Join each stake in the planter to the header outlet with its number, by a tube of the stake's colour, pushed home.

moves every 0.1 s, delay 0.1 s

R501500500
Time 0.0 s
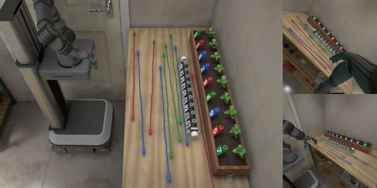C553 R437712449500600500600500497081t513490603i520589604m505590605e388671521

hold
Ri501500500
Rm501500500
Ri502500500m502500500
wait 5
B501498500
B502492500
B504484500
B506476500
B509468500
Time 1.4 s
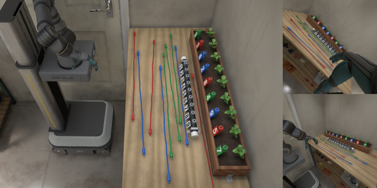C553 R438712443500600500600500497081t513490603i520589604m505590605e389671515

B511461501
B512455501
B513449501
B515443500
B516438501
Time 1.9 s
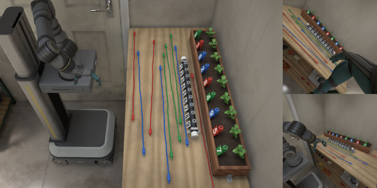C553 R444712418500600500600500497081t513490603i520589604m505590605e395671489

B517435501
B518433501
B519431500
B519430501
B519430501
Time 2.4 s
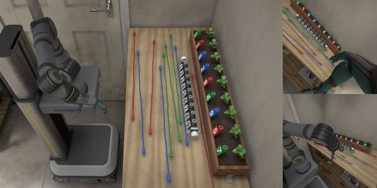C553 R453712381500600500600500498081t513490603i520589604m505590605e404671453

B518431501
B518433501
B517436501
B516440501
B515445500
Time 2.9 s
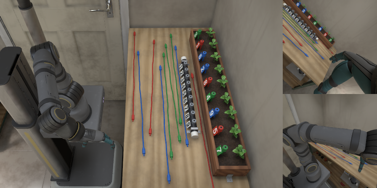C553 R462712346500600500600500498081t513490603i520589604m505590605e412671418

B513450500
B512456500
B510463501
B508470501
B506478500
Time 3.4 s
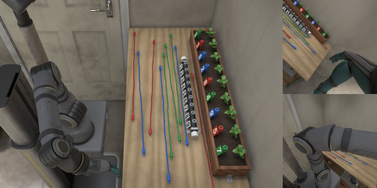C553 R468712324500600500600500498081t513490603i520589604m505590605e418671396

B504486500
hold
hold
hold
hold
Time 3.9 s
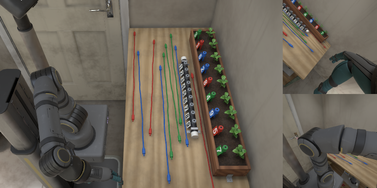C553 R469712321500600500600500498081t513490603i520589604m505590605e419671392

hold
hold
hold
R506502501500502500500t500504501i500492501m500495500
R513506501500505499500t500510501i500487501m500489500
R526512503499509499500t500511501i500486501m500488500
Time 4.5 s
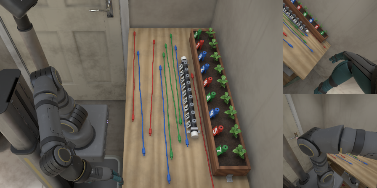C553 R470713321501600500600500496078t513493604i520582605m505585605e418671393

R537518504499513498500t500513500i500489500m500488500
R549523506498517498500t500511500i500489500m500488500
R556526506498520498500t500512500i500489500m500488500
R561527507498518498500t500513500i500489500m500488500
R563528507499514499500t500512500i500489500m500488500
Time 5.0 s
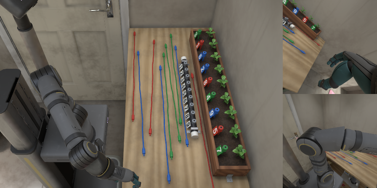C553 R491722323502600498596497472042t513511605i520564606m505567605e420671393

R564528507499508500500t500510500i500494500m500492500
R564527507500503502500t500503500i500495500m500495500
R564526507500498504500t500503500m500496500
R564526507500495505500t500503499i500497499m500498499
R565526507500494504500t501515496i499492498m500492497
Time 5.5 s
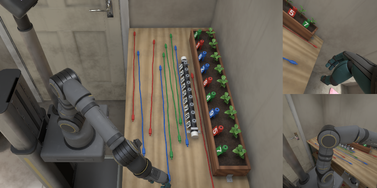C553 R518734326498600497595501468025t513520605i520556605m505557605e441673389

R565526507501494504500t500502500i500499500m500499500
R564526507501493504500t501510498i500496499m500495499
R564526507501493505500t499494502i501504501m500503502
R563526507500493504500
R562527507500492502500
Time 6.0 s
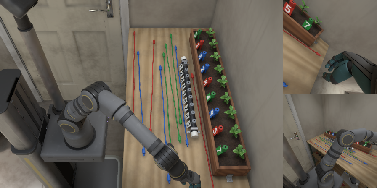C553 R546746329491600498597509477018t513525604i520555605m505555605e465685383

R558530506499490498500
R554532506499487495500t500499500i500501500
R547532505498486492500
R540529505498487491500
R529523503498490492500
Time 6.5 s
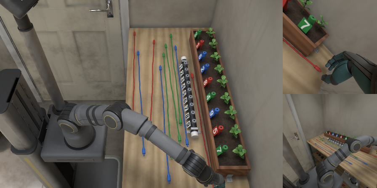C553 R569759331497600495600503494022t512522605i520557605m505556606e479704375

R519515501499493494500
R510508500
R504503500500498498500
hold
hold
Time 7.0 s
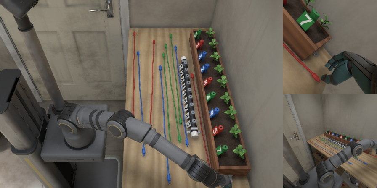C553 R574763331503600494600497501022t512522605i520557605m505556606e481709372

hold
R500508500
R500516499
R500528499500499501500
R499533498
R499532498
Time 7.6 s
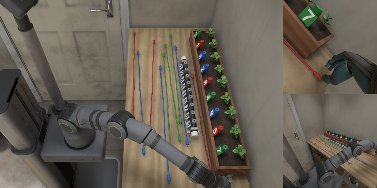C553 R574770331503600495600498502022t512522605i520557605m505556606e481711371

R499525499
R500517500
R500512500
hold
R500507500500500500500
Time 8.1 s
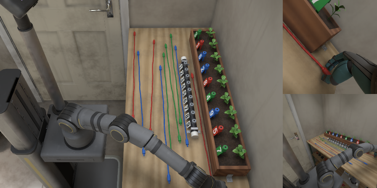C553 R574778331503600494600497502022t512522604i520557605m505556606e482714371

hold
hold
Rt501499501
Rt501502501i500497500m500496500
Rt501504501i500495500m500494500
Rt501505500i500495500
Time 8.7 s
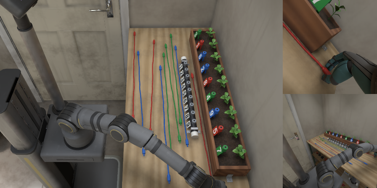C553 R574778331502600494600498502019t512523605i520555605m505554606e482714371

Rt501506500i500495500m500494500
Rt501507500i500495500m500494500
Ri500495500m500494500
Ri500494500m500498499
Rt501506499i500498500m500498499
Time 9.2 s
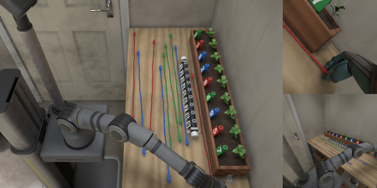C553 R574777331502600494600498502011t512524606i521548606m505547606e482714371

Rt502517495i499495498m500494497
Rt503526490i497491496m499489495
Rt504533485i497488494m499486493
R502504499
R501498499i498487495m499486493
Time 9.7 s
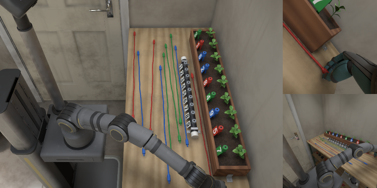C553 R573777331502600494600498502008t512527605i520547605m505546606e482713371

R500488501501502499500t504531486
R497475505502504499500i497487494m499486492
R491462512503507498500
R485455518505511497500e484456524
R479452525508515496500
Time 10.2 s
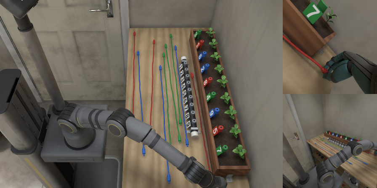C553 R571767334504600497600496494007t511527605i521547605m505547606e479703375

R475451529510518496500
R473451532510519496500
R473452532510519496500
R476457533511519495500
R479463533511518493500t506530487m499484491
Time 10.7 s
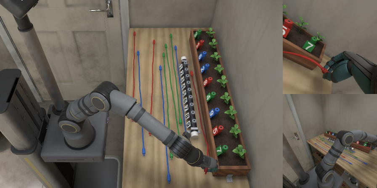C553 R560746349513599510594491466007t511527605i521547605m505547606e464683389

R484473534510516490500
R489482535509514487500
R493490535509513485500
R496494536509512484500
R498496536509512483500
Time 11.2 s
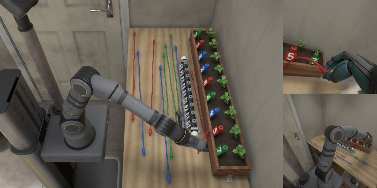C553 R556737364535592519580480444007t512527605i521546605m508547606e449675396

R498497536509512483500
R498498536509512482500
R498498536508512482500
R498498537508512482500
R498498537508512482500
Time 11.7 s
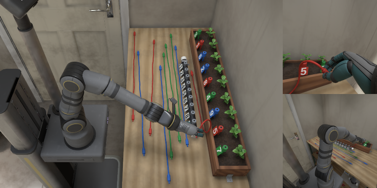C553 R556735381562576520561469427007t512527605i521546605m508547606e442673398

R498498537508512482500t506530487
R498499537509511482500
R498502536510510483500
R498507536511509484500e516505511
R497515536513508485500
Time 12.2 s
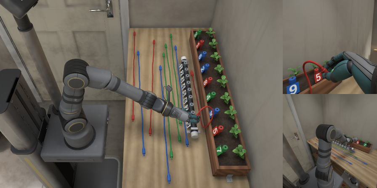C553 R556735397583553517539467414007t513527605i521547605m508547606e444674403

R496522535515506485500
R495528536517504485500
R495531535518502486500
R496532534518502487500
R499532532517501487500
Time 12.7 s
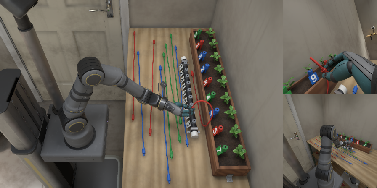C553 R554746413593529521527482405007t513527605i521547605m508547606e456679411

R503530527515501489500
R509528521512501491500
R513524513510501493500t506531486i496488495m496484490
R515520508507501495500
R513514504505500497500
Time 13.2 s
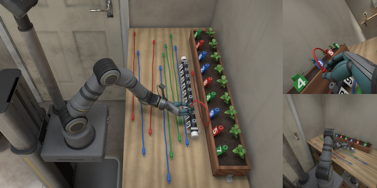C553 R558757422597512523524496403007t514527605i521547605m506546605e468690418

R509509502503500498500
R505505500i496486494m498486492
hold
hold
Rt502531486m497487493
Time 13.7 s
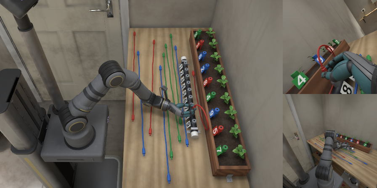C553 R561760423597509523524498403007t517527605i518548606m507544604e471693419

hold
Rt499531486
hold
R500499499t498531486m498489494
hold
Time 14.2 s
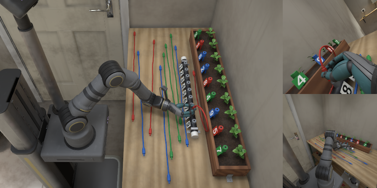C553 R561760423597509523524498403007t517527605i518548606m506544604e471693419

hold
hold
Rt497531486
hold
hold
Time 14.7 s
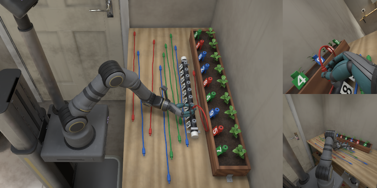C553 R561760423597509523524498403007t516527605i518548606m507545605e471693419

hold
hold
hold
Rt498530486i499486494m497487493
hold
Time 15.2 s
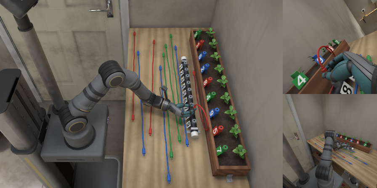C553 R561760423597509523524498403007t513527605i519548606m507546605e471693419

hold
hold
Rt502529487i498488495m501486493
hold
hold
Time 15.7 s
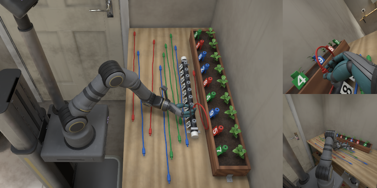C553 R561760423597509523524498403007t509528605i520547605m508548607e471693419

Rm496482490
Rt506528488i498491497m495481489
hold
Rt510528488i498493497m496480488
hold
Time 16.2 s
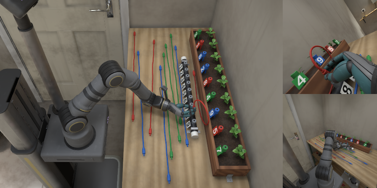C553 R561760423597509523524498403006t507528604i520545605m507549607e471693419

hold
Ri498490496m497481489
hold
hold
hold
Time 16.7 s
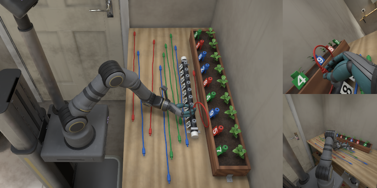C553 R561760423597509523524498403007t510528605i519547606m507548606e471693419

hold
hold
hold
hold
hold
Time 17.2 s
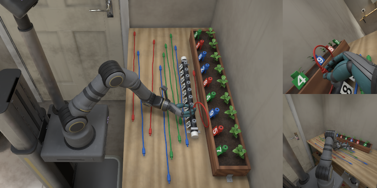C553 R561760423597509523524498403007t510528605i519547606m507548606e471693419

Rt507529487i498489495
hold
R500500498
R500502497501500500500
R500504496502500499500
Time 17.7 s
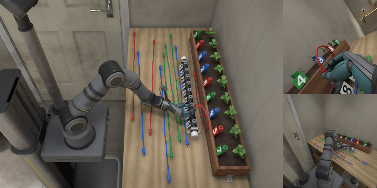C553 R561760423597509523524498403007t514527605i519548606m506546606e471693419

R500505497t502530487i499487495
R500506498
R501506499501500500500
R501506499t501530487i497490496m498485491
R500504499
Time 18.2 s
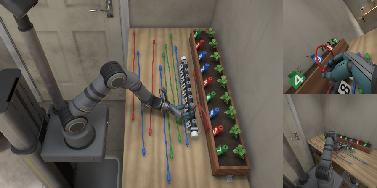C553 R561762422597508524524500403007t514527605i522547605m506546606e472695420

hold
Rm500486492
Rt500529487i497488495m500487492
hold
R501501500
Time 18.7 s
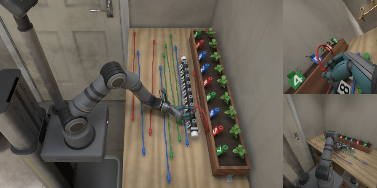C553 R561763422597507523524500403007t515528605i521549606m506546606e472695420

R501498500t499529487m498485491
R501495500
R500492500
R500491499
hold
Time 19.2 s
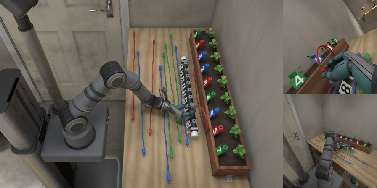C553 R561761422597508524524500403007t515528605i521548606m506546606e471694419

hold
Rt498529487
hold
hold
hold
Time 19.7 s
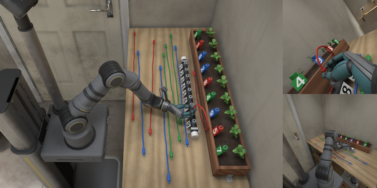C553 R561760422597508524524500403007t514528605i521548606m506546606e471693419

hold
R500501499497500502500
R500503499495500503500
R500505499495500503500
R500506499
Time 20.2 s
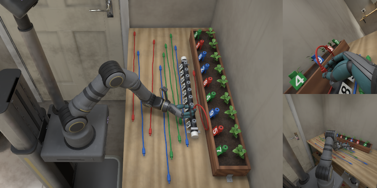C553 R561761422597511523524497403007t513528605i521548605m506546606e471693419

R500507499
R500507499
hold
hold
hold
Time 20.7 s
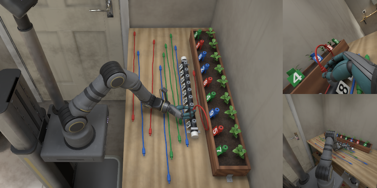C553 R561763422597512523524496403007t514528605i521548605m506546606e472695420

R500503501t499533483i496486494m498483489
R499504502t504545469i494479489m497476483
R499506503t505547466i493477488m497475482
R499509503t505547466i493476487m498474482
Ri493476487
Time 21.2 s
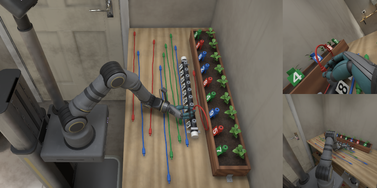C553 R560764422597511523523496403006t514529605i522548606m505547606e472695420

hold
hold
hold
R501509503
R501512505
R500514506
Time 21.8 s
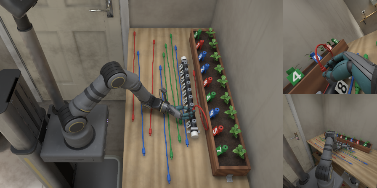C553 R560764422597511522523495403005t515530605i522549606m505547606e473696421

R500516507t507546464i493473485
R501517507
R502517507
R501515507
R504513505t503536472i495475486m496472481
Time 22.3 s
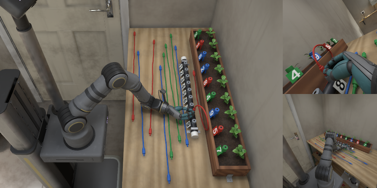C553 R559766423597509522522495403000t517544599i520547606m507549608e474698422

R504507505t504525480
R503500504t505525480i494475486m496475483
R503498503t505525479i494475486m496475483
Rt505526478i494475486
Rm497476483
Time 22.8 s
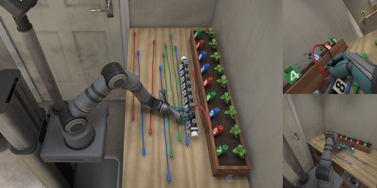C553 R560765422597512522523495403000t514550597i520544604m505544605e473696420

Ri494478487
R500500501500500500500
Rt505523478
Ri495480487
Rt505522479m497479484
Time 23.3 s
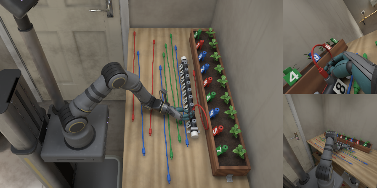C553 R560765421597512521522495403000t514551596i520542603m505542604e473696420

Ri496481488m497480484
Rt503518484i497485490m497482486
R500500502t502513490i499489492m497486489
R500501500t500507496i500492494m498489492
R500501499t500501501i502497497m498493495
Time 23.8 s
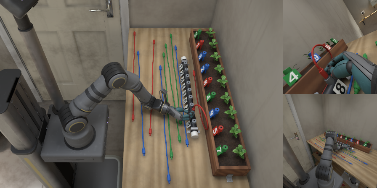C553 R560765421597512521522495403000t513550596i517538599m505540602e473696420

R500501500t498495503i504503502m498498498
Rt496487506i502506503m499502500
Rt497483508i502508504m501505503
Rm501505503
hold
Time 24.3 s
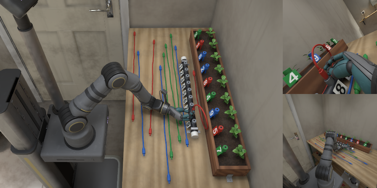C553 R560765421597511522523495403000t513543602i523545603m504540602e473696420

R500501500i500501500
R497501499500499501500t498496501i499497499m500501501
R494501499t499498500i498496499m500500501
R492500499500498501500t499500499i498496499m500499500
R492500499t500501499i498496500m500499500
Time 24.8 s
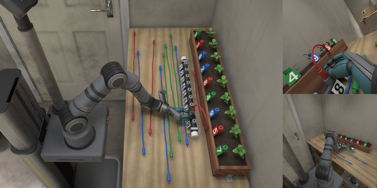C553 R559765421597512523524495403000t513543602i522545603m504540602e472695420

Rt500502498i498495499m500498499
Rt500504498i497495499
Rt500505497i497495498m501498499
hold
Rt499497501i499499500m501502501
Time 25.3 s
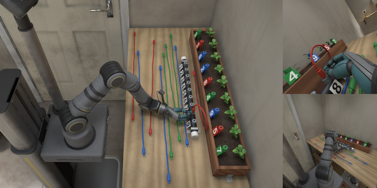C553 R557765421596513524525496403000t513543601i520544604m505538602e472694420

Rt499493502i500501500m500504502
Rt498488503i501505501m500509503
Rt498481503i502511501m500517504
Rt498477503i501515501m500521503
hold
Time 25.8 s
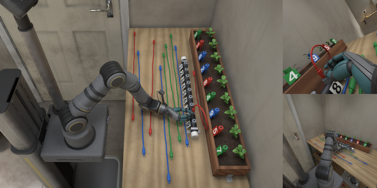C553 R557765421596513524525496403014t512527604i522554606m505552606e472694420

Rt500491500i499507500
Ri499502500
Ri499500500
hold
Rt501501500i499499500m501499500
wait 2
R497498500
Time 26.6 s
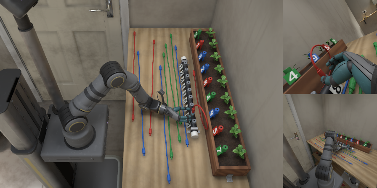C553 R557765421596513524525496403028t513519604i520560606m505559605e472694420

R494497500501500499500
R493496501
R496496501
R502497502
R506498502
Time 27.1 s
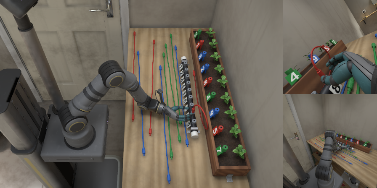C553 R555764421596511524524496403028t513519604i520560606m506559605e470693420

R509500502
R510500502
R510500502
R509499501
hold
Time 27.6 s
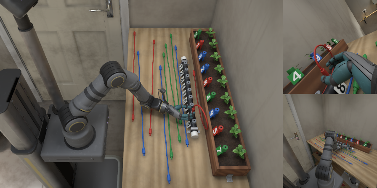C553 R559764422596512524524496403028t513519604i520560606m506559605e472695420

R503500500
R501500500
hold
hold
R500498500499500499500
R501496500498500499500
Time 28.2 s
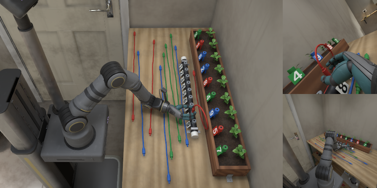C553 R560763423596511524524496403028t513519604i520560606m506559605e472695420

R501495501497500498500
R502495501497500498500
R501497501
hold
hold
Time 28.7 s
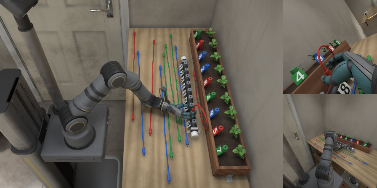C553 R561762423597510523524492403028t513519604i520560606m506559605e472695421

hold
Rt500504500i500494500m500495500
hold
Rt500504500i500494500m500495500
R500500499499500500500t500504500i500493500m500494500
Rt500504500i500494500m500495500
Ri500493500m500494500
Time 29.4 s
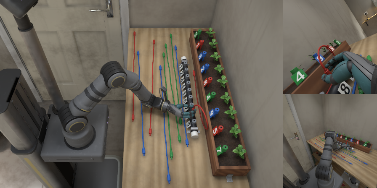C553 R561762423597510523524491403016t513524604i520552606m506553606e472696421

Rt500504500i500493499m500499499
Rt500504500i500493499m500500499
Rt500504500i499498499
Rt500503499i499496499m500496499
Rt501509497i498493497m499493498
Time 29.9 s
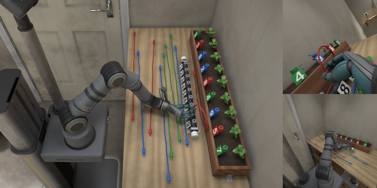C553 R561762423597510523524491403009t513528605i521547606m506551605e472696421

Rt501515495i497490497m499490497
Rt501517494i497489496m499490496
R501500498t502518493i497489496m499490496
Rm499490495
Rt502518493
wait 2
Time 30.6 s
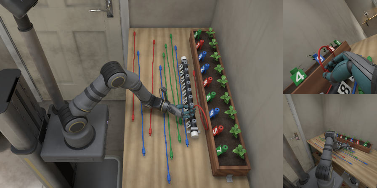C553 R561762423597510523524491403006t513529604i520545606m504549605e472696421

R500499499t504530485i496483492m500484492
Rt507542471i493476486m499477486
R500502500t508544467i493474484m499476484
R500506501t507540474i495477487m500478487
R500506501t505534480i495481490m499481489
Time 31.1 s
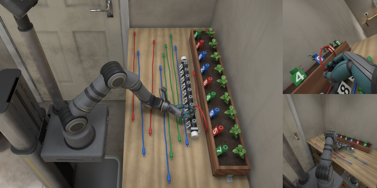C553 R561762423597510523524491403003t514530604i520543605m505548605e472696421

Rt505538476i494478488m498478487
Rt506541471i492475486m498476485
Rt507544467i492473484m498474483
Ri491473484m497473483
R501505500
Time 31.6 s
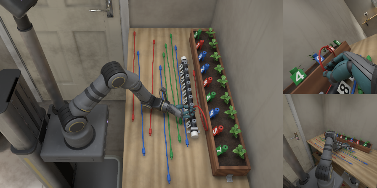C553 R561762423597509523524491403003t514531604i521543606m505549606e473696421

R501509501
R501512501t507545466m497472482
R501514502
R501515502
R501514502500499502500i489472483m497471481
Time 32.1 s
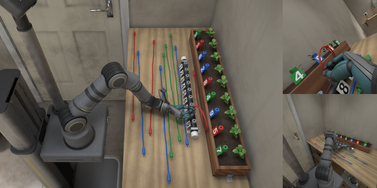C553 R560763423597508523524490403003t516532603i522545606m506550607e474698422

R502514502
hold
R502513502
hold
Rt504542469i488472484
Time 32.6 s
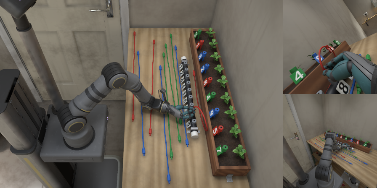C553 R560763423597507523524490403003t516533603i523545606m506550607e474698422

R502510502t503538475i489475487m497473484
R502507501t502536478i490476488m497475485
R502503501t502534480i490477488m497476486
R502499500t501533482i490478489m497477487
R503497500t501532483i491479490m497477488
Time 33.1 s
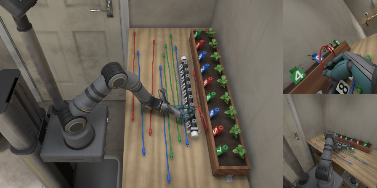C553 R560763423597509523524490403003t516532604i522544606m506550607e473697421

R503495500t502532483m497478488
R502495500t502532484i492481491m497479489
hold
Rt503532484
hold
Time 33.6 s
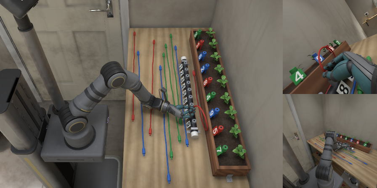C553 R560762423597511524525491404004t513529605i521543606m506548607e472695420

Rm497481489
hold
R502496500
R502494500
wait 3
R500499499500500500500
hold
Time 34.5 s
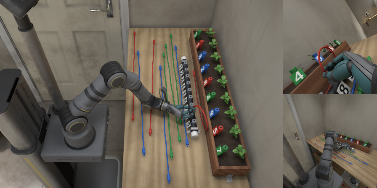C553 R560762423596511524525491404004t513529605i521542606m507548607e472695420

hold
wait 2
Rt503527488i495487494m498485492
Rt501510495i499502499m499497496
Rt500494499i499514500m500509498
R500500500t500490499i500517500m502512498
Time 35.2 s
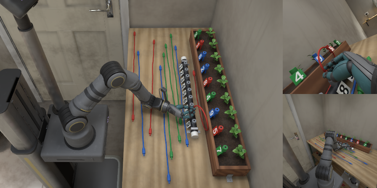C553 R561762423596511524525491404008t513528604i521547606m504550606e472695420

Rt500489500i499516498m501512499
Ri499509499m501507500
Rt500497500i499502499m501502500
R500500499
R503498500501500499500
R508495501503500497500i500499501
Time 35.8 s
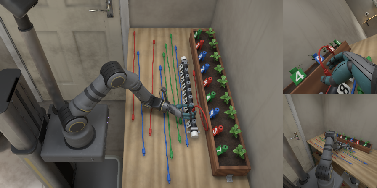C553 R560762423596511524525491404030t513518604i520560605m506560605e472695420

R513493502506500496500
R517494503508500495500
R516495503508501495500
R514497503506501496500
R509498502504500497500
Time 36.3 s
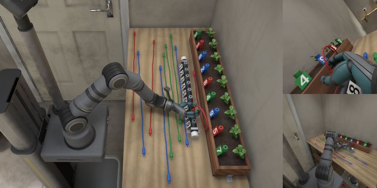C553 R566759424597502524524498403029t513518604i520560606m506560605e474698420

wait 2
R500499499
hold
Ri500498500
Rt500504501i500494500m500496501
hold
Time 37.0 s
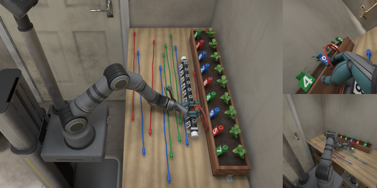C553 R568759425597500524524500403029t513518604i520559606m506560605e475698420

Rt500504500i500494499m500495500
Rt500505500i500494500m500494500
Rt500505500i500494500m500494500
Rm500495500
Rt500505500i500494500m500494500
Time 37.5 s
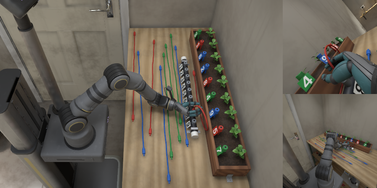C553 R568759425597500524524500403014t513525605i520550606m506552606e475698420

Rt500505500i500494500m500494500
Rt500506500i500494500m500494500
Rt500506499m500494499
Rt500506499i500497499
Rt500505500m500497500
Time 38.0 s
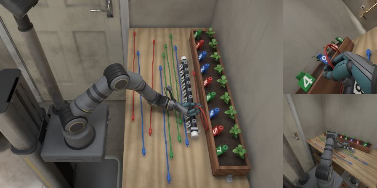C553 R568759425597500524524500403000t513532605i520543606m506544605e475698420

R500498499t500503499i500497499m499499499
R500495500t500507497i499496498m499497498
R499490501t500504498i499497499m499497499
R498485503499500501500t500503499m500498500
R495481506497499502500t501505498i499495498m500497499
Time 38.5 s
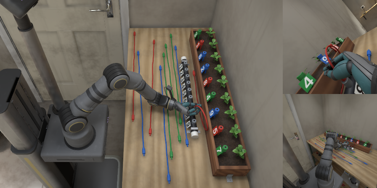C553 R568757425597500524524500403000t513535604i520541605m505542605e473697420

R492478510494497504500t501510496i498493497m500495497
R488477515491496507500t501511496i498493497
R486478518488494509500
R484479521486493510500
R484481522484493511500
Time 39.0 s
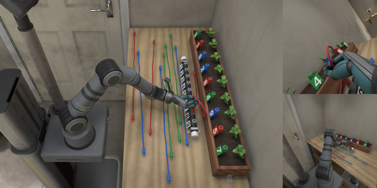C553 R563748431595512529530491405000t513536603i520540605m505541604e465688418

R484481523484493512500
R484481524484493512500
R484481524484492512500
R483482524484492512500
R485483522485493511500
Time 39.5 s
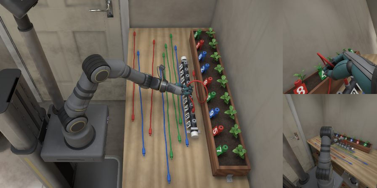C553 R556741442587536533543475413000t513536603i521540605m505541604e454680415

R487484519486494510500
R490488515489495508500
R493491510493497505500
R496495505496498503500
hold
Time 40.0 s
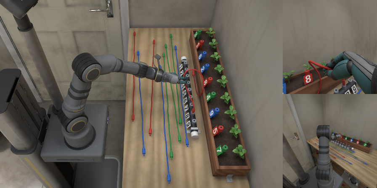C553 R551736449579553532553467422000t513536603i521540605m505541604e449677413

R500499500
hold
hold
hold
hold
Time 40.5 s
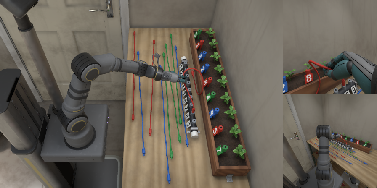C553 R551736450578554532554467423000t513536603i521540605m505541604e449677413

hold
hold
B500506500
B500519501
B499534502
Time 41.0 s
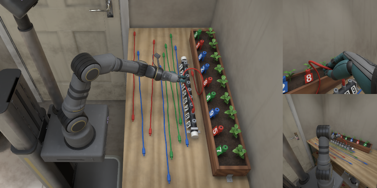C553 R551736451578553532554467423000t513536603i521540605m506541604e449677416

B499547502
B499554502
B499553502
B499546502
B500535502
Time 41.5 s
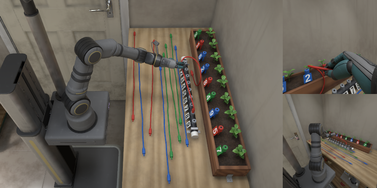C553 R550736477578554532555467423000t512537603i521540605m506542605e449677442

B500519501
hold
hold
hold
hold
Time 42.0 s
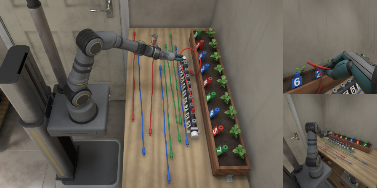C553 R550736484578553533555467423000t513538603i520539604m506542605e449677447

hold
hold
hold
hold
R498500503499499501500
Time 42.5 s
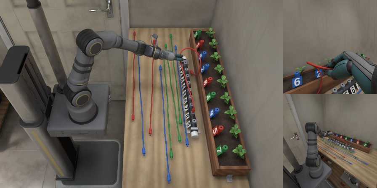C553 R550736485578554533555467423000t513538603i520539604m506542605e449677447

R495501507497497501500
R489501516494493503500
R483502524491489504500
R477502533489486506500
R474503537487484506500
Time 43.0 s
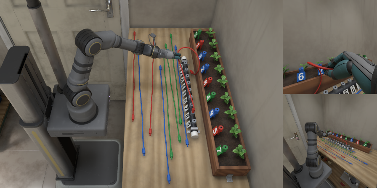C553 R546737490573559535563463431000t512538603i520539604m506542605e446676447

R473504539486483507500
R473504540486483507500
R473503539486483507500
R472503540486483507500
R472503541486483507500
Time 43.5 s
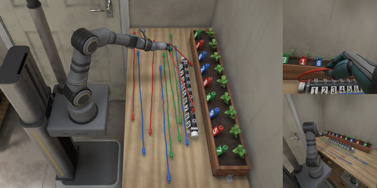C553 R534739507557573537581459457000t512538603i520539604m506542605e443675447

R472504542486483507500
R472504543486482508500
R472504543486482508500
R472504542486482508500
R473507541486483507500
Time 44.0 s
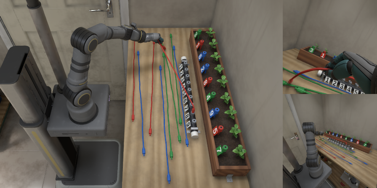C553 R522742524538587532592464488000t512538603i520539604m506542605e444676450

R475511538486483508500
R477517536486483509500
R480522532487483510500
R483527528488484511500
R486530524488485511500
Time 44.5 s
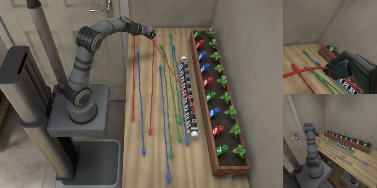C553 R512749539519596521595477519000t512538603i520539604m506542605e449681457

R487532523488485511500
R488532520490487510500
R490533516492490508500
R494533509495494505500
R497533505
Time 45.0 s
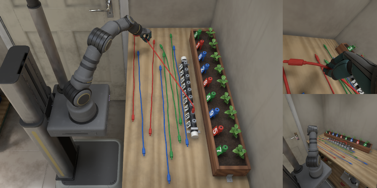C553 R506763548502600507592495539000t512538603i520539604m506542605e458689463

R499530501499498501500
R500527500
R500521499
R500514499
hold
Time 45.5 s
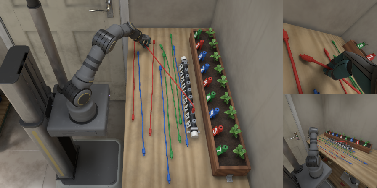C553 R505775549500600506591497541000t512538603i520539604m506542605e460693467

hold
hold
hold
Rt502504498i499499499m499498498
Rt501489502i502512503m501512501
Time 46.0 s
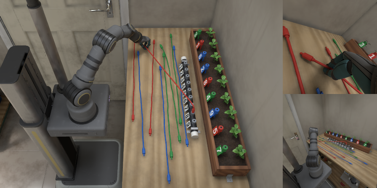C553 R505777548500600506591497541000t512538603i520539604m505542605e460693467

Rt501472502i502528503m500527501
Rt501467502i501530502m501530501
Rt500474500i500523499m499523499
Ri498514498m499511499
hold
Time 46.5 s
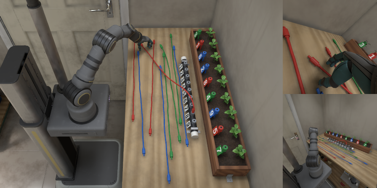C553 R505777549500600506591497541053t513506605i521570606m505573605e460693467

hold
hold
hold
R500498499501500498500
R499495499503500495500
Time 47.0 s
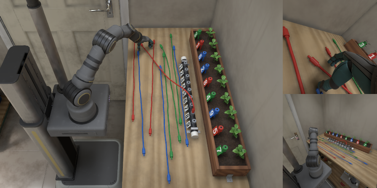C553 R506776548501600506591497541058t513504604i520574605m505574605e460693467

R499490499505501490500e481489503
R499485498507501485500e475487503
R500479499509501482500
R503475500509501480500
R504473502508501483500
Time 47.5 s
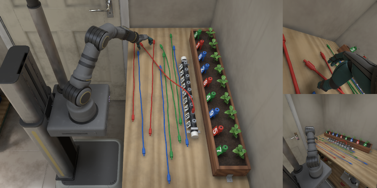C553 R506770549523596516588473539058t513504604i520574605m505574605e450688468

R505476503
R505483504501501499500
R504490504496500509500
R503496505493499516500
R502498505491499520500
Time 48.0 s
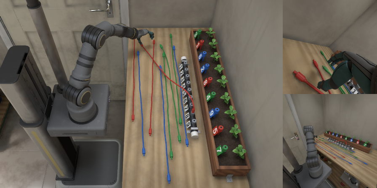C553 R508763551523596515588473538058t513504604i520574605m505574605e450687467

R501499505492499519500
R500498504493498516500
R500498502495498511500
R500499501
R500500500499500503500
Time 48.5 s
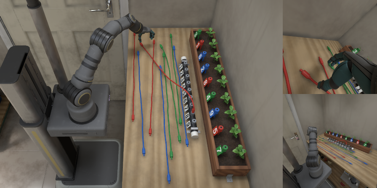C553 R507763552501600506591496541058t513504604i520574605m505574605e458691466

hold
hold
hold
Rt500507500i500495500m500494500
Rt500513500i500489500m500489500
Rt500513500i500489500m500488500
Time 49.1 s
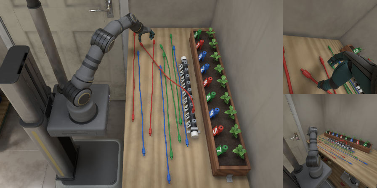C553 R507763552500600506591498541048t513509604i520570606m505570605e458691466

Rt500512500i500488500m500488500
Rt500501500i500499500m500499500
Rt500505499i499497499m500497499
Rt500501500i500496500m500496500
Rt500503500
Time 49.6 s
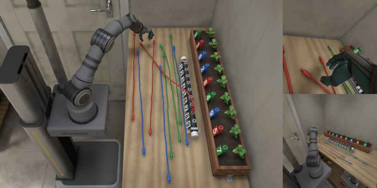C553 R507763552500600506591498541029t513519604i520560605m505560605e458691466

Rt500500501i500498500m500499500
Rt500505499i500498499m500499499
Rt500501500i500499500m500499500
Rt500503499i500498500m500498500
R498503501t501506499i500497500m500497500
R494510504t500500501i500499500m501500500
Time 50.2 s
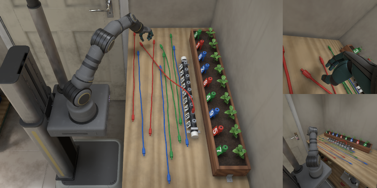C553 R507763553500600506591498541020t513523604i520556605m505556605e458691467

R489519509i500501500
R484528514m500501500
R485531514501500499500t500499500
R489529510
R495523504
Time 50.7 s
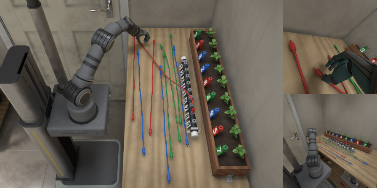C553 R502774558501600506591497541022t513522605i520557605m505556605e457696473

R498516501500499500500
R500510499
hold
hold
Rt500499500
hold
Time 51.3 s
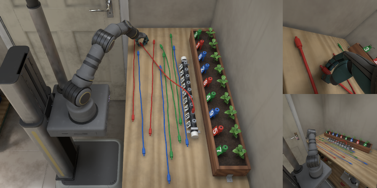C553 R501778558501600506591497542021t513523604i520557605m505556605e458698474

Rt500498500
Rt500503500i500496500m500496500
hold
Ri500496500m500496500
Rt500503500i500495500m500496500
R502504499t500503500i500495500m500496500
Rt500504500i500495500m500496500
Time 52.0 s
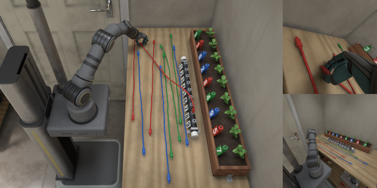C553 R501778558500600506591497542015t512524604i520551605m505551605e458698474

Ri500495500m500496500
Rt500505500i500495500m500495500
Rt501501500i500498500m501500500
Rt501512497i499496498m500497498
Rt502522492i498492496m499493495
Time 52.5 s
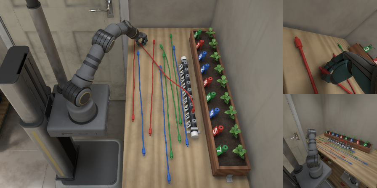C553 R501778558501600506591497542011t512524605i520547606m506548605e458698474

Rt503529488i497489494m499489494
R502502499t504527489
R502498498i497488495m499489495
R503489497e496494498
R504477496499500498500
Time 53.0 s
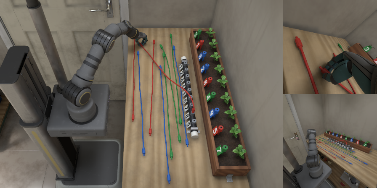C553 R501778558500600506591497542008t512527604i519547605m505547605e457697474

R507463492497500494500t503525489
R511455486494499491500
R515449480492498487500
R519446475490497484500
R521445473488497482500
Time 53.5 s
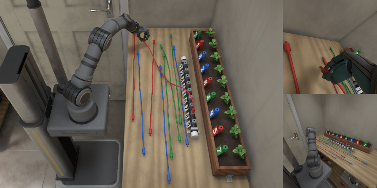C553 R505760553512599499589489544008t513527604i519547605m503547605e453689468

R522444472488497481500
R523445471487498481500
R523446470487498480500
R525451469487498481500
R528458466486498483500t501525490i498486494m501489494
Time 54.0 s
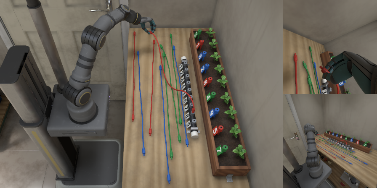C553 R516736540541590482582473551008t513527604i519547605m503547605e448682460

R533469460485500486500
R537479455483502488500
R540488452482504490500
R541493450482504491500
R542495448482505491500t504526489i497489495
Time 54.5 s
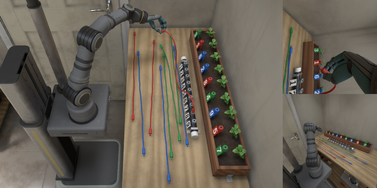C553 R532724521556573461577471557008t511526604i521545605m506547605e448679455

R543496447482505492500
R543496447481505492500
R543497448481504492500e507502499
R543500449481503491500
R544504450481503492500
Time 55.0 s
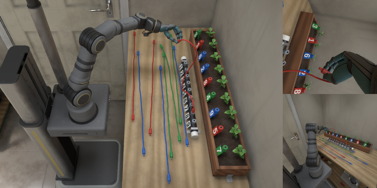C553 R550722497561551439578478559008t510526604i522545605m506548605e451680453

R544509451481502493500
R545515451481501493500t506526489m498487493
R544518453481500494500
R543521455481500494500
R539522459483499495500
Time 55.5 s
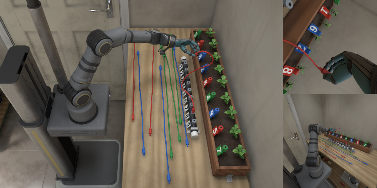C553 R570726476563525427577488563008t511526604i522545605m502547605e460685454

R534523464486499496500
R527522470489499497500
R520520477492500498500
R514516483495500498500i495488494m503489494
R509511490497500499500
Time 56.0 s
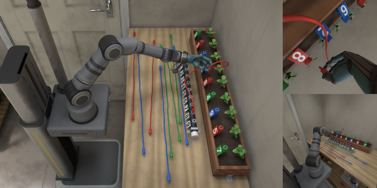C553 R583736462564507424576497564008t513526604i522545605m501546604e469693455

R505507494t502524491i496489495m502490495
Rt502523491m500492496
hold
Rt502524490m500491495
hold
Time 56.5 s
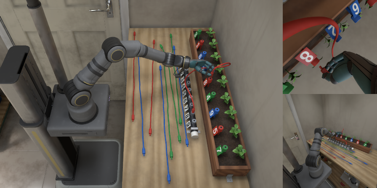C553 R585738460565505424576498564008t513526604i520546605m505546604e470694455

Rt502525490i498488495
R500501499t502525489i497487494
R500502500499500501500t502526489m499490495
R501504500
R501505500
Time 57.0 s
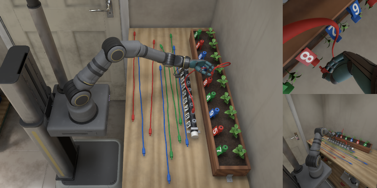C553 R585739460565505424576498565008t513527604i518547605m505547604e471694455

R500505500
R500505499
R500505499
R500505499
R500504499
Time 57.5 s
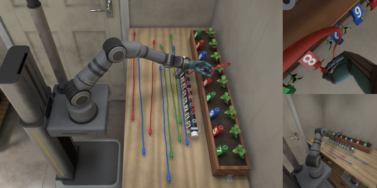C553 R585741460564505424576499565008t512527604i517547605m505547604e471696456

hold
hold
hold
R500503499t505537479i498481490m499484490
R500504498t507544469i497476486m498479486
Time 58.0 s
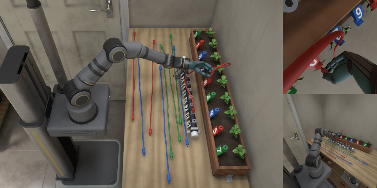C553 R585741460565505424576499565007t512527604i518546605m505547604e472696456

R500506498
R499508497t508545468i494475486m498477485
R499508497500500501500
Ri494474485m498475484
hold
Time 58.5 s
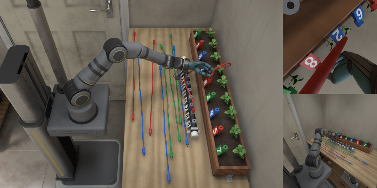C553 R585742461565504424576498565006t509529603i520546606m506548605e472696456

hold
Rt511543469m498474482
R498505496
R497505496
R497505495
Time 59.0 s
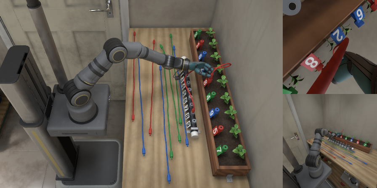C553 R585742461565504424576498565006t510529603i520547606m505548606e472696456

hold
Rt510542470i494472483
hold
R499506497
hold
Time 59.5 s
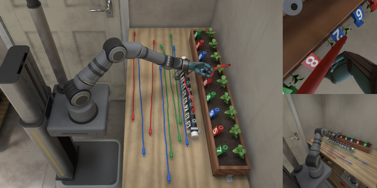C553 R584742460565504424576498565006t512529603i520548606m505548605e472696456

hold
R499510496
R498513495
R498516495
R498518495t509543468i494473484m498475483
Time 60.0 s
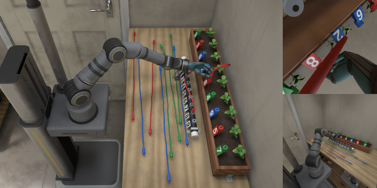C553 R584743460565503424576497565006t511529603i519548606m505548605e472696456

R498520494
R498520493
hold
R499514492t511536473
R502507493t509530479i495475486m498476484
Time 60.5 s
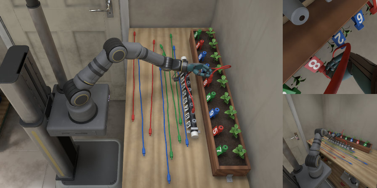C553 R583745461566503425576497565000t512548595i519545605m505547606e472697457

R503500493t505516490i496478489m498478486
R502496493t504511494i496482492m499482489
R501495493t503507497i497485494m499485492
Rt502505499i497488495m499488494
Rt501501500i497490496m500490495
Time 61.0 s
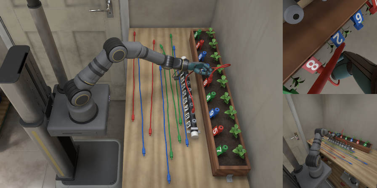C553 R584744462565505425576499565000t513548597i519543605m505543605e471696456

R499499498500500500500t501497502i498492497m499492496
Rt499495502i499493498m498494497
Rt499496501i498492498m498493497
Rt499495502i499494498m500495498
R500500497t499491503i499497499m500497499
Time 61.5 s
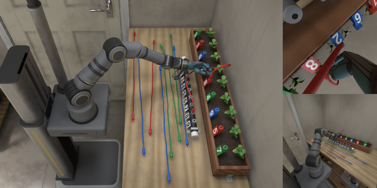C553 R584744462566505425575499566000t513544598i521542606m505543605e471696456

Rt498490503i500499499m500498499
Rt498490503m500499499
R500500498i501500500
R500500499t498491502
R500501500t497492502i500501500
Ri500501500
hold
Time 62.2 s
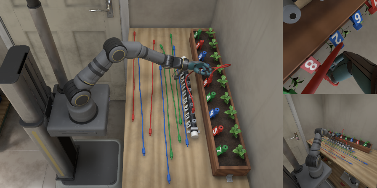C553 R584744462566505425575499566000t513540598i521541605m505541604e472696457

Rt497487504i502503501m500503502
Rt497488503i502501500
hold
R499501500t498494502i501500500
R497501502500501500500t500497502i500502501
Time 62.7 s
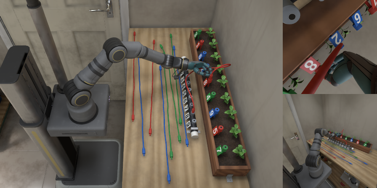C553 R584743463565505425576499566002t510528601i522541605m505543606e472696457

R495501503i499502501
R494501505500501500500t501500502
R496500504500501500500t501502501
hold
Rt501503501i499500500
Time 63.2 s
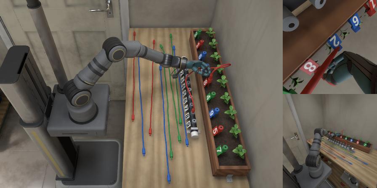C553 R582744464564505424577499564003t511528604i521543606m505543606e471696458

Rt501503501i499499500
Rt501504501
Rt501503500i499501499m501503499
Rt501496500i500510500m501509500
Rt501489500i500515500m500514500
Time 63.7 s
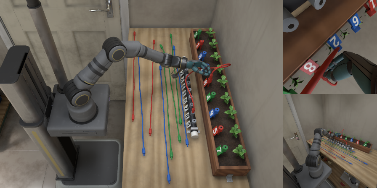C553 R582744464564505424577499564001t512531604i520543605m505546605e471696458

Rt500488500i500516500m500514500
Rt500491500i500511500
hold
hold
hold
hold
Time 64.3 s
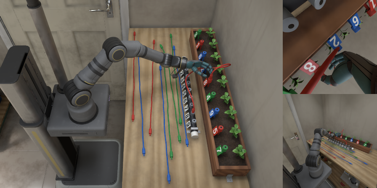C553 R582744464564505424577499564028t513519604i520560605m505560605e471696458

hold
R498497500
R497495500
R498494499
R500495496
R503497494
R505498492
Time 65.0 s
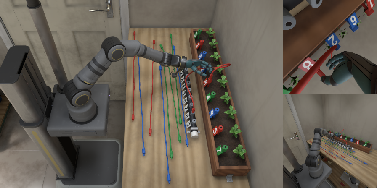C553 R582742464564505424577499564028t513519604i520560605m505560605e470695457

R506499492
R506500491
R506500492
R505500493
hold
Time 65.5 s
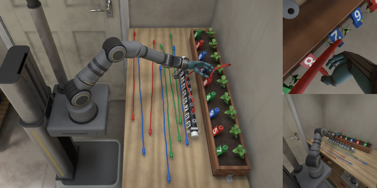C553 R584742461564505424577499564028t513519604i520560605m505560605e471696456

R502499497
hold
hold
hold
R499498499502500499500
R499497498504500497500
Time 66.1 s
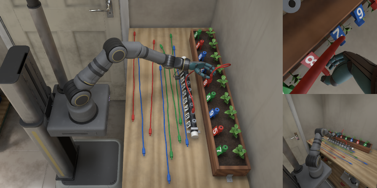C553 R585742460564505424577499564028t513519604i520560605m505560605e471696456

R499496498505500495500
R499496497504500495500
R500497498503500497500
hold
R500499499
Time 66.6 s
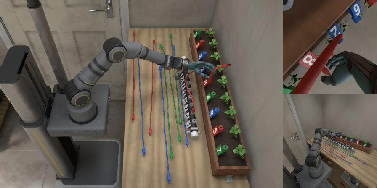C553 R584740460565506424576491564028t513519604i520560605m505560605e471695456

hold
hold
Rt500506500i500495500m500495500
hold
Ri500495500m500495500
Rt500505500i500495500m500495500
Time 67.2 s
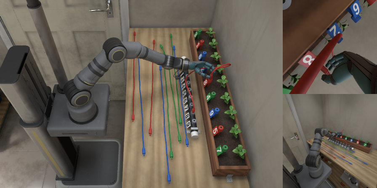C553 R584740460565506424576491564019t513524605i520555605m505555605e471695456

Rt500504500i500495500m500495500
Rt500504500i500495500m500495500
Ri500495500m500495500
Rt500499500i500495500m500495500
Ri500500499m500495500
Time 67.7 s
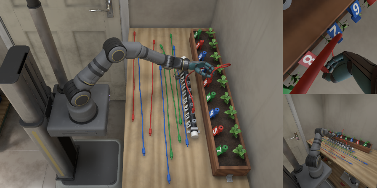C553 R584740460565506424576491564010t513527605i521550606m505548605e471695456

Rm500495500
Rm500494500
Rm500494499
Ri500501500m500493499
Rt500506499i499500500m499496498
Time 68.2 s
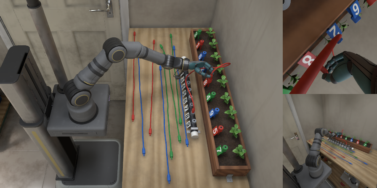C553 R584740460565506424576491564010t513525605i520551605m506544607e471695456

Rt501513496i499496499m499493496
Rt502520493i498492498m498491494
Rt502518494i499493498
R501500500
hold
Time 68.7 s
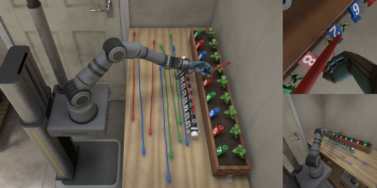C553 R584740460565506424576491564006t512528604i519549605m504544606e471695456

R501500500t502517494
hold
hold
R501499499t504528487i498489495m500485491
R501498499t507541475i497482491m499478485
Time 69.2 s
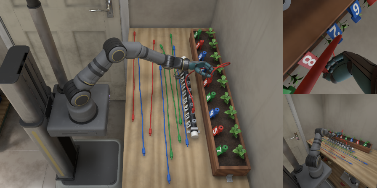C553 R584741460565506424576491564005t512528604i519548604m504543606e471696456

R501502499t508544469i496480489m498476482
R500506498t509545466i496478488m498476481
R500507498t509545466m497475481
hold
Ri495477488
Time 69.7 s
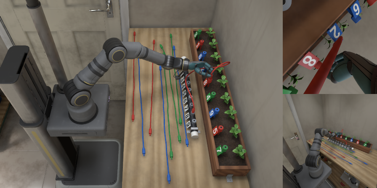C553 R584741460565505424576490564003t511530604i520548604m505542605e472696456

Rt509545466m496475481
hold
hold
R501510499
R501514499
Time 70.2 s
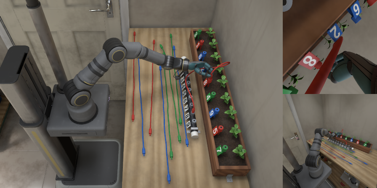C553 R584741460565505424576490564003t511530604i519548605m506542605e472696456

R501516499
R501517498i496476487m496475481
R501517498
hold
hold
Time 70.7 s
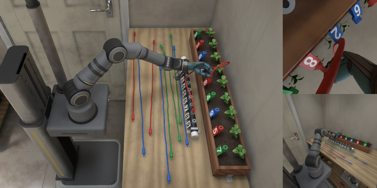C553 R584741460565504424576489564002t511530603i519548605m505542605e472697457

R501513498t509542472i497478489m497477484
R501510498t508539476i497480490m497479486
R501506498t507536480i497482492m497480488
R501501498t507535481i498483492m497481488
R501498498t506534483i496484493m497481489
R501497498t505534483i494485494
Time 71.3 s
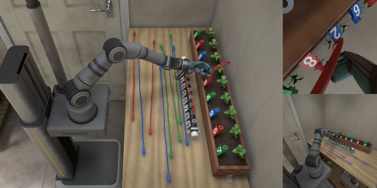C553 R584741460565505424576490564003t512529604i523548605m506542606e472696456

R501496498t505533484
Rm497482489
hold
hold
R500499499
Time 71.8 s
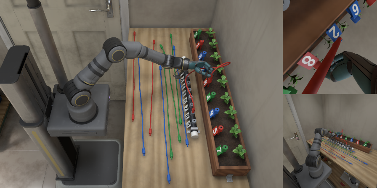C553 R584740460565506424576491564004t513529605i523547605m506543607e471695456

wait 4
Rt502527488i495489495m498486491
Rt501511495i497498498m499500496
Rt500496499i499506500m500512498
Rt500493499i500509500m500513498
Rt500492500i500509500m500512498
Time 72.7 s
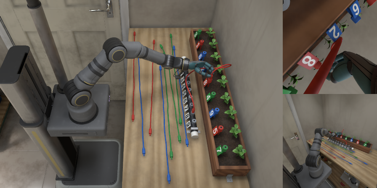C553 R584740460564506424576491564013t513526604i521552605m506551605e471695456

Rt499494500i499506500m500507500
R500501499t500498500i499502500m500502500
Rm500499501
R498499500i500499500
R496498503
R490496509
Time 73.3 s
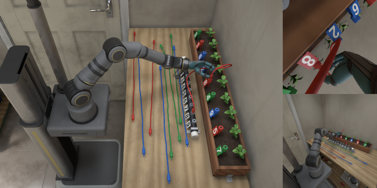C553 R584740460565506424576491564023t513522604i520557605m506557605e471695456

R483494515501501500500
R473490519503501501500
R463488519506501501500
R453485515511501502500
R446483510515502502500
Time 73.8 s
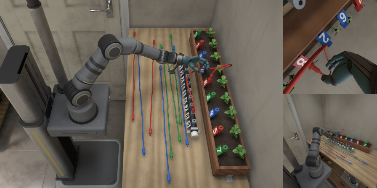C553 R573737468564510424577489563023t513522604i520557605m506557605e463688456

R441482507517503503500
R438482506518503503500
R437481504519503504500
R437481503519503504500
R441484498519503505500
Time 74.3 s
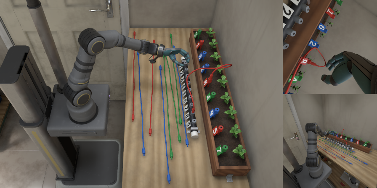C553 R547730471561532427579476556023t513522604i520557605m506557605e444675446

R448488492519502505500
R462493478520501506500
R475498465520499507500
R487504452520498508500
R495508444520497509500
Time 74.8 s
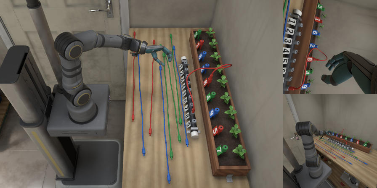C553 R528727464557556440582468547023t513522604i520557605m506557605e426671430

R499511439520496509500
R500512438520496510500
R500513438520496510500
R502513440520496509500
R505515446518498509500
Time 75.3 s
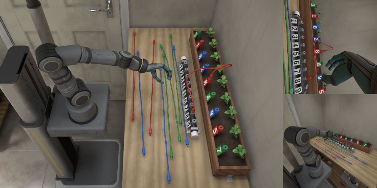C553 R527732439550579464584466542023t513522604i520557605m506557605e412673420

R509519454516501510500e513496515
R516523467514505512500e531492528
R522528478512509513500
R526533486511512514500
R528535490510514515500
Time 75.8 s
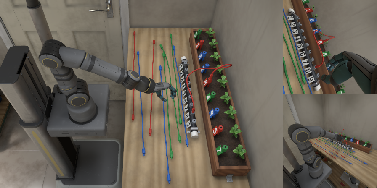C553 R532742423534592482591472529023t513522604i520557605m506557605e425671428

R529535493509514515500
R529534493509514514500
R527532494508513513500
R524528494507512511500
R518521496505510509500
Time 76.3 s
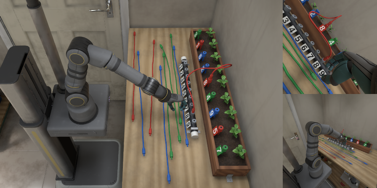C553 R543758420510599491599490507023t513522604i520557605m506557605e448674432

R512515497504507506500
R507508498
hold
hold
R500499500500500500500
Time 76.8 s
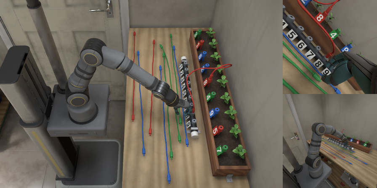C553 R547763419503600495600497499023t513522604i520557605m506557605e454677433

hold
hold
R500508499
R500517498
R501527497500499500500
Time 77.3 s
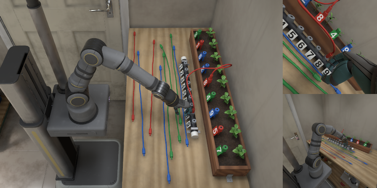C553 R547765419503600495600497499023t513522604i520557605m506557605e455677433

R501532497
R501530498
R500525499
R500517499
R500511499
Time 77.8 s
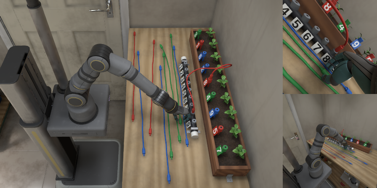C553 R548777418503600495600497499023t513521604i520556605m506557605e461680428

R500509499
Rt499500501
hold
hold
R500504500i500500501
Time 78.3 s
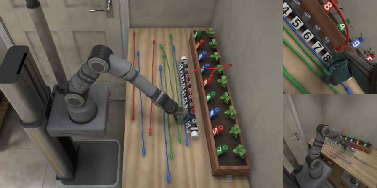C553 R548777418503600495600497499022t513522604i520557605m506557605e461681427

R500498500t499500501
R501488500
R501478499i500499500
R500469500
R499468500
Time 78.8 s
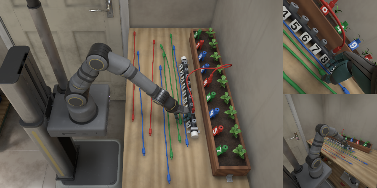C553 R548771418503600495600497500022t512522605i520556606m506557605e458679431

R500473500
R501481499
R500490499
R500495499
hold
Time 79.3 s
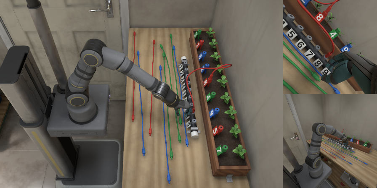C553 R547763418503600495600497500022t512522605i520556606m506557605e454677433

hold
hold
R501508500
R501517500
R501528500
R501534499499499500500
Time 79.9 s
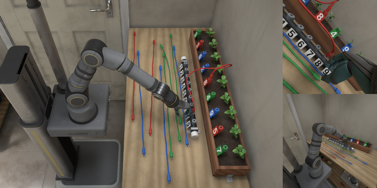C553 R548766418503600495600497500022t512522605i520556606m506557605e456678432

R501532499
R500525499
R500517500
R500511500
R500510500t500500499i500501500
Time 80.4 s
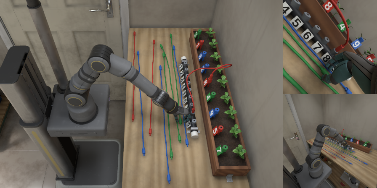C553 R548776418503600494600497500022t512522605i520556606m506557605e461681428

hold
hold
hold
Rt501500500
hold
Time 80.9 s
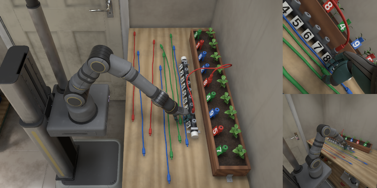C553 R548777418504600494600496500023t512522604i520557605m506557605e461681427

hold
R500504500t501501501
R500498500
R500489500
R500478500
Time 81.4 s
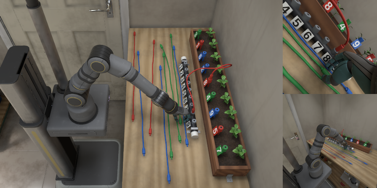C553 R548776418503600494600497500022t512522604i520557606m506556605e460680429

R500469500
R500468500
R500474500
R500481499
R500489500
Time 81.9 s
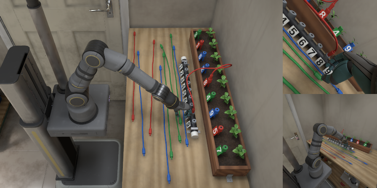C553 R548765418503600494600497500022t513522605i520557606m506556605e455677432

hold
hold
hold
R501496496
R502492491500500499500
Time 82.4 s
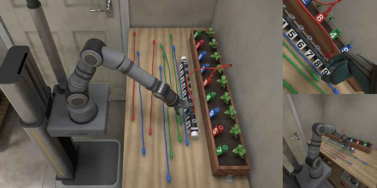C553 R548762418503600494600497500022t513522605i520557606m506556605e454677433

R503485483500500497500
R504480474500501497500
R506478464500503497500
R507481456500504499500
R508492453
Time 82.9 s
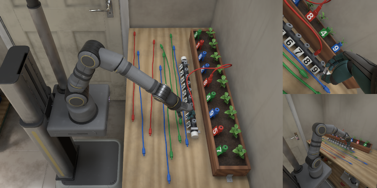C553 R550755406506600494600494498022t513522605i520557606m506556605e453677429

R508505455500502502500
R507516463501500503500
R505522472501499503500
R503521483500498502500
R502517490500498501500
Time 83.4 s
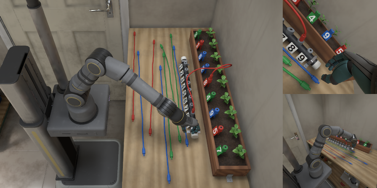C553 R552760390502600495600497497022t513522605i520557606m506556605e461681422

R501510496
hold
hold
hold
R499514499
R499528499499499500500
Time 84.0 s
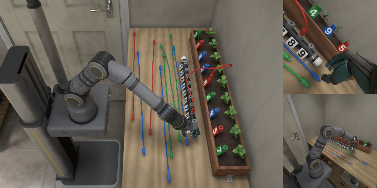C553 R552763389502600495600497499022t513522605i520557606m506556605e462682421

R498535498
R498530499
R496521500500502499500
R495514500500503499500
R495511500500503500500
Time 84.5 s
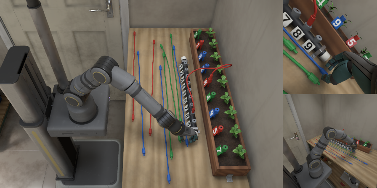C553 R551775389503600494600497498022t513522605i520557606m506556605e465685417

R497511500
R499508500500501500500
hold
Rt500499500
hold
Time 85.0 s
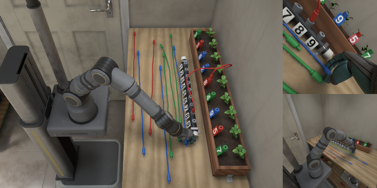C553 R550778389503600494600497496021t513523604i520557606m506556605e465685416

Rt500498500
hold
Rt500501501i500496500m500497500
Rt500503501i500494500m500495500
Ri500494500m500495500
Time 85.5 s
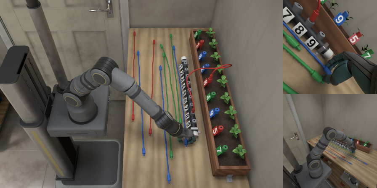C553 R550778389503600494600497496018t513524604i520554606m506554605e465685416

Rt500505500i500493500m500494500
Rt500506500i500494500m500494500
Rt500506500i500493500m500494500
Rt500502499i500498499m500494499
Rt501508497i499495498m500497498
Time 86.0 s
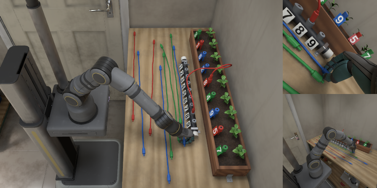C553 R550777389503600494600497496011t513525606i521548606m506548606e465685416

Rt502519493i498491496m499493496
Rt503529489i497488495m499490494
Rt503530487i497487494m499489494
R502501499t503529488
R502496499t504528488
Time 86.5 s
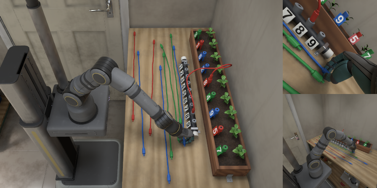C553 R550778389502600494600497496008t512527604i521546605m507547605e465685416

R502485500501501499500
R501474501502503498500i496488495
R500464503504507497500
R500460503506510496500
R500457504508514494500
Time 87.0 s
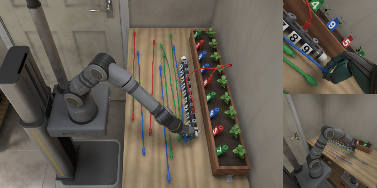C553 R550767390505600497599494489008t512527604i520547606m507547605e461681421

R500457505510516493500
R500457506511518493500
R500458507511519493500t505528488i497487494m497487493
R500459507511519492500
R500461507511518492500
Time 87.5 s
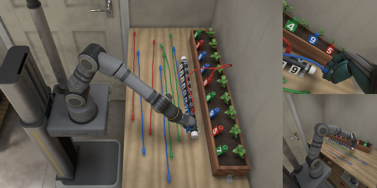C553 R550748393517598510592488462008t512527604i519547606m502547605e452676427

R501467507512517492500i498485494m502489494
R501474509513516491500
R501483510514515490500
R500489511515515490500t502527488
R501493512515514490500
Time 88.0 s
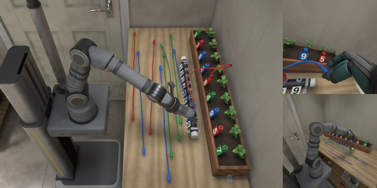C553 R551737398535591522577486438008t514527605i520548606m505546605e445673430

R501495512515514490500
R501495513515513489500
R501496513515513489500
R500498512514513488500
R500502511513514488500
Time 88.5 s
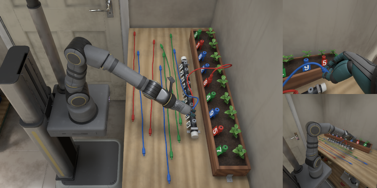C553 R552734404555577532560490421008t514527605i520547606m505547605e440672430

R500508509510514486500
R500513508509513485500
R500517507507512484500t501527488
R500519508507512483500e513503499
R499521507507513483500
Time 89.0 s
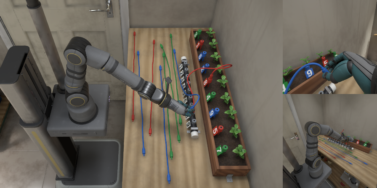C553 R553739407577558528541490409008t512527604i520547606m505547605e442673430

R499521506507514483500
R500521506507514483500
R500522507506514482500
R502522506506514483500
R503522506506513483500
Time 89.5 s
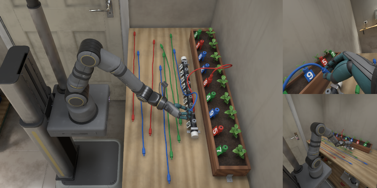C553 R553748410593533515518492402008t511527604i520547606m505548605e454677432

R507522505505512485500
R511522504505511486500
R515521502504509489500
R516519501503507491500
R514515500502505493500
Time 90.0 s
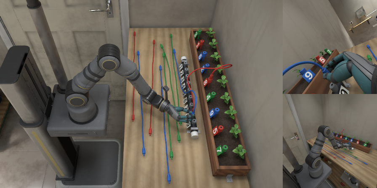C553 R558757411599513501501496400008t511527604i520547606m505548605e470688435

R510510500
R505505500501502498500
hold
Rt505527488
hold
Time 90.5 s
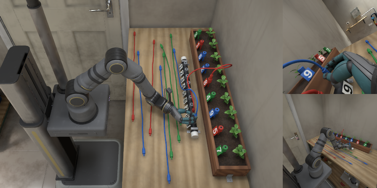C553 R561759411600509498498498400008t511527604i520547606m505548605e474692436

hold
hold
hold
hold
hold
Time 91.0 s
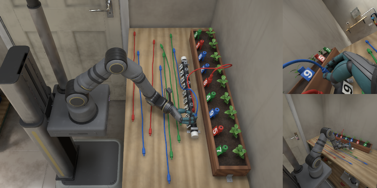C553 R561759411600509498498498400008t512527604i520547606m505548605e474692436

hold
hold
hold
hold
hold
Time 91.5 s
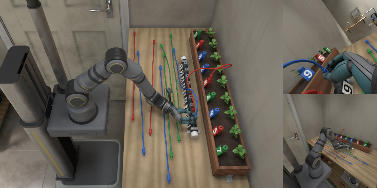C553 R561759411600509498498498400008t512527604i520547606m505548605e474692436

hold
hold
hold
hold
hold
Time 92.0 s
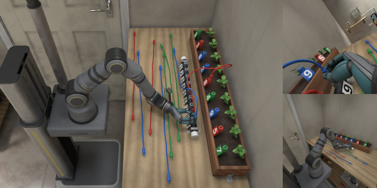C553 R561759411600509498498498400008t512527604i520547606m505548605e474692436

hold
hold
hold
hold
hold
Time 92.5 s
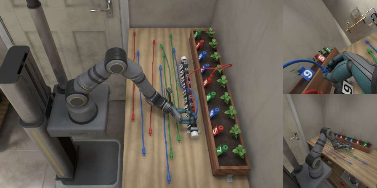C553 R561759411600509498498498400008t512527604i520547606m505548605e474692436

hold
hold
hold
hold
hold
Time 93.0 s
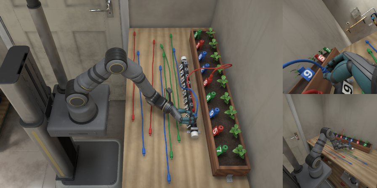C553 R561759411600509498498498400008t512527604i520547606m505548605e474692436

hold
hold
hold
Rt505526489i497485493m499487493
hold
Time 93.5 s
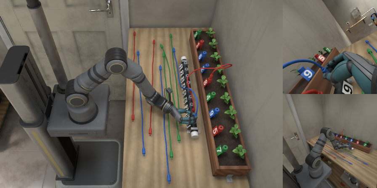C553 R561759411600509498498498400008t512527604i520547606m505548605e474692436

hold
hold
hold
R501501499503500501500
R501503498506500502500
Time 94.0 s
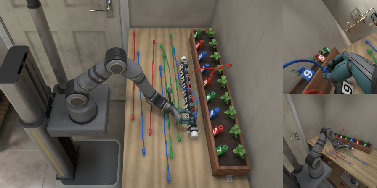C553 R561759411600509498498498400008t512527604i519547606m506547605e474692436

R500504498507500502500
R500505498505500501500
R500505499503500501500
R500506499
R500506500
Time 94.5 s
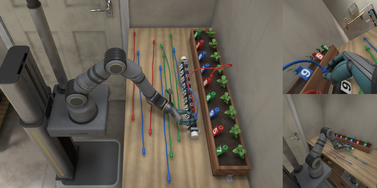C553 R561762411599511499498505400008t512527604i519547606m506547605e474691435

R500506500
R500505500
hold
hold
hold
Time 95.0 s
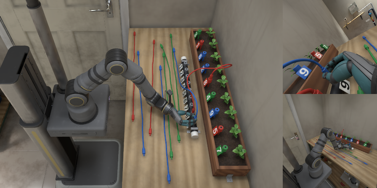C553 R561763410599511498498505400008t513527604i519547606m506547605e475692435

R500503502t505538479i496479489m498482489
R500504503t507545469i495474485m498477485
R500506504t507545467i494474484m498477484
R500508503t508546467i493473484m498475484
R501508503
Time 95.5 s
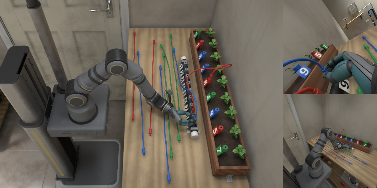C553 R560763411599511498498505400006t513529604i521547606m505548605e475693435

hold
hold
R501509503
R501512504
R501515505
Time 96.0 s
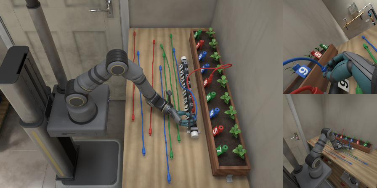C553 R560764411599510498497505400006t515529604i521548606m505548606e476693435

R502516506t506545466m498475483
R502517507
R502516507
hold
R502514506
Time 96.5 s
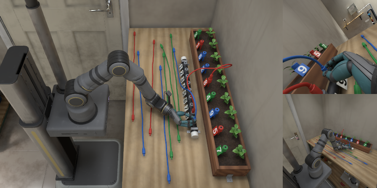C553 R560766411600509497497504400006t516531604i522549607m506549606e477695436

R502508503
R502501501
R502498499
R501496498
R501497498
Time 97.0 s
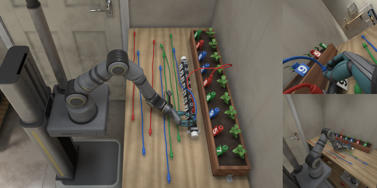C553 R560765411599511498498505400006t514531604i521549606m505549606e476693435

hold
hold
Rt506537477i494478489m498479488
Rt502514495i498492497m500492497
Rt500499500i500501500m500501500
Rt500499500i500502500
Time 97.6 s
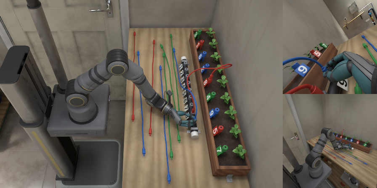C553 R560765411599512499498505400008t513529604i521549606m506549606e475693435

Rt500499500i500502500m499502500
Rt501499500i500502500m500502500
Rt501496499i499506499m500505499
Rt501493499i499507499m500507499
Rt500494500i499505499m500505499
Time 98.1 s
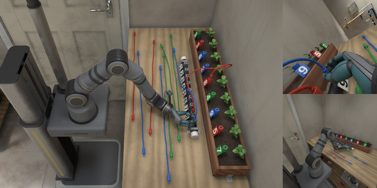C553 R560764411599511499498505400016t513525604i521553606m505554606e475693435

Rt500497501m500502500
Rt500500501
R496499499
R491498499
R482495500t500501500
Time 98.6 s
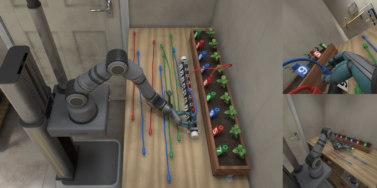C553 R559764411599512499498505400023t513521605i520557605m505557605e475692435

R475491501499500501500
R468482504497501504500
R465473506494503507500
R465462509490504510500
R467455512488505513500
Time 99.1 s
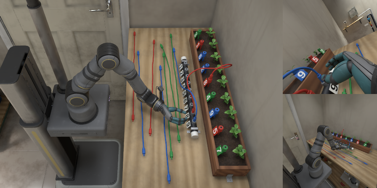C553 R546756413598518495495499400023t513522605i520557605m505557605e463682436

R468450514486505516500
R469449516486505517500
R470449516486505517500
R472451518486504517500
R477459522487500516500
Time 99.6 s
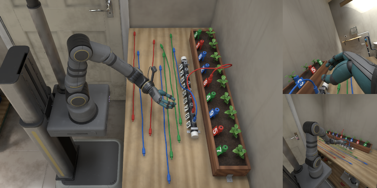C553 R532734419590539482491476403023t513522605i520557605m505557605e436672434

R483468528489496516500
R490480534491490515500
R495489539493486514500
R499495543495483514500
R501497544496483514500
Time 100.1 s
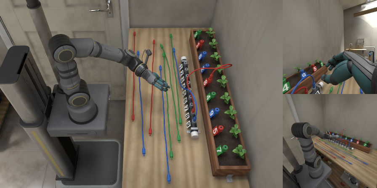C553 R527726435581557488512464408023t513522605i520557605m505557605e424671432

R502498545496482514500
R502498545496482514500
R502498545496481514500
R502498545497481514500
R502499545496481514500
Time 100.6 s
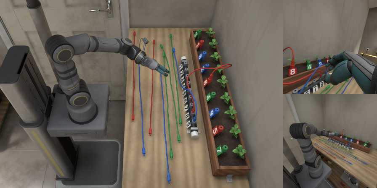C553 R527726456568573505544464418023t513522605i520557605m505557605e423671432

R502499545496482513500
R502499545496482513500
R502498545497482514500
R502498546497481514500
R502498546496481514500
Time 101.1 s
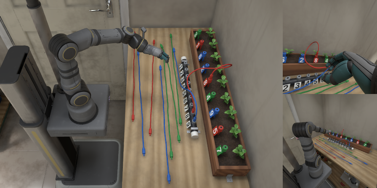C553 R527726476548586517572473436023t513522605i520557605m505557605e428671434

R503499546496481514500
R503499545496482514500
R505499544496482513500
R507499543496482512500
R515499539494481511500
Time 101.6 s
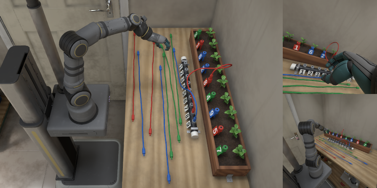C553 R528725497524595521591486460023t513522605i520557605m505557605e438672440

R523499535493481510500
R533499529491481508500
R540499525490481506500
R541500521490482504500
R538500517491484503500
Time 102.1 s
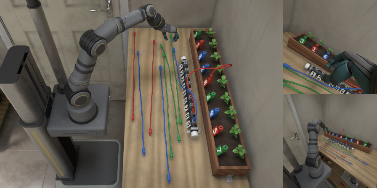C553 R541725510506599511599495489023t513522605i520557605m505557605e456681450

R529499513494488502500
R520499508496492502500
hold
R504499501500498500500
hold
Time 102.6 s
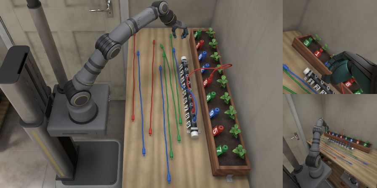C553 R549726514502600505600498501023t513522605i520557605m505557605e465689455

hold
B500501500
B500509500
B501524500
B501539500
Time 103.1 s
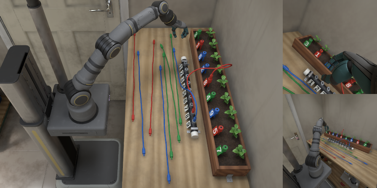C553 R549725517503600506600497501023t513522605i520557605m505557605e465689459

R500501503499500500500 B501549501
R500500501 B501552501
B502547500
B501536500
B500519500
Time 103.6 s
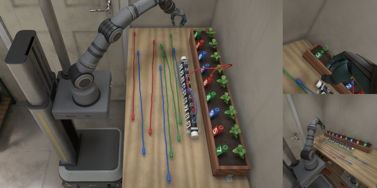C553 R550726543503600505600497501023t513522605i520557605m505557605e466689483

hold
hold
hold
hold
hold
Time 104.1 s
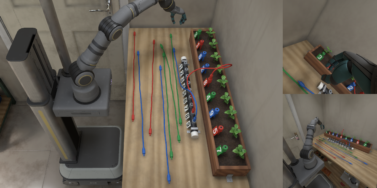C553 R550725544503600505600497501023t513522605i520557605m505557605e466689484

hold
R500500499
R500506499
R500514499
R501528498
R501541498
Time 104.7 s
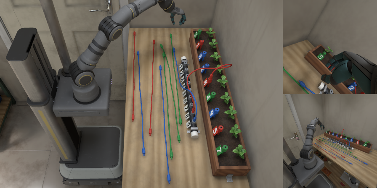C553 R550729544503600505600497501023t513522605i520557605m505557605e466689484

R502554499
R502561499
R501561500
R501555499
R500541499
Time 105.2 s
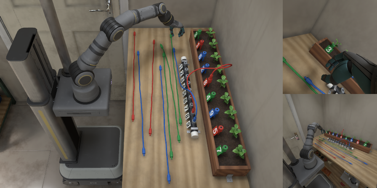C553 R551753544503600505600497501023t513522605i520557605m505557605e468691485

R501528499
R500514499e500503506
R500506499500501500500
hold
hold
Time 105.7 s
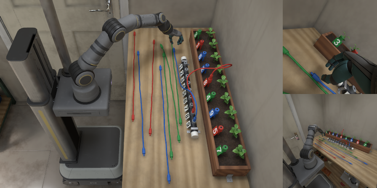C553 R551763544503600505600497501023t513522605i520557605m505557605e469693487

hold
R501512499500501500500
R501525499501502500500
R501533499
R501530499500502500500
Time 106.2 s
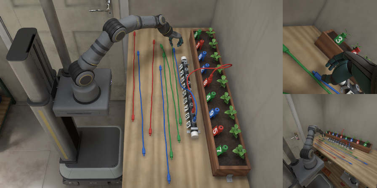C553 R551770544503600506600497499023t513522605i520557605m505557605e470695488

R504521498500503500500
R506513498500504500500
R508508499500505500500
R509506499500505500500
R507507499
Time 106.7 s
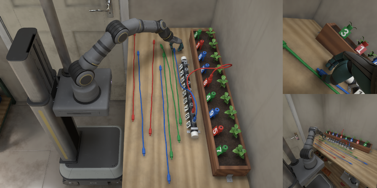C553 R554776544503600505600498493023t513521605i520557605m505557605e473700491

R504508499500502499500
R502509499
Rt500504499
R502509498500500500500
Rt501505500
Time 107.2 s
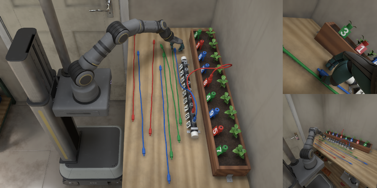C553 R554777544503600505600497491025t512519604i520557605m505557605e473701492

R502508498
Rt501506500
Rt501507499
hold
Rt501507499
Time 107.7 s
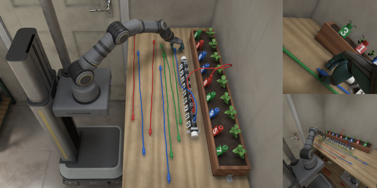C553 R554777544503600506600498491025t512520605i520557605m505557605e473701491

R501504499t502508499
R500498499499499499500
R498488499500498499500
R496477499500497499500t501507499
R493469499500496499500t500499500
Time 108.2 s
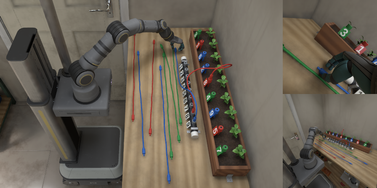C553 R554773544503600505600497493018t514527604i520557605m505557605e472698490

R492468499500496500500t499496501
R494474498
R495480499500498500500t499497500
R498488499
hold
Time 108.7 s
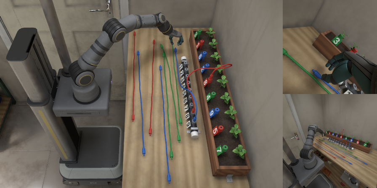C553 R551763544503600505600497497022t513523604i520557605m505557605e469693487

R500498499t500499500
hold
hold
hold
hold
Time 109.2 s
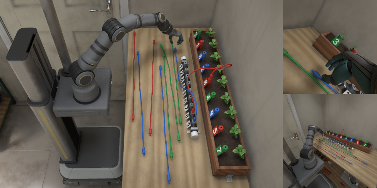C553 R551763544503600505600497497023t513522604i520557605m505557605e469693487

hold
hold
hold
hold
hold
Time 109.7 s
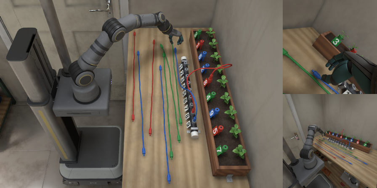C553 R551763544503600505600497497023t513522604i520557605m505557605e469693487

hold
hold
hold
hold
R503512499500501500500
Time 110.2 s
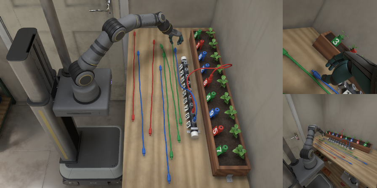C553 R551763544503600505600497497023t513522604i520557605m505557605e469693487

R506524500500502501500e505512510
R507532500500502501500
R507530501500502500500
R506523499500503500500
R505516499500503500500
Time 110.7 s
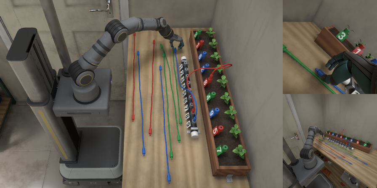C553 R553774544503600505600498494023t513522604i520557605m505557605e472699491

R506510499500504500500
R507507499500504500500
R506507499
R503508499
R501506499
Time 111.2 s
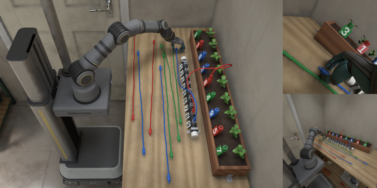C553 R556778544503600505599498490023t513522604i520557605m505557605e474703492

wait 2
Rt500502500i500497500m500497500
Rt500504500i500495500m500495500
Ri500495500
Rt500505500i500495500m500495500
R501505498i500495500m500495500
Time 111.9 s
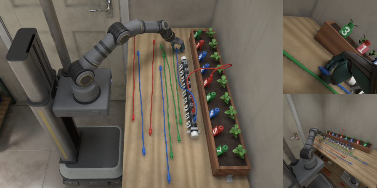C553 R556778544503600505599498490017t512523605i520553605m505553605e474703492

Rt500505500i500495500m500495500
Rt500506500i500494500m500495500
Rt500507500i500494500m500495500
Rt500503500
Rt501514496i498494497m500495497
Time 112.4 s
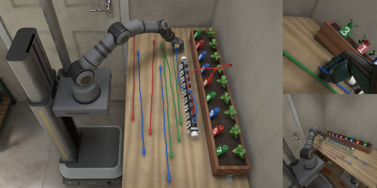C553 R556777544503600505599498490011t513523606i521546606m505547606e474703492

Rt502524491i497490495m499491494
Rt503532486i496487493m499488492
Rt503531487i497488494m499489494
R502501498i497487494m498488494
R501496498
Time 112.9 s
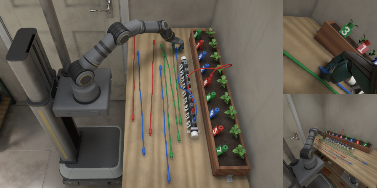C553 R556778544502600505599498490008t513525605i519545605m508545604e474703492

R501485496498500499500
R501472493497500498500
R501460487493499498500
R501453480488498498500
R501448472483496497500
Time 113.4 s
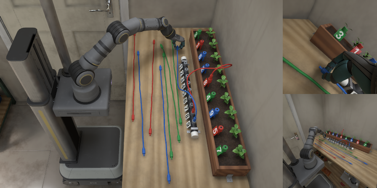C553 R556768541504600500599496490008t513525605i517545605m507545605e472698490

R502445467480496496500
R502445463479496496500
R502445463479496496500e486483494
R502446462478496497500
R502447462478496496500
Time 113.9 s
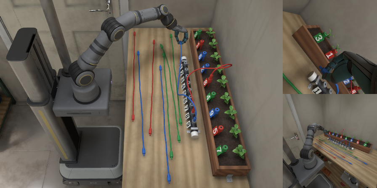C553 R557744526511595471599489499008t513525605i517545605m507545605e466690486

R502453458478496496500
R501461454479496495500
R501474446480496495500m497487493
R500483441480497495500
R500491437481497495500
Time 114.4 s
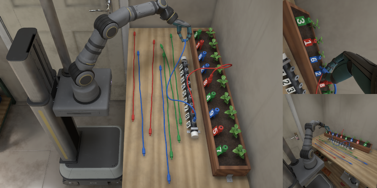C553 R558726505519580443598483510008t513525605i517546605m506545605e459682479

R499494435481497494500t502529488i500486494m499489494
R499496434481497494500
R499497433481497494500
R500497433481497494500t501529487i500485493m502491495
R500498433482497494500
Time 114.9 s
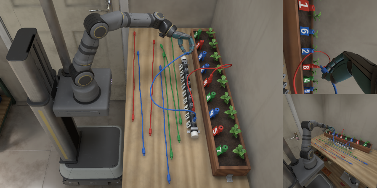C553 R557723475529558424596479520007t513525605i517546606m501544604e450676471

R504500435482496495500
R509503436482495496500t503530487i495488494m502487493
R517507440482493498500t504521492i494492497m502490495
R525511443483492499500t504520493
R532515446484491500500
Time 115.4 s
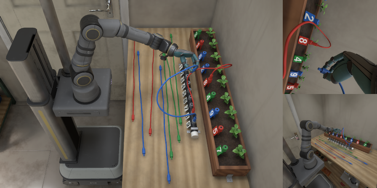C553 R561723447538533414592481533006t512528604i522546605m504546605e451675466

R536517447484490501500t503523491i496488495m499488494
R536519449485489501500t503526489i496486494m498487493
R535519451486490501500t503529488i496485494m499486493
R530520457488491501500
R526520464490492501500i494486494m502489494
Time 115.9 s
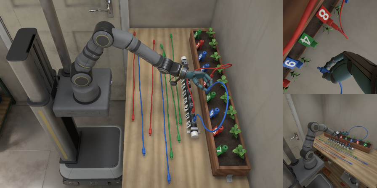C553 R576730424550514415587491549004t513528605i524545606m503544605e466683461

R520519473492494501500t504529487m501488493
R515517480494496500500
R509513487496497500500t503526489m499487493
R506509492t502521492i497486495m500490495
hold
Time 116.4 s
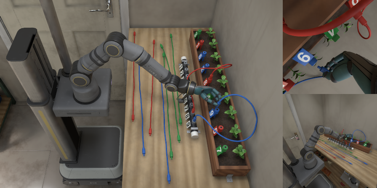C553 R584738414556506417583498556005t514529605i520548607m504544605e473690457

hold
hold
hold
hold
hold
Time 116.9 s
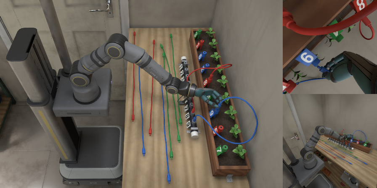C553 R584739413557506418582498557005t514528605i521547607m504544605e474690456

R500500500502500497500
R500500500504500494500
R500500500506500492500
R500500500507500491500
R500501500
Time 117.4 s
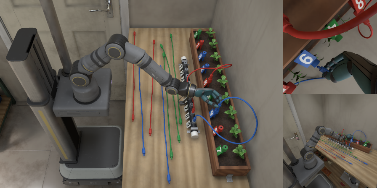C553 R584738414557506418582490556005t514528605i521547607m504544606e475691456

R501504501503500496500
R501505501
R500506500
hold
Rt501523491i496485494m500489494
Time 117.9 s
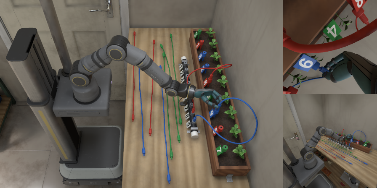C553 R585740414557506418581483556005t514528605i521547607m504544606e476692455

Rt502525489i496484493m500488493
Rt502527488i495483493m500487493
Rt503528487i494483492m500486492
hold
Rt502528487i495482492
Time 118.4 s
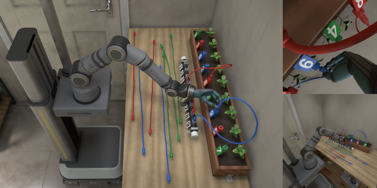C553 R585740414557505418581483556005t514529605i523547607m506545606e476692455

hold
hold
hold
hold
R497504498
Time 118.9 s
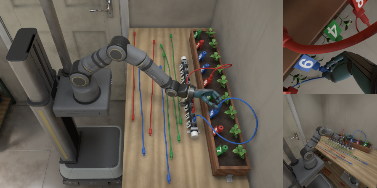C553 R585740414557505418581483556005t515529605i522547607m506545606e476693455

R495505497t504539476i492476488m497480486
Rt506546466i490471484m496475482
Rt506546465i490470483
Rm497475481
Ri490468482
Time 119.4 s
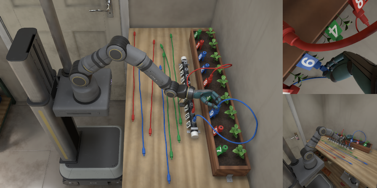C553 R584740413557505418581483556003t515532604i522549607m505544606e475692455

Rt506545465
hold
hold
R498506499
R498508499
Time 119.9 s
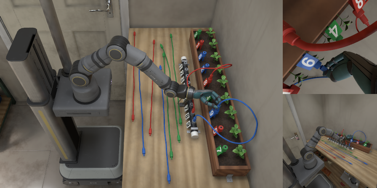C553 R584740413557505418581483556003t515532604i522550607m505545606e475692455

R498509499
hold
hold
R499511499
R499515499
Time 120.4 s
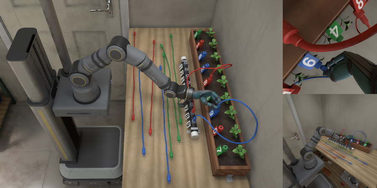C553 R583741413557504418581482556002t515533604i522550607m505545606e476693455

R498518499
R498520498
R498519497
R498520497
R498520497
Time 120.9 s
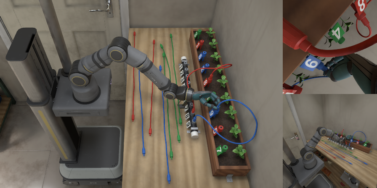C553 R583742413558503418580481556002t514534603i522551608m504545606e477694455

R498519497501501505500
R500512499
R501504500
R501500500
R501497500
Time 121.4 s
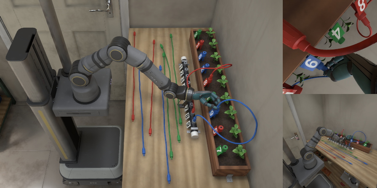C553 R583742413557505418581483556002t515534603i522551608m505545606e476693455

R501497500
hold
Rt505540472i490468484m498477484
Rt504538475i490470485m498478485
Rt505541470i489468483m497477483
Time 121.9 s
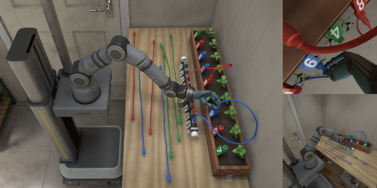C553 R583742413557506418582484555002t516533604i523550608m505543605e476692455

Rt505544465i488466481m497476482
hold
Rt505545465
Rm497476482
Ri488467482
Rt503537476i491474488m498483488
Rt499514493i495490495m500499496
Rt497493500i498504498m500512499
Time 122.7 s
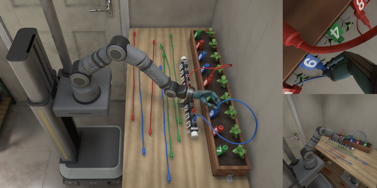C553 R583741413557506418582484555003t516532604i522550608m505544605e476692455

Rt496490501i499509499m500514500
Rt496489501i499507498m500513501
Ri498506498m500511501
Rt499497500i499501499m500506501
R499501500i499499500m500499500
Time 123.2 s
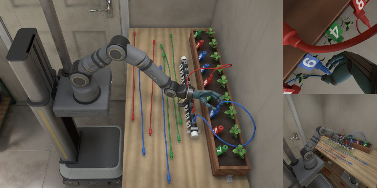C553 R584741413557506418582484555026t512521605i520558605m505560605e476692455

R497500502t500501500i500498501
R495498506m500497500
R490496513501500500500
R483494519502500501500
R473491522504500502500
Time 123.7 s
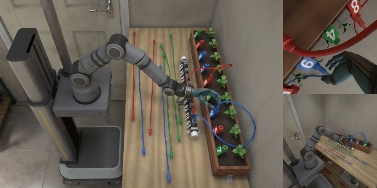C553 R580740417557507418582484555023t512522605i520557606m505557605e473689457

R464488522508500504500
R456485519512499506500
R449484515516499509500
R445483512519499510500
R442483510521500511500
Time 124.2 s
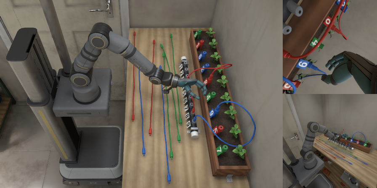C553 R561735426556527422583482553023t512522605i520556606m505557605e452676459

R442483509521500511500
R442483509521500511500
R444484508521500511500
R448486506521501511500
R457490502520503510500
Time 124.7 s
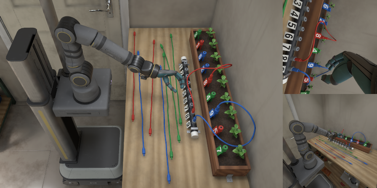C553 R536728431550558435586479547023t512522605i520556606m505557605e421671459

R469495497520506509500
R482501492519509508500
R493505487518512507500
R499508484518513506500
R502509483518514506500
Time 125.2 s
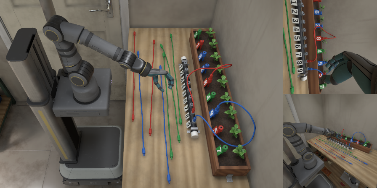C553 R527729428534579450593478528023t512522605i520556606m505557605e416672464

R502510483518514506500
R503510483517514506500
R504513483517514506500
R507516484516512506500
R514523486515509506500
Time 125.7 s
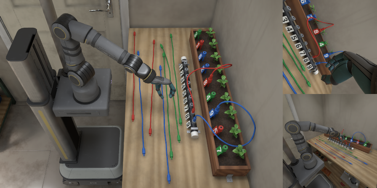C553 R527735421518593468598482503023t512522605i520556606m505557605e426671464

R522531489514505507500
R531541493513501507500
R537548495512498507500
R538549497511497506500
R535545498509497505500
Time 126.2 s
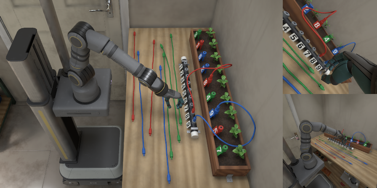C553 R540753419507599487600493498023t512522605i520556606m505557605e445674450

R527534499507498504500
R518523499505498503500
R510512499
hold
hold
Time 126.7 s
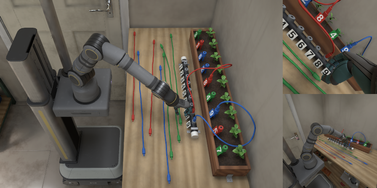C553 R548763418502600494600498500023t512522605i520556606m505557605e456680444

hold
R501513499
R502526499
R503533498500499500500
R502530499
R502522499500498499500
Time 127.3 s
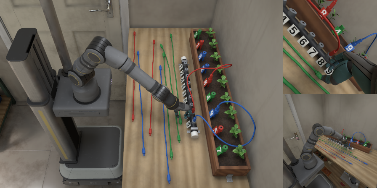C553 R548771418503600494600497500023t512522605i520556606m505557605e459683440

R503516500500498499500
R503512500500498500500
R502511500
hold
R500505499
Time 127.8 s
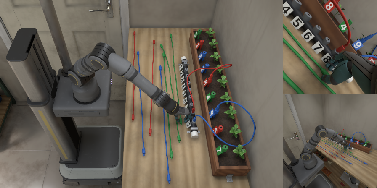C553 R549777418503600494600497503022t512522605i520556606m505555605e461686436

hold
R501505499500500500500
Rt501500500
Rm500502501
Rt500503500i500496500m500498500
Rt500505500i500494500m500496500
Rm500495500
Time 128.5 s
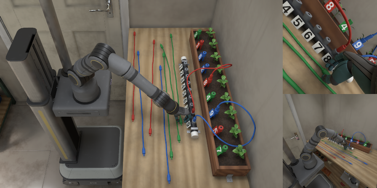C553 R549777418503600494600497503019t513522605i520554606m506554605e461686436

Rt500506500i500494500m500495500
R501505500t500506500i500494500m500495500
Rt500506500i500494500m500495500
Rt500501500i500497500m500495500
Rt501507498i499496498m500497498
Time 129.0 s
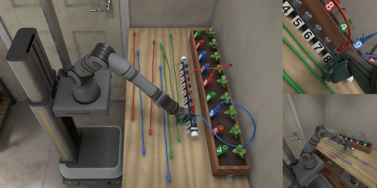C553 R549777418503600494600497503010t512525605i520548606m506549606e461686436

Rt502517494i498491496m499493496
Rt503527489i497487494m499490494
R501504500t504529488i497487494m499489494
R501501500i497487494m499489494
R502496500
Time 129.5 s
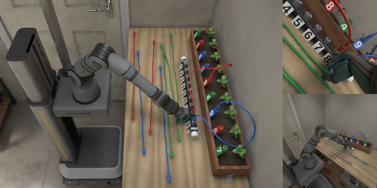C553 R549778418503600494600497503008t512527605i519547605m506547605e461686436

R501486501501501499500
R501474502502503499500i498486494
R500463506504506498500
R501456510506510497500
R501453513508513496500
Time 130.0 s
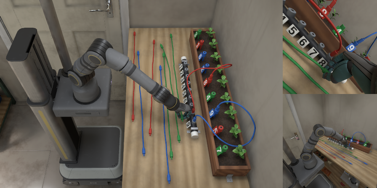C553 R549766420505600498600495496008t512527605i519547605m505548605e457681442

R501451516510516495500
R501451517511518495500
R501452518512518494500
R501457518511517493500
R501463518511517492500
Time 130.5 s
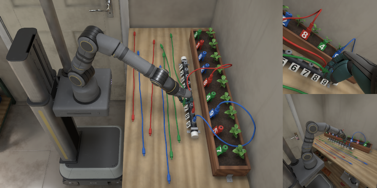C553 R550745428515598511595489470008t512527605i519547605m505548605e448675452

R500473519511516490500
R500481520512514488500
R501489520511513486500
R501494520511512485500
R501497520510512485500
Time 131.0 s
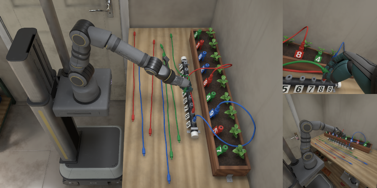C553 R551736437536590522583480447008t512527605i519547605m505548605e440672457

R500498520510512485500
R500497520510512485500
R500498521510512484500
R500497521510512484500
R501498521510512484500t503527488
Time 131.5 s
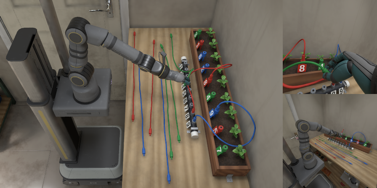C553 R552735446561575525565471430008t512527605i519547605m505548605e437671459

R501498521511512485500
R501500521511512485500
R501504520512511485500
R501510520512509485500
R502517519514506485500
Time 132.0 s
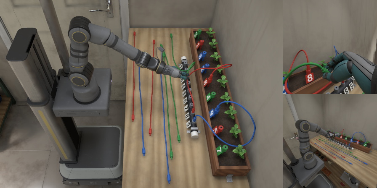C553 R553735455581554524544472415008t511528604i519547606m505548605e440672461

R502524519516504486500
R502529520517503486500
R502531519517502486500e541515497
R503531518516502487500e543519496
R505530516516502488500
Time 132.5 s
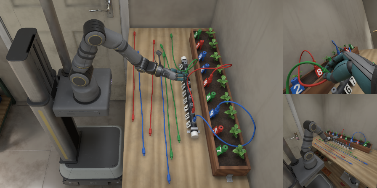C553 R554746464591529530535485408008t511528604i519547606m505548605e456677460

R508529515514501489500
R512527513512501491500t504528488i498485494m499487494
R514523510509501493500
R515519507506501495500
R512513504504500497500
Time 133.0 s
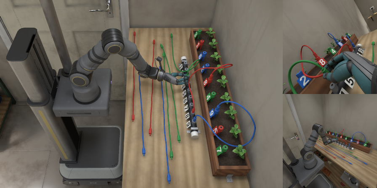C553 R559757470594511531532496405007t511528604i521546606m507549606e472688460

R509509502502500498500
hold
R502502500
hold
hold
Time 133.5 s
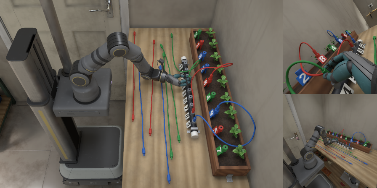C553 R561759470595509531532497405007t511528604i521546606m507549606e475691460

hold
hold
hold
hold
hold
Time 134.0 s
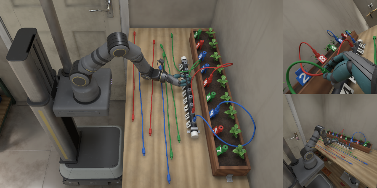C553 R561759470595509531532497405007t511528604i521546606m507549606e475691460

hold
hold
hold
hold
hold
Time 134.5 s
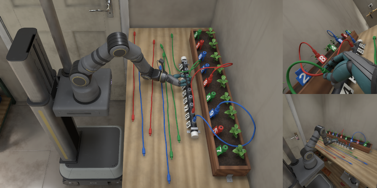C553 R561759470595509531532497405007t511528604i521546606m507549606e475691460

hold
hold
hold
hold
hold
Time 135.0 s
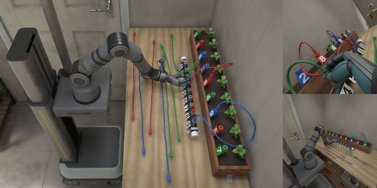C553 R561759470595509531532497405007t511528604i521546606m507549606e475691460

hold
hold
hold
hold
hold
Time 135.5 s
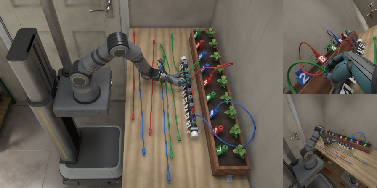C553 R561759470595509531532497405007t511528604i521546606m507549606e475691460

hold
hold
hold
R500501500504500501500
R500502500507500503500
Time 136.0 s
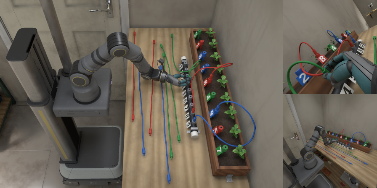C553 R561759471595509531532498405007t511528604i521546606m507549606e475691460

R500503500509500504500
R500504500509500504500
R500505500
R500506499
R500507499
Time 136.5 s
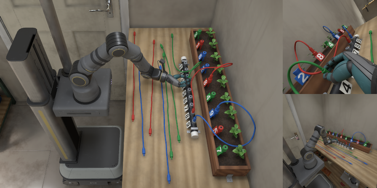C553 R561761471594509532531510406007t511528604i521546606m507549606e474691459

R500507499
hold
hold
hold
R501503499t506533483i494483492m497483491
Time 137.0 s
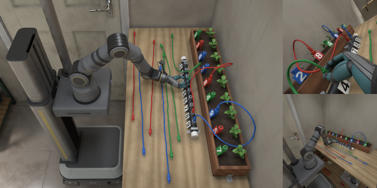C553 R561763471594509532531510406007t511528604i522546606m507549606e475692459

Rt509545470i492476487m496476485
R501506499t509547466i491474485m496475483
R501508500t509547465m496475483
Rt509548465m496474483
R501506501
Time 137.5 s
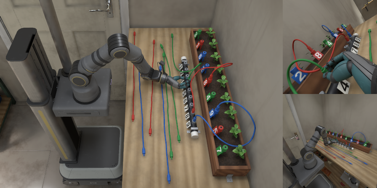C553 R561763470594509532531509406006t512528604i521546606m506548605e476692459

Ri491472484
hold
hold
R501508501
R501511502
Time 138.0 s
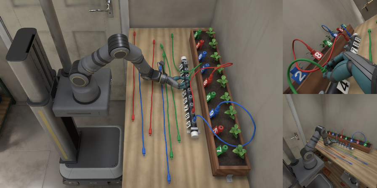C553 R561764470594508532531509405006t512529604i521547606m506548606e476693459

R500514503
R500515504
R500517505
R500515506
hold
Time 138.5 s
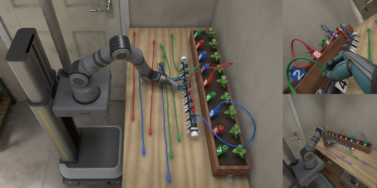C553 R561765471595507531531509405006t514530604i522548607m507549606e478695459

R501513505
R501506502
R502500500
R502497499
R501496499
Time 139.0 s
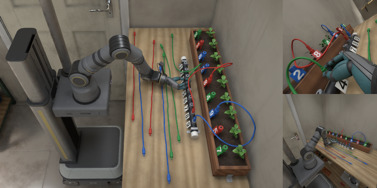C553 R561765470594509532531509405006t513530604i522548607m507549606e477693459

hold
Rt509546464m496472481
hold
hold
R500500499
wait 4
Rt510546464i491470482
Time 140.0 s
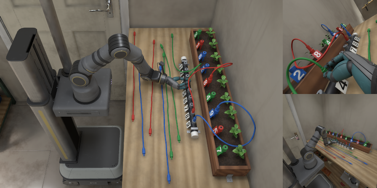C553 R561765470594509532532510406005t512530604i521547607m506549606e476692459

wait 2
Rt507536479i494478489m498479488
Rt502512496i498493498m499494497
Rt500499500i500501500m500501500
R501500500t500499500i500501500m501501500
Rt500499499i500502499m501502499
Rt500499499i500502499m500502499
Rt501496499i500507499m500505499
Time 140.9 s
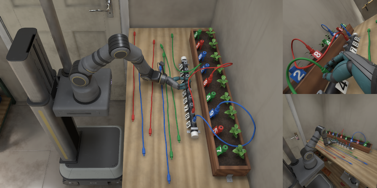C553 R561765470594509532531510406012t511527604i521550607m506551607e476693459

Rt501492500i499510499m499508499
Rt501494500i499507499m499505499
Rt501498501i499503500
R499500499i500499500m500499500
R497499498
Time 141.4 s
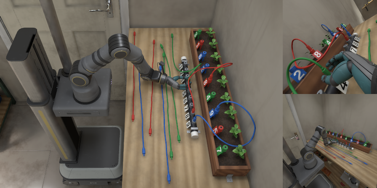C553 R561765470594509532531510406025t512521604i520558606m505557605e476693459

R492497496
R484493494
R476489493499501501500
R469482493497503503500
R467474495494506506500
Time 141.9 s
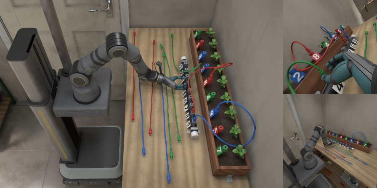C553 R555762468594510532531509405023t513522605i520557606m506556605e471687459

R467464499491509509500
R468457503488511511500
R469452506487512512500
R470451507486512513500
R470451508486512513500
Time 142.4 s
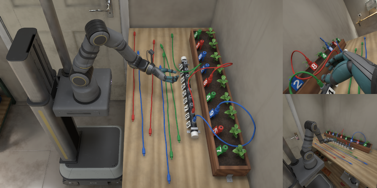C553 R540746468595528515516498401023t513522605i520557606m506556605e446674464

R471453509486512513500
R475458513487508513500
R480466517488503513500
R487476524489496513500
R493485529491491512500
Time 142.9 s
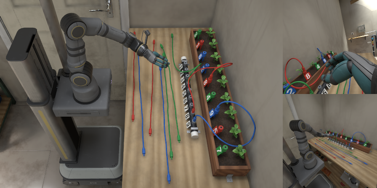C553 R529728473588547497507480402023t513522605i520557606m506556605e428671465

R498492533492486512500
R501496536493483512500
R501498537493481512500
R502498538494481512500
R502498538494481511500
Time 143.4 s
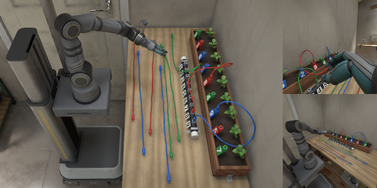C553 R527726489577563509533472410023t513522605i520557606m506556605e425671465

R502498538494481511500
R502499538493481512500
R502499537493481512500
R503498538494481512500
R503498538494481512500
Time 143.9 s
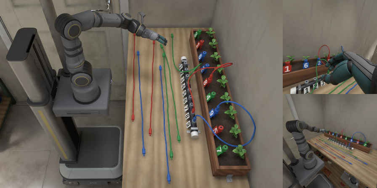C553 R527725507560577521562472426023t513522605i520557606m506556605e427671465

R503498538494481512500
R502499538493481511500
R503499538493481511500
R503499538494481512500
R504499538494481512500
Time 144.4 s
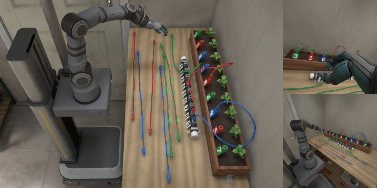C553 R528725524538588527584479450023t513522605i520557606m506556605e435672467

R506498537493481511500
R513498534491482510500
R523499531490482510500
R534499526488483509500
R541499522487484508500
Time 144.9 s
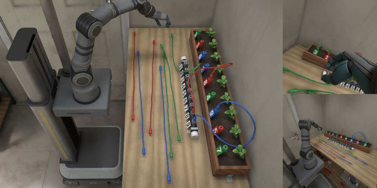C553 R533725540515596522597490477023t513522605i520557606m506556605e453677473

R544499518487486506500
R540500514489488505500
R531500510492491503500
R520499506495494502500
R510498502497497500500
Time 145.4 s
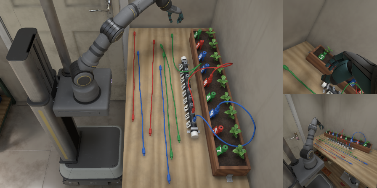C553 R549726547503600507600497497023t513522605i520557606m506556605e470692484

R504499500
hold
hold
hold
B500505500
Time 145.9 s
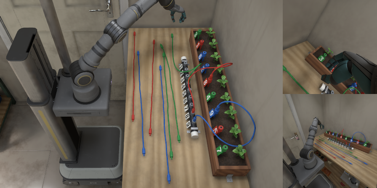C553 R550726547503600505600497499023t513522605i520557606m506556605e471694485

B500518500
B500534500
B501546499
B501552499
B500550500
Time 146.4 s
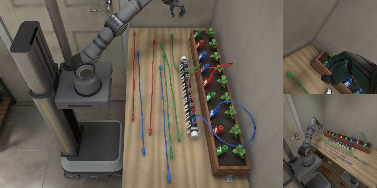C553 R551725565503600505600497499023t513522605i520557606m506556605e471693503

B500542500
B500528500
hold
hold
hold
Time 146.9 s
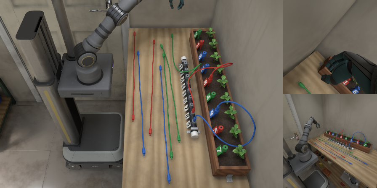C553 R551725577503600505600497499023t513522605i520557606m506556605e471693515

hold
hold
hold
hold
R500506499
R500514499
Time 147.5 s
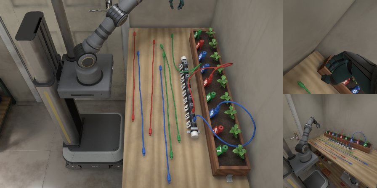C553 R551726578503600505600497499023t513522605i520557606m506556605e471693515

R500528499
R500541498
R500555498
R500562498
R500561498
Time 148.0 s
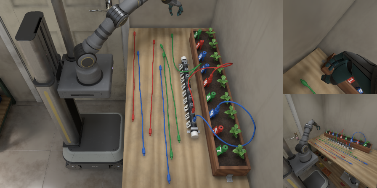C553 R551742578503600505600497499023t513522605i520557606m506556605e473693513

R500555499
R500542499
R500528499
R500514498
hold
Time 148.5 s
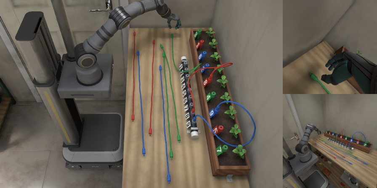C553 R551762577503600505600497499023t513522605i520557606m506556605e475697513

hold
hold
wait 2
R500507500
R501516501
R501527502500501500500
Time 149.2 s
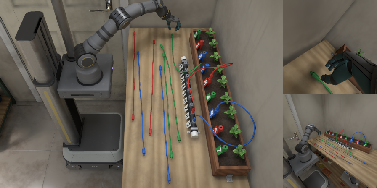C553 R551765577503600505600497499023t513522605i520557606m506556605e476697514

R501532502
R500531501500501500500
R500525500
R500517499
R499511499
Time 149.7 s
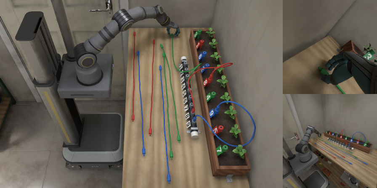C553 R551777578503600505600497498023t513522605i520557606m506556605e478702516

hold
R500504499
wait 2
Rt500504500i500494500m500495500
hold
Ri500494500m500495500
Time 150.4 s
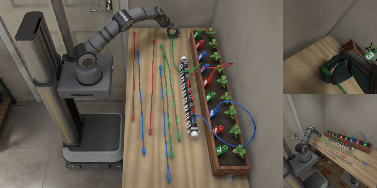C553 R551778578503600506600497498018t513523605i520553606m506553605e478702516

Rt500505500i500494500m500494500
Rt500506500i500494500m500495500
Ri500494500m500494500
R501505499t500503499i499493499m500494499
Rt501509497i499496498m499497498
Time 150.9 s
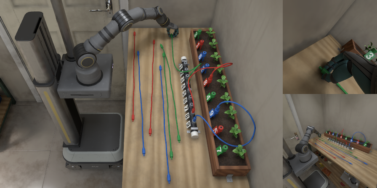C553 R551777578503600506600497498011t513524605i521546606m506547606e478702516

Rt502520493i498493496m499494496
Rt503530488i497490495m499490494
R501502499t503530487i497488495m499489494
R502498499t503529488
R502490498
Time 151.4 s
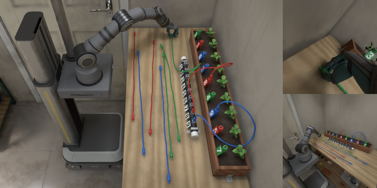C553 R551778578503600505600498498008t513526604i521546605m505546605e478702516

R502479495499500498500i497487494e493489498
R502466489497499496500
R503458482495498494500
R505452474493496492500
R506449467491495490500
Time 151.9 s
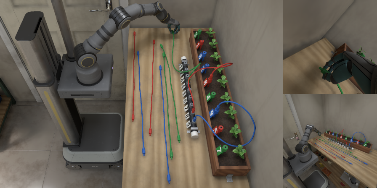C553 R552764573509600500600491500008t511526604i522545605m504547605e473695513

R506447463489494489500
R507447461489494488500
R507448460489494488500
R507448460489494488500
R507451459488494489500
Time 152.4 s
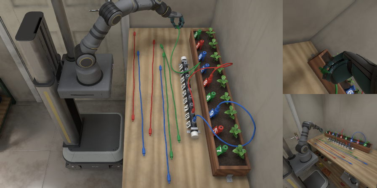C553 R556741556527595486596474513007t511526604i522545605m504547605e463682504

R507455457487495489500t506528488
R505464452485497491500
R504473447484499492500
R502483441482501494500
R501490438481502495500i494487494
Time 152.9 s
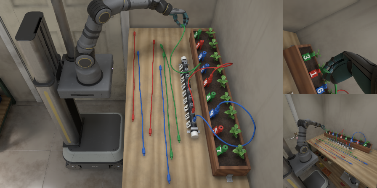C553 R558725534541585467591466524008t512526605i522545605m504547605e452676498

R500494436481503496500
R500496435480503497500
R501497435480503497500
R501497435480503497500
R501497435480503496500
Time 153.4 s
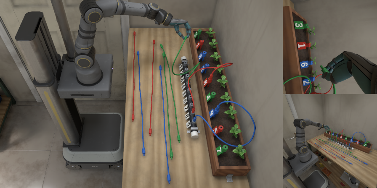C553 R558723505543569442590469530007t515526605i517547606m504545604e445673494

R501498435480503496500t501527488m500491495
R504499436480502497500
R509502437481501497500
R516507440481499498500t500527488
R524512442480497498500
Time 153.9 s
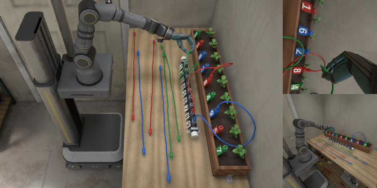C553 R560722476545546423589475537007t514527604i517547606m504545604e445673491

R531514444479495499500
R534517446479494499500t499527488
R535518448480494500500
R534519450481494500500
R532519454483494500500
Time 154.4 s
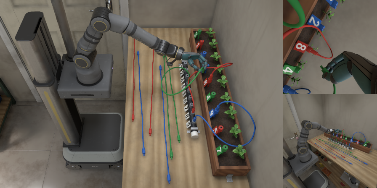C553 R575729452551521417586488550007t512527604i517547606m504546605e460680484

R527520460485494499500
R522519469488495499500t500526489m501489494
R516518477491497499500
R511515485494498500500
R507511490496499500500
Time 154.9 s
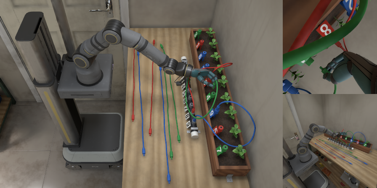C553 R584737438556507418583497556008t510527604i517546605m506547605e471689477

R504506494498499500500
hold
hold
Rt507526489i500488494
hold
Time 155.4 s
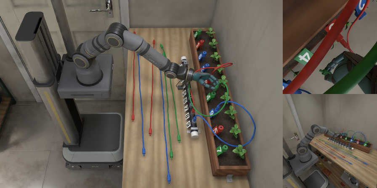C553 R585738437557505418582498557006t505527604i517544605m507548605e473691476

Rt510526490i500489495m497486493
hold
Rt510526489i499490496m498485492
Rm502487493
hold
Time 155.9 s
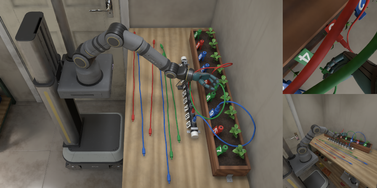C553 R585738437557505418582498557008t511526604i520546605m505547605e473691476

hold
hold
hold
Rt503527488i497487493m504490494
hold
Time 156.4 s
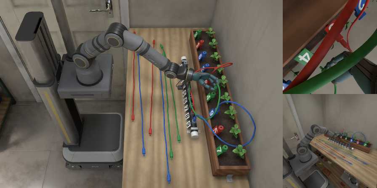C553 R585738437557505418582498557008t512526604i520546606m502546605e473691476

R500501500501500501500
R500503500503500502500
R500504499504500503500
R500505499
R500505500
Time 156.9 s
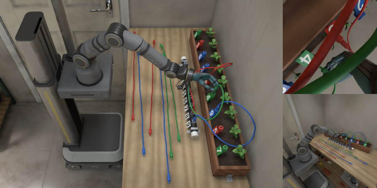C553 R585740437557510418582498557008t512527604i519546605m508547605e472691475

R500506500
R500506500
R500506500i498488495m496487494
R500506500
hold
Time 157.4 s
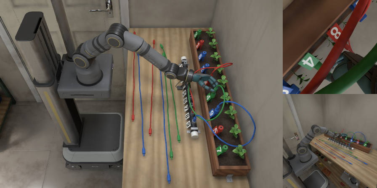C553 R585742437557509418582498557007t509527604i519546605m504548605e473692475

hold
Rt508526489
hold
hold
R499505499
R498507498
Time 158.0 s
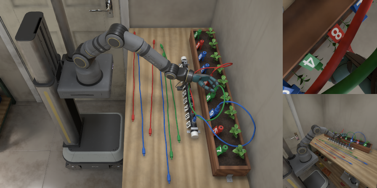C553 R585742437557509418582498557007t508527604i519546605m502548606e473692475

R498508498t509526489m502486492
hold
hold
hold
hold
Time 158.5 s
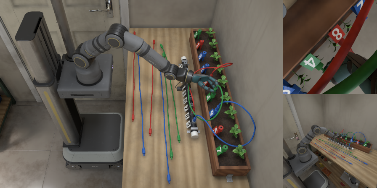C553 R585742437557509418582498557007t508527604i520546605m501547605e473692475

Rt511526489i497487494
hold
R500505499
R501503499
R501499500
R502496500
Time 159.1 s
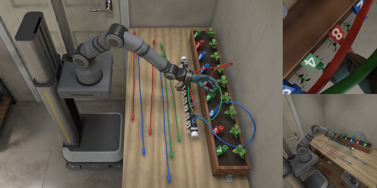C553 R584742437557509418582498557008t509527604i517547605m501547605e473692475

R502493500
R502491501t507527489i500485494m503489495
Rt503527488m503492495
R500496500
Rt500527488i497483492m501492495
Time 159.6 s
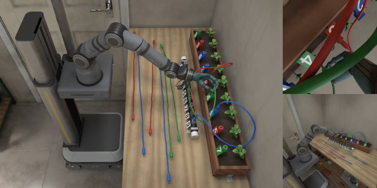C553 R585740437557510418582498557008t515526605i520548606m504544604e472691476

hold
hold
Ri494487494m500488494
hold
hold
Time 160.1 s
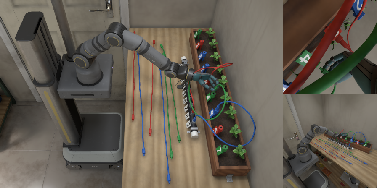C553 R585739437557510418582498557007t510526604i523544604m505547605e472691476

Rt507527489m498487493
hold
hold
Rt508528488i494488494
hold
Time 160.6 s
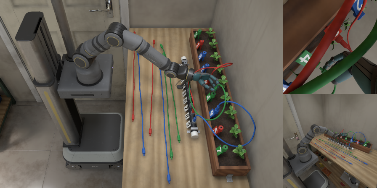C553 R585739437557510418582498557008t511525605i523544605m502546605e472691476

hold
hold
Ri495486494
R500500499500500499500
R500497499500500498500i494485493
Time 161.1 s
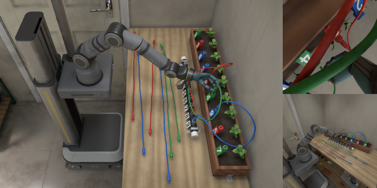C553 R585739437557510418582498557008t513525605i523545605m502545604e472691476

R500496499499500496500
R500498499
R500502499
R500505499500500499500t503529488i498485493
R500505500
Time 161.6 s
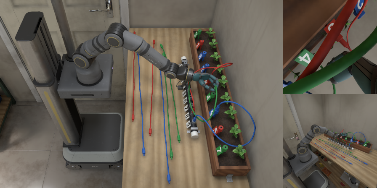C553 R585739437557507418582495557007t515525605i518547605m502544604e473691475

R500504500t501529488i497484493
Rt501529488i494483492
hold
hold
Rt503529487i497486493m503489494
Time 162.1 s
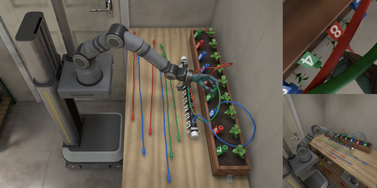C553 R585740437557507418582495557008t512525605i518546605m502544604e473692475

hold
hold
Rt501528488i504486495
hold
Rt498527488i502484493
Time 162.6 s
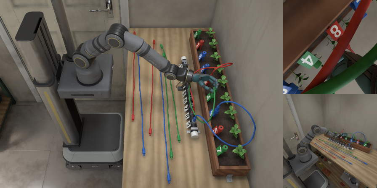C553 R585740437557507418582495557007t515527604i517548606m501544604e473692475

Ri497482491m503489493
hold
Ri497485493m502489494
Ri500487494m500492496
hold
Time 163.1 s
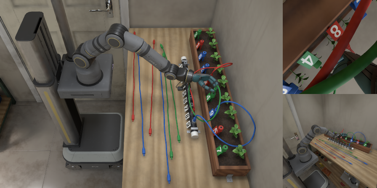C553 R585740437557507418582495557008t510526604i515546605m504545604e473692475

Rm501489494
Rm499490495
hold
Rt505527489i499487494m501487493
hold
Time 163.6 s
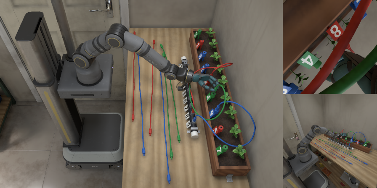C553 R585740437557507418582495557008t508527604i518545605m505548605e473692475

Rm499489494
Rt507527489m496491496
hold
Rt510526489i500489495m497489494
Rm498486493
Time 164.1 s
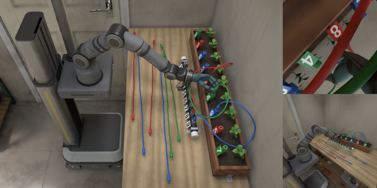C553 R585740437557507418582495557007t505527603i517544604m506549606e473692475

hold
Rt510526489i496488494
hold
hold
hold
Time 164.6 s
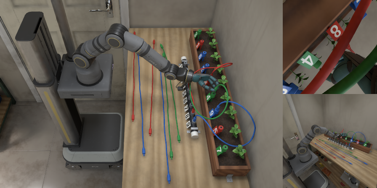C553 R585740437557507418582495557007t509527604i521544605m505548606e473692475

hold
Rt509527488i496486493
hold
hold
Ri502487495m500490494
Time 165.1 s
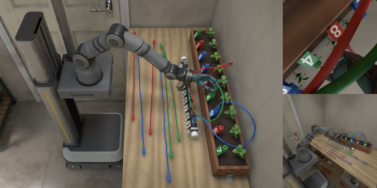C553 R585740437557507418582495557007t514526604i514547605m504545604e473692475

Rt502528488m500492495
Rt499527488i503485494m500493496
Ri500483493
Rt499526489i497482492
Rm500488494
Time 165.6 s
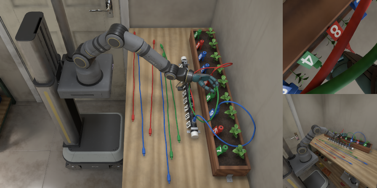C553 R585740437557507418582495557007t513526604i524545605m504547605e473692475

hold
hold
Rt505528488i494487493m502487492
hold
Rt506534484i494485492m502485491
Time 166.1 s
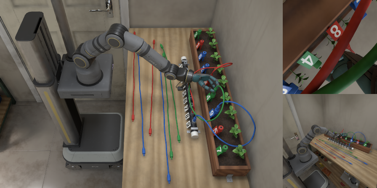C553 R585740437557507418582495557008t511525605i521544605m503546605e473692475

R500501500t509546470i493478487m499480487
R501501501t509548466i493476485m498479486
Rt510549465i493475484m498478485
hold
hold
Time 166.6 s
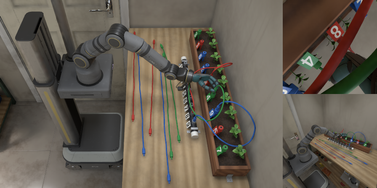C553 R585740437557507418582495557007t511526604i520544605m505546605e473692475

hold
hold
R499496499t509544472i494477487m498480487
R499492499t508540477i495479489m498482490
R500487500t507537480i495481490m498484491
R500486500t507535483i496482491m498485492
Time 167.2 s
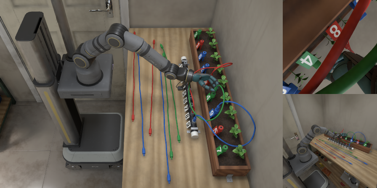C553 R585739437557507418582495557007t511526604i520545605m506547605e473691476

R500486500t506533484i496483491m498486492
R500487500t506532485m497487493
R500491500t506532486i497484492
Rt506531486m499486492
Rt506530487
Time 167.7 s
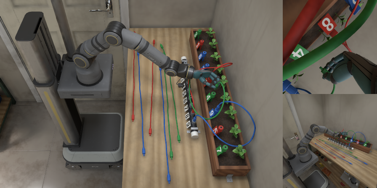C553 R585734437557507418582495557008t512526605i519546606m503546605e471689476

hold
Rt504530487i499484493m500488494
Rt502530487m499489494
Ri500485493m499491495
Ri502486494
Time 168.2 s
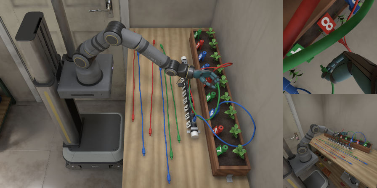C553 R585734437557507418582495557007t515526605i514546605m504544604e471689476

Rt499529487i502484493m501490494
R498499502
R496498506i499483492m498490495
R490496512i499484493m497491496
R484494519501501499500
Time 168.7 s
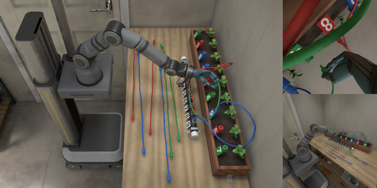C553 R584733438557507418582495557007t514526605i519546606m507546605e470688477

R475491525502503498500t501528488m498487494
R467489529504505497500t505528488m497485492e475479514
R457487529507508495500
R450486528509510493500t510527489i494490495m495484491
R446486528510512492500t511527488m496483490
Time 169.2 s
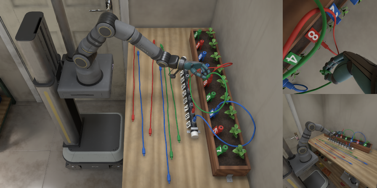C553 R571729450552509415585488551005t506528604i523541604m508549607e458679484

R444485527511512491500
R443485527512513491500t512528488i494489494
R442485526512513491500
R443486528512513491500
R446486529512513492500
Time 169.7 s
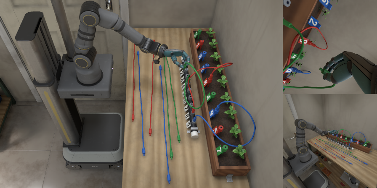C553 R545723462538518409590469531008t512526605i520545605m505546605e439672491

R454490534513511495500m500488494
R464494540514508498500
R477500549516504502500
R488504556518500505500t502530487m497492496
R496507561519498507500
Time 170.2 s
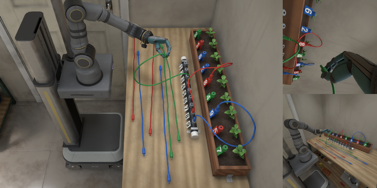C553 R528721479528535411591460513007t516525605i519546606m507544604e427671494

R500508563519497508500
R501509564519496509500t501530487m498491495
R501510564519495509500
R501510563519495509500
R501509562519495509500
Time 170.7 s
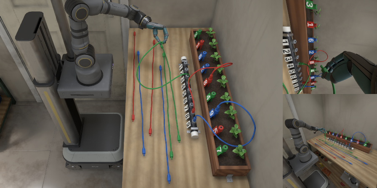C553 R528725508526562426595469507007t514526605i519546606m504545605e433671496

R502509562519496509500t502529487m500490494
R502510562519496508500
R501510562519496508500
R501510562519495508500
R501510561519495508500t501529488
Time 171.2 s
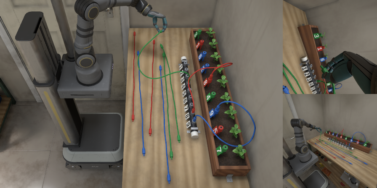C553 R528730537521583449598479506007t514526605i519546606m504545605e444674500

R503511560519496508500
R507515555519497508500
R512520550518498507500
R520529541518499506500
R528536533517501505500
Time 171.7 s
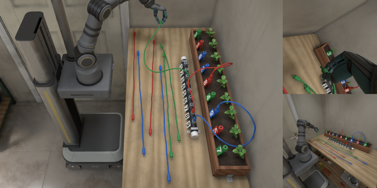C553 R531738563512596475599489506008t513526605i519546606m504545605e457680507

R535542526516503504500t501529487
R539544521515504504500
R537543518514504503500
R533538515512503503500
R525529511509502502500
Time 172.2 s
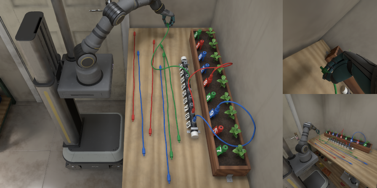C553 R545756575504600497600496499008t510526605i519546606m504547605e472693513

R518520507507502501500
R510510503
R504504500
hold
hold
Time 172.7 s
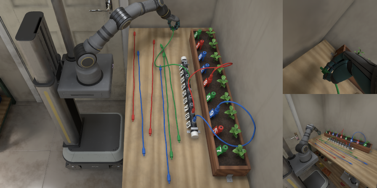C553 R551763578503600505600497497008t510527605i519546605m504547605e475698514

hold
R500506499
R500514499t505528487m500487493
R500524499
R500529499
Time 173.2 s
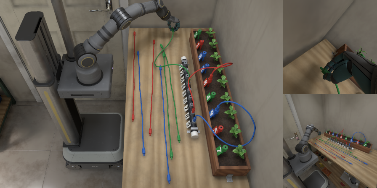C553 R551767578503600505600497497007t510527604i519546605m505547605e476699515

R500528499
R500523499501499500500
R500515499
R500510499
R500506499500500500500t506528488
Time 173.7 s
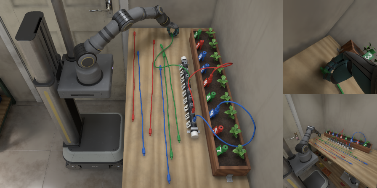C553 R551777578503600506600497497007t510527604i519545605m506547605e478702516

hold
hold
hold
Rt504522492i498489495m499490495
Rt501508498i500496499m500497499
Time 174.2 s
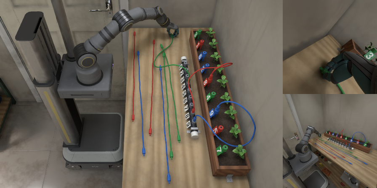C553 R551778578503600505600497497008t511526604i519546605m506547605e478702516

Rt500499500i500501500m500501500
Rt500499500
Rt500498500i499502500m500502500
Rt500498500i499502500m500502500
Rt501495500i500507500m500506500
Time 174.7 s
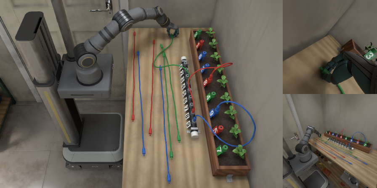C553 R551778578503600505600497497012t510525604i519549606m506550606e478702516

Rt502489500i500514499m500513500
Rt502486500i501514499m499513500
Rt502486500i501509500m499509500
Rt502489499
hold
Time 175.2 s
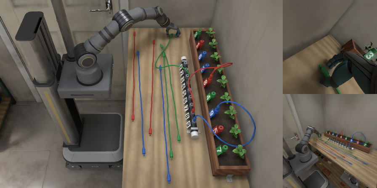C553 R551778578503600505600497497039t513511604i520563606m505563605e478702516

R500499500t501497500
R500497502t500501501i500499500m500499500
R500494505t500513500i499495499m500495499
R500486505t500524497i499490498m500490497
R500478503t499502500i500501500m500501500
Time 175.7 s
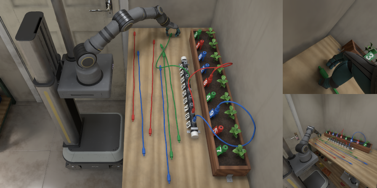C553 R551776580503600505600497497029t514518604i519558605m505559604e478703517

R500471498t499500500i500503500m500503500
R500468495t499492502i501506501m500506502
R500472493
R500478494t500499500
R500487496i500501500
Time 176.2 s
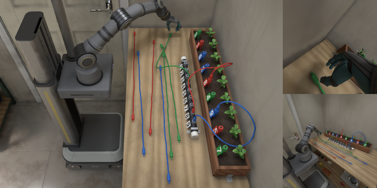C553 R551764579503600506600497497034t512516605i520562605m505562606e476698514

hold
hold
hold
hold
hold
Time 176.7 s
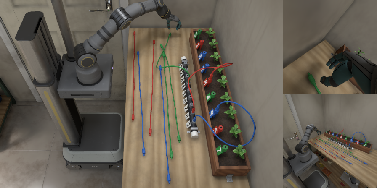C553 R551763578503600505600497497034t513516604i520563605m505562606e476698514

hold
hold
hold
hold
hold
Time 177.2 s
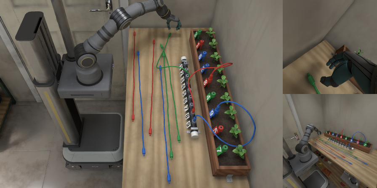C553 R551763578503600505600497497034t513516604i520563605m505562606e476698514

hold
hold
hold
hold
hold
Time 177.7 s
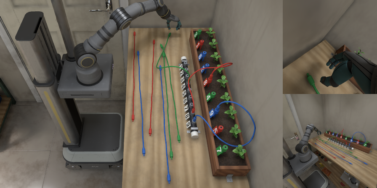C553 R551763578503600505600497497034t513516604i520563605m505562606e476698514

hold
hold
hold
hold
hold
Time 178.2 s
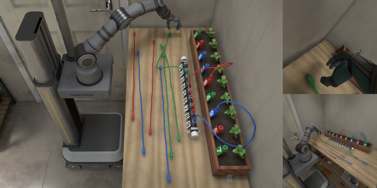C553 R551763578503600505600497497034t513516604i520563605m505562606e476698514

hold
hold
hold
hold
hold
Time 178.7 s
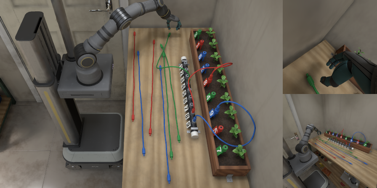C553 R551763578503600505600497497034t513516604i520563605m505562606e476698514

hold
hold
Rt500501500i500498500m500498500
Rt500504500i500495500m500494500
Ri500495500
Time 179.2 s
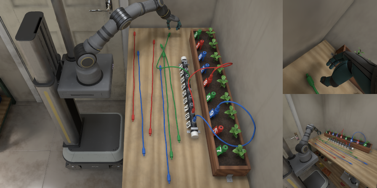C553 R551763578503600505600497497031t513517604i520561605m505561606e476698514

Rt500504500i500496500
Rt500504500m500497499
Rt500499500m500500499
Rt500502499i500498499m500498499
R499502500500503500500t500501500i500499500m500501500
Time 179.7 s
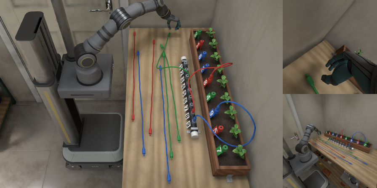C553 R551763578503600505600497497023t513521604i520557605m505556605e476698514

R497507500500507500500
R494514502500512500500t500500501
R492520503500517500500
R491523504500519500500
R491524504500518500500
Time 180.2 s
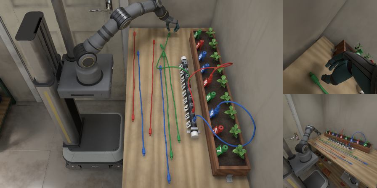C553 R548769580504600505598497479022t513522605i520556605m505557605e475701519

R494522502500514500500
R497521501
R499517499
R499513499500501500500
R499507499
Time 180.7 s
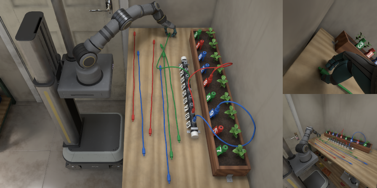C553 R547778580504600504594497467022t513522605i520556605m505557605e476706524

hold
hold
hold
hold
Rt500501500i500498500m500499500
Rt500505500i500495500m500496500
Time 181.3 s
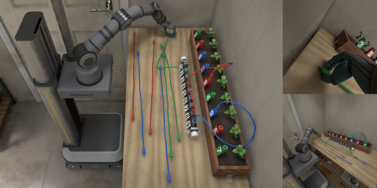C553 R547778580504600505594498466021t513523604i520556605m505557605e476706524

Ri500495500
Ri500495500m500496500
Rt500505500i500495500m500496500
R502505499t500506500i500495500m500496501
Ri500494500m500496501
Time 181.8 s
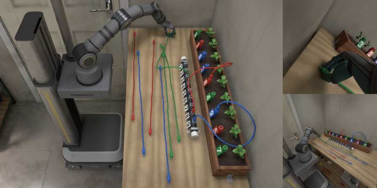C553 R546778581504600505594498466013t513525605i520549606m505551605e476706524

Rt500504499i500498500m500495500
Rt500503499i500500499m500494499
Rt501509498i499496499m500498499
Rt502520494i498491497m500495497
Rt503529489i497487495m499491495
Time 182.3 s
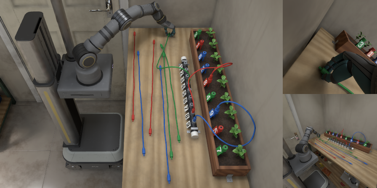C553 R546777581504600505594498466010t512524605i520546606m505547605e476706524

Rt504533486i497486494m499488493
R502502498t504531487
R502497498
R502487496498500499500m499489494
R502474493498500498500
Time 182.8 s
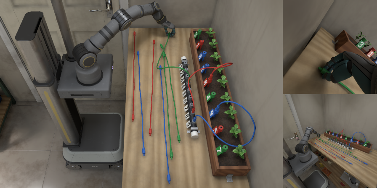C553 R547777580504600504594497466008t512526605i522545605m506547605e476706523

R503461486496499496500
R505454478493499495500
R507449469490499493500
R508447464488499492500
R509446460487499491500
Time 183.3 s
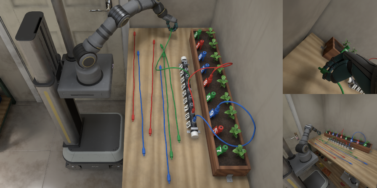C553 R549757570513599493594486469008t511526605i522545605m505548605e472696518

R509446459486500491500t506531486m499488494
R509446459486500491500
R509447458486499491500
R509452456485499492500
R508459452484499493500i494486493
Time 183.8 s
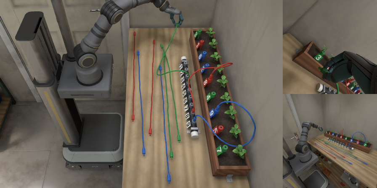C553 R554733552526593473591467475008t512527605i522545605m505548605e464686511

R506470447482499496500
R505480441480498498500
R504489437479498500500
R504494434478499500500
R503496433478499501500t502529487i500482493m500490495
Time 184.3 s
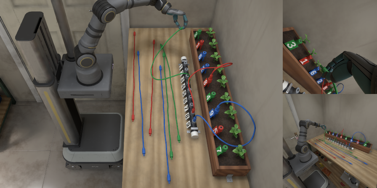C553 R556724525530580448590458489007t515527605i516548606m504546605e457679503

R503497433477499501500
R503497433477499501500
R503497433477499501500
R504498433478498502500t502529487i494485493m499488493
R505498433478498502500
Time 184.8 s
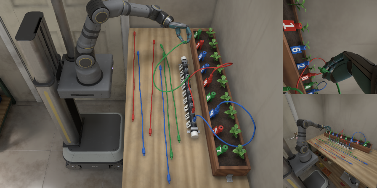C553 R557722495530557424591459505007t512527605i523545606m507549606e451675497

R509501436479496502500
R514505439479494503500
R521510443480492504500t507529487i495487494m495485492
R527513447481490505500
R531515449481488506500t509529487m497484491
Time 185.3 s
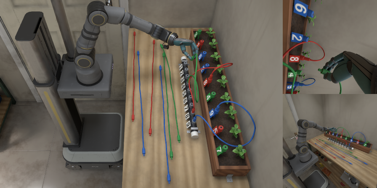C553 R564724468536533413591468526006t509528605i524543605m502550606e454676492

R532516450481488506500t507529487i493489495m502485492
R531517451482488506500
R531517453483488506500
R528518457484489506500i495485494m504488494
R524519462486490505500
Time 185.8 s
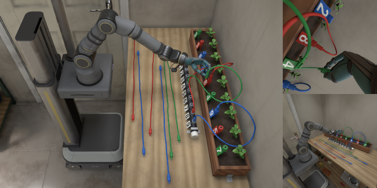C553 R578731447549513414587488548005t511530604i520548607m500547605e466683485

R519519471489492504500
R515518478492494503500i497482492m502487493
R510514486495496502500t504522491i497485494m502489495
R506510491497497501500t503520492i499486494m503490495
R503505495
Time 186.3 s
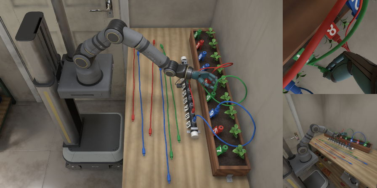C553 R584738437556506417583498556006t513530604i518549607m503547605e473690479

hold
hold
hold
R498499503
R495498507
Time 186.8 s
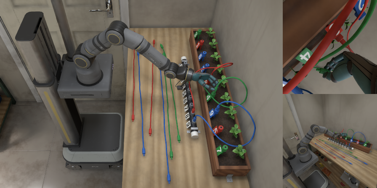C553 R584738437557505418582498556006t512529605i520547606m506548606e473690479

R489495514
R483493521501502499500
R475491526503504498500
R468490529505507497500
R460488528507511495500t503523491i497487495m498489495
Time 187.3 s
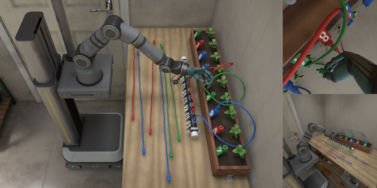C553 R576735446553506416584495553006t512529605i520547606m506548606e467684484

R454487526509515494500t504525489i497486494m498488494
R450487525511518493500t504528488i497484494m499487493
R449487525512519493500t505528487i497484493m500486493
R449486525512519493500
R449486524512519493500t505529487
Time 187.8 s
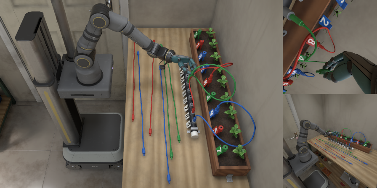C553 R554730458533516407593479529003t509530604i524543605m509548606e453676491

R449486524512519492500
R450486525513519492500
R455488529513517494500
R461491534514514495500i493489495m495484491
R472495542515509498500
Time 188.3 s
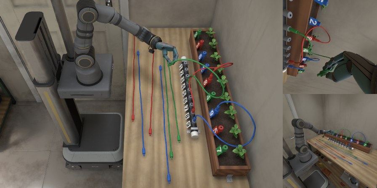C553 R533725470511532406594466500000t505533603i522542605m509549607e440672494

R481499551516505499500
R491502559518501501500i499486494m495484492
R496505563518498502500
R500506565519496503500
R500507565519495503500t517512497i501498499m496490495
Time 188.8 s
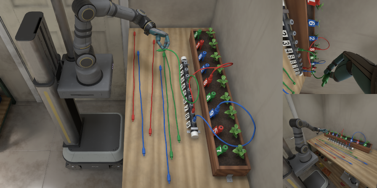C553 R528726496509555417594469490000t500545598i516531600m508545605e439672497

R501507565519495503500t514508498i501500501m497490495
R501507565519495503500t514511496i500499500m497489494
R501507565519496503500t516514495i499497499m498487493
R501507564519496503500t515515494i499497498m496486492
R500507564519495503500
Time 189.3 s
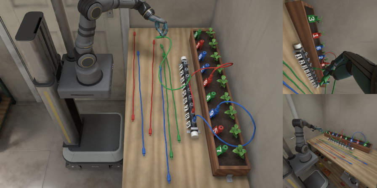C553 R528730526511577437596476488000t499545598i517530600m506545606e445674502

R500507564519495502500m498485492
R500507564519495502500
R501508564519495502500t515515493i499498499
R504510561519496503500
R507515557519498503500
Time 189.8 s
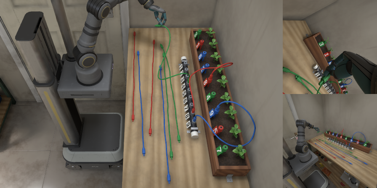C553 R529735555512592462598483489000t499545599i516529599m506545606e454679509

R514524548519501502500
R521533540519505502500m498484491
R528541532518508502500t516516493
R532546526518510502500
R533546520516510502500
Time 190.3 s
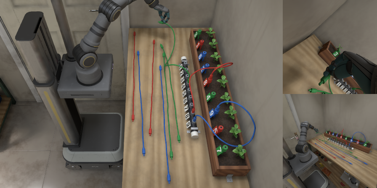C553 R538749575507599488597491478000t499545599i516528599m506545607e466690519

R530542516515509501500
R523532512511507501500
R515521507508505500500
R508511503
Rt516514495i500501501m498485492
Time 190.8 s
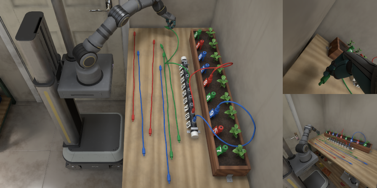C553 R547763581504600503594497467000t499545599i516528599m506545607e473701523

Rt515507499i502504502m499489494
Rt514503501i502505503m499491495
Rt513504501m498490495
hold
hold
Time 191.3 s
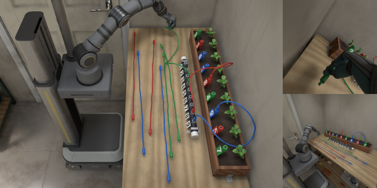C553 R547763581505600504594497467000t501546600i517533602m508544607e473701523

Rt513504500i500499500
hold
R500504499
R500510499t513505500
R499520499
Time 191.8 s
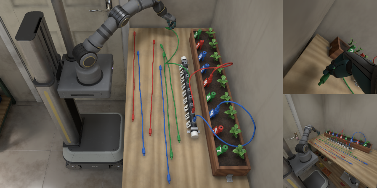C553 R547764581505600504594497467000t501546600i517532602m508544607e473702523

R499528499501500501500
R499529499m496489494
R500524499t513504500i500501500
R500518499t513504500
R500512499
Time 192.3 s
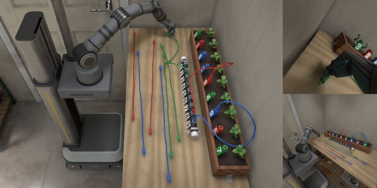C553 R547776581504600504594498467000t497545599i517532601m504545607e475705524

R500507499
Rm501489494
Rt517507500i500499500
Rt516509498i499498499m500487493
Rt515511497i499497499
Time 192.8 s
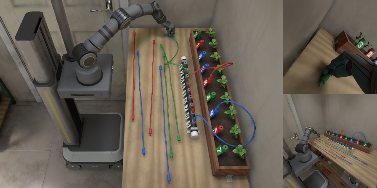C553 R547777580504600504594497466000t500546600i517533602m507544607e475706524

R500500499t514514494i498496498m496485491
hold
hold
Rt514514494m496485491
hold
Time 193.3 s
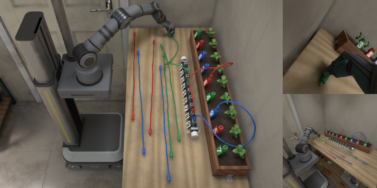C553 R546777580504600504594498467000t501546600i516530600m508544607e475705524

hold
hold
hold
hold
Rt514513495i500501500m497486491
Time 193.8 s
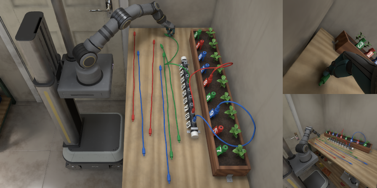C553 R546777580504600504594498467000t500546600i516529600m506544607e475705524

Rt512498502i504511505m499498497
Rt511475506i506530507m501517499
Rt509462505i504542505m499528499
Rt514455505i502530502m499528499
R500499499t512458500i499520498m497523498
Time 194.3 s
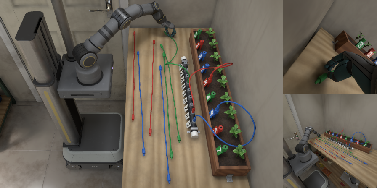C553 R547777580504600504594497467031t508522604i521565607m507566606e475705524

Rt512467496m498508498
Rt509476495m499502500
Rm500499501
Rt502496498
Rt497509502m500499500
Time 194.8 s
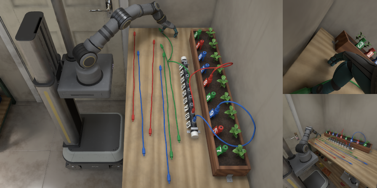C553 R547777580504600504594498467073t520489600i520573605m505574605e475705524

Rt494515504
Rt493515504
Rt495512502
Rt497510501
Rt497509500
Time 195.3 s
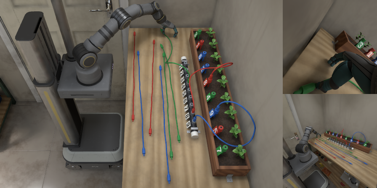C553 R546777580504600505594498467057t514504604i520573605m505573605e475705524

R501500500
R502500503
R502496505
R502488505
R501478502t500501501
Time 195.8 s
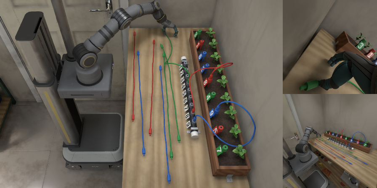C553 R547776582504600504594498467051t511510604i520573605m505573605e475706525

R500470498t501497501
R499468495t501496500
R498472494t501496500
R499480495
R499488496
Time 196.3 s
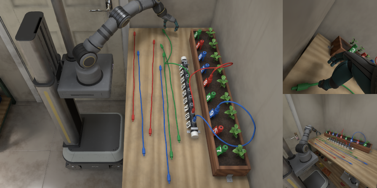C553 R547764581504600504594497467055t512506605i520573605m505573605e473701523

hold
hold
hold
hold
hold
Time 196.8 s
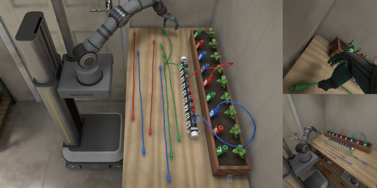C553 R546763581504600504594498467055t512506605i520573605m505573605e473701522

hold
hold
hold
R500498500500498500500
R499497501500496500500
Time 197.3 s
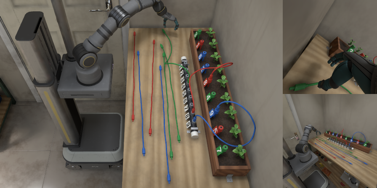C553 R546763581504600504594498467055t512506605i520573605m505573605e473701522

R497494503500491500500
R494492504500486500500
R492491506500482500500
R491491508500479500500
R491493509500478500500
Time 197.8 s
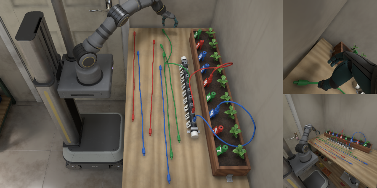C553 R544760583503600505599497488055t512506605i520573605m505573605e472696518

R490495510500477500500
R490499509500478500500
R490503509500478500500
R492507507501479500500
R494509506501482500500
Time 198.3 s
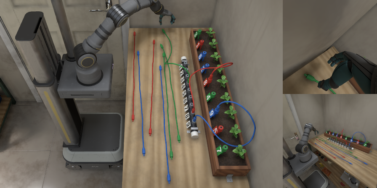C553 R540760588502600505598497522055t512506605i520573605m505573605e472693513

R496509504501486500500
R497507502500491500500
R499504500500495500500
hold
hold
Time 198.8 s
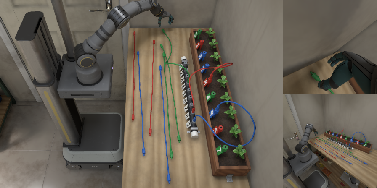C553 R538763589501600506594497535055t512506605i520573605m505573605e474694511

hold
Rt500502500i500496500m500497500
Rt500508500i500491500m500492500
Rt500511500i500487500m500488500
Rt500511500i500488500m500488500
Rt500510500i500495500m500490500
Rt500503500i500495500m500495500
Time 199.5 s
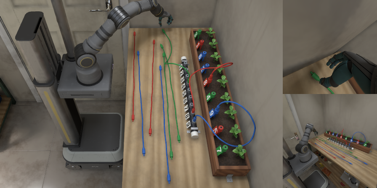C553 R538763589501600506594497535032t512516605i520560605m505561605e474694511

Rt500504500m500497500
Rt500502499i500499500
Rt501511497i499496499m500494498
Rt500503500i500499500m500499500
R500501499t501510498i499495499m500495498
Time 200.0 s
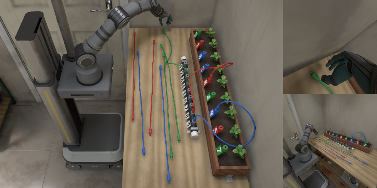C553 R538763589501600506594497535019t513524603i520556605m505555605e474694511

R500507500t500497501i501501501m500502501
R500516500
R500526500
R500532500500501500500i500501500
R500530500e502509510
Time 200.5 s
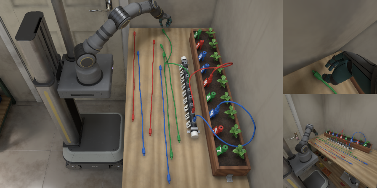C553 R538769589501600506594497535020t513523604i520556606m505556605e475696513

R500525500e501507509
R500517499
R500511499
R500506499
hold
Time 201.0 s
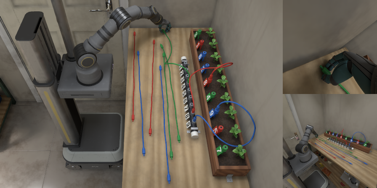C553 R538778590501600506594497534021t513523604i520556605m505556605e475698515

Rt500499501
Rt500498501m500501500
hold
Rt500501501i500497500m500497500
Rt500504500i500495500m500495500
Ri500495500
Rt500505500i500495500m500495500
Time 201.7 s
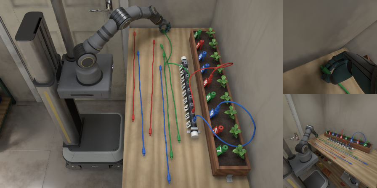C553 R538778590501600506594497534016t513524605i520552605m505553605e476699515

Ri500495500m500495500
Rt500505500i500495500m500495500
Rt500506500i500494500m500495500
Rt501507498i499497499m500498499
Rt502517494i498494497m500494496
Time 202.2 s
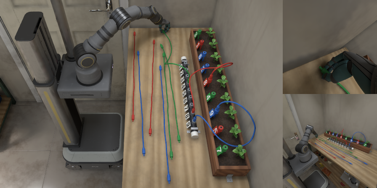C553 R538777590501600506594497534011t512525606i520547606m505548606e475698515

Rt503527489i497490495m499490494
Rt504530487i498488495m499489494
R502501499t503528488
R502496498i498487495
R503485496499500499500
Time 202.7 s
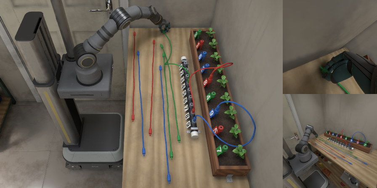C553 R538778590501600506594497534008t513527605i521547605m505548605e475698515

R503473493498501497500m500489494
R504462486495501494500
R505456478492502491500
R507452470488503489500
R509450464486504487500
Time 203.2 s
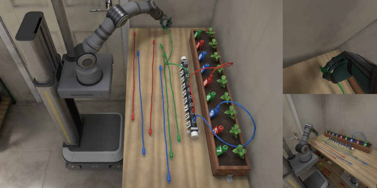C553 R540762583510599497594491533008t512527605i520547605m506548605e470691512

R510450461485504485500
R510450460485504484500
R510451460484505484500
R510451460484505485500
R510454459484505485500
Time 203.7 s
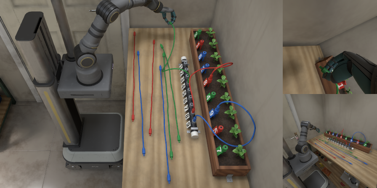C553 R545740565532591473592477531008t512527605i520547605m506548605e460682507

R510458456484504485500
R510466452483504486500
R509475447483504488500
R509485441483504490500
R508492438483504491500
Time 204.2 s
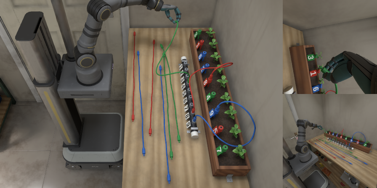C553 R550725543546573450588467533008t512527605i520547605m506548605e451676502

R508496436482504491500
R508498435482504491500
R509498435482504491500
R509498435483504492500
R509498435483504492500
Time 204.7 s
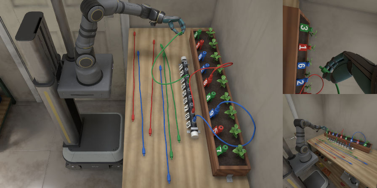C553 R553723514551550430586464537008t512527605i520547605m506548605e446674498

R508498435483504492500
R509499435483504492500
R510499435483503492500
R515502436483502495500
R519505438485500498500
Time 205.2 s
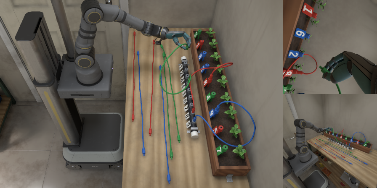C553 R557722485551524418584465542008t512527605i520547605m506548605e448674494

R525510441486498502500
R529513442487496505500
R532515443488495507500
R533516444489495507500
R533516446490495507500
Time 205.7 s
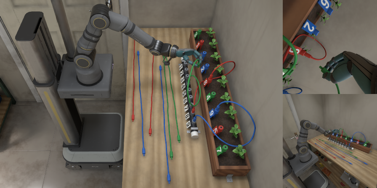C553 R570727459555511417583480552008t512527605i520547605m506548605e459679488

R532516449490495507500
R528517456491495507500
R524518463492496506500
R518518473494497504500
R514517480496498503500
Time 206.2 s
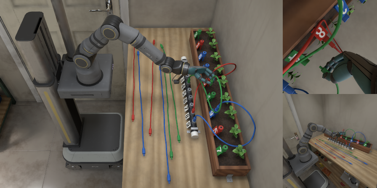C553 R582735440559506419581495559008t512527605i520547605m506548605e470687480

R509513488
R506508492499499501500
R503504497t504527488i497487494m499489495
hold
hold
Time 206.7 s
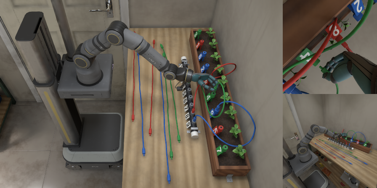C553 R584739437560505420580497560008t512527604i520547605m506548605e473691478

hold
hold
R501501500501500500500
R501504500503500500500
R501506500
R501506499502500500500
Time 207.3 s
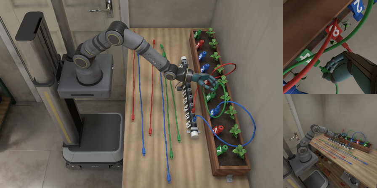C553 R585739437560507420580496560008t512528604i520547605m507548605e473691478

R501506499
R500506499
hold
hold
hold
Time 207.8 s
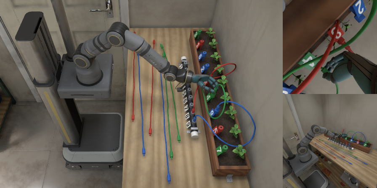C553 R585741437560507420580495560008t512528604i520547605m507548605e474692478

Rt506527488m498488494
R499503499t508538478i496481490m497482489
R499504499t510545467i494476486m497477485
R498506499t509546466
R498508498t510546466i495474485m498476485
R498510498
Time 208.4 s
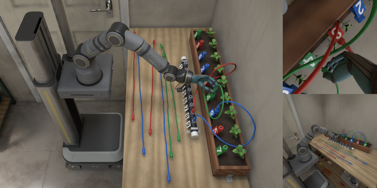C553 R584741437560507420580495560007t512529604i520547605m505548605e474692478

R499509498
hold
hold
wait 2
R499511498
R499515498
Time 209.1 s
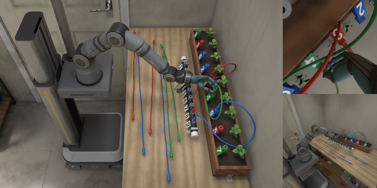C553 R584742437560507420580495560007t513529604i520548605m505547605e474692477

R499518497
R498520496t509546466m499476484
R498521496
R498522495
R498520495
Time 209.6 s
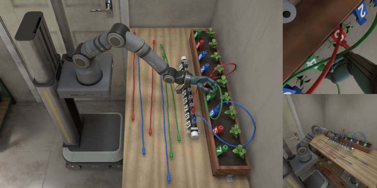C553 R584745437561506421580494560006t508530603i519548606m505549606e476694477

R497515495
R499508497501501503500
R500500498
R500496499
R500494499
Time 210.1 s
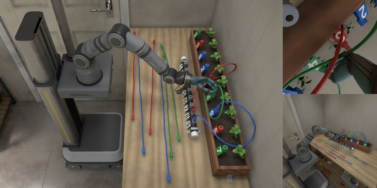C553 R584744437560507420580494560006t509530604i520548606m505549606e475693477

R500495499
hold
R500496499
hold
hold
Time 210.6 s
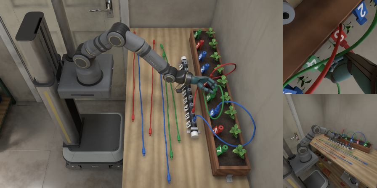C553 R584744437560508420580495560006t511530604i520548606m505549606e474692478

R499499500500500500500
hold
Rt509545466i494474485
hold
Rt504531484i496483492m499484491
Rt501506498i499497499m500497499
Rt501499500i500501500m500501500
Rt501499500i500502500m501501500
Rt500499500i500502500m500502500
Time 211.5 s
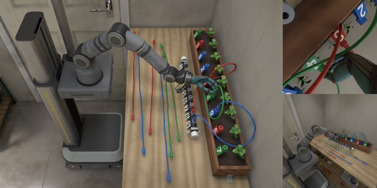C553 R584744437560508420580495560011t511527604i521550606m505551607e475692478

Rt500498499i500502499m500502499
Rt500494500i500506499m500506499
Rt501494500i499506499m500506499
Rt501496501m500504500
Ri499502501m500501500
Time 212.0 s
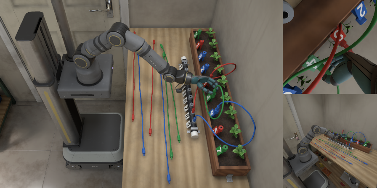C553 R584743437560508420580495560023t512521604i520557605m505557606e474692478

R499500501
R498498503i500499500
R494495507
R488493514
R479491519502499500500
R469489521505499501500
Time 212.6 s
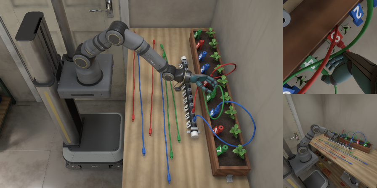C553 R581742440560508420580495560023t512521605i520556605m505557606e471689480

R458487518509498502500
R449485514513498503500
R442483509516497504500
R438482507518496504500
R436481505519496504500
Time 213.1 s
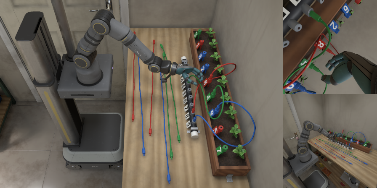C553 R561736447562523425578488561023t512521605i520556605m505557606e450675484

R436482504519496504500
R438483502519497505500
R444486496519498506500
R454489487519500507500
R467494475519503508500
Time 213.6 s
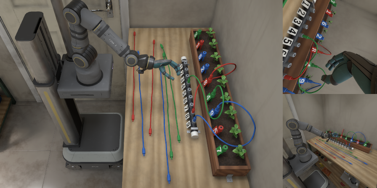C553 R534729449564546438576475560023t512521605i520556605m505557606e424671492

R480499463519505509500
R491503453518508510500
R498505447518509511500
R501506445518509511500
R502507444518509511500
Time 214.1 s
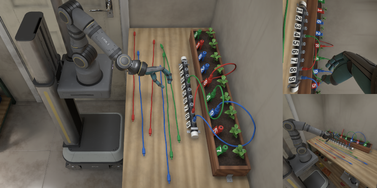C553 R527730432551570450584471545023t512521605i520556605m505557606e430671487

R502507444518509511500
R503508445517510511500
R504510447517510511500
R508516453517510511500
R513524460517510512500
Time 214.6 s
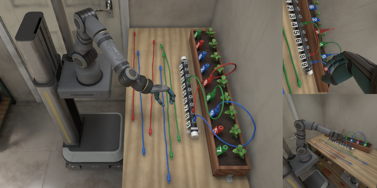C553 R527734408531589466594477526023t512521605i520556605m505557606e448676475

R521534469516510512500
R528543477515510512500
R531548483513510511500
R531547488512509510500
R527541491510508508500
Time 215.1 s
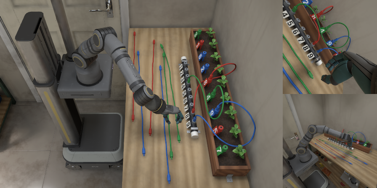C553 R536752397510598485599491507023t512521605i520556605m505557606e467692462

R520530494507506506500
R512519496504504503500
R506508499
hold
R501499500500500500500
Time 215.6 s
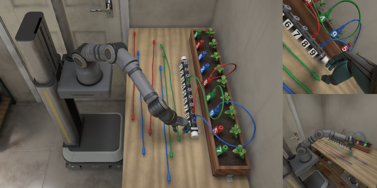C553 R543762395502600494600498499023t512521605i520556605m505557606e472701458

hold
R500500500
R500503500
R500510500
R501520499
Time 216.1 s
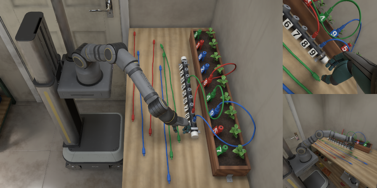C553 R543763395502600494600498500023t512521605i520556605m505557606e472702458

R501530499
R501534499
R500531499500499499500
R500523500
R500516500e499505494
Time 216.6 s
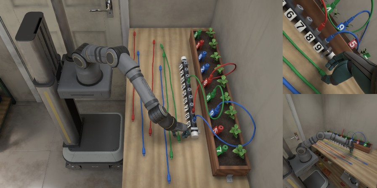C553 R543775394503600494600497500023t512521605i520556605m505557606e474706456

R500510500500500500500
R500506500t500501500
hold
hold
Rt501504500i500496500m500495500
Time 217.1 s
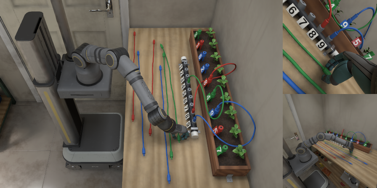C553 R543778394503600494600497500022t512522604i520556605m505557606e474706455

Rm500494500
Rt501505500i500495500
Ri500495500m500494500
Rt500505500i500495500m500494500
Rt500506500i500495500m500494500
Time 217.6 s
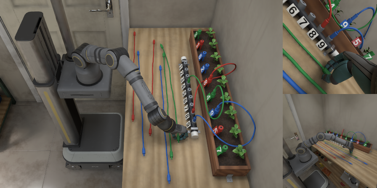C553 R543777394503600494600497500013t512524605i520550605m505549606e474706455

Rt500507500i500495500m500494500
Rt500502499i500495500m500499499
Rt501512496i499496498m500495497
Rt502522492i498493496m499491494
Rt504531487i497489494m499487493
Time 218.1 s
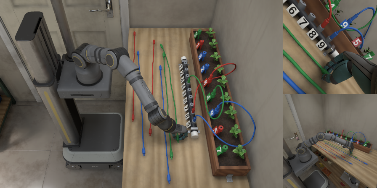C553 R543778394503600494600497500009t512524605i520546605m505545605e474706455

hold
R502504500t504529488
R502500500
R502494500
R502483501502501498500
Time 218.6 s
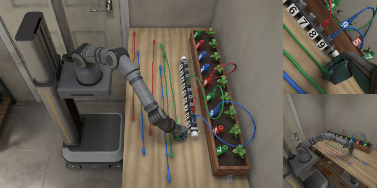C553 R543777394503600494600498500008t512526604i519546605m505546605e474706455

R501471502503502496500
R501463505506504493500
R501459507509505490500
R501459509511507488500
R501459509513508486500
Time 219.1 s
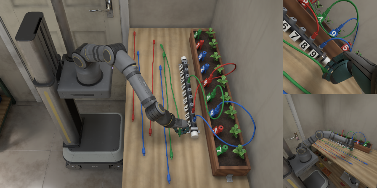C553 R544762397514599503599486493008t512526604i519547605m505546605e470699457

R501460510514508485500
R501460510515508484500
R501460511515508484500
R501463511515508485500
R502469513515508485500t502527489
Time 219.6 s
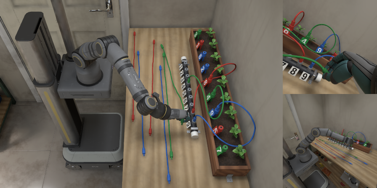C553 R545744402538590521591467476008t512526604i519547605m505546605e463691459

R503476515516507486500
R504484517517507487500
R504490518518506487500
R505494519519505487500
R505496519519505487500
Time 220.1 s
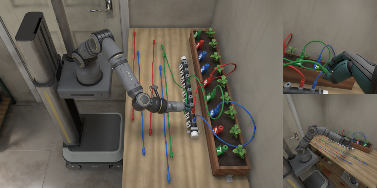C553 R548736410558572537580458457008t512526604i519547605m505546605e458686462

R505497519519505488500
R505497520519505488500
R505497521518505488500
R505500520518505488500
R505504520519506490500
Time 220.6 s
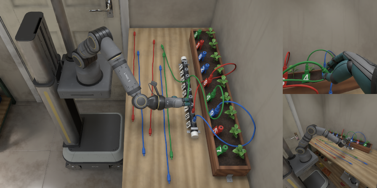C553 R550734419573548549568459439008t512526604i519547605m505546605e457685463

R505510519519508491500
R504518517519510494500
R504524516518512496500
R503528516518512497500
R504530516518512497500
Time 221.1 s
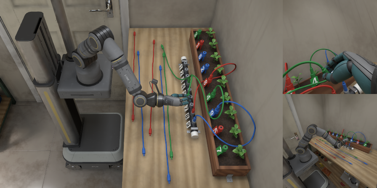C553 R552741426585526547553472420008t512526604i519547605m505546605e458685464

R505531515518512498500
R507530514517512498500
R510528513515510498500
R513525512512508498500
R516522510509506499500
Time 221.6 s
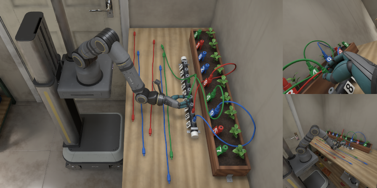C553 R556754432592512537538492408008t512526604i519547605m505546605e465690463

R515518508506505500500
R512513505504503500500
R508507503
hold
hold
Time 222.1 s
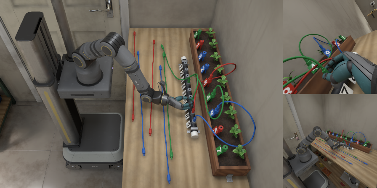C553 R561759434594509534534498406008t512526604i519547605m505546605e469694463

R500500500
hold
hold
hold
hold
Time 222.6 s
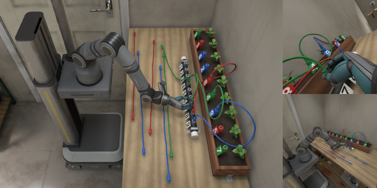C553 R561759434594509534534498406008t512526604i519547605m505546605e469694463

hold
hold
hold
hold
hold
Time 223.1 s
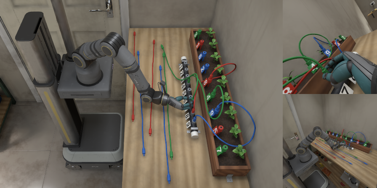C553 R561759434594509534534498406008t512526604i519547605m505546605e469694463

hold
hold
hold
hold
R502501499501500500500
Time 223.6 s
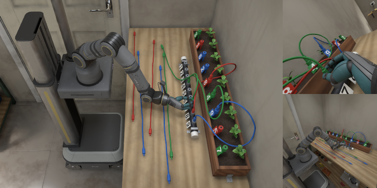C553 R561759434594509534534498406008t512526604i519547605m505546605e469694463

R503503498
R503504497
R502505498501501500500
R501505499
R501506500
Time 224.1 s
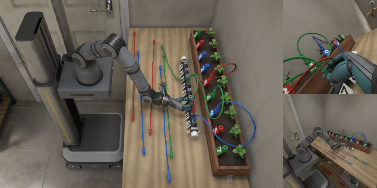C553 R562761434594509533533499406008t512526604i519547605m505546606e470695462

R501506500
R501506500
hold
hold
hold
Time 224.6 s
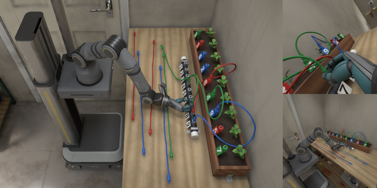C553 R562762434594508533533499406008t513526604i519547605m505546605e471696462

Rt500527489m499487493
Rt501532485i498485493m499485491
R499503502t505544472i496478488m497478485
R498503503t506546468m495477484
R499505503t507548466i491479489m495475483
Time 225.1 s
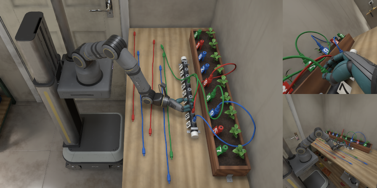C553 R561763434594508533533499406007t512527604i521546605m506546605e471696462

R500508503i493477487m496474482
R500508503
Rt507546468i493475486m496473480
R500506502
hold
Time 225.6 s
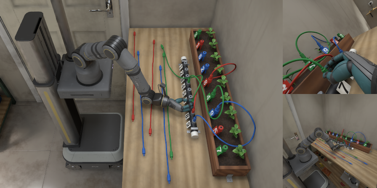C553 R561763434594508533533498406006t512528604i521547606m506547606e471697462

hold
hold
hold
hold
hold
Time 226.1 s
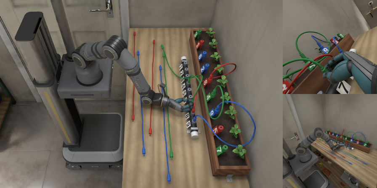C553 R561763434594508533533498406006t512528604i521547606m506547606e471697462

hold
hold
hold
hold
Rt507545468i493474485m496472479
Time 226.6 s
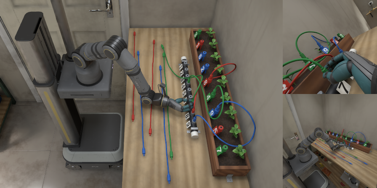C553 R561763434594508533533498406006t512528604i521547606m506547606e471697462

hold
hold
hold
hold
hold
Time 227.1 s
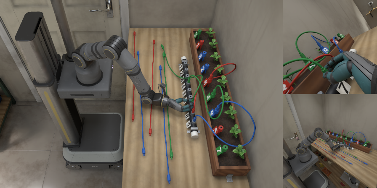C553 R561763434594508533533498406006t512528604i521547606m506547606e471697462

hold
R500509503
R500513503
R500516504
R500517505t508546466m496473481
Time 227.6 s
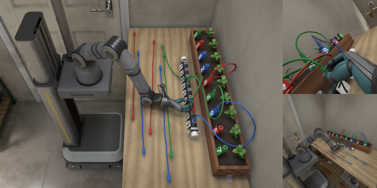C553 R561765434594507532533498405006t513528604i521547606m506547606e472698461

R500516506
R500517507
hold
R501514505
R501507503
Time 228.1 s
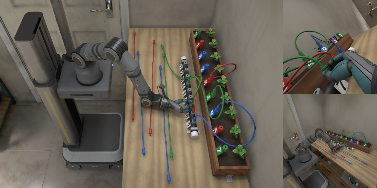C553 R561766435595506532532497405006t516530604i521549606m507549607e473699461

R501500500
R502497499
R502496499501499502500
R502496499
hold
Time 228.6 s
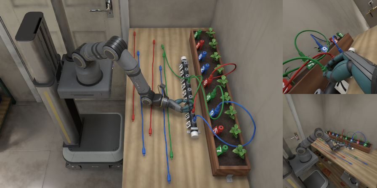C553 R561765435594509533533499406006t514530604i520549606m506548607e471697461

hold
R500500500
hold
hold
hold
Rt507542472i494476487m497475484
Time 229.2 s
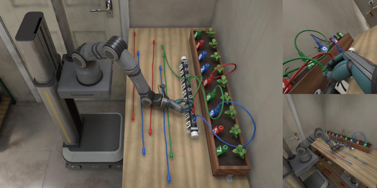C553 R561765434594509533533499406007t514529604i521548606m506548607e471697461

Rt502519493i498489496m499489495
Rt500499500i500501500m500501500
hold
Rt500499499i499502500m500502500
Rt500499499i499502499m500502499
Rt500497499i499505499m500504499
Rt499493500i500508499m499509498
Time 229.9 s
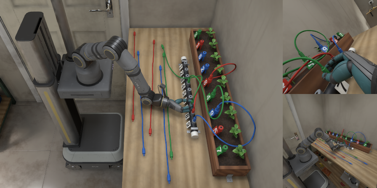C553 R561765434594508533533499406014t514526604i520552606m506552607e471697461

Ri500506500m499506499
Rt499497501i500503500
Rt499500501
R498499497i500499500m500504500
R495497496
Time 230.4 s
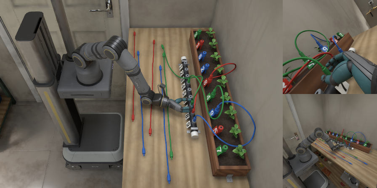C553 R561765435594509533533499406023t513521605i520557606m505555605e471697461

R487494493t500501500
R479492492499500501500
R471484494497499502500
R466476498494498505500m500499500
R464464504490498508500m500498500
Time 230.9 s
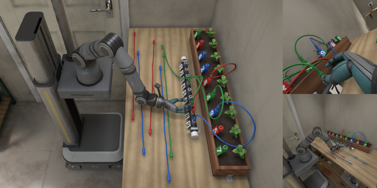C553 R551760432593512533534497406024t513522605i520557606m506559605e465690462

R464455510487497510500
R465448515485496512500
R465446516484496513500
R466447519484496514500
R469449522484495513500
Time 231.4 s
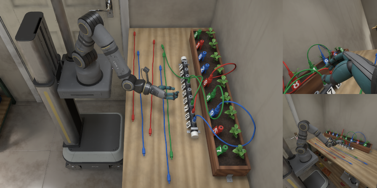C553 R535739438587536533540484410023t513522605i520557606m506557605e441673480

R475457529485494512500
R481467538486493511500
R489479549488491510500
R496489557490489509500
R501495562492488508500
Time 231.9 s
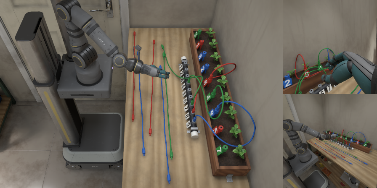C553 R527726456576556533554474420022t513522605i520557606m506557605e418672498

R502498565492488508500
R502499566492488508500
R502499566492488508500e479506499
R503499565492487508500e484504489
R503499565492487508500
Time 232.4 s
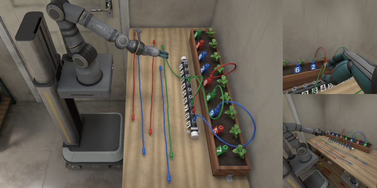C553 R527726485562569537570473434022t513522605i520557606m506557605e408675500

R503499566493488508500
R503499566493488508500
R503499566492488508500
R503499567492487508500
R502499567492487508500
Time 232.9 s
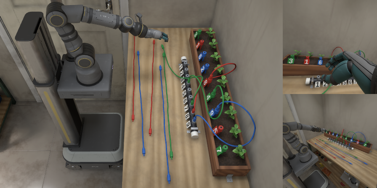C553 R528725515546580538584475452022t513522605i520557606m506557605e411673488

R502499567493488509500
R502500567492488509500
R502499567492488508500
R502499567492487508500
R502499566493487508500
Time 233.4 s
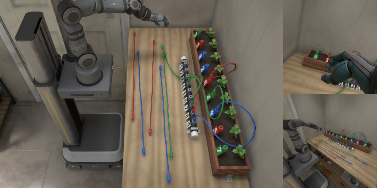C553 R528725544528590534594482471022t513522605i520557606m506557605e426671492

R503499566493488508500
R503499564492488507500
R505499560491487506500
R506499554490486506500
R509499547489485505500
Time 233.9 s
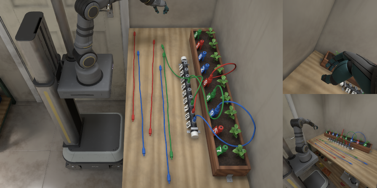C553 R530725572511596525599490492022t513522605i520557606m506557605e444674503

R511499541488485504500e532519531
R512499535488485503500
R511499530489486502500
R509499522491489501500
R506499515494493501500
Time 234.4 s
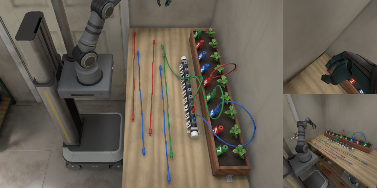C553 R534725587502600508599496515022t513522605i520557606m506557605e457683516

R503499508497496500500
R502499502
hold
hold
hold
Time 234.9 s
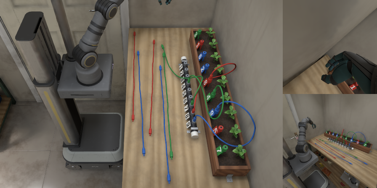C553 R535725589502600506598497518022t513522605i520557606m506557605e459686518

hold
B500494500
B500481500
B500465500
B500452500
B500445500
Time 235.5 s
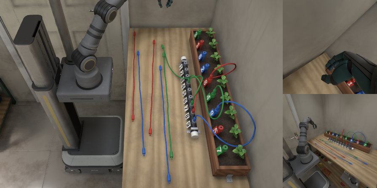C553 R535725576502600506598497518022t513522605i520557606m506557605e459685505

B501444501
B501448501
B500457500
B500470500
B500486500
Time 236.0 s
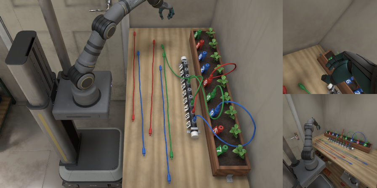C553 R534725551502600506598497518022t513522605i520557606m506557605e459686481

hold
hold
hold
hold
R500503498
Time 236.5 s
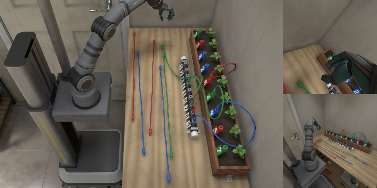C553 R534725551502600506598497518022t513522605i520557606m506557605e459686480

R500510499
R500520499
R500530499
R500540499
R500548499
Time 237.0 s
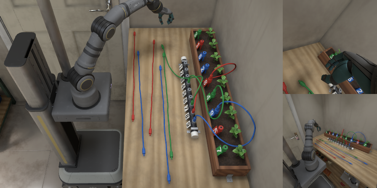C553 R534735551502600506598497518022t513522605i520557606m506557605e459685480

R500553498
R499554498
R499549499
R499541499
R500530499
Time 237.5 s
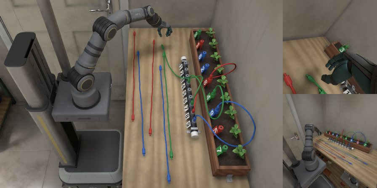C553 R534757551502600506598497518022t513522605i520557606m506557605e460688483

R500519499
R500510499
hold
hold
hold
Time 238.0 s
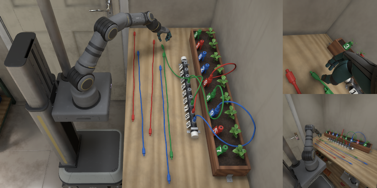C553 R534763551502600506598497518022t513522605i520557606m506557605e461689484

R501507500
R501516501500499501500
R501527501
R500532502
R500531501
R500525500
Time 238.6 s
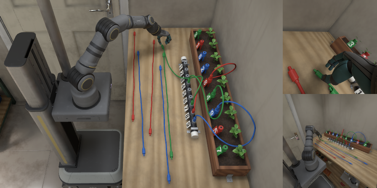C553 R534772552501600506598498519022t513522605i520557606m506557605e463693487

R500517499
R500511499
R500506499
hold
hold
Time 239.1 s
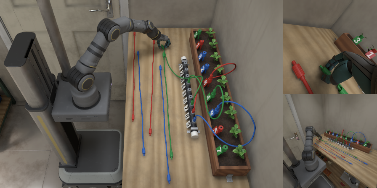C553 R534778552501600506598498519022t513522604i520557606m506557605e463695489

Rt500502500i500497500m500498500
Rt500504500i500494500m500496500
Rm500496500
Rt500505500i500494500m500495500
Rt500505500i500494500m500495500
Rt500506500i500494500m500495500
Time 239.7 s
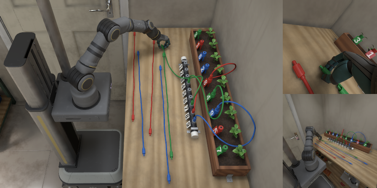C553 R534778552501600506598498519015t512523605i520550606m505552605e463695489

Rt500507499i500493499m500495500
Rt500504499i500497499m500495500
Rt500505499m500499500
Rt501515496i498494498m499496498
Rt503525491i497489496m499493495
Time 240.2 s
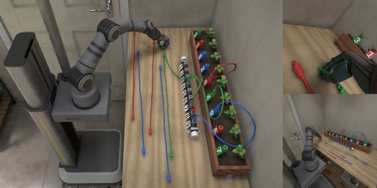C553 R534778552501600506598498519011t512523605i521546605m506547606e463695489

Rt504532486i496486494m499489493
R502504499t504530487
R502500499
R502495498i500485493m499490495
R502484496499500499500t503528488i500484493
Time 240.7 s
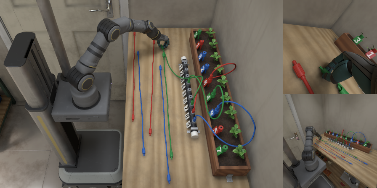C553 R534778552501600506598498519008t512526604i516546606m505546604e463695489

R503472491498501499500
R504461482495502498500i494488495m499488494
R508456472493504498500
R510453463490505498500
R512452458488506497500t507528488i494488494m498487493
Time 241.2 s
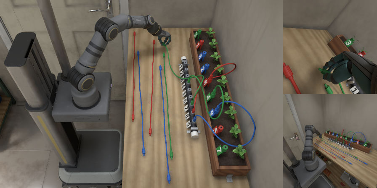C553 R536764545503600499599497516007t510526604i522544605m506548605e460688483

R512452454487506497500
R513452453487506497500
R513452452487506497500i499484493
R513452452487506497500i500482492m502490495
R512454452487506497500
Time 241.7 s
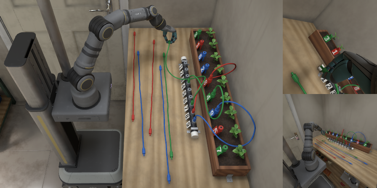C553 R541743525507598480600495508007t515527604i514548606m502544604e456682476

R513457451487505497500t500527488m502493496
R513464447487502498500
R512473443488499499500t498527488
R510482438489496500500
R510490435489493501500
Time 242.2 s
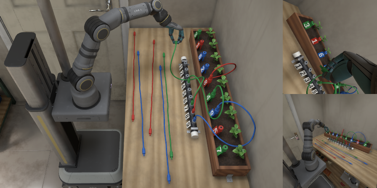C553 R547726501509592462600493506008t513527604i519547606m505547605e452678469

R510494433490492501500t501526489i498483492m499489494
R510496433490491501500
R509497432490491501500
R509497432490491502500
R509497432490491502500
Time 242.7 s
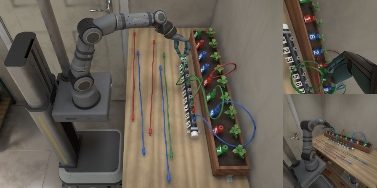C553 R551724472513585449598496520008t511527604i515547606m502547605e446674459

R510497432490491502500i501482492
R509497432489491501500
R509497432489491501500
R509497432490491501500t503527489i498484493m502488494
R510497432490491501500
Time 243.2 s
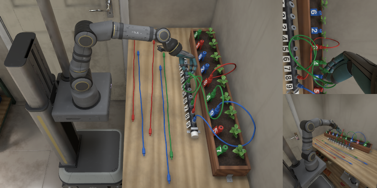C553 R555722441519577439594503533008t510527605i519546606m503547605e444673454

R512499434489491499500
R515502436487492497500i497487494
R519506439485492494500
R522509441484493491500t506528488i496490495
R524512443483493488500t508528488i495492496m497486492
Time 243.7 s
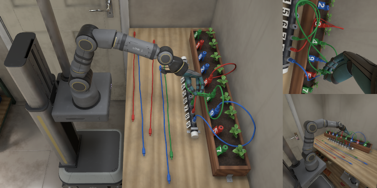C553 R561723413530564429590507544006t507527604i523542604m507549605e450675449

R526514444483493486500
R527515445483493485500t510527489i497489495
R527516445483493485500
R527516447483493486500t506528488i496486494m504490495
R526517450484493487500
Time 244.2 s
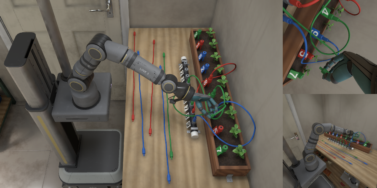C553 R573728387548536420586501552007t513526605i522546606m501546604e463683440

R524518456485494488500t502528488i495485493
R521520463487494489500
R518520473490495491500i499482492
R513519480492496493500
R509514488495498495500
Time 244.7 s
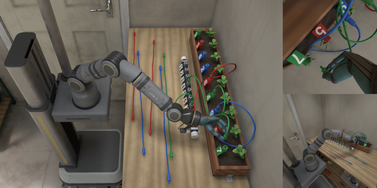C553 R583735370558511420581499559008t513527605i517547606m505546604e475697431

R506509492496499497500t502527488i497484492
R503504496i496486493m499488494
hold
Rt506528488i495489495
Rt507527489i499486494
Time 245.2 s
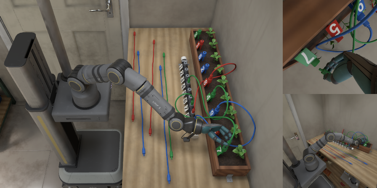C553 R585738367560505420580499560008t508527604i516545605m505548605e477700429

hold
hold
Rt507528488i503484493
hold
R501500501
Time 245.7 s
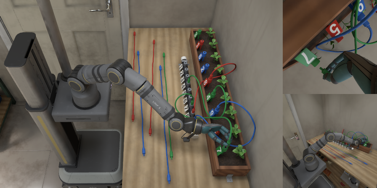C553 R585738367560505420580499560008t510526605i514546605m505546604e477700429

hold
hold
Rt504528488
hold
hold
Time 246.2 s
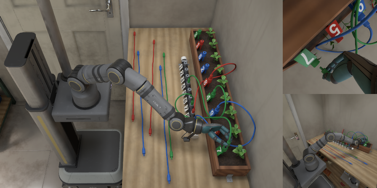C553 R585738367560505420580499560008t511526605i514546605m505546604e477701429

R499500500502499503500
R499500500504499506500t503528488i501483492m499490495
R498500500506500508500
R499501500506500509500
R499502499505500508500i497489495
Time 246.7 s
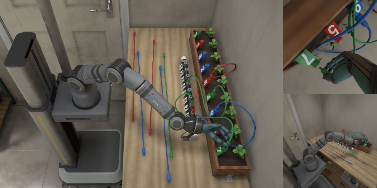C553 R585739368560513421580501560007t509526604i522544605m504547605e476699429

R499503499503500505500t507528488i496493497m500488493
R499504500502500503500
R500505500t509528488i496491496
R500506500t508527489i496489495
R500506500
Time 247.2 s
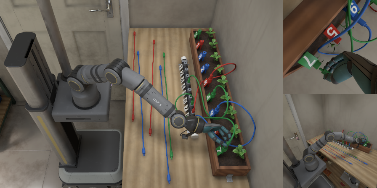C553 R584741367559520422580504561008t509527604i521545606m503548605e475699427

R500505500i496487494m501488494
R500504500
Rt508527489i498486494
Ri499485493
hold
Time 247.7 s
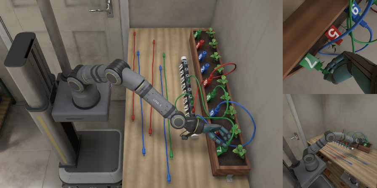C553 R584742368559520422579504561008t508527604i518546606m503548605e475699428

hold
R500500499t509527488i497487494
R499497499
R499495499
R499493499
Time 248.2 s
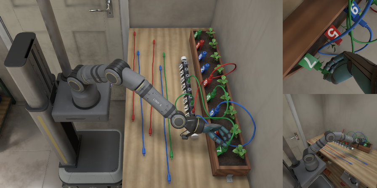C553 R584741368559520422579504561007t510526604i522544605m504548605e475699428

Rt508528488
hold
hold
hold
R501499500501500497500
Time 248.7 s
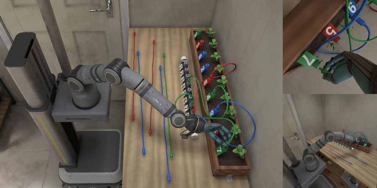C553 R584740367559520422579504561007t510526604i523544605m504547605e475698428

R501500500501500494500t509528488i494487494
R501501500502500491500
R501501500502500489500
R501501500502500489500i495485493
R501501500502500490500
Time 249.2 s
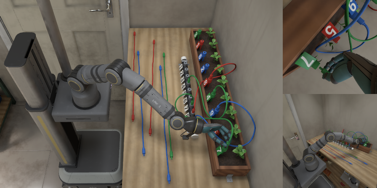C553 R585740367561516422579494561008t513526605i521546606m504546604e476700428

R500503500
R500505500
R500506500500500499500
R500506500
Ri492485493
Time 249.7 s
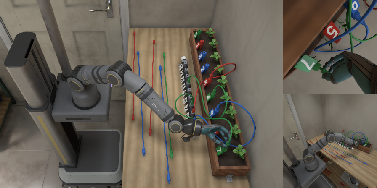C553 R585741368562512422579487561007t513526605i524544605m504546604e477702427

hold
hold
hold
R501504500
R501503500
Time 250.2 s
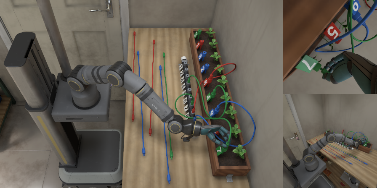C553 R584741368562511422579487560008t512526605i520545606m504546604e477702427

R501501500
R501498500
R501495500
R501493500
R500493500i495483491
hold
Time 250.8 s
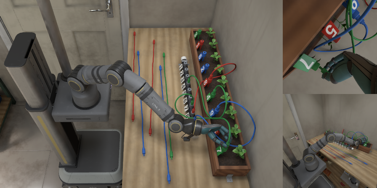C553 R585739367562512422579487560008t514526605i521546606m504546604e476701427

R500499500
hold
hold
R500500500499500503500
R500501500498500507500t505529488i493482491
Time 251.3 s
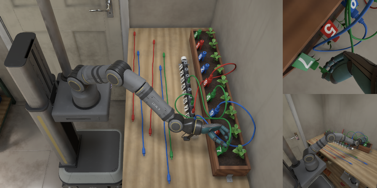C553 R585739367562512422579488560008t514526605i522545605m504546604e476701427

R499501500497500510500
R499501500496500511500
R499502500497500508500
R500504500
R500506500500500502500
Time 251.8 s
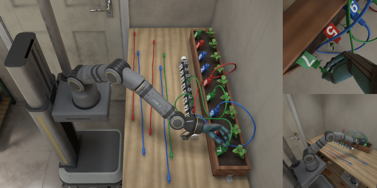C553 R584740367560517422579500561008t514526605i521546606m504546604e476699428

R500506500
R500504500
hold
hold
hold
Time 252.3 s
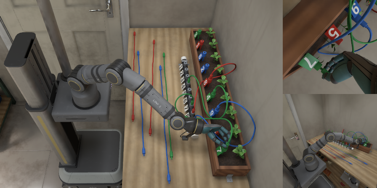C553 R584741368560517422579501561008t513526605i521545605m504546604e476700428

R499503499t507540477i493476486m500485490
R499504499t509547467i492472482m500480486
R498507498t509548466i492471481
R498509497m498480487
R498509497i492470481
hold
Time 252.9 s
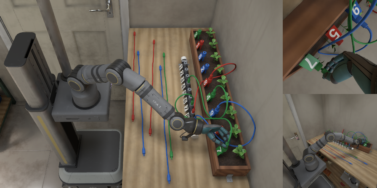C553 R584742368560517422579501561007t512527604i520545605m505546604e476700428

hold
hold
R498511495
R497515494
R496518493
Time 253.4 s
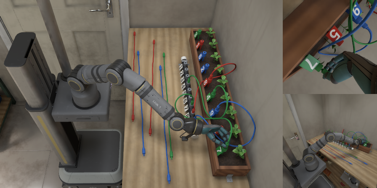C553 R584743368561516422579500561006t511527604i520545606m505546604e477701428

R495519492t510547466i493473484m498478485
R495520491
R495519491
R495519491
R496518492
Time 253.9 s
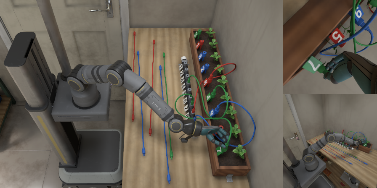C553 R584744368561515422579499562006t509528604i519546606m505547605e477702427

R498511494
R499503496
R500499498
R501497500
hold
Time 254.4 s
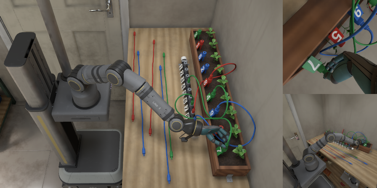C553 R584744368560517422579500561007t511528604i520546606m505547605e476700428

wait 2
R500498499t508543472i493475486m498480487
Rt507540476i494477488m499482489
Rt506538479i494479489m499484490
Rt505536481i494480490m498485491
Rt504534483i495481491m499485492
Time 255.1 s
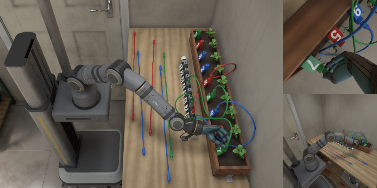C553 R584743368560517422579501561007t512527604i521546606m505547605e476700428

Ri494482491m499486492
R500499499t504533484m498487493
R500499500i495482492
hold
hold
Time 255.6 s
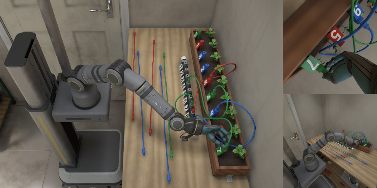C553 R584743368560517422579501561007t512526605i522546606m501546605e476700428

Rt503533485i494483492m503486493
hold
hold
Rt502533484m497488493
hold
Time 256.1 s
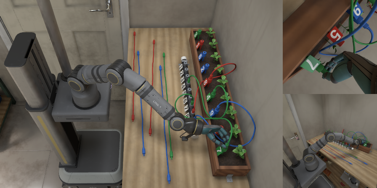C553 R584743368560517422579501561007t512526605i522546606m508546605e476700428

Rt502532485
Rt501516495i497492497m500494497
Rt501500500i501500500m503499500
Rt501499500i500501500m503501500
Rt500498500i500501500m502501500
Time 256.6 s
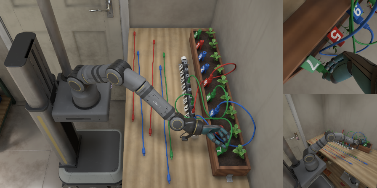C553 R584743368560517422579501561010t512525605i522547607m506548605e476700428

Rt500498499i499502499m501502499
Rt500497499i500503499m501503499
Rt500494500i500512499m500509500
Rt500497500i499510499m499508500
Rt500499500i498506500m498505501
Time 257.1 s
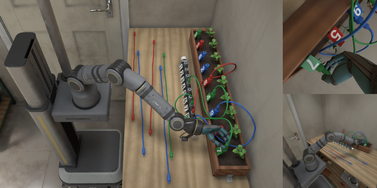C553 R584743367560517422579501561021t512521605i522554606m508554605e476700428

Rt500502500
R499499502i499499500
R496498504
R491496510
R485494517
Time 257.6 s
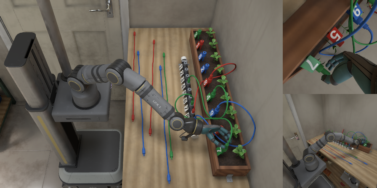C553 R583743368560517422579501561023t513522605i520557605m506557606e476698429

R476492524502503499500
R468490529504506498500
R459487530506510497500
R452485530508513497500
R447485530510516497500
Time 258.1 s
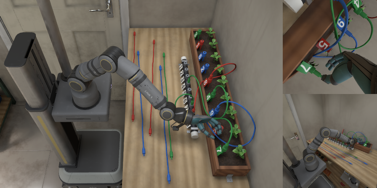C553 R571739380554519418584496555023t513522605i520557605m506557606e466685440

R444485530512517496500
R444485530512518496500
R443484529512518495500
R445485530512518496500
R446486531513518496500
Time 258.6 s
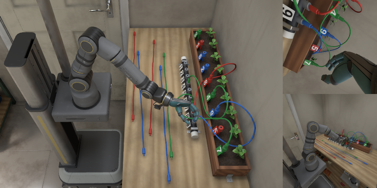C553 R546732393534531411594483530023t513522605i520557605m506557606e443673450

R453489536513516498500
R463492542513513499500
R476496550513509500500
R487499557514506500500
R495501563514503500500
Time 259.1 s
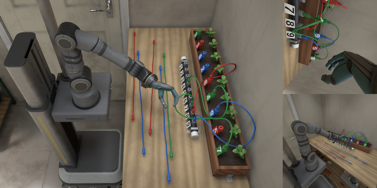C553 R528729411518547414597476507023t513522605i520557605m506557606e425671451

R499502566514502501500
R501502566514501501500
R502503566514501501500
R502503566514501501500
R501503566514501501500
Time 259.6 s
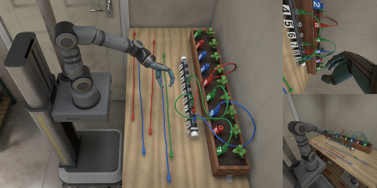C553 R527730441515564425597476499023t513522605i520557605m506557606e427671453

R501503565515501501500
R501503565515501501500
R501503565514501501500
R501503565514501501500
R501503565514501501500
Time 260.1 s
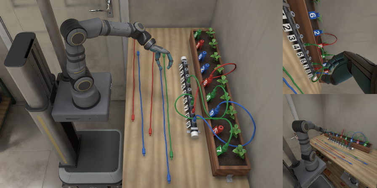C553 R528732471513579440597478492023t513522605i520557605m506557606e435672458

R501503564514501500500
R501504564514501500500
R501504565514501500500
R501506563515501501500
R502509560515500502500
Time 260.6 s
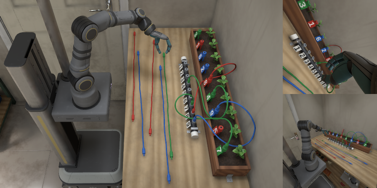C553 R528734500512590458597481486023t513522605i520557605m506557606e446675467

R504517553516498503500
R507526545517496503500
R510537538518494504500
R512544532519492505500
R513547526519491505500
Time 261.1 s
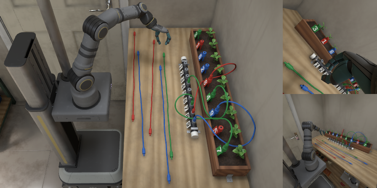C553 R531745523509598481598489487023t513522605i520557605m506557606e454680474

R512544522517491505500
R509535517514493504500
R507525512510495503500
R504514506506497501500
R502506502
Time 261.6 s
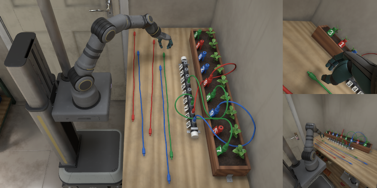C553 R535761533503600503600497495023t513522605i520557605m506557606e460684475

hold
R500500499501500500500
hold
hold
hold
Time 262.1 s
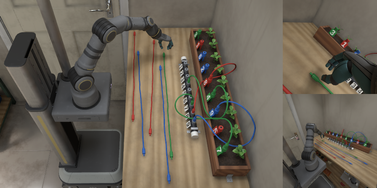C553 R535762533503600505600497496023t513522605i520557605m506557606e460684475

hold
hold
R501500498
hold
hold
R500499498
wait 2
R500507499
R499516500
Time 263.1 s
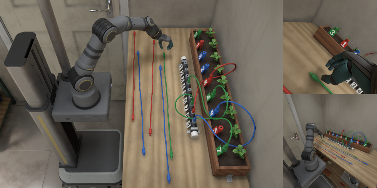C553 R535762533503600505600497496023t513522605i520557605m506557606e460684474

R499528501
R499534501500501500500
R499532500e505510513
R499526499
R499517499
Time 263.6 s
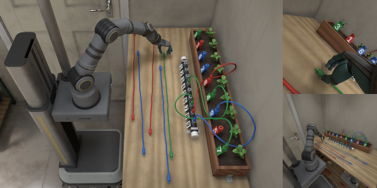C553 R535775533503600505600497495023t513522605i520557605m506557606e463688479

R500512499
hold
hold
hold
Rt500505500i500495500m500494500
hold
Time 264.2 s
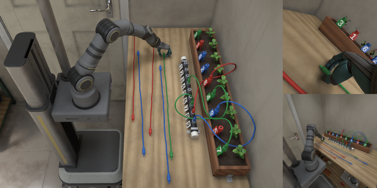C553 R534778533503600506600497495022t512522604i520557605m506557606e464689480

hold
Rt500506500i500495500m500494500
Rt500506500i500495500m500494500
Rt500507500i500495500m500494500
R502505499t500504499i500495500m500498499
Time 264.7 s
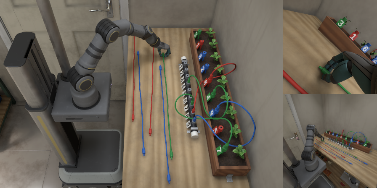C553 R534777533503600506600497495012t512524605i520549605m506548606e463689480

Ri500495500
Rt501507499i500499500m499497499
Rt502517495i499496498m499493497
Rt503527491i497492496m499488495
Rt504533486i497488494m499486493
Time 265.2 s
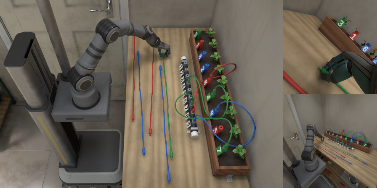C553 R534777534503600506600498495010t512524605i520546605m505546605e464689480

R502503499
R502499499
R502491500499499499500
R501479502499498499500
R500466507498495497500
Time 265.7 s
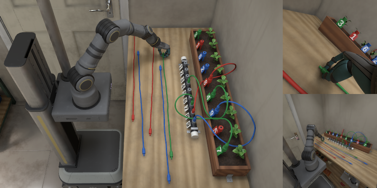C553 R534776534503600505600497496007t513527605i521547605m501545605e463688479

R498458514497492494500t502523491i497491496m504491495
R497454521495489491500
R496452528494486489500
R495452530493484488500
R496451532493482487500
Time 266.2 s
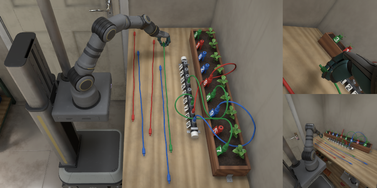C553 R534758542514599500598486511008t515527605i519548605m506546606e458684478

R495452532493482487500
R496452531493482487500
R496454530493483487500t500524491i498489496m499489494
R498456528492484487500t500525490
R501463524491486486500m498488494
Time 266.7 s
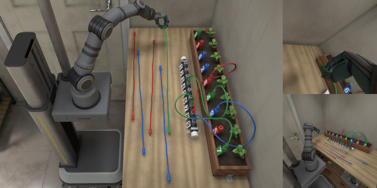C553 R533737556534594495587471539008t515527605i519548605m506546606e456684479

R505470519490488485500t500526490
R510479513489491484500t500526489i498488495
R514485509488492483500t500526489i498487495m501488493e497505512
R516488506488493482500t500527488i498486494e497506512
R516490505488494481500t499524490i498487495m503490494e498506511
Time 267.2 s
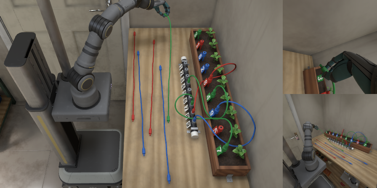C553 R537725563556582487571461559007t515528605i519549606m501545605e455686484

R517490504487494481500t500522492i499489496m504492496
R517491504487494481500
R517491504487494482500
R517491504488494482500
R519493503487495482500
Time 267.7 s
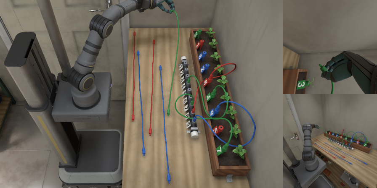C553 R545720565578559479553457573008t516527605i521548606m505547606e456689488

R522497500486495483500
R527504496484496485500
R533510490483496488500t499523491m499489494
R539517486481498490500t499524490
R543521483480498491500m499488494
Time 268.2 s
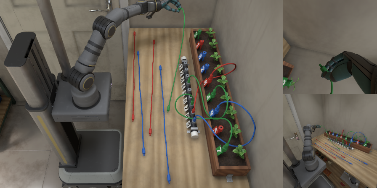C553 R557721564590534473539465585008t516527605i521548606m506547606e460694491

R544524482479499491500t499525489i497488495
R543525481480499492500m498488493
R540524482482499493500t499526489
R537523484484499494500m496487493
R531522488488499495500t500527488
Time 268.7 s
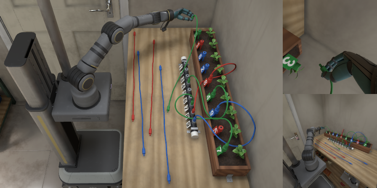C553 R575730556593514467534488593008t516527605i520548605m508546606e469706494

R524520490491500496500i498488495
R517516493494500497500
R511511495496500498500t500527488i497486494
R507507496t499524490i497487495m503491495
Rt499521492i498489496m503492496
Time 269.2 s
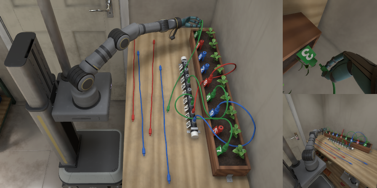C553 R584738553594506466534498594006t516529605i520549606m501544605e473715494

hold
hold
Ri497489496m500490494
hold
hold
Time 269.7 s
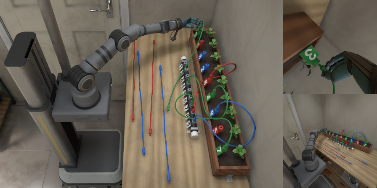C553 R585738553594505467534498594007t517528605i521549606m505546606e474715494

hold
hold
hold
hold
hold
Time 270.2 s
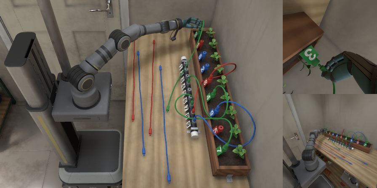C553 R585738553594505467534498594007t517528605i521548606m505546606e474715494

hold
hold
hold
hold
hold
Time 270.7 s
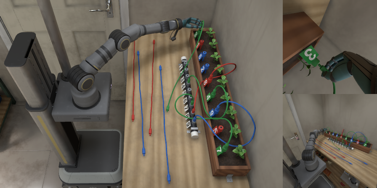C553 R585738553594505467534498594007t517528605i521548606m505546606e474715494

hold
hold
hold
hold
hold
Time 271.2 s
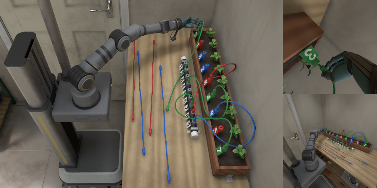C553 R585738553594505467534498594007t517528605i521548606m505546606e474715494

hold
hold
hold
hold
R501499499
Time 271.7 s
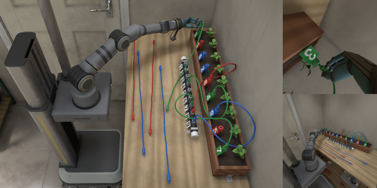C553 R585738553594505467534498594007t517528605i521548606m505546606e474715494

R501500498500500499500
R501501498
R501503498
R500505499
R500505499
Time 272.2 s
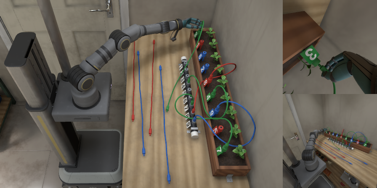C553 R585739552594505467534498594007t517528605i521548606m505546606e474716494

hold
R500503499t499524490i497488495m499488494
Rt499527489i497487495m499487493
Rt500529487i496485494m499485492
hold
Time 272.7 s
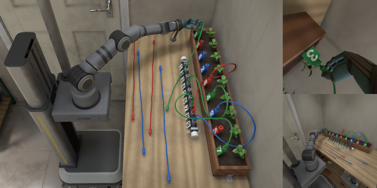C553 R585740552594504466534497594007t517528605i521548606m506547606e474716495

Rt501534482i496483492m498483490
R500502499t505545468i495475486m499477484
R500503499t506547465i495473485m499476483
Rm499476483
Rt505546465
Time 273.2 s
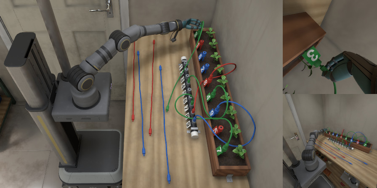C553 R585740552594504466534497594004t517530605i521548606m505544605e474716495

hold
Rt505547464i493472484m498476483
hold
hold
R501506499
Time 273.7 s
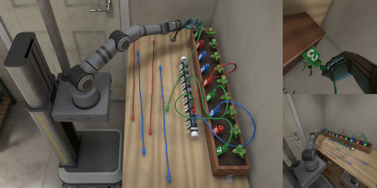C553 R585740552594504466534497594004t517530604i521549606m505544605e474716495

R501509499
hold
hold
hold
hold
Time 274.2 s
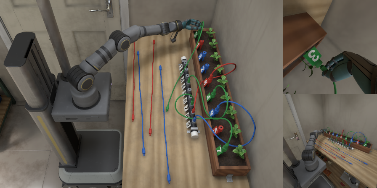C553 R585740552594504466534497594004t517530604i521549606m505544605e474716495

R501511499
R501515499
R501518498
R501520498
R501522498
R502524498
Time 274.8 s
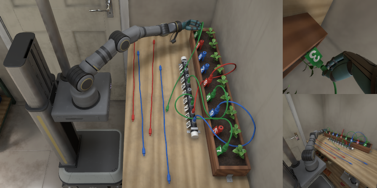C553 R585741552594502466534496594004t517531604i520550606m504544605e474717495

R502524498
R502519498
R502512499
R502504501
R502499501
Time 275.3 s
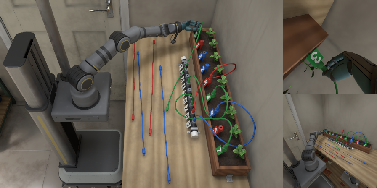C553 R585742552594503467534496594004t516531604i520550606m504544605e474717495

R501496501
R501496500
hold
hold
R500499499500500500500
hold
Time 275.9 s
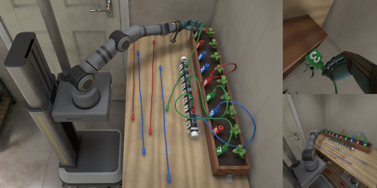C553 R585742552594505466534498594003t517531604i521549606m505544605e474716495

hold
hold
R500499499
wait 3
Rt504546465i493472485m498476482
Rt503543470i494474486m498480485
Rt499525488i497488494m500493494
Rt496499499i499502498m500508499
Rt495491500i500507499m500513500
Rt494490500i500507499m500513500
Rt495490500i499506500m500511501
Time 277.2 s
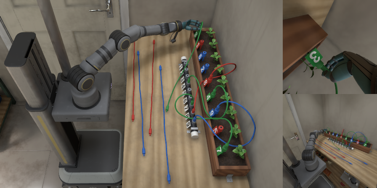C553 R585741552594505466534498594014t514527604i520554605m505552605e474716495

Rt499496500i499502500m500503500
Rm500499500
R498498500t501501500
R495496501
R487494504501500500500
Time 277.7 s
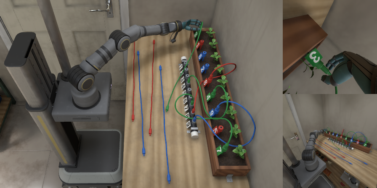C553 R585741552594505466534498594024t512521604i520557605m505557605e473715495

R478493506
R468490506502501503500
R460488504503502506500
R454485500506505511500
R450484496507507514500
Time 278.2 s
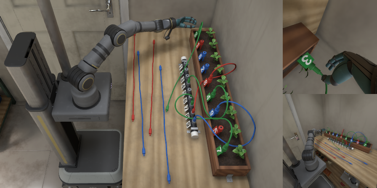C553 R572738555593510466535497594023t512521604i520557605m505557605e466703494

R447483493509508517500
R447482491509508519500
R446482490510508520500
R447482490510508520500
R449483488510509520500
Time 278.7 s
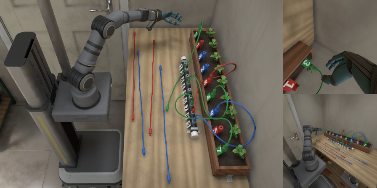C553 R549731552583538459546495588023t512521604i520557605m505557605e454686486

R451484486509510519500
R459488478510511517500
R469491468510513515500
R481496454511515512500
R492500443511517509500
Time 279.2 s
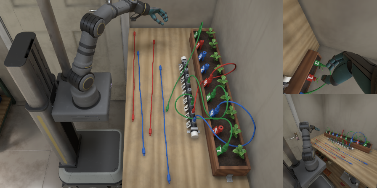C553 R530727543563563455561495579023t512521604i520557605m505557605e446677475

R499504435512519507500
R502505432512520506500
R503505431511520506500
R502505431511520506500
R503505431511520506500
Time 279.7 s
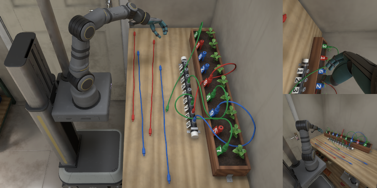C553 R528729515543577453581490558023t512521604i520557605m505557605e437672462

R503505431511520506500
R503505431511520506500
R502505431511520506500
R502505431511519505500
R503506431511519505500
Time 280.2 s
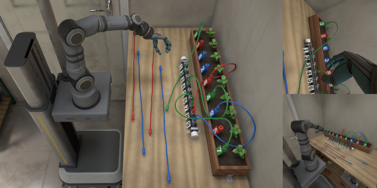C553 R528732485522588457595490529023t512521604i520557605m505557605e428671453

R503507431511519505500
R503508432511519506500
R504513437511518505500
R506522443511517504500
R508535452512515502500
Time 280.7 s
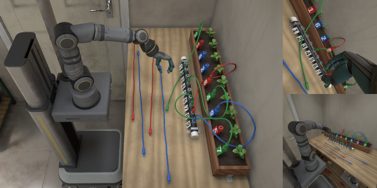C553 R528736456505595470600495500023t512521604i520557605m505557605e426671450

R511546460513513500500
R512550467513511499500
R511550473513510499500
R509540479510508498500
R507529485507506499500
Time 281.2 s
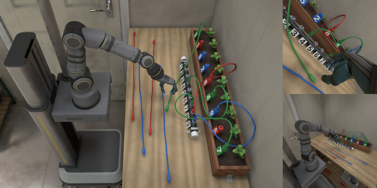C553 R532756441500599489598497480023t512521604i520557605m505557605e439672453

R504517491504503499500
hold
hold
hold
R501502500
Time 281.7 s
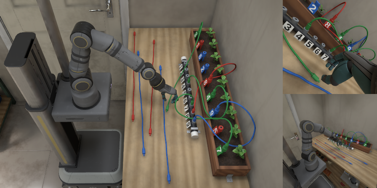C553 R533762438501600494597497476023t512521604i520557605m505557605e442673453

R501514499
R500526498
R500533498500499500500
R501531499
R502524499500498500500
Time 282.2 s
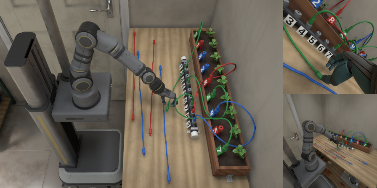C553 R534772437501600494597497477023t512521604i520557605m505557605e449674455

R503517499500497500500
R503513499
R502511499
R501508499
hold
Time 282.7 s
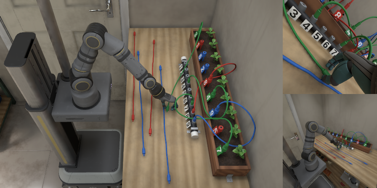C553 R534778437502600494598497479023t512522604i520557605m505557605e454676456

hold
Rt501501501
hold
Ri500498500m500498500
Rt501504500i500496500m500495500
Rt501505500
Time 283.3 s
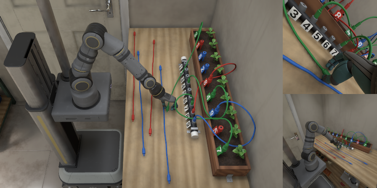C553 R534778437501600494598497479021t512522604i520555605m505555605e454676456

Ri500496500m500495500
Rt501505500i500496500m500495500
Rt501506500i500496500m500495500
Rt501506500i500496500m500495500
Rt501507499i500496500m500495500
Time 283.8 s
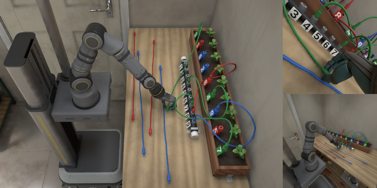C553 R534777438501600494598497479013t512524605i520550605m505548605e453676456

Rt501507499i500496500m500497500
Rt501504499i500495500m500501500
Rt501509498i500498499m500497498
Rt502519494i499494497m499492496
Rt504529489i498491495m499488494
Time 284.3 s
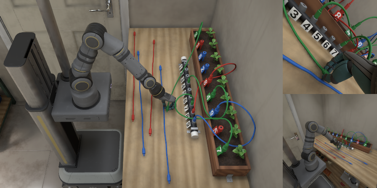C553 R534777438501600494598497479010t512524605i520546605m506546605e453676456

Rt504532487i497489495m499488494
R502504498t504530487m499488494
R502501498i498490496
R502495498t504530487
R502485499501501499500
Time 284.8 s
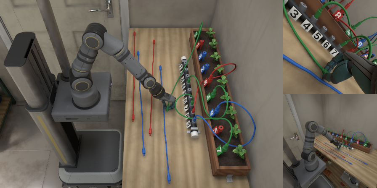C553 R534777437501600494598498479008t512526605i520546605m508546605e453676456

R501474501502502497500
R501466503504505495500m496486492
R502463506507508493500
R504462508510511490500
R504462510511513488500
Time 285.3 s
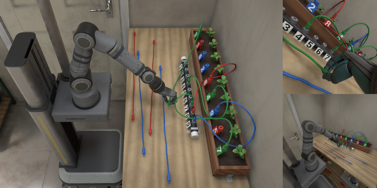C553 R535763439509600501595491470008t512527605i520546605m506546606e443673453

R504463511512515487500
R504463511513515487500
R505463511513515487500
R505464512513515487500
R505466513513514487500
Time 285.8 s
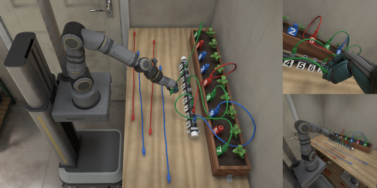C553 R538747445530594514583481448008t512527605i520546605m506546606e432671451

R506470515514513487500
R508477519514512486500
R510483523515510486500
R511489525515509485500
R512493527516508485500t505528488i497489495
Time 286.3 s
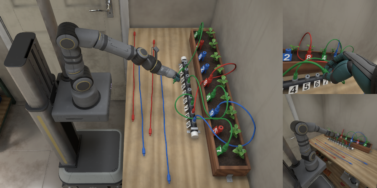C553 R542737454552581525568478430008t512527605i520546605m506546606e428671451

R513495529516508484500
R513495530517507484500
R513498529516507483500
R512503528516507483500
R511511525516508484500
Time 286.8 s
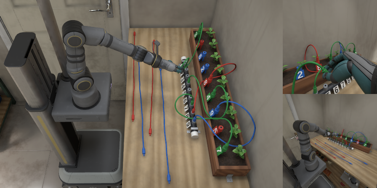C553 R548735467573559535554481418008t513527605i519547605m506546605e435671455

R510519523516508484500
R509526520515509484500
R508531520515509484500
R508534518514509484500e547523526
R509534517514508485500e547527526
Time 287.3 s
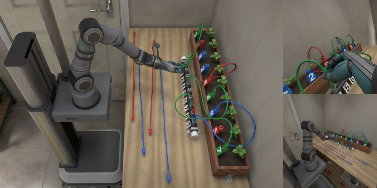C553 R552745477589531534539489409008t513527605i519547605m506546605e453677465

R512532515512508487500
R515529513510507489500
R516525510507505492500t503527488
R516520506505503494500
R513514503504502496500
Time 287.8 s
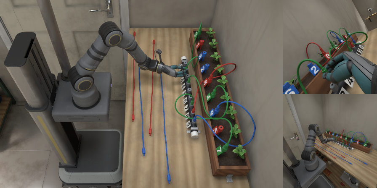C553 R559757482595511528529496404008t513527605i519547605m506546605e469690474

R510509502
R505505500
hold
hold
hold
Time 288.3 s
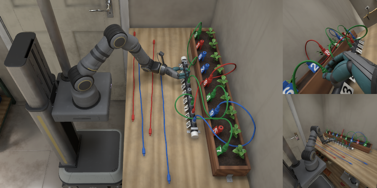C553 R561759483596509528528498404008t513527605i519547605m506546606e471693475

hold
hold
hold
hold
hold
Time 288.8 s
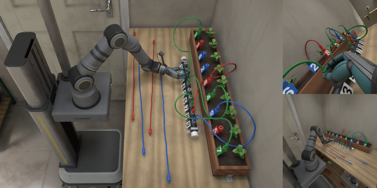C553 R561759483596509528528498404008t513527605i519547605m506546606e471693475

Rt502527489m498485491
hold
hold
hold
hold
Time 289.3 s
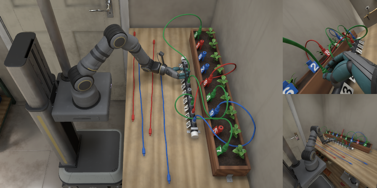C553 R561759483596509528528498404008t512527605i519547605m504546605e471693475

hold
hold
hold
hold
hold
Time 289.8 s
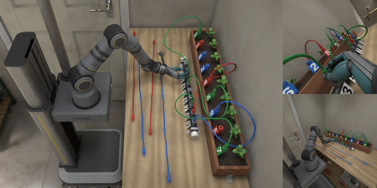C553 R561759483596509528528498404008t512527605i519547605m504546605e471693475

hold
hold
hold
hold
hold
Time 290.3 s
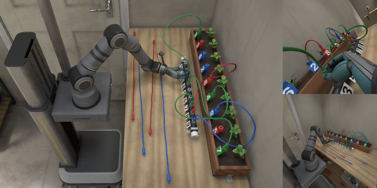C553 R561759483596509528528498404008t512527605i519547605m504546605e471693475

hold
hold
hold
hold
hold
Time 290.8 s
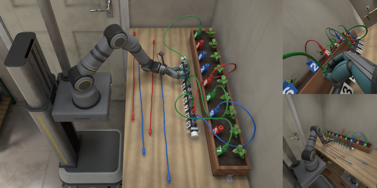C553 R561759483596509528528498404008t512527605i519547605m504546605e471693475

hold
hold
hold
R501501498t502527489
R501503497
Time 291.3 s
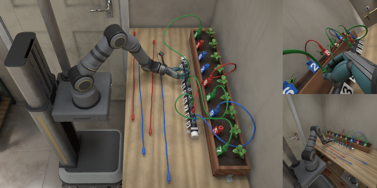C553 R561759483596509528528498404008t511527605i519547605m504546605e471693475

R501505497
R500505497
R500506498
R500506499
hold
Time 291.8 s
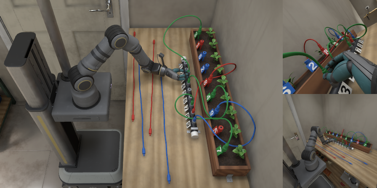C553 R562762482596509528528498404008t511527605i519547605m504546605e473695476

hold
hold
R500503500t504538479i497482491m499480487
R499504501t507546469i496477487m499476482
R499506502t507546468i495476486m498475482
R499508502t507547467m498474481
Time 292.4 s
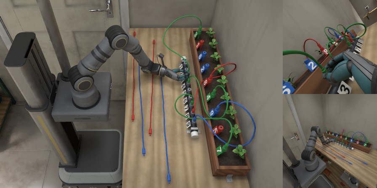C553 R561762482596508528528498404006t512528604i520547605m505546605e473695476

hold
R500507501
hold
hold
hold
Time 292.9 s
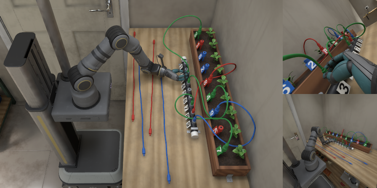C553 R561763482596508527528497404006t512528604i520546605m505546605e473696476

hold
R501508501
R501511502
R500514503
R500516504t509547465m497475482
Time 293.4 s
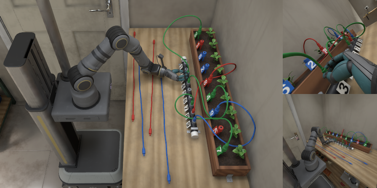C553 R561764482596507527527497404006t513528604i521547605m505547606e474697477

R500517504
R500517505
R501515505
R501510505
R501504502
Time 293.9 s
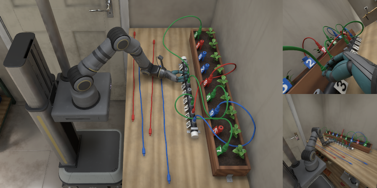C553 R561766482596507527527497404006t517530604i521549606m506548606e475698478

R502497500
R502494499500499502500
R501493498
hold
hold
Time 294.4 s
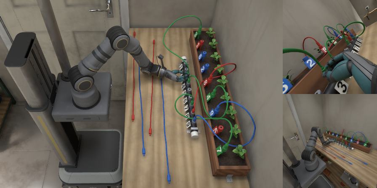C553 R561765482596510528528497404006t514530604i521548605m506547606e474696476

hold
hold
R499499499500500500500
hold
hold
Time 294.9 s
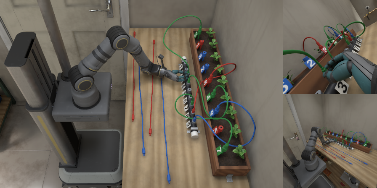C553 R561765482596510528528497404006t514530604i520548605m506547606e474696476

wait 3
Rt509545465
hold
Rt508545466i494476486m497475483
Rt503525489i497488495m499487494
Rt499500500i499500500m500500501
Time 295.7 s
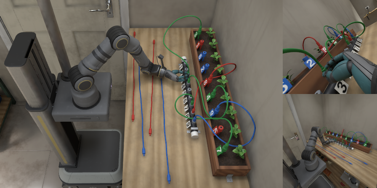C553 R561765482596510528528497404006t515529604i520548605m506547606e474696476

Rt499499500i500501500m500501500
Rt499499500i501502500m499502500
R500500500t500499499i501502500m499502499
Rt501498499i500503500m499503499
Rt500493500i500509500m499509499
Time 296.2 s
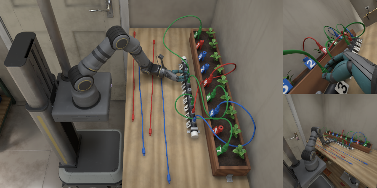C553 R561764482596509528528497404012t514526604i521551606m506550606e474696476

Rt500495500i499507499m500507499
Ri500504500m500505500
Rt499500500m500501500
R498498498i500499500
R495496496
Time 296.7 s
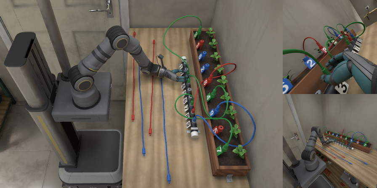C553 R561764482596510528528497404023t513521604i520557606m505557605e474696476

R488493494
R479492493
R471489494498500502500
R466486495495499506500
R465482498492499510500
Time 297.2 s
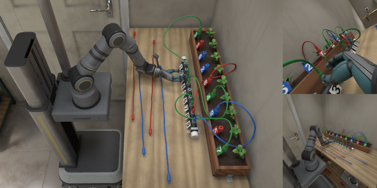C553 R551761480595513528528496404023t513522604i520556605m505557605e468689474

R466479502489498513500
R468477505487498516500
R469476506486498517500
R469476507486498518500
R470477507486497518500
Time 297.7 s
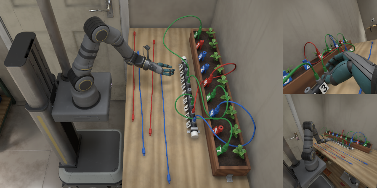C553 R536752482588539525533485407023t513522604i520556605m505557605e449676467

R472481509486496517500
R476485510485494516500
R481491512485491514500
R485496514485489513500
R488500515485487512500
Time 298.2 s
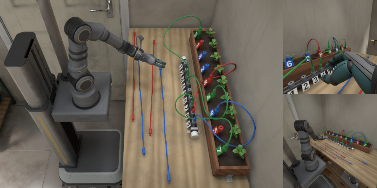C553 R525746487574564522548475416023t513522604i520556605m505557605e435671459

R490502516485486511500
R490502516485485511500
R490502516485486511500
R490502516485486511500
R491503516486486511500
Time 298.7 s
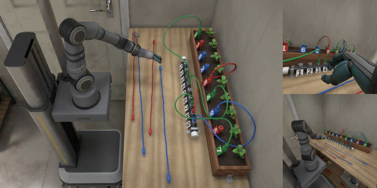C553 R520748494557580519569467435023t513522604i520556605m505557605e431671457

R494505515487485511500
R497506514487484512500
R503509512489484512500
R509512510490483513500
R514514509491483513500
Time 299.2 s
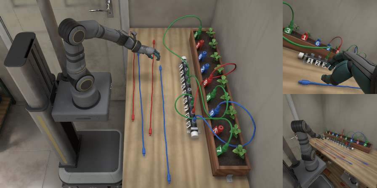C553 R519752501537592514587471460023t513522604i520556605m505557605e432671457

R516515508492483513500
R517516508493483513500
R517516508493483513500
R516515508493483513500
R515513508494484512500
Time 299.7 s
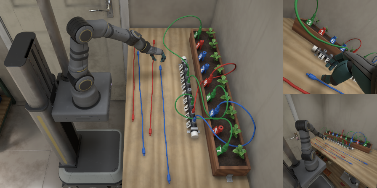C553 R525759504514599510598488486023t513522604i520556605m505557605e440673461

R512511506495487509500
R508508504496491506500
R505504502498495504500
R502502500499498502500
R501500499
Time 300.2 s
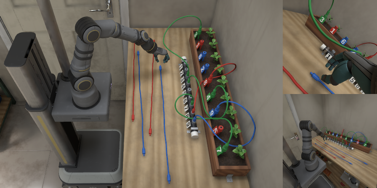C553 R528763506503600506600497500023t513522604i520556605m505557605e446674463

hold
hold
R500507499
R500516500
R500527500
R500533500
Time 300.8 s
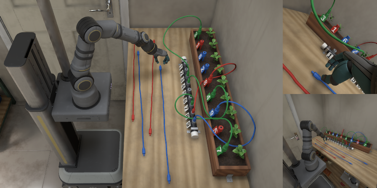C553 R528767506503600505600497500023t513522604i520556605m505557605e448675465

R499532500
R499526499
R500517499
R500511500500500500500
R501506499
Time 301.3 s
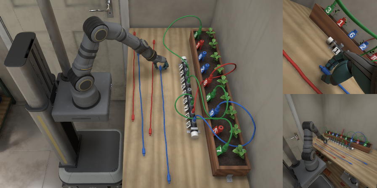C553 R528778507503600505600497500023t513522604i520556605m505557605e453678469

hold
R501504499
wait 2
Rt500501501i500498500m500497500
Rt500503500i500496500m500495500
Ri500496500
Rt500504500i500496500m500495500
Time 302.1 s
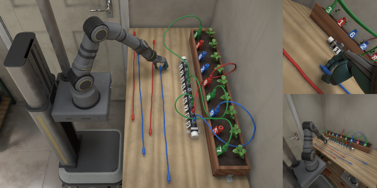C553 R527778507503600506600497500019t513523604i520554605m505554605e453678469

Ri500495500m500495500
Rm500495500
Rt500505500i500495500m500495500
Rt500505500i500495500m500495500
Rt500501500i500495500m500499500
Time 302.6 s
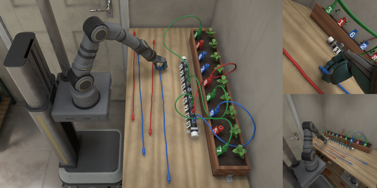C553 R527778507503600506600497500012t513524605i520548605m505548605e453678469

Rt500506498i499498499m500498499
Rt501517494i498494497m499494496
Rt503527490i497490495m499489494
Rt503529488i497489495m499489494
R503500499t503528489
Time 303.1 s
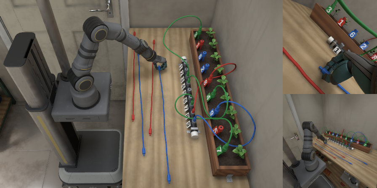C553 R527778507502600506600498500009t513525604i520546605m505546604e453678469

R503495499i498489495
R502484498499500499500
R499472496497499497500
R494460493495497494500
R490453489492496491500
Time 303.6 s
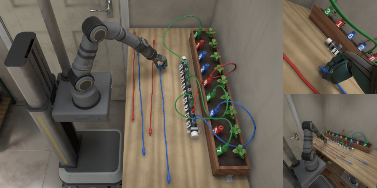C553 R527772506504600503600496501008t513526604i519547605m505546605e448675466

R486449485490494488500
R483447483488493486500
R483448481487493485500
R486449481486493485500
R494454481485493486500
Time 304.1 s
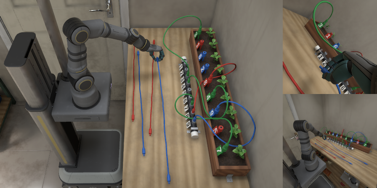C553 R521749499524596488597477512008t513526604i519547605m505546605e429671455

R503460482483494486500
R516467484482495487500
R526473486481495488500
R533477486481496489500
R536479486481496489500
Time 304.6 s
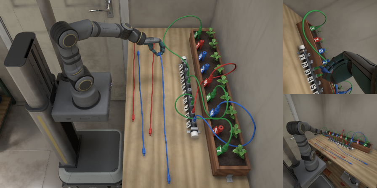C553 R526733491544584468589464529008t513526604i519547605m505546605e426671453

R536480486481496489500
R536480486481496488500t501526489
R536480486481496488500
R537480486481496488500
R537482487481496489500
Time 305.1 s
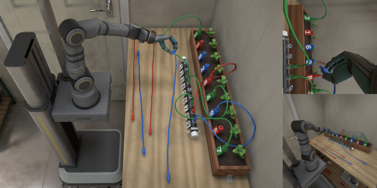C553 R543723484559562449580461545008t512526604i519547605m505546605e434671457

R537486489481495490500
R537493493481493491500
R538500497481492493500
R538508501480491494500
R539514504480490496500
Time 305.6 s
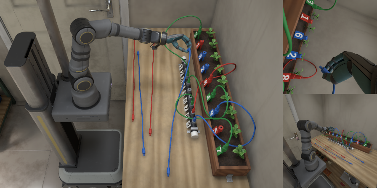C553 R559718481571537440570467563008t512526604i519547605m505546605e445674461

R539517506480489496500
R538518506481489497500e533516513
R536519506482489497500
R532521505483490498500
R526523502486492498500
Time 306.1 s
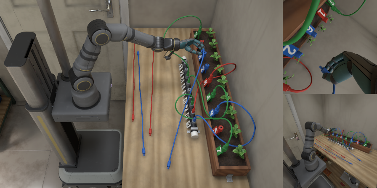C553 R577725484582516445558485580008t512526604i519547605m505546605e460681466

R519526499489493498500
R513526497492495498500
R508524497494496499500
R505518497496497500500
R503512497497498500500
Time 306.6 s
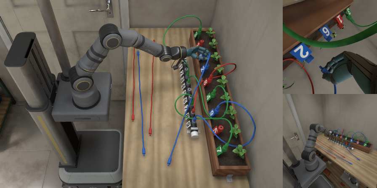C553 R584736484587506450550496587008t512526604i519547605m505546605e468687467

hold
R500502499
R500500499
hold
hold
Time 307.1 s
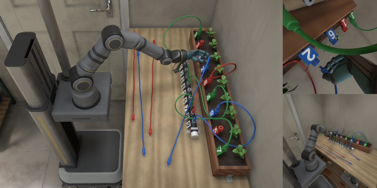C553 R584738483587505451549498587008t512526604i519547605m505546605e469688467

hold
hold
hold
hold
hold
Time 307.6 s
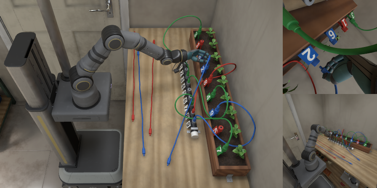C553 R584738483587505451549498587008t512526604i519547605m505546605e469688467

hold
hold
hold
hold
hold
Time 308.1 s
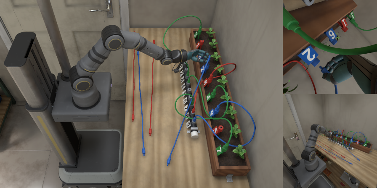C553 R584738483587505451549498587008t512526604i519547605m505546605e469688467

hold
hold
hold
hold
hold
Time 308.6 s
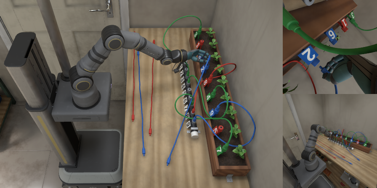C553 R584738483587505451549498587008t512526604i519547605m505546605e469688467

hold
hold
hold
hold
hold
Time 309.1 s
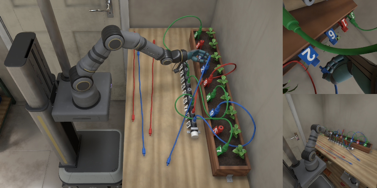C553 R584738483587505451549498587008t512526604i519547605m505546605e469688467

hold
hold
hold
hold
R500501499500500503500
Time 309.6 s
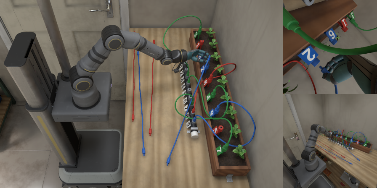C553 R584738483587505451549498587008t512526604i519547605m505546605e469688467

R501502500500500505500
R501503500501500506500
R501503500501500505500
R501504499
R501505499500500502500
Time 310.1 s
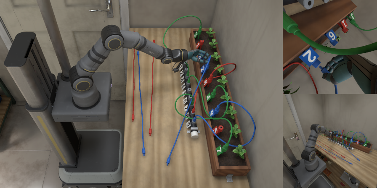C553 R585740483587511451549501587008t512526604i519547605m505546605e469687466

R500506499
R500505499
R500504499
hold
R500503499
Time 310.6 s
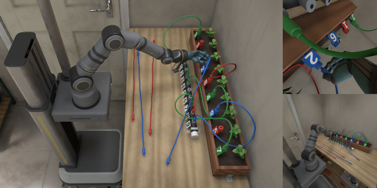C553 R585741483587512451549501587008t511526604i519547605m505547605e470688467

hold
hold
R499503498t506537479i496481490m499483491
R499504497t508544470i495476486m499479487
R499507497t508545469m499478486
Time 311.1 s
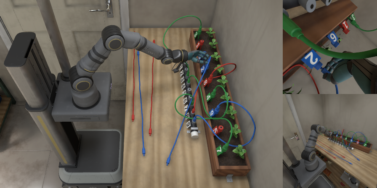C553 R585741483587512451549501587007t511527604i520546605m505547605e470688467

R499510496t509545468i494475485m498476485
hold
R500508496i494474485m498475484
hold
hold
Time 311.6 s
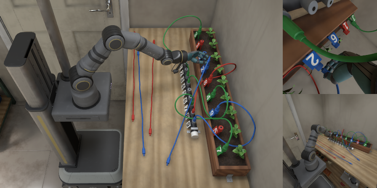C553 R585742484587511452549501587006t510529603i520547605m505548606e470688467

R500510494
R500514493t510543469i494474484m498474482
R499517492
R499519492
R499520491
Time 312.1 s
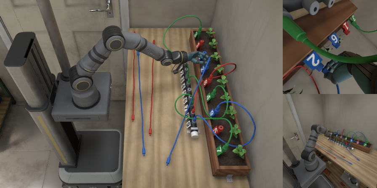C553 R584743483587510452548500588006t509529603i520547605m505548606e471689467

R500520491
R500519491
R500517491
R501509493
R501502494
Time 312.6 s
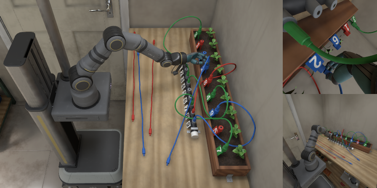C553 R584744483587510452548499588005t505530602i520547605m505549607e471689467

R501498496
R501496498
hold
Rt513543469i494474485
hold
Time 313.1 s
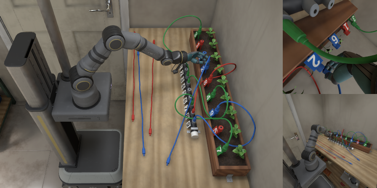C553 R584743484587512452549501587006t507530603i520547605m505549607e470688467

R500499497
hold
hold
R500502496
R500504495
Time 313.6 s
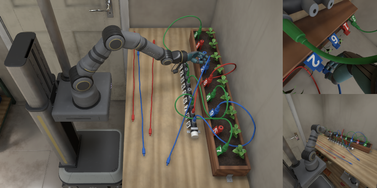C553 R584743484587512451549501587006t507530603i520547605m505549607e470688467

hold
hold
hold
R501503495
hold
R501503496t512539474i495477487m498475483
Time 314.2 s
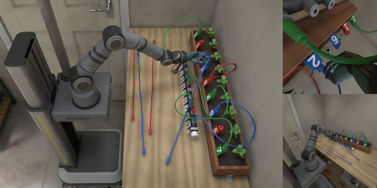C553 R584743484587512452549501587006t506530602i520547605m505549607e470688467

R501501498t511537477i495478488m498477485
Rt510535480i495480490m498478487
Rt510534481i496481490m498479487
R500501498t510533482i495482491
Rt510532483m498480488
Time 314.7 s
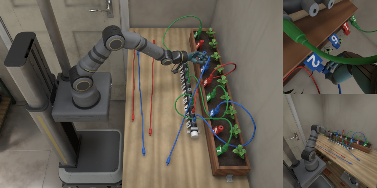C553 R585743484587512451549501587006t506530603i521547605m506549607e470688467

Ri495483492
Rt509532484
Rt508526489i494487495m499484491
Rt507520493i494490496m499487493
Rt506516495i495492497m500489494
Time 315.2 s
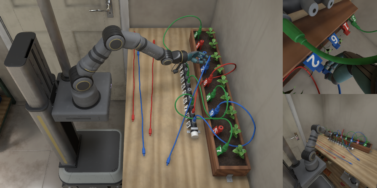C553 R585743484587512451549501587006t507529603i522546606m505549607e470688467

Rt506514496i498492497m500490495
Rt506512497i499493498m501492496
Rt505511497i499494498m500493497
Rt505510498i499495498m500494497
Rt504509498
Ri499495498
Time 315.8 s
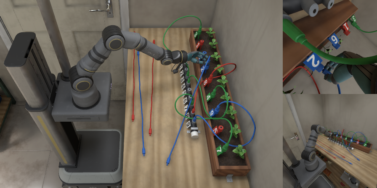C553 R584743484587512451549501587008t507527604i521547606m506549607e470688467

R500500499m499494497
hold
hold
hold
R500500499
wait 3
Rt502506498i499497499m500496498
Rt501502500i500499500m500499500
Rt500499500i500501500m500501500
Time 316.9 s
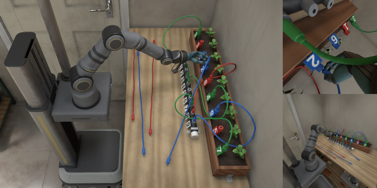C553 R584743484586512451549501587009t507527604i521548606m506549607e470688467

Rt500499500i500501500m500501500
Rt500498500i500502500m500502500
Rt500498500i500503500m500503500
Rt502494500i500508499m500507499
Rt504496500i500506499
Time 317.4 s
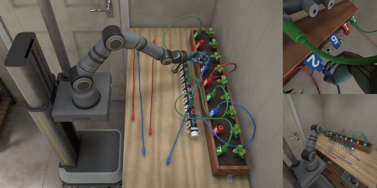C553 R584743484586512451549501587016t507523604i521552606m506553607e470688467

Rt504499501i499504500m500504499
Rt504502500m499501499
hold
Rm500499500
Rm500499500
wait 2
R501498498502500497500
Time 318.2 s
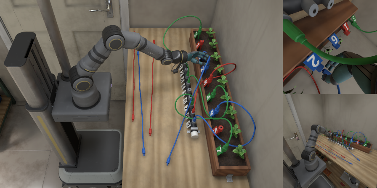C553 R584743484586512451549501587020t512523604i520556606m505556605e470688467

R501496497503501494500
R501494497504501491500
R500493498504500491500
R500494498503500494500
R500497499502500497500
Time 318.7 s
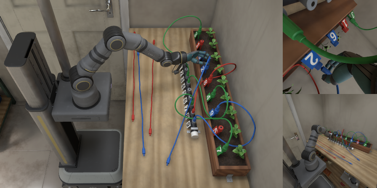C553 R585741483587506451549492587020t512523604i520556606m505556605e471689467

hold
hold
hold
hold
Rt500502501i500496500m500497500
Rt500504501i500493500m500495500
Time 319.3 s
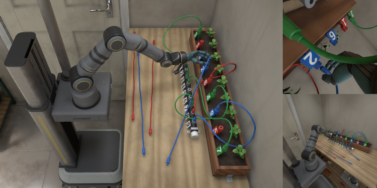C553 R585741483587505451549491587020t512523604i520556606m505556605e471689467

R500499499t500504500m500495500
Rt500506500i500493500m500494500
Rt500507500i500493500m500494500
Rt500501499i500498499
Rt501506498i499495498m500498499
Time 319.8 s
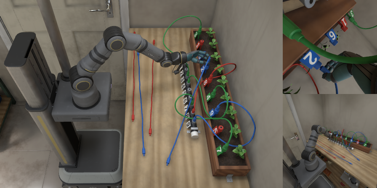C553 R585740483587505451549491587010t512527606i521549607m505549606e471689467

Rt502514494i498492496m500495496
Rt502521492i498490496m499493495
Rt502521492i498489496
R500500499m499492496
R500500498
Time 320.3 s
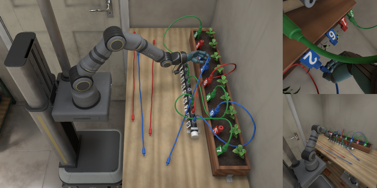C553 R585740483587505451549491587007t512529604i521548606m505548605e471689467

R500501497
hold
hold
hold
R500500498t504531485i495482492m500486493
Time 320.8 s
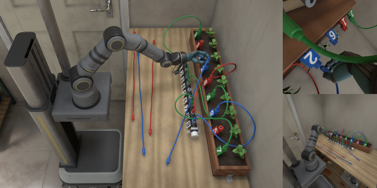C553 R585740483587505451549491587007t512529604i521548606m505548605e471689467

R500501497t507543471i493474486m499479487
R500505497t508545466i492473484m498477485
R499510495t508545466i490473485
R499510496i491472484
Ri492471483m498478485
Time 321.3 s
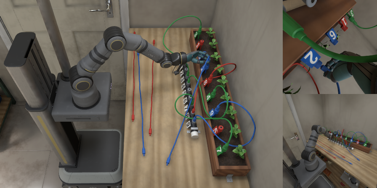C553 R585741482587504451549490587004t512532604i521549607m505547604e472690467

Ri492470483m498477485
hold
hold
hold
hold
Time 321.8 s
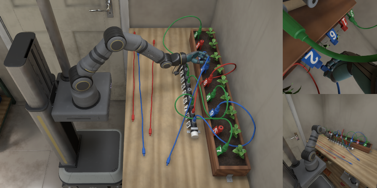C553 R585741482587504451549490587003t512532603i521549607m505547604e472690467

hold
hold
R500512496
R500515495
R500518495
R500519495
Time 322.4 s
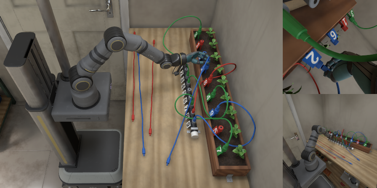C553 R584742482587504451549490587003t513533603i521550607m505547604e472690467

R500516496
hold
hold
hold
hold
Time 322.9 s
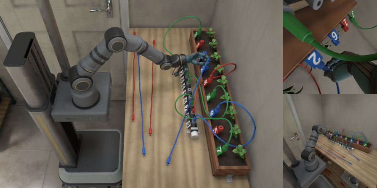C553 R584742482587503451549489587003t512533603i521550607m505547605e473691467

hold
R500513497
R500510498t507539473i492471485m499479487
R500506499t506536477i493473487m499481489
R500503499t506534480i493475488m499482490
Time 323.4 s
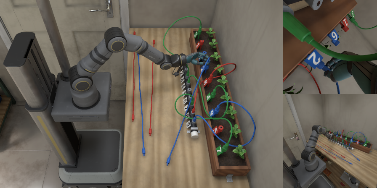C553 R584742482587504451549489587003t512533603i521550607m504547605e472690467

R500500500t505532482i494476489m499483491
R500498500t505531483i494477490m499484491
R500498500t504531483
Rt504531484m498485492
Rt503530484i494478490
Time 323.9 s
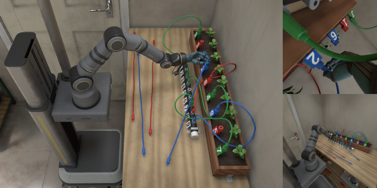C553 R585742482587505451549491587004t514531604i521549607m506546605e471690467

Rt503530485i494479491
Ri494479491m498486493
hold
Ri492480492
R500497498
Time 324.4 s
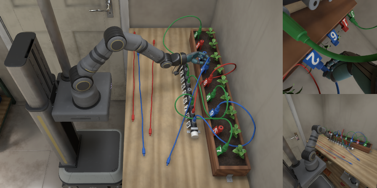C553 R585742482587505451549491587004t513530604i522549607m504545605e471690467

R500495498
hold
hold
hold
hold
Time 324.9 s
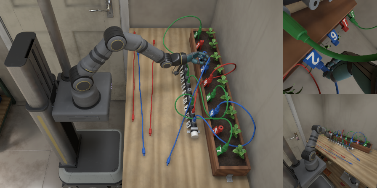C553 R585742482587506451549491587004t513530605i521549607m503545605e471689467

hold
hold
R499499499500500500500
hold
hold
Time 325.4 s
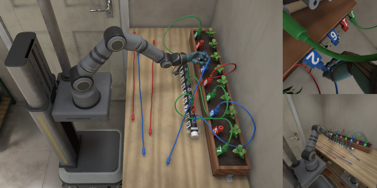C553 R585742482587506451549491587004t513530605i521549607m503545605e471689467

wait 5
Rt503530485
Rt502521491i497487494m501493495
Rt500504498i499499498m501504499
Rt500493500i500510499m501511500
Rt499491500i500509499m501512501
Rt499491500i499508498m502510500
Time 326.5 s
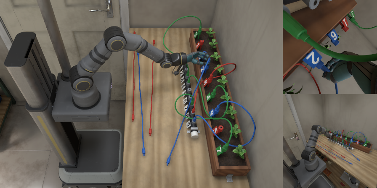C553 R585741482587505451549491587016t513526604i520555606m504554605e471689467

Rt500495500i500502499m501504500
Rt500499500
R499500500m500499500
R496497501
R492495504500500499500
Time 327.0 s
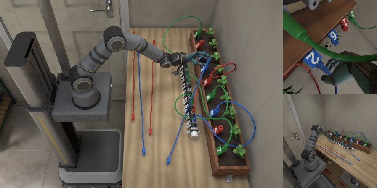C553 R584741482587506451549491587023t513522604i520557605m506557605e471689467

R485493507
R477492510501501500500
R470491510504504502500
R465489508507507503500
R462489504510510504500
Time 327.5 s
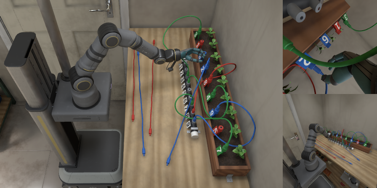C553 R574738486585508448552489584023t513522604i520557605m506557605e463683468

R462488500513512505500
R462488497515514505500
R462487496515515506500
R462487496515516506500
R462487495516516507500
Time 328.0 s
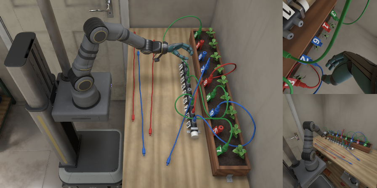C553 R556733486572527436569477568023t513522604i520557605m506557605e450676466

R462488494516516507500
R462487495516516506500
R462487494516516506500
R463487494516515506500
R465489489515515506500
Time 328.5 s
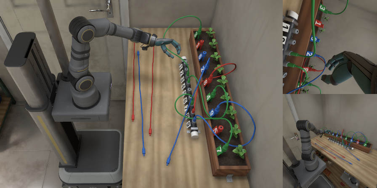C553 R539728483553549431585470543023t513522604i520557605m506557605e438672460

R469490484515514506500
R476494472514512505500
R484497459513510503500
R492501446511507502500
R497504438510505501500
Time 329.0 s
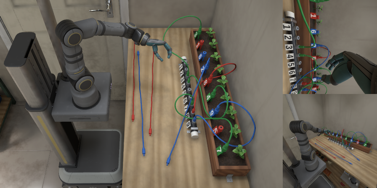C553 R528727470538566435592469522023t513522604i520557605m506557605e426671452

R500506433510505500500
R501506432510505500500
R501506432510504500500
R501506432510504500500
R500506432510504500500
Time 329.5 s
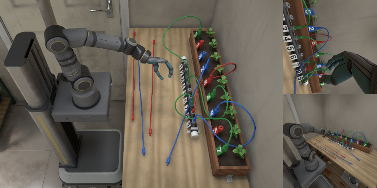C553 R527729441534575444593466511023t513522604i520557605m506557605e416672446

R500507432510504500500
R500506432510504500500
R501506431510504500500
R501506431509504500500
R501507431509504500500
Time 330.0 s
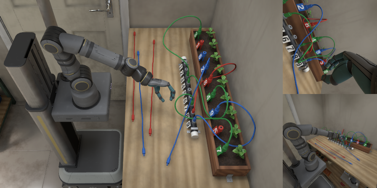C553 R527733411531583454594465500023t513522604i520557605m506557605e417672446

R500507432510504501500
R500508434510505501500
R501511438510505502500
R503516444510506503500
R504524453512507505500
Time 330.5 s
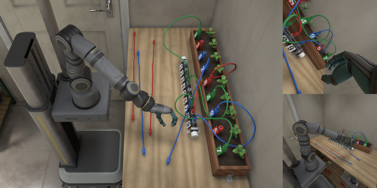C553 R527738383526590466594469488023t513522604i520557605m506557605e436671447

R505533462513508508500
R506541470515508511500
R506546474515508512500
R506544478514508511500
R505539481512507510500
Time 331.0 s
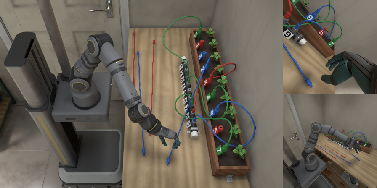C553 R528755370509598485595487472023t513522604i520557605m506557605e463682444

R504528486509506507500
R503519491506504505500
hold
hold
R500500500
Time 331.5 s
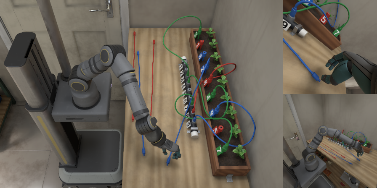C553 R529763366501600494594497465023t513522604i520557605m506557605e471688441

R500500500
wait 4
R500500501
hold
hold
hold
R500501500
R500507499
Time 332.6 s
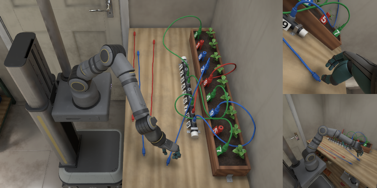C553 R529763366501600493594497465023t513522604i520557605m506557605e471688441

R500515499e507507498
R500525499
R500531500
R500530500
R500524500
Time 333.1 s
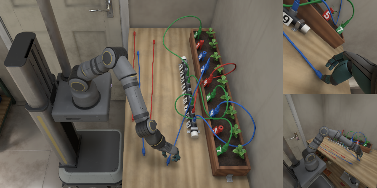C553 R529772366501600494594497466023t513522604i520557605m506557605e474692439

R500517500
R500511500
R500506500
hold
hold
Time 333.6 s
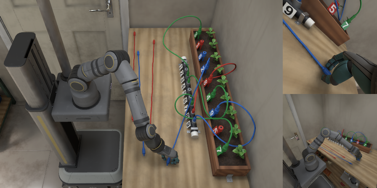C553 R529778366501600494594497465022t512522604i520557605m506557605e475693437

Rt500501500i500498500m500498500
Rt500504500i500496500m500496500
Rm500496500
Ri500496500m500496500
Rt500504500i500496500m500496500
Rt500504500i500496500m500496500
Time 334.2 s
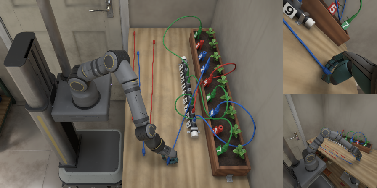C553 R529778366500600494594497465016t512523604i520552605m506552605e475693438

Rt500505500i500496500m500496500
Rt500505500i500495500m500496500
Rt500506500i500495500m500496500
Rt500503499m500495500
Rt501507498i499498499m500498499
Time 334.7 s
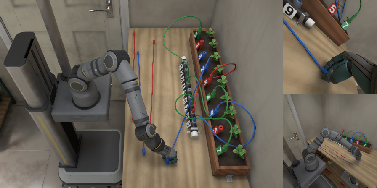C553 R529777366500600494594497465011t512524605i521547606m506547605e475693438

Rt502518494i498494497m499495497
Rt503528489i497490495m499491494
Rt504530487i497488495m499490494
R502504499t504528488
R502500499m499489494
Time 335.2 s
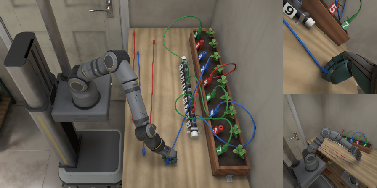C553 R529778366500600494594497465008t512526604i520547605m506547604e475693437

R501495500
R499485502501499501500
R494475507502498502500
R487467515504495505500
R480464523506493508500
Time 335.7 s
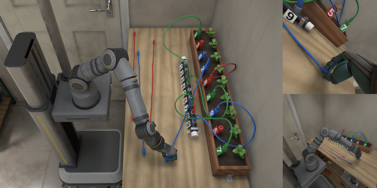C553 R527771369498600496595500468008t513527604i520547605m507547604e472690440

R473464531509490512500
R467465537510488514500e480481519
R464465540511487515500
R463466542512487515500
R467467541512489514500
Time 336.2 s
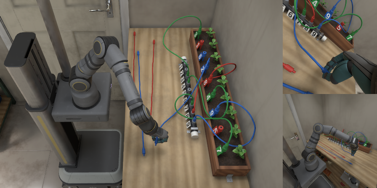C553 R513755385480598508597521486008t513527604i520547605m507547604e462681448

R472471539511492511500
R483476536510497506500
R494482533510503500500
R506489530509509495500
R514494527508513490500
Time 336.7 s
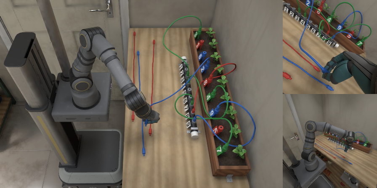C553 R506745401474594522596529492008t513527604i520547605m507547604e449674451

R519497525507516488500
R520497525508517487500
R520498525507518487500
R520498525507518487500
R521498526507517487500
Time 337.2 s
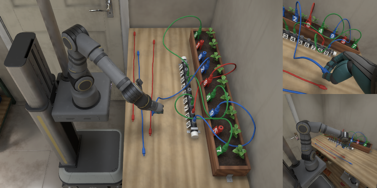C553 R516744413499594535594512470008t513527604i520547605m507547604e432671446

R521497526507517486500
R521497526507517486500
R520497526507518486500
R521498526507518487500
R521498527506517487500
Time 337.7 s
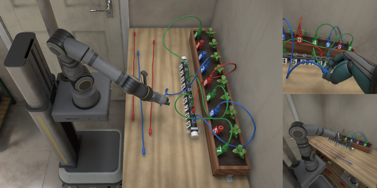C553 R526743424528587541584498446008t513527604i520547605m507547604e422672442

R521499526506517487500
R521498526506517487500
R520499526507518487500
R520499527507518486500t503526489m497488493
R520499527507518486500
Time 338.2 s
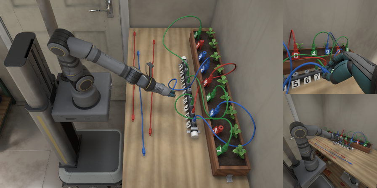C553 R536742436555575537565489425008t513527604i520547605m506547604e424672442

R521498527506517486500
R522498527507517487500m500489494
R523499526507515486500m501490495
R523500524509512485500
R524500522510509484500
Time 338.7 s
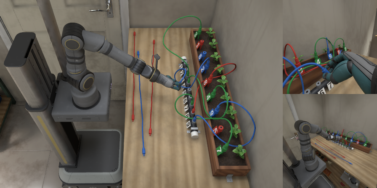C553 R546741447577557528543487411008t512527604i520547605m505547604e436671453

R525501519512505483500
R526502517513501483500
R527503516514499482500
R526503515514498482500
R524503514513498483500
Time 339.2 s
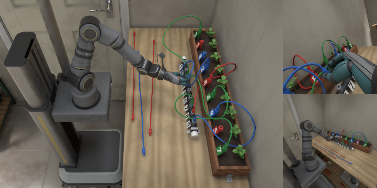C553 R558741455590529534537493407008t512527604i520547605m505547605e450677469

R521502512511498485500
R516502509509499489500
R511501506506499492500
R506501503
hold
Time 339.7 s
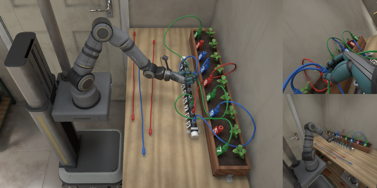C553 R565741460592509538538498408008t512527604i520547605m505547605e459683474

hold
hold
hold
hold
R500499498
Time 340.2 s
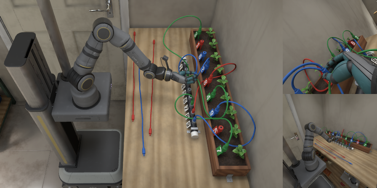C553 R565741460592509538538498408008t512527604i520547605m505547605e459683475

hold
Rt502526490m500489494
hold
hold
Rm497487493
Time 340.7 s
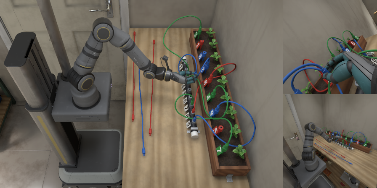C553 R565741459592509538538498408008t510527604i520546605m508548605e459683474

hold
Rt505525489
Rt506526489m503489495 B498501500
Rm504491496 B491506500
B479515501
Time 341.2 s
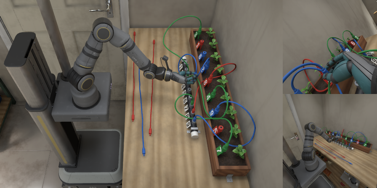C553 R564741460592509538538498408008t511527604i520547605m504547605e457683475

Rt504526489i498488494m500488494 B467523501
B458529501
B453532501
B453533502
B458530502
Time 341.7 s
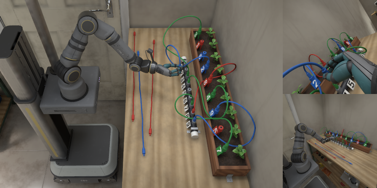C553 R542741476592509539539498408007t511527604i521546605m504547605e436683491

B466524501
B477515500
hold
hold
hold
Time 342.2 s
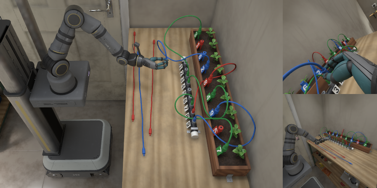C553 R532741483592509539539498408007t511527604i521546605m504547605e426683498

hold
hold
hold
R501500499
hold
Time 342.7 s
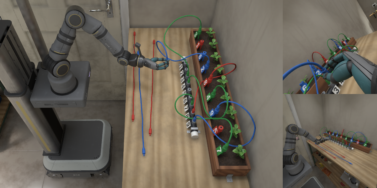C553 R532741483592509539539498408007t511527604i521546605m504547605e426683498

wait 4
R503504501
R508509502
R517520505
R524528507500501500500
R530533510
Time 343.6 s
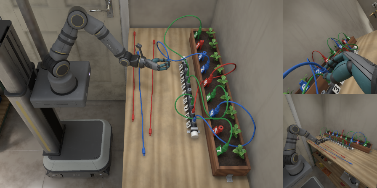C553 R536745485592509539539498408007t511527604i521546605m504547605e432688501

R533532511500501500500t505526490m500487493
R533526511500501500500
R532518511
R531511512
R529507512
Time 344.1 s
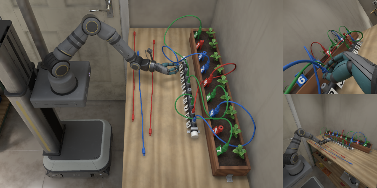C553 R550757490592509537538498407008t512526605i521546605m503546605e442702505

R527505511
R523504509
R517503506
R511502504e504511503
R506501502
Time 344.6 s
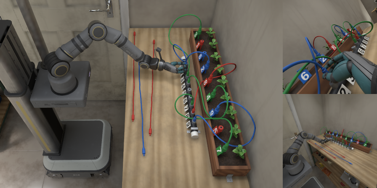C553 R561759494592509537538498407008t512526605i521546605m503546605e447710506

hold
hold
hold
hold
R500502498500500503500t503527488i496487494
R500504497501500505500
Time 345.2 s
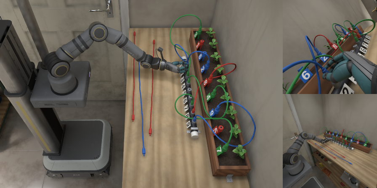C553 R562759494592509537538498407008t512526605i521546605m503546605e447710506

R500505496501500505500
R500505497
R500506499
R500506500
R500505500
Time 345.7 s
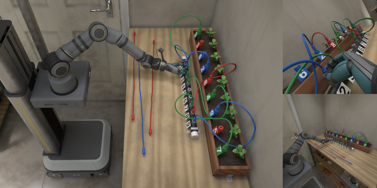C553 R562762494592513537538501407007t512527605i520547605m503546604e447710505

hold
hold
hold
Rt502526489i497486494
Rt504537479i495480489m501483489
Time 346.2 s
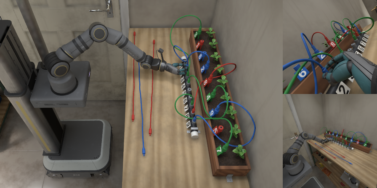C553 R562762494592513537538500407007t513527605i521547605m503546604e447711505

R500503501t506545469i494475485m500479485
R500505502t507546468m500478485
R500508502t507546467i493474484
R500509503
hold
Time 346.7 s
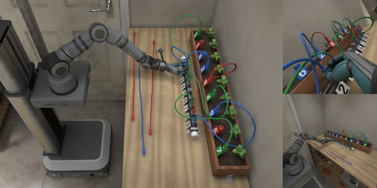C553 R561763494592513537537500407006t513528604i520547605m505546604e448711506

hold
hold
hold
hold
hold
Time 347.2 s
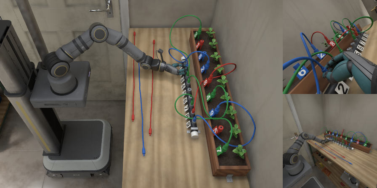C553 R561763494592513537537500407006t513529604i521547605m505546604e448712506

Rt506544469i493473484
hold
hold
R501510503
R500513504
R500516505
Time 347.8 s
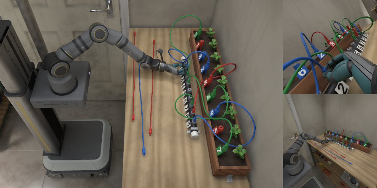C553 R561764494592512537537500407006t513529604i521547605m505547605e448712506

R500518506t508545466i493475485
R500520507
R500521507
R500517507
R501515506
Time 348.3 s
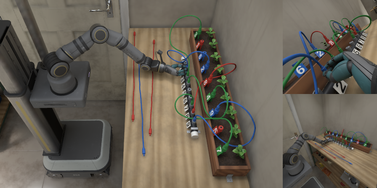C553 R561766494592511537537499407005t515532603i522549606m506549605e448714506

R502508504t505541469
R505500500t505535473i492473485
R505497499
R504495498
R504496498t507537471
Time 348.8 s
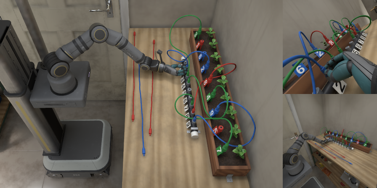C553 R560765494592513537538501407000t513535602i521547606m506548606e448711506

Rt507534474i494478487m498477484
Rt505520486i496485492m499489493
Rt503509495i497489495m500500502
Rt502503499i498492496m500504504
Rt502500501i498493497m500505504
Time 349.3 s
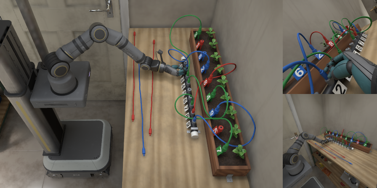C553 R561764493592513537537501407000t513553594i519540603m504530596e448711505

Rt502496503i500494498m500507505
Rt503494505i501495499m500507506
R501500500500500500500t502489507i501497500m500509507
Rt499485508i501500500m500510506
Rt498484508i501501499m500510505
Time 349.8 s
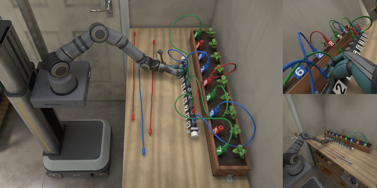C553 R561764493592513537537501407000t514551596i520541604m504532599e448711505

Rm500510504
Ri500499500m500508504
R500500499t498486506i501501501m500509504
Rt498486506
hold
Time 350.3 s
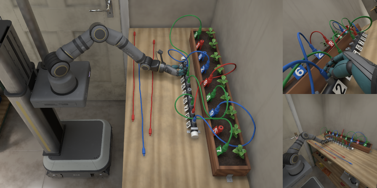C553 R561764493592513537537501407000t513547600i521541604m504537600e448711505

hold
Rt498487504i501501501
Rt497487504
hold
Rm499507504
Ri501502501
Rt497486504i502504501m499509504
Rt496480504i503510502m499515505
Rt496476504i503516501m499520505
Rt496478504i502514501m499518504
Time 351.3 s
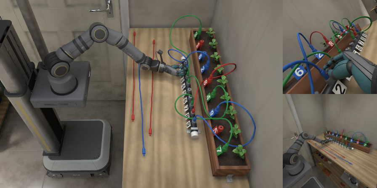C553 R561764492592513537537501407000t512538601i524549606m503547603e448711505

Rt498478504i500509500
Rt499476504i499504500m501511502
Rt500474504i498501500m502512503
Rt501472504i497500499m502513503
Rt501476503m502513503
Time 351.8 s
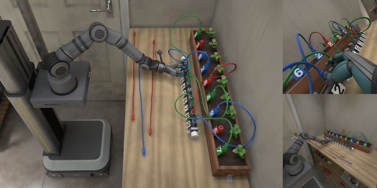C553 R560764493592513537537501407026t512517605i523558606m504554604e447711505

R502500498t501500500m503510502
R500499496t500509499i499499500m503509502
R497497495t500511500
R489494491t500508500i499499501m503508503
R480491487499499500500t500504500m502507502
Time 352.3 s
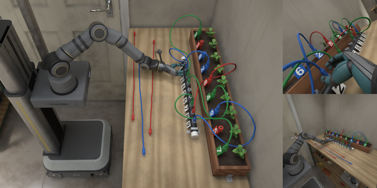C553 R559764493592513537537501407025t513520605i521557605m507559606e447709505

R469487484497496501500i499500500
R462483483495493502500m499498500
R457478481493489504500m497494499
R456475479491486506500m497493498
R454472478489483507500
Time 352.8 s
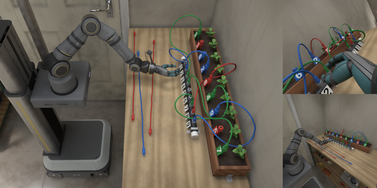C553 R542756486587520546548495412023t513522604i520557605m506559606e438693500

R454471478488482507500
R455472477487482507500
R458475473487482508500
R465479465486483508500
R472484455485485509500
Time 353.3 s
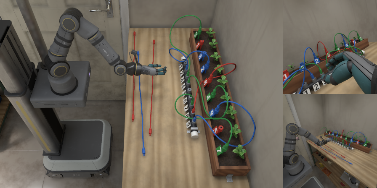C553 R523745476569539561570487430022t513522604i520557605m505557605e421677483

R480489444484487510500e486492478
R486494437483488511500e499499484
R489497433483488511500e511504488
R489499432483489511500
R489499432483489511500
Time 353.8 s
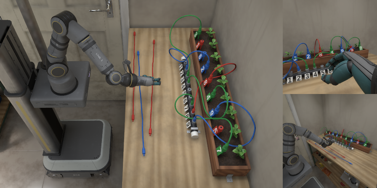C553 R515743449550563559584483448022t513522604i520557605m505557605e420676475

R489499433482489511500
R490499433482489511500
R490499434483489511500
R490499434483489511500
R490499434483489511500
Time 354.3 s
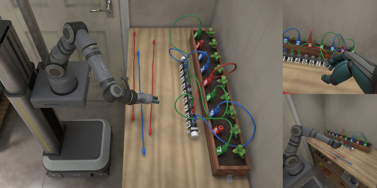C553 R510743419528584546594487467022t513522604i520557605m505557605e433684467

R490500435483489510500
R491502437482489509500
R492508444482489508500
R493515452481490507500
R493525462481490505500
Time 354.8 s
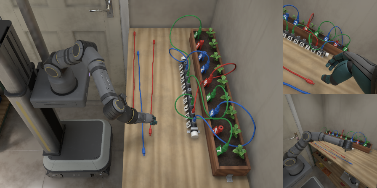C553 R505746392508596525599495486022t513522604i520557605m505557605e441697451

R494532470480490503500
R495535477481490501500
R496534481482492501500
R497527486486494501500
R498519491490496501500
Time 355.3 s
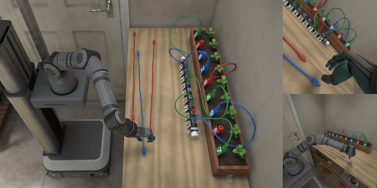C553 R502760380503600499600497501022t513522604i520557605m505557605e443702448

R498510495495497500500
hold
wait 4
R501500501
hold
hold
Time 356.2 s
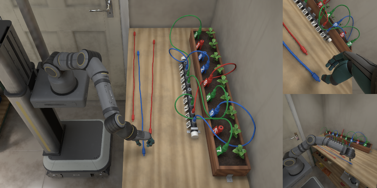C553 R502763379504600494600497504022t513522604i520557605m505557605e444703448

R500499501
hold
hold
R500508500
R500517499
R500528498500500501500
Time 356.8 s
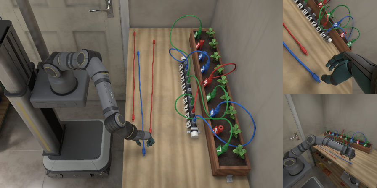C553 R502764379504600495600497504022t513522604i520557605m505557605e444703448

R500534498
R500532499
R500526499
R500517500
R500512500
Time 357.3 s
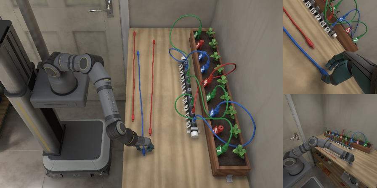C553 R501777378503600494600498504022t513522604i520557605m505557605e446708446

R500506500
hold
hold
Rt500501500i500498500m500498500
Rt500503500i500495500m500495500
hold
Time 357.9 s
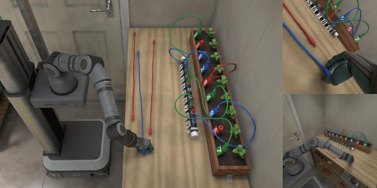C553 R501778378502600494600498504020t513523604i520556605m505555605e446708446

Ri500495500m500495500
Rt500504500i500494500m500495500
Ri500494500m500495500
R501505500500499500500t500505500i500494500m500495500
Rt500505500i500493499m500495500
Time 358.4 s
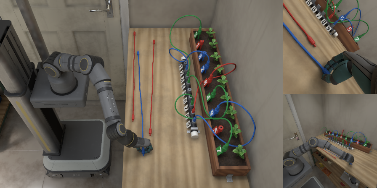C553 R502777378503600494600497504013t513524605i520550606m505548605e446708446

Rt500501500i500492499m501500500
Rt501505499i499495499m500497499
R500506500t502515495i498493497m499493496
Rt503525490i497489495m499488493
R500505500t504529488i497487494m499487493
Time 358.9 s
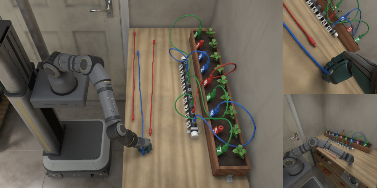C553 R501778378503600494600497504009t512525604i520546606m505546605e446708446

R500501500
R501496500
R501486502501500499500
R502474506503501498500
R503464513507501495500
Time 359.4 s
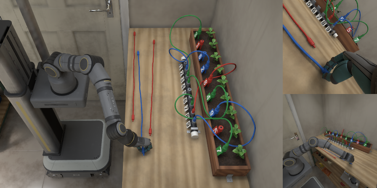C553 R502774379504600495600497504008t512526604i522546605m508546605e445706447

R505460519511501493500
R506458525515502491500t505527488m496486492
R507459530517502489500
R508461532519502488500
R509465533519503487500
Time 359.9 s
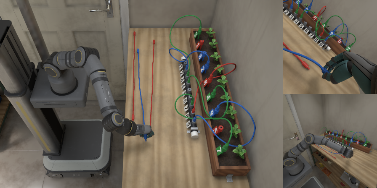C553 R505756391518597516598482499008t513526604i522546605m506546605e441697450

R510472532519503487500e492486510
R510480532519504488500
R511487532519505488500
R511492532519506488500
R512496532519506487500
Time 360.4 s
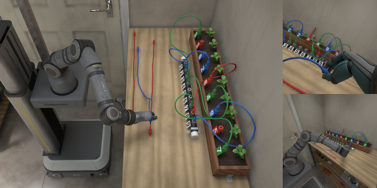C553 R510747406538583540593466485008t513526604i522546605m506546605e437691455

R512497531519506488500
R512497531519506488500
R512497532518506488500
R512497532518506487500
R512497532518506487500
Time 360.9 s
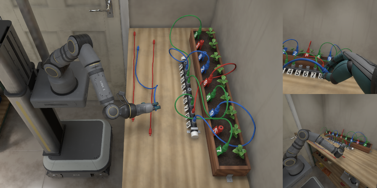C553 R516744420556560556582456465008t513526604i522546605m506546605e435688458

R513497532519507488500
R514498531519507489500t506527488
R517502528518508491500
R521506524517510493500
R526510519517512496500
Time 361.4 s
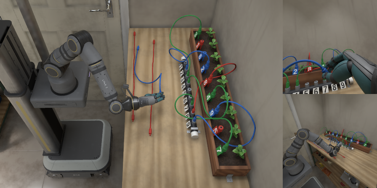C553 R524744433571533562570456443008t514526604i522546606m506546605e436688461

R530514516517514499500
R533516514517515501500
R534517512517516502500
R535516512517516502500
R535516511517515502500e517515514
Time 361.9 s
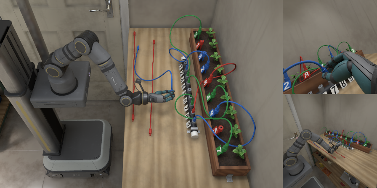C553 R538750439584518551554474420008t514526604i522546606m506546605e442692464

R535516512516514501500
R534515512514513501500t502528488i495485494m498487493
R532514512511511501500
R531513511509509501500
R528512510507507501500
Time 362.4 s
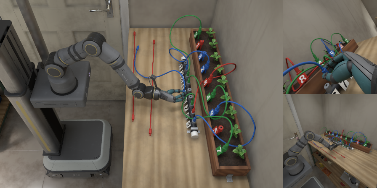C553 R553756444592511538538492408007t512526604i521546606m504546605e449700470

R524511508505505501500
R517507506503503501500
R512505505502502500500
hold
hold
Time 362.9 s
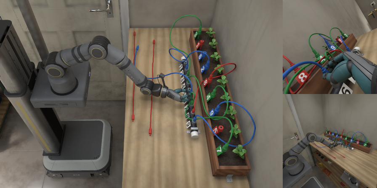C553 R561760447594509533534497406007t512526604i521546606m504546605e453706471

hold
hold
hold
hold
R500500498
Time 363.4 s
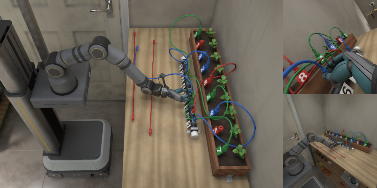C553 R561760447594509533533497406007t512526604i521546606m504546605e453706471

hold
R500500498
hold
hold
hold
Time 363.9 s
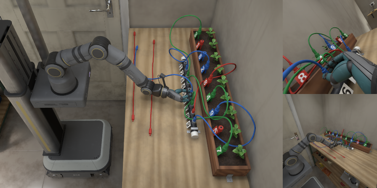C553 R561760446594509533533497406007t512526604i521546606m504546605e453706471

hold
hold
hold
hold
hold
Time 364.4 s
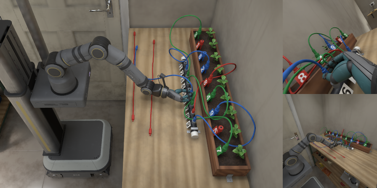C553 R561760446594509533533497406007t512526604i521546606m504546605e453706471

hold
hold
hold
hold
hold
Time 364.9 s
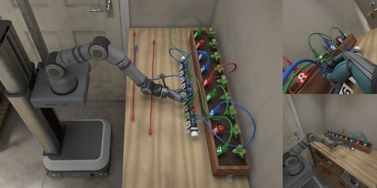C553 R561760446594509533533497406007t512526604i521546606m504546605e453706471

hold
hold
hold
hold
hold
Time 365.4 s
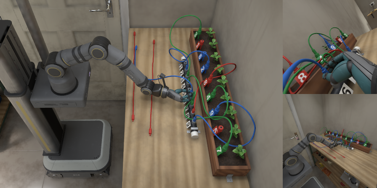C553 R561760446594509533533497406007t512526604i521546606m504546605e453706471

hold
hold
hold
hold
hold
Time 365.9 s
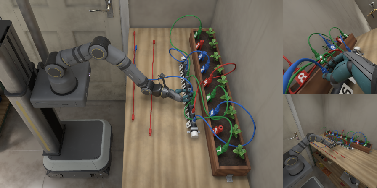C553 R561760446594509533533497406007t512526604i521546606m504546605e453706471

hold
hold
hold
hold
R500501498501500501500
R501503498
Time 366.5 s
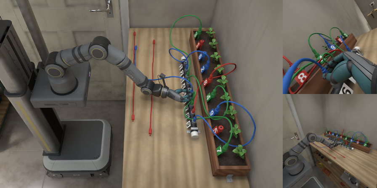C553 R561760446594509533533497406007t512526604i521546606m504546605e453706471

R501505498501500501500
R500506498
R500506499
R500505499
hold
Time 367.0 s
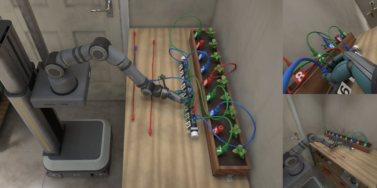C553 R561762446594510533533499406007t512526604i521546606m504546605e453707471

hold
hold
R500504500t506540478i494479489m499481489
R500505501t508547468i493474485m498476484
R500507502t508548466i492473484m498476483
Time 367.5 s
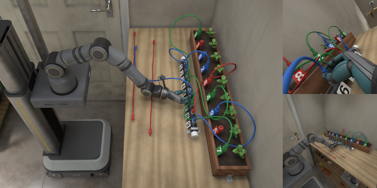C553 R561762446594510533533499406007t513527604i521546606m505545605e454708471

R500509503m497475483
R501509503t508548465i492472484
hold
R501507502m496473481
Ri491470483
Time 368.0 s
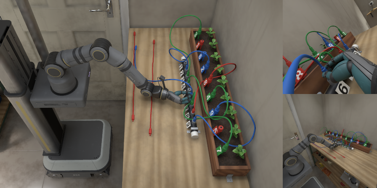C553 R561763446594509533533498406006t515528604i521547607m506546606e454709471

hold
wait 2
R501510504
R501514506
R501517507
R500519508
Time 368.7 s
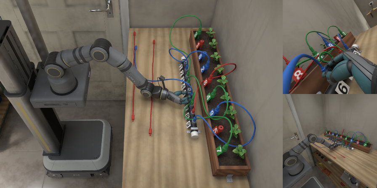C553 R561764446594508532533498406006t516529604i522548607m506547606e455710471

R501520508
R501521509501499503500t504546465i489468482m495471480
hold
R501516509
R502508506
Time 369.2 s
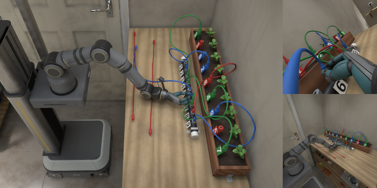C553 R560766446594507532532497405005t521531604i523550608m507548607e455711471

R503500503
R502497501
R501495499
hold
hold
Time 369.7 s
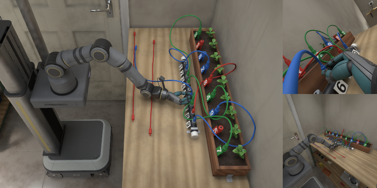C553 R561765446594510533533499406005t519531604i523549607m506547607e454708471

R500497501
R500498501
hold
hold
R501501502
R502503504
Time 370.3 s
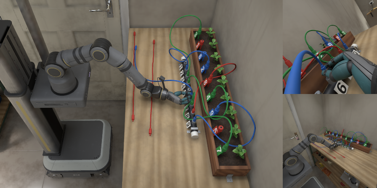C553 R561764446594510533533499406005t519531604i522549607m506547607e454708470

hold
hold
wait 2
R501502500t502543470i489469483m496472481
R500502498t501541474i490470485m496473483
Rt500539476i490471486m496475484
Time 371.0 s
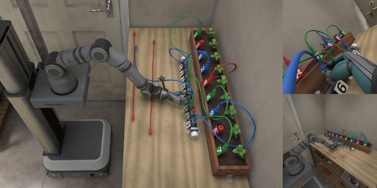C553 R561765446594510533533499406006t519530604i522549607m506547607e454709470

R500502499t500539477i491472487m497476485
Rt500539478i491474488
Rm497478486
Rt500539478
Rt499538480i492476489m497479487
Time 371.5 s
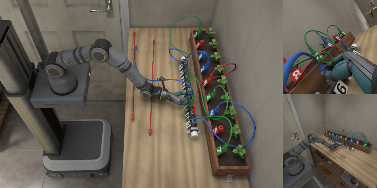C553 R561764445594510533533499406006t519528605i522547607m506545607e454709470

R500502499t499536482i492478490m497480488
R500501498t499535483m497481489
R500501497t499535484i493479491
Rt498535484m497482489
Rt498535484
hold
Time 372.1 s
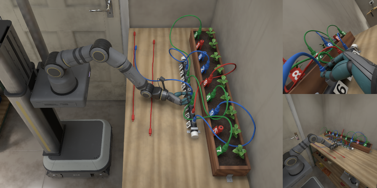C553 R561764445594510533534499406006t519526606i522545606m506543607e454709470

Ri493481492m497483490
Rt498532486i494483492m498485491
Rt497528490i495485494m498487493
Rt497525491i495488495m498489494
Rt497524493i496490496m499491495
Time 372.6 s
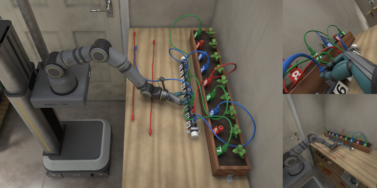C553 R561764445594510533534499406007t518523606i523542606m506542606e454708470

Rt497524494i495491497m498491496
Rt496522494m497492496
Rt496521494i496491496
Rt497520494
R500500500500500500500
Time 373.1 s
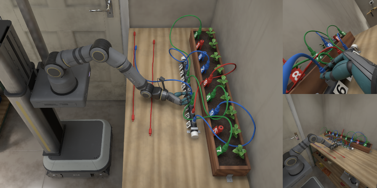C553 R561764444594510533534499406008t517523607i521543606m505542607e454708470

Rm500493496
hold
hold
Rt498521495
Rt498517496i499496499m500496498
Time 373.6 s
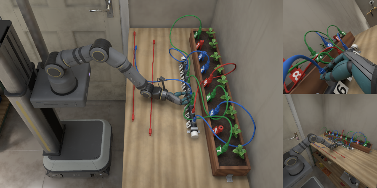C553 R561764445594509533534499406008t516522607i521542605m506542606e454708470

Rt497509497i501507501m500505499
Rt497503497i500512500m500512499
Rt497501498i499512500m500513499
R501500498t497500498i498511498m500512499
Rt497499499i499507499m499511500
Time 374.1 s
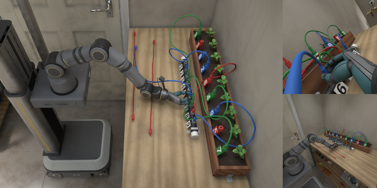C553 R560764445594510533534499406016t513523605i520553606m506550604e454708470

Rt499500499m499511500
Rt500499500i500503500m499511502
Rt501500501i500502500m499511503
Rm499511503
Rm499511503
Rm499511503
Ri500500501m499512503
hold
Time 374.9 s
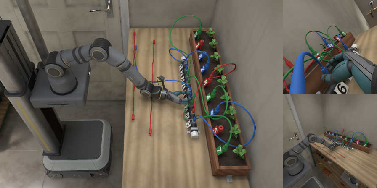C553 R560764446594510533533498406020t513523605i519557606m505555605e454708470

R502501496499499500500i501500500
R503500496497499499500i501499500
R504498497496499499500
R504496497495499499500m499511502
R504496497496499499500
R504496497
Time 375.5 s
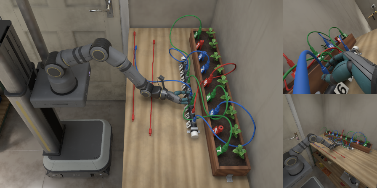C553 R560763446594511533533493406020t513523605i520556606m504555605e454708471

Rm500512503
R504498497500499499500
hold
Rt500503499i500497499m501505501
R504499496t500507500i500494500m501496500
Rm501494499
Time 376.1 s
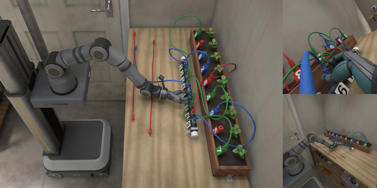C553 R560763446594511532533492406019t513524605i520554605m504556606e454708471

Rt500503500i500496500m501494499
Rt500499499i500494500m500495500
Ri500499500m500496500
Rm500496500
hold
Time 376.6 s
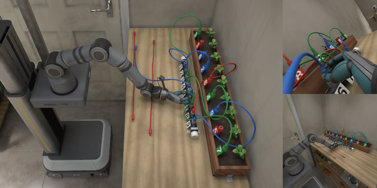C553 R561762445594510533534492406011t513524605i521549606m505546605e454709470

Rt500509498i499494498m500499499
Rt501516495i498491497m500496497
Rt502522493i498488496m499493496
R502500500
R502500501t501519494m499494497
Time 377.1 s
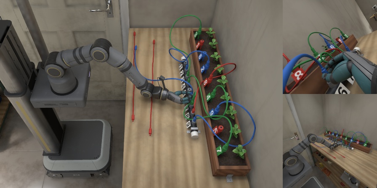C553 R561762445594510533534492406007t513526604i520547605m505544604e454709470

R502500501t501520493m500493496
Ri497490496
hold
hold
hold
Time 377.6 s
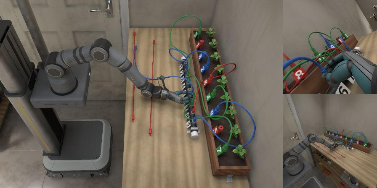C553 R561763446594510533534492406007t513526604i520546605m506545604e454709471

hold
Rt502526490i497488495m498490495
R501500501t503528488i497486494m498489494
R501505502t503529487m499488494
R501509502t504530486i496485493m500488493
R500510502i494487494
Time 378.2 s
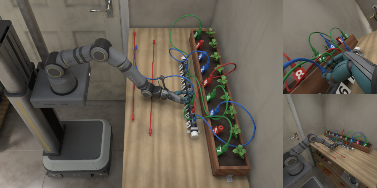C553 R561762446594510533534492406005t513527604i524544605m501544604e454709471

Rt503528487i492488495m503488494
Rt501524491i493489496m499489495
Rt499513495i497496499m498490496
R501501501i498493497
Rt500503499i498495498m500498499
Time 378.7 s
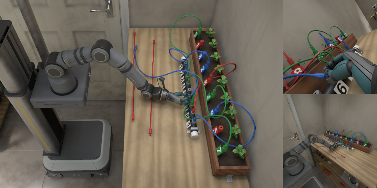C553 R561765446594510533534492406000t514539601i520542605m505540603e455710471

Rt500499501i499497499m501500500
Rt500499501
hold
R501501499m500499500
R501501497
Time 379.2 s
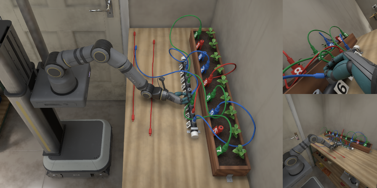C553 R561765446594510533534492406000t514536603i520542605m506541604e455710471

R502502496
R502502495
hold
hold
Rt500503499i499496499
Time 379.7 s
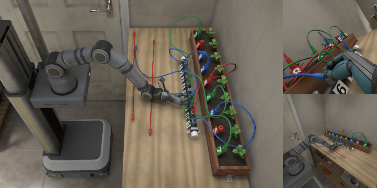C553 R562765445594510533534492406000t514536603i520542605m505539604e455711470

Rt500504499m500499500
Rt500505498i498495498
Rt500507498i498495498m499498499
Rt500508497i498494498m499497499
Rt500509497m499497498
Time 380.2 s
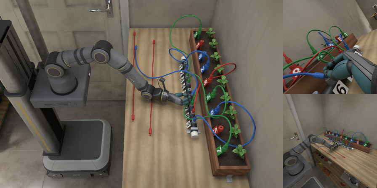C553 R562765445594510533534492406000t514536603i520541605m505539604e455711470

Rt501509496i498493497
R500502498t501510496i497492497m500496498
R501503496t501511495m500496497
R501503495t501512495i497492496m500495497
Rt501513494i497490496m499495497
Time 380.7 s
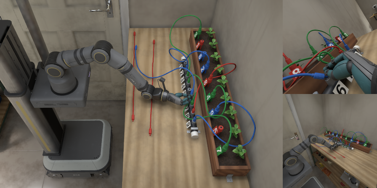C553 R562765445594510533534492406000t514537603i520541605m505537603e455711470

Rt501514494
R500500499
Rm500495497
Rm500495498
hold
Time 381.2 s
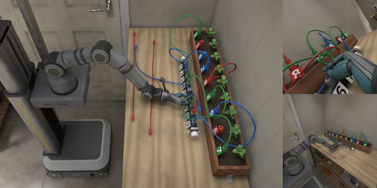C553 R562765444594510533534491406000t513539602i521538604m504536603e455711470

hold
Rt501513494
Rt501514494m499495497
hold
hold
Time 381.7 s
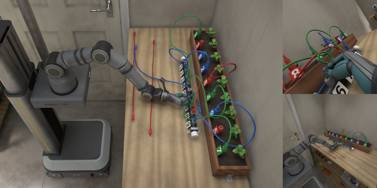C553 R562765444594510533534492406000t514539603i521538604m505536603e455711470

R501502498
R502503495
R502504495
hold
hold
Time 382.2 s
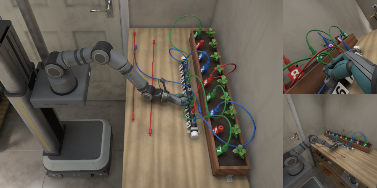C553 R562765444594510533534492406000t514540603i521538604m504534602e455712469

hold
hold
Ri495492496
hold
hold
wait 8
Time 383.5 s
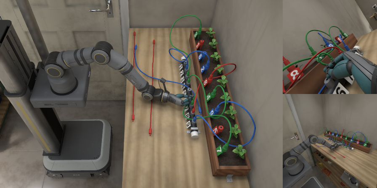C553 R562765443594510533534492406000t513541602i519540605m504531601e455712469

hold
hold
R500504498
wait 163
R499504497
R496503496t502508496i498493497m500503501
R492502495t501495500i501505500m501514503
R484500492t500481502i502517501m501523504
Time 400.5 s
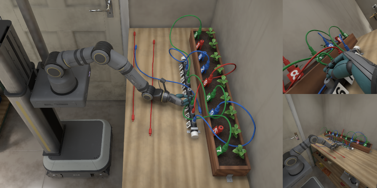C553 R562765443594510533534492406000t512541602i519540605m504532601e455711469

R477497491499498501500t500477503i501515500m501527505
R473491492497496501500i501515500m501528505
R472488496494493502500i499512499m501521501
R474486502491490503500m500515500
R477485506488487504500i499504500m500510500
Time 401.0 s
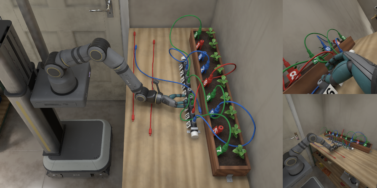C553 R551763441592514538539488409030t512519605i520560605m506564605e450702467

R480485510487484505500i500499501m500504501
R481486511486483506500m500500501
R482485512486483506500m500496501
R482485512485483506500m500492500
R482485513485483505500m500492500
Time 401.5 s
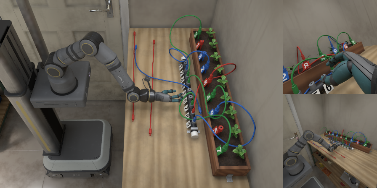C553 R542757446579530553560475424034t512518605i520561606m506568606e443693467

R482485513485483505500
R483486513486483505500
R485487513486483505500
R489490513485484505500
R493493513484484504500
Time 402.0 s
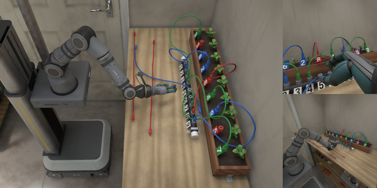C553 R534751452561549562579466449030t512518605i520561606m505561605e436686467

R498496513484484502500
R501498513484484501500
R503499514484484501500
R503500514484484501500
R503500514484484501500e505504507
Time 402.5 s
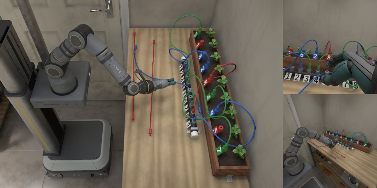C553 R533750459544566561589460479030t512518605i520561606m505561605e436686468

R503501514484484501500
R503500515483484501500
R503500514483485500500
R503500514484485500500
R503500515484484500500
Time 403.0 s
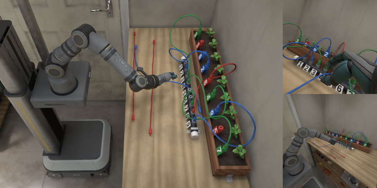C553 R534751465529581551591460511030t512518605i520561606m505561605e438688471

R503500515484484501500
R503500515484484501500
R504502515484484501500
R505504514484484500500
R506507513485484500500
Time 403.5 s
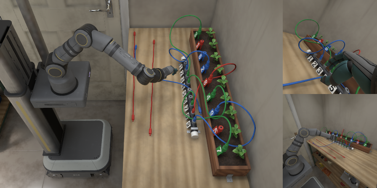C553 R535752471517592535585468542030t512518605i520561606m505561605e441690474

R507509512485483501500
R508512512486482501500
R509513512486482501500
R510514512486482501500
R510514511486483501500
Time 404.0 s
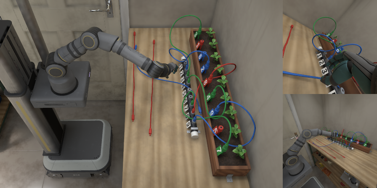C553 R538757476509598517570481569030t512518605i520561606m505561605e448698476

R509514511488484501500
R507512509489486500500
R505509507492489500500
R503505505495492500500
hold
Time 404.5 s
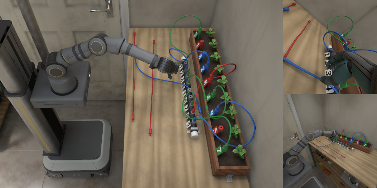C553 R542763480506600501553495585030t512518605i520561606m505561605e453707477

R501501500499498500500
hold
R500500499
hold
hold
R499504499
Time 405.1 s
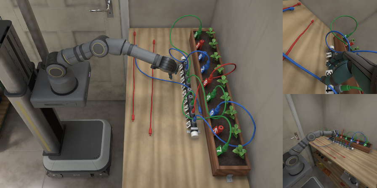C553 R542763480506600500551497586030t512518605i520561606m505561605e454708476

R499509497500501500500
R498516495
R498520494
R498521495
R499519497
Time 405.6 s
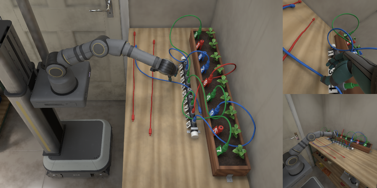C553 R541769478506600500551497586030t512518605i520561606m505561605e454709476

R500514499
R500510499499500500500
hold
hold
hold
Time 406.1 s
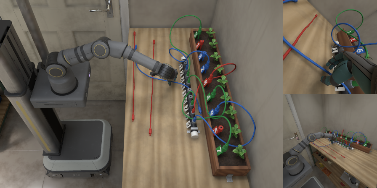C553 R541774478506600499551497586030t512518605i520561606m505561605e455710476

hold
hold
hold
R500499501
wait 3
Rt500503500i500496500m500497500
Rt500505500i500493500m500495500
Rm500495500
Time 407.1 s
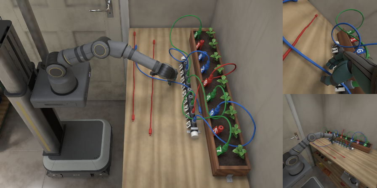C553 R541774478506600499551497586028t512519605i520559606m505560605e455710477

Rt500505500i500493500m500495500
R500500499t500505500i500493500m500495500
Rt500505500i500493500m500495500
Rt500505500i500493500m500494500
Rt500505500i500493500m500494500
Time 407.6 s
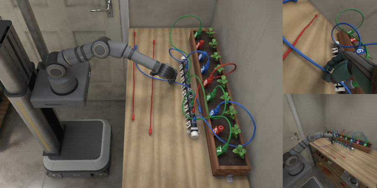C553 R541774478506600499551497586012t513526605i520549606m505552606e455710477

Rt500505500i500494499m500494500
Rt500505500m500494500
Rt500506500i500493498m500494500
Rt500507499m500493499
Rt500503499m500492498
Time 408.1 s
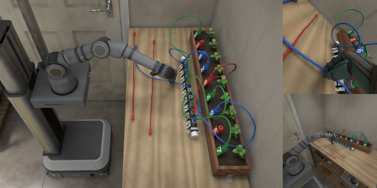C553 R541774478506600499551497586003t513530606i522544606m506546607e455710477

Rt500509497i497495498m499494497
Rt500516496i496494498m499492496
Rt501521494i496492497m498491495
R499499500t502521493i496490496
R498498501
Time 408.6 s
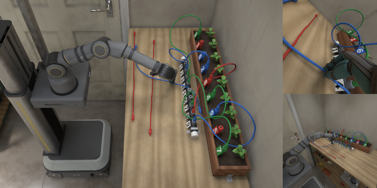C553 R541774478506600499551497586000t513531606i521543606m506544607e455710477

R495496502m499489494
R490493502
R483490500500501500500
R476486496
R471484493
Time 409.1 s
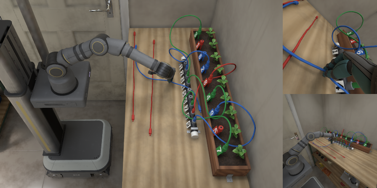C553 R537771479506600499552497585000t513531606i520543606m508544607e451703479

R468483491500501500500
R467483489500502500500
R467482487500503500500
R467481484500505501500
R468479480501507501500
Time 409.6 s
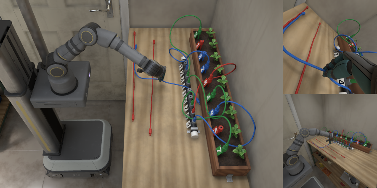C553 R523764474507600499554497584000t513531606i520543606m508544607e440689480

R468476476501511501500
R469474473500513500500
R469473472500515500500
R469474472500515501500
R471475471500516501500
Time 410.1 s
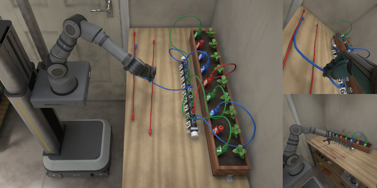C553 R509753464507600498569496573000t513531606i520543606m508544607e424678478

R477480472500517501500
R484486473500518500500
R494495475500520500500
R503503476500521501500
R508507476500522501500
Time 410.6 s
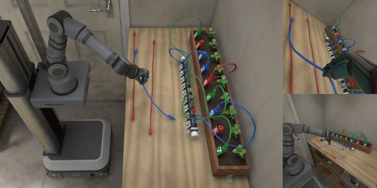C553 R501747452506600497586496551000t513531606i520543606m508544607e415674475

R510509477500522501500
R510509477500523500500
R511510477499523500500
R512512478499521500500
R514515478499518500500
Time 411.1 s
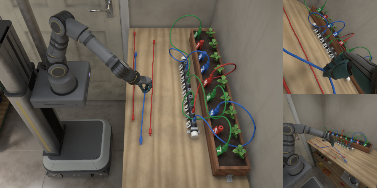C553 R505751442503600495598498519000t513531606i520543606m508544607e419676477

R518520479500514500500
R522525481500510499500
R525528482500506499500
R525530483500503500500
R524531484500502500500
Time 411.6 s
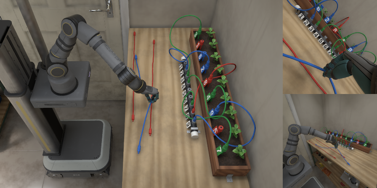C553 R514761433503600495600497501000t513531606i520543606m508544607e433683477

R521530486500502500500
R516528489
R510525492
R505520495
R503514497
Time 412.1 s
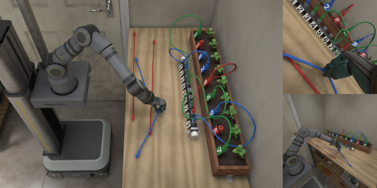C553 R521774428502600495600498499000t513531606i520543606m508544607e442691473

hold
hold
R500500500
hold
hold
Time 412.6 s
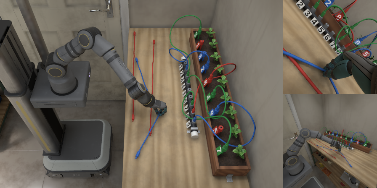C553 R522776427502600495600498499000t513531606i520543606m508544607e443692473

hold
hold
Rt501516494i498493497m497493495
Rt500500499i501507501m498506499
Rt500483499i501521501m500521499
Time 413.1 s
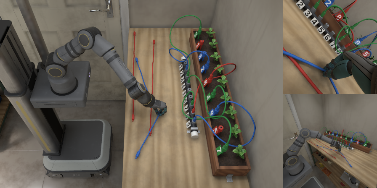C553 R522776427502600495600497499000t513532606i521543606m507545607e443692473

Rt500476499i500523500m499523499
Rt500476499i500522499m499522499
Rt500486499i498513498m499511499
Rt500495500i499506499
Rt500499500
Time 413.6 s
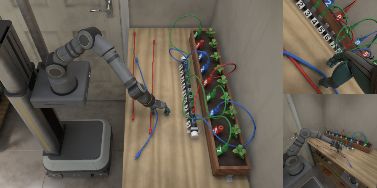C553 R522776427502600495600497499049t513508604i520569606m505570605e443692473

hold
hold
R500499499500500498500
R500496499500500495500
R499492500500500491500
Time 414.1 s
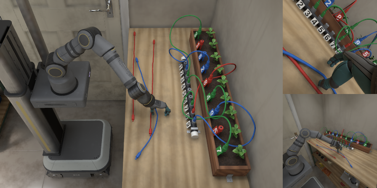C553 R522776427504600494600496499050t513508605i520570605m505571605e443692472

R498488500500499486500
R499483500500499482500
R500479499500499480500
R502476497500500481500
R502475494500501484500
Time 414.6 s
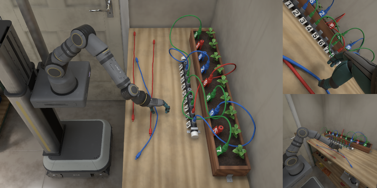C553 R522769427527596495596473500050t513508605i520570605m505571605e436686469

R497477486500503491500
R490481474501506500500
R482486463501509509500
R477489456502510514500
R475490453502511517500
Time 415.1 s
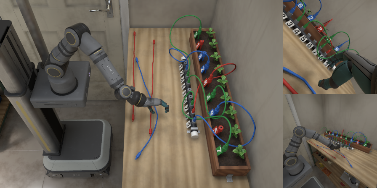C553 R519761418531595493595469493050t513508605i520570605m505571605e432683466

R475490452502512518500
R475492453502512517500
R475495453502512515500
R475500454502512511500
R476505454501511507500
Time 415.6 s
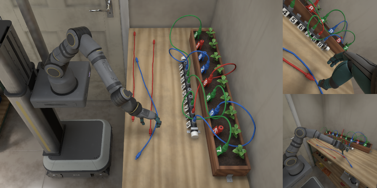C553 R507758397506600493597493475050t513508605i520570605m505571605e436687463

R477510455500511503500
R478512456499510501500
R481511461499509500500
R485508470500507500500
R491505481
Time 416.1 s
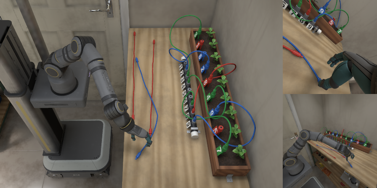C553 R496762378500600493592497461050t513508605i520570605m505571605e439692455

R496502491500502499500
hold
R500500500
hold
hold
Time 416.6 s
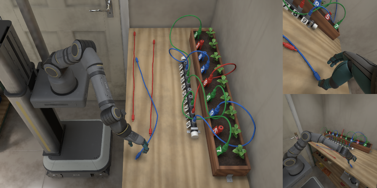C553 R495763375501600494591496458050t513508605i520570605m505571605e439693454

hold
Rt500503500i500497500m500497500
Rt500509500i500492500m500492500
Rt500512500i500488500m500488500
Rt500512500i500489500m500488500
Rt500503500i500498500m500498500
Ri500498500m500499500
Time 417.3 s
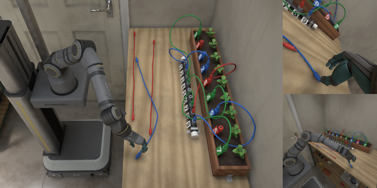C553 R495763375501600494591496458028t513519605i520559605m505559605e439693454

Rt499500500m500499500
Rt500505499i500495499m500495499
Rt500502500i500498500m500498500
Rt500503500i500498500m500499500
R500501500500501501500t501507498i499497499m500497499
R501508500500504501500t500502500i500499500m500499500
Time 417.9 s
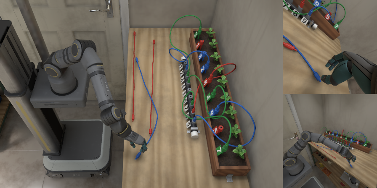C553 R495763375501600494591497458022t513522604i520556605m505557605e439693454

R503516500500507501500t500499500i500501500m500500501
R505526500500510500500t499497501m500502501
R506533500500512500500m500501500
R504531499500509500500
R502526499
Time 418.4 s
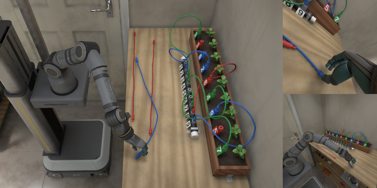C553 R497774375499600494584497446022t512522604i520557605m505557605e443697455

R500517499499502500500
R500512500
hold
hold
hold
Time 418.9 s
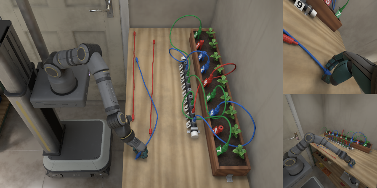C553 R496778374499600493583497444022t512523604i520557605m505557605e444699454

Rt501502500i500498500m500498500
Rt500504500i500496500m500495500
Ri500496500
R501505500t500504500i500495500m500495500
Rt500505500i500495500m500495500
Ri500495500m500495500
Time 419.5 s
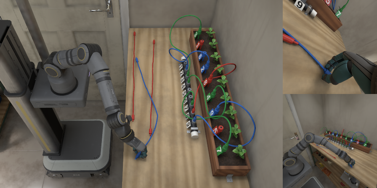C553 R496778375499600493583497444015t512524605i520551605m505551605e444699454

Rt501505500i500495500m500495500
R501505499500500500500t501506500i500495500m500495500
Rt501502500i500495500m500500499
Ri500494500
Rt501513496i499496498m500494497
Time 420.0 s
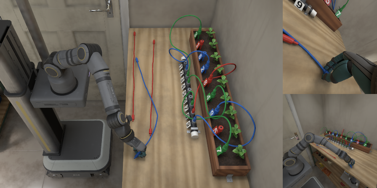C553 R496777375499600493583497444010t513524605i521546606m505548605e444699455

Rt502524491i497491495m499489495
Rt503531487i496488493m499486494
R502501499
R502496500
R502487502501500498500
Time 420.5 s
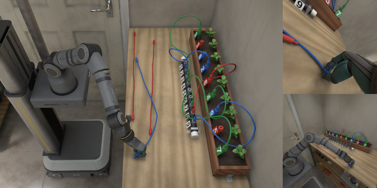C553 R496777374499600493583498444006t512527605i519544605m508546605e444699455

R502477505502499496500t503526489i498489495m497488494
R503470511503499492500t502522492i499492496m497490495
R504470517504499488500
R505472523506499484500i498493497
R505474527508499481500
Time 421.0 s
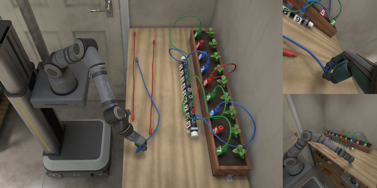C553 R498766380512599498583489445005t513528604i520543604m506547605e438691457

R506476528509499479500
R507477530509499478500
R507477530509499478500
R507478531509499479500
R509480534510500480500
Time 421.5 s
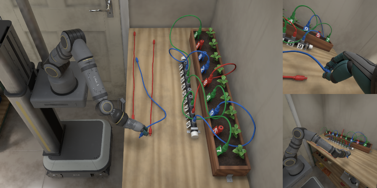C553 R502755394543589511576470443005t513528604i520543604m506547605e427682459

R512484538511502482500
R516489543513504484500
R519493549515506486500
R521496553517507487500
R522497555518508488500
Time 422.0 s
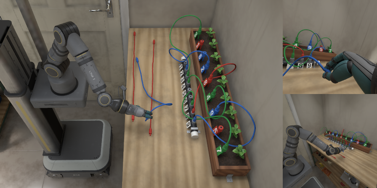C553 R510750413565572523564465432005t513528604i520543604m506547605e422678465

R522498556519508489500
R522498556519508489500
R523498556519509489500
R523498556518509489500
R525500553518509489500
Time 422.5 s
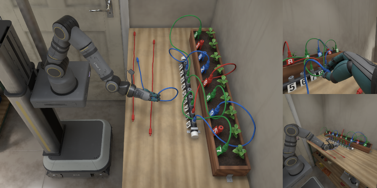C553 R521748439579552531549476416005t513528604i520543604m506547605e422677472

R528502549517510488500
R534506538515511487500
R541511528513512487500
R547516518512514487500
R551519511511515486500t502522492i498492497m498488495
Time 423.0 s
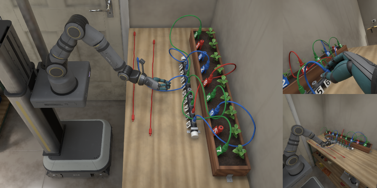C553 R537751455592529526530489405005t513528604i520543604m506547605e435685480

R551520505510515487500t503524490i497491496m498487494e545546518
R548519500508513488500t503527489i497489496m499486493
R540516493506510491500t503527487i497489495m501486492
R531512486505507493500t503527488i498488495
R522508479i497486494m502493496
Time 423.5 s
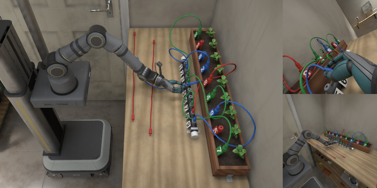C553 R557758454599511511512497401000t512532604i520546605m503539603e451703484

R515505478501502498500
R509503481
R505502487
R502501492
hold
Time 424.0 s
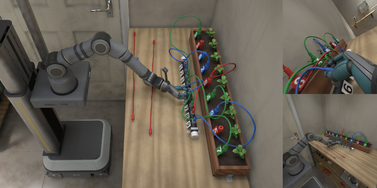C553 R561760447599509509510498401000t512533603i521545606m503538602e454708481

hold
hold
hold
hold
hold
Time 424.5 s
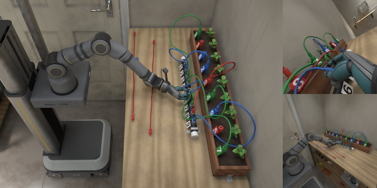C553 R561760447599509509510498401000t512533603i521545606m503538602e454708481

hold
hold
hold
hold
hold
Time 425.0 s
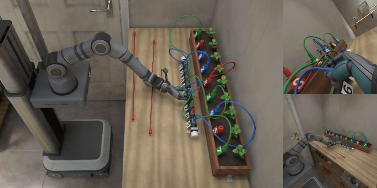C553 R561760447599509509510498401000t512533603i521545606m503538602e454708481

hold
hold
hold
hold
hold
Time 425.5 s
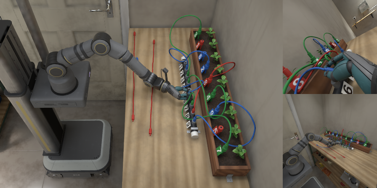C553 R561760447599509509510498401000t512533603i521545606m503538602e454708481

hold
R496499499
R491498498
R483495498
R475492496499499501500
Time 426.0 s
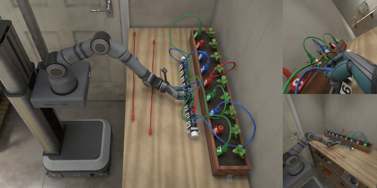C553 R558759446599509509510498401000t512533603i521545606m503538602e453706481

R471488495497496502500
R470484492495493504500
R472480491492490505500
R475477490489487507500
R478476490487485508500
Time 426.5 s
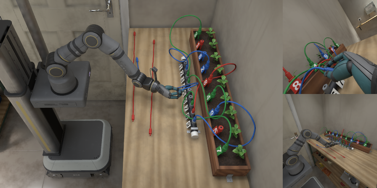C553 R546752444597516519521489403000t512533603i521545606m503538602e444693478

R480475489487483508500
R480475489487483508500
R480475489486483509500
R480474490486483509500
R480474490486483509500
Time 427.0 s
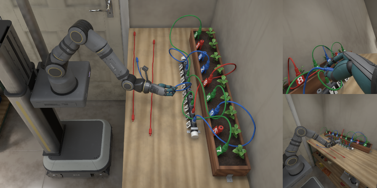C553 R537742440586534537547475415000t512533603i521545606m503538602e432683472

R480475490487483508500
R480476488486483508500
R480479482486484509500
R480483474485486510500
R479490463484488512500
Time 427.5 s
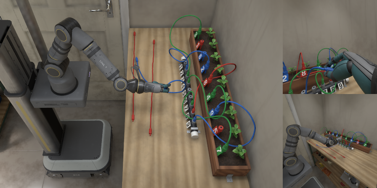C553 R527732434570554547569467435000t512533603i521545606m503538602e422678467

R478496453484489513500
R477501445483490513500
R478503442483490513500e516512483
R478504441483491513500
R478504441483491514500
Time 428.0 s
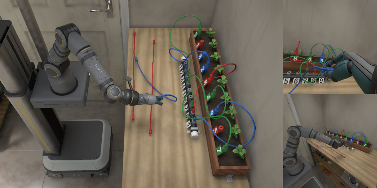C553 R517732411550577540584468456000t512533603i521546606m503538602e426681460

R477504441483492513500
R478504441483492513500
R478505442483491513500
R479508445483491513500
R481515452485491512500
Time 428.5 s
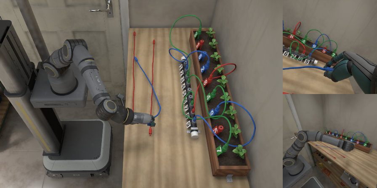C553 R506735384528593523594478475000t512533603i521546606m503538602e433691447

R484523461487491511500
R487535472490490511500
R489543480493490510500
R491548486495490510500
R492549489495490509500
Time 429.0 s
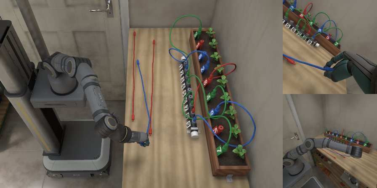C553 R499751371510599512599491492000t512533603i521545606m503538602e435704435

R494545491497492507500
R495539494498493506500
R497531496500496504500
R499524498501498502500
R500520499502500501500
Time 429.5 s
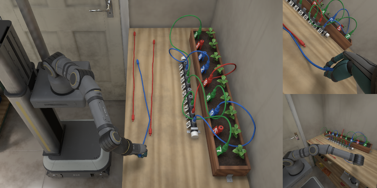C553 R496767368500599510600500502000t512533603i521545606m503538602e437715430

R500519500502500500500
R500518500502500500500
R500516500502500500500
R500511500
R501507500
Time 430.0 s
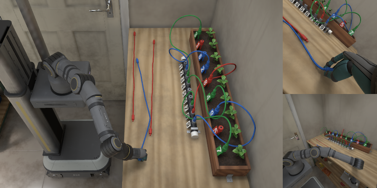C553 R496775368500599513600500502000t512533603i521545606m503538602e437719428

R501503500501500500500
hold
hold
hold
hold
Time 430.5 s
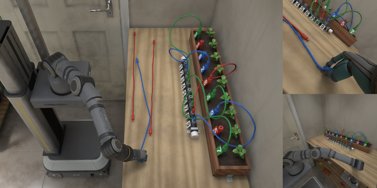C553 R496776368500599514600500502000t512533603i521545606m503538602e436720427

hold
hold
hold
hold
hold
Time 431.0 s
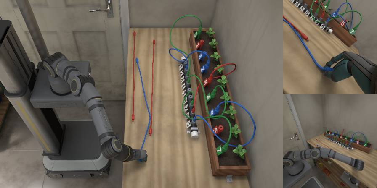C553 R496776368500599514600500502000t512533603i521545606m503538602e436720427

hold
hold
hold
hold
hold
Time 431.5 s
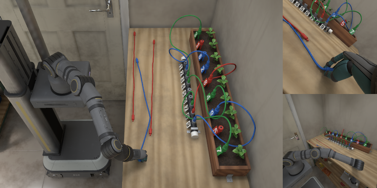C553 R496776368500599514600500502000t512533603i521545606m503538602e436720427

Rt504522489
Rt503513494i497494497m502501499
Rt501495500i499507500m502514503
Rt501484501i499516500m502520503
Rt500481501i500516499m501523502
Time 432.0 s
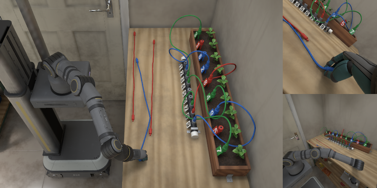C553 R496776368500599514600500502008t513530603i520551605m504548604e436720427

Rt500484501i499513500m501516501
Rt500493500i500505499m501508500
Ri500501500
R500499501
R500496501498500500500
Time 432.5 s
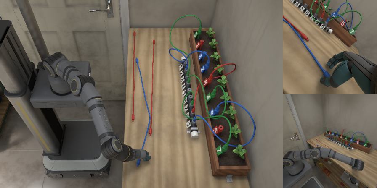C553 R496776368500599514600500502035t513516604i520563605m506563605e436720427

R500492501497500500500
R500486501495500499500
R501480501492500499500
R501475500489500498500
R500473499488500498500
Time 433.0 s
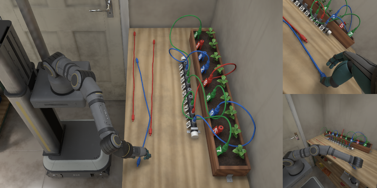C553 R497770368501600505600499502035t513516604i520563605m506563605e438712432

R500477499489500499500
R500483499492500499500
hold
R500496500
R500499500
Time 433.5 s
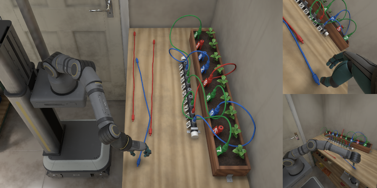C553 R496763367503600494600497502035t513516604i520563605m506563605e438706437

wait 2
Rt500503500i500497500m500497500
Rt500505500i500496500m500495500
Ri500496500
Rt500504500i500496500m500496500
Rt500502500i500499500m500499500
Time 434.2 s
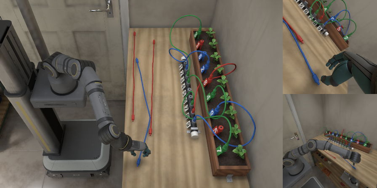C553 R496763367503600494600497502026t513520604i520559605m506558605e438706437

Rt501510498i499495499m499495499
Rt500501500i499500500m500499500
Rt501509498i499495499m500495499
R501500500t499497501i500502501m500501501
R500504500500503500500t500506499i500497500m500497499
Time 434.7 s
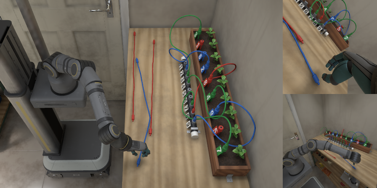C553 R497763367503600494600497502015t513527603i519555605m505554604e438706437

R500510499500507500500t499495502i501502501m500502501
R499518498500512500500t500496501
R499523497500515500500
R499526497499515500500
R498525498499513500500t500499500
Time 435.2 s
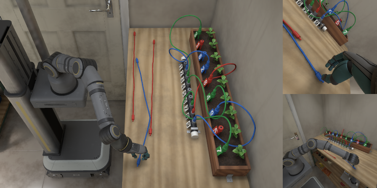C553 R496771366502600494599497485022t513522605i520557605m505556605e440705440

R499522499
R499518499500504500500
R500513500
R500509500
R500505500
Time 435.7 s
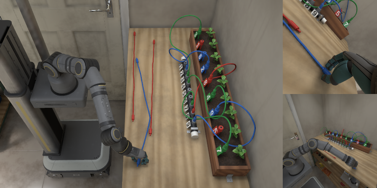C553 R496778366502600493597497478022t513522604i520557605m505556605e442707441

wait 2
R501505500t500502500i500496500m500496500
Rt500504500i500494500m500495500
Rm500495500
Ri500493500m500494500
Rt500505500i500494500m500495500
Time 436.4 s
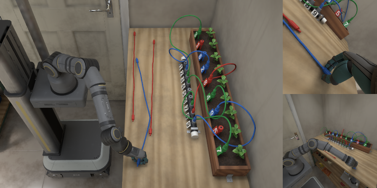C553 R496778366501600493597497478016t513523604i520552606m505551605e442707441

Ri500494500m500494500
Rt500506500i499493500m500494500
Rt500503499i499495499m500498499
Rt501513496i498494497m499495497
Rt503523491i497490495m499491494
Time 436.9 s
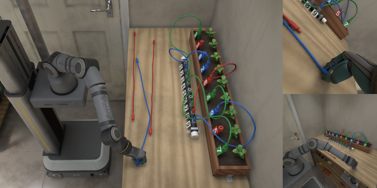C553 R496777366501600493597497478010t512523605i520546606m506546606e442707441

R501505499t504530487i497488493m499489493
R502501499t503529488i497488494
R502495500
R503485501501500498500t503527489m498489494
R506475502502501496500i499487495
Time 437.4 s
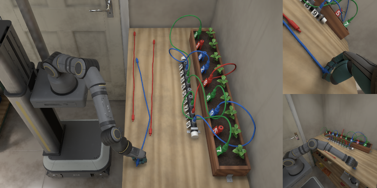C553 R496777366501600494598498478008t512526604i518546605m507546605e442706441

R511468505503503493500
R517467507505505489500
R523467509508506486500
R526469511509507483500
R528470512510508482500
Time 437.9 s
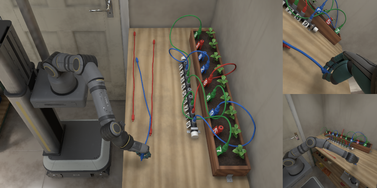C553 R503764368515599501595485471008t512526604i522545605m505546605e440702442

R529470512510508481500
R529470512510508481500
R529471513510508481500
R529472515511508481500
R529473519511507481500
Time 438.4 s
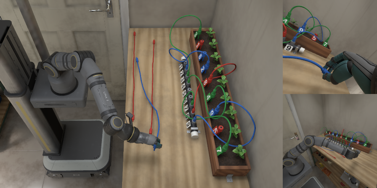C553 R517750374543589511583465457008t511526604i522545605m505546605e438698445

R528476526512507482500
R528478533513506482500t505527488m499487493
R527482541514505483500
R527484546514504483500
R527485549515504483500
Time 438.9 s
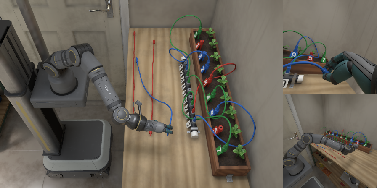C553 R530740388567571521567454441008t512526604i522545605m505546605e436692451

R527485550515504483500
R527485550515504484500
R527486550515504484500
R526488550516504484500t506527488i495487494
R524491550516505485500
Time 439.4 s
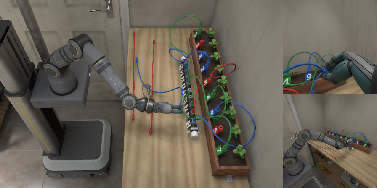C553 R543732410584545530551454427007t512526604i522545605m505546605e437689459

R521496549516507488500
R517501548517509490500
R513507547518511493500
R510511546519512494500
R509513545519512496500
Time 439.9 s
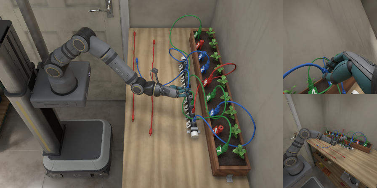C553 R551731432593523527534468412008t512526604i522545605m505546605e439689469

R509515545519512496500
R509516543518512496500
R508518540516511497500
R506522532513509498500
R505526524510506498500
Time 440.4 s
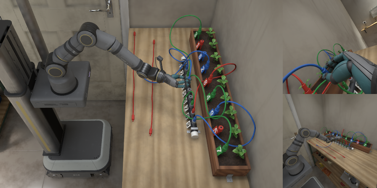C553 R555738451598511515516491402008t512526604i522545605m505546605e443692479

R504532516506504499500
R504535509
R504535504
R505531499
R506525491
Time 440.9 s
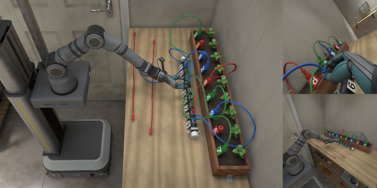C553 R557752456599509511511498401008t512526604i522545605m505546605e450701481

R507519484
R507512479
R507507478t506527488i495486493
R505503482t503528488i495486494m499486493
R503502487
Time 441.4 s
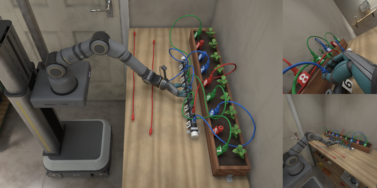C553 R561759449599509511512498401007t513525604i524544605m505546605e453707478

hold
R501500497
hold
hold
hold
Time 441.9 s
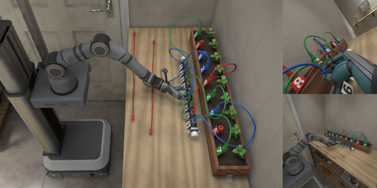C553 R561760447599509511512498401007t511525604i524543605m502545605e454707477

R500500498502500502500
R500501497505500504500
R500502497507501505500
R500503497507501506500
R500505498505500504500
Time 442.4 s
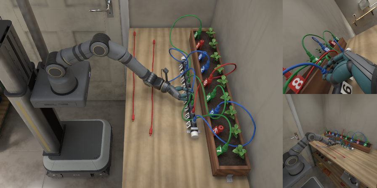C553 R561760446599513511511504401007t511525604i523543605m502545605e453705476

R500505499
R500506499
R500506499
hold
hold
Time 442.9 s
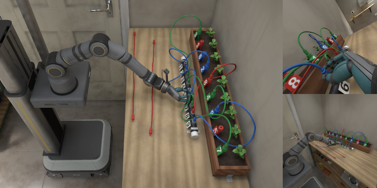C553 R561762446598515512511508401007t512525605i523543605m502545605e453706476

hold
R500504500t505535483i493486493m502485491
R500505500t508547470i490479488m501478485
R500507501t509549466i491477486m500476484
R501510502i493474484m499476483
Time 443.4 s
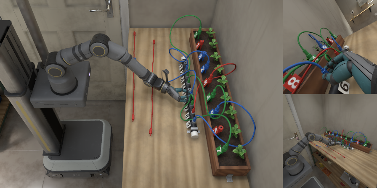C553 R561763446598515512511507401007t513526604i520545606m504545605e453706476

Ri492473484m498475483
R501508502
Rt507548466i491472484
hold
hold
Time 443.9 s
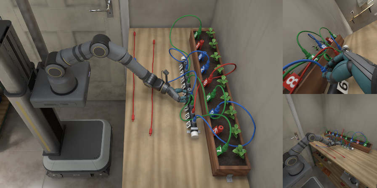C553 R561764446598514512511507401006t515528604i521546606m506546606e453707476

Rt507547465m497473481
Ri490470482
R501508502
R501512504
R501515506
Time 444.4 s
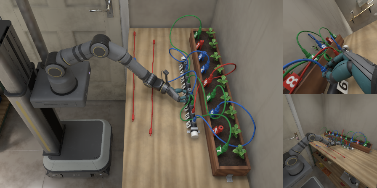C553 R561764446598514511511507401006t516528604i522547607m506546606e454707476

R501518507
R501520508
R502521509
R502520509
hold
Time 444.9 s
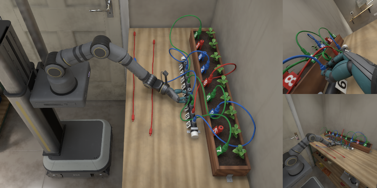C553 R560765446599512511510506401005t521530604i522548607m506546606e455709476

R502514507
R502506504
R502501502
R501498500
R501497500
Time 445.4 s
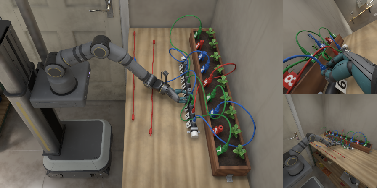C553 R561765446598514511510507401005t520530604i522548607m506546606e454707476

hold
hold
hold
R501501503
R502503505
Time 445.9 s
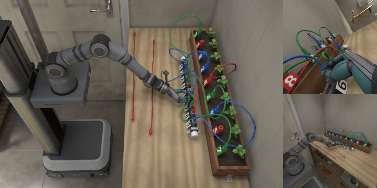C553 R561764446598515512511507401005t519529604i521548607m505546606e453707476

hold
hold
hold
R502503505e501502505
R502503506
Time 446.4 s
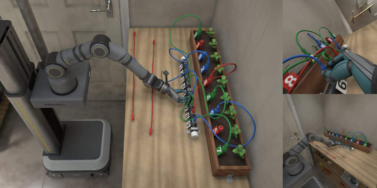C553 R561765446598515511510507401005t520530604i522548607m505546606e454707476

hold
hold
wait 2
R502504507
R502504508
hold
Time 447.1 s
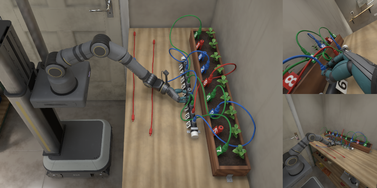C553 R561765446598515511510507401005t520530604i522548607m505546606e454707477

hold
R502504508501499501500
R502505509
hold
hold
R502510512
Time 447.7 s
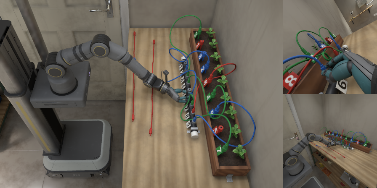C553 R561765446598515511510507401005t520530604i522548607m505547606e454707477

R502515514
R502518516
R503521516
R503522515
R503524515
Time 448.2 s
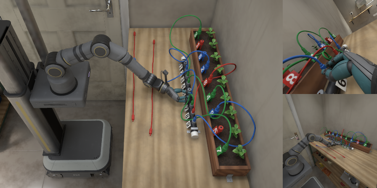C553 R560765447599512510509506401005t521532603i523551608m506548607e455709478

R504524514
R504522513
R505514509
R504506505t500541468i487464481m495468479
R503501500
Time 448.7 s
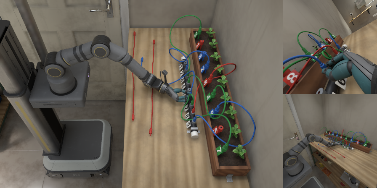C553 R560766448599512510509505401005t521534603i524552608m507549607e454709478

R502498497
R501498497
hold
hold
hold
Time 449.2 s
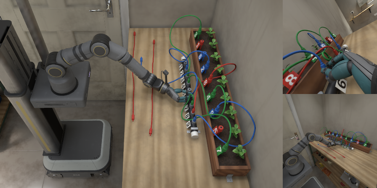C553 R560765447598515512511507401000t527534602i522551608m505536603e453707477

Rt494541468i489464480m498485487
Rt492537471i489464480m499496498
Rm500503505
R500500499
Rt491537471i488463480m500501502
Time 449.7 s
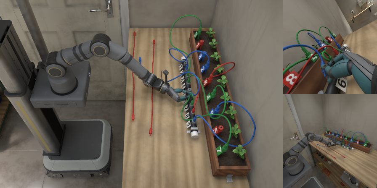C553 R560765447598515512511508401000t532539600i521551608m502521592e453707477

Rm500499500
hold
Rm500498498
hold
hold
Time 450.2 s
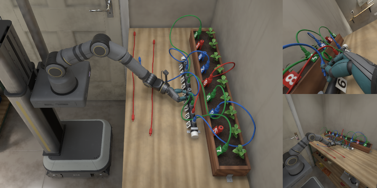C553 R560765446598515512511508401000t532540600i521552608m502521592e453707476

hold
hold
R500500499
hold
hold
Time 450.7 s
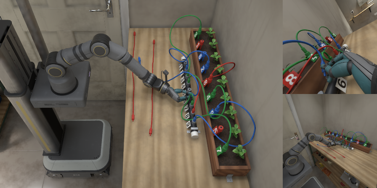C553 R560765446598515512511508401000t532540600i521551608m502520592e453707476

hold
hold
hold
hold
hold
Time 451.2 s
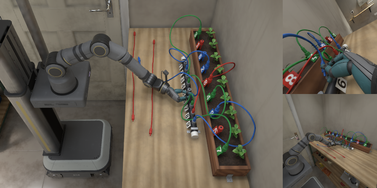C553 R560765446598515512511508401000t532540600i521551608m502520592e453707476

hold
hold
hold
hold
hold
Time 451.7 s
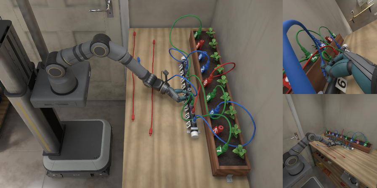C553 R560765446598515512511508401000t532540600i521551608m502520592e453707476

hold
hold
hold
hold
Rt490512491i496493494m500500501
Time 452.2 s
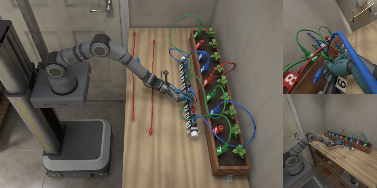C553 R560765446598515512511508401000t529561587i513523595m502520592e453707476

Rt491509495i498496497
hold
hold
Rt491510493i497494495m500500499
hold
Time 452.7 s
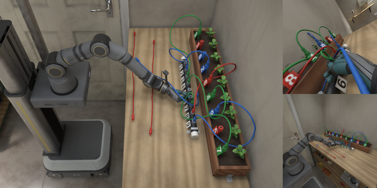C553 R560765446598515512511508401000t529561588i514525597m503520593e453707476

hold
hold
Rt491510492m500500501
hold
hold
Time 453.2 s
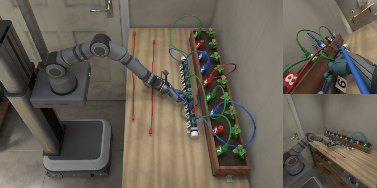C553 R560765446598515512511508401000t529562589i514524596m503520592e453707476

Rm500500499
hold
hold
Rm500500501
hold
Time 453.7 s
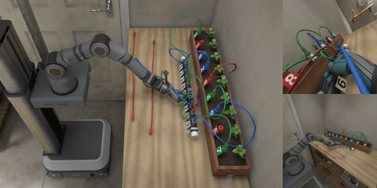C553 R560765446598515512511508401000t529562588i514524596m502520592e453707476

hold
Rm500500499
hold
hold
Rm500500501
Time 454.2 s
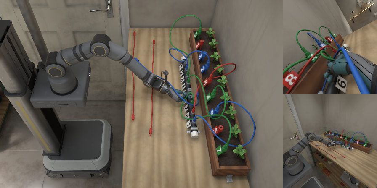C553 R560765446598515512511508401000t529562588i513524596m502520592e453707476

hold
hold
Rm500500499
hold
Rt489505498i499497498m500502502
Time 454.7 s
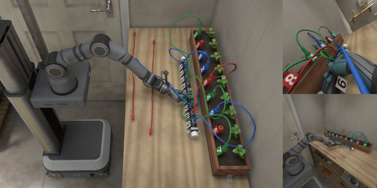C553 R560765446598515512511508401000t529562588i513524596m502520592e453707476

Rt488500502i500500501m501505505
Rt487496506i501502502m501507507
Rt486492507i502504502m501508506
Rt485487509i502504502m501509506
Rt485487507i502505502m501507504
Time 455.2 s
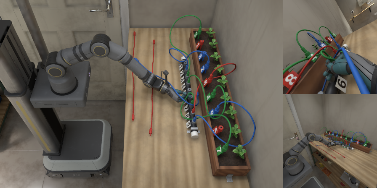C553 R560765446598515512511508401000t529557593i516528600m503528599e453707476

Rt485488507i502505503m501505503
Rt485489506i504509505
Rt488489506i506513508m500504502
Rt487482507i507518508m501511503
Rt486475508i507528510m502518503
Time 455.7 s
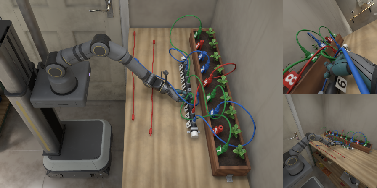C553 R560765446598515512511508401000t529551597i514525597m504534602e453707476

Rt485472508i506526508m501521503
Rm500518501
Ri503517504m500514500
Ri502519504
Rt493494501m500501500
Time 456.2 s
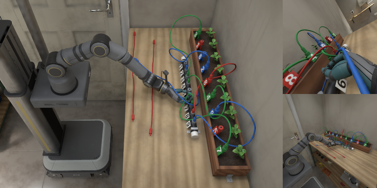C553 R560765446598515512511508401014t517527604i520548605m505559605e453707476

Rt497498500m500497500
Rm500495501
Ri500502501
hold
hold
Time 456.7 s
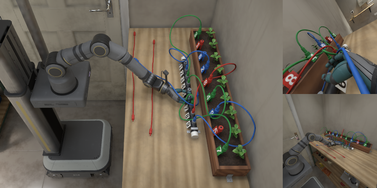C553 R560765446598515512511508401020t513523604i520557606m506556606e453707476

hold
R497499500
R493499500i501499499
R486498501
R480497501
R475496501
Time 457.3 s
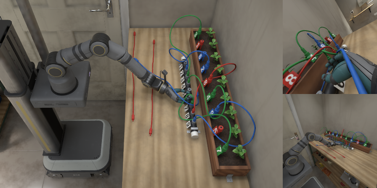C553 R557765447598516512511508401020t513523604i521556605m506555606e452704477

R472496501i499500500
R469496499
R465495496
R462494493
R460493491
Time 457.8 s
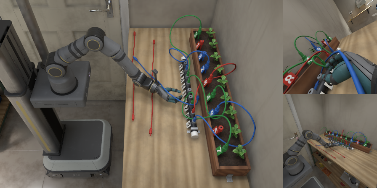C553 R544763446598516512511508401020t513523604i520556605m506555606e445695476

R461493491
R464494492
R472495494
R481497495
R490498497
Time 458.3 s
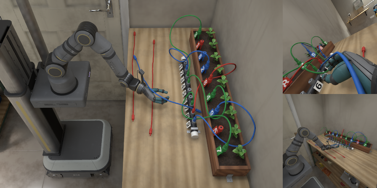C553 R528760443598515512511508401020t513523604i520556605m506555606e439687475

hold
hold
hold
hold
hold
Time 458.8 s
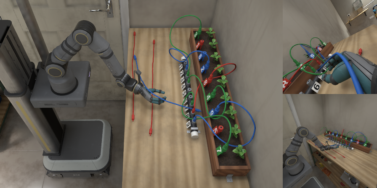C553 R526760443598515512511508401020t513523604i520556605m506555606e438687475

R501500500
hold
hold
hold
hold
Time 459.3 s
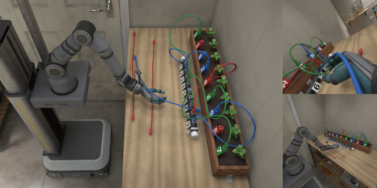C553 R527760443598515512511508401020t513523604i520556605m506555606e438687475

R498497498
R494494496
R488489493
R483485491
R480481489
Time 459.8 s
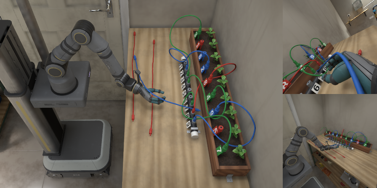C553 R524758442598515512511508401020t513523604i520556605m506555606e435684474

R479480488
R480478487
R482476485
R484472484
R486470483
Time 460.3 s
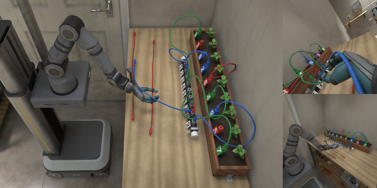C553 R515748436598515512511508401020t513523604i520556605m506555606e423677472

R488468483
R489467482
R489468483
R490470484
R492477487
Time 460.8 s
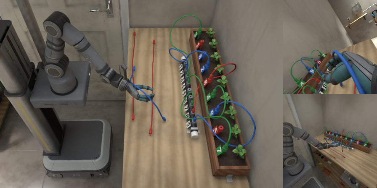C553 R510734429598515512511508401020t513523604i520556605m506555606e409672472

R495483491
R498491495
hold
R500499499
hold
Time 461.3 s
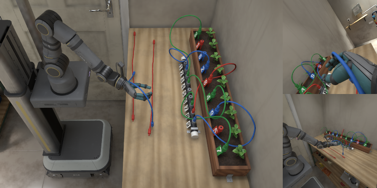C553 R508728426598516512511508401020t513523604i520556605m506555606e405672472

hold
hold
hold
hold
hold
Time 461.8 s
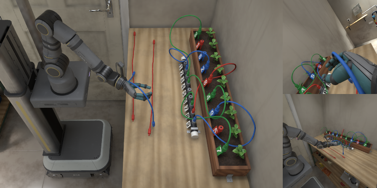C553 R508728426598515512511508401020t513523604i520556605m506555606e405672472

hold
hold
R503503498499499502500
R506507496498499505500
R510515492495497509500
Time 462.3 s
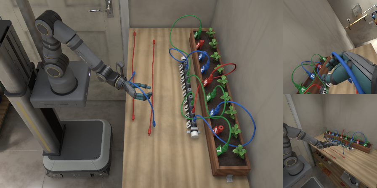C553 R508729426598517512511507401020t513523604i520556605m506555606e406672472

R514521490493496513500
R517526488492495515500
R518527488491495517500
R516526490491495518500
R513524492490494518500
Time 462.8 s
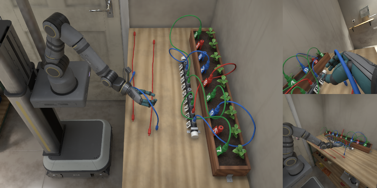C553 R514740421591538515517499401020t513523604i520556605m506555606e415674469

R509521496490494518500
R506519499490494519500
R504517502490494519500
R503517503490494519500
R503517503490494519500
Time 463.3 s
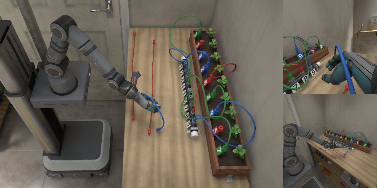C553 R517750420575564515527491404020t513523604i520556605m506555606e421676470

R503518502490494519500
R504518503490494519500
R504518503490494519500
R504517503490494519500
R503516502491495518500
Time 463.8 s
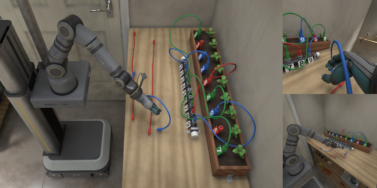C553 R518758421552585510540487409020t513523604i520556605m506555606e428680476

R503512502493496514500
R502508501495497510500
R501504501
hold
hold
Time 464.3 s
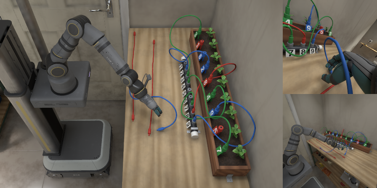C553 R518763422536593505547487413020t513523604i520556605m506555606e432683480

hold
hold
hold
hold
hold
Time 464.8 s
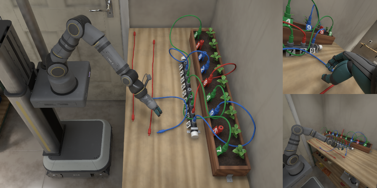C553 R518763422536593505547487413020t513523604i520556605m506555606e432683480

hold
hold
hold
hold
hold
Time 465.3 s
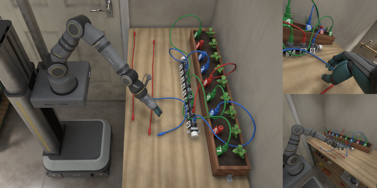C553 R518763422536593505547487413020t513523604i520556605m506555606e432683480

hold
hold
hold
hold
hold
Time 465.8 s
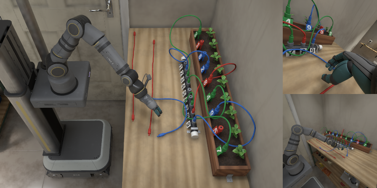C553 R518763422536593505547487413020t513523604i520556605m506555606e432683480

hold
hold
hold
hold
hold
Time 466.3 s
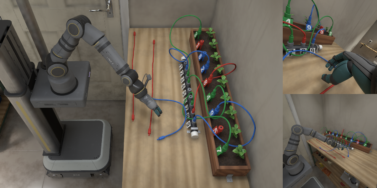C553 R518763422536593505547487413020t513523604i520556605m506555606e432683480

hold
hold
hold
hold
hold
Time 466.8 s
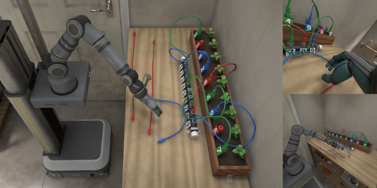C553 R518763422536593505547487413020t513523604i520556605m506555606e432683480

hold
hold
hold
hold
hold
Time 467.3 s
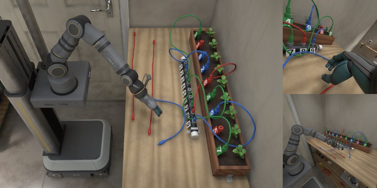C553 R518763422536593505547487413020t513523604i520556605m506555606e432683480

hold
hold
hold
hold
hold
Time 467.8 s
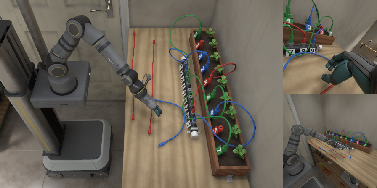C553 R518763422536593505547487413020t513523604i520556605m506555606e432683480

hold
hold
hold
hold
R499497502499498501500t500497500i500502500m500503499
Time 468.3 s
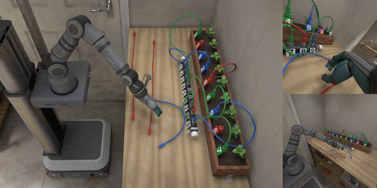C553 R518763422536593505547487413020t513523604i520556605m506555606e432683480

R498494506499496503500i500503500
R495487512499493506500t500497500m500503500
R493482518499489508500
R491478522498485509500
R490479524497482509500
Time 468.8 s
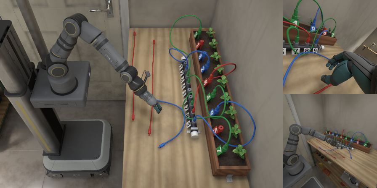C553 R516758427529596507556489418026t513520604i520559605m506559605e426679479

R490483523497480508500
R491488521497479507500
R492492519496478505500
R493495517496478503500
R493497516496478502500
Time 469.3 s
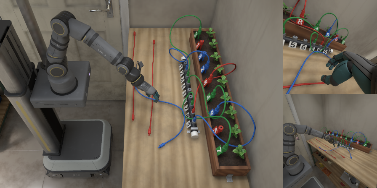C553 R512752437516598508579492440026t513520604i520559605m506559605e416674474

R494498516497477502500
R494498516496477503500
R494498516496477503500
R493498516496477502500
R493498516497477502500
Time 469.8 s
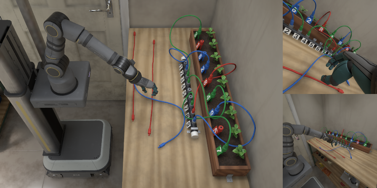C553 R509752444510599506595492471026t513520604i520559605m506559605e412673471

R493498516496477502500
R494498516496477503500
R494499516496477503500
R494500515496477502500
R494503514497477501500
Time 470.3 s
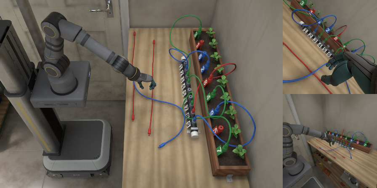C553 R505751451505600503600495506026t513520604i520559605m506559605e411673470

R494507513497477501500
R495512511497477500500
R496516510497477500500
R496518509497477499500
R496519508497478499500
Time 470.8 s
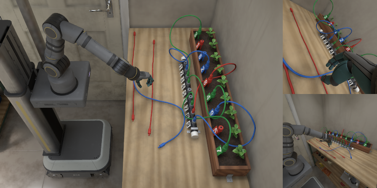C553 R503755456504600499592497540026t513520604i520559605m506559605e414674468

R496518508498479499500
R497516507498481499500
R498511505499486499500
R499508503499491500500
R499504502500495500500
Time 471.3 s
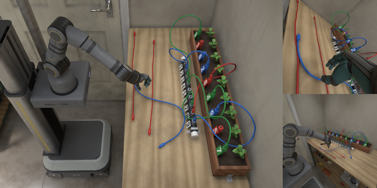C553 R501762459506600497577497564026t513520604i520559605m506559605e418676465

hold
hold
hold
R498507501
R494515504500501500500
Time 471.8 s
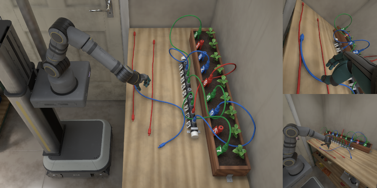C553 R501763460506600498575497566026t513520604i520559605m506559605e419676465

R491525506
R489530507500502500500
R492529505
R495524503
R499517501
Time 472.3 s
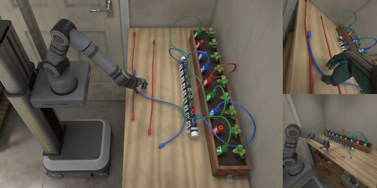C553 R497775462506600497576497565026t513520604i520559605m506559605e421677463

R500512500
hold
hold
hold
Rt500502500i500499500m500497500
Rt500505500i500496500m500495500
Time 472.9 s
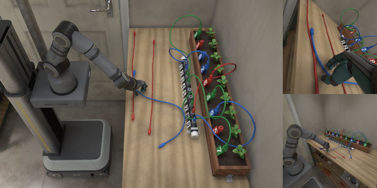C553 R497778462506600497576497565026t513520604i520559605m506558605e422678462

R500502500500500500500m500495500
Rm500495500
Rt500505500i500496500m500495500
Rm500495500
Rt500505500i500496501m500494500
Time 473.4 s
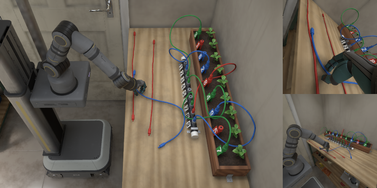C553 R497777462506600497576498565017t512522605i520553605m506551606e422678463

Rt500507500i500496501m500494500
Ri500495500m500494500
Rt501508499i500493499m500494499
Rt501509499i500493499m500494499
Rt501509499m500494500
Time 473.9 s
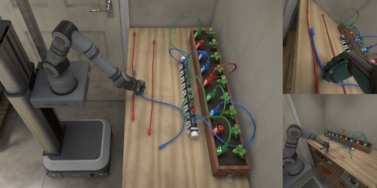C553 R497777462506600497576498565006t512526605i520546605m506542605e422678463

Ri500495500
R501500501t501510499i500495500
R502496501t501507499i500495499
R502490502501502500500t501510498i499498499m499496498
R503483503500505500500t501515495i498495498m499493496
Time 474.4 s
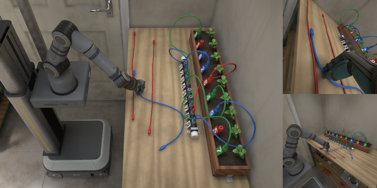C553 R497776463506600497577498564002t512527606i521542606m506541607e421678463

R504481507500510500500t502520493i497493497m498491495
R506482510500515500500t502521493
R507486511500516499500
R506489509500513499500
R504493506
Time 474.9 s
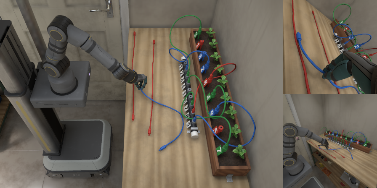C553 R500769467505600496587497549000t511527606i519539605m505540607e416675468

R502496502500503500500
hold
hold
hold
hold
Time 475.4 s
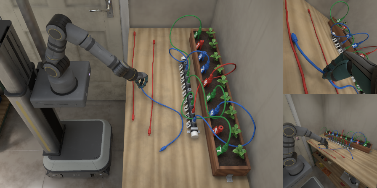C553 R500768467505600496589497546000t511527606i519539605m505540607e415674469

R501501504500502501500
R502502510500504503500
R503503520499507505500
R504503528498509507500
R505504534497511508500
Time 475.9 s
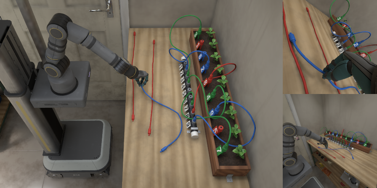C553 R501769473500600494592503540000t511527606i519539605m505540607e416674471

R505504538497512508500
R506505539497513508500
R505504539497513508500
R504504539498512506500
R503504539499509503500
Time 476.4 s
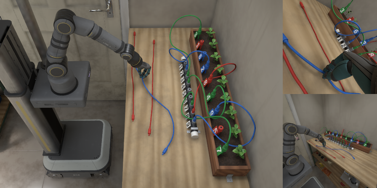C553 R502771490486599491596516522000t511527606i519539604m505540607e420676481

R502503539500507500500
R502503539500505498500
R501503539501504497500
R500503539501503497500
R500502538501503496500
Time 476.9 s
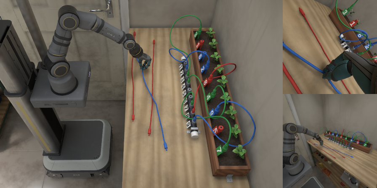C553 R503773507487599492598514515000t511527606i519539605m505540607e421678491

R501502538501503496500
R501503539501503496500
R501503539501503497500
R500503537501503497500
R500503534500502497500
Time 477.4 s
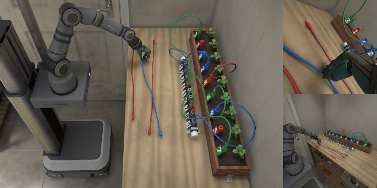C553 R504774525492600494599508510000t511527606i519539605m505540607e420681501

R500504530500502498500
R500505525500502499500
R501505518
R501503512
R500502506
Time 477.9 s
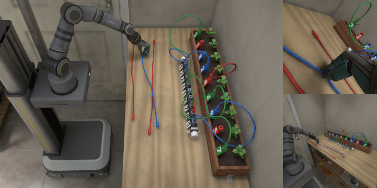C553 R504776535494600494599507508000t511527606i519539605m505540607e420685509

hold
hold
hold
Rt503520493
Rt502511497i501504501m501501498
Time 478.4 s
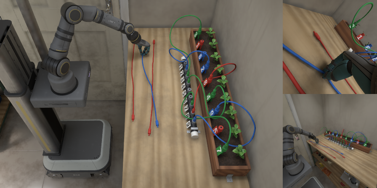C553 R504776536494600494599507508000t511527606i519539605m505540607e420686509

Rt502494499i502520503m502518500
Rt501482499i501526502m501526500
Rt501478499i501527500m500525499
Rt500483499i499519497m499518498
Rt500492499m499509499
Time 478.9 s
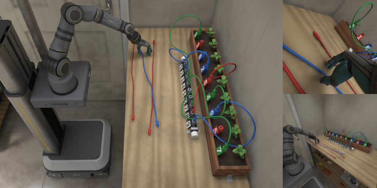C553 R504776536494600494599507508044t513510605i520566606m506567605e420686509

Rm500504500
Ri500501500
hold
R501499499500501499500
R500495499500500496500t500501500
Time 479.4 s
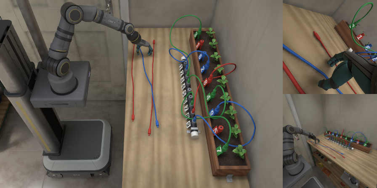C553 R504776536494600494600506507051t512507604i520570605m506571605e419686509

R500490499501500493500
R500482499501499488500
R501476499502499485500
R503471498502499485500
R506469494501500488500
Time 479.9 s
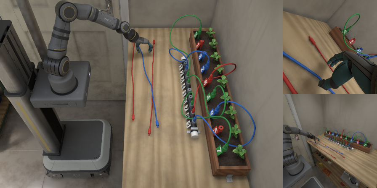C553 R505769536511599496599489508050t512508604i520570605m506571605e411683511

R506471485500500498500
R505475475499501507500
R503478466499501515500
R501479464498501519500
R500482469499500518500
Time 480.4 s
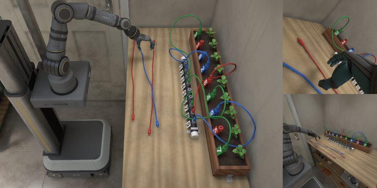C553 R506758526502600494600499507050t512508604i520570605m506571605e413678499

R499486477499500514500
R499492486500500508500
hold
hold
R501500499
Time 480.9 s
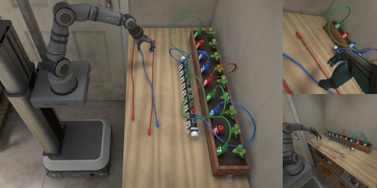C553 R505754520489599494599511507050t512508604i520570605m506571605e415677495

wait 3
R501499493500501501500t500506500i500495500m500494500
R502499485500502502500t500512500i500489500m500489500
R505498471500504503500t500512500i500488500m500488500
R506498458500506504500t500501500i500499500m500499500
R508497445500507506500t501505499i500498499m500497499
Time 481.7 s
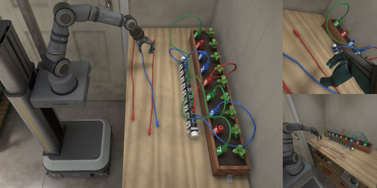C553 R506754513487599494599514504030t513518604i520560605m506561605e416676492

R509497437501507506500t500502500i500497500m500496500
R510496433501505505500
R510497432500503502500t500503500
R509496432500500499500t500504499m500498499
R509497432500497497500t500501500i500499500m500499500
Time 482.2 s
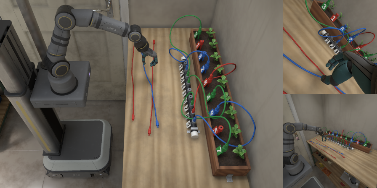C553 R510753486480598497598520496024t513521604i520557605m506557605e419676485

R508496431500495496500t500502500i500498500m500498500
R509497431499494496500t500505499i500496499m500496499
R509497431499494495500t500500501i501500500m500501500
R508497432499494495500i500501500
R508498432500494495500t500497501e517509480
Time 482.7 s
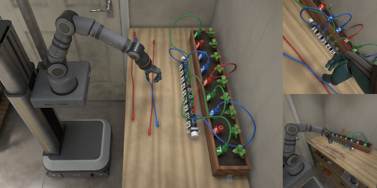C553 R514751456486599495599514504018t513524604i520555605m506555605e424678476

R508501433500495494500m500501500
R508509435500496493500
R507516438499497493500
R506523446499498492500
R505526454500499492500
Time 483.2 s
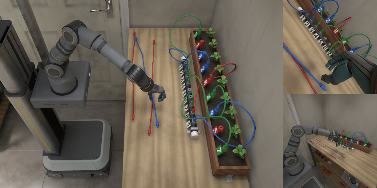C553 R517754427495600494599505510022t513522605i520556605m506557605e432684465

R503523466500500494500
R502517477500501496500
R501509489
hold
R500500499500500499500
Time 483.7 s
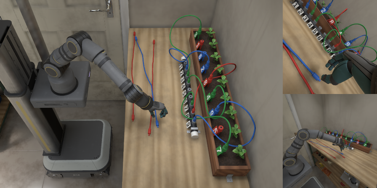C553 R518762415503600494599498510022t513522605i520556605m506557605e435687458

R500500500
hold
hold
R501508500
R501517500500499500500
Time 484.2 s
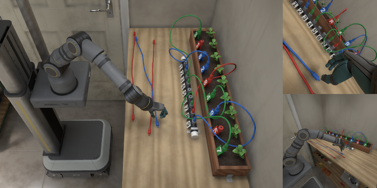C553 R518763415503600494599497510022t513522605i520556605m506557605e435688458

R501528500
R501534500500498500500
R501532500
R501526500
R500517501
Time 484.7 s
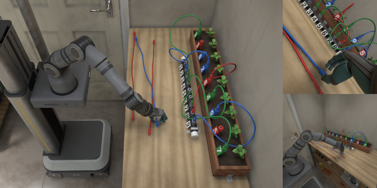C553 R519776415503600495599497512022t513522605i520556605m506557605e438692454

R500511501
R500506500
hold
hold
Rt500503500i500497500m500498500
Rt500505500i500495500m500496500
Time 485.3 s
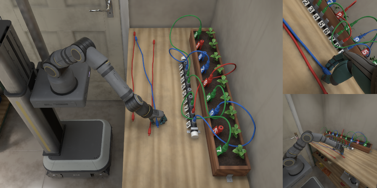C553 R519778415503600494599497512022t513522604i520556605m506556605e439693454

Rm500496500
Ri500495500m500495500
Rt500505500i500495500m500495500
Rt500506500i500495500m500495500
Ri500495500m500495500
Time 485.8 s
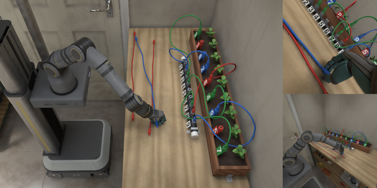C553 R518777415503600494599498512013t513524605i520549606m506549605e439693454

Rt500508499i500494500m500495500
Rt500504499i500499500m500499500
Rt501515496i499495498m499496498
Rt502525491i497491495m499492495
Rt504532486i497487493m499489493
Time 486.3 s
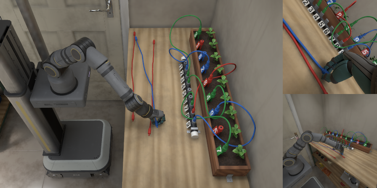C553 R518777415503600494599498512009t512525605i520546606m505547605e439693454

Rt504530487i497488494
R501502500t504530487i498487494m499489494
R502497500
R502487500501502499500
R502477500502504499500
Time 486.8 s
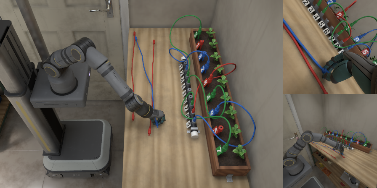C553 R519776415503600495599497512007t512526605i523545605m506547605e438692454

R503470501504507498500
R505469502506510496500
R507471502509514495500
R508474502510517494500
R509475503511519494500
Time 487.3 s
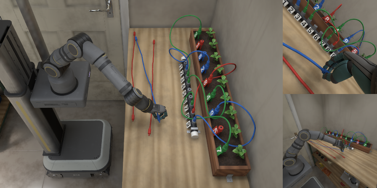C553 R521764416509600504599491494007t512526605i523545605m506547605e435688457

R509476503511519494500t506529487i494488495m498488494
R509475503512519494500
R509476503512519494500
R509476503511519494500
R509476503511519494500i497485493
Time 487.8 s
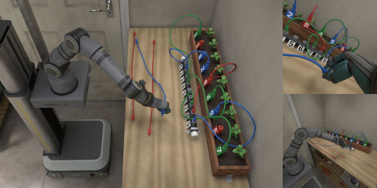C553 R525753418521596517592486464008t513527605i520547606m505547605e432684461

R509476504511519494500
R509477505511519493500
R511480509511519492500
R512482512510518490500
R515484516510517489500
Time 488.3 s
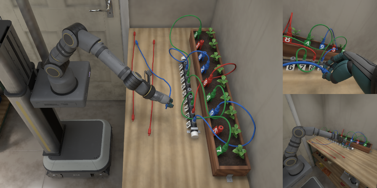C553 R531743421537590524576485437007t513527605i525545605m505548605e430682466

R516485519509517487500t506529487i492486493m499487493
R517487521509516487500
R517488522509516486500
R518488523509516486500
R518489523509516486500
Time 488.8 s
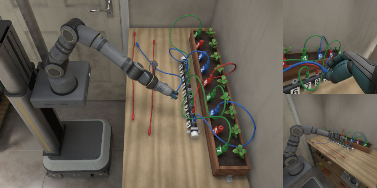C553 R539737430560576523554482418007t514527605i519547605m504546604e428680471

R518489523509516486500
R518489523509516486500
R517492523509515486500t503529488i497484493m500490495
R517496523509514485500
R515503522509512483500
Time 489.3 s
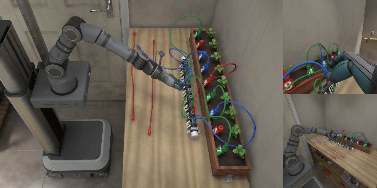C553 R547733440580558515529485405007t514527605i520547606m503546604e430681474

R513508522508509481500
R511513522508507480500t502528487i497483492m501489494
R511514522509506479500
R511515522509506479500
R511517522509506480500
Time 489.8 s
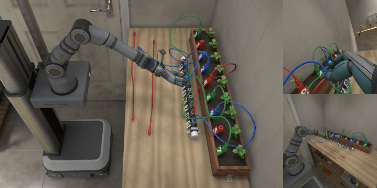C553 R553737449595530510514491401007t515528605i515548606m502545604e438687475

R509520520507506482500t500527488i502483493
R508524516506505485500
R506528512504503490500
R505532508t499529487i493484492
R504534503501501498500m503488493
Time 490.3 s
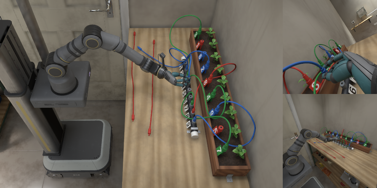C553 R557747456599510506506497400007t513526605i524544605m502546605e447697478

R505532498
R506527491
R507520484t504528488m498489495
R507514479t507528488i496488494m497490495
R507508478
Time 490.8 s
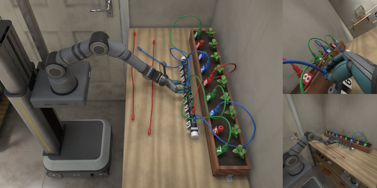C553 R559758452599509505505497400006t507527604i521543604m506548606e453705476

R506504481t509529488i496490496m498485493
R504502487
R502500493
Ri496487494m499485492
R500500498
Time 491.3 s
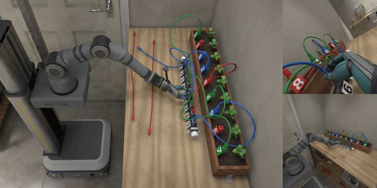C553 R561759447599509505505497400006t509529604i520546606m503548606e454707474

hold
hold
hold
hold
hold
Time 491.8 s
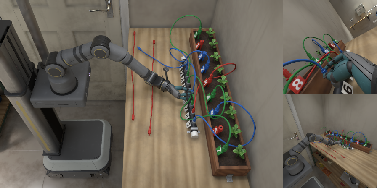C553 R561760447599509505505497400006t512528605i519547606m501546605e454708474

hold
hold
hold
hold
hold
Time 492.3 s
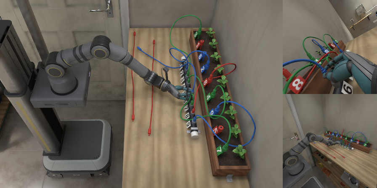C553 R561760447599509505505497400006t512528605i519547606m501546605e454708474

hold
hold
hold
hold
hold
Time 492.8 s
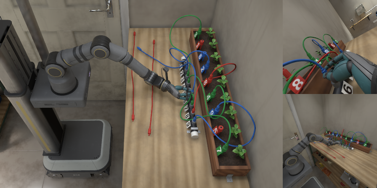C553 R561760447599509505505497400006t512528605i519547606m501545605e454708474

hold
hold
hold
R497499499
R493497499
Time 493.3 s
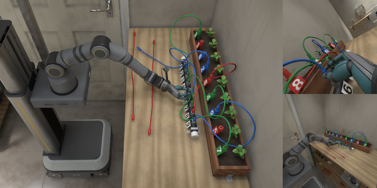C553 R561760447599509505505497400006t512528605i519547606m501545605e454707474

R487495499
R481493498
R476491497499498500500
R474489496498496501500
R475486495495493503500
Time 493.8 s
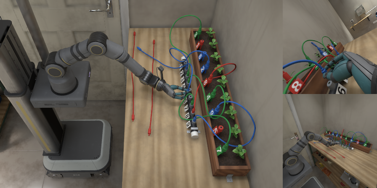C553 R552756446599510507507496400006t512528605i519547606m501545605e449700474

R477484495492490504500
R479482494489486506500
R480481494487484506500
R481480493486483507500
R482480493486483507500
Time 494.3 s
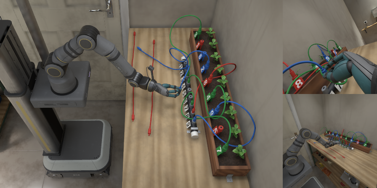C553 R543749445595521524528482406005t512528605i519547606m501545605e440689470

R482480493486483507500
R482481493486483507500
R482480494486483507500
R483480494486483507500
R484482492486483508500
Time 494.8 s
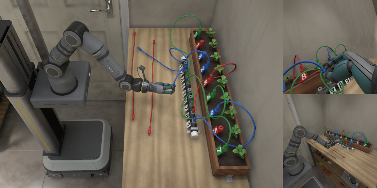C553 R534741443583537541553468422005t512528605i519547606m501545605e429681467

R485484488486483508500
R488489481485485509500
R490494475484487509500
R494499468483488510500
R495503463482489510500
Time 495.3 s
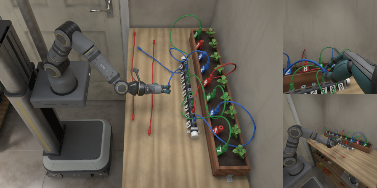C553 R529737434567558547573461444005t512528605i519547606m501545605e424679462

R496506460481490511500
R497506460481491511500
R497506460481491511500
R497506460482491510500
R497506461482490510500
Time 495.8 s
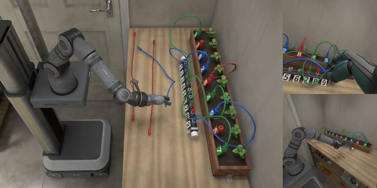C553 R526740416549579536586461467005t512528605i519547606m501545605e429684456

R497506461482490510500
R497509464482490511500
R498512468482491511500
R499518474483491512500
R500524480484490513500
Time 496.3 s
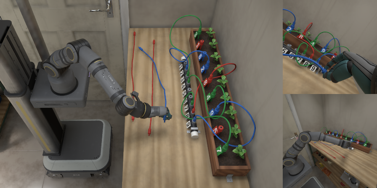C553 R525745400531593518595471490005t512528605i519547606m501545605e436692450

R500530486484489514500
R501533491485490514500
R501532493486491513500
R501528495488492511500
R501521496491493508500
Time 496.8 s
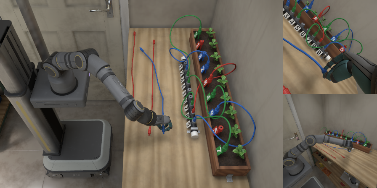C553 R524759395509600500599491510005t512528605i519547606m501545605e443702447

R500514497494495506500
R500507498
R500503500
hold
hold
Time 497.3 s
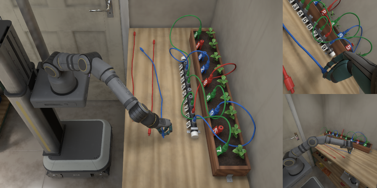C553 R524763394504600495599497514005t512529605i519547606m501545605e445705447

hold
hold
hold
R500506500
R500514500
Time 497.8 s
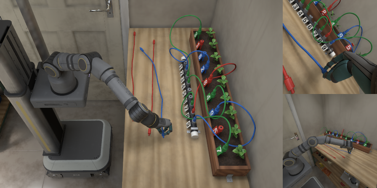C553 R524763394504600495599497514005t512529605i519547606m501545605e445705447

R499524501
R499529501
R499527501
R500521500499500500500
R500515500
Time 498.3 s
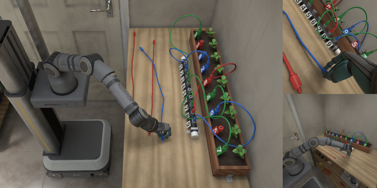C553 R524774395504600495599497514005t512529605i519547606m501545605e446708446

R500510500
hold
R500502500
hold
hold
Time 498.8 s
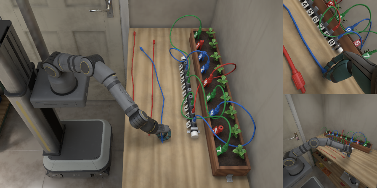C553 R524777395504600494599497514005t512529605i519547606m501545605e446708446

Rt501515495i499491497m503494497
Rt499500500i500499500m500499500
Rt500499500i500501500m499501500
Rt500499500i499501500m498502500
Rt500499500i499502500m499503500
Rt500498499i499503499m499503500
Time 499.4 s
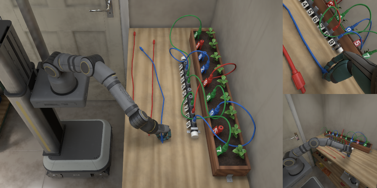C553 R524777395504600494599497514010t512526605i519549606m500547605e446708446

Rt501494499i500510498m501510500
Rt501494499i501508499m502508500
Rt501497500i501506500m504506501
Ri501501500
R500500499t500501500m503501500
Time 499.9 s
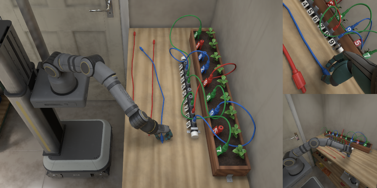C553 R524777395504600494599497514024t513520604i520558605m503556605e446708446

R499502498
R499504498t500501500
R499505499
R500505500m501500500
hold
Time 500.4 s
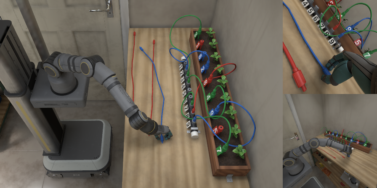C553 R523778394504600494599497514023t513522604i520557605m505556605e446709446

hold
Rt500502500i500498500m500498500
Rt500504500i500496500m500495500
hold
Ri500496500m500495500
Rt500504500i500496500m500495500
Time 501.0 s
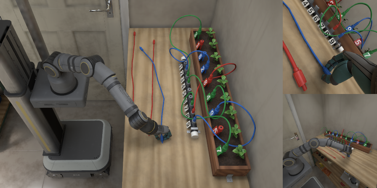C553 R523778394504600494599497514017t513523604i520553605m506552605e446709446

Rt500505500i500496500m500495500
Ri500496500m500495500
Rt500506500i500496500m500495500
Rt500505500i500495500m500495500
Rt500504499i500499500m500499499
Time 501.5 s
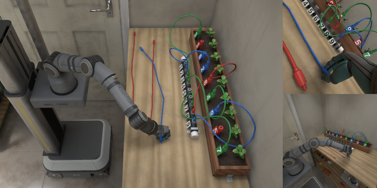C553 R523777394504600494599497514011t513523605i520548606m506546606e446709446

Rt501514496i499496498m499496497
Rt502524491i498492496m499491494
Rt503531487i497489495m499488493
R501502500t503529488
R501497500i498489495
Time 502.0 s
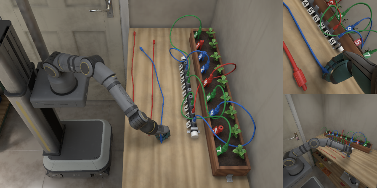C553 R523778394503600494599497514008t513526605i519547605m508545605e446709446

R501489500
R501480500m496487493
R500479500500500500500
R500483500
R500491500
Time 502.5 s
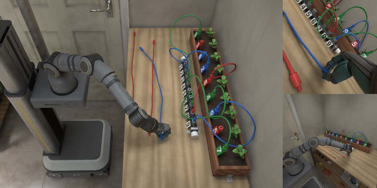C553 R523771394504600494599497514008t513526605i520546604m508545605e446707447

hold
hold
hold
R501497501502501499500
R502493502503502497500
R503487505506503494500
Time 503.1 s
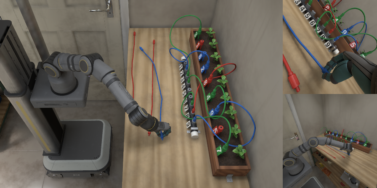C553 R524769394505600496599496513008t513526605i520546604m508545605e445706447

R503481507509505491500
R504476509512507488500
R505472510513508486500t504528488i498491497
R506471511514508485500
R506470512515508485500
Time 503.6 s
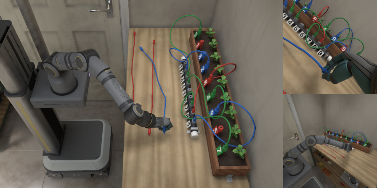C553 R526759399523597511597477501008t514526605i520547605m508545605e441699447

R506470512515508485500i498489495m496486492
R506470512515508485500
R507472513515508485500
R508474515515508485500
R510478518516509486500
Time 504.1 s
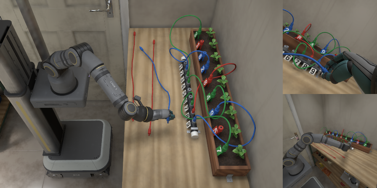C553 R530746405547584528588457482008t514526605i521547605m506545605e436693449

R512481521516509486500
R514485525516508487500
R515487527516508487500
R516488528517508487500
R516488528517508487500
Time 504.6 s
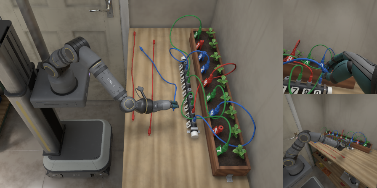C553 R537738416566564539574447459008t514526605i521547605m506545605e433689452

R516488528517508487500
R516488528517509487500
R516489529517509487500
R516490529517509488500
R515492529517509489500
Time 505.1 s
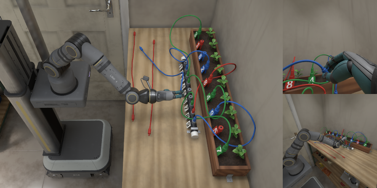C553 R545732429582539542557448436008t514526605i521547605m506545605e434688456

R514496527517510491500
R513501527517512493500
R511506527518513496500
R510510526518513498500
R509511526519513499500
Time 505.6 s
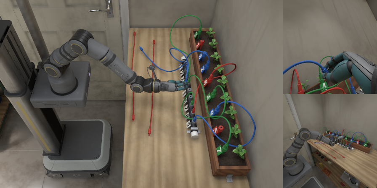C553 R550732440592520534539463416008t514526605i521547605m506545605e437688462

R509512526519514499500
R509512526519514499500
R509512526518513499500
R509514524517512499500
R507518521514511500500
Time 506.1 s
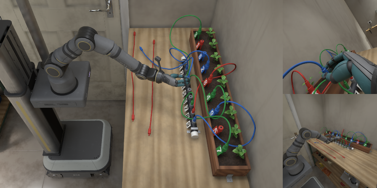C553 R555738451598510520521488403008t514526605i521547605m506545605e442691469

R506523517511508500500
R505528512507505500500
R505533507
R504534502
R505532498
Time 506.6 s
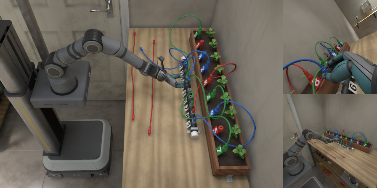C553 R557750457599509513513498401008t514526605i521547605m506545605e448698472

R505526490
R507519484
R507513479
R507507478
R506504481t502529488i496488495m498486493
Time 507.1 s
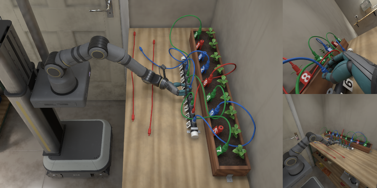C553 R560759450599509513513498401008t514526605i521547605m506545605e452705469

R504502487
R502501493
hold
R500499499500501500500
hold
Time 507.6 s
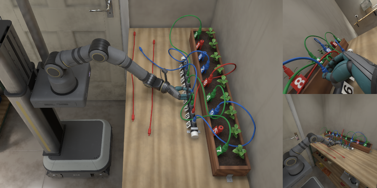C553 R561759447599509513513498401008t513527605i518548605m505546606e453707468

hold
hold
hold
R500500499
hold
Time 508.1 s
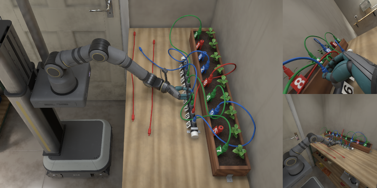C553 R561759447599509512512498401008t513527605i518548605m505546606e453707468

hold
hold
hold
hold
hold
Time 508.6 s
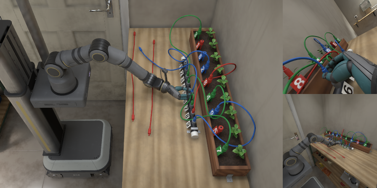C553 R561759447599509512512498401008t513527605i518548605m505546606e453707468

hold
hold
hold
hold
hold
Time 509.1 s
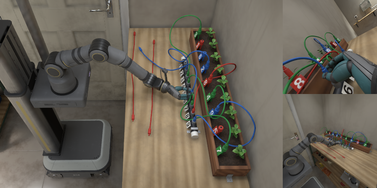C553 R561759447599509512512498401008t513527605i518548605m505546606e453707468

hold
R500501498499499501500
R501502496498499501500
R501504495
R501505496498500501500
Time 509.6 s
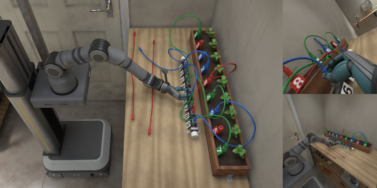C553 R561760446599510513513496401008t513527605i518548605m505546606e453707468

R500505498
R500505499
R500506499
R500506499
hold
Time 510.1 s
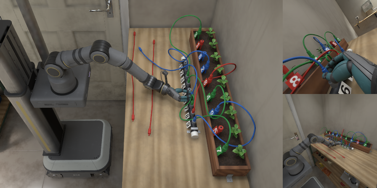C553 R561762445599510512513495401008t513527605i518548605m505546606e454709468

hold
hold
hold
R499503503t504539477i497479490m498480487
R498505506t507546467i496474486m498475483
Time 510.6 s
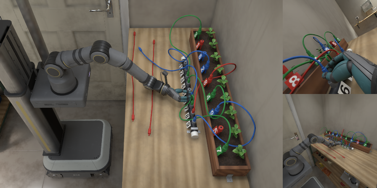C553 R561762445599510512513495401007t514527605i519548605m505546606e454709468

R499507507t507547466i495474485m497475482
R499510506t507547465
Ri494474485m497473481
hold
hold
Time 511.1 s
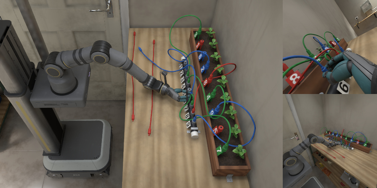C553 R561763447599510512512495401006t514529604i520548606m506547607e454710468

hold
R501511505
R501515506
R500518508
R500519508t507546466i493472485m496471480
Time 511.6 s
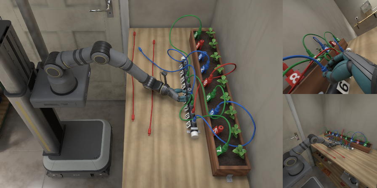C553 R561764447599508511512494401006t515530604i521549606m506548607e455711468

R501521509
R501521509
Ri491468483m495467477
R501514507
R501507504t502542467i490466482
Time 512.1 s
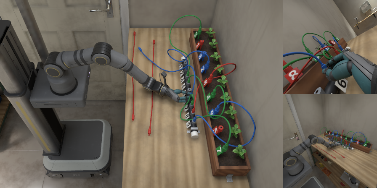C553 R561766447599508511512494401005t520534603i522553607m507551609e456713469

R501499501
R501495499
R501493497
R501494497
hold
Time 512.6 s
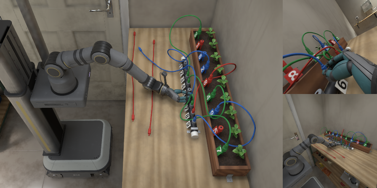C553 R561765447599511513513495401006t518532604i522551607m506549609e454710468

hold
hold
R499499500500500500500t504545464i491468482
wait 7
Rt504545466i491469483m496468478
Rt501534479i494477489m497478485
Rt497509496i498495497m499495494
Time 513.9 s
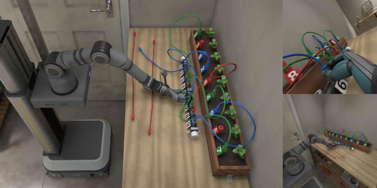C553 R561765447599511513513495401006t517531604i522550607m506549609e454710468

Rt495492500i500507499m499507496
Rt495491500i500507498m499509497
Rt496490500i499507498m500509498
Rt498494500m500507499
Rt500498500i498504499
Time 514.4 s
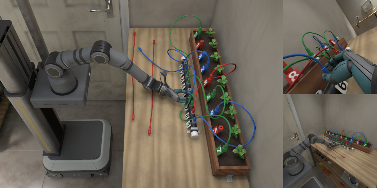C553 R560765447599511513513495401022t512522604i521556605m505557604e454710468

R499500499i499503500m500500501
R496497498m500498501
R492494497t500501500i500501501
R483492496i500500501
R475489496500499500500
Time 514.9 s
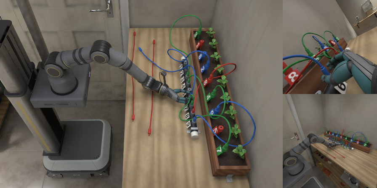C553 R559764446599511513513495401024t513521604i519559605m505557605e453707468

R468484497497496502500i500499501
R465477498495493505500i500498500
R466470500492490508500i501498500
R468464502489488510500
R469461503487486511500
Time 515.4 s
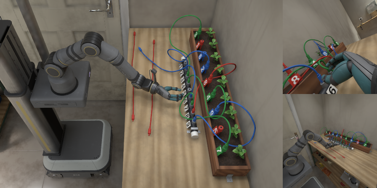C553 R545755446596519520522490403023t513522604i520557605m505557605e441691467

R469460504487485511500
R469460505487485511500
R470462507487485511500
R470468514487485511500
R469475524487485511500
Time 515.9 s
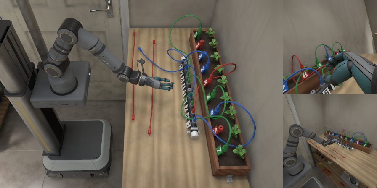C553 R531738449585540535546477414023t513522604i520557605m505557605e419676469

R468485537487484510500
R468491547488483510500
R468497554488483510500
R467499557488483510500
R467500558488483509500
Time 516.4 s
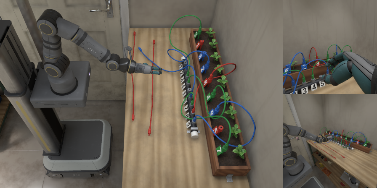C553 R516734468567559544569471433023t513522604i520557605m505557605e400671475

R467500558488483509500
R468500558488483509500
R468500558488483509500
R468500559488483509500
R468500559488483509500
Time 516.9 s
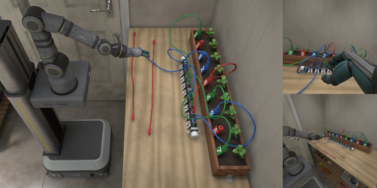C553 R501734494546576546587472459023t513522604i520557605m505557605e385672477

R468501559488483510500
R468501560488483510500
R468501560488483510500
R468500560488483509500
R468500559488483509500
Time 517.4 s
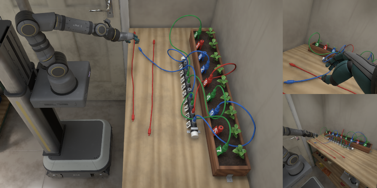C553 R486735520524589539597480487023t513522604i520557605m505557605e383672471

R469499557488482508500
R472495552487482507500
R475491547487482506500
R480486539487483504500
R483482533487483502500
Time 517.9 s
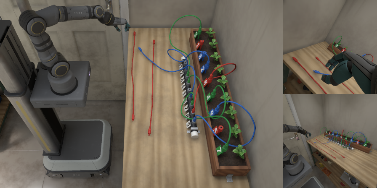C553 R472733543505597524598491516023t513522604i520557605m505557605e390671473

R487481527488484500500
R489482522489486500500
R493487516492489500500
R495491510495493500500
R498495505
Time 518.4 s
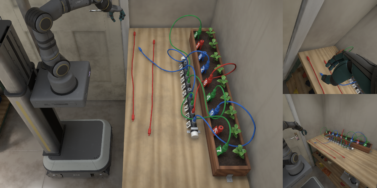C553 R467726554501600507592497538023t513522604i520557605m505557605e394671477

R500498501499499500500
R501499499
hold
hold
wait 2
B505499500
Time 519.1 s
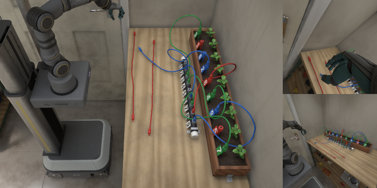C553 R466725555501600506592497540023t513522604i520557605m505557605e395671477

B517496500
B532492499
B545489499
B552487499
B552487499
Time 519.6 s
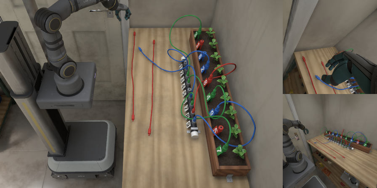C553 R481725551501600506592497540023t513522604i520557605m505557605e413671473

B545489499
B533492500
B517496500
hold
hold
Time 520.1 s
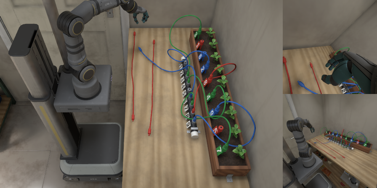C553 R500725546500600506592497539023t513522604i520557605m505557605e427671469

hold
hold
R502504499
R501510499
R501520499
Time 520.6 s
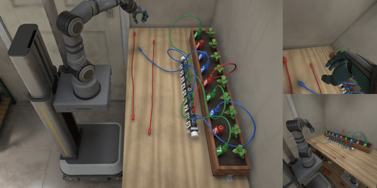C553 R499726546501600506592497539023t513522604i520557605m505557605e427671469

R501530499
R502541500
R502549500
R502554500
R501555500
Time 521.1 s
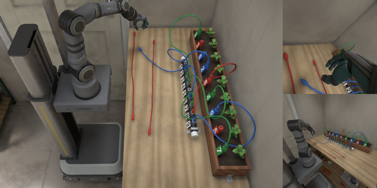C553 R499742547501600506592497539023t513522604i520557605m505557605e431671473

R501549500
R501542499
R501530499
R501520499
R500510500
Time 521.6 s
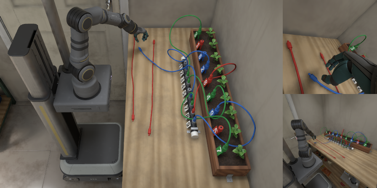C553 R500761547501600506592497539023t513522604i520557605m505557605e437672479

R500504499500499500500
hold
R501499499
hold
hold
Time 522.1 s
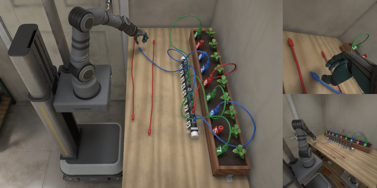C553 R499763547500600506592497540023t513522604i520557605m505557605e437673479

R501507499
R500516500
R500527500
R500532500
R500530500
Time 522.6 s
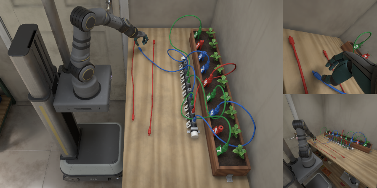C553 R499769547500600506592497540023t513522604i520557605m505557605e440674483

R500524500
R500517499
R500511499
R500506499
hold
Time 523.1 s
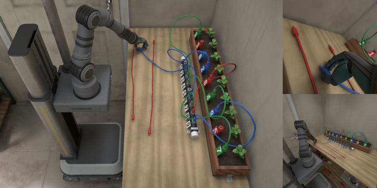C553 R499778547500600506592497540022t512522604i520557605m505557605e443676487

Rt500500501
Rt501503500i499497500m500498500
Rt501511497i499493498m500494498
Rt502519494i498489497m500490497
Rt503524491i499488496m499489495
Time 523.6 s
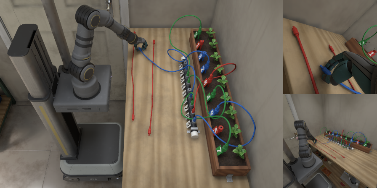C553 R499778547500600506592498540015t513526603i519553604m505554604e443676487

Rm499491497
Rt502518493i499490497
R502501500t502518493m500491497
R502498500t502519492i498489496
R502492499m500491496
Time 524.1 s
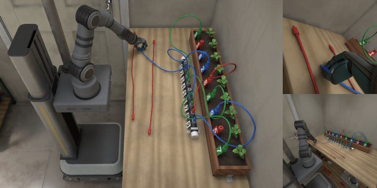C553 R499778547500600506592497540008t513530602i520550604m505551604e443676487

R503482498499501499500
R506470497497501498500
R511460494493501495500t502521492i499488496m499490496
R517453490489501493500
R523449487485501491500
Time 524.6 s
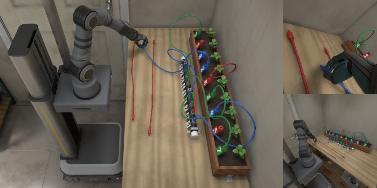C553 R502767546504600501592496539008t513530603i520550604m505551604e439673482

R527447485482502490500
R529447484480502489500
R530447483480502488500
R531450483480502488500
R532455484480502489500
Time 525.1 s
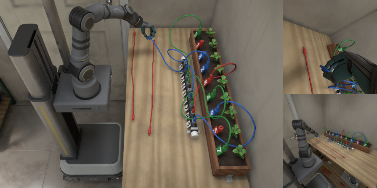C553 R514744538520594473592492539008t513530603i521550605m505551604e438673480

R535463484479503491500
R538471485478503492500
R541478485478504493500
R542483485478504494500
R542485485478504495500
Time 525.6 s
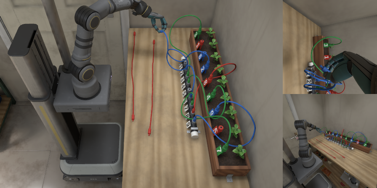C553 R531729531528578444593493537008t513530603i521550605m505551604e446677487

R542486485478504495500
R543486485478504495500
R543486484478504495500
R543487484477504495500
R543488484477503495500
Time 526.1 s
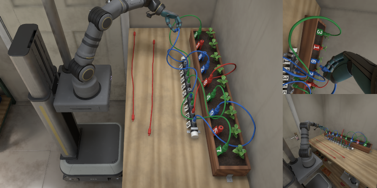C553 R549722523528552420595499532008t513530603i521550605m505551604e458687497

R545493483478502494500
R548498481480501493500
R552507479481499492500
R554514478482497492500
R549521479484496493500
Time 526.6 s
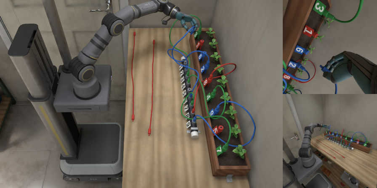C553 R570720515529522407595500530008t513530603i521550605m505551604e471703503

R541525481488496494500
R528528485492497496500
R517529488496498497500
R508528491
R504526492t503521490i497488495m500489495
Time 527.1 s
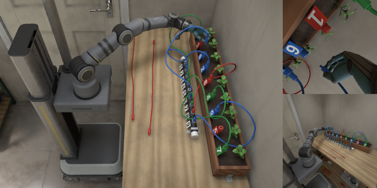C553 R585731508534505406594498534008t513530603i521550605m505551604e478715503

R502520494500499500500
R501513496
R500506497
hold
hold
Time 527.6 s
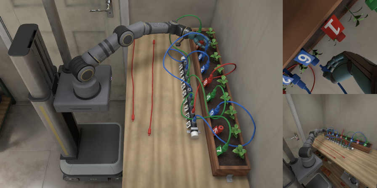C553 R586738506535505406594498535008t514530603i520550605m506551604e478716503

hold
hold
hold
hold
hold
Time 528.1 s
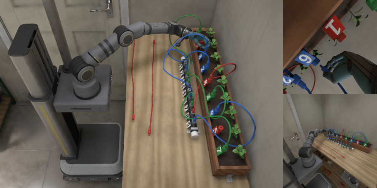C553 R586738506535505406594498535008t514530603i520550605m506551604e478716503

hold
hold
hold
hold
hold
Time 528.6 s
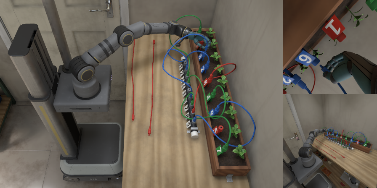C553 R586738506535505406594498535008t514530603i520550605m506551604e478716503

hold
hold
hold
hold
hold
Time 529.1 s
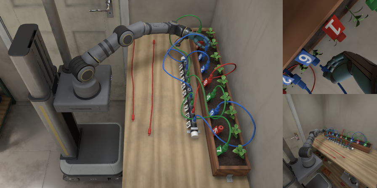C553 R586738506535505406594498535008t514530603i520550605m506551604e478716503

hold
hold
hold
hold
hold
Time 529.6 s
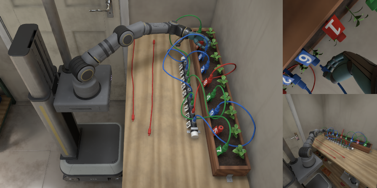C553 R586738506535505406594498535008t514530603i520550605m506551604e478716503

hold
R499501498502500501500
R498503498504500501500
R498505498
R499506499
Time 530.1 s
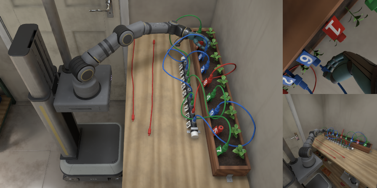C553 R585739506535508407594498535008t514530603i520550605m506551604e478715503

R500506499
R500505499
R500504498
hold
hold
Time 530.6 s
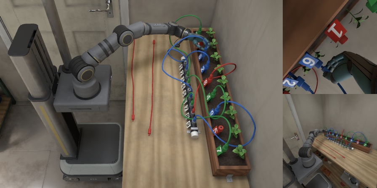C553 R585741506535508407594497535008t513530603i520550605m506550604e478715503

hold
R499503499t505532481i497481491m498484491
R499504499t507540472i496476488m498479488
R499507499t507540470i496476487m498479487
R499509499t507541470i497474487m498478487
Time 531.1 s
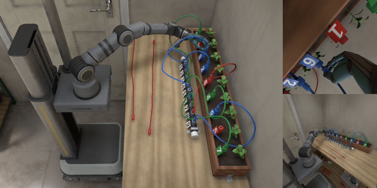C553 R585741506535508407594497535006t513531603i519550605m505550604e478715504

Ri496474486
hold
R500506498
hold
hold
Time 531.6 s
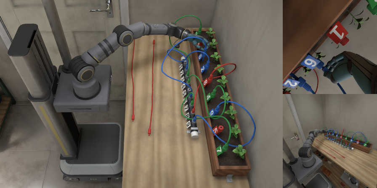C553 R585742506535508407594497535006t513532603i519550605m505550604e478715504

hold
hold
hold
hold
hold
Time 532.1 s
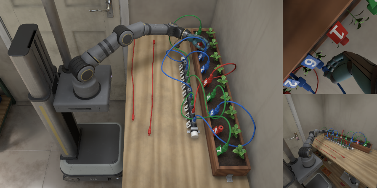C553 R585742506535508407594496535006t513532603i519550605m505550604e478715504

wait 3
Ri496473485m498477486
R500508498
R499511498
R499514498
R498517498t508540470i497475487m498477486
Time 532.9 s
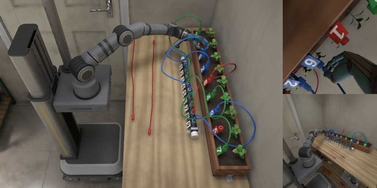C553 R584742506535508407594496535006t512532603i519551605m506550604e478716504

R498519497
R498521497
R498520497
hold
R499513497
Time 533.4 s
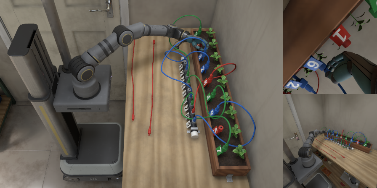C553 R584744506535507407594495535006t508534601i518552606m504552605e478716504

R501504498
R501498498
R501496498
R500495498
hold
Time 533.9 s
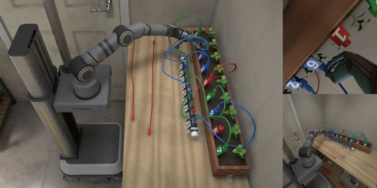C553 R584744506535508407594497535006t509534602i519552606m505552606e477716504

hold
hold
hold
hold
hold
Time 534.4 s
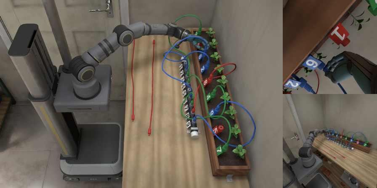C553 R584743506535509407594498535006t510534602i519552606m505552606e477715504

Rt509538472i496473486
hold
hold
hold
hold
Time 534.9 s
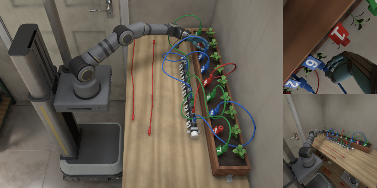C553 R585743506535509407594498535006t510534602i520552606m505552606e477715504

hold
hold
hold
hold
hold
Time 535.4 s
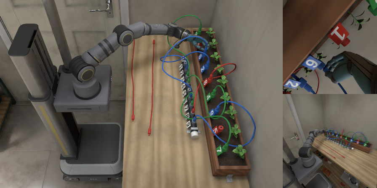C553 R585743506535509407594498535006t510534602i520552606m505552606e477715504

hold
hold
hold
hold
hold
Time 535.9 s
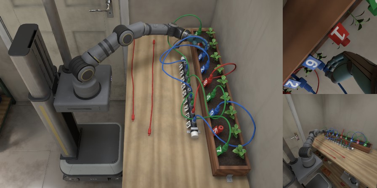C553 R585743506535509407594498535006t510534602i520552606m505552606e477715504

hold
hold
hold
hold
hold
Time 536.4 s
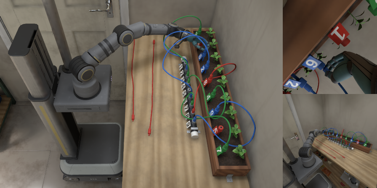C553 R585743506535509407594498535006t510534602i520552606m505552606e477715504

hold
hold
hold
R500501499
R500503499
hold
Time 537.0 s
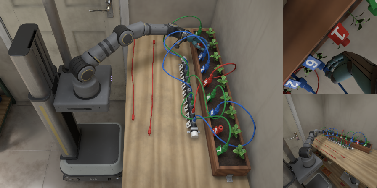C553 R585743506535509407594497535005t509534602i520552606m505552606e478716504

hold
hold
hold
hold
Rt508533477i496477488m498478487
Rt506528483i497480491m499481490
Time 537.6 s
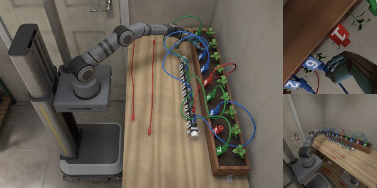C553 R585743506535508407594497535005t508534601i520552606m506552606e478716504

Rt505522489i497484493m499484492
Rt504516494i499488496m499488495
Rt504509497i502491497m501491496
Rt503507498i501493498m499493497
Rt503506498m499494497
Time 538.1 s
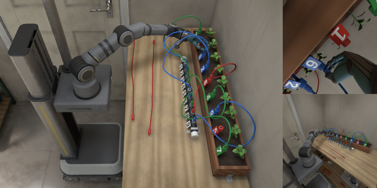C553 R585743506535508407594497535008t508532602i520552606m506553606e478716504

R500499499500500500500t502505499i499494499m499495498
Rt502506498i499494498
hold
Ri499495498
Rt501506498m500496498
Rt500502499i500498499m500498499
Rt500499500i500500501m500501500
Rt500499500i500501500
Rt500498500i500502500m500502500
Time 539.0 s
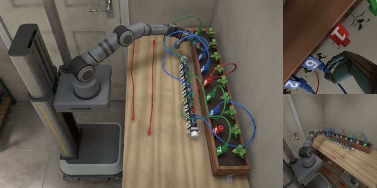C553 R585743506535508407594497534011t509530603i520553606m506554606e478716504

Rt500498500i500502499m500502500
Rt500497500i500503500m500503500
Ri500503500
Rt502497501i500502500m500501500
Rt503497501i500500499
R500500499t503497501m500499499
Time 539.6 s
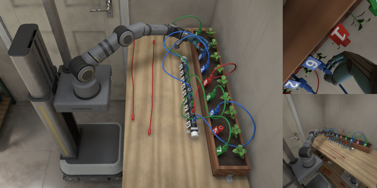C553 R585743506535508407594497534018t509526603i520557606m506557606e478716504

Ri500499500
Rt502498501
hold
hold
R500498498500500499500
R500496498500500497500
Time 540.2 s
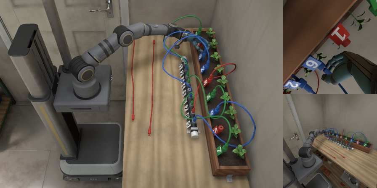C553 R585743506535508407594497534020t513523605i520555605m506556605e478716504

R500494498500501496500
R501493499500501495500
R501494499
hold
R500498498500500499500
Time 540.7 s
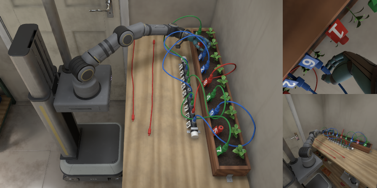C553 R585741506534506406594492534020t513523605i520555605m506556605e478717504

hold
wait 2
Rt500503500i500498500m500499500
Rt500506500i500494500m500496500
hold
Rt500506500i500494500m500495500
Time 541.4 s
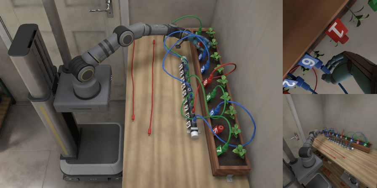C553 R585741506534506406594491534015t513526605i520552606m506554605e478717504

Rt500505500i500497500m500495500
Rt500500499i500499499m500497500
Rt500507497i499495498m500498498
Rt501515494i498492497m499495497
Rt502521492i498489496m499493496
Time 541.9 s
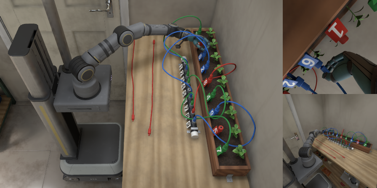C553 R585741506534506406594491534010t513528604i520550605m506551605e478717504

R500500500
R500500501
Rt502518493
Rt502514495i498492497m500495498
hold
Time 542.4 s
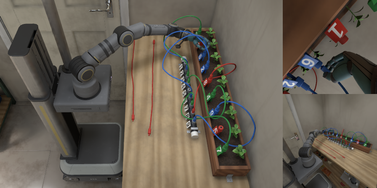C553 R585741506534506406594491534008t512530604i520550605m505550605e478717504

Rt502515495i498491497m500494498
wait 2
Rt504525488i498486494m499488494
Rt506534481i497481491m499484491
R499503499t507538476i496478489m499482489
R498508499t508541472i496476487m499480488
R498509499t509544467i496474486m499478487
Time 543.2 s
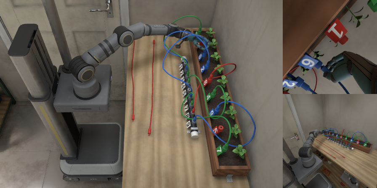C553 R585741506534505406594491534007t512531604i520550605m504550604e478717505

hold
hold
Rt509543467i495473485m499477486
hold
hold
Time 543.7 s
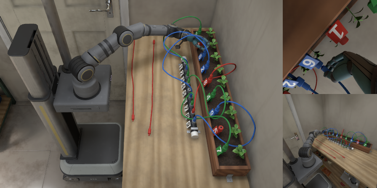C553 R585741506535505406594490534006t512532603i520550606m504551605e478717505

R500510498
R500513497
R500516497
R500518497
R500518498
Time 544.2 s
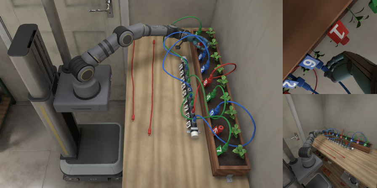C553 R585742506535504406593489534006t511533603i520550606m504551605e478718505

Ri494472485m500475484
hold
hold
hold
R499507499t512540471i494473486m499475485
R499504499t511537476i495476488m499478487
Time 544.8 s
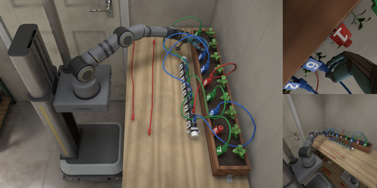C553 R585744506535505406593490534006t507533603i520551606m505552606e478719505

R500501500t510534480i495477490m499479489
R500498500t509532482i496479491m499481490
Rt508531483i496480491m498482491
Rt507530484
Rt507529485i498481492m498483492
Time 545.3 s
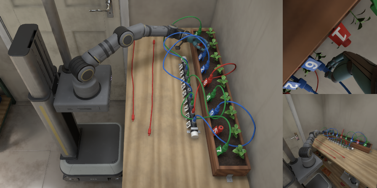C553 R585743506534506406594491534007t508532603i517551606m507552606e478718505

Rm497484492
Rt507529485
hold
Rt507528486m500486493
R499497499
R499496499
Rt506528486
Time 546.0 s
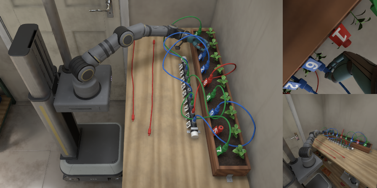C553 R585744506534506406594492534007t508531604i514550606m504551606e478718505

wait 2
Rt502515495i503488496m501493497
Rt500501500i500500501m500499500
Rt500499500i499501500m500501500
Rt499499500i498502500m499502500
Rt499499499i499502499m499502499
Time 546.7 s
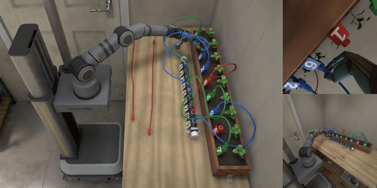C553 R585742506534506406594491534011t509529604i514552607m504553606e478717505

Rt500497499i499502499m500503499
Rt502492500i502505499m501505500
Rt503493500i503504499m501503500
Rt503495501i505502500
Rm501500500
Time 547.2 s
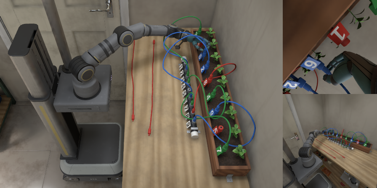C553 R585743506534506406594491534022t510523604i516557605m504557605e478717505

R499499500t502500500i503500500
R498498503t501500500
R496494509i501500500
R494491516
R491485522500499500500
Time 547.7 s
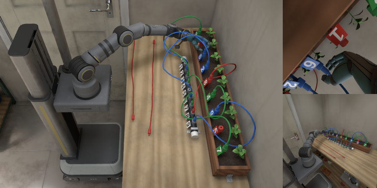C553 R584742508534506406594492534023t512522604i520557605m505557605e477718506

R487479527500497500500
R484471529500495500500
R482465530500493500500
R479461528502492500500
R475459526504491501500
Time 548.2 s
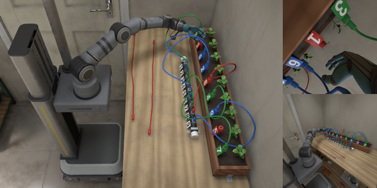C553 R578731521540506409591492540023t512522604i520557605m505557605e471710509

R469459523507492503500
R463461519511493505500
R457463516515494507500
R454466512518495508500
R453471507519497509500
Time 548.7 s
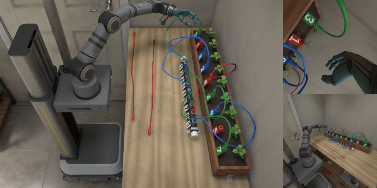C553 R563714531550522416587490549023t512522604i520557605m505557605e458691503

R454478502520499509500
R457486496520501510500
R459493490520503511500
R461498487520504511500
R462499485520505511500
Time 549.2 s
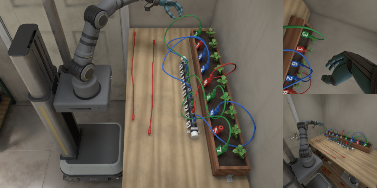C553 R543708532545552428588488546023t512522604i520557605m505557605e447678492

R462500485519505512500
R462500485519506512500
R462503482519506511500
R464506476518508509500
R466511468517510508500
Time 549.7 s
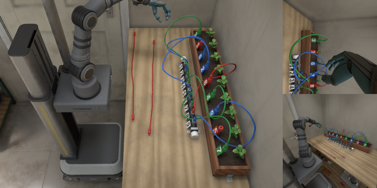C553 R525709526529578444593490536023t512522604i520557605m505557605e436672479

R469516459515514506500
R473520454513516504500
R476522453511516502500
R481519459508513502500
R487514470506510501500
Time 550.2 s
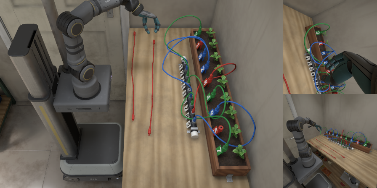C553 R512717508514589458599491514023t512522604i520557605m505557605e424671464

R493508482503506501500
R497504491
hold
hold
hold
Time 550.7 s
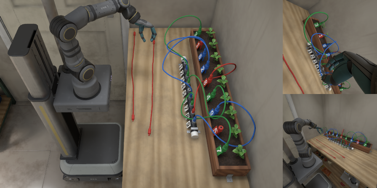C553 R509721502511591460599491506023t512522604i520557605m505557605e421671462

hold
hold
hold
R502501500
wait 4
B497508500
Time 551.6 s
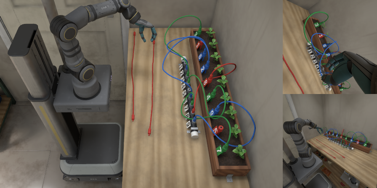C553 R509721502511591460599491507023t512522604i520557605m505557605e422671462

B492522499
B488535498
B486539498
B488533498
B494519499
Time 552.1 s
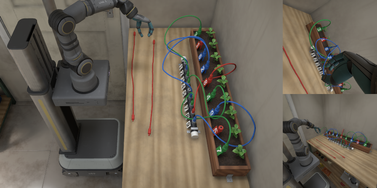C553 R504721517510591460599491506023t512522604i520557605m505557605e416671478

hold
hold
hold
hold
hold
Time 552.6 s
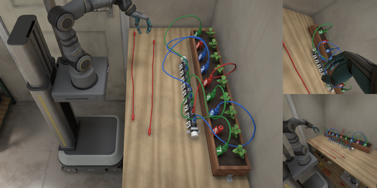C553 R503721519510591460599491506023t512522604i520557605m505557605e416671479

hold
R501501496501500502500
R501502491502501504500
R502505483504501508500
R503507476506502512500
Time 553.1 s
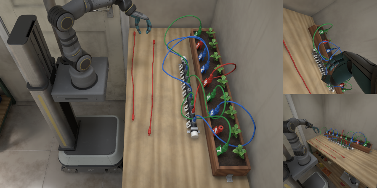C553 R503721517507592461600494505023t512522604i520557605m505557605e416671478

R504510469508502515500
R504512464510503518500
R504513461510503519500
R504513461510504520500
R505513461510503520500
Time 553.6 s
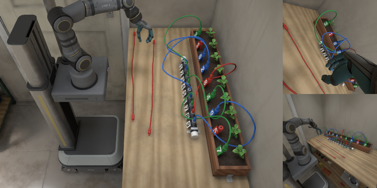C553 R504726503483595474598518502023t512522604i520557605m505557605e417671477

R505514460510503520500
R504514459510503518500
R504514457508504515500
R504514452506505510500
R504515447504506504500
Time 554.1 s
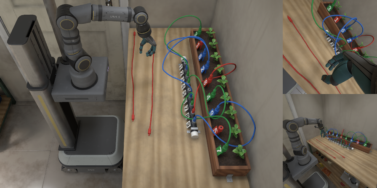C553 R504732486456589490590544502023t512522604i520557605m505557605e424671481

R504516441502506499500
R504516437500506495500
R504516435499507493500
R504516435498507492500
R504516435498507491500
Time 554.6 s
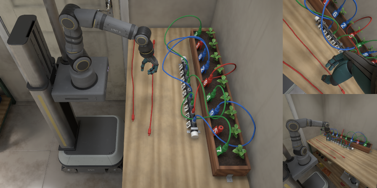C553 R506739460459591496591541494023t512522604i520557605m505557605e428671481

R504516435498507491500
R504516435498507491500
R504517435498507492500
R503518437498506491500
R503520440498505489500
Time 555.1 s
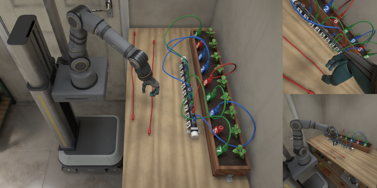C553 R508747431471596498594529483023t512522604i520557605m505557605e440674481

R502523445498502486500e527511485
R501526452498499484500
R501527460498496484500
R500526468498495484500
R500521477498496487500
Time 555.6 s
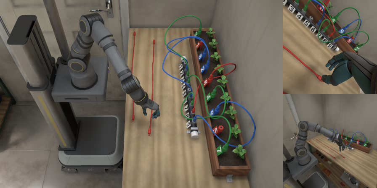C553 R509758409491600496598508482023t512522604i520557605m505557605e449678473

R500514485498497491500
R501507492
hold
hold
hold
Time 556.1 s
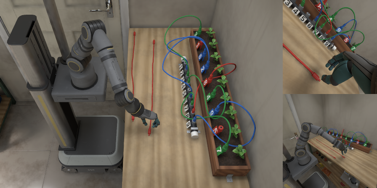C553 R509763404502600494599498486023t512522604i520557605m505557605e450680469

hold
hold
R500500501
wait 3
R500507500
R500516500
R500527500500499499500
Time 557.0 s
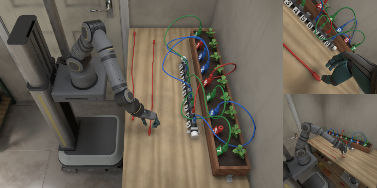C553 R509765404502600494599498486023t512522604i520557605m505557605e451680468

R501533500
R500531499
R501525499
R500517500
R500512500
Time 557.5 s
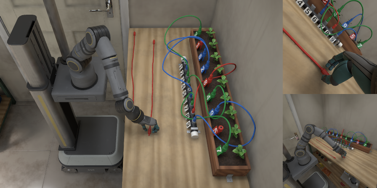C553 R509777404502600494599497487023t512522604i520557605m505557605e455684464

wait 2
Rt501500501
Rt501499501
hold
Rt501501501i500497500m500497500
Rt500504500i500495500m500495500
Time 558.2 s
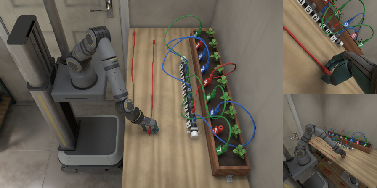C553 R509778404502600494599497487021t512523604i520556605m505557605e455684464

Ri500495500m500495500
Rt500505500i500494500m500495500
Ri500494500m500495500
Rt500505500i500494500m500495500
R502505500t500506500i500494500m500495500
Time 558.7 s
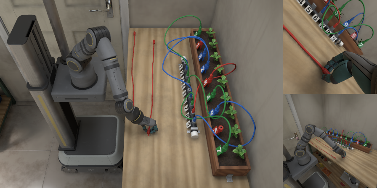C553 R508777404502600494599497487012t512524605i520548606m505549606e455684464

Rt500502500i500499500m500495500
Rt501508498i499496499m500498499
Rt502519493i498492496m500494496
Rt504529488i497488494m499490493
Rt504530487i497487494m499489494
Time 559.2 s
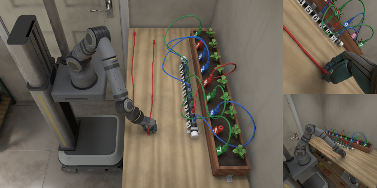C553 R508778404502600494599497487008t512525605i520546605m505546605e455684464

R502504500
R502501500
R502495500i498486494
R502486501501501499500m500489494
R502475502502503498500
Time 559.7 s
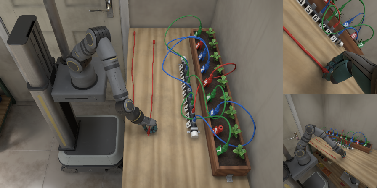C553 R509776404502600494599497486008t512527604i518547606m504547605e454684464

R502468506504507497500
R503466510505510495500
R504466513507514494500
R505467515509517492500t503527488i499485493
R505468516510519492500
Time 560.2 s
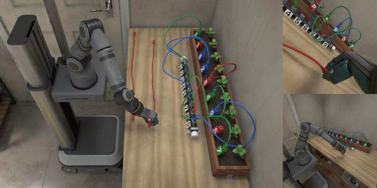C553 R511762409510600502595491470008t512527604i517547606m505546605e446677471

R506469517510519491500
R506469517510518491500
R506469517511518491500
R505469517511518492500t502527488i501484493
R506469518511519492500
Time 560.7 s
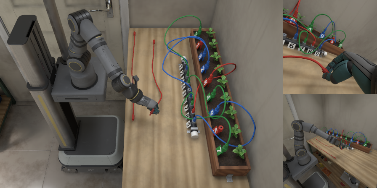C553 R513748416525596512581486443008t512527604i515547605m505546604e434672477

R507471519510518491500
R509474521510517489500
R512479524511516487500
R515483526511514486500t501527489i502483493
R517486528511513485500
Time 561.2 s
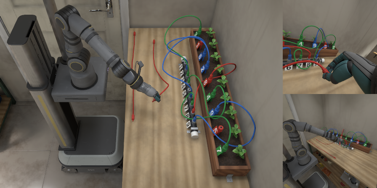C553 R518737426545588518561485422008t512527604i515547605m505546604e422671480

R518488530511513484500
R518489531511512484500t502528488i499488495
R518489532511512483500t505528488i498492496m499488494
R518489531511512483500
R518489531511512483500
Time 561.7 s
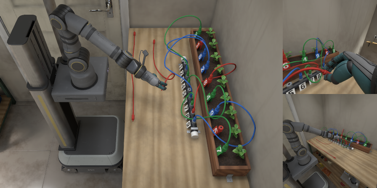C553 R527731440568570520541486410007t507527604i520544605m507548605e417671480

R519489531511512483500t508527489m498485492
R519490532511512483500
R520491532510512483500
R520493532509511483500t507527489i498488495m504490495
R522497532508511482500
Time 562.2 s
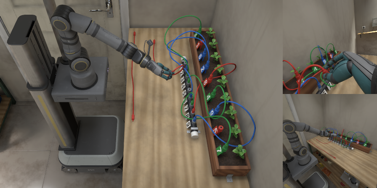C553 R536726454587547515520493402007t511527604i520547606m501546605e420671480

R524502532507510481500
R526507532505509480500t504526488m500488493
R526511531504508480500t504526489m499486492
R524515527503508482500
R520520522503507485500
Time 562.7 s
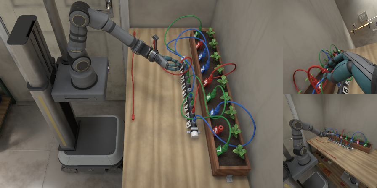C553 R547728467598519504505497400007t511528604i521546605m508548605e439673490

R515527515502504489500t505526489m496485491
R509533509501502493500
R505538503e532518512
R503540500t507526488m499486492e529519509
R502540498m500487493
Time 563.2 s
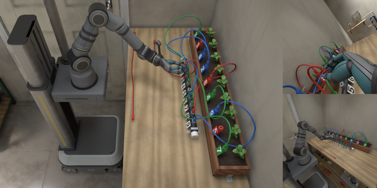C553 R551742471600508500500498400007t511527604i521546605m504547605e455681498

R503539496
R506533493
R509527489
R513519483i496487494m501488494
R516513479
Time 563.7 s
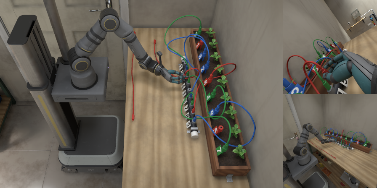C553 R554756468600508500501498400007t512527604i521547606m503547605e465690500

R517508477
R516506479
R512504484
R508502489
R504501494
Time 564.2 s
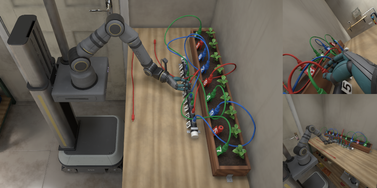C553 R560759460600509500500498400007t512527604i521547605m503547605e470695497

hold
Ri496485494
hold
hold
hold
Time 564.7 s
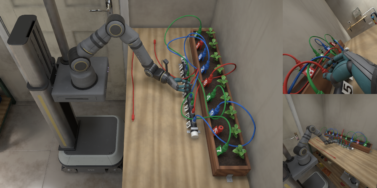C553 R561759459600509500500498400007t512528604i524546606m503547605e470695497

Rt503520493i494490496m502491496
hold
hold
Ri496488495
hold
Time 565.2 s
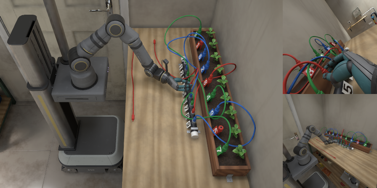C553 R561759459600509500500498400008t512527604i520547606m506547605e470695497

hold
Rt503522492m499490495
hold
Rt504523491i498487495m498489495
Rt504524491
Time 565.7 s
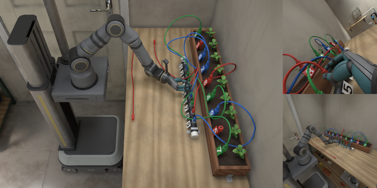C553 R561759459600509500500498400008t511527605i520547606m506547605e470695497

Rm498489494
Rt504525490
Rm500488494
hold
Rt504526489i496486494m501488494
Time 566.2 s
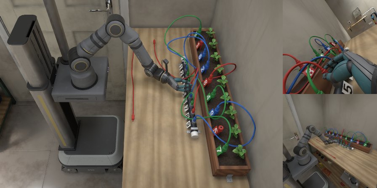C553 R561759459600509500500498400007t511527605i521547606m503547606e470695497

Rt504527489m501488493
hold
Rt505528488
Ri496486494m501487493
Rt505529487
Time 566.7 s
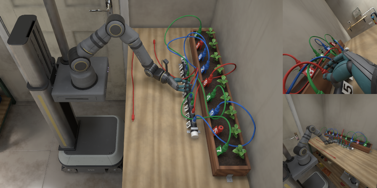C553 R561759459600509500500498400007t511527605i521546606m504547605e470695497

Ri496485493
hold
hold
Rt508529487i494489495m496486492
hold
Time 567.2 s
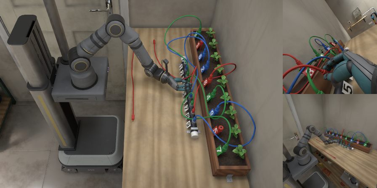C553 R561759459600509500500498400005t508528604i523543605m509548606e470695497

hold
hold
Rt510528487m496485491
hold
hold
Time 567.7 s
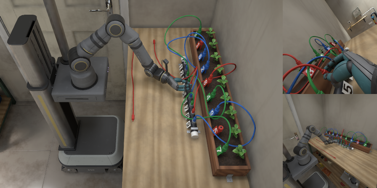C553 R561759459600509500500498400007t511528604i519546606m504547605e470695497

Rt508528487i497485493m501486492
hold
Rt504528487i498482492m503490495
Rt500516492i502487494m501498500
Rt499514493
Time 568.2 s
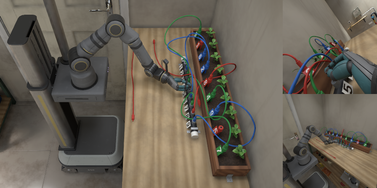C553 R561759459600509500500498400000t517540600i520545605m504535599e470695497

Rt496495504i500497500m501507506
hold
Rt499494504
Rt499500500i498495498m501503502
Rt499504498i497493497m500500501
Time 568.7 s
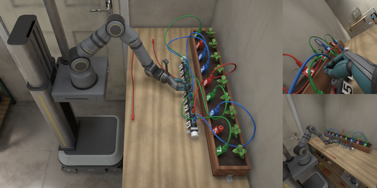C553 R561759459600509500500498400000t514539603i521544606m505538603e470695497

Rt499499500i498495498m500502501
hold
hold
Rt499499500i499496499m500503502
hold
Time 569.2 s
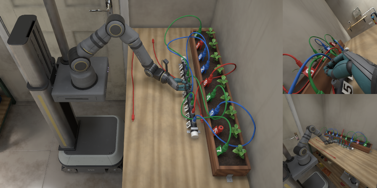C553 R561759459600509500500498400000t514539603i521544606m505537603e470695497

Rt499498500i499496499
R497499499t499495501i500500499m500506502
R493498499t498487502i501508501m500515503
R486496499t498481501i501514500m500520502
R479495499t498482501i500515500m500519502
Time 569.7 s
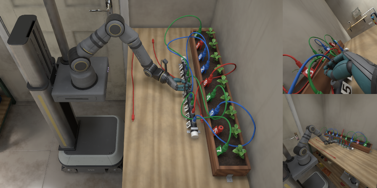C553 R559759459600509500501498400007t513530604i521550606m505549605e469693497

R474493499498497501500
R472490499496494503500i499506499
R476489498493490504500i499502500
R481488498492487506500t501500501i499500500m501500500
R485488497490484506500
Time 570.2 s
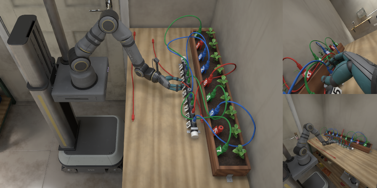C553 R548755459599513510511491401029t512519604i520560606m505560606e462686494

R487488498490483507500
R488488498489482507500
R488488497489482508500
R488488497489482508500
R488487498489482507500
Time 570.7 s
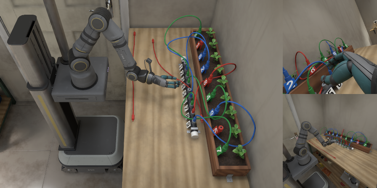C553 R542750459591528532538478410028t513519605i520559606m506559606e453679488

R489487499489482507500
R489487498489482507500
R489488498489482508500
R489488498488481508500
R489488499488481507500
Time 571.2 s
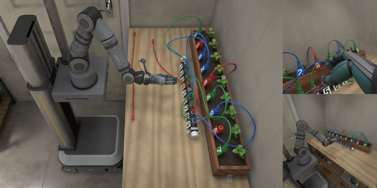C553 R537745459575544549564470429028t513519605i520559606m506559606e443675483

R490488499488482507500
R491491501488483507500
R493492502487483506500
R495496504486483506500
R497498505485484505500
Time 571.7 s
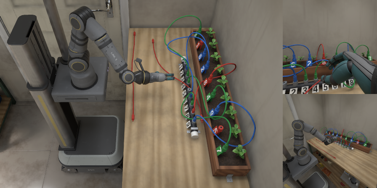C553 R532741460556561556582466455028t513519605i520559606m506559606e437673480

R499500506485484504500
R499500507484484504500
R499501508484484504500
R499500508484484504500
R500500508485485504500
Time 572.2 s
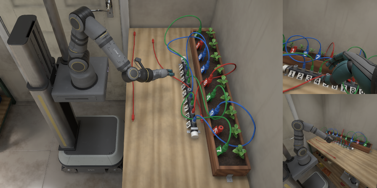C553 R531742463538577551592465484028t513519605i520559606m506559606e437673480

R500500508485485504500
R499501508485485503500
R499500508484484503500
R499500508484484503500
R499501508484484504500
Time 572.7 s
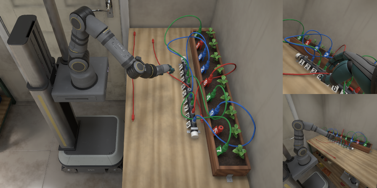C553 R530742466523590538594469515028t513519605i520559606m506559606e438673481

R500502509485485504500
R501504510485485504500
R504508512485484503500
R507514513484484503500
R512522516484484502500
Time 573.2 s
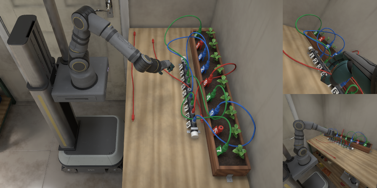C553 R530746470511597520588482543028t513519605i520559606m506559606e441674483

R516527518485484502500
R517529518486485502500e526510513
R515527517487487501500e524510513
R512521512490490501500
R508514508493493500500
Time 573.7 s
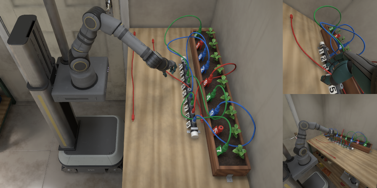C553 R537757477506600500577495563028t513519605i520559606m506559606e451678487

R505508504
R502503502
hold
R500499500500500500500
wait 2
R503504502500499500500
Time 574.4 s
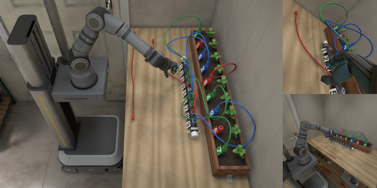C553 R538759478506600497575497566028t513519605i520559606m506559606e453679488

R508509505
R515516511500497500500
R520522515500496500500
R519525516500496500500
R516525513
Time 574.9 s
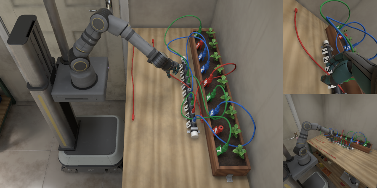C553 R543765482506600498572498569028t513519605i520559606m506559606e460684490

R510522509500499500500
R506520505
R503516503
R502512502
R501508500
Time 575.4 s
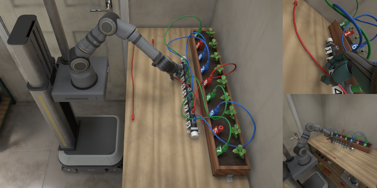C553 R547774486505600498571498570028t513519605i520559606m506559606e465688491

hold
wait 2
R500499500
hold
Rt500505500i500494500m500495500
Rt500506500m500494500
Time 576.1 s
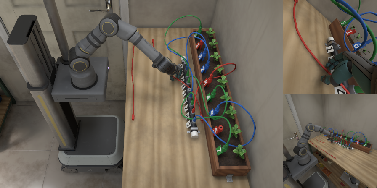C553 R547776486506600498571498570026t513520605i520559606m506559606e466688491

Rt500506500i500493500m500494500
Rt500505500i500493500m500494500
Rt500505500i500493500m500494500
Rt500505500i500493500m500494500
Rt500506499i500493499m500494499
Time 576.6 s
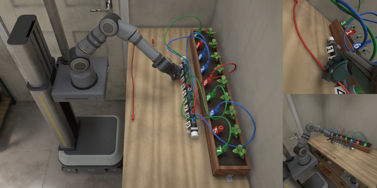C553 R547776486506600498571498570008t513528605i520548606m506549606e466688491

Rt500506499i500493499m500494499
Rt500506500i500493499m500494500
Ri499493499m500494500
Rt500501499i499494498m500493499
Rt500507498i498496499m499495498
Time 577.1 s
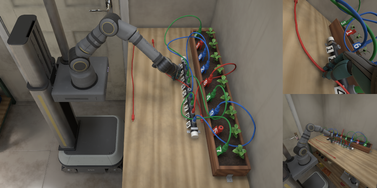C553 R547776486506600498571498570003t513528606i521542606m506545607e466688491

Rt500514496i498494498m499493496
Rt501520494i497494497m498492495
R499499499t501520494i497492497m499491495
R496497499
R492495499
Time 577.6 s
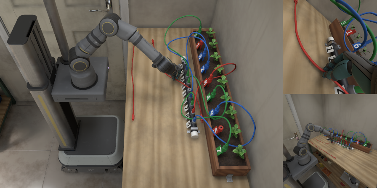C553 R546775486506600498571498570002t513530606i520543606m506544607e465688491

R486491499
R479490499
R473491499501500500500
R468494499501501500500
R466496499
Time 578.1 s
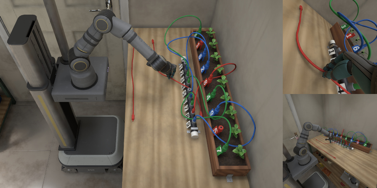C553 R537772486506600498572497570001t513530606i520543606m507544607e457682490

R464498499500502500500
R464498500500502500500
R464499500500502500500
R464498499500502501500
R464499499500502501500
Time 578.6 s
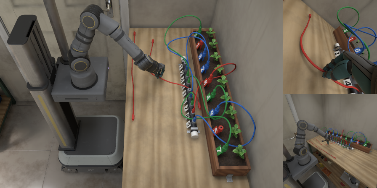C553 R521771486507600498574496567001t513530606i520543606m507544607e444675487

R464499499500502501500
R464499500500502501500
R465499500500502500500
R469499500500502500500
R476499499
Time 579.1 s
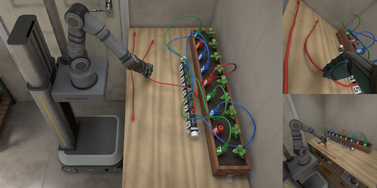C553 R505771486507600498576496565001t513530606i520543606m507544607e429671482

R485499499500501501500
R493499499
R498500500
hold
hold
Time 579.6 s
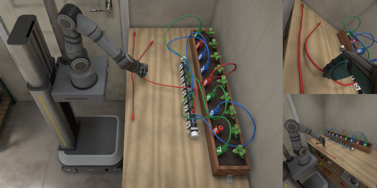C553 R501770486506600498577497564001t513530606i520543606m507544607e425671481

hold
hold
hold
hold
hold
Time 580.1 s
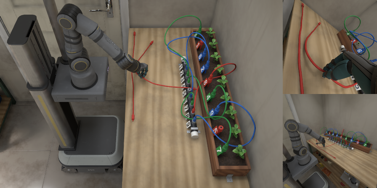C553 R501770486506600498577497564001t513530606i520543606m507544607e425671481

hold
Rt501517494i498492497m498492496
Rt500507497i500501500m499501498
Rt500491499i501515501m499515499
Rt500483499i501524501m499522499
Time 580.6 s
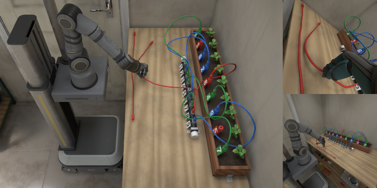C553 R501770486506600498577497564004t513529605i521545606m506547606e425671481

Rt500481499i499523499m499521499
Rt500487499m499512499
Ri499505498
Rt500499500m500501500
hold
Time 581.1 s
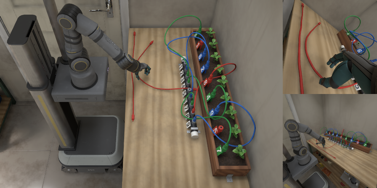C553 R501770486506600498577497564042t513512604i520566605m505567605e425671481

R500500499
hold
R500503499
R502504500501500499500
R505501501503500497500
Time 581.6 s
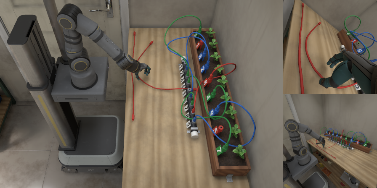C553 R501771486506600498577497564042t513512604i520566605m505567605e426671481

R509493501505500494500
R514483501508499491500
R519477499509497489500
R524479494506493492500
R529484488502488496500
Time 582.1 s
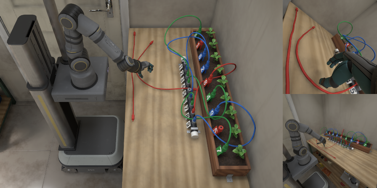C553 R508765486518598508573481566042t513512604i520566605m505567605e428671481

R534491482498484500500
R536496478495481503500
R536498476494479504500
R536499476493479505500
R536499476493479505500
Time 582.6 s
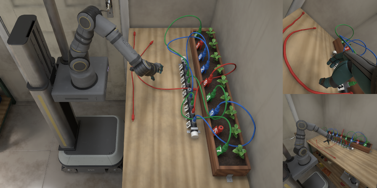C553 R523762477512599507552488585042t513512604i520566605m505567605e450677485

R533499478493481504500
R527499482495484503500
R519499488496489502500
R510499493
R504499497499498500500
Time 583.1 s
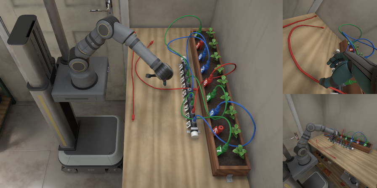C553 R534762469506600501532497595042t513512604i520566605m505567605e465687483

hold
hold
R504504498500498500500t500502500i500499500m500499500
R509509496500496500500t500505500i500495500m500495500
R515516494500493500500t500505500
R518521492500492500500t500505500i500495500m500495500
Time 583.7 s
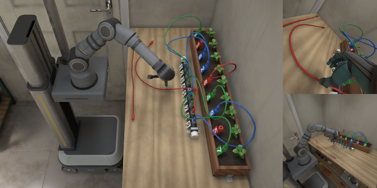C553 R535764468506600501529497596038t513514605i520564605m505565605e468691482

R515523494500493500500t500501500i500500501m500499500
R510521496t500505499i500499500m500498499
R505519498t500501500i500499500m500498500
R503517499t500503500
R502514500t500506499i499496500m500497500
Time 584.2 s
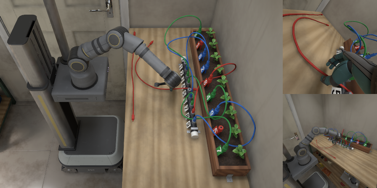C553 R541773466506600501522497598029t513519604i520561605m505561605e475699479

R502510500t500501500i500499500m500500501
Rt499499500
Rm500501500
R500500499
Rt500499500
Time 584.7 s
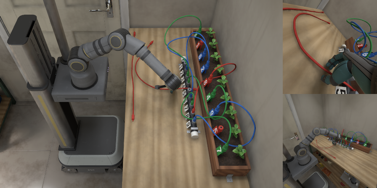C553 R541777466506600501522497598028t513520604i520560605m505560605e475700479

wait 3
Rt500504500i500496500m500495500
hold
Rt500504500i500496500
Rt500504500i500496500m500495500
Ri500496500m500495500
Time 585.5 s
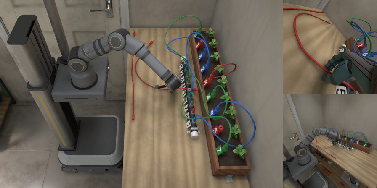C553 R541777466506600501522497598019t513523604i520555605m505555605e475700479

Rt500503500i500496500
Rt500503500i500495500m500495500
Rt500504500i500495500m500495500
Rt500504500i500495500m500495500
Rt500504500i500495500m500495500
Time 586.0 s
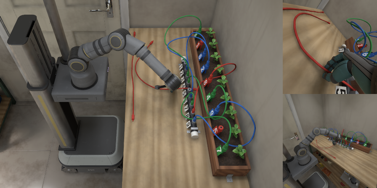C553 R541777466506600501522497598007t513528604i520548605m505547605e475700479

Rt500504500i500495500m500495500
Rt500504500i500495500m500496500
Rt500504500i500495500m500495500
Rt500504500i500495499m500495500
R499498500t500505500i499494498
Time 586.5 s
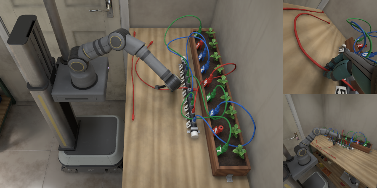C553 R541777466506600501522497598000t513532605i521543606m506541606e475700479

R498496500t500506500
R497491501t500506498i498496499m499496498
R495486502t500512496i497494498m499493497
R493481503t501516494i497491497m498491495
R490479504
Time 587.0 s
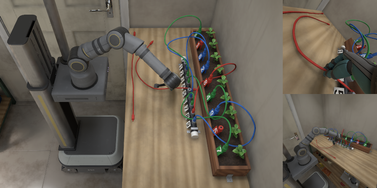C553 R540772467506600501522497598000t513533605i520541605m505539606e473697480

R486480503500502500500
R481482501500506500500
R474484500500510500500
R469486499500513500500
R465487498500515500500
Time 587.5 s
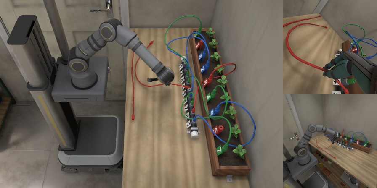C553 R530765468507600501532497595000t513533605i522540605m502537605e464686483

R464487498500516500500
R466488496500516500500
R470490494501517501500
R478494490501518501500
R486498485500520501500
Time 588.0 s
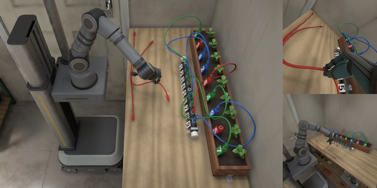C553 R516760466507600499555497583000t513533605i522540605m503537605e447676483

R493501480500521500500
R497503478500522500500
R499503476500522500500
R499504477500522500500
R499503477500522500500
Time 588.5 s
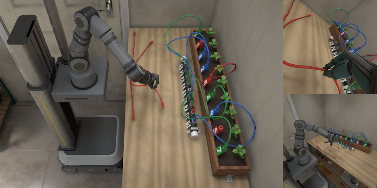C553 R514761457506600497579497561000t513533605i522540605m503537605e442674482

R499504477500522500500
R500504476500522500500
R500505476500522500500
R501506474500521500500
R502509473499520500500
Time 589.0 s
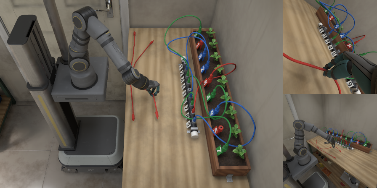C553 R514763446505600496595497531000t513533605i522540605m503537605e440674481

R503513471499518500500
R505515469500517500500
R506517470500514500500
R505518473500512500500
R504519480500508500500
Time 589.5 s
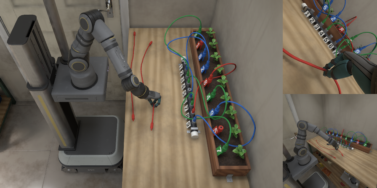C553 R515770433503600495600497507000t513533605i522540605m503537605e449677480

R502518486499505500500
R501516492
R500512495
R500507497
hold
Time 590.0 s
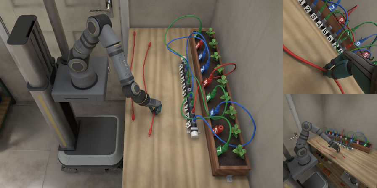C553 R516776429503600494600497503000t513534605i522540605m503537605e455680479

R501501500
hold
hold
R500500500t501512495i497496498m502497498
Rt500499499i499506501m503509501
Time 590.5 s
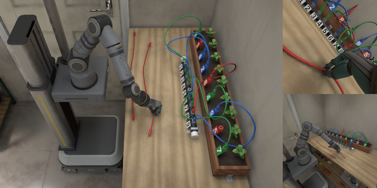C553 R516777429503600494600497503000t513534605i522540605m503537605e455681479

Rt500484500i500521502m502522502
Rt499478500i500524501m501527501
Rt499479500i500520499m500523500
Ri498511499
Rt500495500m500505499
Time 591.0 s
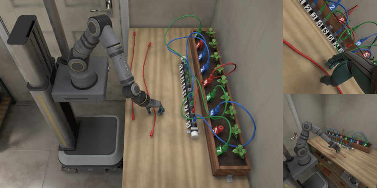C553 R516777429503600494600497503040t512513605i521565606m505566606e455681479

Ri499502500
hold
hold
R500497500501500498500
R500493500501500494500
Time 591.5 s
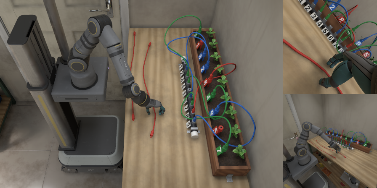C553 R516776429504600494600497503043t512512605i520567606m505567605e455680478

R500486497501500490500
R500478493500499487500
R501473486500500486500
R502472479500501488500
R500477472501504494500
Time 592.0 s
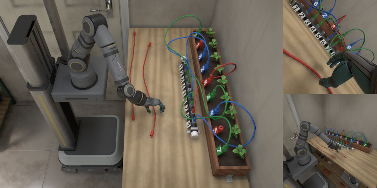C553 R517767425521598495598479503043t512512605i520567606m505567605e450678476

R495485465501509502500
R490492460501513509500e510506498
R486496457501516513500
R487498461501515514500
R489499467501513512500
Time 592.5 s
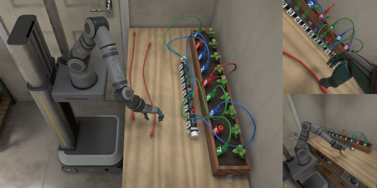C553 R512763408509599494598490485043t512512605i520567606m505567605e454680474

R493499477501509508500
R496499488
hold
hold
hold
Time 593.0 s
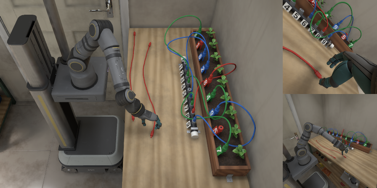C553 R510763403502600494597497477043t512512605i520567606m505567605e457682474

Rt500504500i500497500m500497500
Rt500506500i500495500m500492500
Rm500493500
Rt500505500i500494500
Rt500505500i500494500m500496500
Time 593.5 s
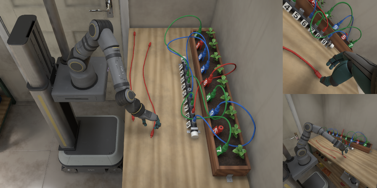C553 R510763403502600494597497477031t513517605i520562606m505560605e457682474

Rt500502499i500498499m500499500
Rt500506498i500497499m500497499
Rt500502500i500498500m500499500
Rt500504500i500497500
Rt501507499i500496500m500497500
R501501499t501512497i499494498m500494498
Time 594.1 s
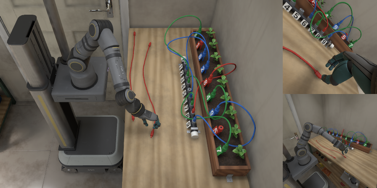C553 R510763403502600494597497477022t513523604i520556605m505557605e457682474

R502508499500501500500t500498500i500501500m501500500
R505516499499502500500
R507526499499503500500m500503501
R508532498499503501500
R506531499
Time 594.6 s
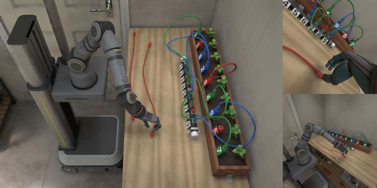C553 R511769402502600494597497475021t513523604i520556605m506556605e461686472

R504525499
R501517500500501500500
R500512500
hold
R500505500
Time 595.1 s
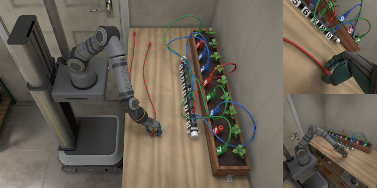C553 R512778402501600493596497473022t513522604i520556605m505556605e464688470

Rt500499501
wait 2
Rt500503500i500496500m500496500
hold
Rt500504500i500496500m500496500
Ri500495500m500496500
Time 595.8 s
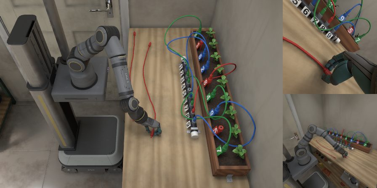C553 R512778402500600494596498473017t513523604i520553605m505553605e464688470

Rm500496500
Rt500504500i500495500m500496500
Ri500495500m500496500
Rt500505500i500495500m500496500
Rt500501500m500495500
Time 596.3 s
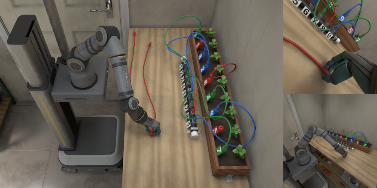C553 R512778402500600494596498473012t513524605i520548606m505548605e464688470

Rt500507498i499497499m500498499
Rt502517494i498493496m500494496
Rt503527489i497490495m499491494
R501503499t503529488i497489495m499490494
R502499499t503527489
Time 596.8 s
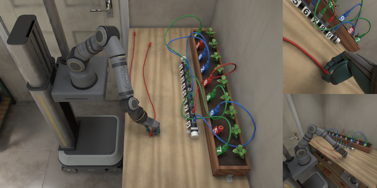C553 R512778402500600494596498473008t513526604i520546605m505546604e464689470

R502491500500500498500i498488495
R502480502501500497500t503526489m499489494
R501471506504500495500t502520493i499490496m500492496
R501466510507501492500t502519493
R502465515510501489500t501518494
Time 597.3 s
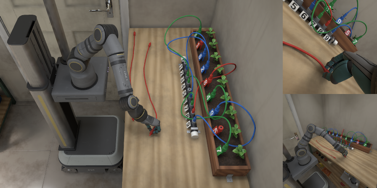C553 R513771403504600496596495473006t514528604i520546605m504547605e459685472

R503465518512502486500
R504466521514501484500
R504467522515502483500
R504468522516502482500
R505470523515502482500
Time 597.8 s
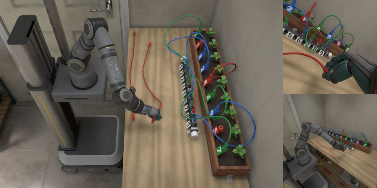C553 R515756412527595514592479468007t514527604i520546605m506547605e449678473

R508474524515503483500
R511479525515504484500
R514485526516505484500
R516490526516506484500
R518494527516507485500
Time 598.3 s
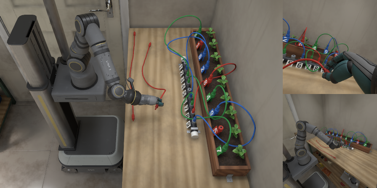C553 R520745424552579532582465456006t514527604i520545605m506547605e442675475

R519495528515507485500
R520496528516507485500
R520496528516507485500
R520497528516508485500
R520496529515508485500
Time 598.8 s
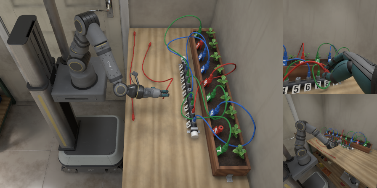C553 R529742436572556542568460438006t514527604i520545605m506547605e444675477

R521499528516509486500
R521504526516510488500
R521510523516511490500
R521516520517512492500
R522520518517513494500
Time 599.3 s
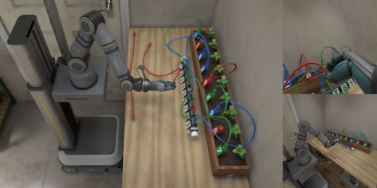C553 R539743448586531541550465420006t514527604i520545605m506547605e451678480

R523523517518514495500e527516516
R523524517517514496500e526517517
R523524517516514497500t501521492i498490496m498490496
R524522514515513497500t501520493i498491497m498491496
R525520511512511497500
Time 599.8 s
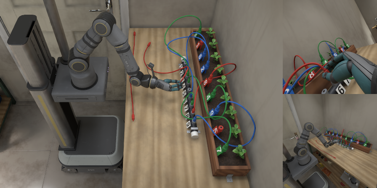C553 R549752455595515528530485406006t514527604i521545605m505547605e462686486

R525517509510508498500
R524515507507506499500
R520511505505504499500
R514508503
R508504501502501500500
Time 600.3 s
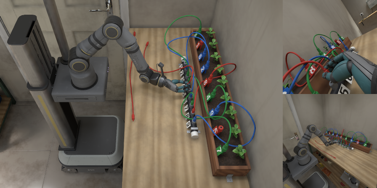C553 R560759459598510519519497402006t514528605i520545605m504547605e470693489

hold
hold
hold
hold
hold
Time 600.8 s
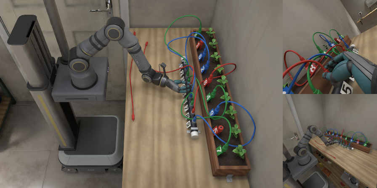C553 R561760459598509519519498402006t514528605i520545605m504547605e470693489

R500499499
R500499498
hold
R500500499
hold
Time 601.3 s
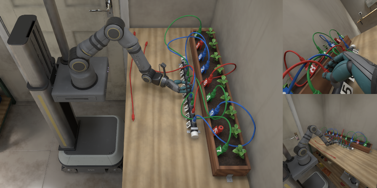C553 R561760458598509519519498402006t514528605i520545605m504547605e470693489

hold
hold
hold
hold
hold
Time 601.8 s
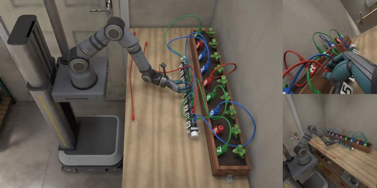C553 R561760459598509519519498402006t514528605i520545605m504547605e470693489

hold
hold
hold
hold
hold
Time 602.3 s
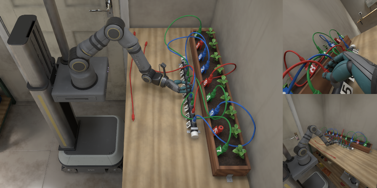C553 R561760459598509519519498402006t514528605i520545605m504547605e470693489

hold
R501499499499500500500
R502499499498500501500
R502501500498500501500
R501503500
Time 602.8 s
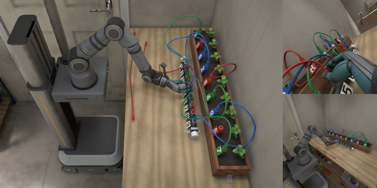C553 R561760458598510519519497402006t514528605i520545605m504547605e470693489

R500505500
R500505499
R500505499
Rt501522491i497489495m500489494
Rt501524490i496487495m500487494
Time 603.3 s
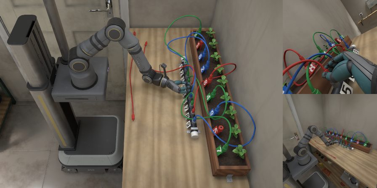C553 R562761458598510518519496402006t515528604i521546606m504547605e471694489

Rt501527488i496486494m500486493
hold
Ri496484493
Ri495485493
Rt501531484i494482492m503485492
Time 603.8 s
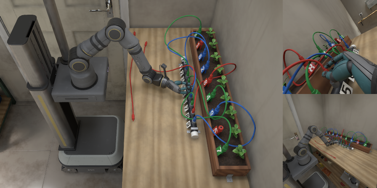C553 R562761458598510518519496402004t516529604i522546606m501545605e471694489

R499503502t504543470i493475486m503478486
R499503503t505544466i494472483m502477484
R500504503t502541473i493475486m499479486
R500506503t500535480i494478489m499482489
hold
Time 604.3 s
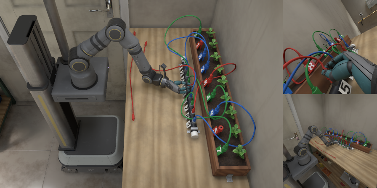C553 R561762459598511518519496402001t520531604i521546606m504543605e472695489

hold
hold
hold
hold
hold
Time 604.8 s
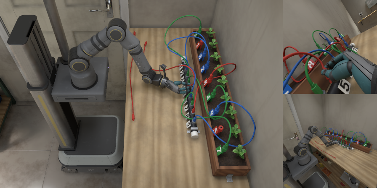C553 R561763460598511518519496402002t521531604i521547606m505543605e472695489

hold
hold
hold
hold
hold
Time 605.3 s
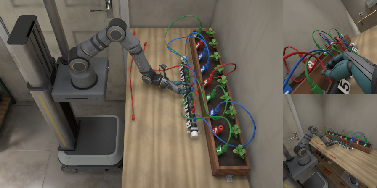C553 R561763460598511518519496402002t521531604i521546606m505543605e472695489

hold
hold
hold
hold
hold
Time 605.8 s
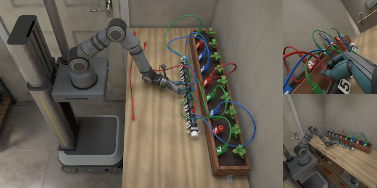C553 R561763460598511518519496402001t521531604i521546606m505543605e472695489

hold
hold
hold
hold
hold
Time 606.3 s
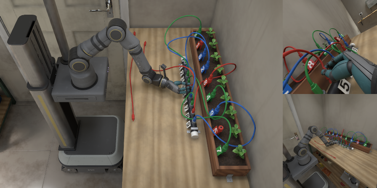C553 R561763460598511518519496402001t521531604i521546606m505543605e472695489

hold
hold
hold
hold
hold
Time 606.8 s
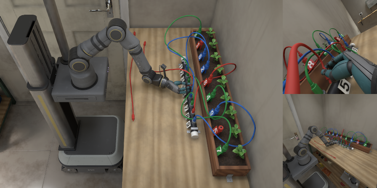C553 R561763460598511518519496402001t521531604i521546606m505543605e472695489

hold
hold
hold
hold
hold
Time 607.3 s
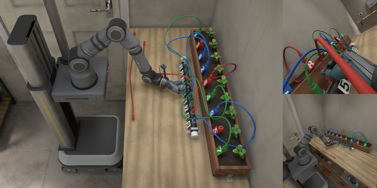C553 R561763460598511518519496402000t522531604i521546606m505542604e472695489

hold
hold
hold
hold
hold
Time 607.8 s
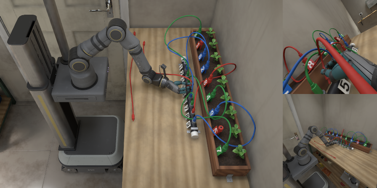C553 R561763460598511518519496402000t522531604i521546606m505541604e472695489

hold
hold
hold
hold
hold
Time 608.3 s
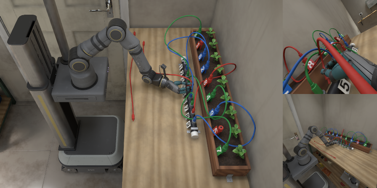C553 R561763460598511518519496402000t523532604i521546606m505541604e472695489

hold
hold
hold
hold
hold
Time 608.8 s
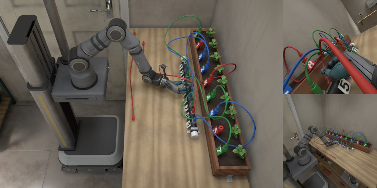C553 R561763460598511518519496402000t524532603i521546606m505539603e472695489

Rt495534480i493477489m499487491
hold
hold
hold
Rm499490493
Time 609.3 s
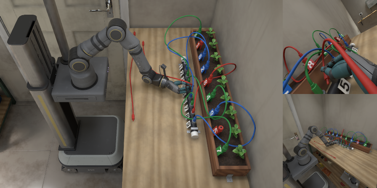C553 R561763460598511518519496402000t527535602i521545606m504536601e472695489

hold
hold
Rm499490493
Rt492532481i493477489
hold
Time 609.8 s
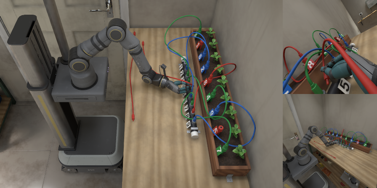C553 R561763460598511518519496402000t527535602i521545606m504535602e472695489

Rm499490493
Ri493477488
Rt492530482i494479489
Rt490524488i495483492m499495497
Rt489519491i496485493m500497498
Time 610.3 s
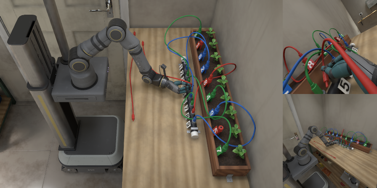C553 R561763460598511518519496402000t527538602i520543606m504533601e472695489

hold
Rt489520491
hold
hold
hold
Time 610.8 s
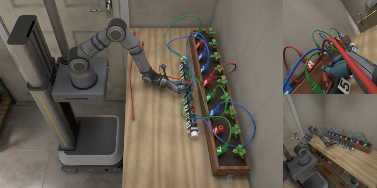C553 R561763460598511518519496402000t527538602i520544606m504535602e472695489

hold
hold
hold
hold
hold
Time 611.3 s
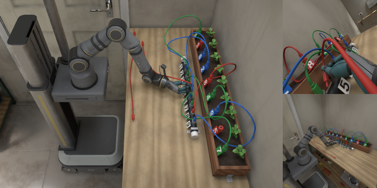C553 R561763460598511518519496402000t528538602i520544606m504535602e472695489

hold
hold
hold
hold
hold
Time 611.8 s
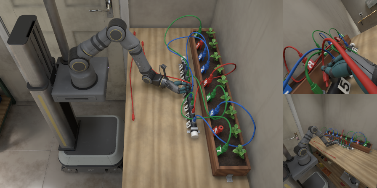C553 R561763460598511518519496402000t528538602i520544606m504535602e472695489

hold
R498498499
R495496498
R491494498
R488492497
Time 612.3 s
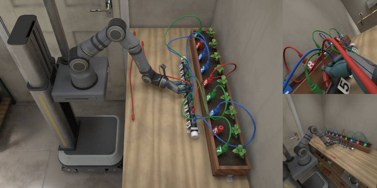C553 R560763459598511518519496402000t528538602i520544606m504535602e471694489

R486490496
R484489495
R481488493
R478488492
R477487491
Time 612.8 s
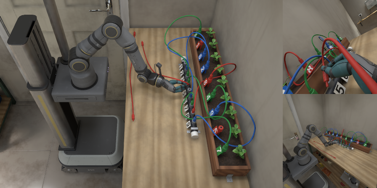C553 R553758458598511519519496402000t528538602i520544606m504535602e466688488

R477488492
R481489493
R485492494
R492495496
hold
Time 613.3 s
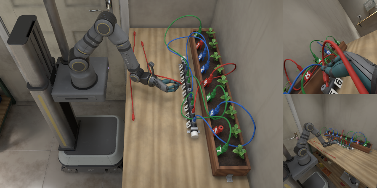C553 R544754455598511518519496402000t528538602i520544606m504535602e460684486

hold
hold
hold
hold
R498499497497499502500
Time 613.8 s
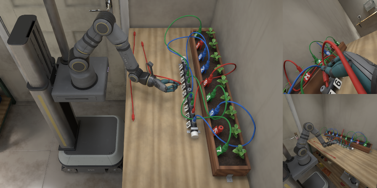C553 R544753454598511518519496402000t528538602i520543606m504535602e460683486

R496498493495497503500
R493497488490494506500
R490497484487491509500
R488496481485490511500
R487496480484489511500
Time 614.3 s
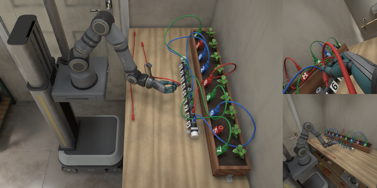C553 R541753451595521524527486405000t528538602i520543606m504535602e456681484

R487495479484489511500
R487496480484489511500
R487496480484489511500
R487496480483489511500
R488496481483489511500
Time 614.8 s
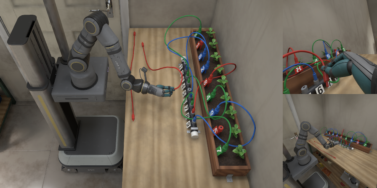C553 R535752442584543531546470417000t528538602i520544606m504535602e450678479

R488495481483489511500
R488497481484489511500
R489499480485489512500
R490503480485488512500
R491506480486487512500e507503495
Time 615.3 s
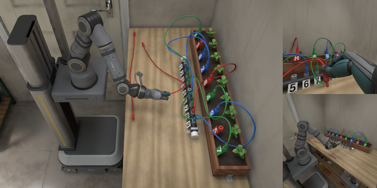C553 R529751434570565531565461435000t528538602i520544606m504535602e446676476

R491509480486487512500
R492510481487487512500t490522489i495483492m499493496
R492511481486487513500t491526485i494480490m499491494
R492510480486487513500t489520490i495483492m499494496
R492510480486487513500t489519491i495484493
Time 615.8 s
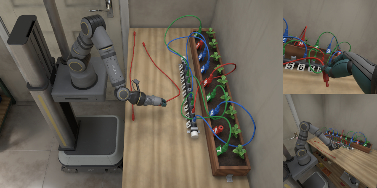C553 R525756425550582527583464458000t528538602i521544606m504534602e451679474

R492510481487487512500m499496497
R492510481487487512500t490524487i494481491m499493495
R492510481487487512500t491528483i493479489m498491493
R492510481486487512500t490524487i494481491m499493495
R492511481486487512500t491528483i493479489m499492493
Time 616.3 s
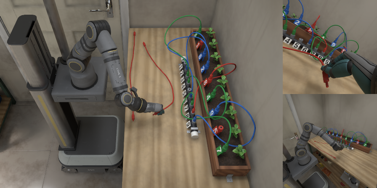C553 R520761416528594517595475483000t528538602i520543606m504533601e456683470

R492511481486487512500m499492494
R492511482487486512500
R493513483488485511500t492532478i492477487m498490492
R494515484489484509500t492532479
R497519487492483506500t490526485i493480490m499494495
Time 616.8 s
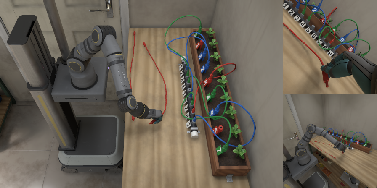C553 R516766408509600501599491508000t528538602i520543606m504532600e462688467

R499521489494482504500t491528483i493479489m499494495
R500521492496486502500m499495496
R500519495498490501500t490524487i494482491m499496497
R500514498t489519491i495484493m500498499
R500510500
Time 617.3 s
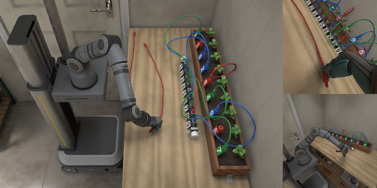C553 R515775404504600495596497529000t528538602i520543606m504531600e466695461

hold
hold
hold
hold
hold
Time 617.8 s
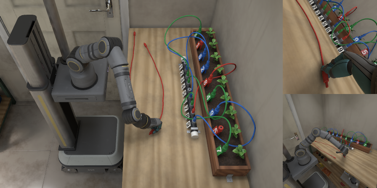C553 R515777404504600495595497530000t528538602i520543606m504532601e466695461

hold
hold
hold
hold
hold
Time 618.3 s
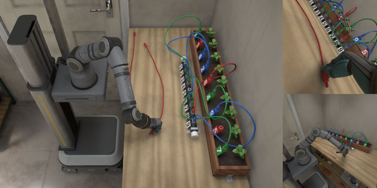C553 R515777404504600495595497530000t528538602i520543606m504532601e466695461

hold
Rt492517492i496486494m500499498
Rt491503499i499499499m501511503
Rt489483502i501515500m501526504
Rt490474502i502522500m501530504
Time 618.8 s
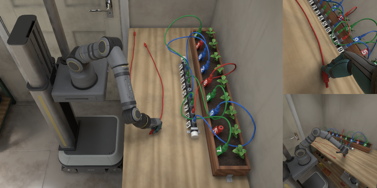C553 R515777404504600495595497530000t527538602i519543606m504538602e466695461

Rt488470502i502522499m501525501
Rt488479500i500516498m500513500
Rt494493500i500506499
Rt497500500i500501500
Ri500499501
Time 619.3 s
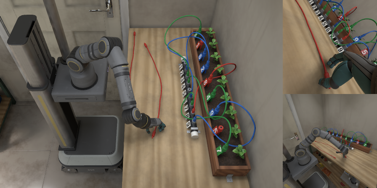C553 R515777404504600495595497530044t512510604i520567604m505566605e466695461

hold
Rt500501500
hold
hold
hold
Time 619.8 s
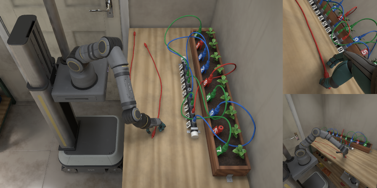C553 R515777404504600495595497530041t513512604i520566605m505566605e466695461

hold
R500498500
R499496499
R497494499
R496492499
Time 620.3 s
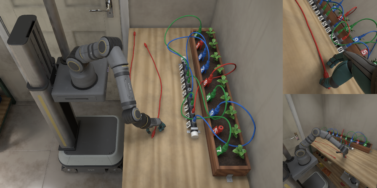C553 R515776403504600495595497530041t513512604i520566605m505566605e466695461

R496489499
R497485499
R497480499
R498479499
R498481499
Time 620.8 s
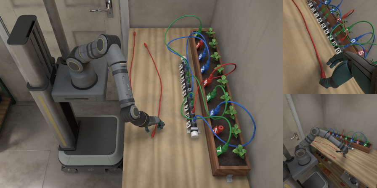C553 R513770403504600495595497530041t513512604i520566605m505566605e464692462

R499487500
hold
hold
hold
hold
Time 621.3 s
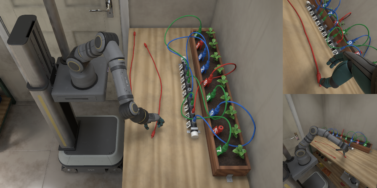C553 R513766403504600495595497530041t513512604i520566605m505566605e463691463

hold
hold
hold
hold
R501500500500503500500t500505500i500495500m500495500
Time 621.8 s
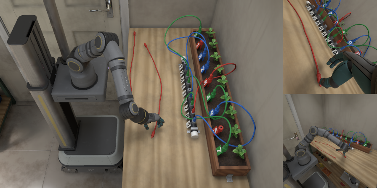C553 R513766403504600495595497530041t513512604i520566605m505566605e463691463

R501499499500507500500
R501498499500513500500i500495500
R501496498500518500500t500504500i500495500m500496500
R501496498500520500500t500503500i500495500m500496500
R501496498500521500500t500503500m500496500
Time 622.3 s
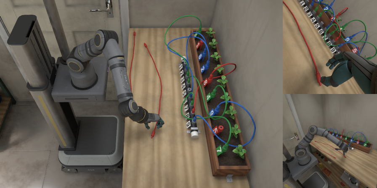C553 R513765402504600495599497514029t513518604i520559605m505560605e462688467

R501496497500521500500t500504500i500498500
R501496497499521500500t501510498i499495499m500496499
R501496497499521500500t500501500i499500500m500499500
R501497498500521500500t500505499i499497499m500497499
R501497498500517500500t499497501i500502500m500501501
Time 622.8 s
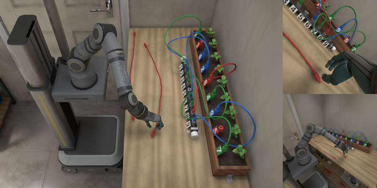C553 R513764401502600494598497482018t513524604i519555605m505555605e460685473

R501497499500513500500
hold
R501499500500504500500
hold
hold
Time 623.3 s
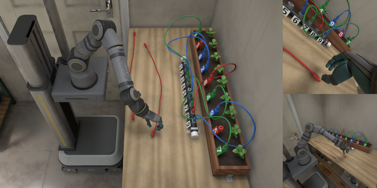C553 R513763401501600494594497467022t512522604i519556605m505556605e460684476

hold
R500508500
R500517499
R500527499
R500533499
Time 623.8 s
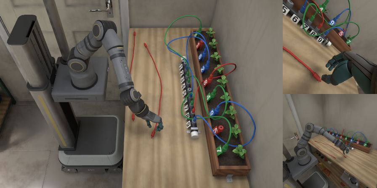C553 R513766401501600494594497466022t512522604i519556605m505556605e462686474

R500531499
R500525499
R500517499
R500512500
hold
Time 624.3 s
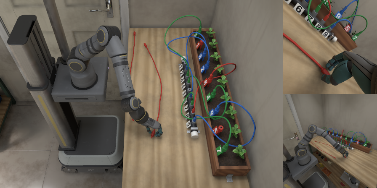C553 R513778400501600494594497466022t513522604i519556605m505556605e465689471

hold
R501505500
Rt500499501
hold
Rt501501501i501499501m500497500
Rt500504500i501497500m500495500
Ri500496500m500495500
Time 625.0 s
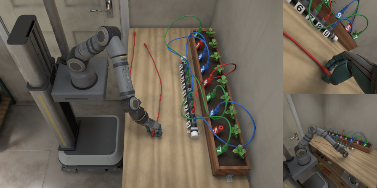C553 R513778400500600494594497466020t512523604i520556605m505555605e465689471

Rt500505500i500494500m500495500
Rm500495500
Rt501505500i500495500m500495500
Rt501506500i500494500m500494500
Rt501502500i500494500m500499500
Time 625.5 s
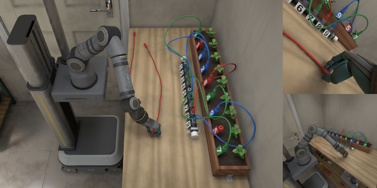C553 R513777401500600494594497466012t512524605i520549606m505548606e465689471

Rt501507498i499498499m500497498
Rt502518494i498494497m500493496
Rt503528489i497490495m499488494
Rt504530487i498488494m499488493
R502505499
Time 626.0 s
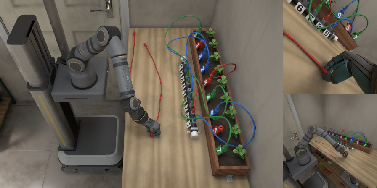C553 R513778401500600494594498466008t512526605i520547605m505546605e465689471

R502501499
R502496499i497490496m498488494
R502488499
R501480499
R500479500t504527488i496488494m497486492
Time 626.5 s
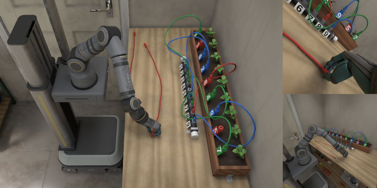C553 R513776400500600494594497466008t512527604i521547605m507547606e464688472

R500484500
R500491500
hold
hold
hold
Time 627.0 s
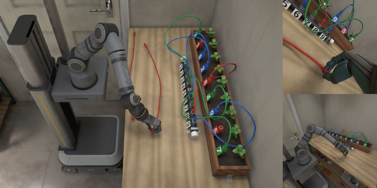C553 R513770400501600493594497466008t513527604i520547605m508547605e462687473

R501497502501501499500
R501493505503501497500
R502485511506500493500
R502479516509500490500
R502472520512500487500
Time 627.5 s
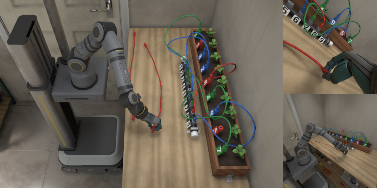C553 R514766404508600499594493466008t513527604i520547605m508547605e459684474

R503469523514501485500i498488496m496485492
R503466524516501483500
R504467525516501483500
R505469525516501483500
R507472526515501483500
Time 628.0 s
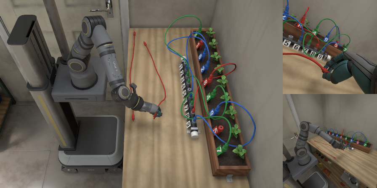C553 R516752415532592521589478461008t513527604i522547606m506547605e448677475

R510478526515502483500
R513484526515503483500
R516490527516504483500
R518493526516505484500
R519495527516505484500
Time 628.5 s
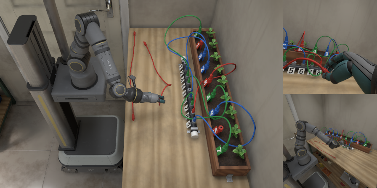C553 R523744427556574538579466450008t513527604i522547606m506547605e443675476

R519496527515505484500
R519497527515505484500
R519497527515505484500
R520497528516505484500
R520498527516506484500e517507508
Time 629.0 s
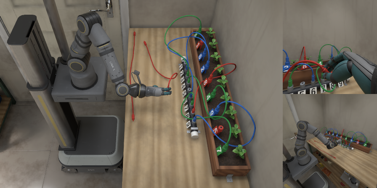C553 R532741440574548547566461436008t513527604i522547606m506547605e446676477

R521503525516508486500
R521507523516510489500
R521514521516512493500
R521518518516514495500t505527488i496488494
R522522517516515497500
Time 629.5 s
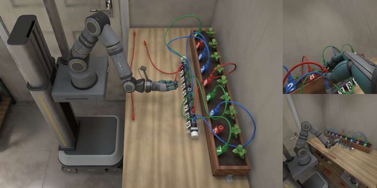C553 R542744450587524543549470418008t513527604i521547606m506547605e455680481

R522523516517515498500
R522523516516514498500
R522522514515514498500
R524521513513512499500
R525519511511510499500
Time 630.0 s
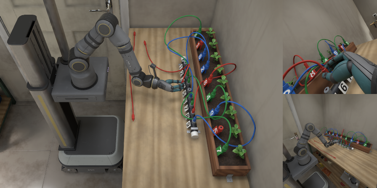C553 R552754456595512528529489405008t514527604i521547605m506546605e464687487

R525516508508507499500
R522513506506506499500
R517509504504504500500
R511505502
R506502501
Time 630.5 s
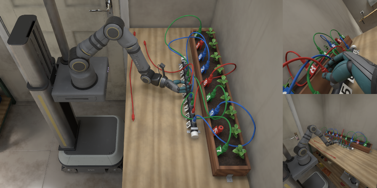C553 R561759458597509521521498402008t514527604i521547605m506546605e470693489

hold
hold
hold
Rt503527489m498487493
hold
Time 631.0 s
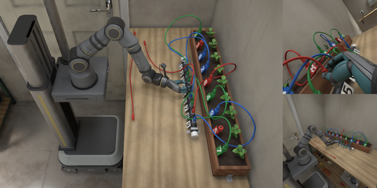C553 R561759459597509521521498402008t514527604i521547605m506546605e470693489

R500499499
Rm496486492
hold
hold
hold
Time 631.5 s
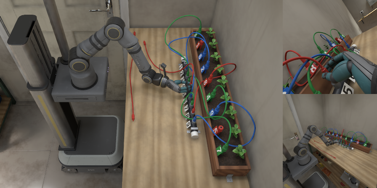C553 R561759458597509521521498402008t514526605i521547605m508546605e470693489

hold
hold
hold
hold
hold
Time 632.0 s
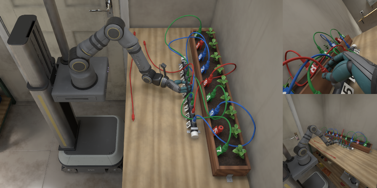C553 R561759458597509521521498402008t514526605i521547605m508546605e470693489

hold
hold
Rt503528488i497489496
R500501499
R500503497501500501500
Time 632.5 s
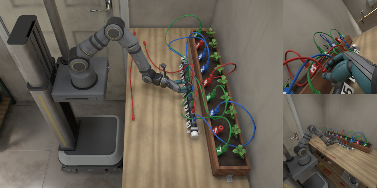C553 R561759458597509521521498402008t514527605i521547605m508546605e470693489

R501504497
R501505498
R501506499i497489495m496485491
R500506499
R500506499
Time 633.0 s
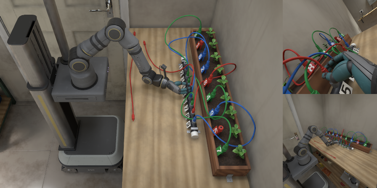C553 R562762458597510521521499402008t514527605i520548605m506546605e471694489

R500506500i497488495m499487493
R500506500
Rt502527488m501488493
R500504501500500501500t500526489i498485494m504491496
Rm502490495
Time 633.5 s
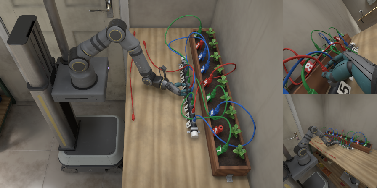C553 R562763457597510521521499402007t517528605i520549606m507546605e472696489

Rt497526489i497486494m497486493
hold
hold
R499502502t500537478i495480490m498481487
R498503504t503545468i494475486m497476483
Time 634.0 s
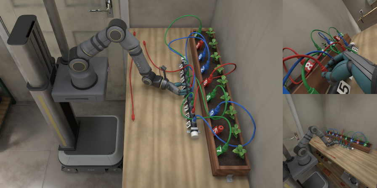C553 R561763458597510521521499402007t516528605i520548606m506546605e472695489

R499506505
R499508505t503545467i493473485m498474482
R500508505t503545468
R500507504
Rt503544468i492474485m498473480
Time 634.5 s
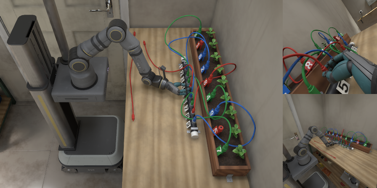C553 R561764458598509520520498402006t515529604i522548606m505548606e473696489

hold
hold
R500505503
R500505504
hold
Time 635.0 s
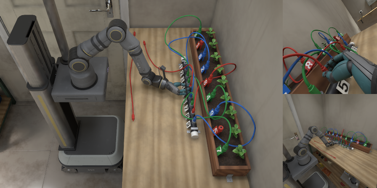C553 R561764459598509520520498402006t515529604i522548606m505548606e473696489

hold
hold
hold
R500509504
R500512505
R500515506
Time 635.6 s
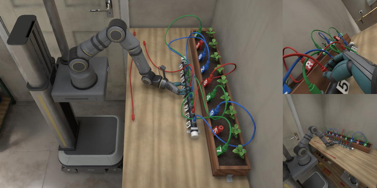C553 R561764459598509520520498402006t514530604i522548606m505549606e473696489

R500517507t507545466i492474485m497472481
R500519507
R500520508
hold
R500514507
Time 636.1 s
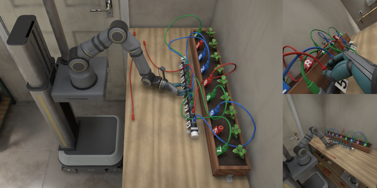C553 R561766459598508519520497402006t517533603i522552607m507551607e474698490

R501507504t504541468i492470484
R501500501
R501497499
R501496497
hold
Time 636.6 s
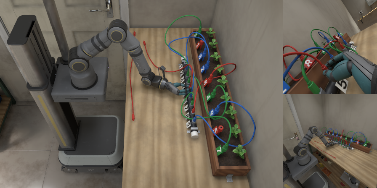C553 R561765459597510520520498402006t515533603i521551607m506551607e473696489

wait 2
Rt505535478i495477490m498477487
Rt501514495i498492498m499492497
Rt500499500i500501500m500501500
Ri500502500
Rt501499499i500502499m501502499
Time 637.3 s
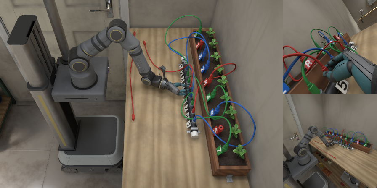C553 R561765459597510521521499402010t514529604i520552607m505551608e472696489

Rt501499499i500502499m500502499
Rt501496499i500505499m500506499
Rt500492501i500506500m500507499
Rt499493501i500504500m500504499
Rt498496501i500501500m500501499
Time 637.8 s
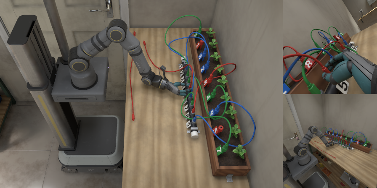C553 R561765459597510521521499402021t514524604i521557606m506558606e472696489

R499500499
R496499499t499501500
R492498498m500499500
R484495496e494492502
R477493495499499501500
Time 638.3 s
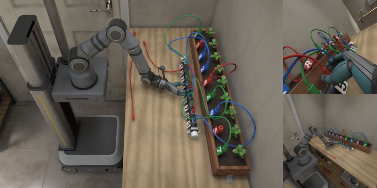C553 R559764459597510521521499402023t513522604i521557606m506557605e471694489

R472487496498497503500
R470482498496495505500
R471475500493493508500
R473470503491490510500
R475467505489489512500
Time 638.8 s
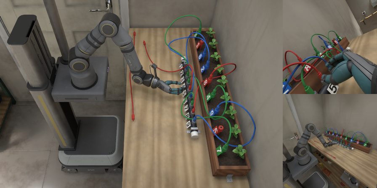C553 R547757458595519526527495404023t513522604i521557606m506557606e459683487

R476466506488488513500
R477465506488487514500
R477465506488487514500
R477465506488487514500
R477466508488487514500
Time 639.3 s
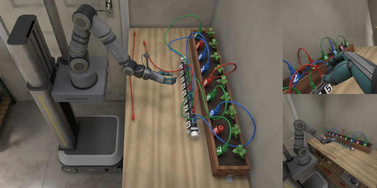C553 R536743461582543537547486413023t513522604i521557606m506557606e431671482

R479469513488487513500
R481474521488487513500
R483482533488486511500
R485489544488485510500
R487496554489484509500
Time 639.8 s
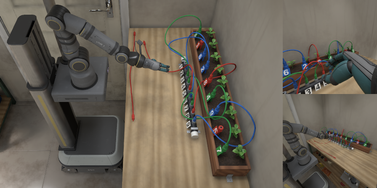C553 R526732471564564542566482427023t513522604i521557606m506557606e409672480

R488499560489483509500
R489501564489483508500
R489502565489483508500
R490502565489484508500
R489503565489483508500
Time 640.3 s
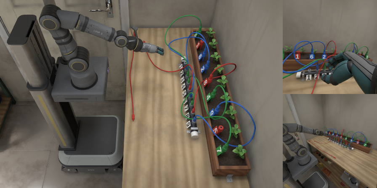C553 R520732498544579543584481449023t513522604i521557606m506557606e404673484

R489503565489483508500
R489503565489483508500
R489503565488483508500
R489503565489483508500
R489505563489484507500
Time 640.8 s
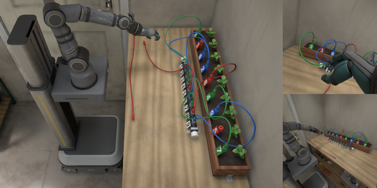C553 R515734526523590536596485476023t513522604i521557606m506557606e410672487

R490508561489484507500
R490516555488485506500
R490526548488487506500
R491539539488489504500
R491548531488490503500
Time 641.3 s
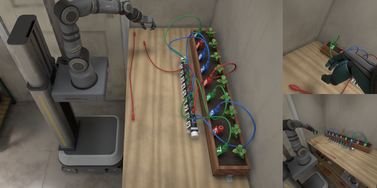C553 R510741551507597522600493500023t513522604i521557606m506557606e426671490

R492549525489491502500e542509513
R493545520491493502500
R495535514493495501500
R497524508495496500500
R498512503
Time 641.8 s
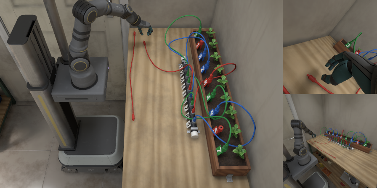C553 R506760560502600507599497512023t513522604i521557606m506557606e441675496

R499504501
hold
hold
hold
R501507499
R501516499500500501500
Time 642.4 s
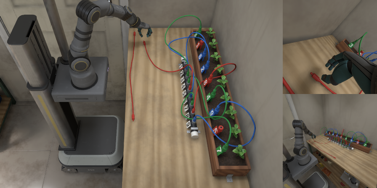C553 R506762561503600506599497513023t513522604i521557606m506557606e442675497

R501528499
R501533499
R500532499
R500526499
R500518499
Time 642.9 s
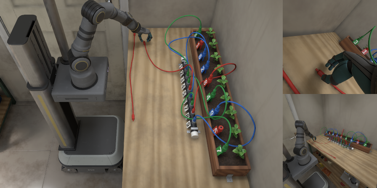C553 R506775561502600505599498513023t513522604i521557606m506557606e449679501

R500511499
R500506499
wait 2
Rm499500500
Rt500499501
Rt500501501i499496500m500497500
Rt500503501i499493500m500495500
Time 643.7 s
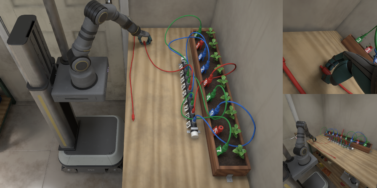C553 R506778561502600506599498514022t513523604i521557606m505557605e450680501

Rt500504500
Rt500505500i500493500m500495500
Rt500506500i500493500m500495500
Ri500493500m500495500
Rt500505500m500495500
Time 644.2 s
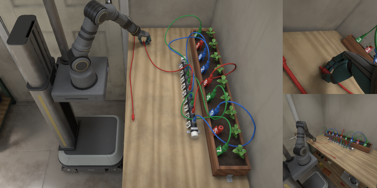C553 R505777561501600506599498514012t512525605i520548606m505550605e450680501

Rt500505499i500496499m500499500
Rt501515495i499492496m500496497
Rt503525491i497488495m499492495
R502504499t504531486i496486493m499488493
R502500499t504530487i496487494m499489495
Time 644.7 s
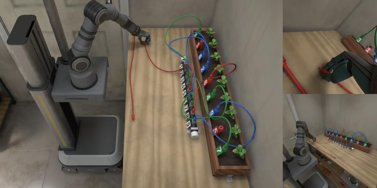C553 R505778561501600506599498514009t512525605i520545606m505547604e450680501

R503496499t504530487i497486494
R502487499
R501479499
R500479499
R500483499
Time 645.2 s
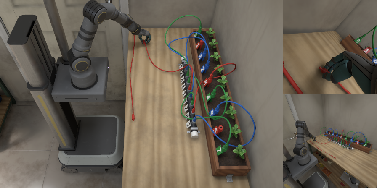C553 R506773561502600506599498513008t512527605i522546606m505548605e447678499

hold
hold
hold
hold
R501495495499499500500
R502490489498498499500
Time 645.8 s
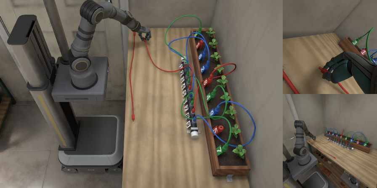C553 R506770561502600505599498513008t512527605i522546606m505548605e445677499

R504480480495497497500
R506472471492496496500i495485493m499488493
R507463462490495495500
R508459456488493494500
R509455453487493494500
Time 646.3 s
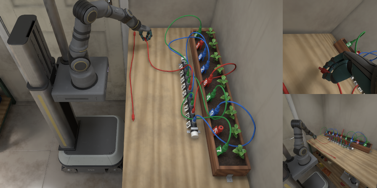C553 R508759550507600496598494520007t512526605i524544605m505548605e433672492

R509455453487492494500
R509455452487493494500t506529487m499488494
R509457452487493493500
R512462450487494493500
R515469448487494493500t507530487i492485493
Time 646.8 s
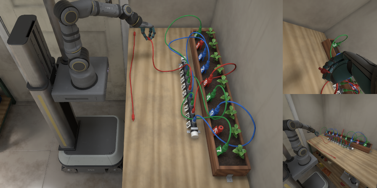C553 R512740528518596478594489532007t512526605i524544605m504548605e416671488

R519477444487496494500
R522484442488497493500
R524490440488498493500
R525493439489499493500
R525494438489499493500
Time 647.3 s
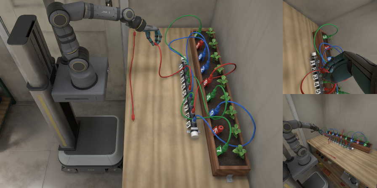C553 R521731503529588463591486539008t513526605i522545606m504547605e412672486

R525494439489499493500
R525494439489499492500
R526493439489499492500
R526494438489498492500i493483491
R526493438489498493500
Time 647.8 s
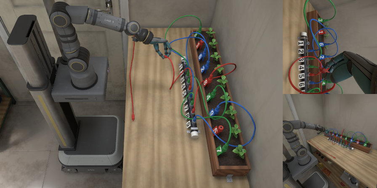C553 R532728476539577450589483543008t513526605i522545606m504547605e417671485

R525493438489499493500
R525493438490499493500
R525493438490499492500
R525493438489498492500
R526493438489498492500
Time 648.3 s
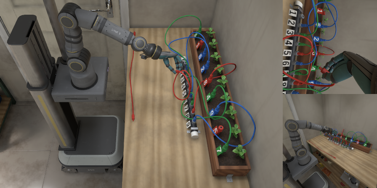C553 R543725449548564440586481548008t513526605i521545606m504547605e430671482

R526495440488498492500e535508482
R528500442488496492500e538512479
R529505445486494492500e540516475
R532511449485491492500e543522474
R533515452483489492500
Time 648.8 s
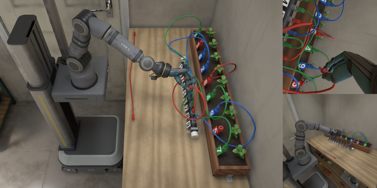C553 R556724423558545433580482557008t513526605i521545606m504547605e447677473

R534518454483488492500
R535519455483488492500
R534519456483488492500
R533519459484489493500
R531518466487490494500
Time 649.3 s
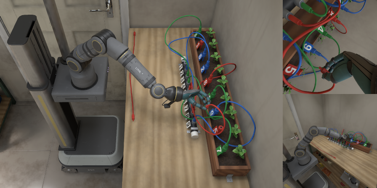C553 R571731402574521436567490574008t513526605i521545606m504547605e465696457

R529517472489492495500
R525514480492494496500
R520512485494496497500
R515508492496497497500
R509506495t503531487i495485494m500488494
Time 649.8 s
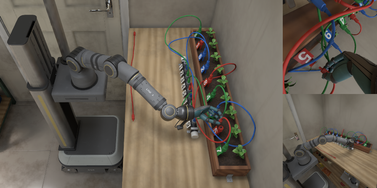C553 R582738391581507442558497581008t513526605i521545606m504547605e472718447

R505503498
hold
hold
R500499500
Ri500480492
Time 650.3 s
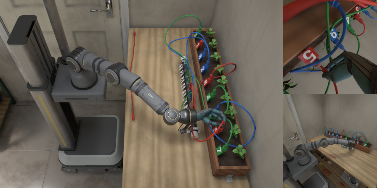C553 R584739390582505443557498582007t514528605i516549607m501546604e472722446

hold
hold
hold
hold
hold
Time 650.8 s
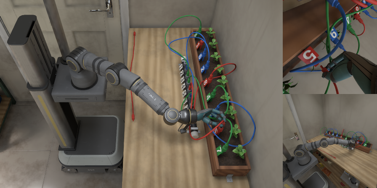C553 R584739390582505443557497582007t514528605i517548607m501546604e472722446

R500500500499500503500
R500500500499499507500
R499500500499499510500
R499500500499499511500
R499501499499500511500
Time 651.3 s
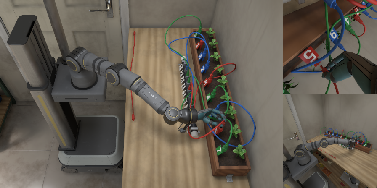C553 R584739390582512443557503582007t514528605i517548607m501546604e473723446

R499502500499500510500
R500503500
R500505500
R500506500
R500505500
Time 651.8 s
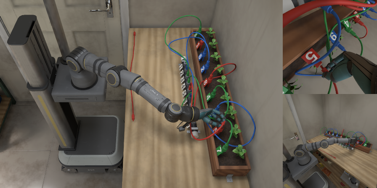C553 R584741390580520443556510582007t514528605i517548607m501546604e473726446

R500504500
hold
hold
hold
hold
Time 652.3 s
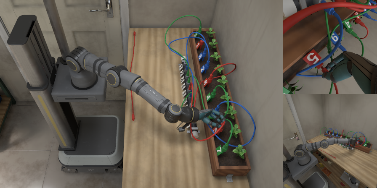C553 R583741390580519443556510582007t513528605i517548607m501546604e473726446

hold
R500503500t505540476i497474487m503483490
R500504500t507547465i495469482m502479486
R500507500t508548464m502478485
R499510498i492469482
R499510497m498477484
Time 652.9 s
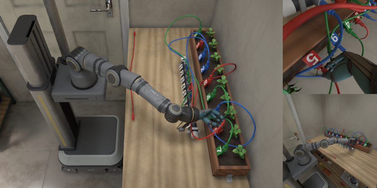C553 R584742391580519444556509583006t514528605i521547607m505546605e473726446

hold
hold
Rt508549463i490469482m498476484
hold
hold
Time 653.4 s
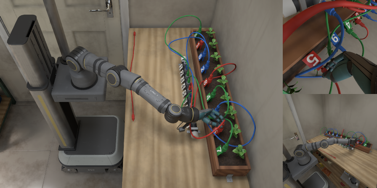C553 R584742391581518444556509583006t514528605i521547607m505546605e473726446

R498507495
hold
hold
R498507495
hold
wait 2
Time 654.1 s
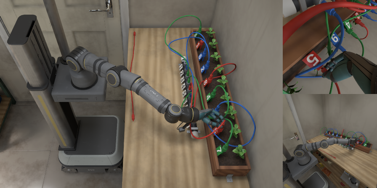C553 R584742391581518444555509583006t514528605i521547607m505546605e473726446

R498507494
hold
hold
hold
hold
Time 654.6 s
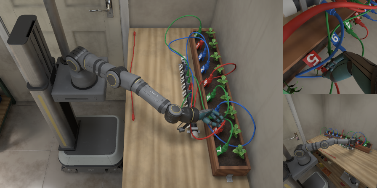C553 R584742390581518444555509583006t514528605i521547607m505546605e473727445

hold
R497511494
R496515493
R495518492
R496520490
R496522490
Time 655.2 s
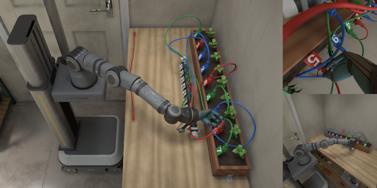C553 R583743390581518444555509583006t514529605i521548607m505547605e473728445

R496521490
R496521490
R496519490
R497512492
R499505495
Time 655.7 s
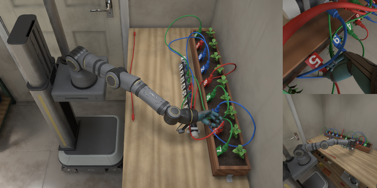C553 R583743390581517444555508583006t513529605i521548607m505547605e473728445

R500500497
R501498500
R501498500
hold
hold
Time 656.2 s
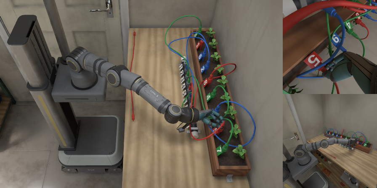C553 R584743390580519444556509582006t516528605i522548607m505546605e473726446

hold
R499498499t505546469i490471484m498478486
R499497499t504543474i491473486m498480488
Rt503540477i492474488m498482489
Rt502538479i492476489m498483490
R499498499t501537480
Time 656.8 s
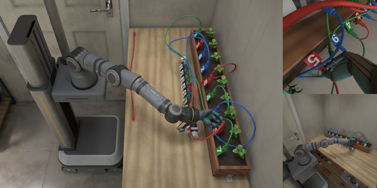C553 R584743390580520444556510582007t516528605i522547607m506546605e473725446

Rt501537481m498484491
Rt501536482i492477490
R499499500
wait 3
Ri492479491m499485492
Rt500530486i494484493m500489494
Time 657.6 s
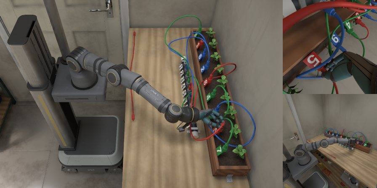C553 R584743391580520444556509582007t516527606i523547607m505545605e473725447

Rt498514495i497496497m500500498
Rt497499499i498507499m499509500
Rt496495499i499511499m497511500
Rt496493499i499509498m499510500
Rt497494499i499506498m500506500
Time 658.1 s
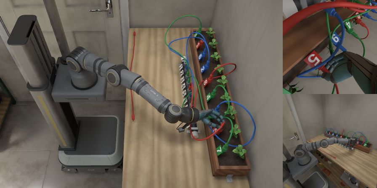C553 R583742390580519443556510582020t513524605i521556606m505556605e473725446

Rt499498500i499501499m500501500
hold
R498499501i500499501
R494497503
R487494507
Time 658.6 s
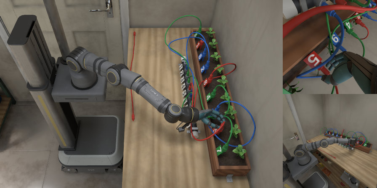C553 R583742390580519443556510582023t512522604i520557605m505557605e473722447

R479492513501500501500
R469489517504502501500
R461486520507504502500
R454482519512506504500
R450479518516508505500
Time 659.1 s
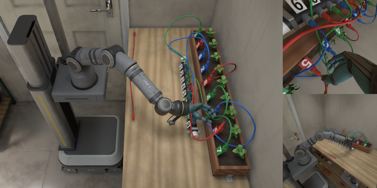C553 R569737398577525442559505581023t512522605i520557605m505557605e466698457

R447478515518509506500
R446478514519510506500
R447481513520511507500
R449486514520511507500
R452494514520512507500
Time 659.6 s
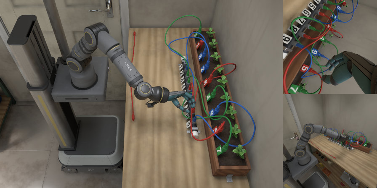C553 R546729405566547441571489570023t512522605i520557605m505557605e449680468

R455501513519512507500
R457506513519512507500
R457509513519512508500
R458510514519512508500
R458510514519512508500
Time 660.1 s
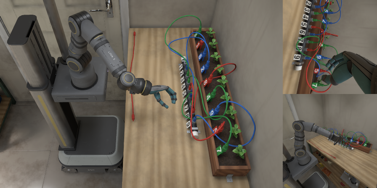C553 R526732411549570448583479551023t512522605i520557605m505557605e434673475

R458510514519512507500
R458510514519512507500
R460513513518512508500
R461516512518511509500
R465523511518511510500
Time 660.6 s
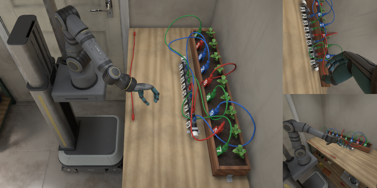C553 R507738418533587462593477529023t512522605i520557605m505557605e421671480

R469530510518511511500
R473537509517510512500
R476542508517510512500
R479542507516509512500
R482539506514508511500
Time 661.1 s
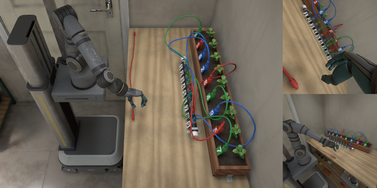C553 R494754423513598483599489509023t512522605i520557605m505557605e422671480

R486530504511506509500
R490521503507504506500
R495511502504502504500
hold
hold
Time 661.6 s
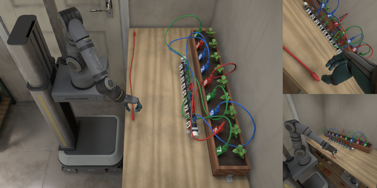C553 R489763425503600494600497502023t512522605i520557605m505557605e426671477

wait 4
R501500500
hold
hold
R501508500
R501517499500499500500
R501528499
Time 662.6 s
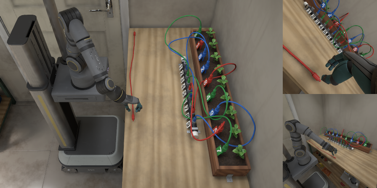C553 R489765425503600494600497502023t512522605i520557605m505557605e428672476

R501533499
R501531499
R501525499
R501517499
R500512500
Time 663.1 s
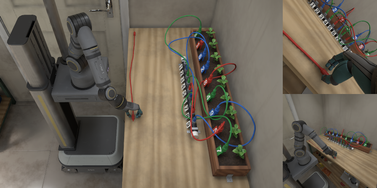C553 R489777425503600494600497503023t512522605i520557605m505557605e437674471

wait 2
Rt501500500
hold
Rt501499501i500499500
Rt501501501i500497500m500498500
Rt501503501i500495500m500495500
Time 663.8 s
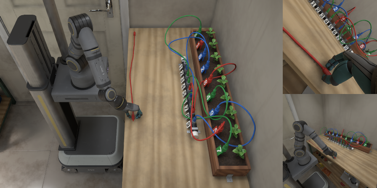C553 R489778425503600494600497503021t512523604i520556605m505556605e437674471

Rt501504500i500495500
Rt501505500i500495500m500495500
R502505500501499499500t501505500i500495500m500495500
Ri500494500m500495500
Rt501506500i500494500m500495500
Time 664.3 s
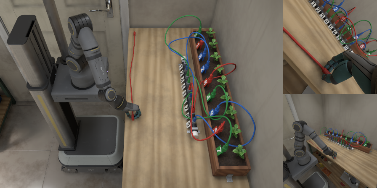C553 R489777425503600494600497503013t512524605i520549606m505549605e437674471

Rt501507500i500494500m500495500
Rt501507498i499497499m500498499
Rt502518494i498493496m499494496
Rt503527489i497489494m499490494
Rt504530487i497488494m499489494
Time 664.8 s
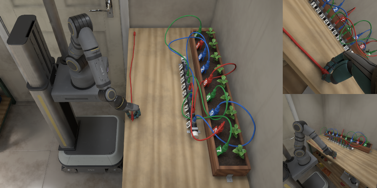C553 R489777425503600494600498503009t512524605i520545605m505545604e437674471

hold
R502501499t504529488
R502496500
R502488499
R500480500
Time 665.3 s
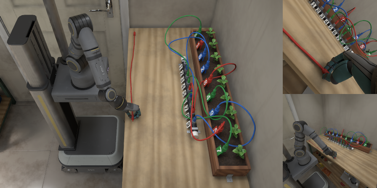C553 R489776425503600494600497504008t512526604i520546605m505546604e436674471

R500479500
R500484500
R501491500
hold
hold
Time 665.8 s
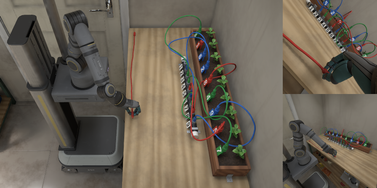C553 R489770425503600494600497504008t512526604i520546605m505546604e432673474

hold
R503498501501500499500
R507494502503501496500
R514487504505501492500
R521481506508501488500
R527476509510500485500
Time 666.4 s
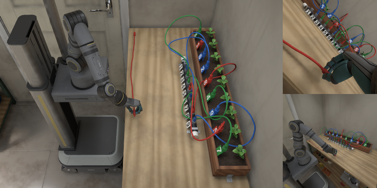C553 R493766426511599500599489502008t512526604i520546605m505546604e432673474

R531473510512500483500
R532471511512501481500
R533470511513501481500
R532471512513501481500
R532473513514501481500
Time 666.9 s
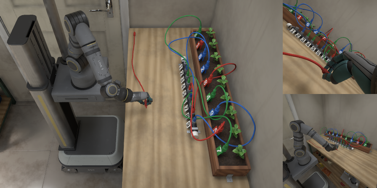C553 R508753431538591517593462497008t512526604i520546605m505546604e434673473

R528478516515501482500
R524484520516500484500
R518492525517500486500
R514497529519499487500
R512501533520499488500
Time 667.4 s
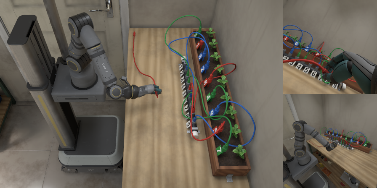C553 R519746441558573537581443484008t512526604i520546605m505546604e438674472

R510503534520499489500
R510504534520499489500
R510504534520498489500
R510504534521498489500
R510504535521498489500
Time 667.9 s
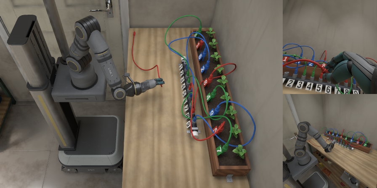C553 R524747457567547557571438467008t512526604i520546605m505546604e446678469

R510504535521499489500
R510505535520499490500
R510506533519501492500
R510506531519503495500
R509507529518506500500
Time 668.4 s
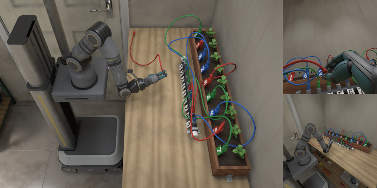C553 R528748473572518567562441448008t512526604i520546605m505546604e457684467

R508509526518509504500
R508510524517511507500
R508511523517512509500i497487494m499488493
R508511523516512510500
R507511523516512511500
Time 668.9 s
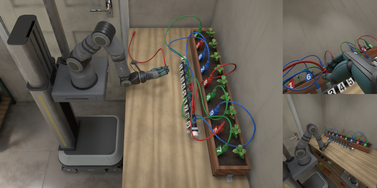C553 R532752483581508558556463426007t512526605i518546605m502545604e460685472

R508511523517512510500
R508510523516513510500t502528488m503491495
R508510521515512509500
R507508518513510508500
R505506513510507507500
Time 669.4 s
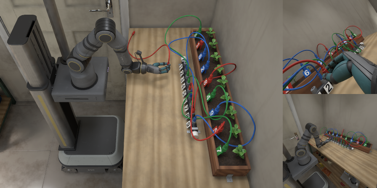C553 R536757493589508544545490411008t512526605i517546605m503545604e461685477

R503504509507505505500
hold
R501501502t501527489i500485494
hold
hold
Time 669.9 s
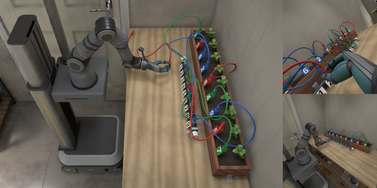C553 R537758495591510541541498409007t510526604i522544605m504546604e462685478

Ri496490495m501488494
hold
Rt506528488i495493496
R500499499
Rt509527489i497492496m496486492
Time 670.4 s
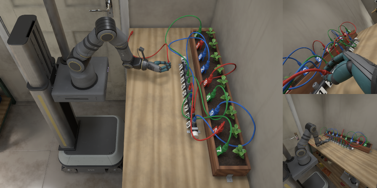C553 R537758495591510541541497409006t506527604i519543604m508548605e461685478

hold
R500500499t510526489
Ri498488495
hold
R500500499t505527489i498486494m502489494
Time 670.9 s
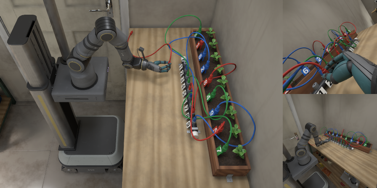C553 R537758495591510541541497409007t512526604i519547605m502545604e461685478

hold
hold
hold
Rt502527489
hold
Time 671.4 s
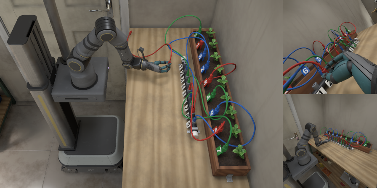C553 R537758495591510541541497409007t513526605i519547605m501545604e461685478

hold
hold
hold
hold
hold
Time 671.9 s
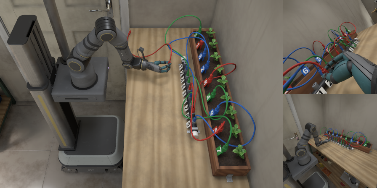C553 R537758495591510541541497409007t512526605i519546605m501545604e461685478

Rt501527489i497485493m503489494
hold
hold
hold
hold
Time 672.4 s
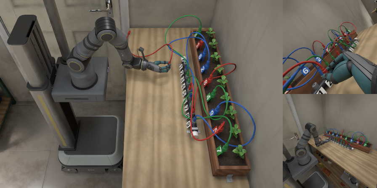C553 R537758495591510541541497409007t511526604i514547605m501544604e461685478

hold
Rt500527489i503484493
hold
hold
hold
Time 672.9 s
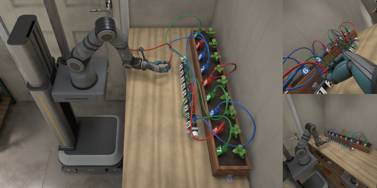C553 R537758495591510541541497409007t510526604i514546605m501545604e461685478

hold
hold
hold
Rt500527489
hold
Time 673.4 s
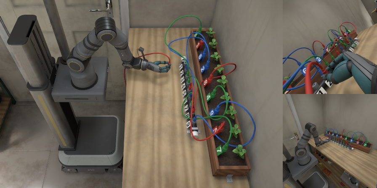C553 R537758495591509541541497409007t509526604i514546605m501545604e461685478

hold
hold
hold
hold
hold
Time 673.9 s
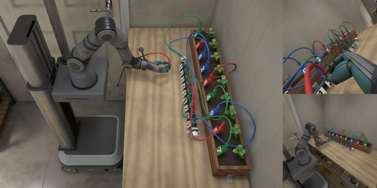C553 R537758495591509541541497409007t506526604i514545605m501546604e461685478

hold
hold
hold
hold
hold
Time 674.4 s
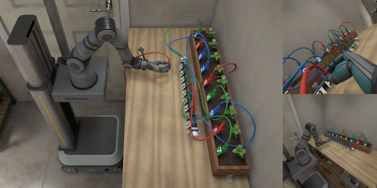C553 R537758495591509541541497409007t506526604i514545605m501546604e461685478

hold
hold
hold
hold
hold
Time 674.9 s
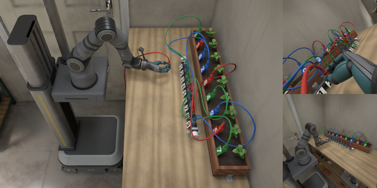C553 R537758495591509541541497409007t506526604i514545605m501546604e461685478

hold
hold
hold
hold
hold
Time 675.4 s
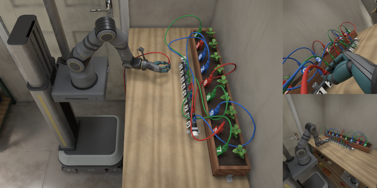C553 R537758495591509541541497409007t506526604i514545605m501546604e461685478

hold
hold
Rt505527489
hold
hold
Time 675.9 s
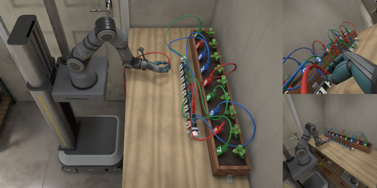C553 R537758495591509541541497409007t506525604i514545605m501546604e461685478

hold
hold
hold
hold
hold
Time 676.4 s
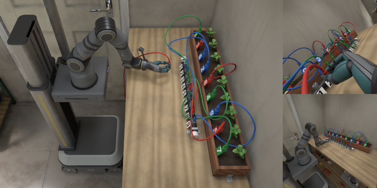C553 R537758495591509541541497409007t507525604i514545605m501546604e461685478

hold
hold
hold
hold
hold
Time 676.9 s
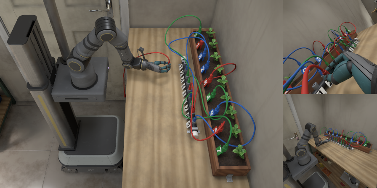C553 R537758495591509541541497409007t507525604i514545605m501546604e461685478

hold
hold
hold
hold
R506500502501501499500
R512500504502501499500
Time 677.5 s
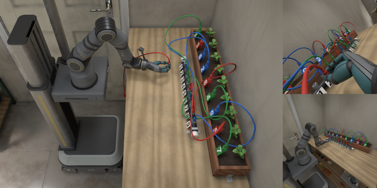C553 R537758495591509541541498409007t507525604i514545605m501546604e462685478

R521501508503500498500
R527501511503500497500
R531502513503500496500
R532502514503500496500
R530502512503500497500
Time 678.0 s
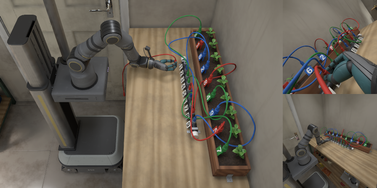C553 R549758500591503540540500409007t507525604i514545605m501546604e468691479

R527501511502500497500
R522501509
R518501507
R515501506
R514500505
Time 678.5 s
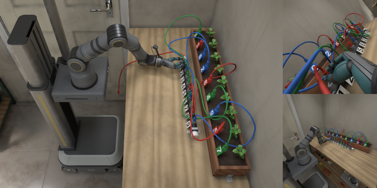C553 R559759504591500540540500409007t507525604i514545605m501546604e473697481

R511500504
R508500503
R505500502
Rt509529488i503488495m504489494
hold
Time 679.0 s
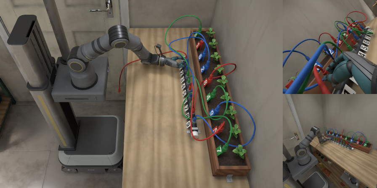C553 R562759506591500540540500409007t507526604i515545605m502546605e474698481

hold
R500500499
hold
Rt506529488i496488495m496486494
hold
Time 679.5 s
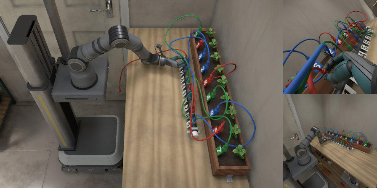C553 R562759505591500540540500409007t509527604i521544605m508548605e474698481

R499500500
Rt507529488i496487494m498484492
hold
hold
hold
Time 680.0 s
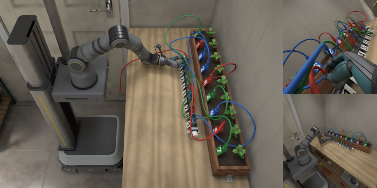C553 R562759506591500540540500409006t509527604i522544605m505548607e474698481

hold
R500500499503500503500
R500500499505500506500
R500500499507500509500
R500499500508500510500
R500500499508501511500
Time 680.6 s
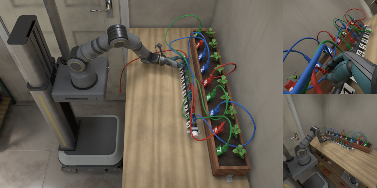C553 R562759506591504541540509409006t508527604i522543605m505548607e472695480

R500500499508501511500
R500501499508500510500
R500502499507500509500
R500503500
R500505499502500503500
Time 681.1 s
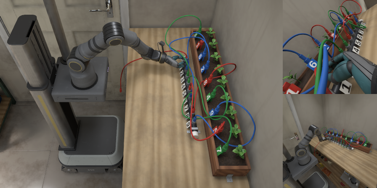C553 R562760505590513541537525411006t508527604i522543605m505548607e469692479

R501506499
R501506499
R500504499
R500503499
hold
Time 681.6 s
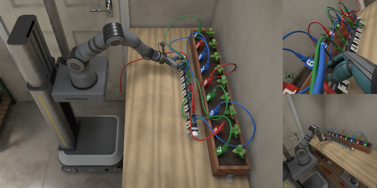C553 R562762505590513541537527411006t509527605i522544605m505548606e469692479

hold
hold
hold
R501504501t506532486i494487494m499484491
R500506502
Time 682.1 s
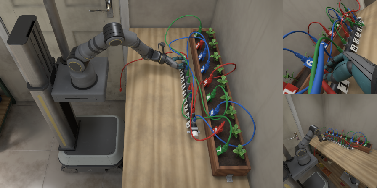C553 R562762505590513541537527411007t509527605i522544605m505547606e470693479

hold
Rt507532485i496484492m500483490
hold
hold
hold
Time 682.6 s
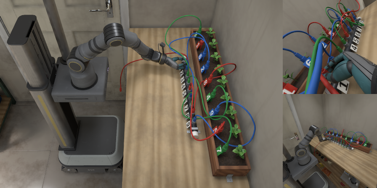C553 R562763505590513541537526411007t510527605i519545606m506548606e470693479

hold
R500505503t506533484i497483492
R500506505
hold
Rm497482490
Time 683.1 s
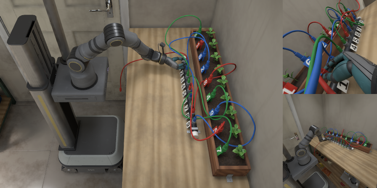C553 R562763506590513541537526411006t510527605i521544605m507548606e470694479

R500505503
hold
hold
hold
hold
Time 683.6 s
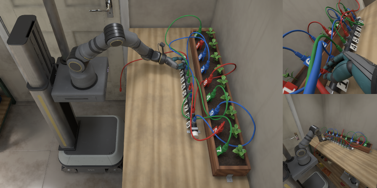C553 R561763506590513541536526411006t510527605i522544605m507548606e470694479

R501502501
R501500499
hold
hold
hold
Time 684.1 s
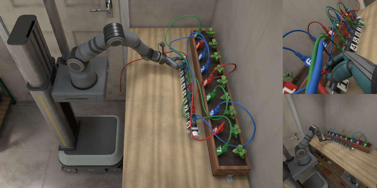C553 R561763506590513541537526411006t509527605i521543605m507548606e470693479

Rt507528489i495488495m497485492
Rt506523492i496490497m498487494
Rt506520494i497492497m497489495
Rt505518495
Rt504517495m497489496
Rt504517495i498493497m499490496
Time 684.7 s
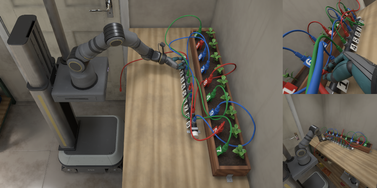C553 R562763506590513541537526411007t509525605i520542606m506547607e470693479

R500501501t504517496i499494498
R500500500t505516496
Rm498491496
hold
hold
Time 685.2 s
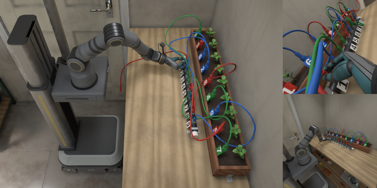C553 R561763506590514541537526411007t509525606i521542606m506547607e470693479

hold
hold
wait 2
Rt504516496i498495498m499491496
Rt502508498i499498499m499496498
Rt500499500i500501500m499500500
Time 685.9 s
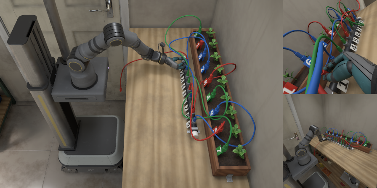C553 R561763506590514541537526411008t509525606i521542606m506547607e470693479

Rm500501500
Rt500499500i500502501m500502500
Rt501499500i500503501m500502500
Rt501497499i501506501m500504499
Rt503494499i501516500m500508499
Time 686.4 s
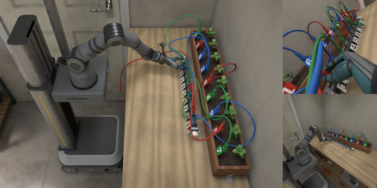C553 R561763506590514541537526411013t509522606i521545606m506550607e470693479

Ri500515498m500508498
Rt503499499i499513499
Rt502502500i499504499m499505500
Rt501503500i499500500
Rm499505501
R501500497t500502500
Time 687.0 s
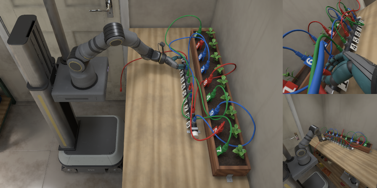C553 R561763506590514541537526411024t512520605i520558605m505555605e470693479

hold
Rm500505501
hold
Rm501505501
Rm501505501
R501500498497500498500m501506501
R502499499492499495500
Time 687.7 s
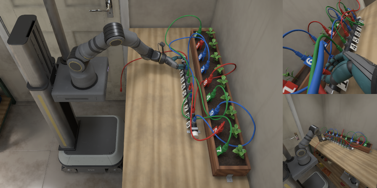C553 R561763506590514541537526411023t512522605i520557605m505556605e470693479

R502498499486498491500
R503496499483498489500
R504496499482498488500
R504496499482498489500
R504497498486498492500
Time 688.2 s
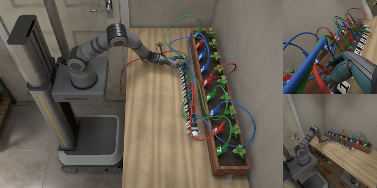C553 R561762507591511540541499409023t512522605i520557605m505557605e473697482

R503498497m501506501
hold
R503499496499499499500
Rm501506501
hold
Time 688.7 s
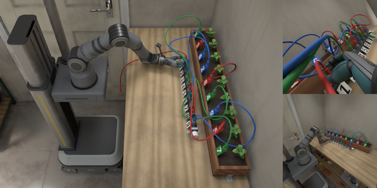C553 R561762508591510541542491409023t512522605i520557605m505557605e474698483

hold
Rt500501500m501505501
Rt500506500i500495500m500496500
Rm500495500
Rt500506500i500495500m500495500
R502499498t500505500i500495500m500495500
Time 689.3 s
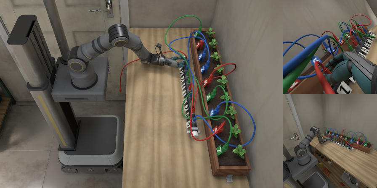C553 R562762507591510540541491409014t512526605i520553605m505552605e474698483

Rt500500499i500495500m500495500
Ri500495500m500499500
Rt500503499i500499499m500499499
Rt501512498i499497499m500496498
Rt502519495i499494498m499493497
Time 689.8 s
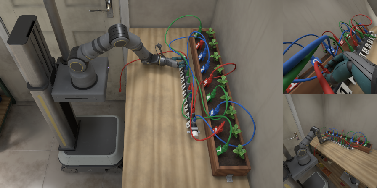C553 R562762507591510541542491410011t512526605i520549605m505549605e474698483

Rt502522492i498491497m499491496
Rt502521492
R501500498m500490495
hold
hold
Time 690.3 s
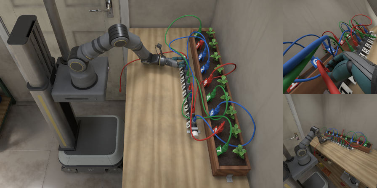C553 R562762507591510541542491410008t513529605i520549605m505549605e474698483

hold
R500499499t503525489i498488495m498488494
Rt506539477i496480490m498481489
R500503500t508546466i495475486m498476484
R500508501t508544468i495477487m499477485
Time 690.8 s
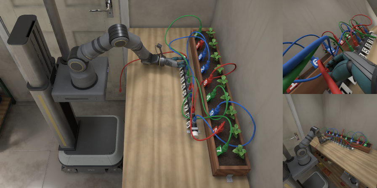C553 R562762506591510541542491410006t513530604i521548605m504549605e474698483

hold
R500508501t507544466i494475487m498475484
Ri494474486
Rm498474483
R500506501
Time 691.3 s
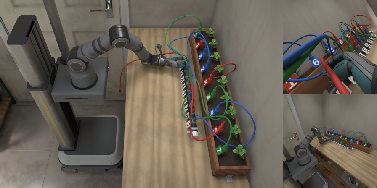C553 R562762506591509541541490410005t515533603i521550606m506549606e475699483

hold
R499503502
R499501503
R499500503
R499501503
hold
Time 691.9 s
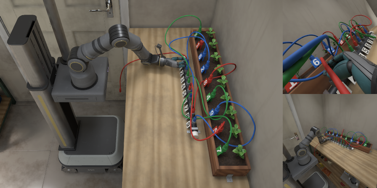C553 R562762507591510541541490410005t514533603i521550606m505550606e474698483

hold
R499500503
hold
R498504504
R498508504
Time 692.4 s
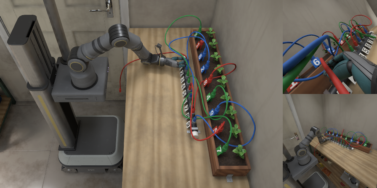C553 R562762507591510541542490410004t514533603i521550606m505550606e474698483

R498509504
hold
hold
hold
R500510504
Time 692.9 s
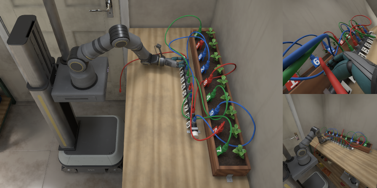C553 R562762507591509541541490409005t514534603i521550606m505551606e475699484

R500513505
R499516505
R499517505
R499516505
hold
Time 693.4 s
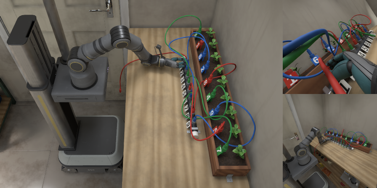C553 R562764508591508540541489410004t515535603i522552606m505552607e476701484

hold
Ri492470484m497470481
hold
hold
R498509501t505539470i492471485m497471482
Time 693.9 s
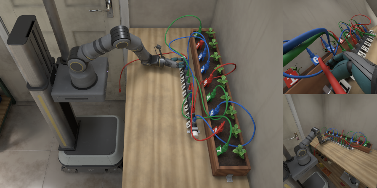C553 R562764508591508541541489410004t515536603i523552606m506553607e477701484

R499506500t504535476i492474488m497473484
R499503497t503532480i493475489m497475486
R500501495t503530482i493477490m498476487
R500499495t503529483i494478491
R500498494t503529483m498478488
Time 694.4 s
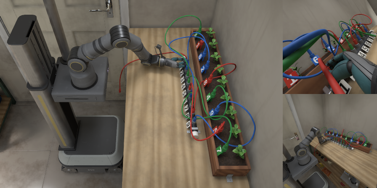C553 R562764508591510541542490410005t514534604i521551606m505551607e475700484

R500498495t503529484i495480492m499479489
Rm499480489
Rt503529485i500481492m499482490
hold
Rt503529485
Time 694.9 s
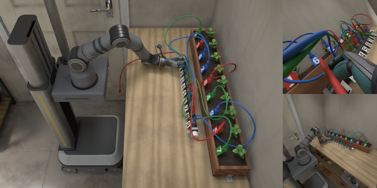C553 R562763507591510541542491410004t513532604i517549606m505549607e475699483

hold
hold
R498498497
R498496497
hold
hold
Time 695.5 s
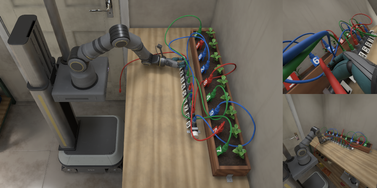C553 R563763507590510541542491410004t513532604i517549606m505548606e475699483

hold
R499499499
hold
hold
hold
R499499499
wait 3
R499499499t504528485i500484493
Rt503524488i500486494m499488492
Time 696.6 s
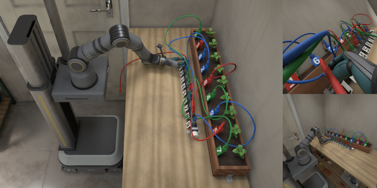C553 R563763507591510541542491410003t513532604i517548605m505547606e475699483

Rt501509496i501497498m499498497
Rt500492500i501509500m500508499
Rt500487501i501512501m500511500
Rt500485501i501512500m499511499
Rt500490501i500508500m499510499
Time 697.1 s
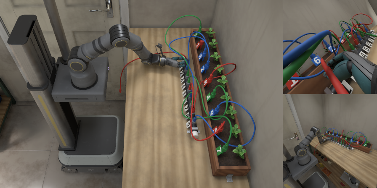C553 R563763508591510541542491410015t513526604i520555605m506553605e475699484

Rt500496500i500503500m499510499
Ri500500501m499509500
R499499492i500499500m499509500
R495498489
R488497485m500509500
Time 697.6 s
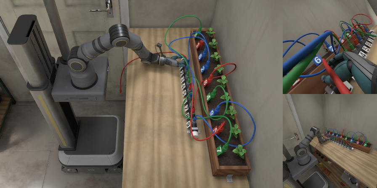C553 R562763508591510541542491410026t513520604i520559605m505557604e474698483

R482496484
R476494483499498499500m500508501
R470493482497495499500
R466491480494491498500m500498501
R464489478491488497500m501494500
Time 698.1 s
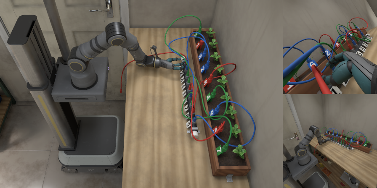C553 R552760502589510544545489411030t513520604i520559605m505566605e469692480

R464488478489485496500m501493500
R466487479488483495500
R470488483488482495500
R475488487487482495500
R480489492487482495500
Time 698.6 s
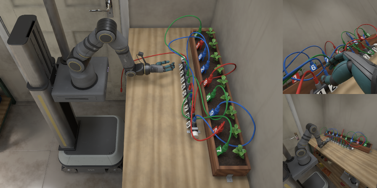C553 R537755494578514561563471428027t513520604i520559605m506559605e460684475

R484489496486483494500
R487490499486483494500
R488490499486483494500
R489490500486482494500
R488490499486482494500
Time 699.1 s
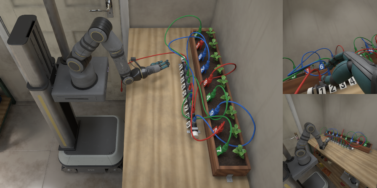C553 R529751493561523576575452454027t513520604i520559605m506559605e455681473

R489490500486483494500
R489489500486483494500
R488489500486483494500
R488489500486483494500
R488490500486483494500
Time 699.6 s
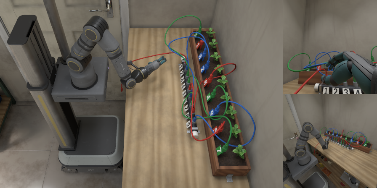C553 R523747493543536583578439487027t513520604i520559605m506559605e450679472

R489489501486483494500
R489490501486483494500
R489490501486483495500
R488491502485484496500
R487493505484485496500
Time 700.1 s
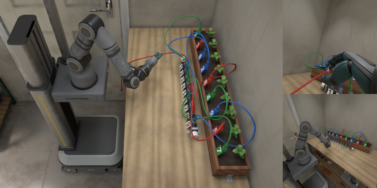C553 R517743494525551582571433520027t513520604i520559605m506559605e446677473

R486496509482486497500
R486499511481488498500
R485500512480489499500
R484501513480490500500
R484502514480490500500
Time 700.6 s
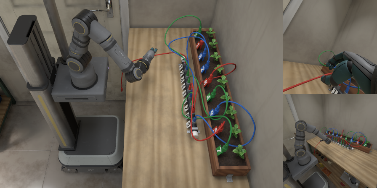C553 R510742498512572568562441552027t513520604i520559605m506559605e438673478

R484502515480490500500
R485502515479490499500
R485502515479490499500
R484503514479490500500
R484503515480490500500
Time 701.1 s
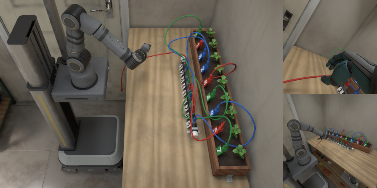C553 R503744504504590543552461576027t513520604i520559605m506559605e426671483

R484505515480490500500
R483507517481490500500
R482514518483490500500
R481522519486489500500
R481529520489489501500
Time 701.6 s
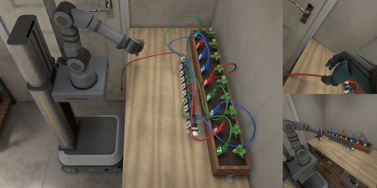C553 R495748510499599516539486591027t513520604i520559605m506559605e419671486

R483531519492490502500
R486528516494492502500
R490521511496495501500
R494512506
R497505503
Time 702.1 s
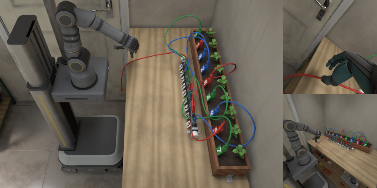C553 R488760517496600504528497596027t513520604i520559605m506559605e421671486

hold
hold
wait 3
R502500499
hold
hold
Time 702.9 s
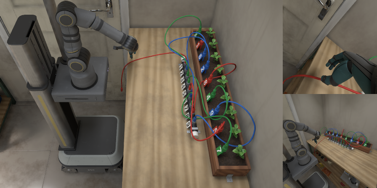C553 R488761518496600504528497596027t513520604i520559605m506559605e421671486

hold
R500500499500499500500
R498506498500497500500
R496513496500495500500
R495521495500493501500
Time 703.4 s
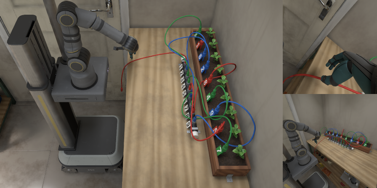C553 R487763517496600504525497597027t513520604i520559605m506559605e423671486

R494526495500493501500
R496526496
R498524497500497500500
R500518499
R500514499
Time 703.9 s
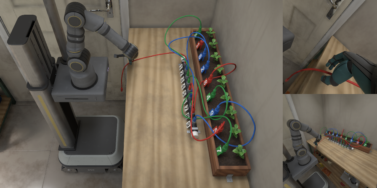C553 R486773516495600504518497598027t513520604i520559605m506559605e432672485

hold
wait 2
R501500500
hold
Rt500502500i500498500m500498500
Rt500504500i500496500m500496500
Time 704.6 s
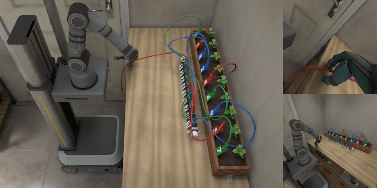C553 R486775516495600503518497598027t513520604i520559605m506559605e434672485

Rm500496500
Rt500504500i500496500m500496500
Rt500504500i500496500m500496500
Ri500496500m500496500
Rt500504500i500496500m500496500
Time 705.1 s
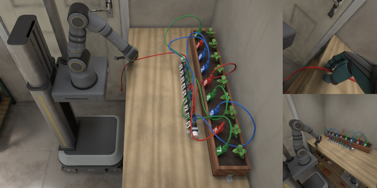C553 R486775516495600503518497598016t513525604i520553605m506553605e434672485

Rt500504500i500496500m500496500
Rt500504500i500496500m500495500
Rt500504500i500496500m500495500
Rt500504500i500495500m500495500
Rt500504500i500495500m500495500
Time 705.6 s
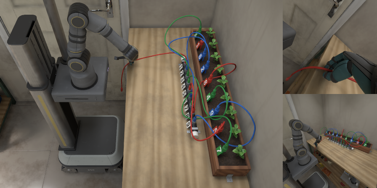C553 R486775516495600503518497598004t513530604i520547605m506546605e434672485

Rt500504500i500495500
Rt500504500
Rt500504500i500495499m500495500
R501497499t500505500i499495499
R502493499t500506500
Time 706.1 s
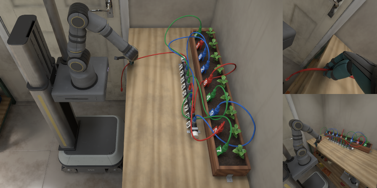C553 R486775516495600503518497598000t513533605i521543606m506541606e433672485

R504486500501501500500t500508499
R507479500502501500500t500509497i498495498m499496498
R510469500505501499500t501515495i497492497m498494497
R513462499507501499500t501519493i496490496m498492496
R516455499510501498500
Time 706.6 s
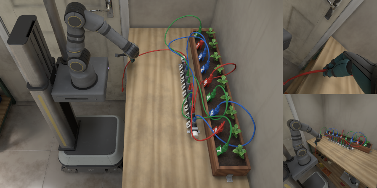C553 R488767516496600507519494598000t513533606i520541605m505539606e428671485

R518452499513501498500
R520450500515501498500
R521450499515501497500
R521450499515502497500i498491496
R522450499514504497500
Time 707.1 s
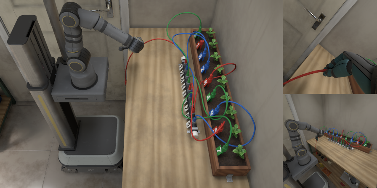C553 R497745517500596526520474595000t513534606i519541605m504537605e425671485

R524451499513507497500
R526452498512510496500
R527453498512511496500
R527453498512512496500
R527453498512512496500
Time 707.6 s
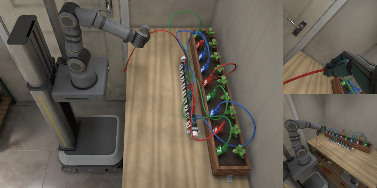C553 R508723517510589544529456585000t514535605i521542605m504537605e425671484

R527454498511512496500t500517494
R524457499510511496500
R522462499509510497500
R516471499507508497500
R511481499505505498500
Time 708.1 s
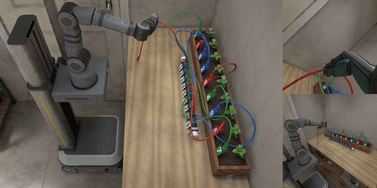C553 R519704517523581554539442571000t514536606i521542605m504536605e425671484

R506490499503503499500
hold
hold
hold
hold
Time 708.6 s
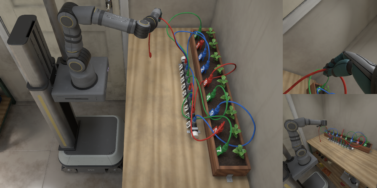C553 R521701516526579556541439568000t514536606i521542606m504536605e424671484

hold
hold
hold
hold
hold
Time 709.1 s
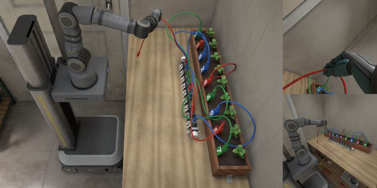C553 R521701516526579556541439568000t514536606i521542606m504536605e424671484

hold
hold
hold
hold
hold
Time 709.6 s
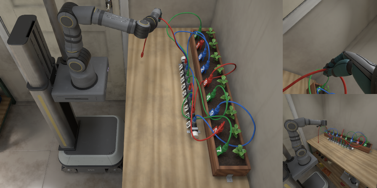C553 R521701516526579556541439568000t514536606i521542606m504536605e424671484

hold
hold
hold
hold
hold
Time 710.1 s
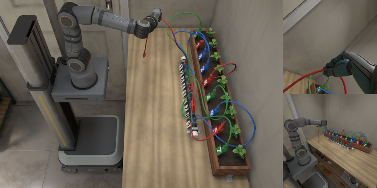C553 R521701516526579556541439568000t514536606i521542606m504536605e424671484

hold
hold
hold
hold
hold
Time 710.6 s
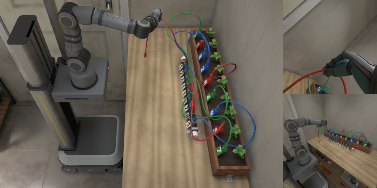C553 R521701516526579556541439568000t514536606i521542606m504536605e424671484

hold
hold
hold
hold
hold
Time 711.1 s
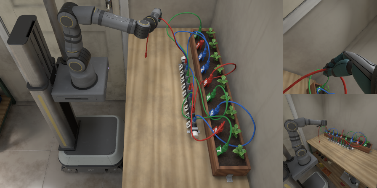C553 R521701516526579556541439568000t514536606i521542606m504536605e424671484

R501500501500502500500
R501501503500505500500
R500501508500509500500
R499501512500514499500
R499501516501518499500
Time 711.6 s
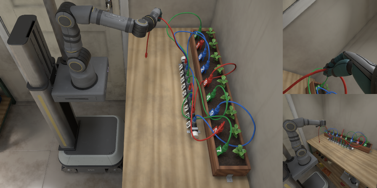C553 R521701519531579553547439563000t514536606i521542606m504536605e420671485

R499502518501521499500
R499503519501523499500
R499503519500523499500
R499503519500523499500
R500502519500523499500
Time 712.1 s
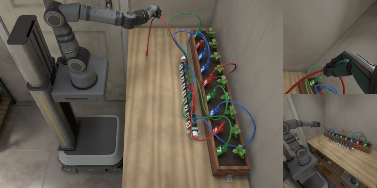C553 R521702527548578540564437544000t514536606i521542606m504536605e406673488

R500502519501523499500
R500502519501523499500
R500502519500523499500e491504513
R500503519500524499500e493504521
R500504519500523499500e499503523
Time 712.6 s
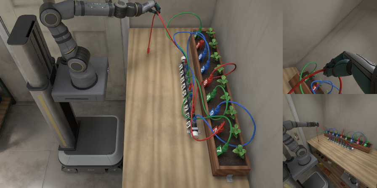C553 R521703535560577521575436519000t514536605i521542606m504536605e401674492

R500505518500522499500e505501517
R500509515500520500500e510499513
R501512510501517500500e513499510
R501518502501512500500e511499507
R501522494500508502500e507499505
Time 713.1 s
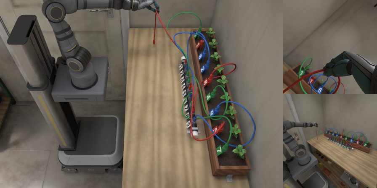C553 R522708541564576504577436496000t514536605i521542606m504536605e405674498

R501524483500505506500e503499500
R501522474500503510500e501498494
R501519464500501515500
R501516458501500519500
R502515454501499521500
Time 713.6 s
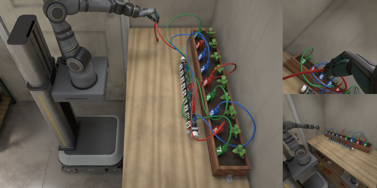C553 R521717529551586501586449493000t514536605i521542606m504536605e405673494

R502515452501499522500
R502518454501499520500
R501521455501499519500
R500525456501499516500
R500527458500499514500
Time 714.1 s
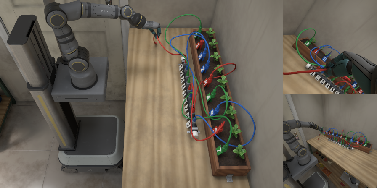C553 R520726510524597504597477493000t514536605i521542606m504536605e410672485

R500529459500499512500
R501530461500500511500
R500532462500500510500
R500533465500500510500
R500535468500499510500
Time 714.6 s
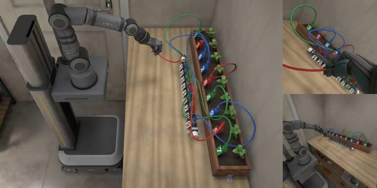C553 R519740493507600505600493494000t514536605i521542606m504536605e416671482

R500536472500499510500
R500538475500499510500
R500538478500500510500
R500538479500500509500
R500537480500500509500
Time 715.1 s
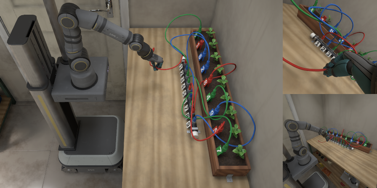C553 R518757482492600506599509495000t514536606i521542606m504536605e427671483

R500536482500500507500
R500533486501500506500
R500529490
R500524493
R501517496
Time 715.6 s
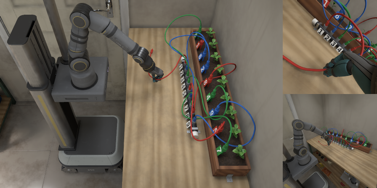C553 R518771476484598507598516495000t514536606i521542606m504536605e439673485

R500511498
hold
R500502500
hold
hold
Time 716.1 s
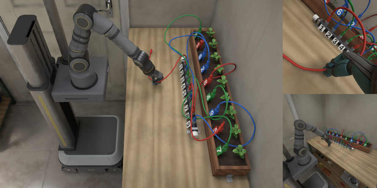C553 R518774476484598506599516495000t514536606i521542606m504536604e441674485

hold
hold
hold
hold
hold
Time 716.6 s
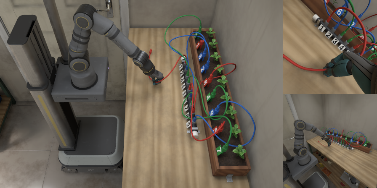C553 R518774476484598506599516495000t514536606i521542606m504536604e441674485

hold
hold
hold
hold
hold
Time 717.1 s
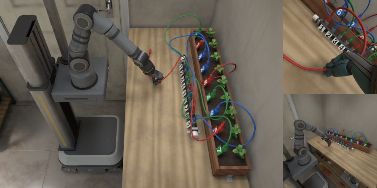C553 R518774476484598506599516495000t514536606i521542606m504536604e441674485

hold
hold
hold
hold
hold
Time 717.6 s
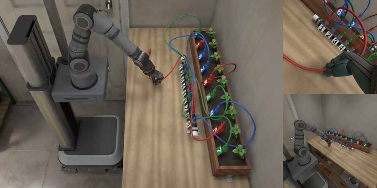C553 R518774476484598506599516495000t514536606i521542606m504536604e441674485

hold
hold
hold
hold
hold
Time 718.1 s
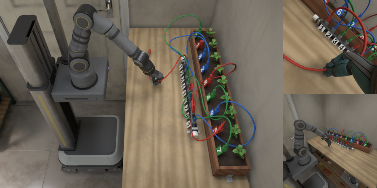C553 R518774476484598506599516495000t514536606i521542606m504536604e441674485

hold
hold
hold
hold
hold
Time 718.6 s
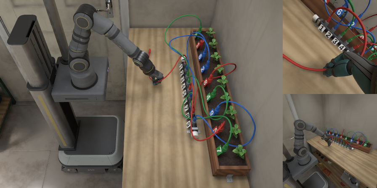C553 R518774476484598506599516495000t514536606i521542606m504536604e441674485

hold
hold
hold
hold
hold
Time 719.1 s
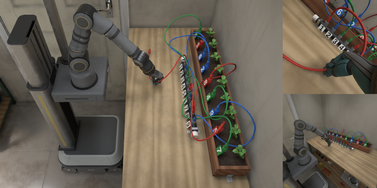C553 R518774476484598506599516495000t514536606i521542606m504536604e441674485

hold
hold
hold
hold
Rt500515495i497491497m500497498
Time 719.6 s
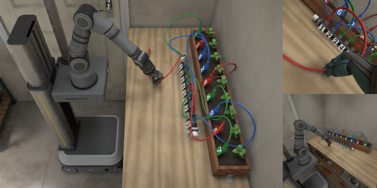C553 R518774476484598506599516495000t514536606i521542606m504536604e441674485

Rt499501499i500503500m501509501
Rt499481501i502520502m502525503
Rt498470499i501529500m502534502
Rt499469499i498527499m500526501
Rt500481498i498517498m499518498
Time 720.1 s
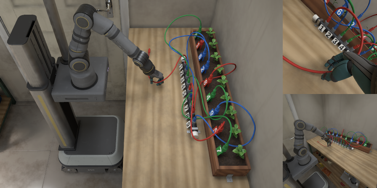C553 R518774476484598506599516495040t513513606i522566607m506565607e441674485

Ri498507499
hold
Rt500499500
hold
hold
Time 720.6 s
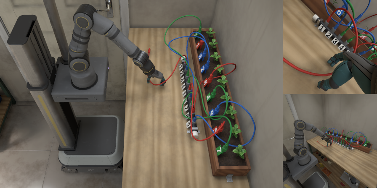C553 R518774476484598506599516495056t513505605i520574606m505573605e441674485

R500502499
hold
R500498500500500498500
R500491500499500496500
R500483500499500494500
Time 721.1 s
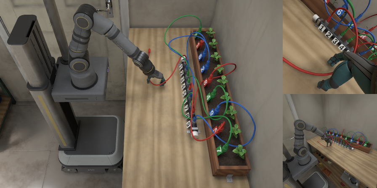C553 R518773476486599506599514495056t513505605i520574606m505573605e439673485

R499478501499500493500
R499475504500500494500
R498473509500500495500
R498471514
R497471517
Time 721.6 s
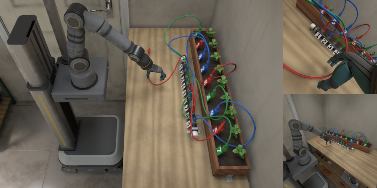C553 R518762479494600505600506495056t513505605i520574606m505573605e429671483

R498475515
R499482511
R500490506
hold
hold
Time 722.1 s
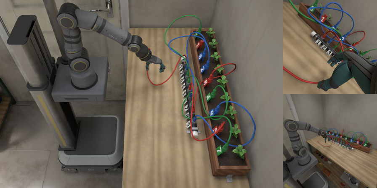C553 R517755483494600505600506494056t513505605i520574606m505573605e424671483

hold
R500499505500501501500t500503500i500497500m500496500
R500498512500502502500t500509500i500491500m500491500
R499497524500503504500t500511500i500489500m500488500
R498496536500505505500t500511500i500489500m500488500
R497495548500505504500t500510500i500495500m500495500
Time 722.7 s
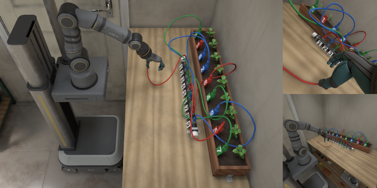C553 R516754489492599506599509492039t513513605i520565606m505564605e424671484

R497494556500505502500t500503500i500494500m500495500
R496494561500504499500t500504500i500495500m500496500
R495494563500503496500t500500499i500498500m500499500
R494495563500502494500t500506499i499497499m500498499
R494498562500501493500t500502500i500499500m500499500
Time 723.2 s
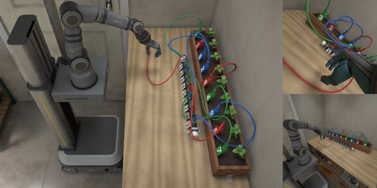C553 R515752514492600505599509486026t513519604i520558606m505558605e426671487

R495506558501500493500t500503500i500497500m500498500
R496515553501499494500t500506498i500496499m500497499
R497522543501498495500t499500500i500501500m500500501
R497526534500497496500t500499500i500502500m500501500
R498523523
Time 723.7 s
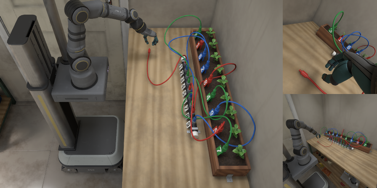C553 R513757538501600505599500487019t513524604i520555605m505556605e434673493

R499517514501498498500i500501500
R500509506501499499500
R500504502
hold
hold
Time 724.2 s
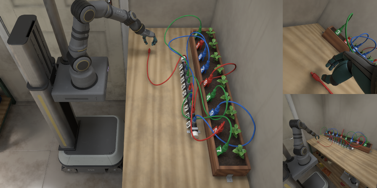C553 R513763543503600505599497489022t513522604i520557605m505557605e437674496

hold
R500507498
R501516498500501500500
R501527499
R501533499500501500500
R500531499
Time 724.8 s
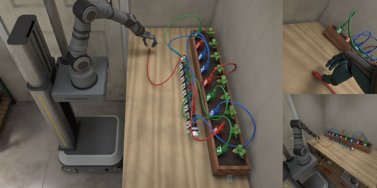C553 R513769543503600505599497488022t513522604i520557605m505557605e441675499

R500525499
R500517499
R500512499
hold
hold
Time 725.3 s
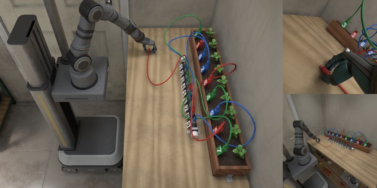C553 R513778543503600505599497488022t513522604i520557605m505557605e445677501

hold
Rt500505499i500497499m500497499
Rt501514496i499493498m500493498
Rt502523492i499489497m500489496
Rt502523491i499490497m500490496
Rt502518493i499491497m499491497
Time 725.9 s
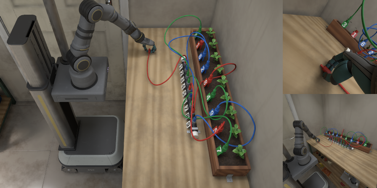C553 R513778543503600505599497488009t513531602i520552604m505552603e445677502

R500498499i499490497
R500493499
R500485499t502518492i498489496m500490496
R501479499
R501479499t502520492i498489497m500490496
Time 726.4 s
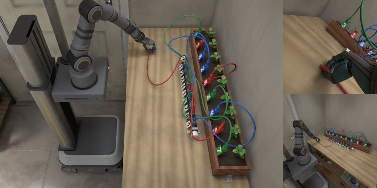C553 R513775543503600505599497488008t514531602i520551604m505551604e443676500

R501484500
R500490500
hold
hold
hold
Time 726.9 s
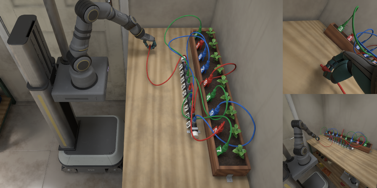C553 R513770543503600505599497488008t514531603i520551605m505551604e440675498

R501494499498501499500i498488495m499489495
R501487500496501498500
R501474501491500497500
R501462501487500495500
R502449502483500493500
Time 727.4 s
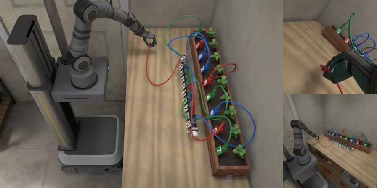C553 R513762543507600496599493488008t513531603i519551605m505551604e438674498

R502442502481500492500
R503438503480500492500
R504440502479500493500
R508446502479499494500
R512455501479497496500
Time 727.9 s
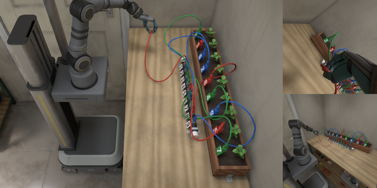C553 R515736543518593466597479493008t513531603i519551605m505551604e436674498

R519465500479495499500
R524473500479493501500
R528478500480492503500
R529481500480491504500
R529482499480491504500
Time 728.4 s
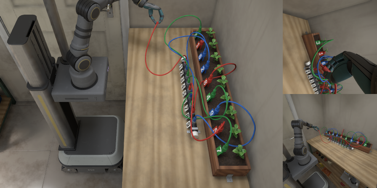C553 R525723543521578441598481510008t513531603i519551605m505551604e442677504

R529482499479491504500
R529482499479491504500
R529482499480491504500
R529483498480491503500
R530483497480491502500
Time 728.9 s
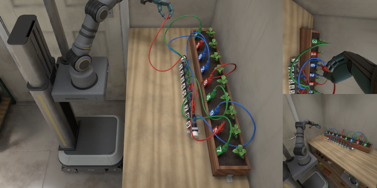C553 R538715543525558423596494527008t514531603i519551605m505551604e450683510

R533487496480490501500
R538490494481490499500
R544496491482490495500
R550500489483489492500t501520491m500491496
R553504487484488490500
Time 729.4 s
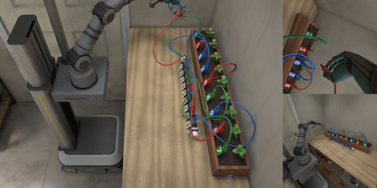C553 R556711540539534414591501541008t513531603i519551605m505551604e458690513

R554505486484488489500
R551505486485489489500
R545505488487490490500
R534504490491492493500
R523503493494494495500
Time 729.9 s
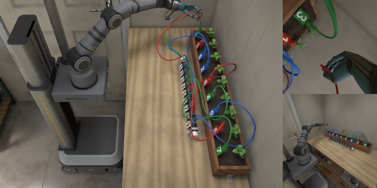C553 R577712534555508417584499555008t513531603i519551605m505551604e466698514

R512501496
hold
hold
hold
hold
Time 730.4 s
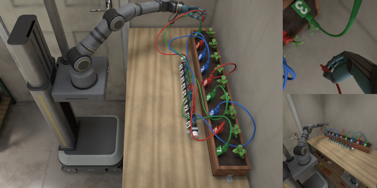C553 R580712534557505418582498557008t513531603i519551605m505551604e467699514

hold
hold
R500499498
hold
hold
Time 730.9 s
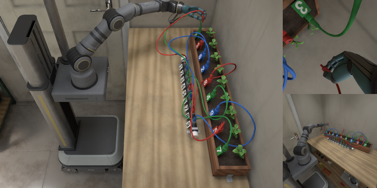C553 R580712534557505418582498557008t513531603i519551605m505551604e467699514

hold
hold
hold
hold
hold
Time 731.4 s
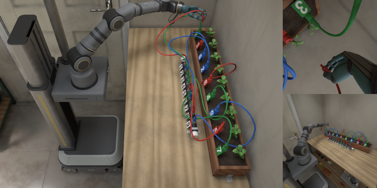C553 R580712533557505418582498557008t513531603i519551605m505551604e467699514

hold
hold
hold
hold
hold
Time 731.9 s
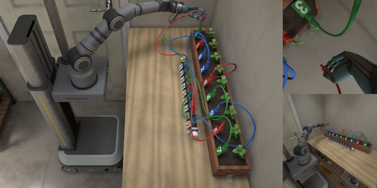C553 R580712534557505418582498557008t513531603i519551605m505551604e467699514

hold
R501504498
R502509497500499501500
R504518496
R506524494499499502500
R507529494499498502500
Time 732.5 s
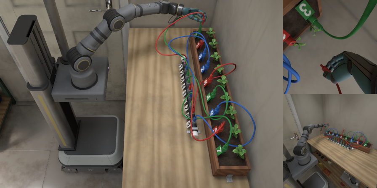C553 R582718533558505419581499558008t513531603i519551605m505551604e468700514

R507530494
R506529494
R505526495500499501500
R504524495
R502521495
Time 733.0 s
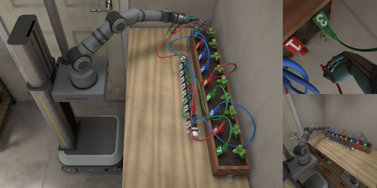C553 R584730531559506420580501560008t513531603i519551605m505551604e470704514

R502519496
R501517497
R501514497
R500509497
R500505498
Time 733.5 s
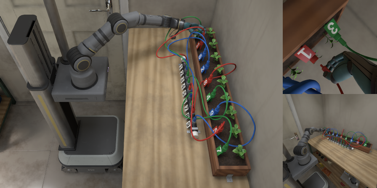C553 R585737529560506420580501560008t513531603i519551605m505551604e471706515

hold
hold
hold
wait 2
R501501498501500502500
R501503498502500504500
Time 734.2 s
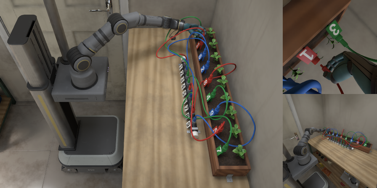C553 R585738529559506420580501560008t513531603i519551605m505551604e471706515

R501504498
R500504498502500502500
R500505498
R500505499
R500506499
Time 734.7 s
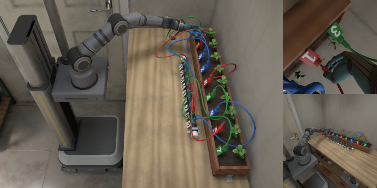C553 R585740529559510420580503560008t513531603i519551605m505551604e472707515

R500505499
hold
hold
hold
R500503499t504531482i498482492m499484492
R499504499t506539472i497477488m499480488
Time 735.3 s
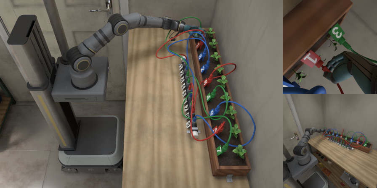C553 R585741529559510420580502560008t513531603i519551605m505551604e472707515

R499507498t506539471m498479488
R498509498t507540471i496475488m498477487
R499509498i496475487
hold
hold
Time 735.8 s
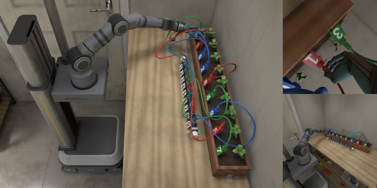C553 R585742529559509420580502560007t512533602i519552605m504551605e472707515

hold
hold
R499506499
R498506499
hold
hold
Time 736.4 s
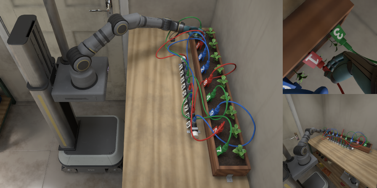C553 R585742529559509420580502560007t512533602i519552605m504551605e472707515

hold
R498509498
R498513498
R498516497i496473486m499476485
R498518497t508539471i497474487
R498520497
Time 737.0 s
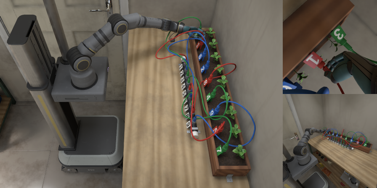C553 R584743529559509420580501560006t511533602i519552605m504551605e472707515

R498521497
R498520496
R498517496
R499508497
R500498499
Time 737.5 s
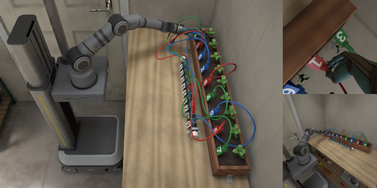C553 R584745529560509420580500560006t508535601i518554606m505553606e472708515

R501495499
R501494499
hold
hold
hold
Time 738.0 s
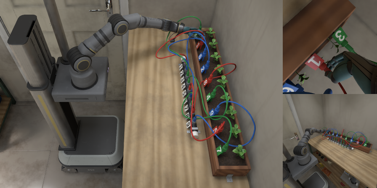C553 R585744529559510420580503560006t511534602i519553606m506553605e471707515

hold
R499499499
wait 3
Rt505526485i498483493m498484492
Rt501505498i500497499m500497499
Rt500499500i500501500m500501500
Rt500499500i499501500m500501500
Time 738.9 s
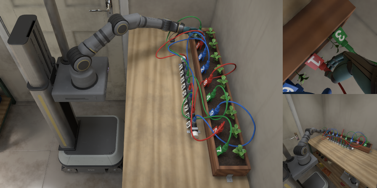C553 R585744529559510420580503560009t511533602i520554606m507554606e472707515

Rt500499500i499502500m500501500
Rt500498500i499502500m500502500
Rt500492500i500504499m499504499
Rt501490501
Rt502492501i501500499m499501499
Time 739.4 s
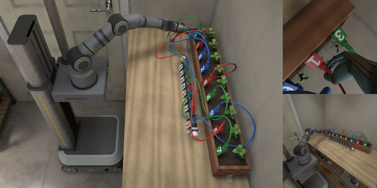C553 R584744529559510420580503560020t511526603i519558605m506558605e472707515

Rt502496502m499499500
R500499499
R500497501500498500500
R499496503500496500500m500499500
R498495507500494500500
R497495510500492500500
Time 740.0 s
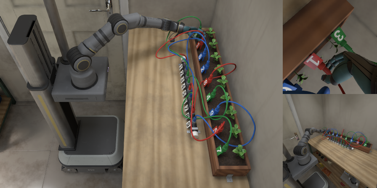C553 R584743530561510422578503562023t513522605i520557605m505557605e471706515

R496492513500489500500
R495486513500488500500
R494478511500488501500
R494469508500490501500
R494461505500492500500
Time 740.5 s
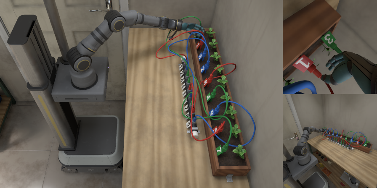C553 R583737536573510433567503574023t513522605i520557605m505557605e466698513

R495457502500493500500
R496458501
R497463499500497500500
R498472499
R499482499
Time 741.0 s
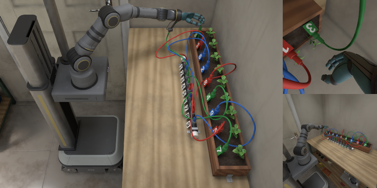C553 R581720538579510439561503579023t513522605i520557605m505557605e461691509

hold
hold
R500498499
hold
hold
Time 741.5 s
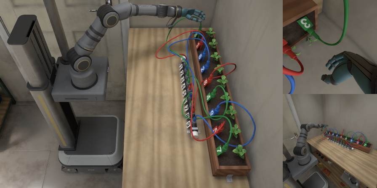C553 R581717538579510439561503579023t513522605i520557605m505557605e461690509

R499495498501499500500t500495500i500504500m500505500
R497489498t500490500i500510500m500511500
R492479496500498500500t500487500i500513500m500513500
R487472494500498501500m500510500
R479469489500499503500
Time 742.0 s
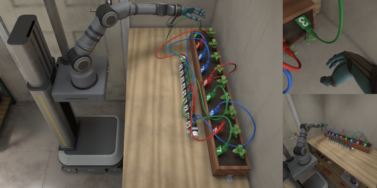C553 R579712537580510440560503580042t513512605i520567605m505567605e458687507

R470471483500500505500t500497500
R461481475500502508500
R453490469499503511500
R449498465499505513500
R447502463499506513500
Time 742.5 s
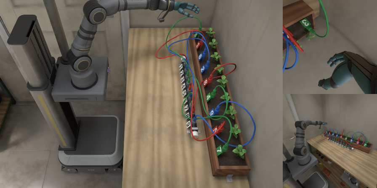C553 R563703528578518439560510580050t513508605i520571605m505570605e442675497

R446504461499506513500
R445504461499506514500
R445504462498506514500
R446504463498507514500
R446504462498507514500
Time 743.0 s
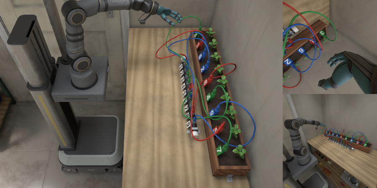C553 R539705512568530433563523574050t513508605i520571605m505570605e422671485

R447504462499507514500
R451504465499506513500
R458504470499505512500
R469503478499504509500
R479502485500503507500
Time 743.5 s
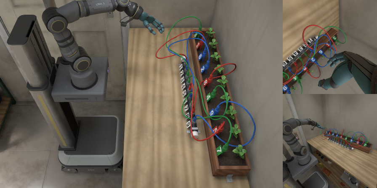C553 R517707497556540427563536568050t513508605i520571605m505570605e406673475

R489501492
R496501496500501502500
hold
hold
hold
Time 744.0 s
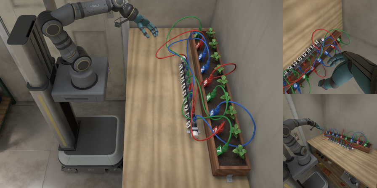C553 R512707495552543426563539567050t513508605i520571605m505570605e404674474

hold
hold
R502500500
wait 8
R501499499
hold
hold
hold
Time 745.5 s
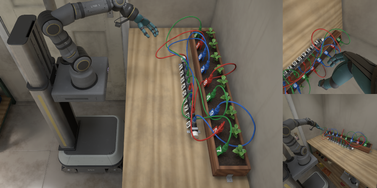C553 R513707495552543426563539567050t513508605i520571605m505570605e405674474

hold
hold
hold
hold
hold
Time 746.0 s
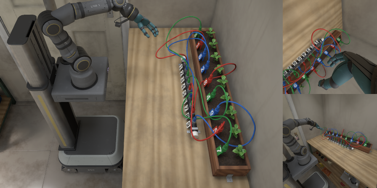C553 R513707495552543426563539567050t513508605i520571605m505570605e405674474

done
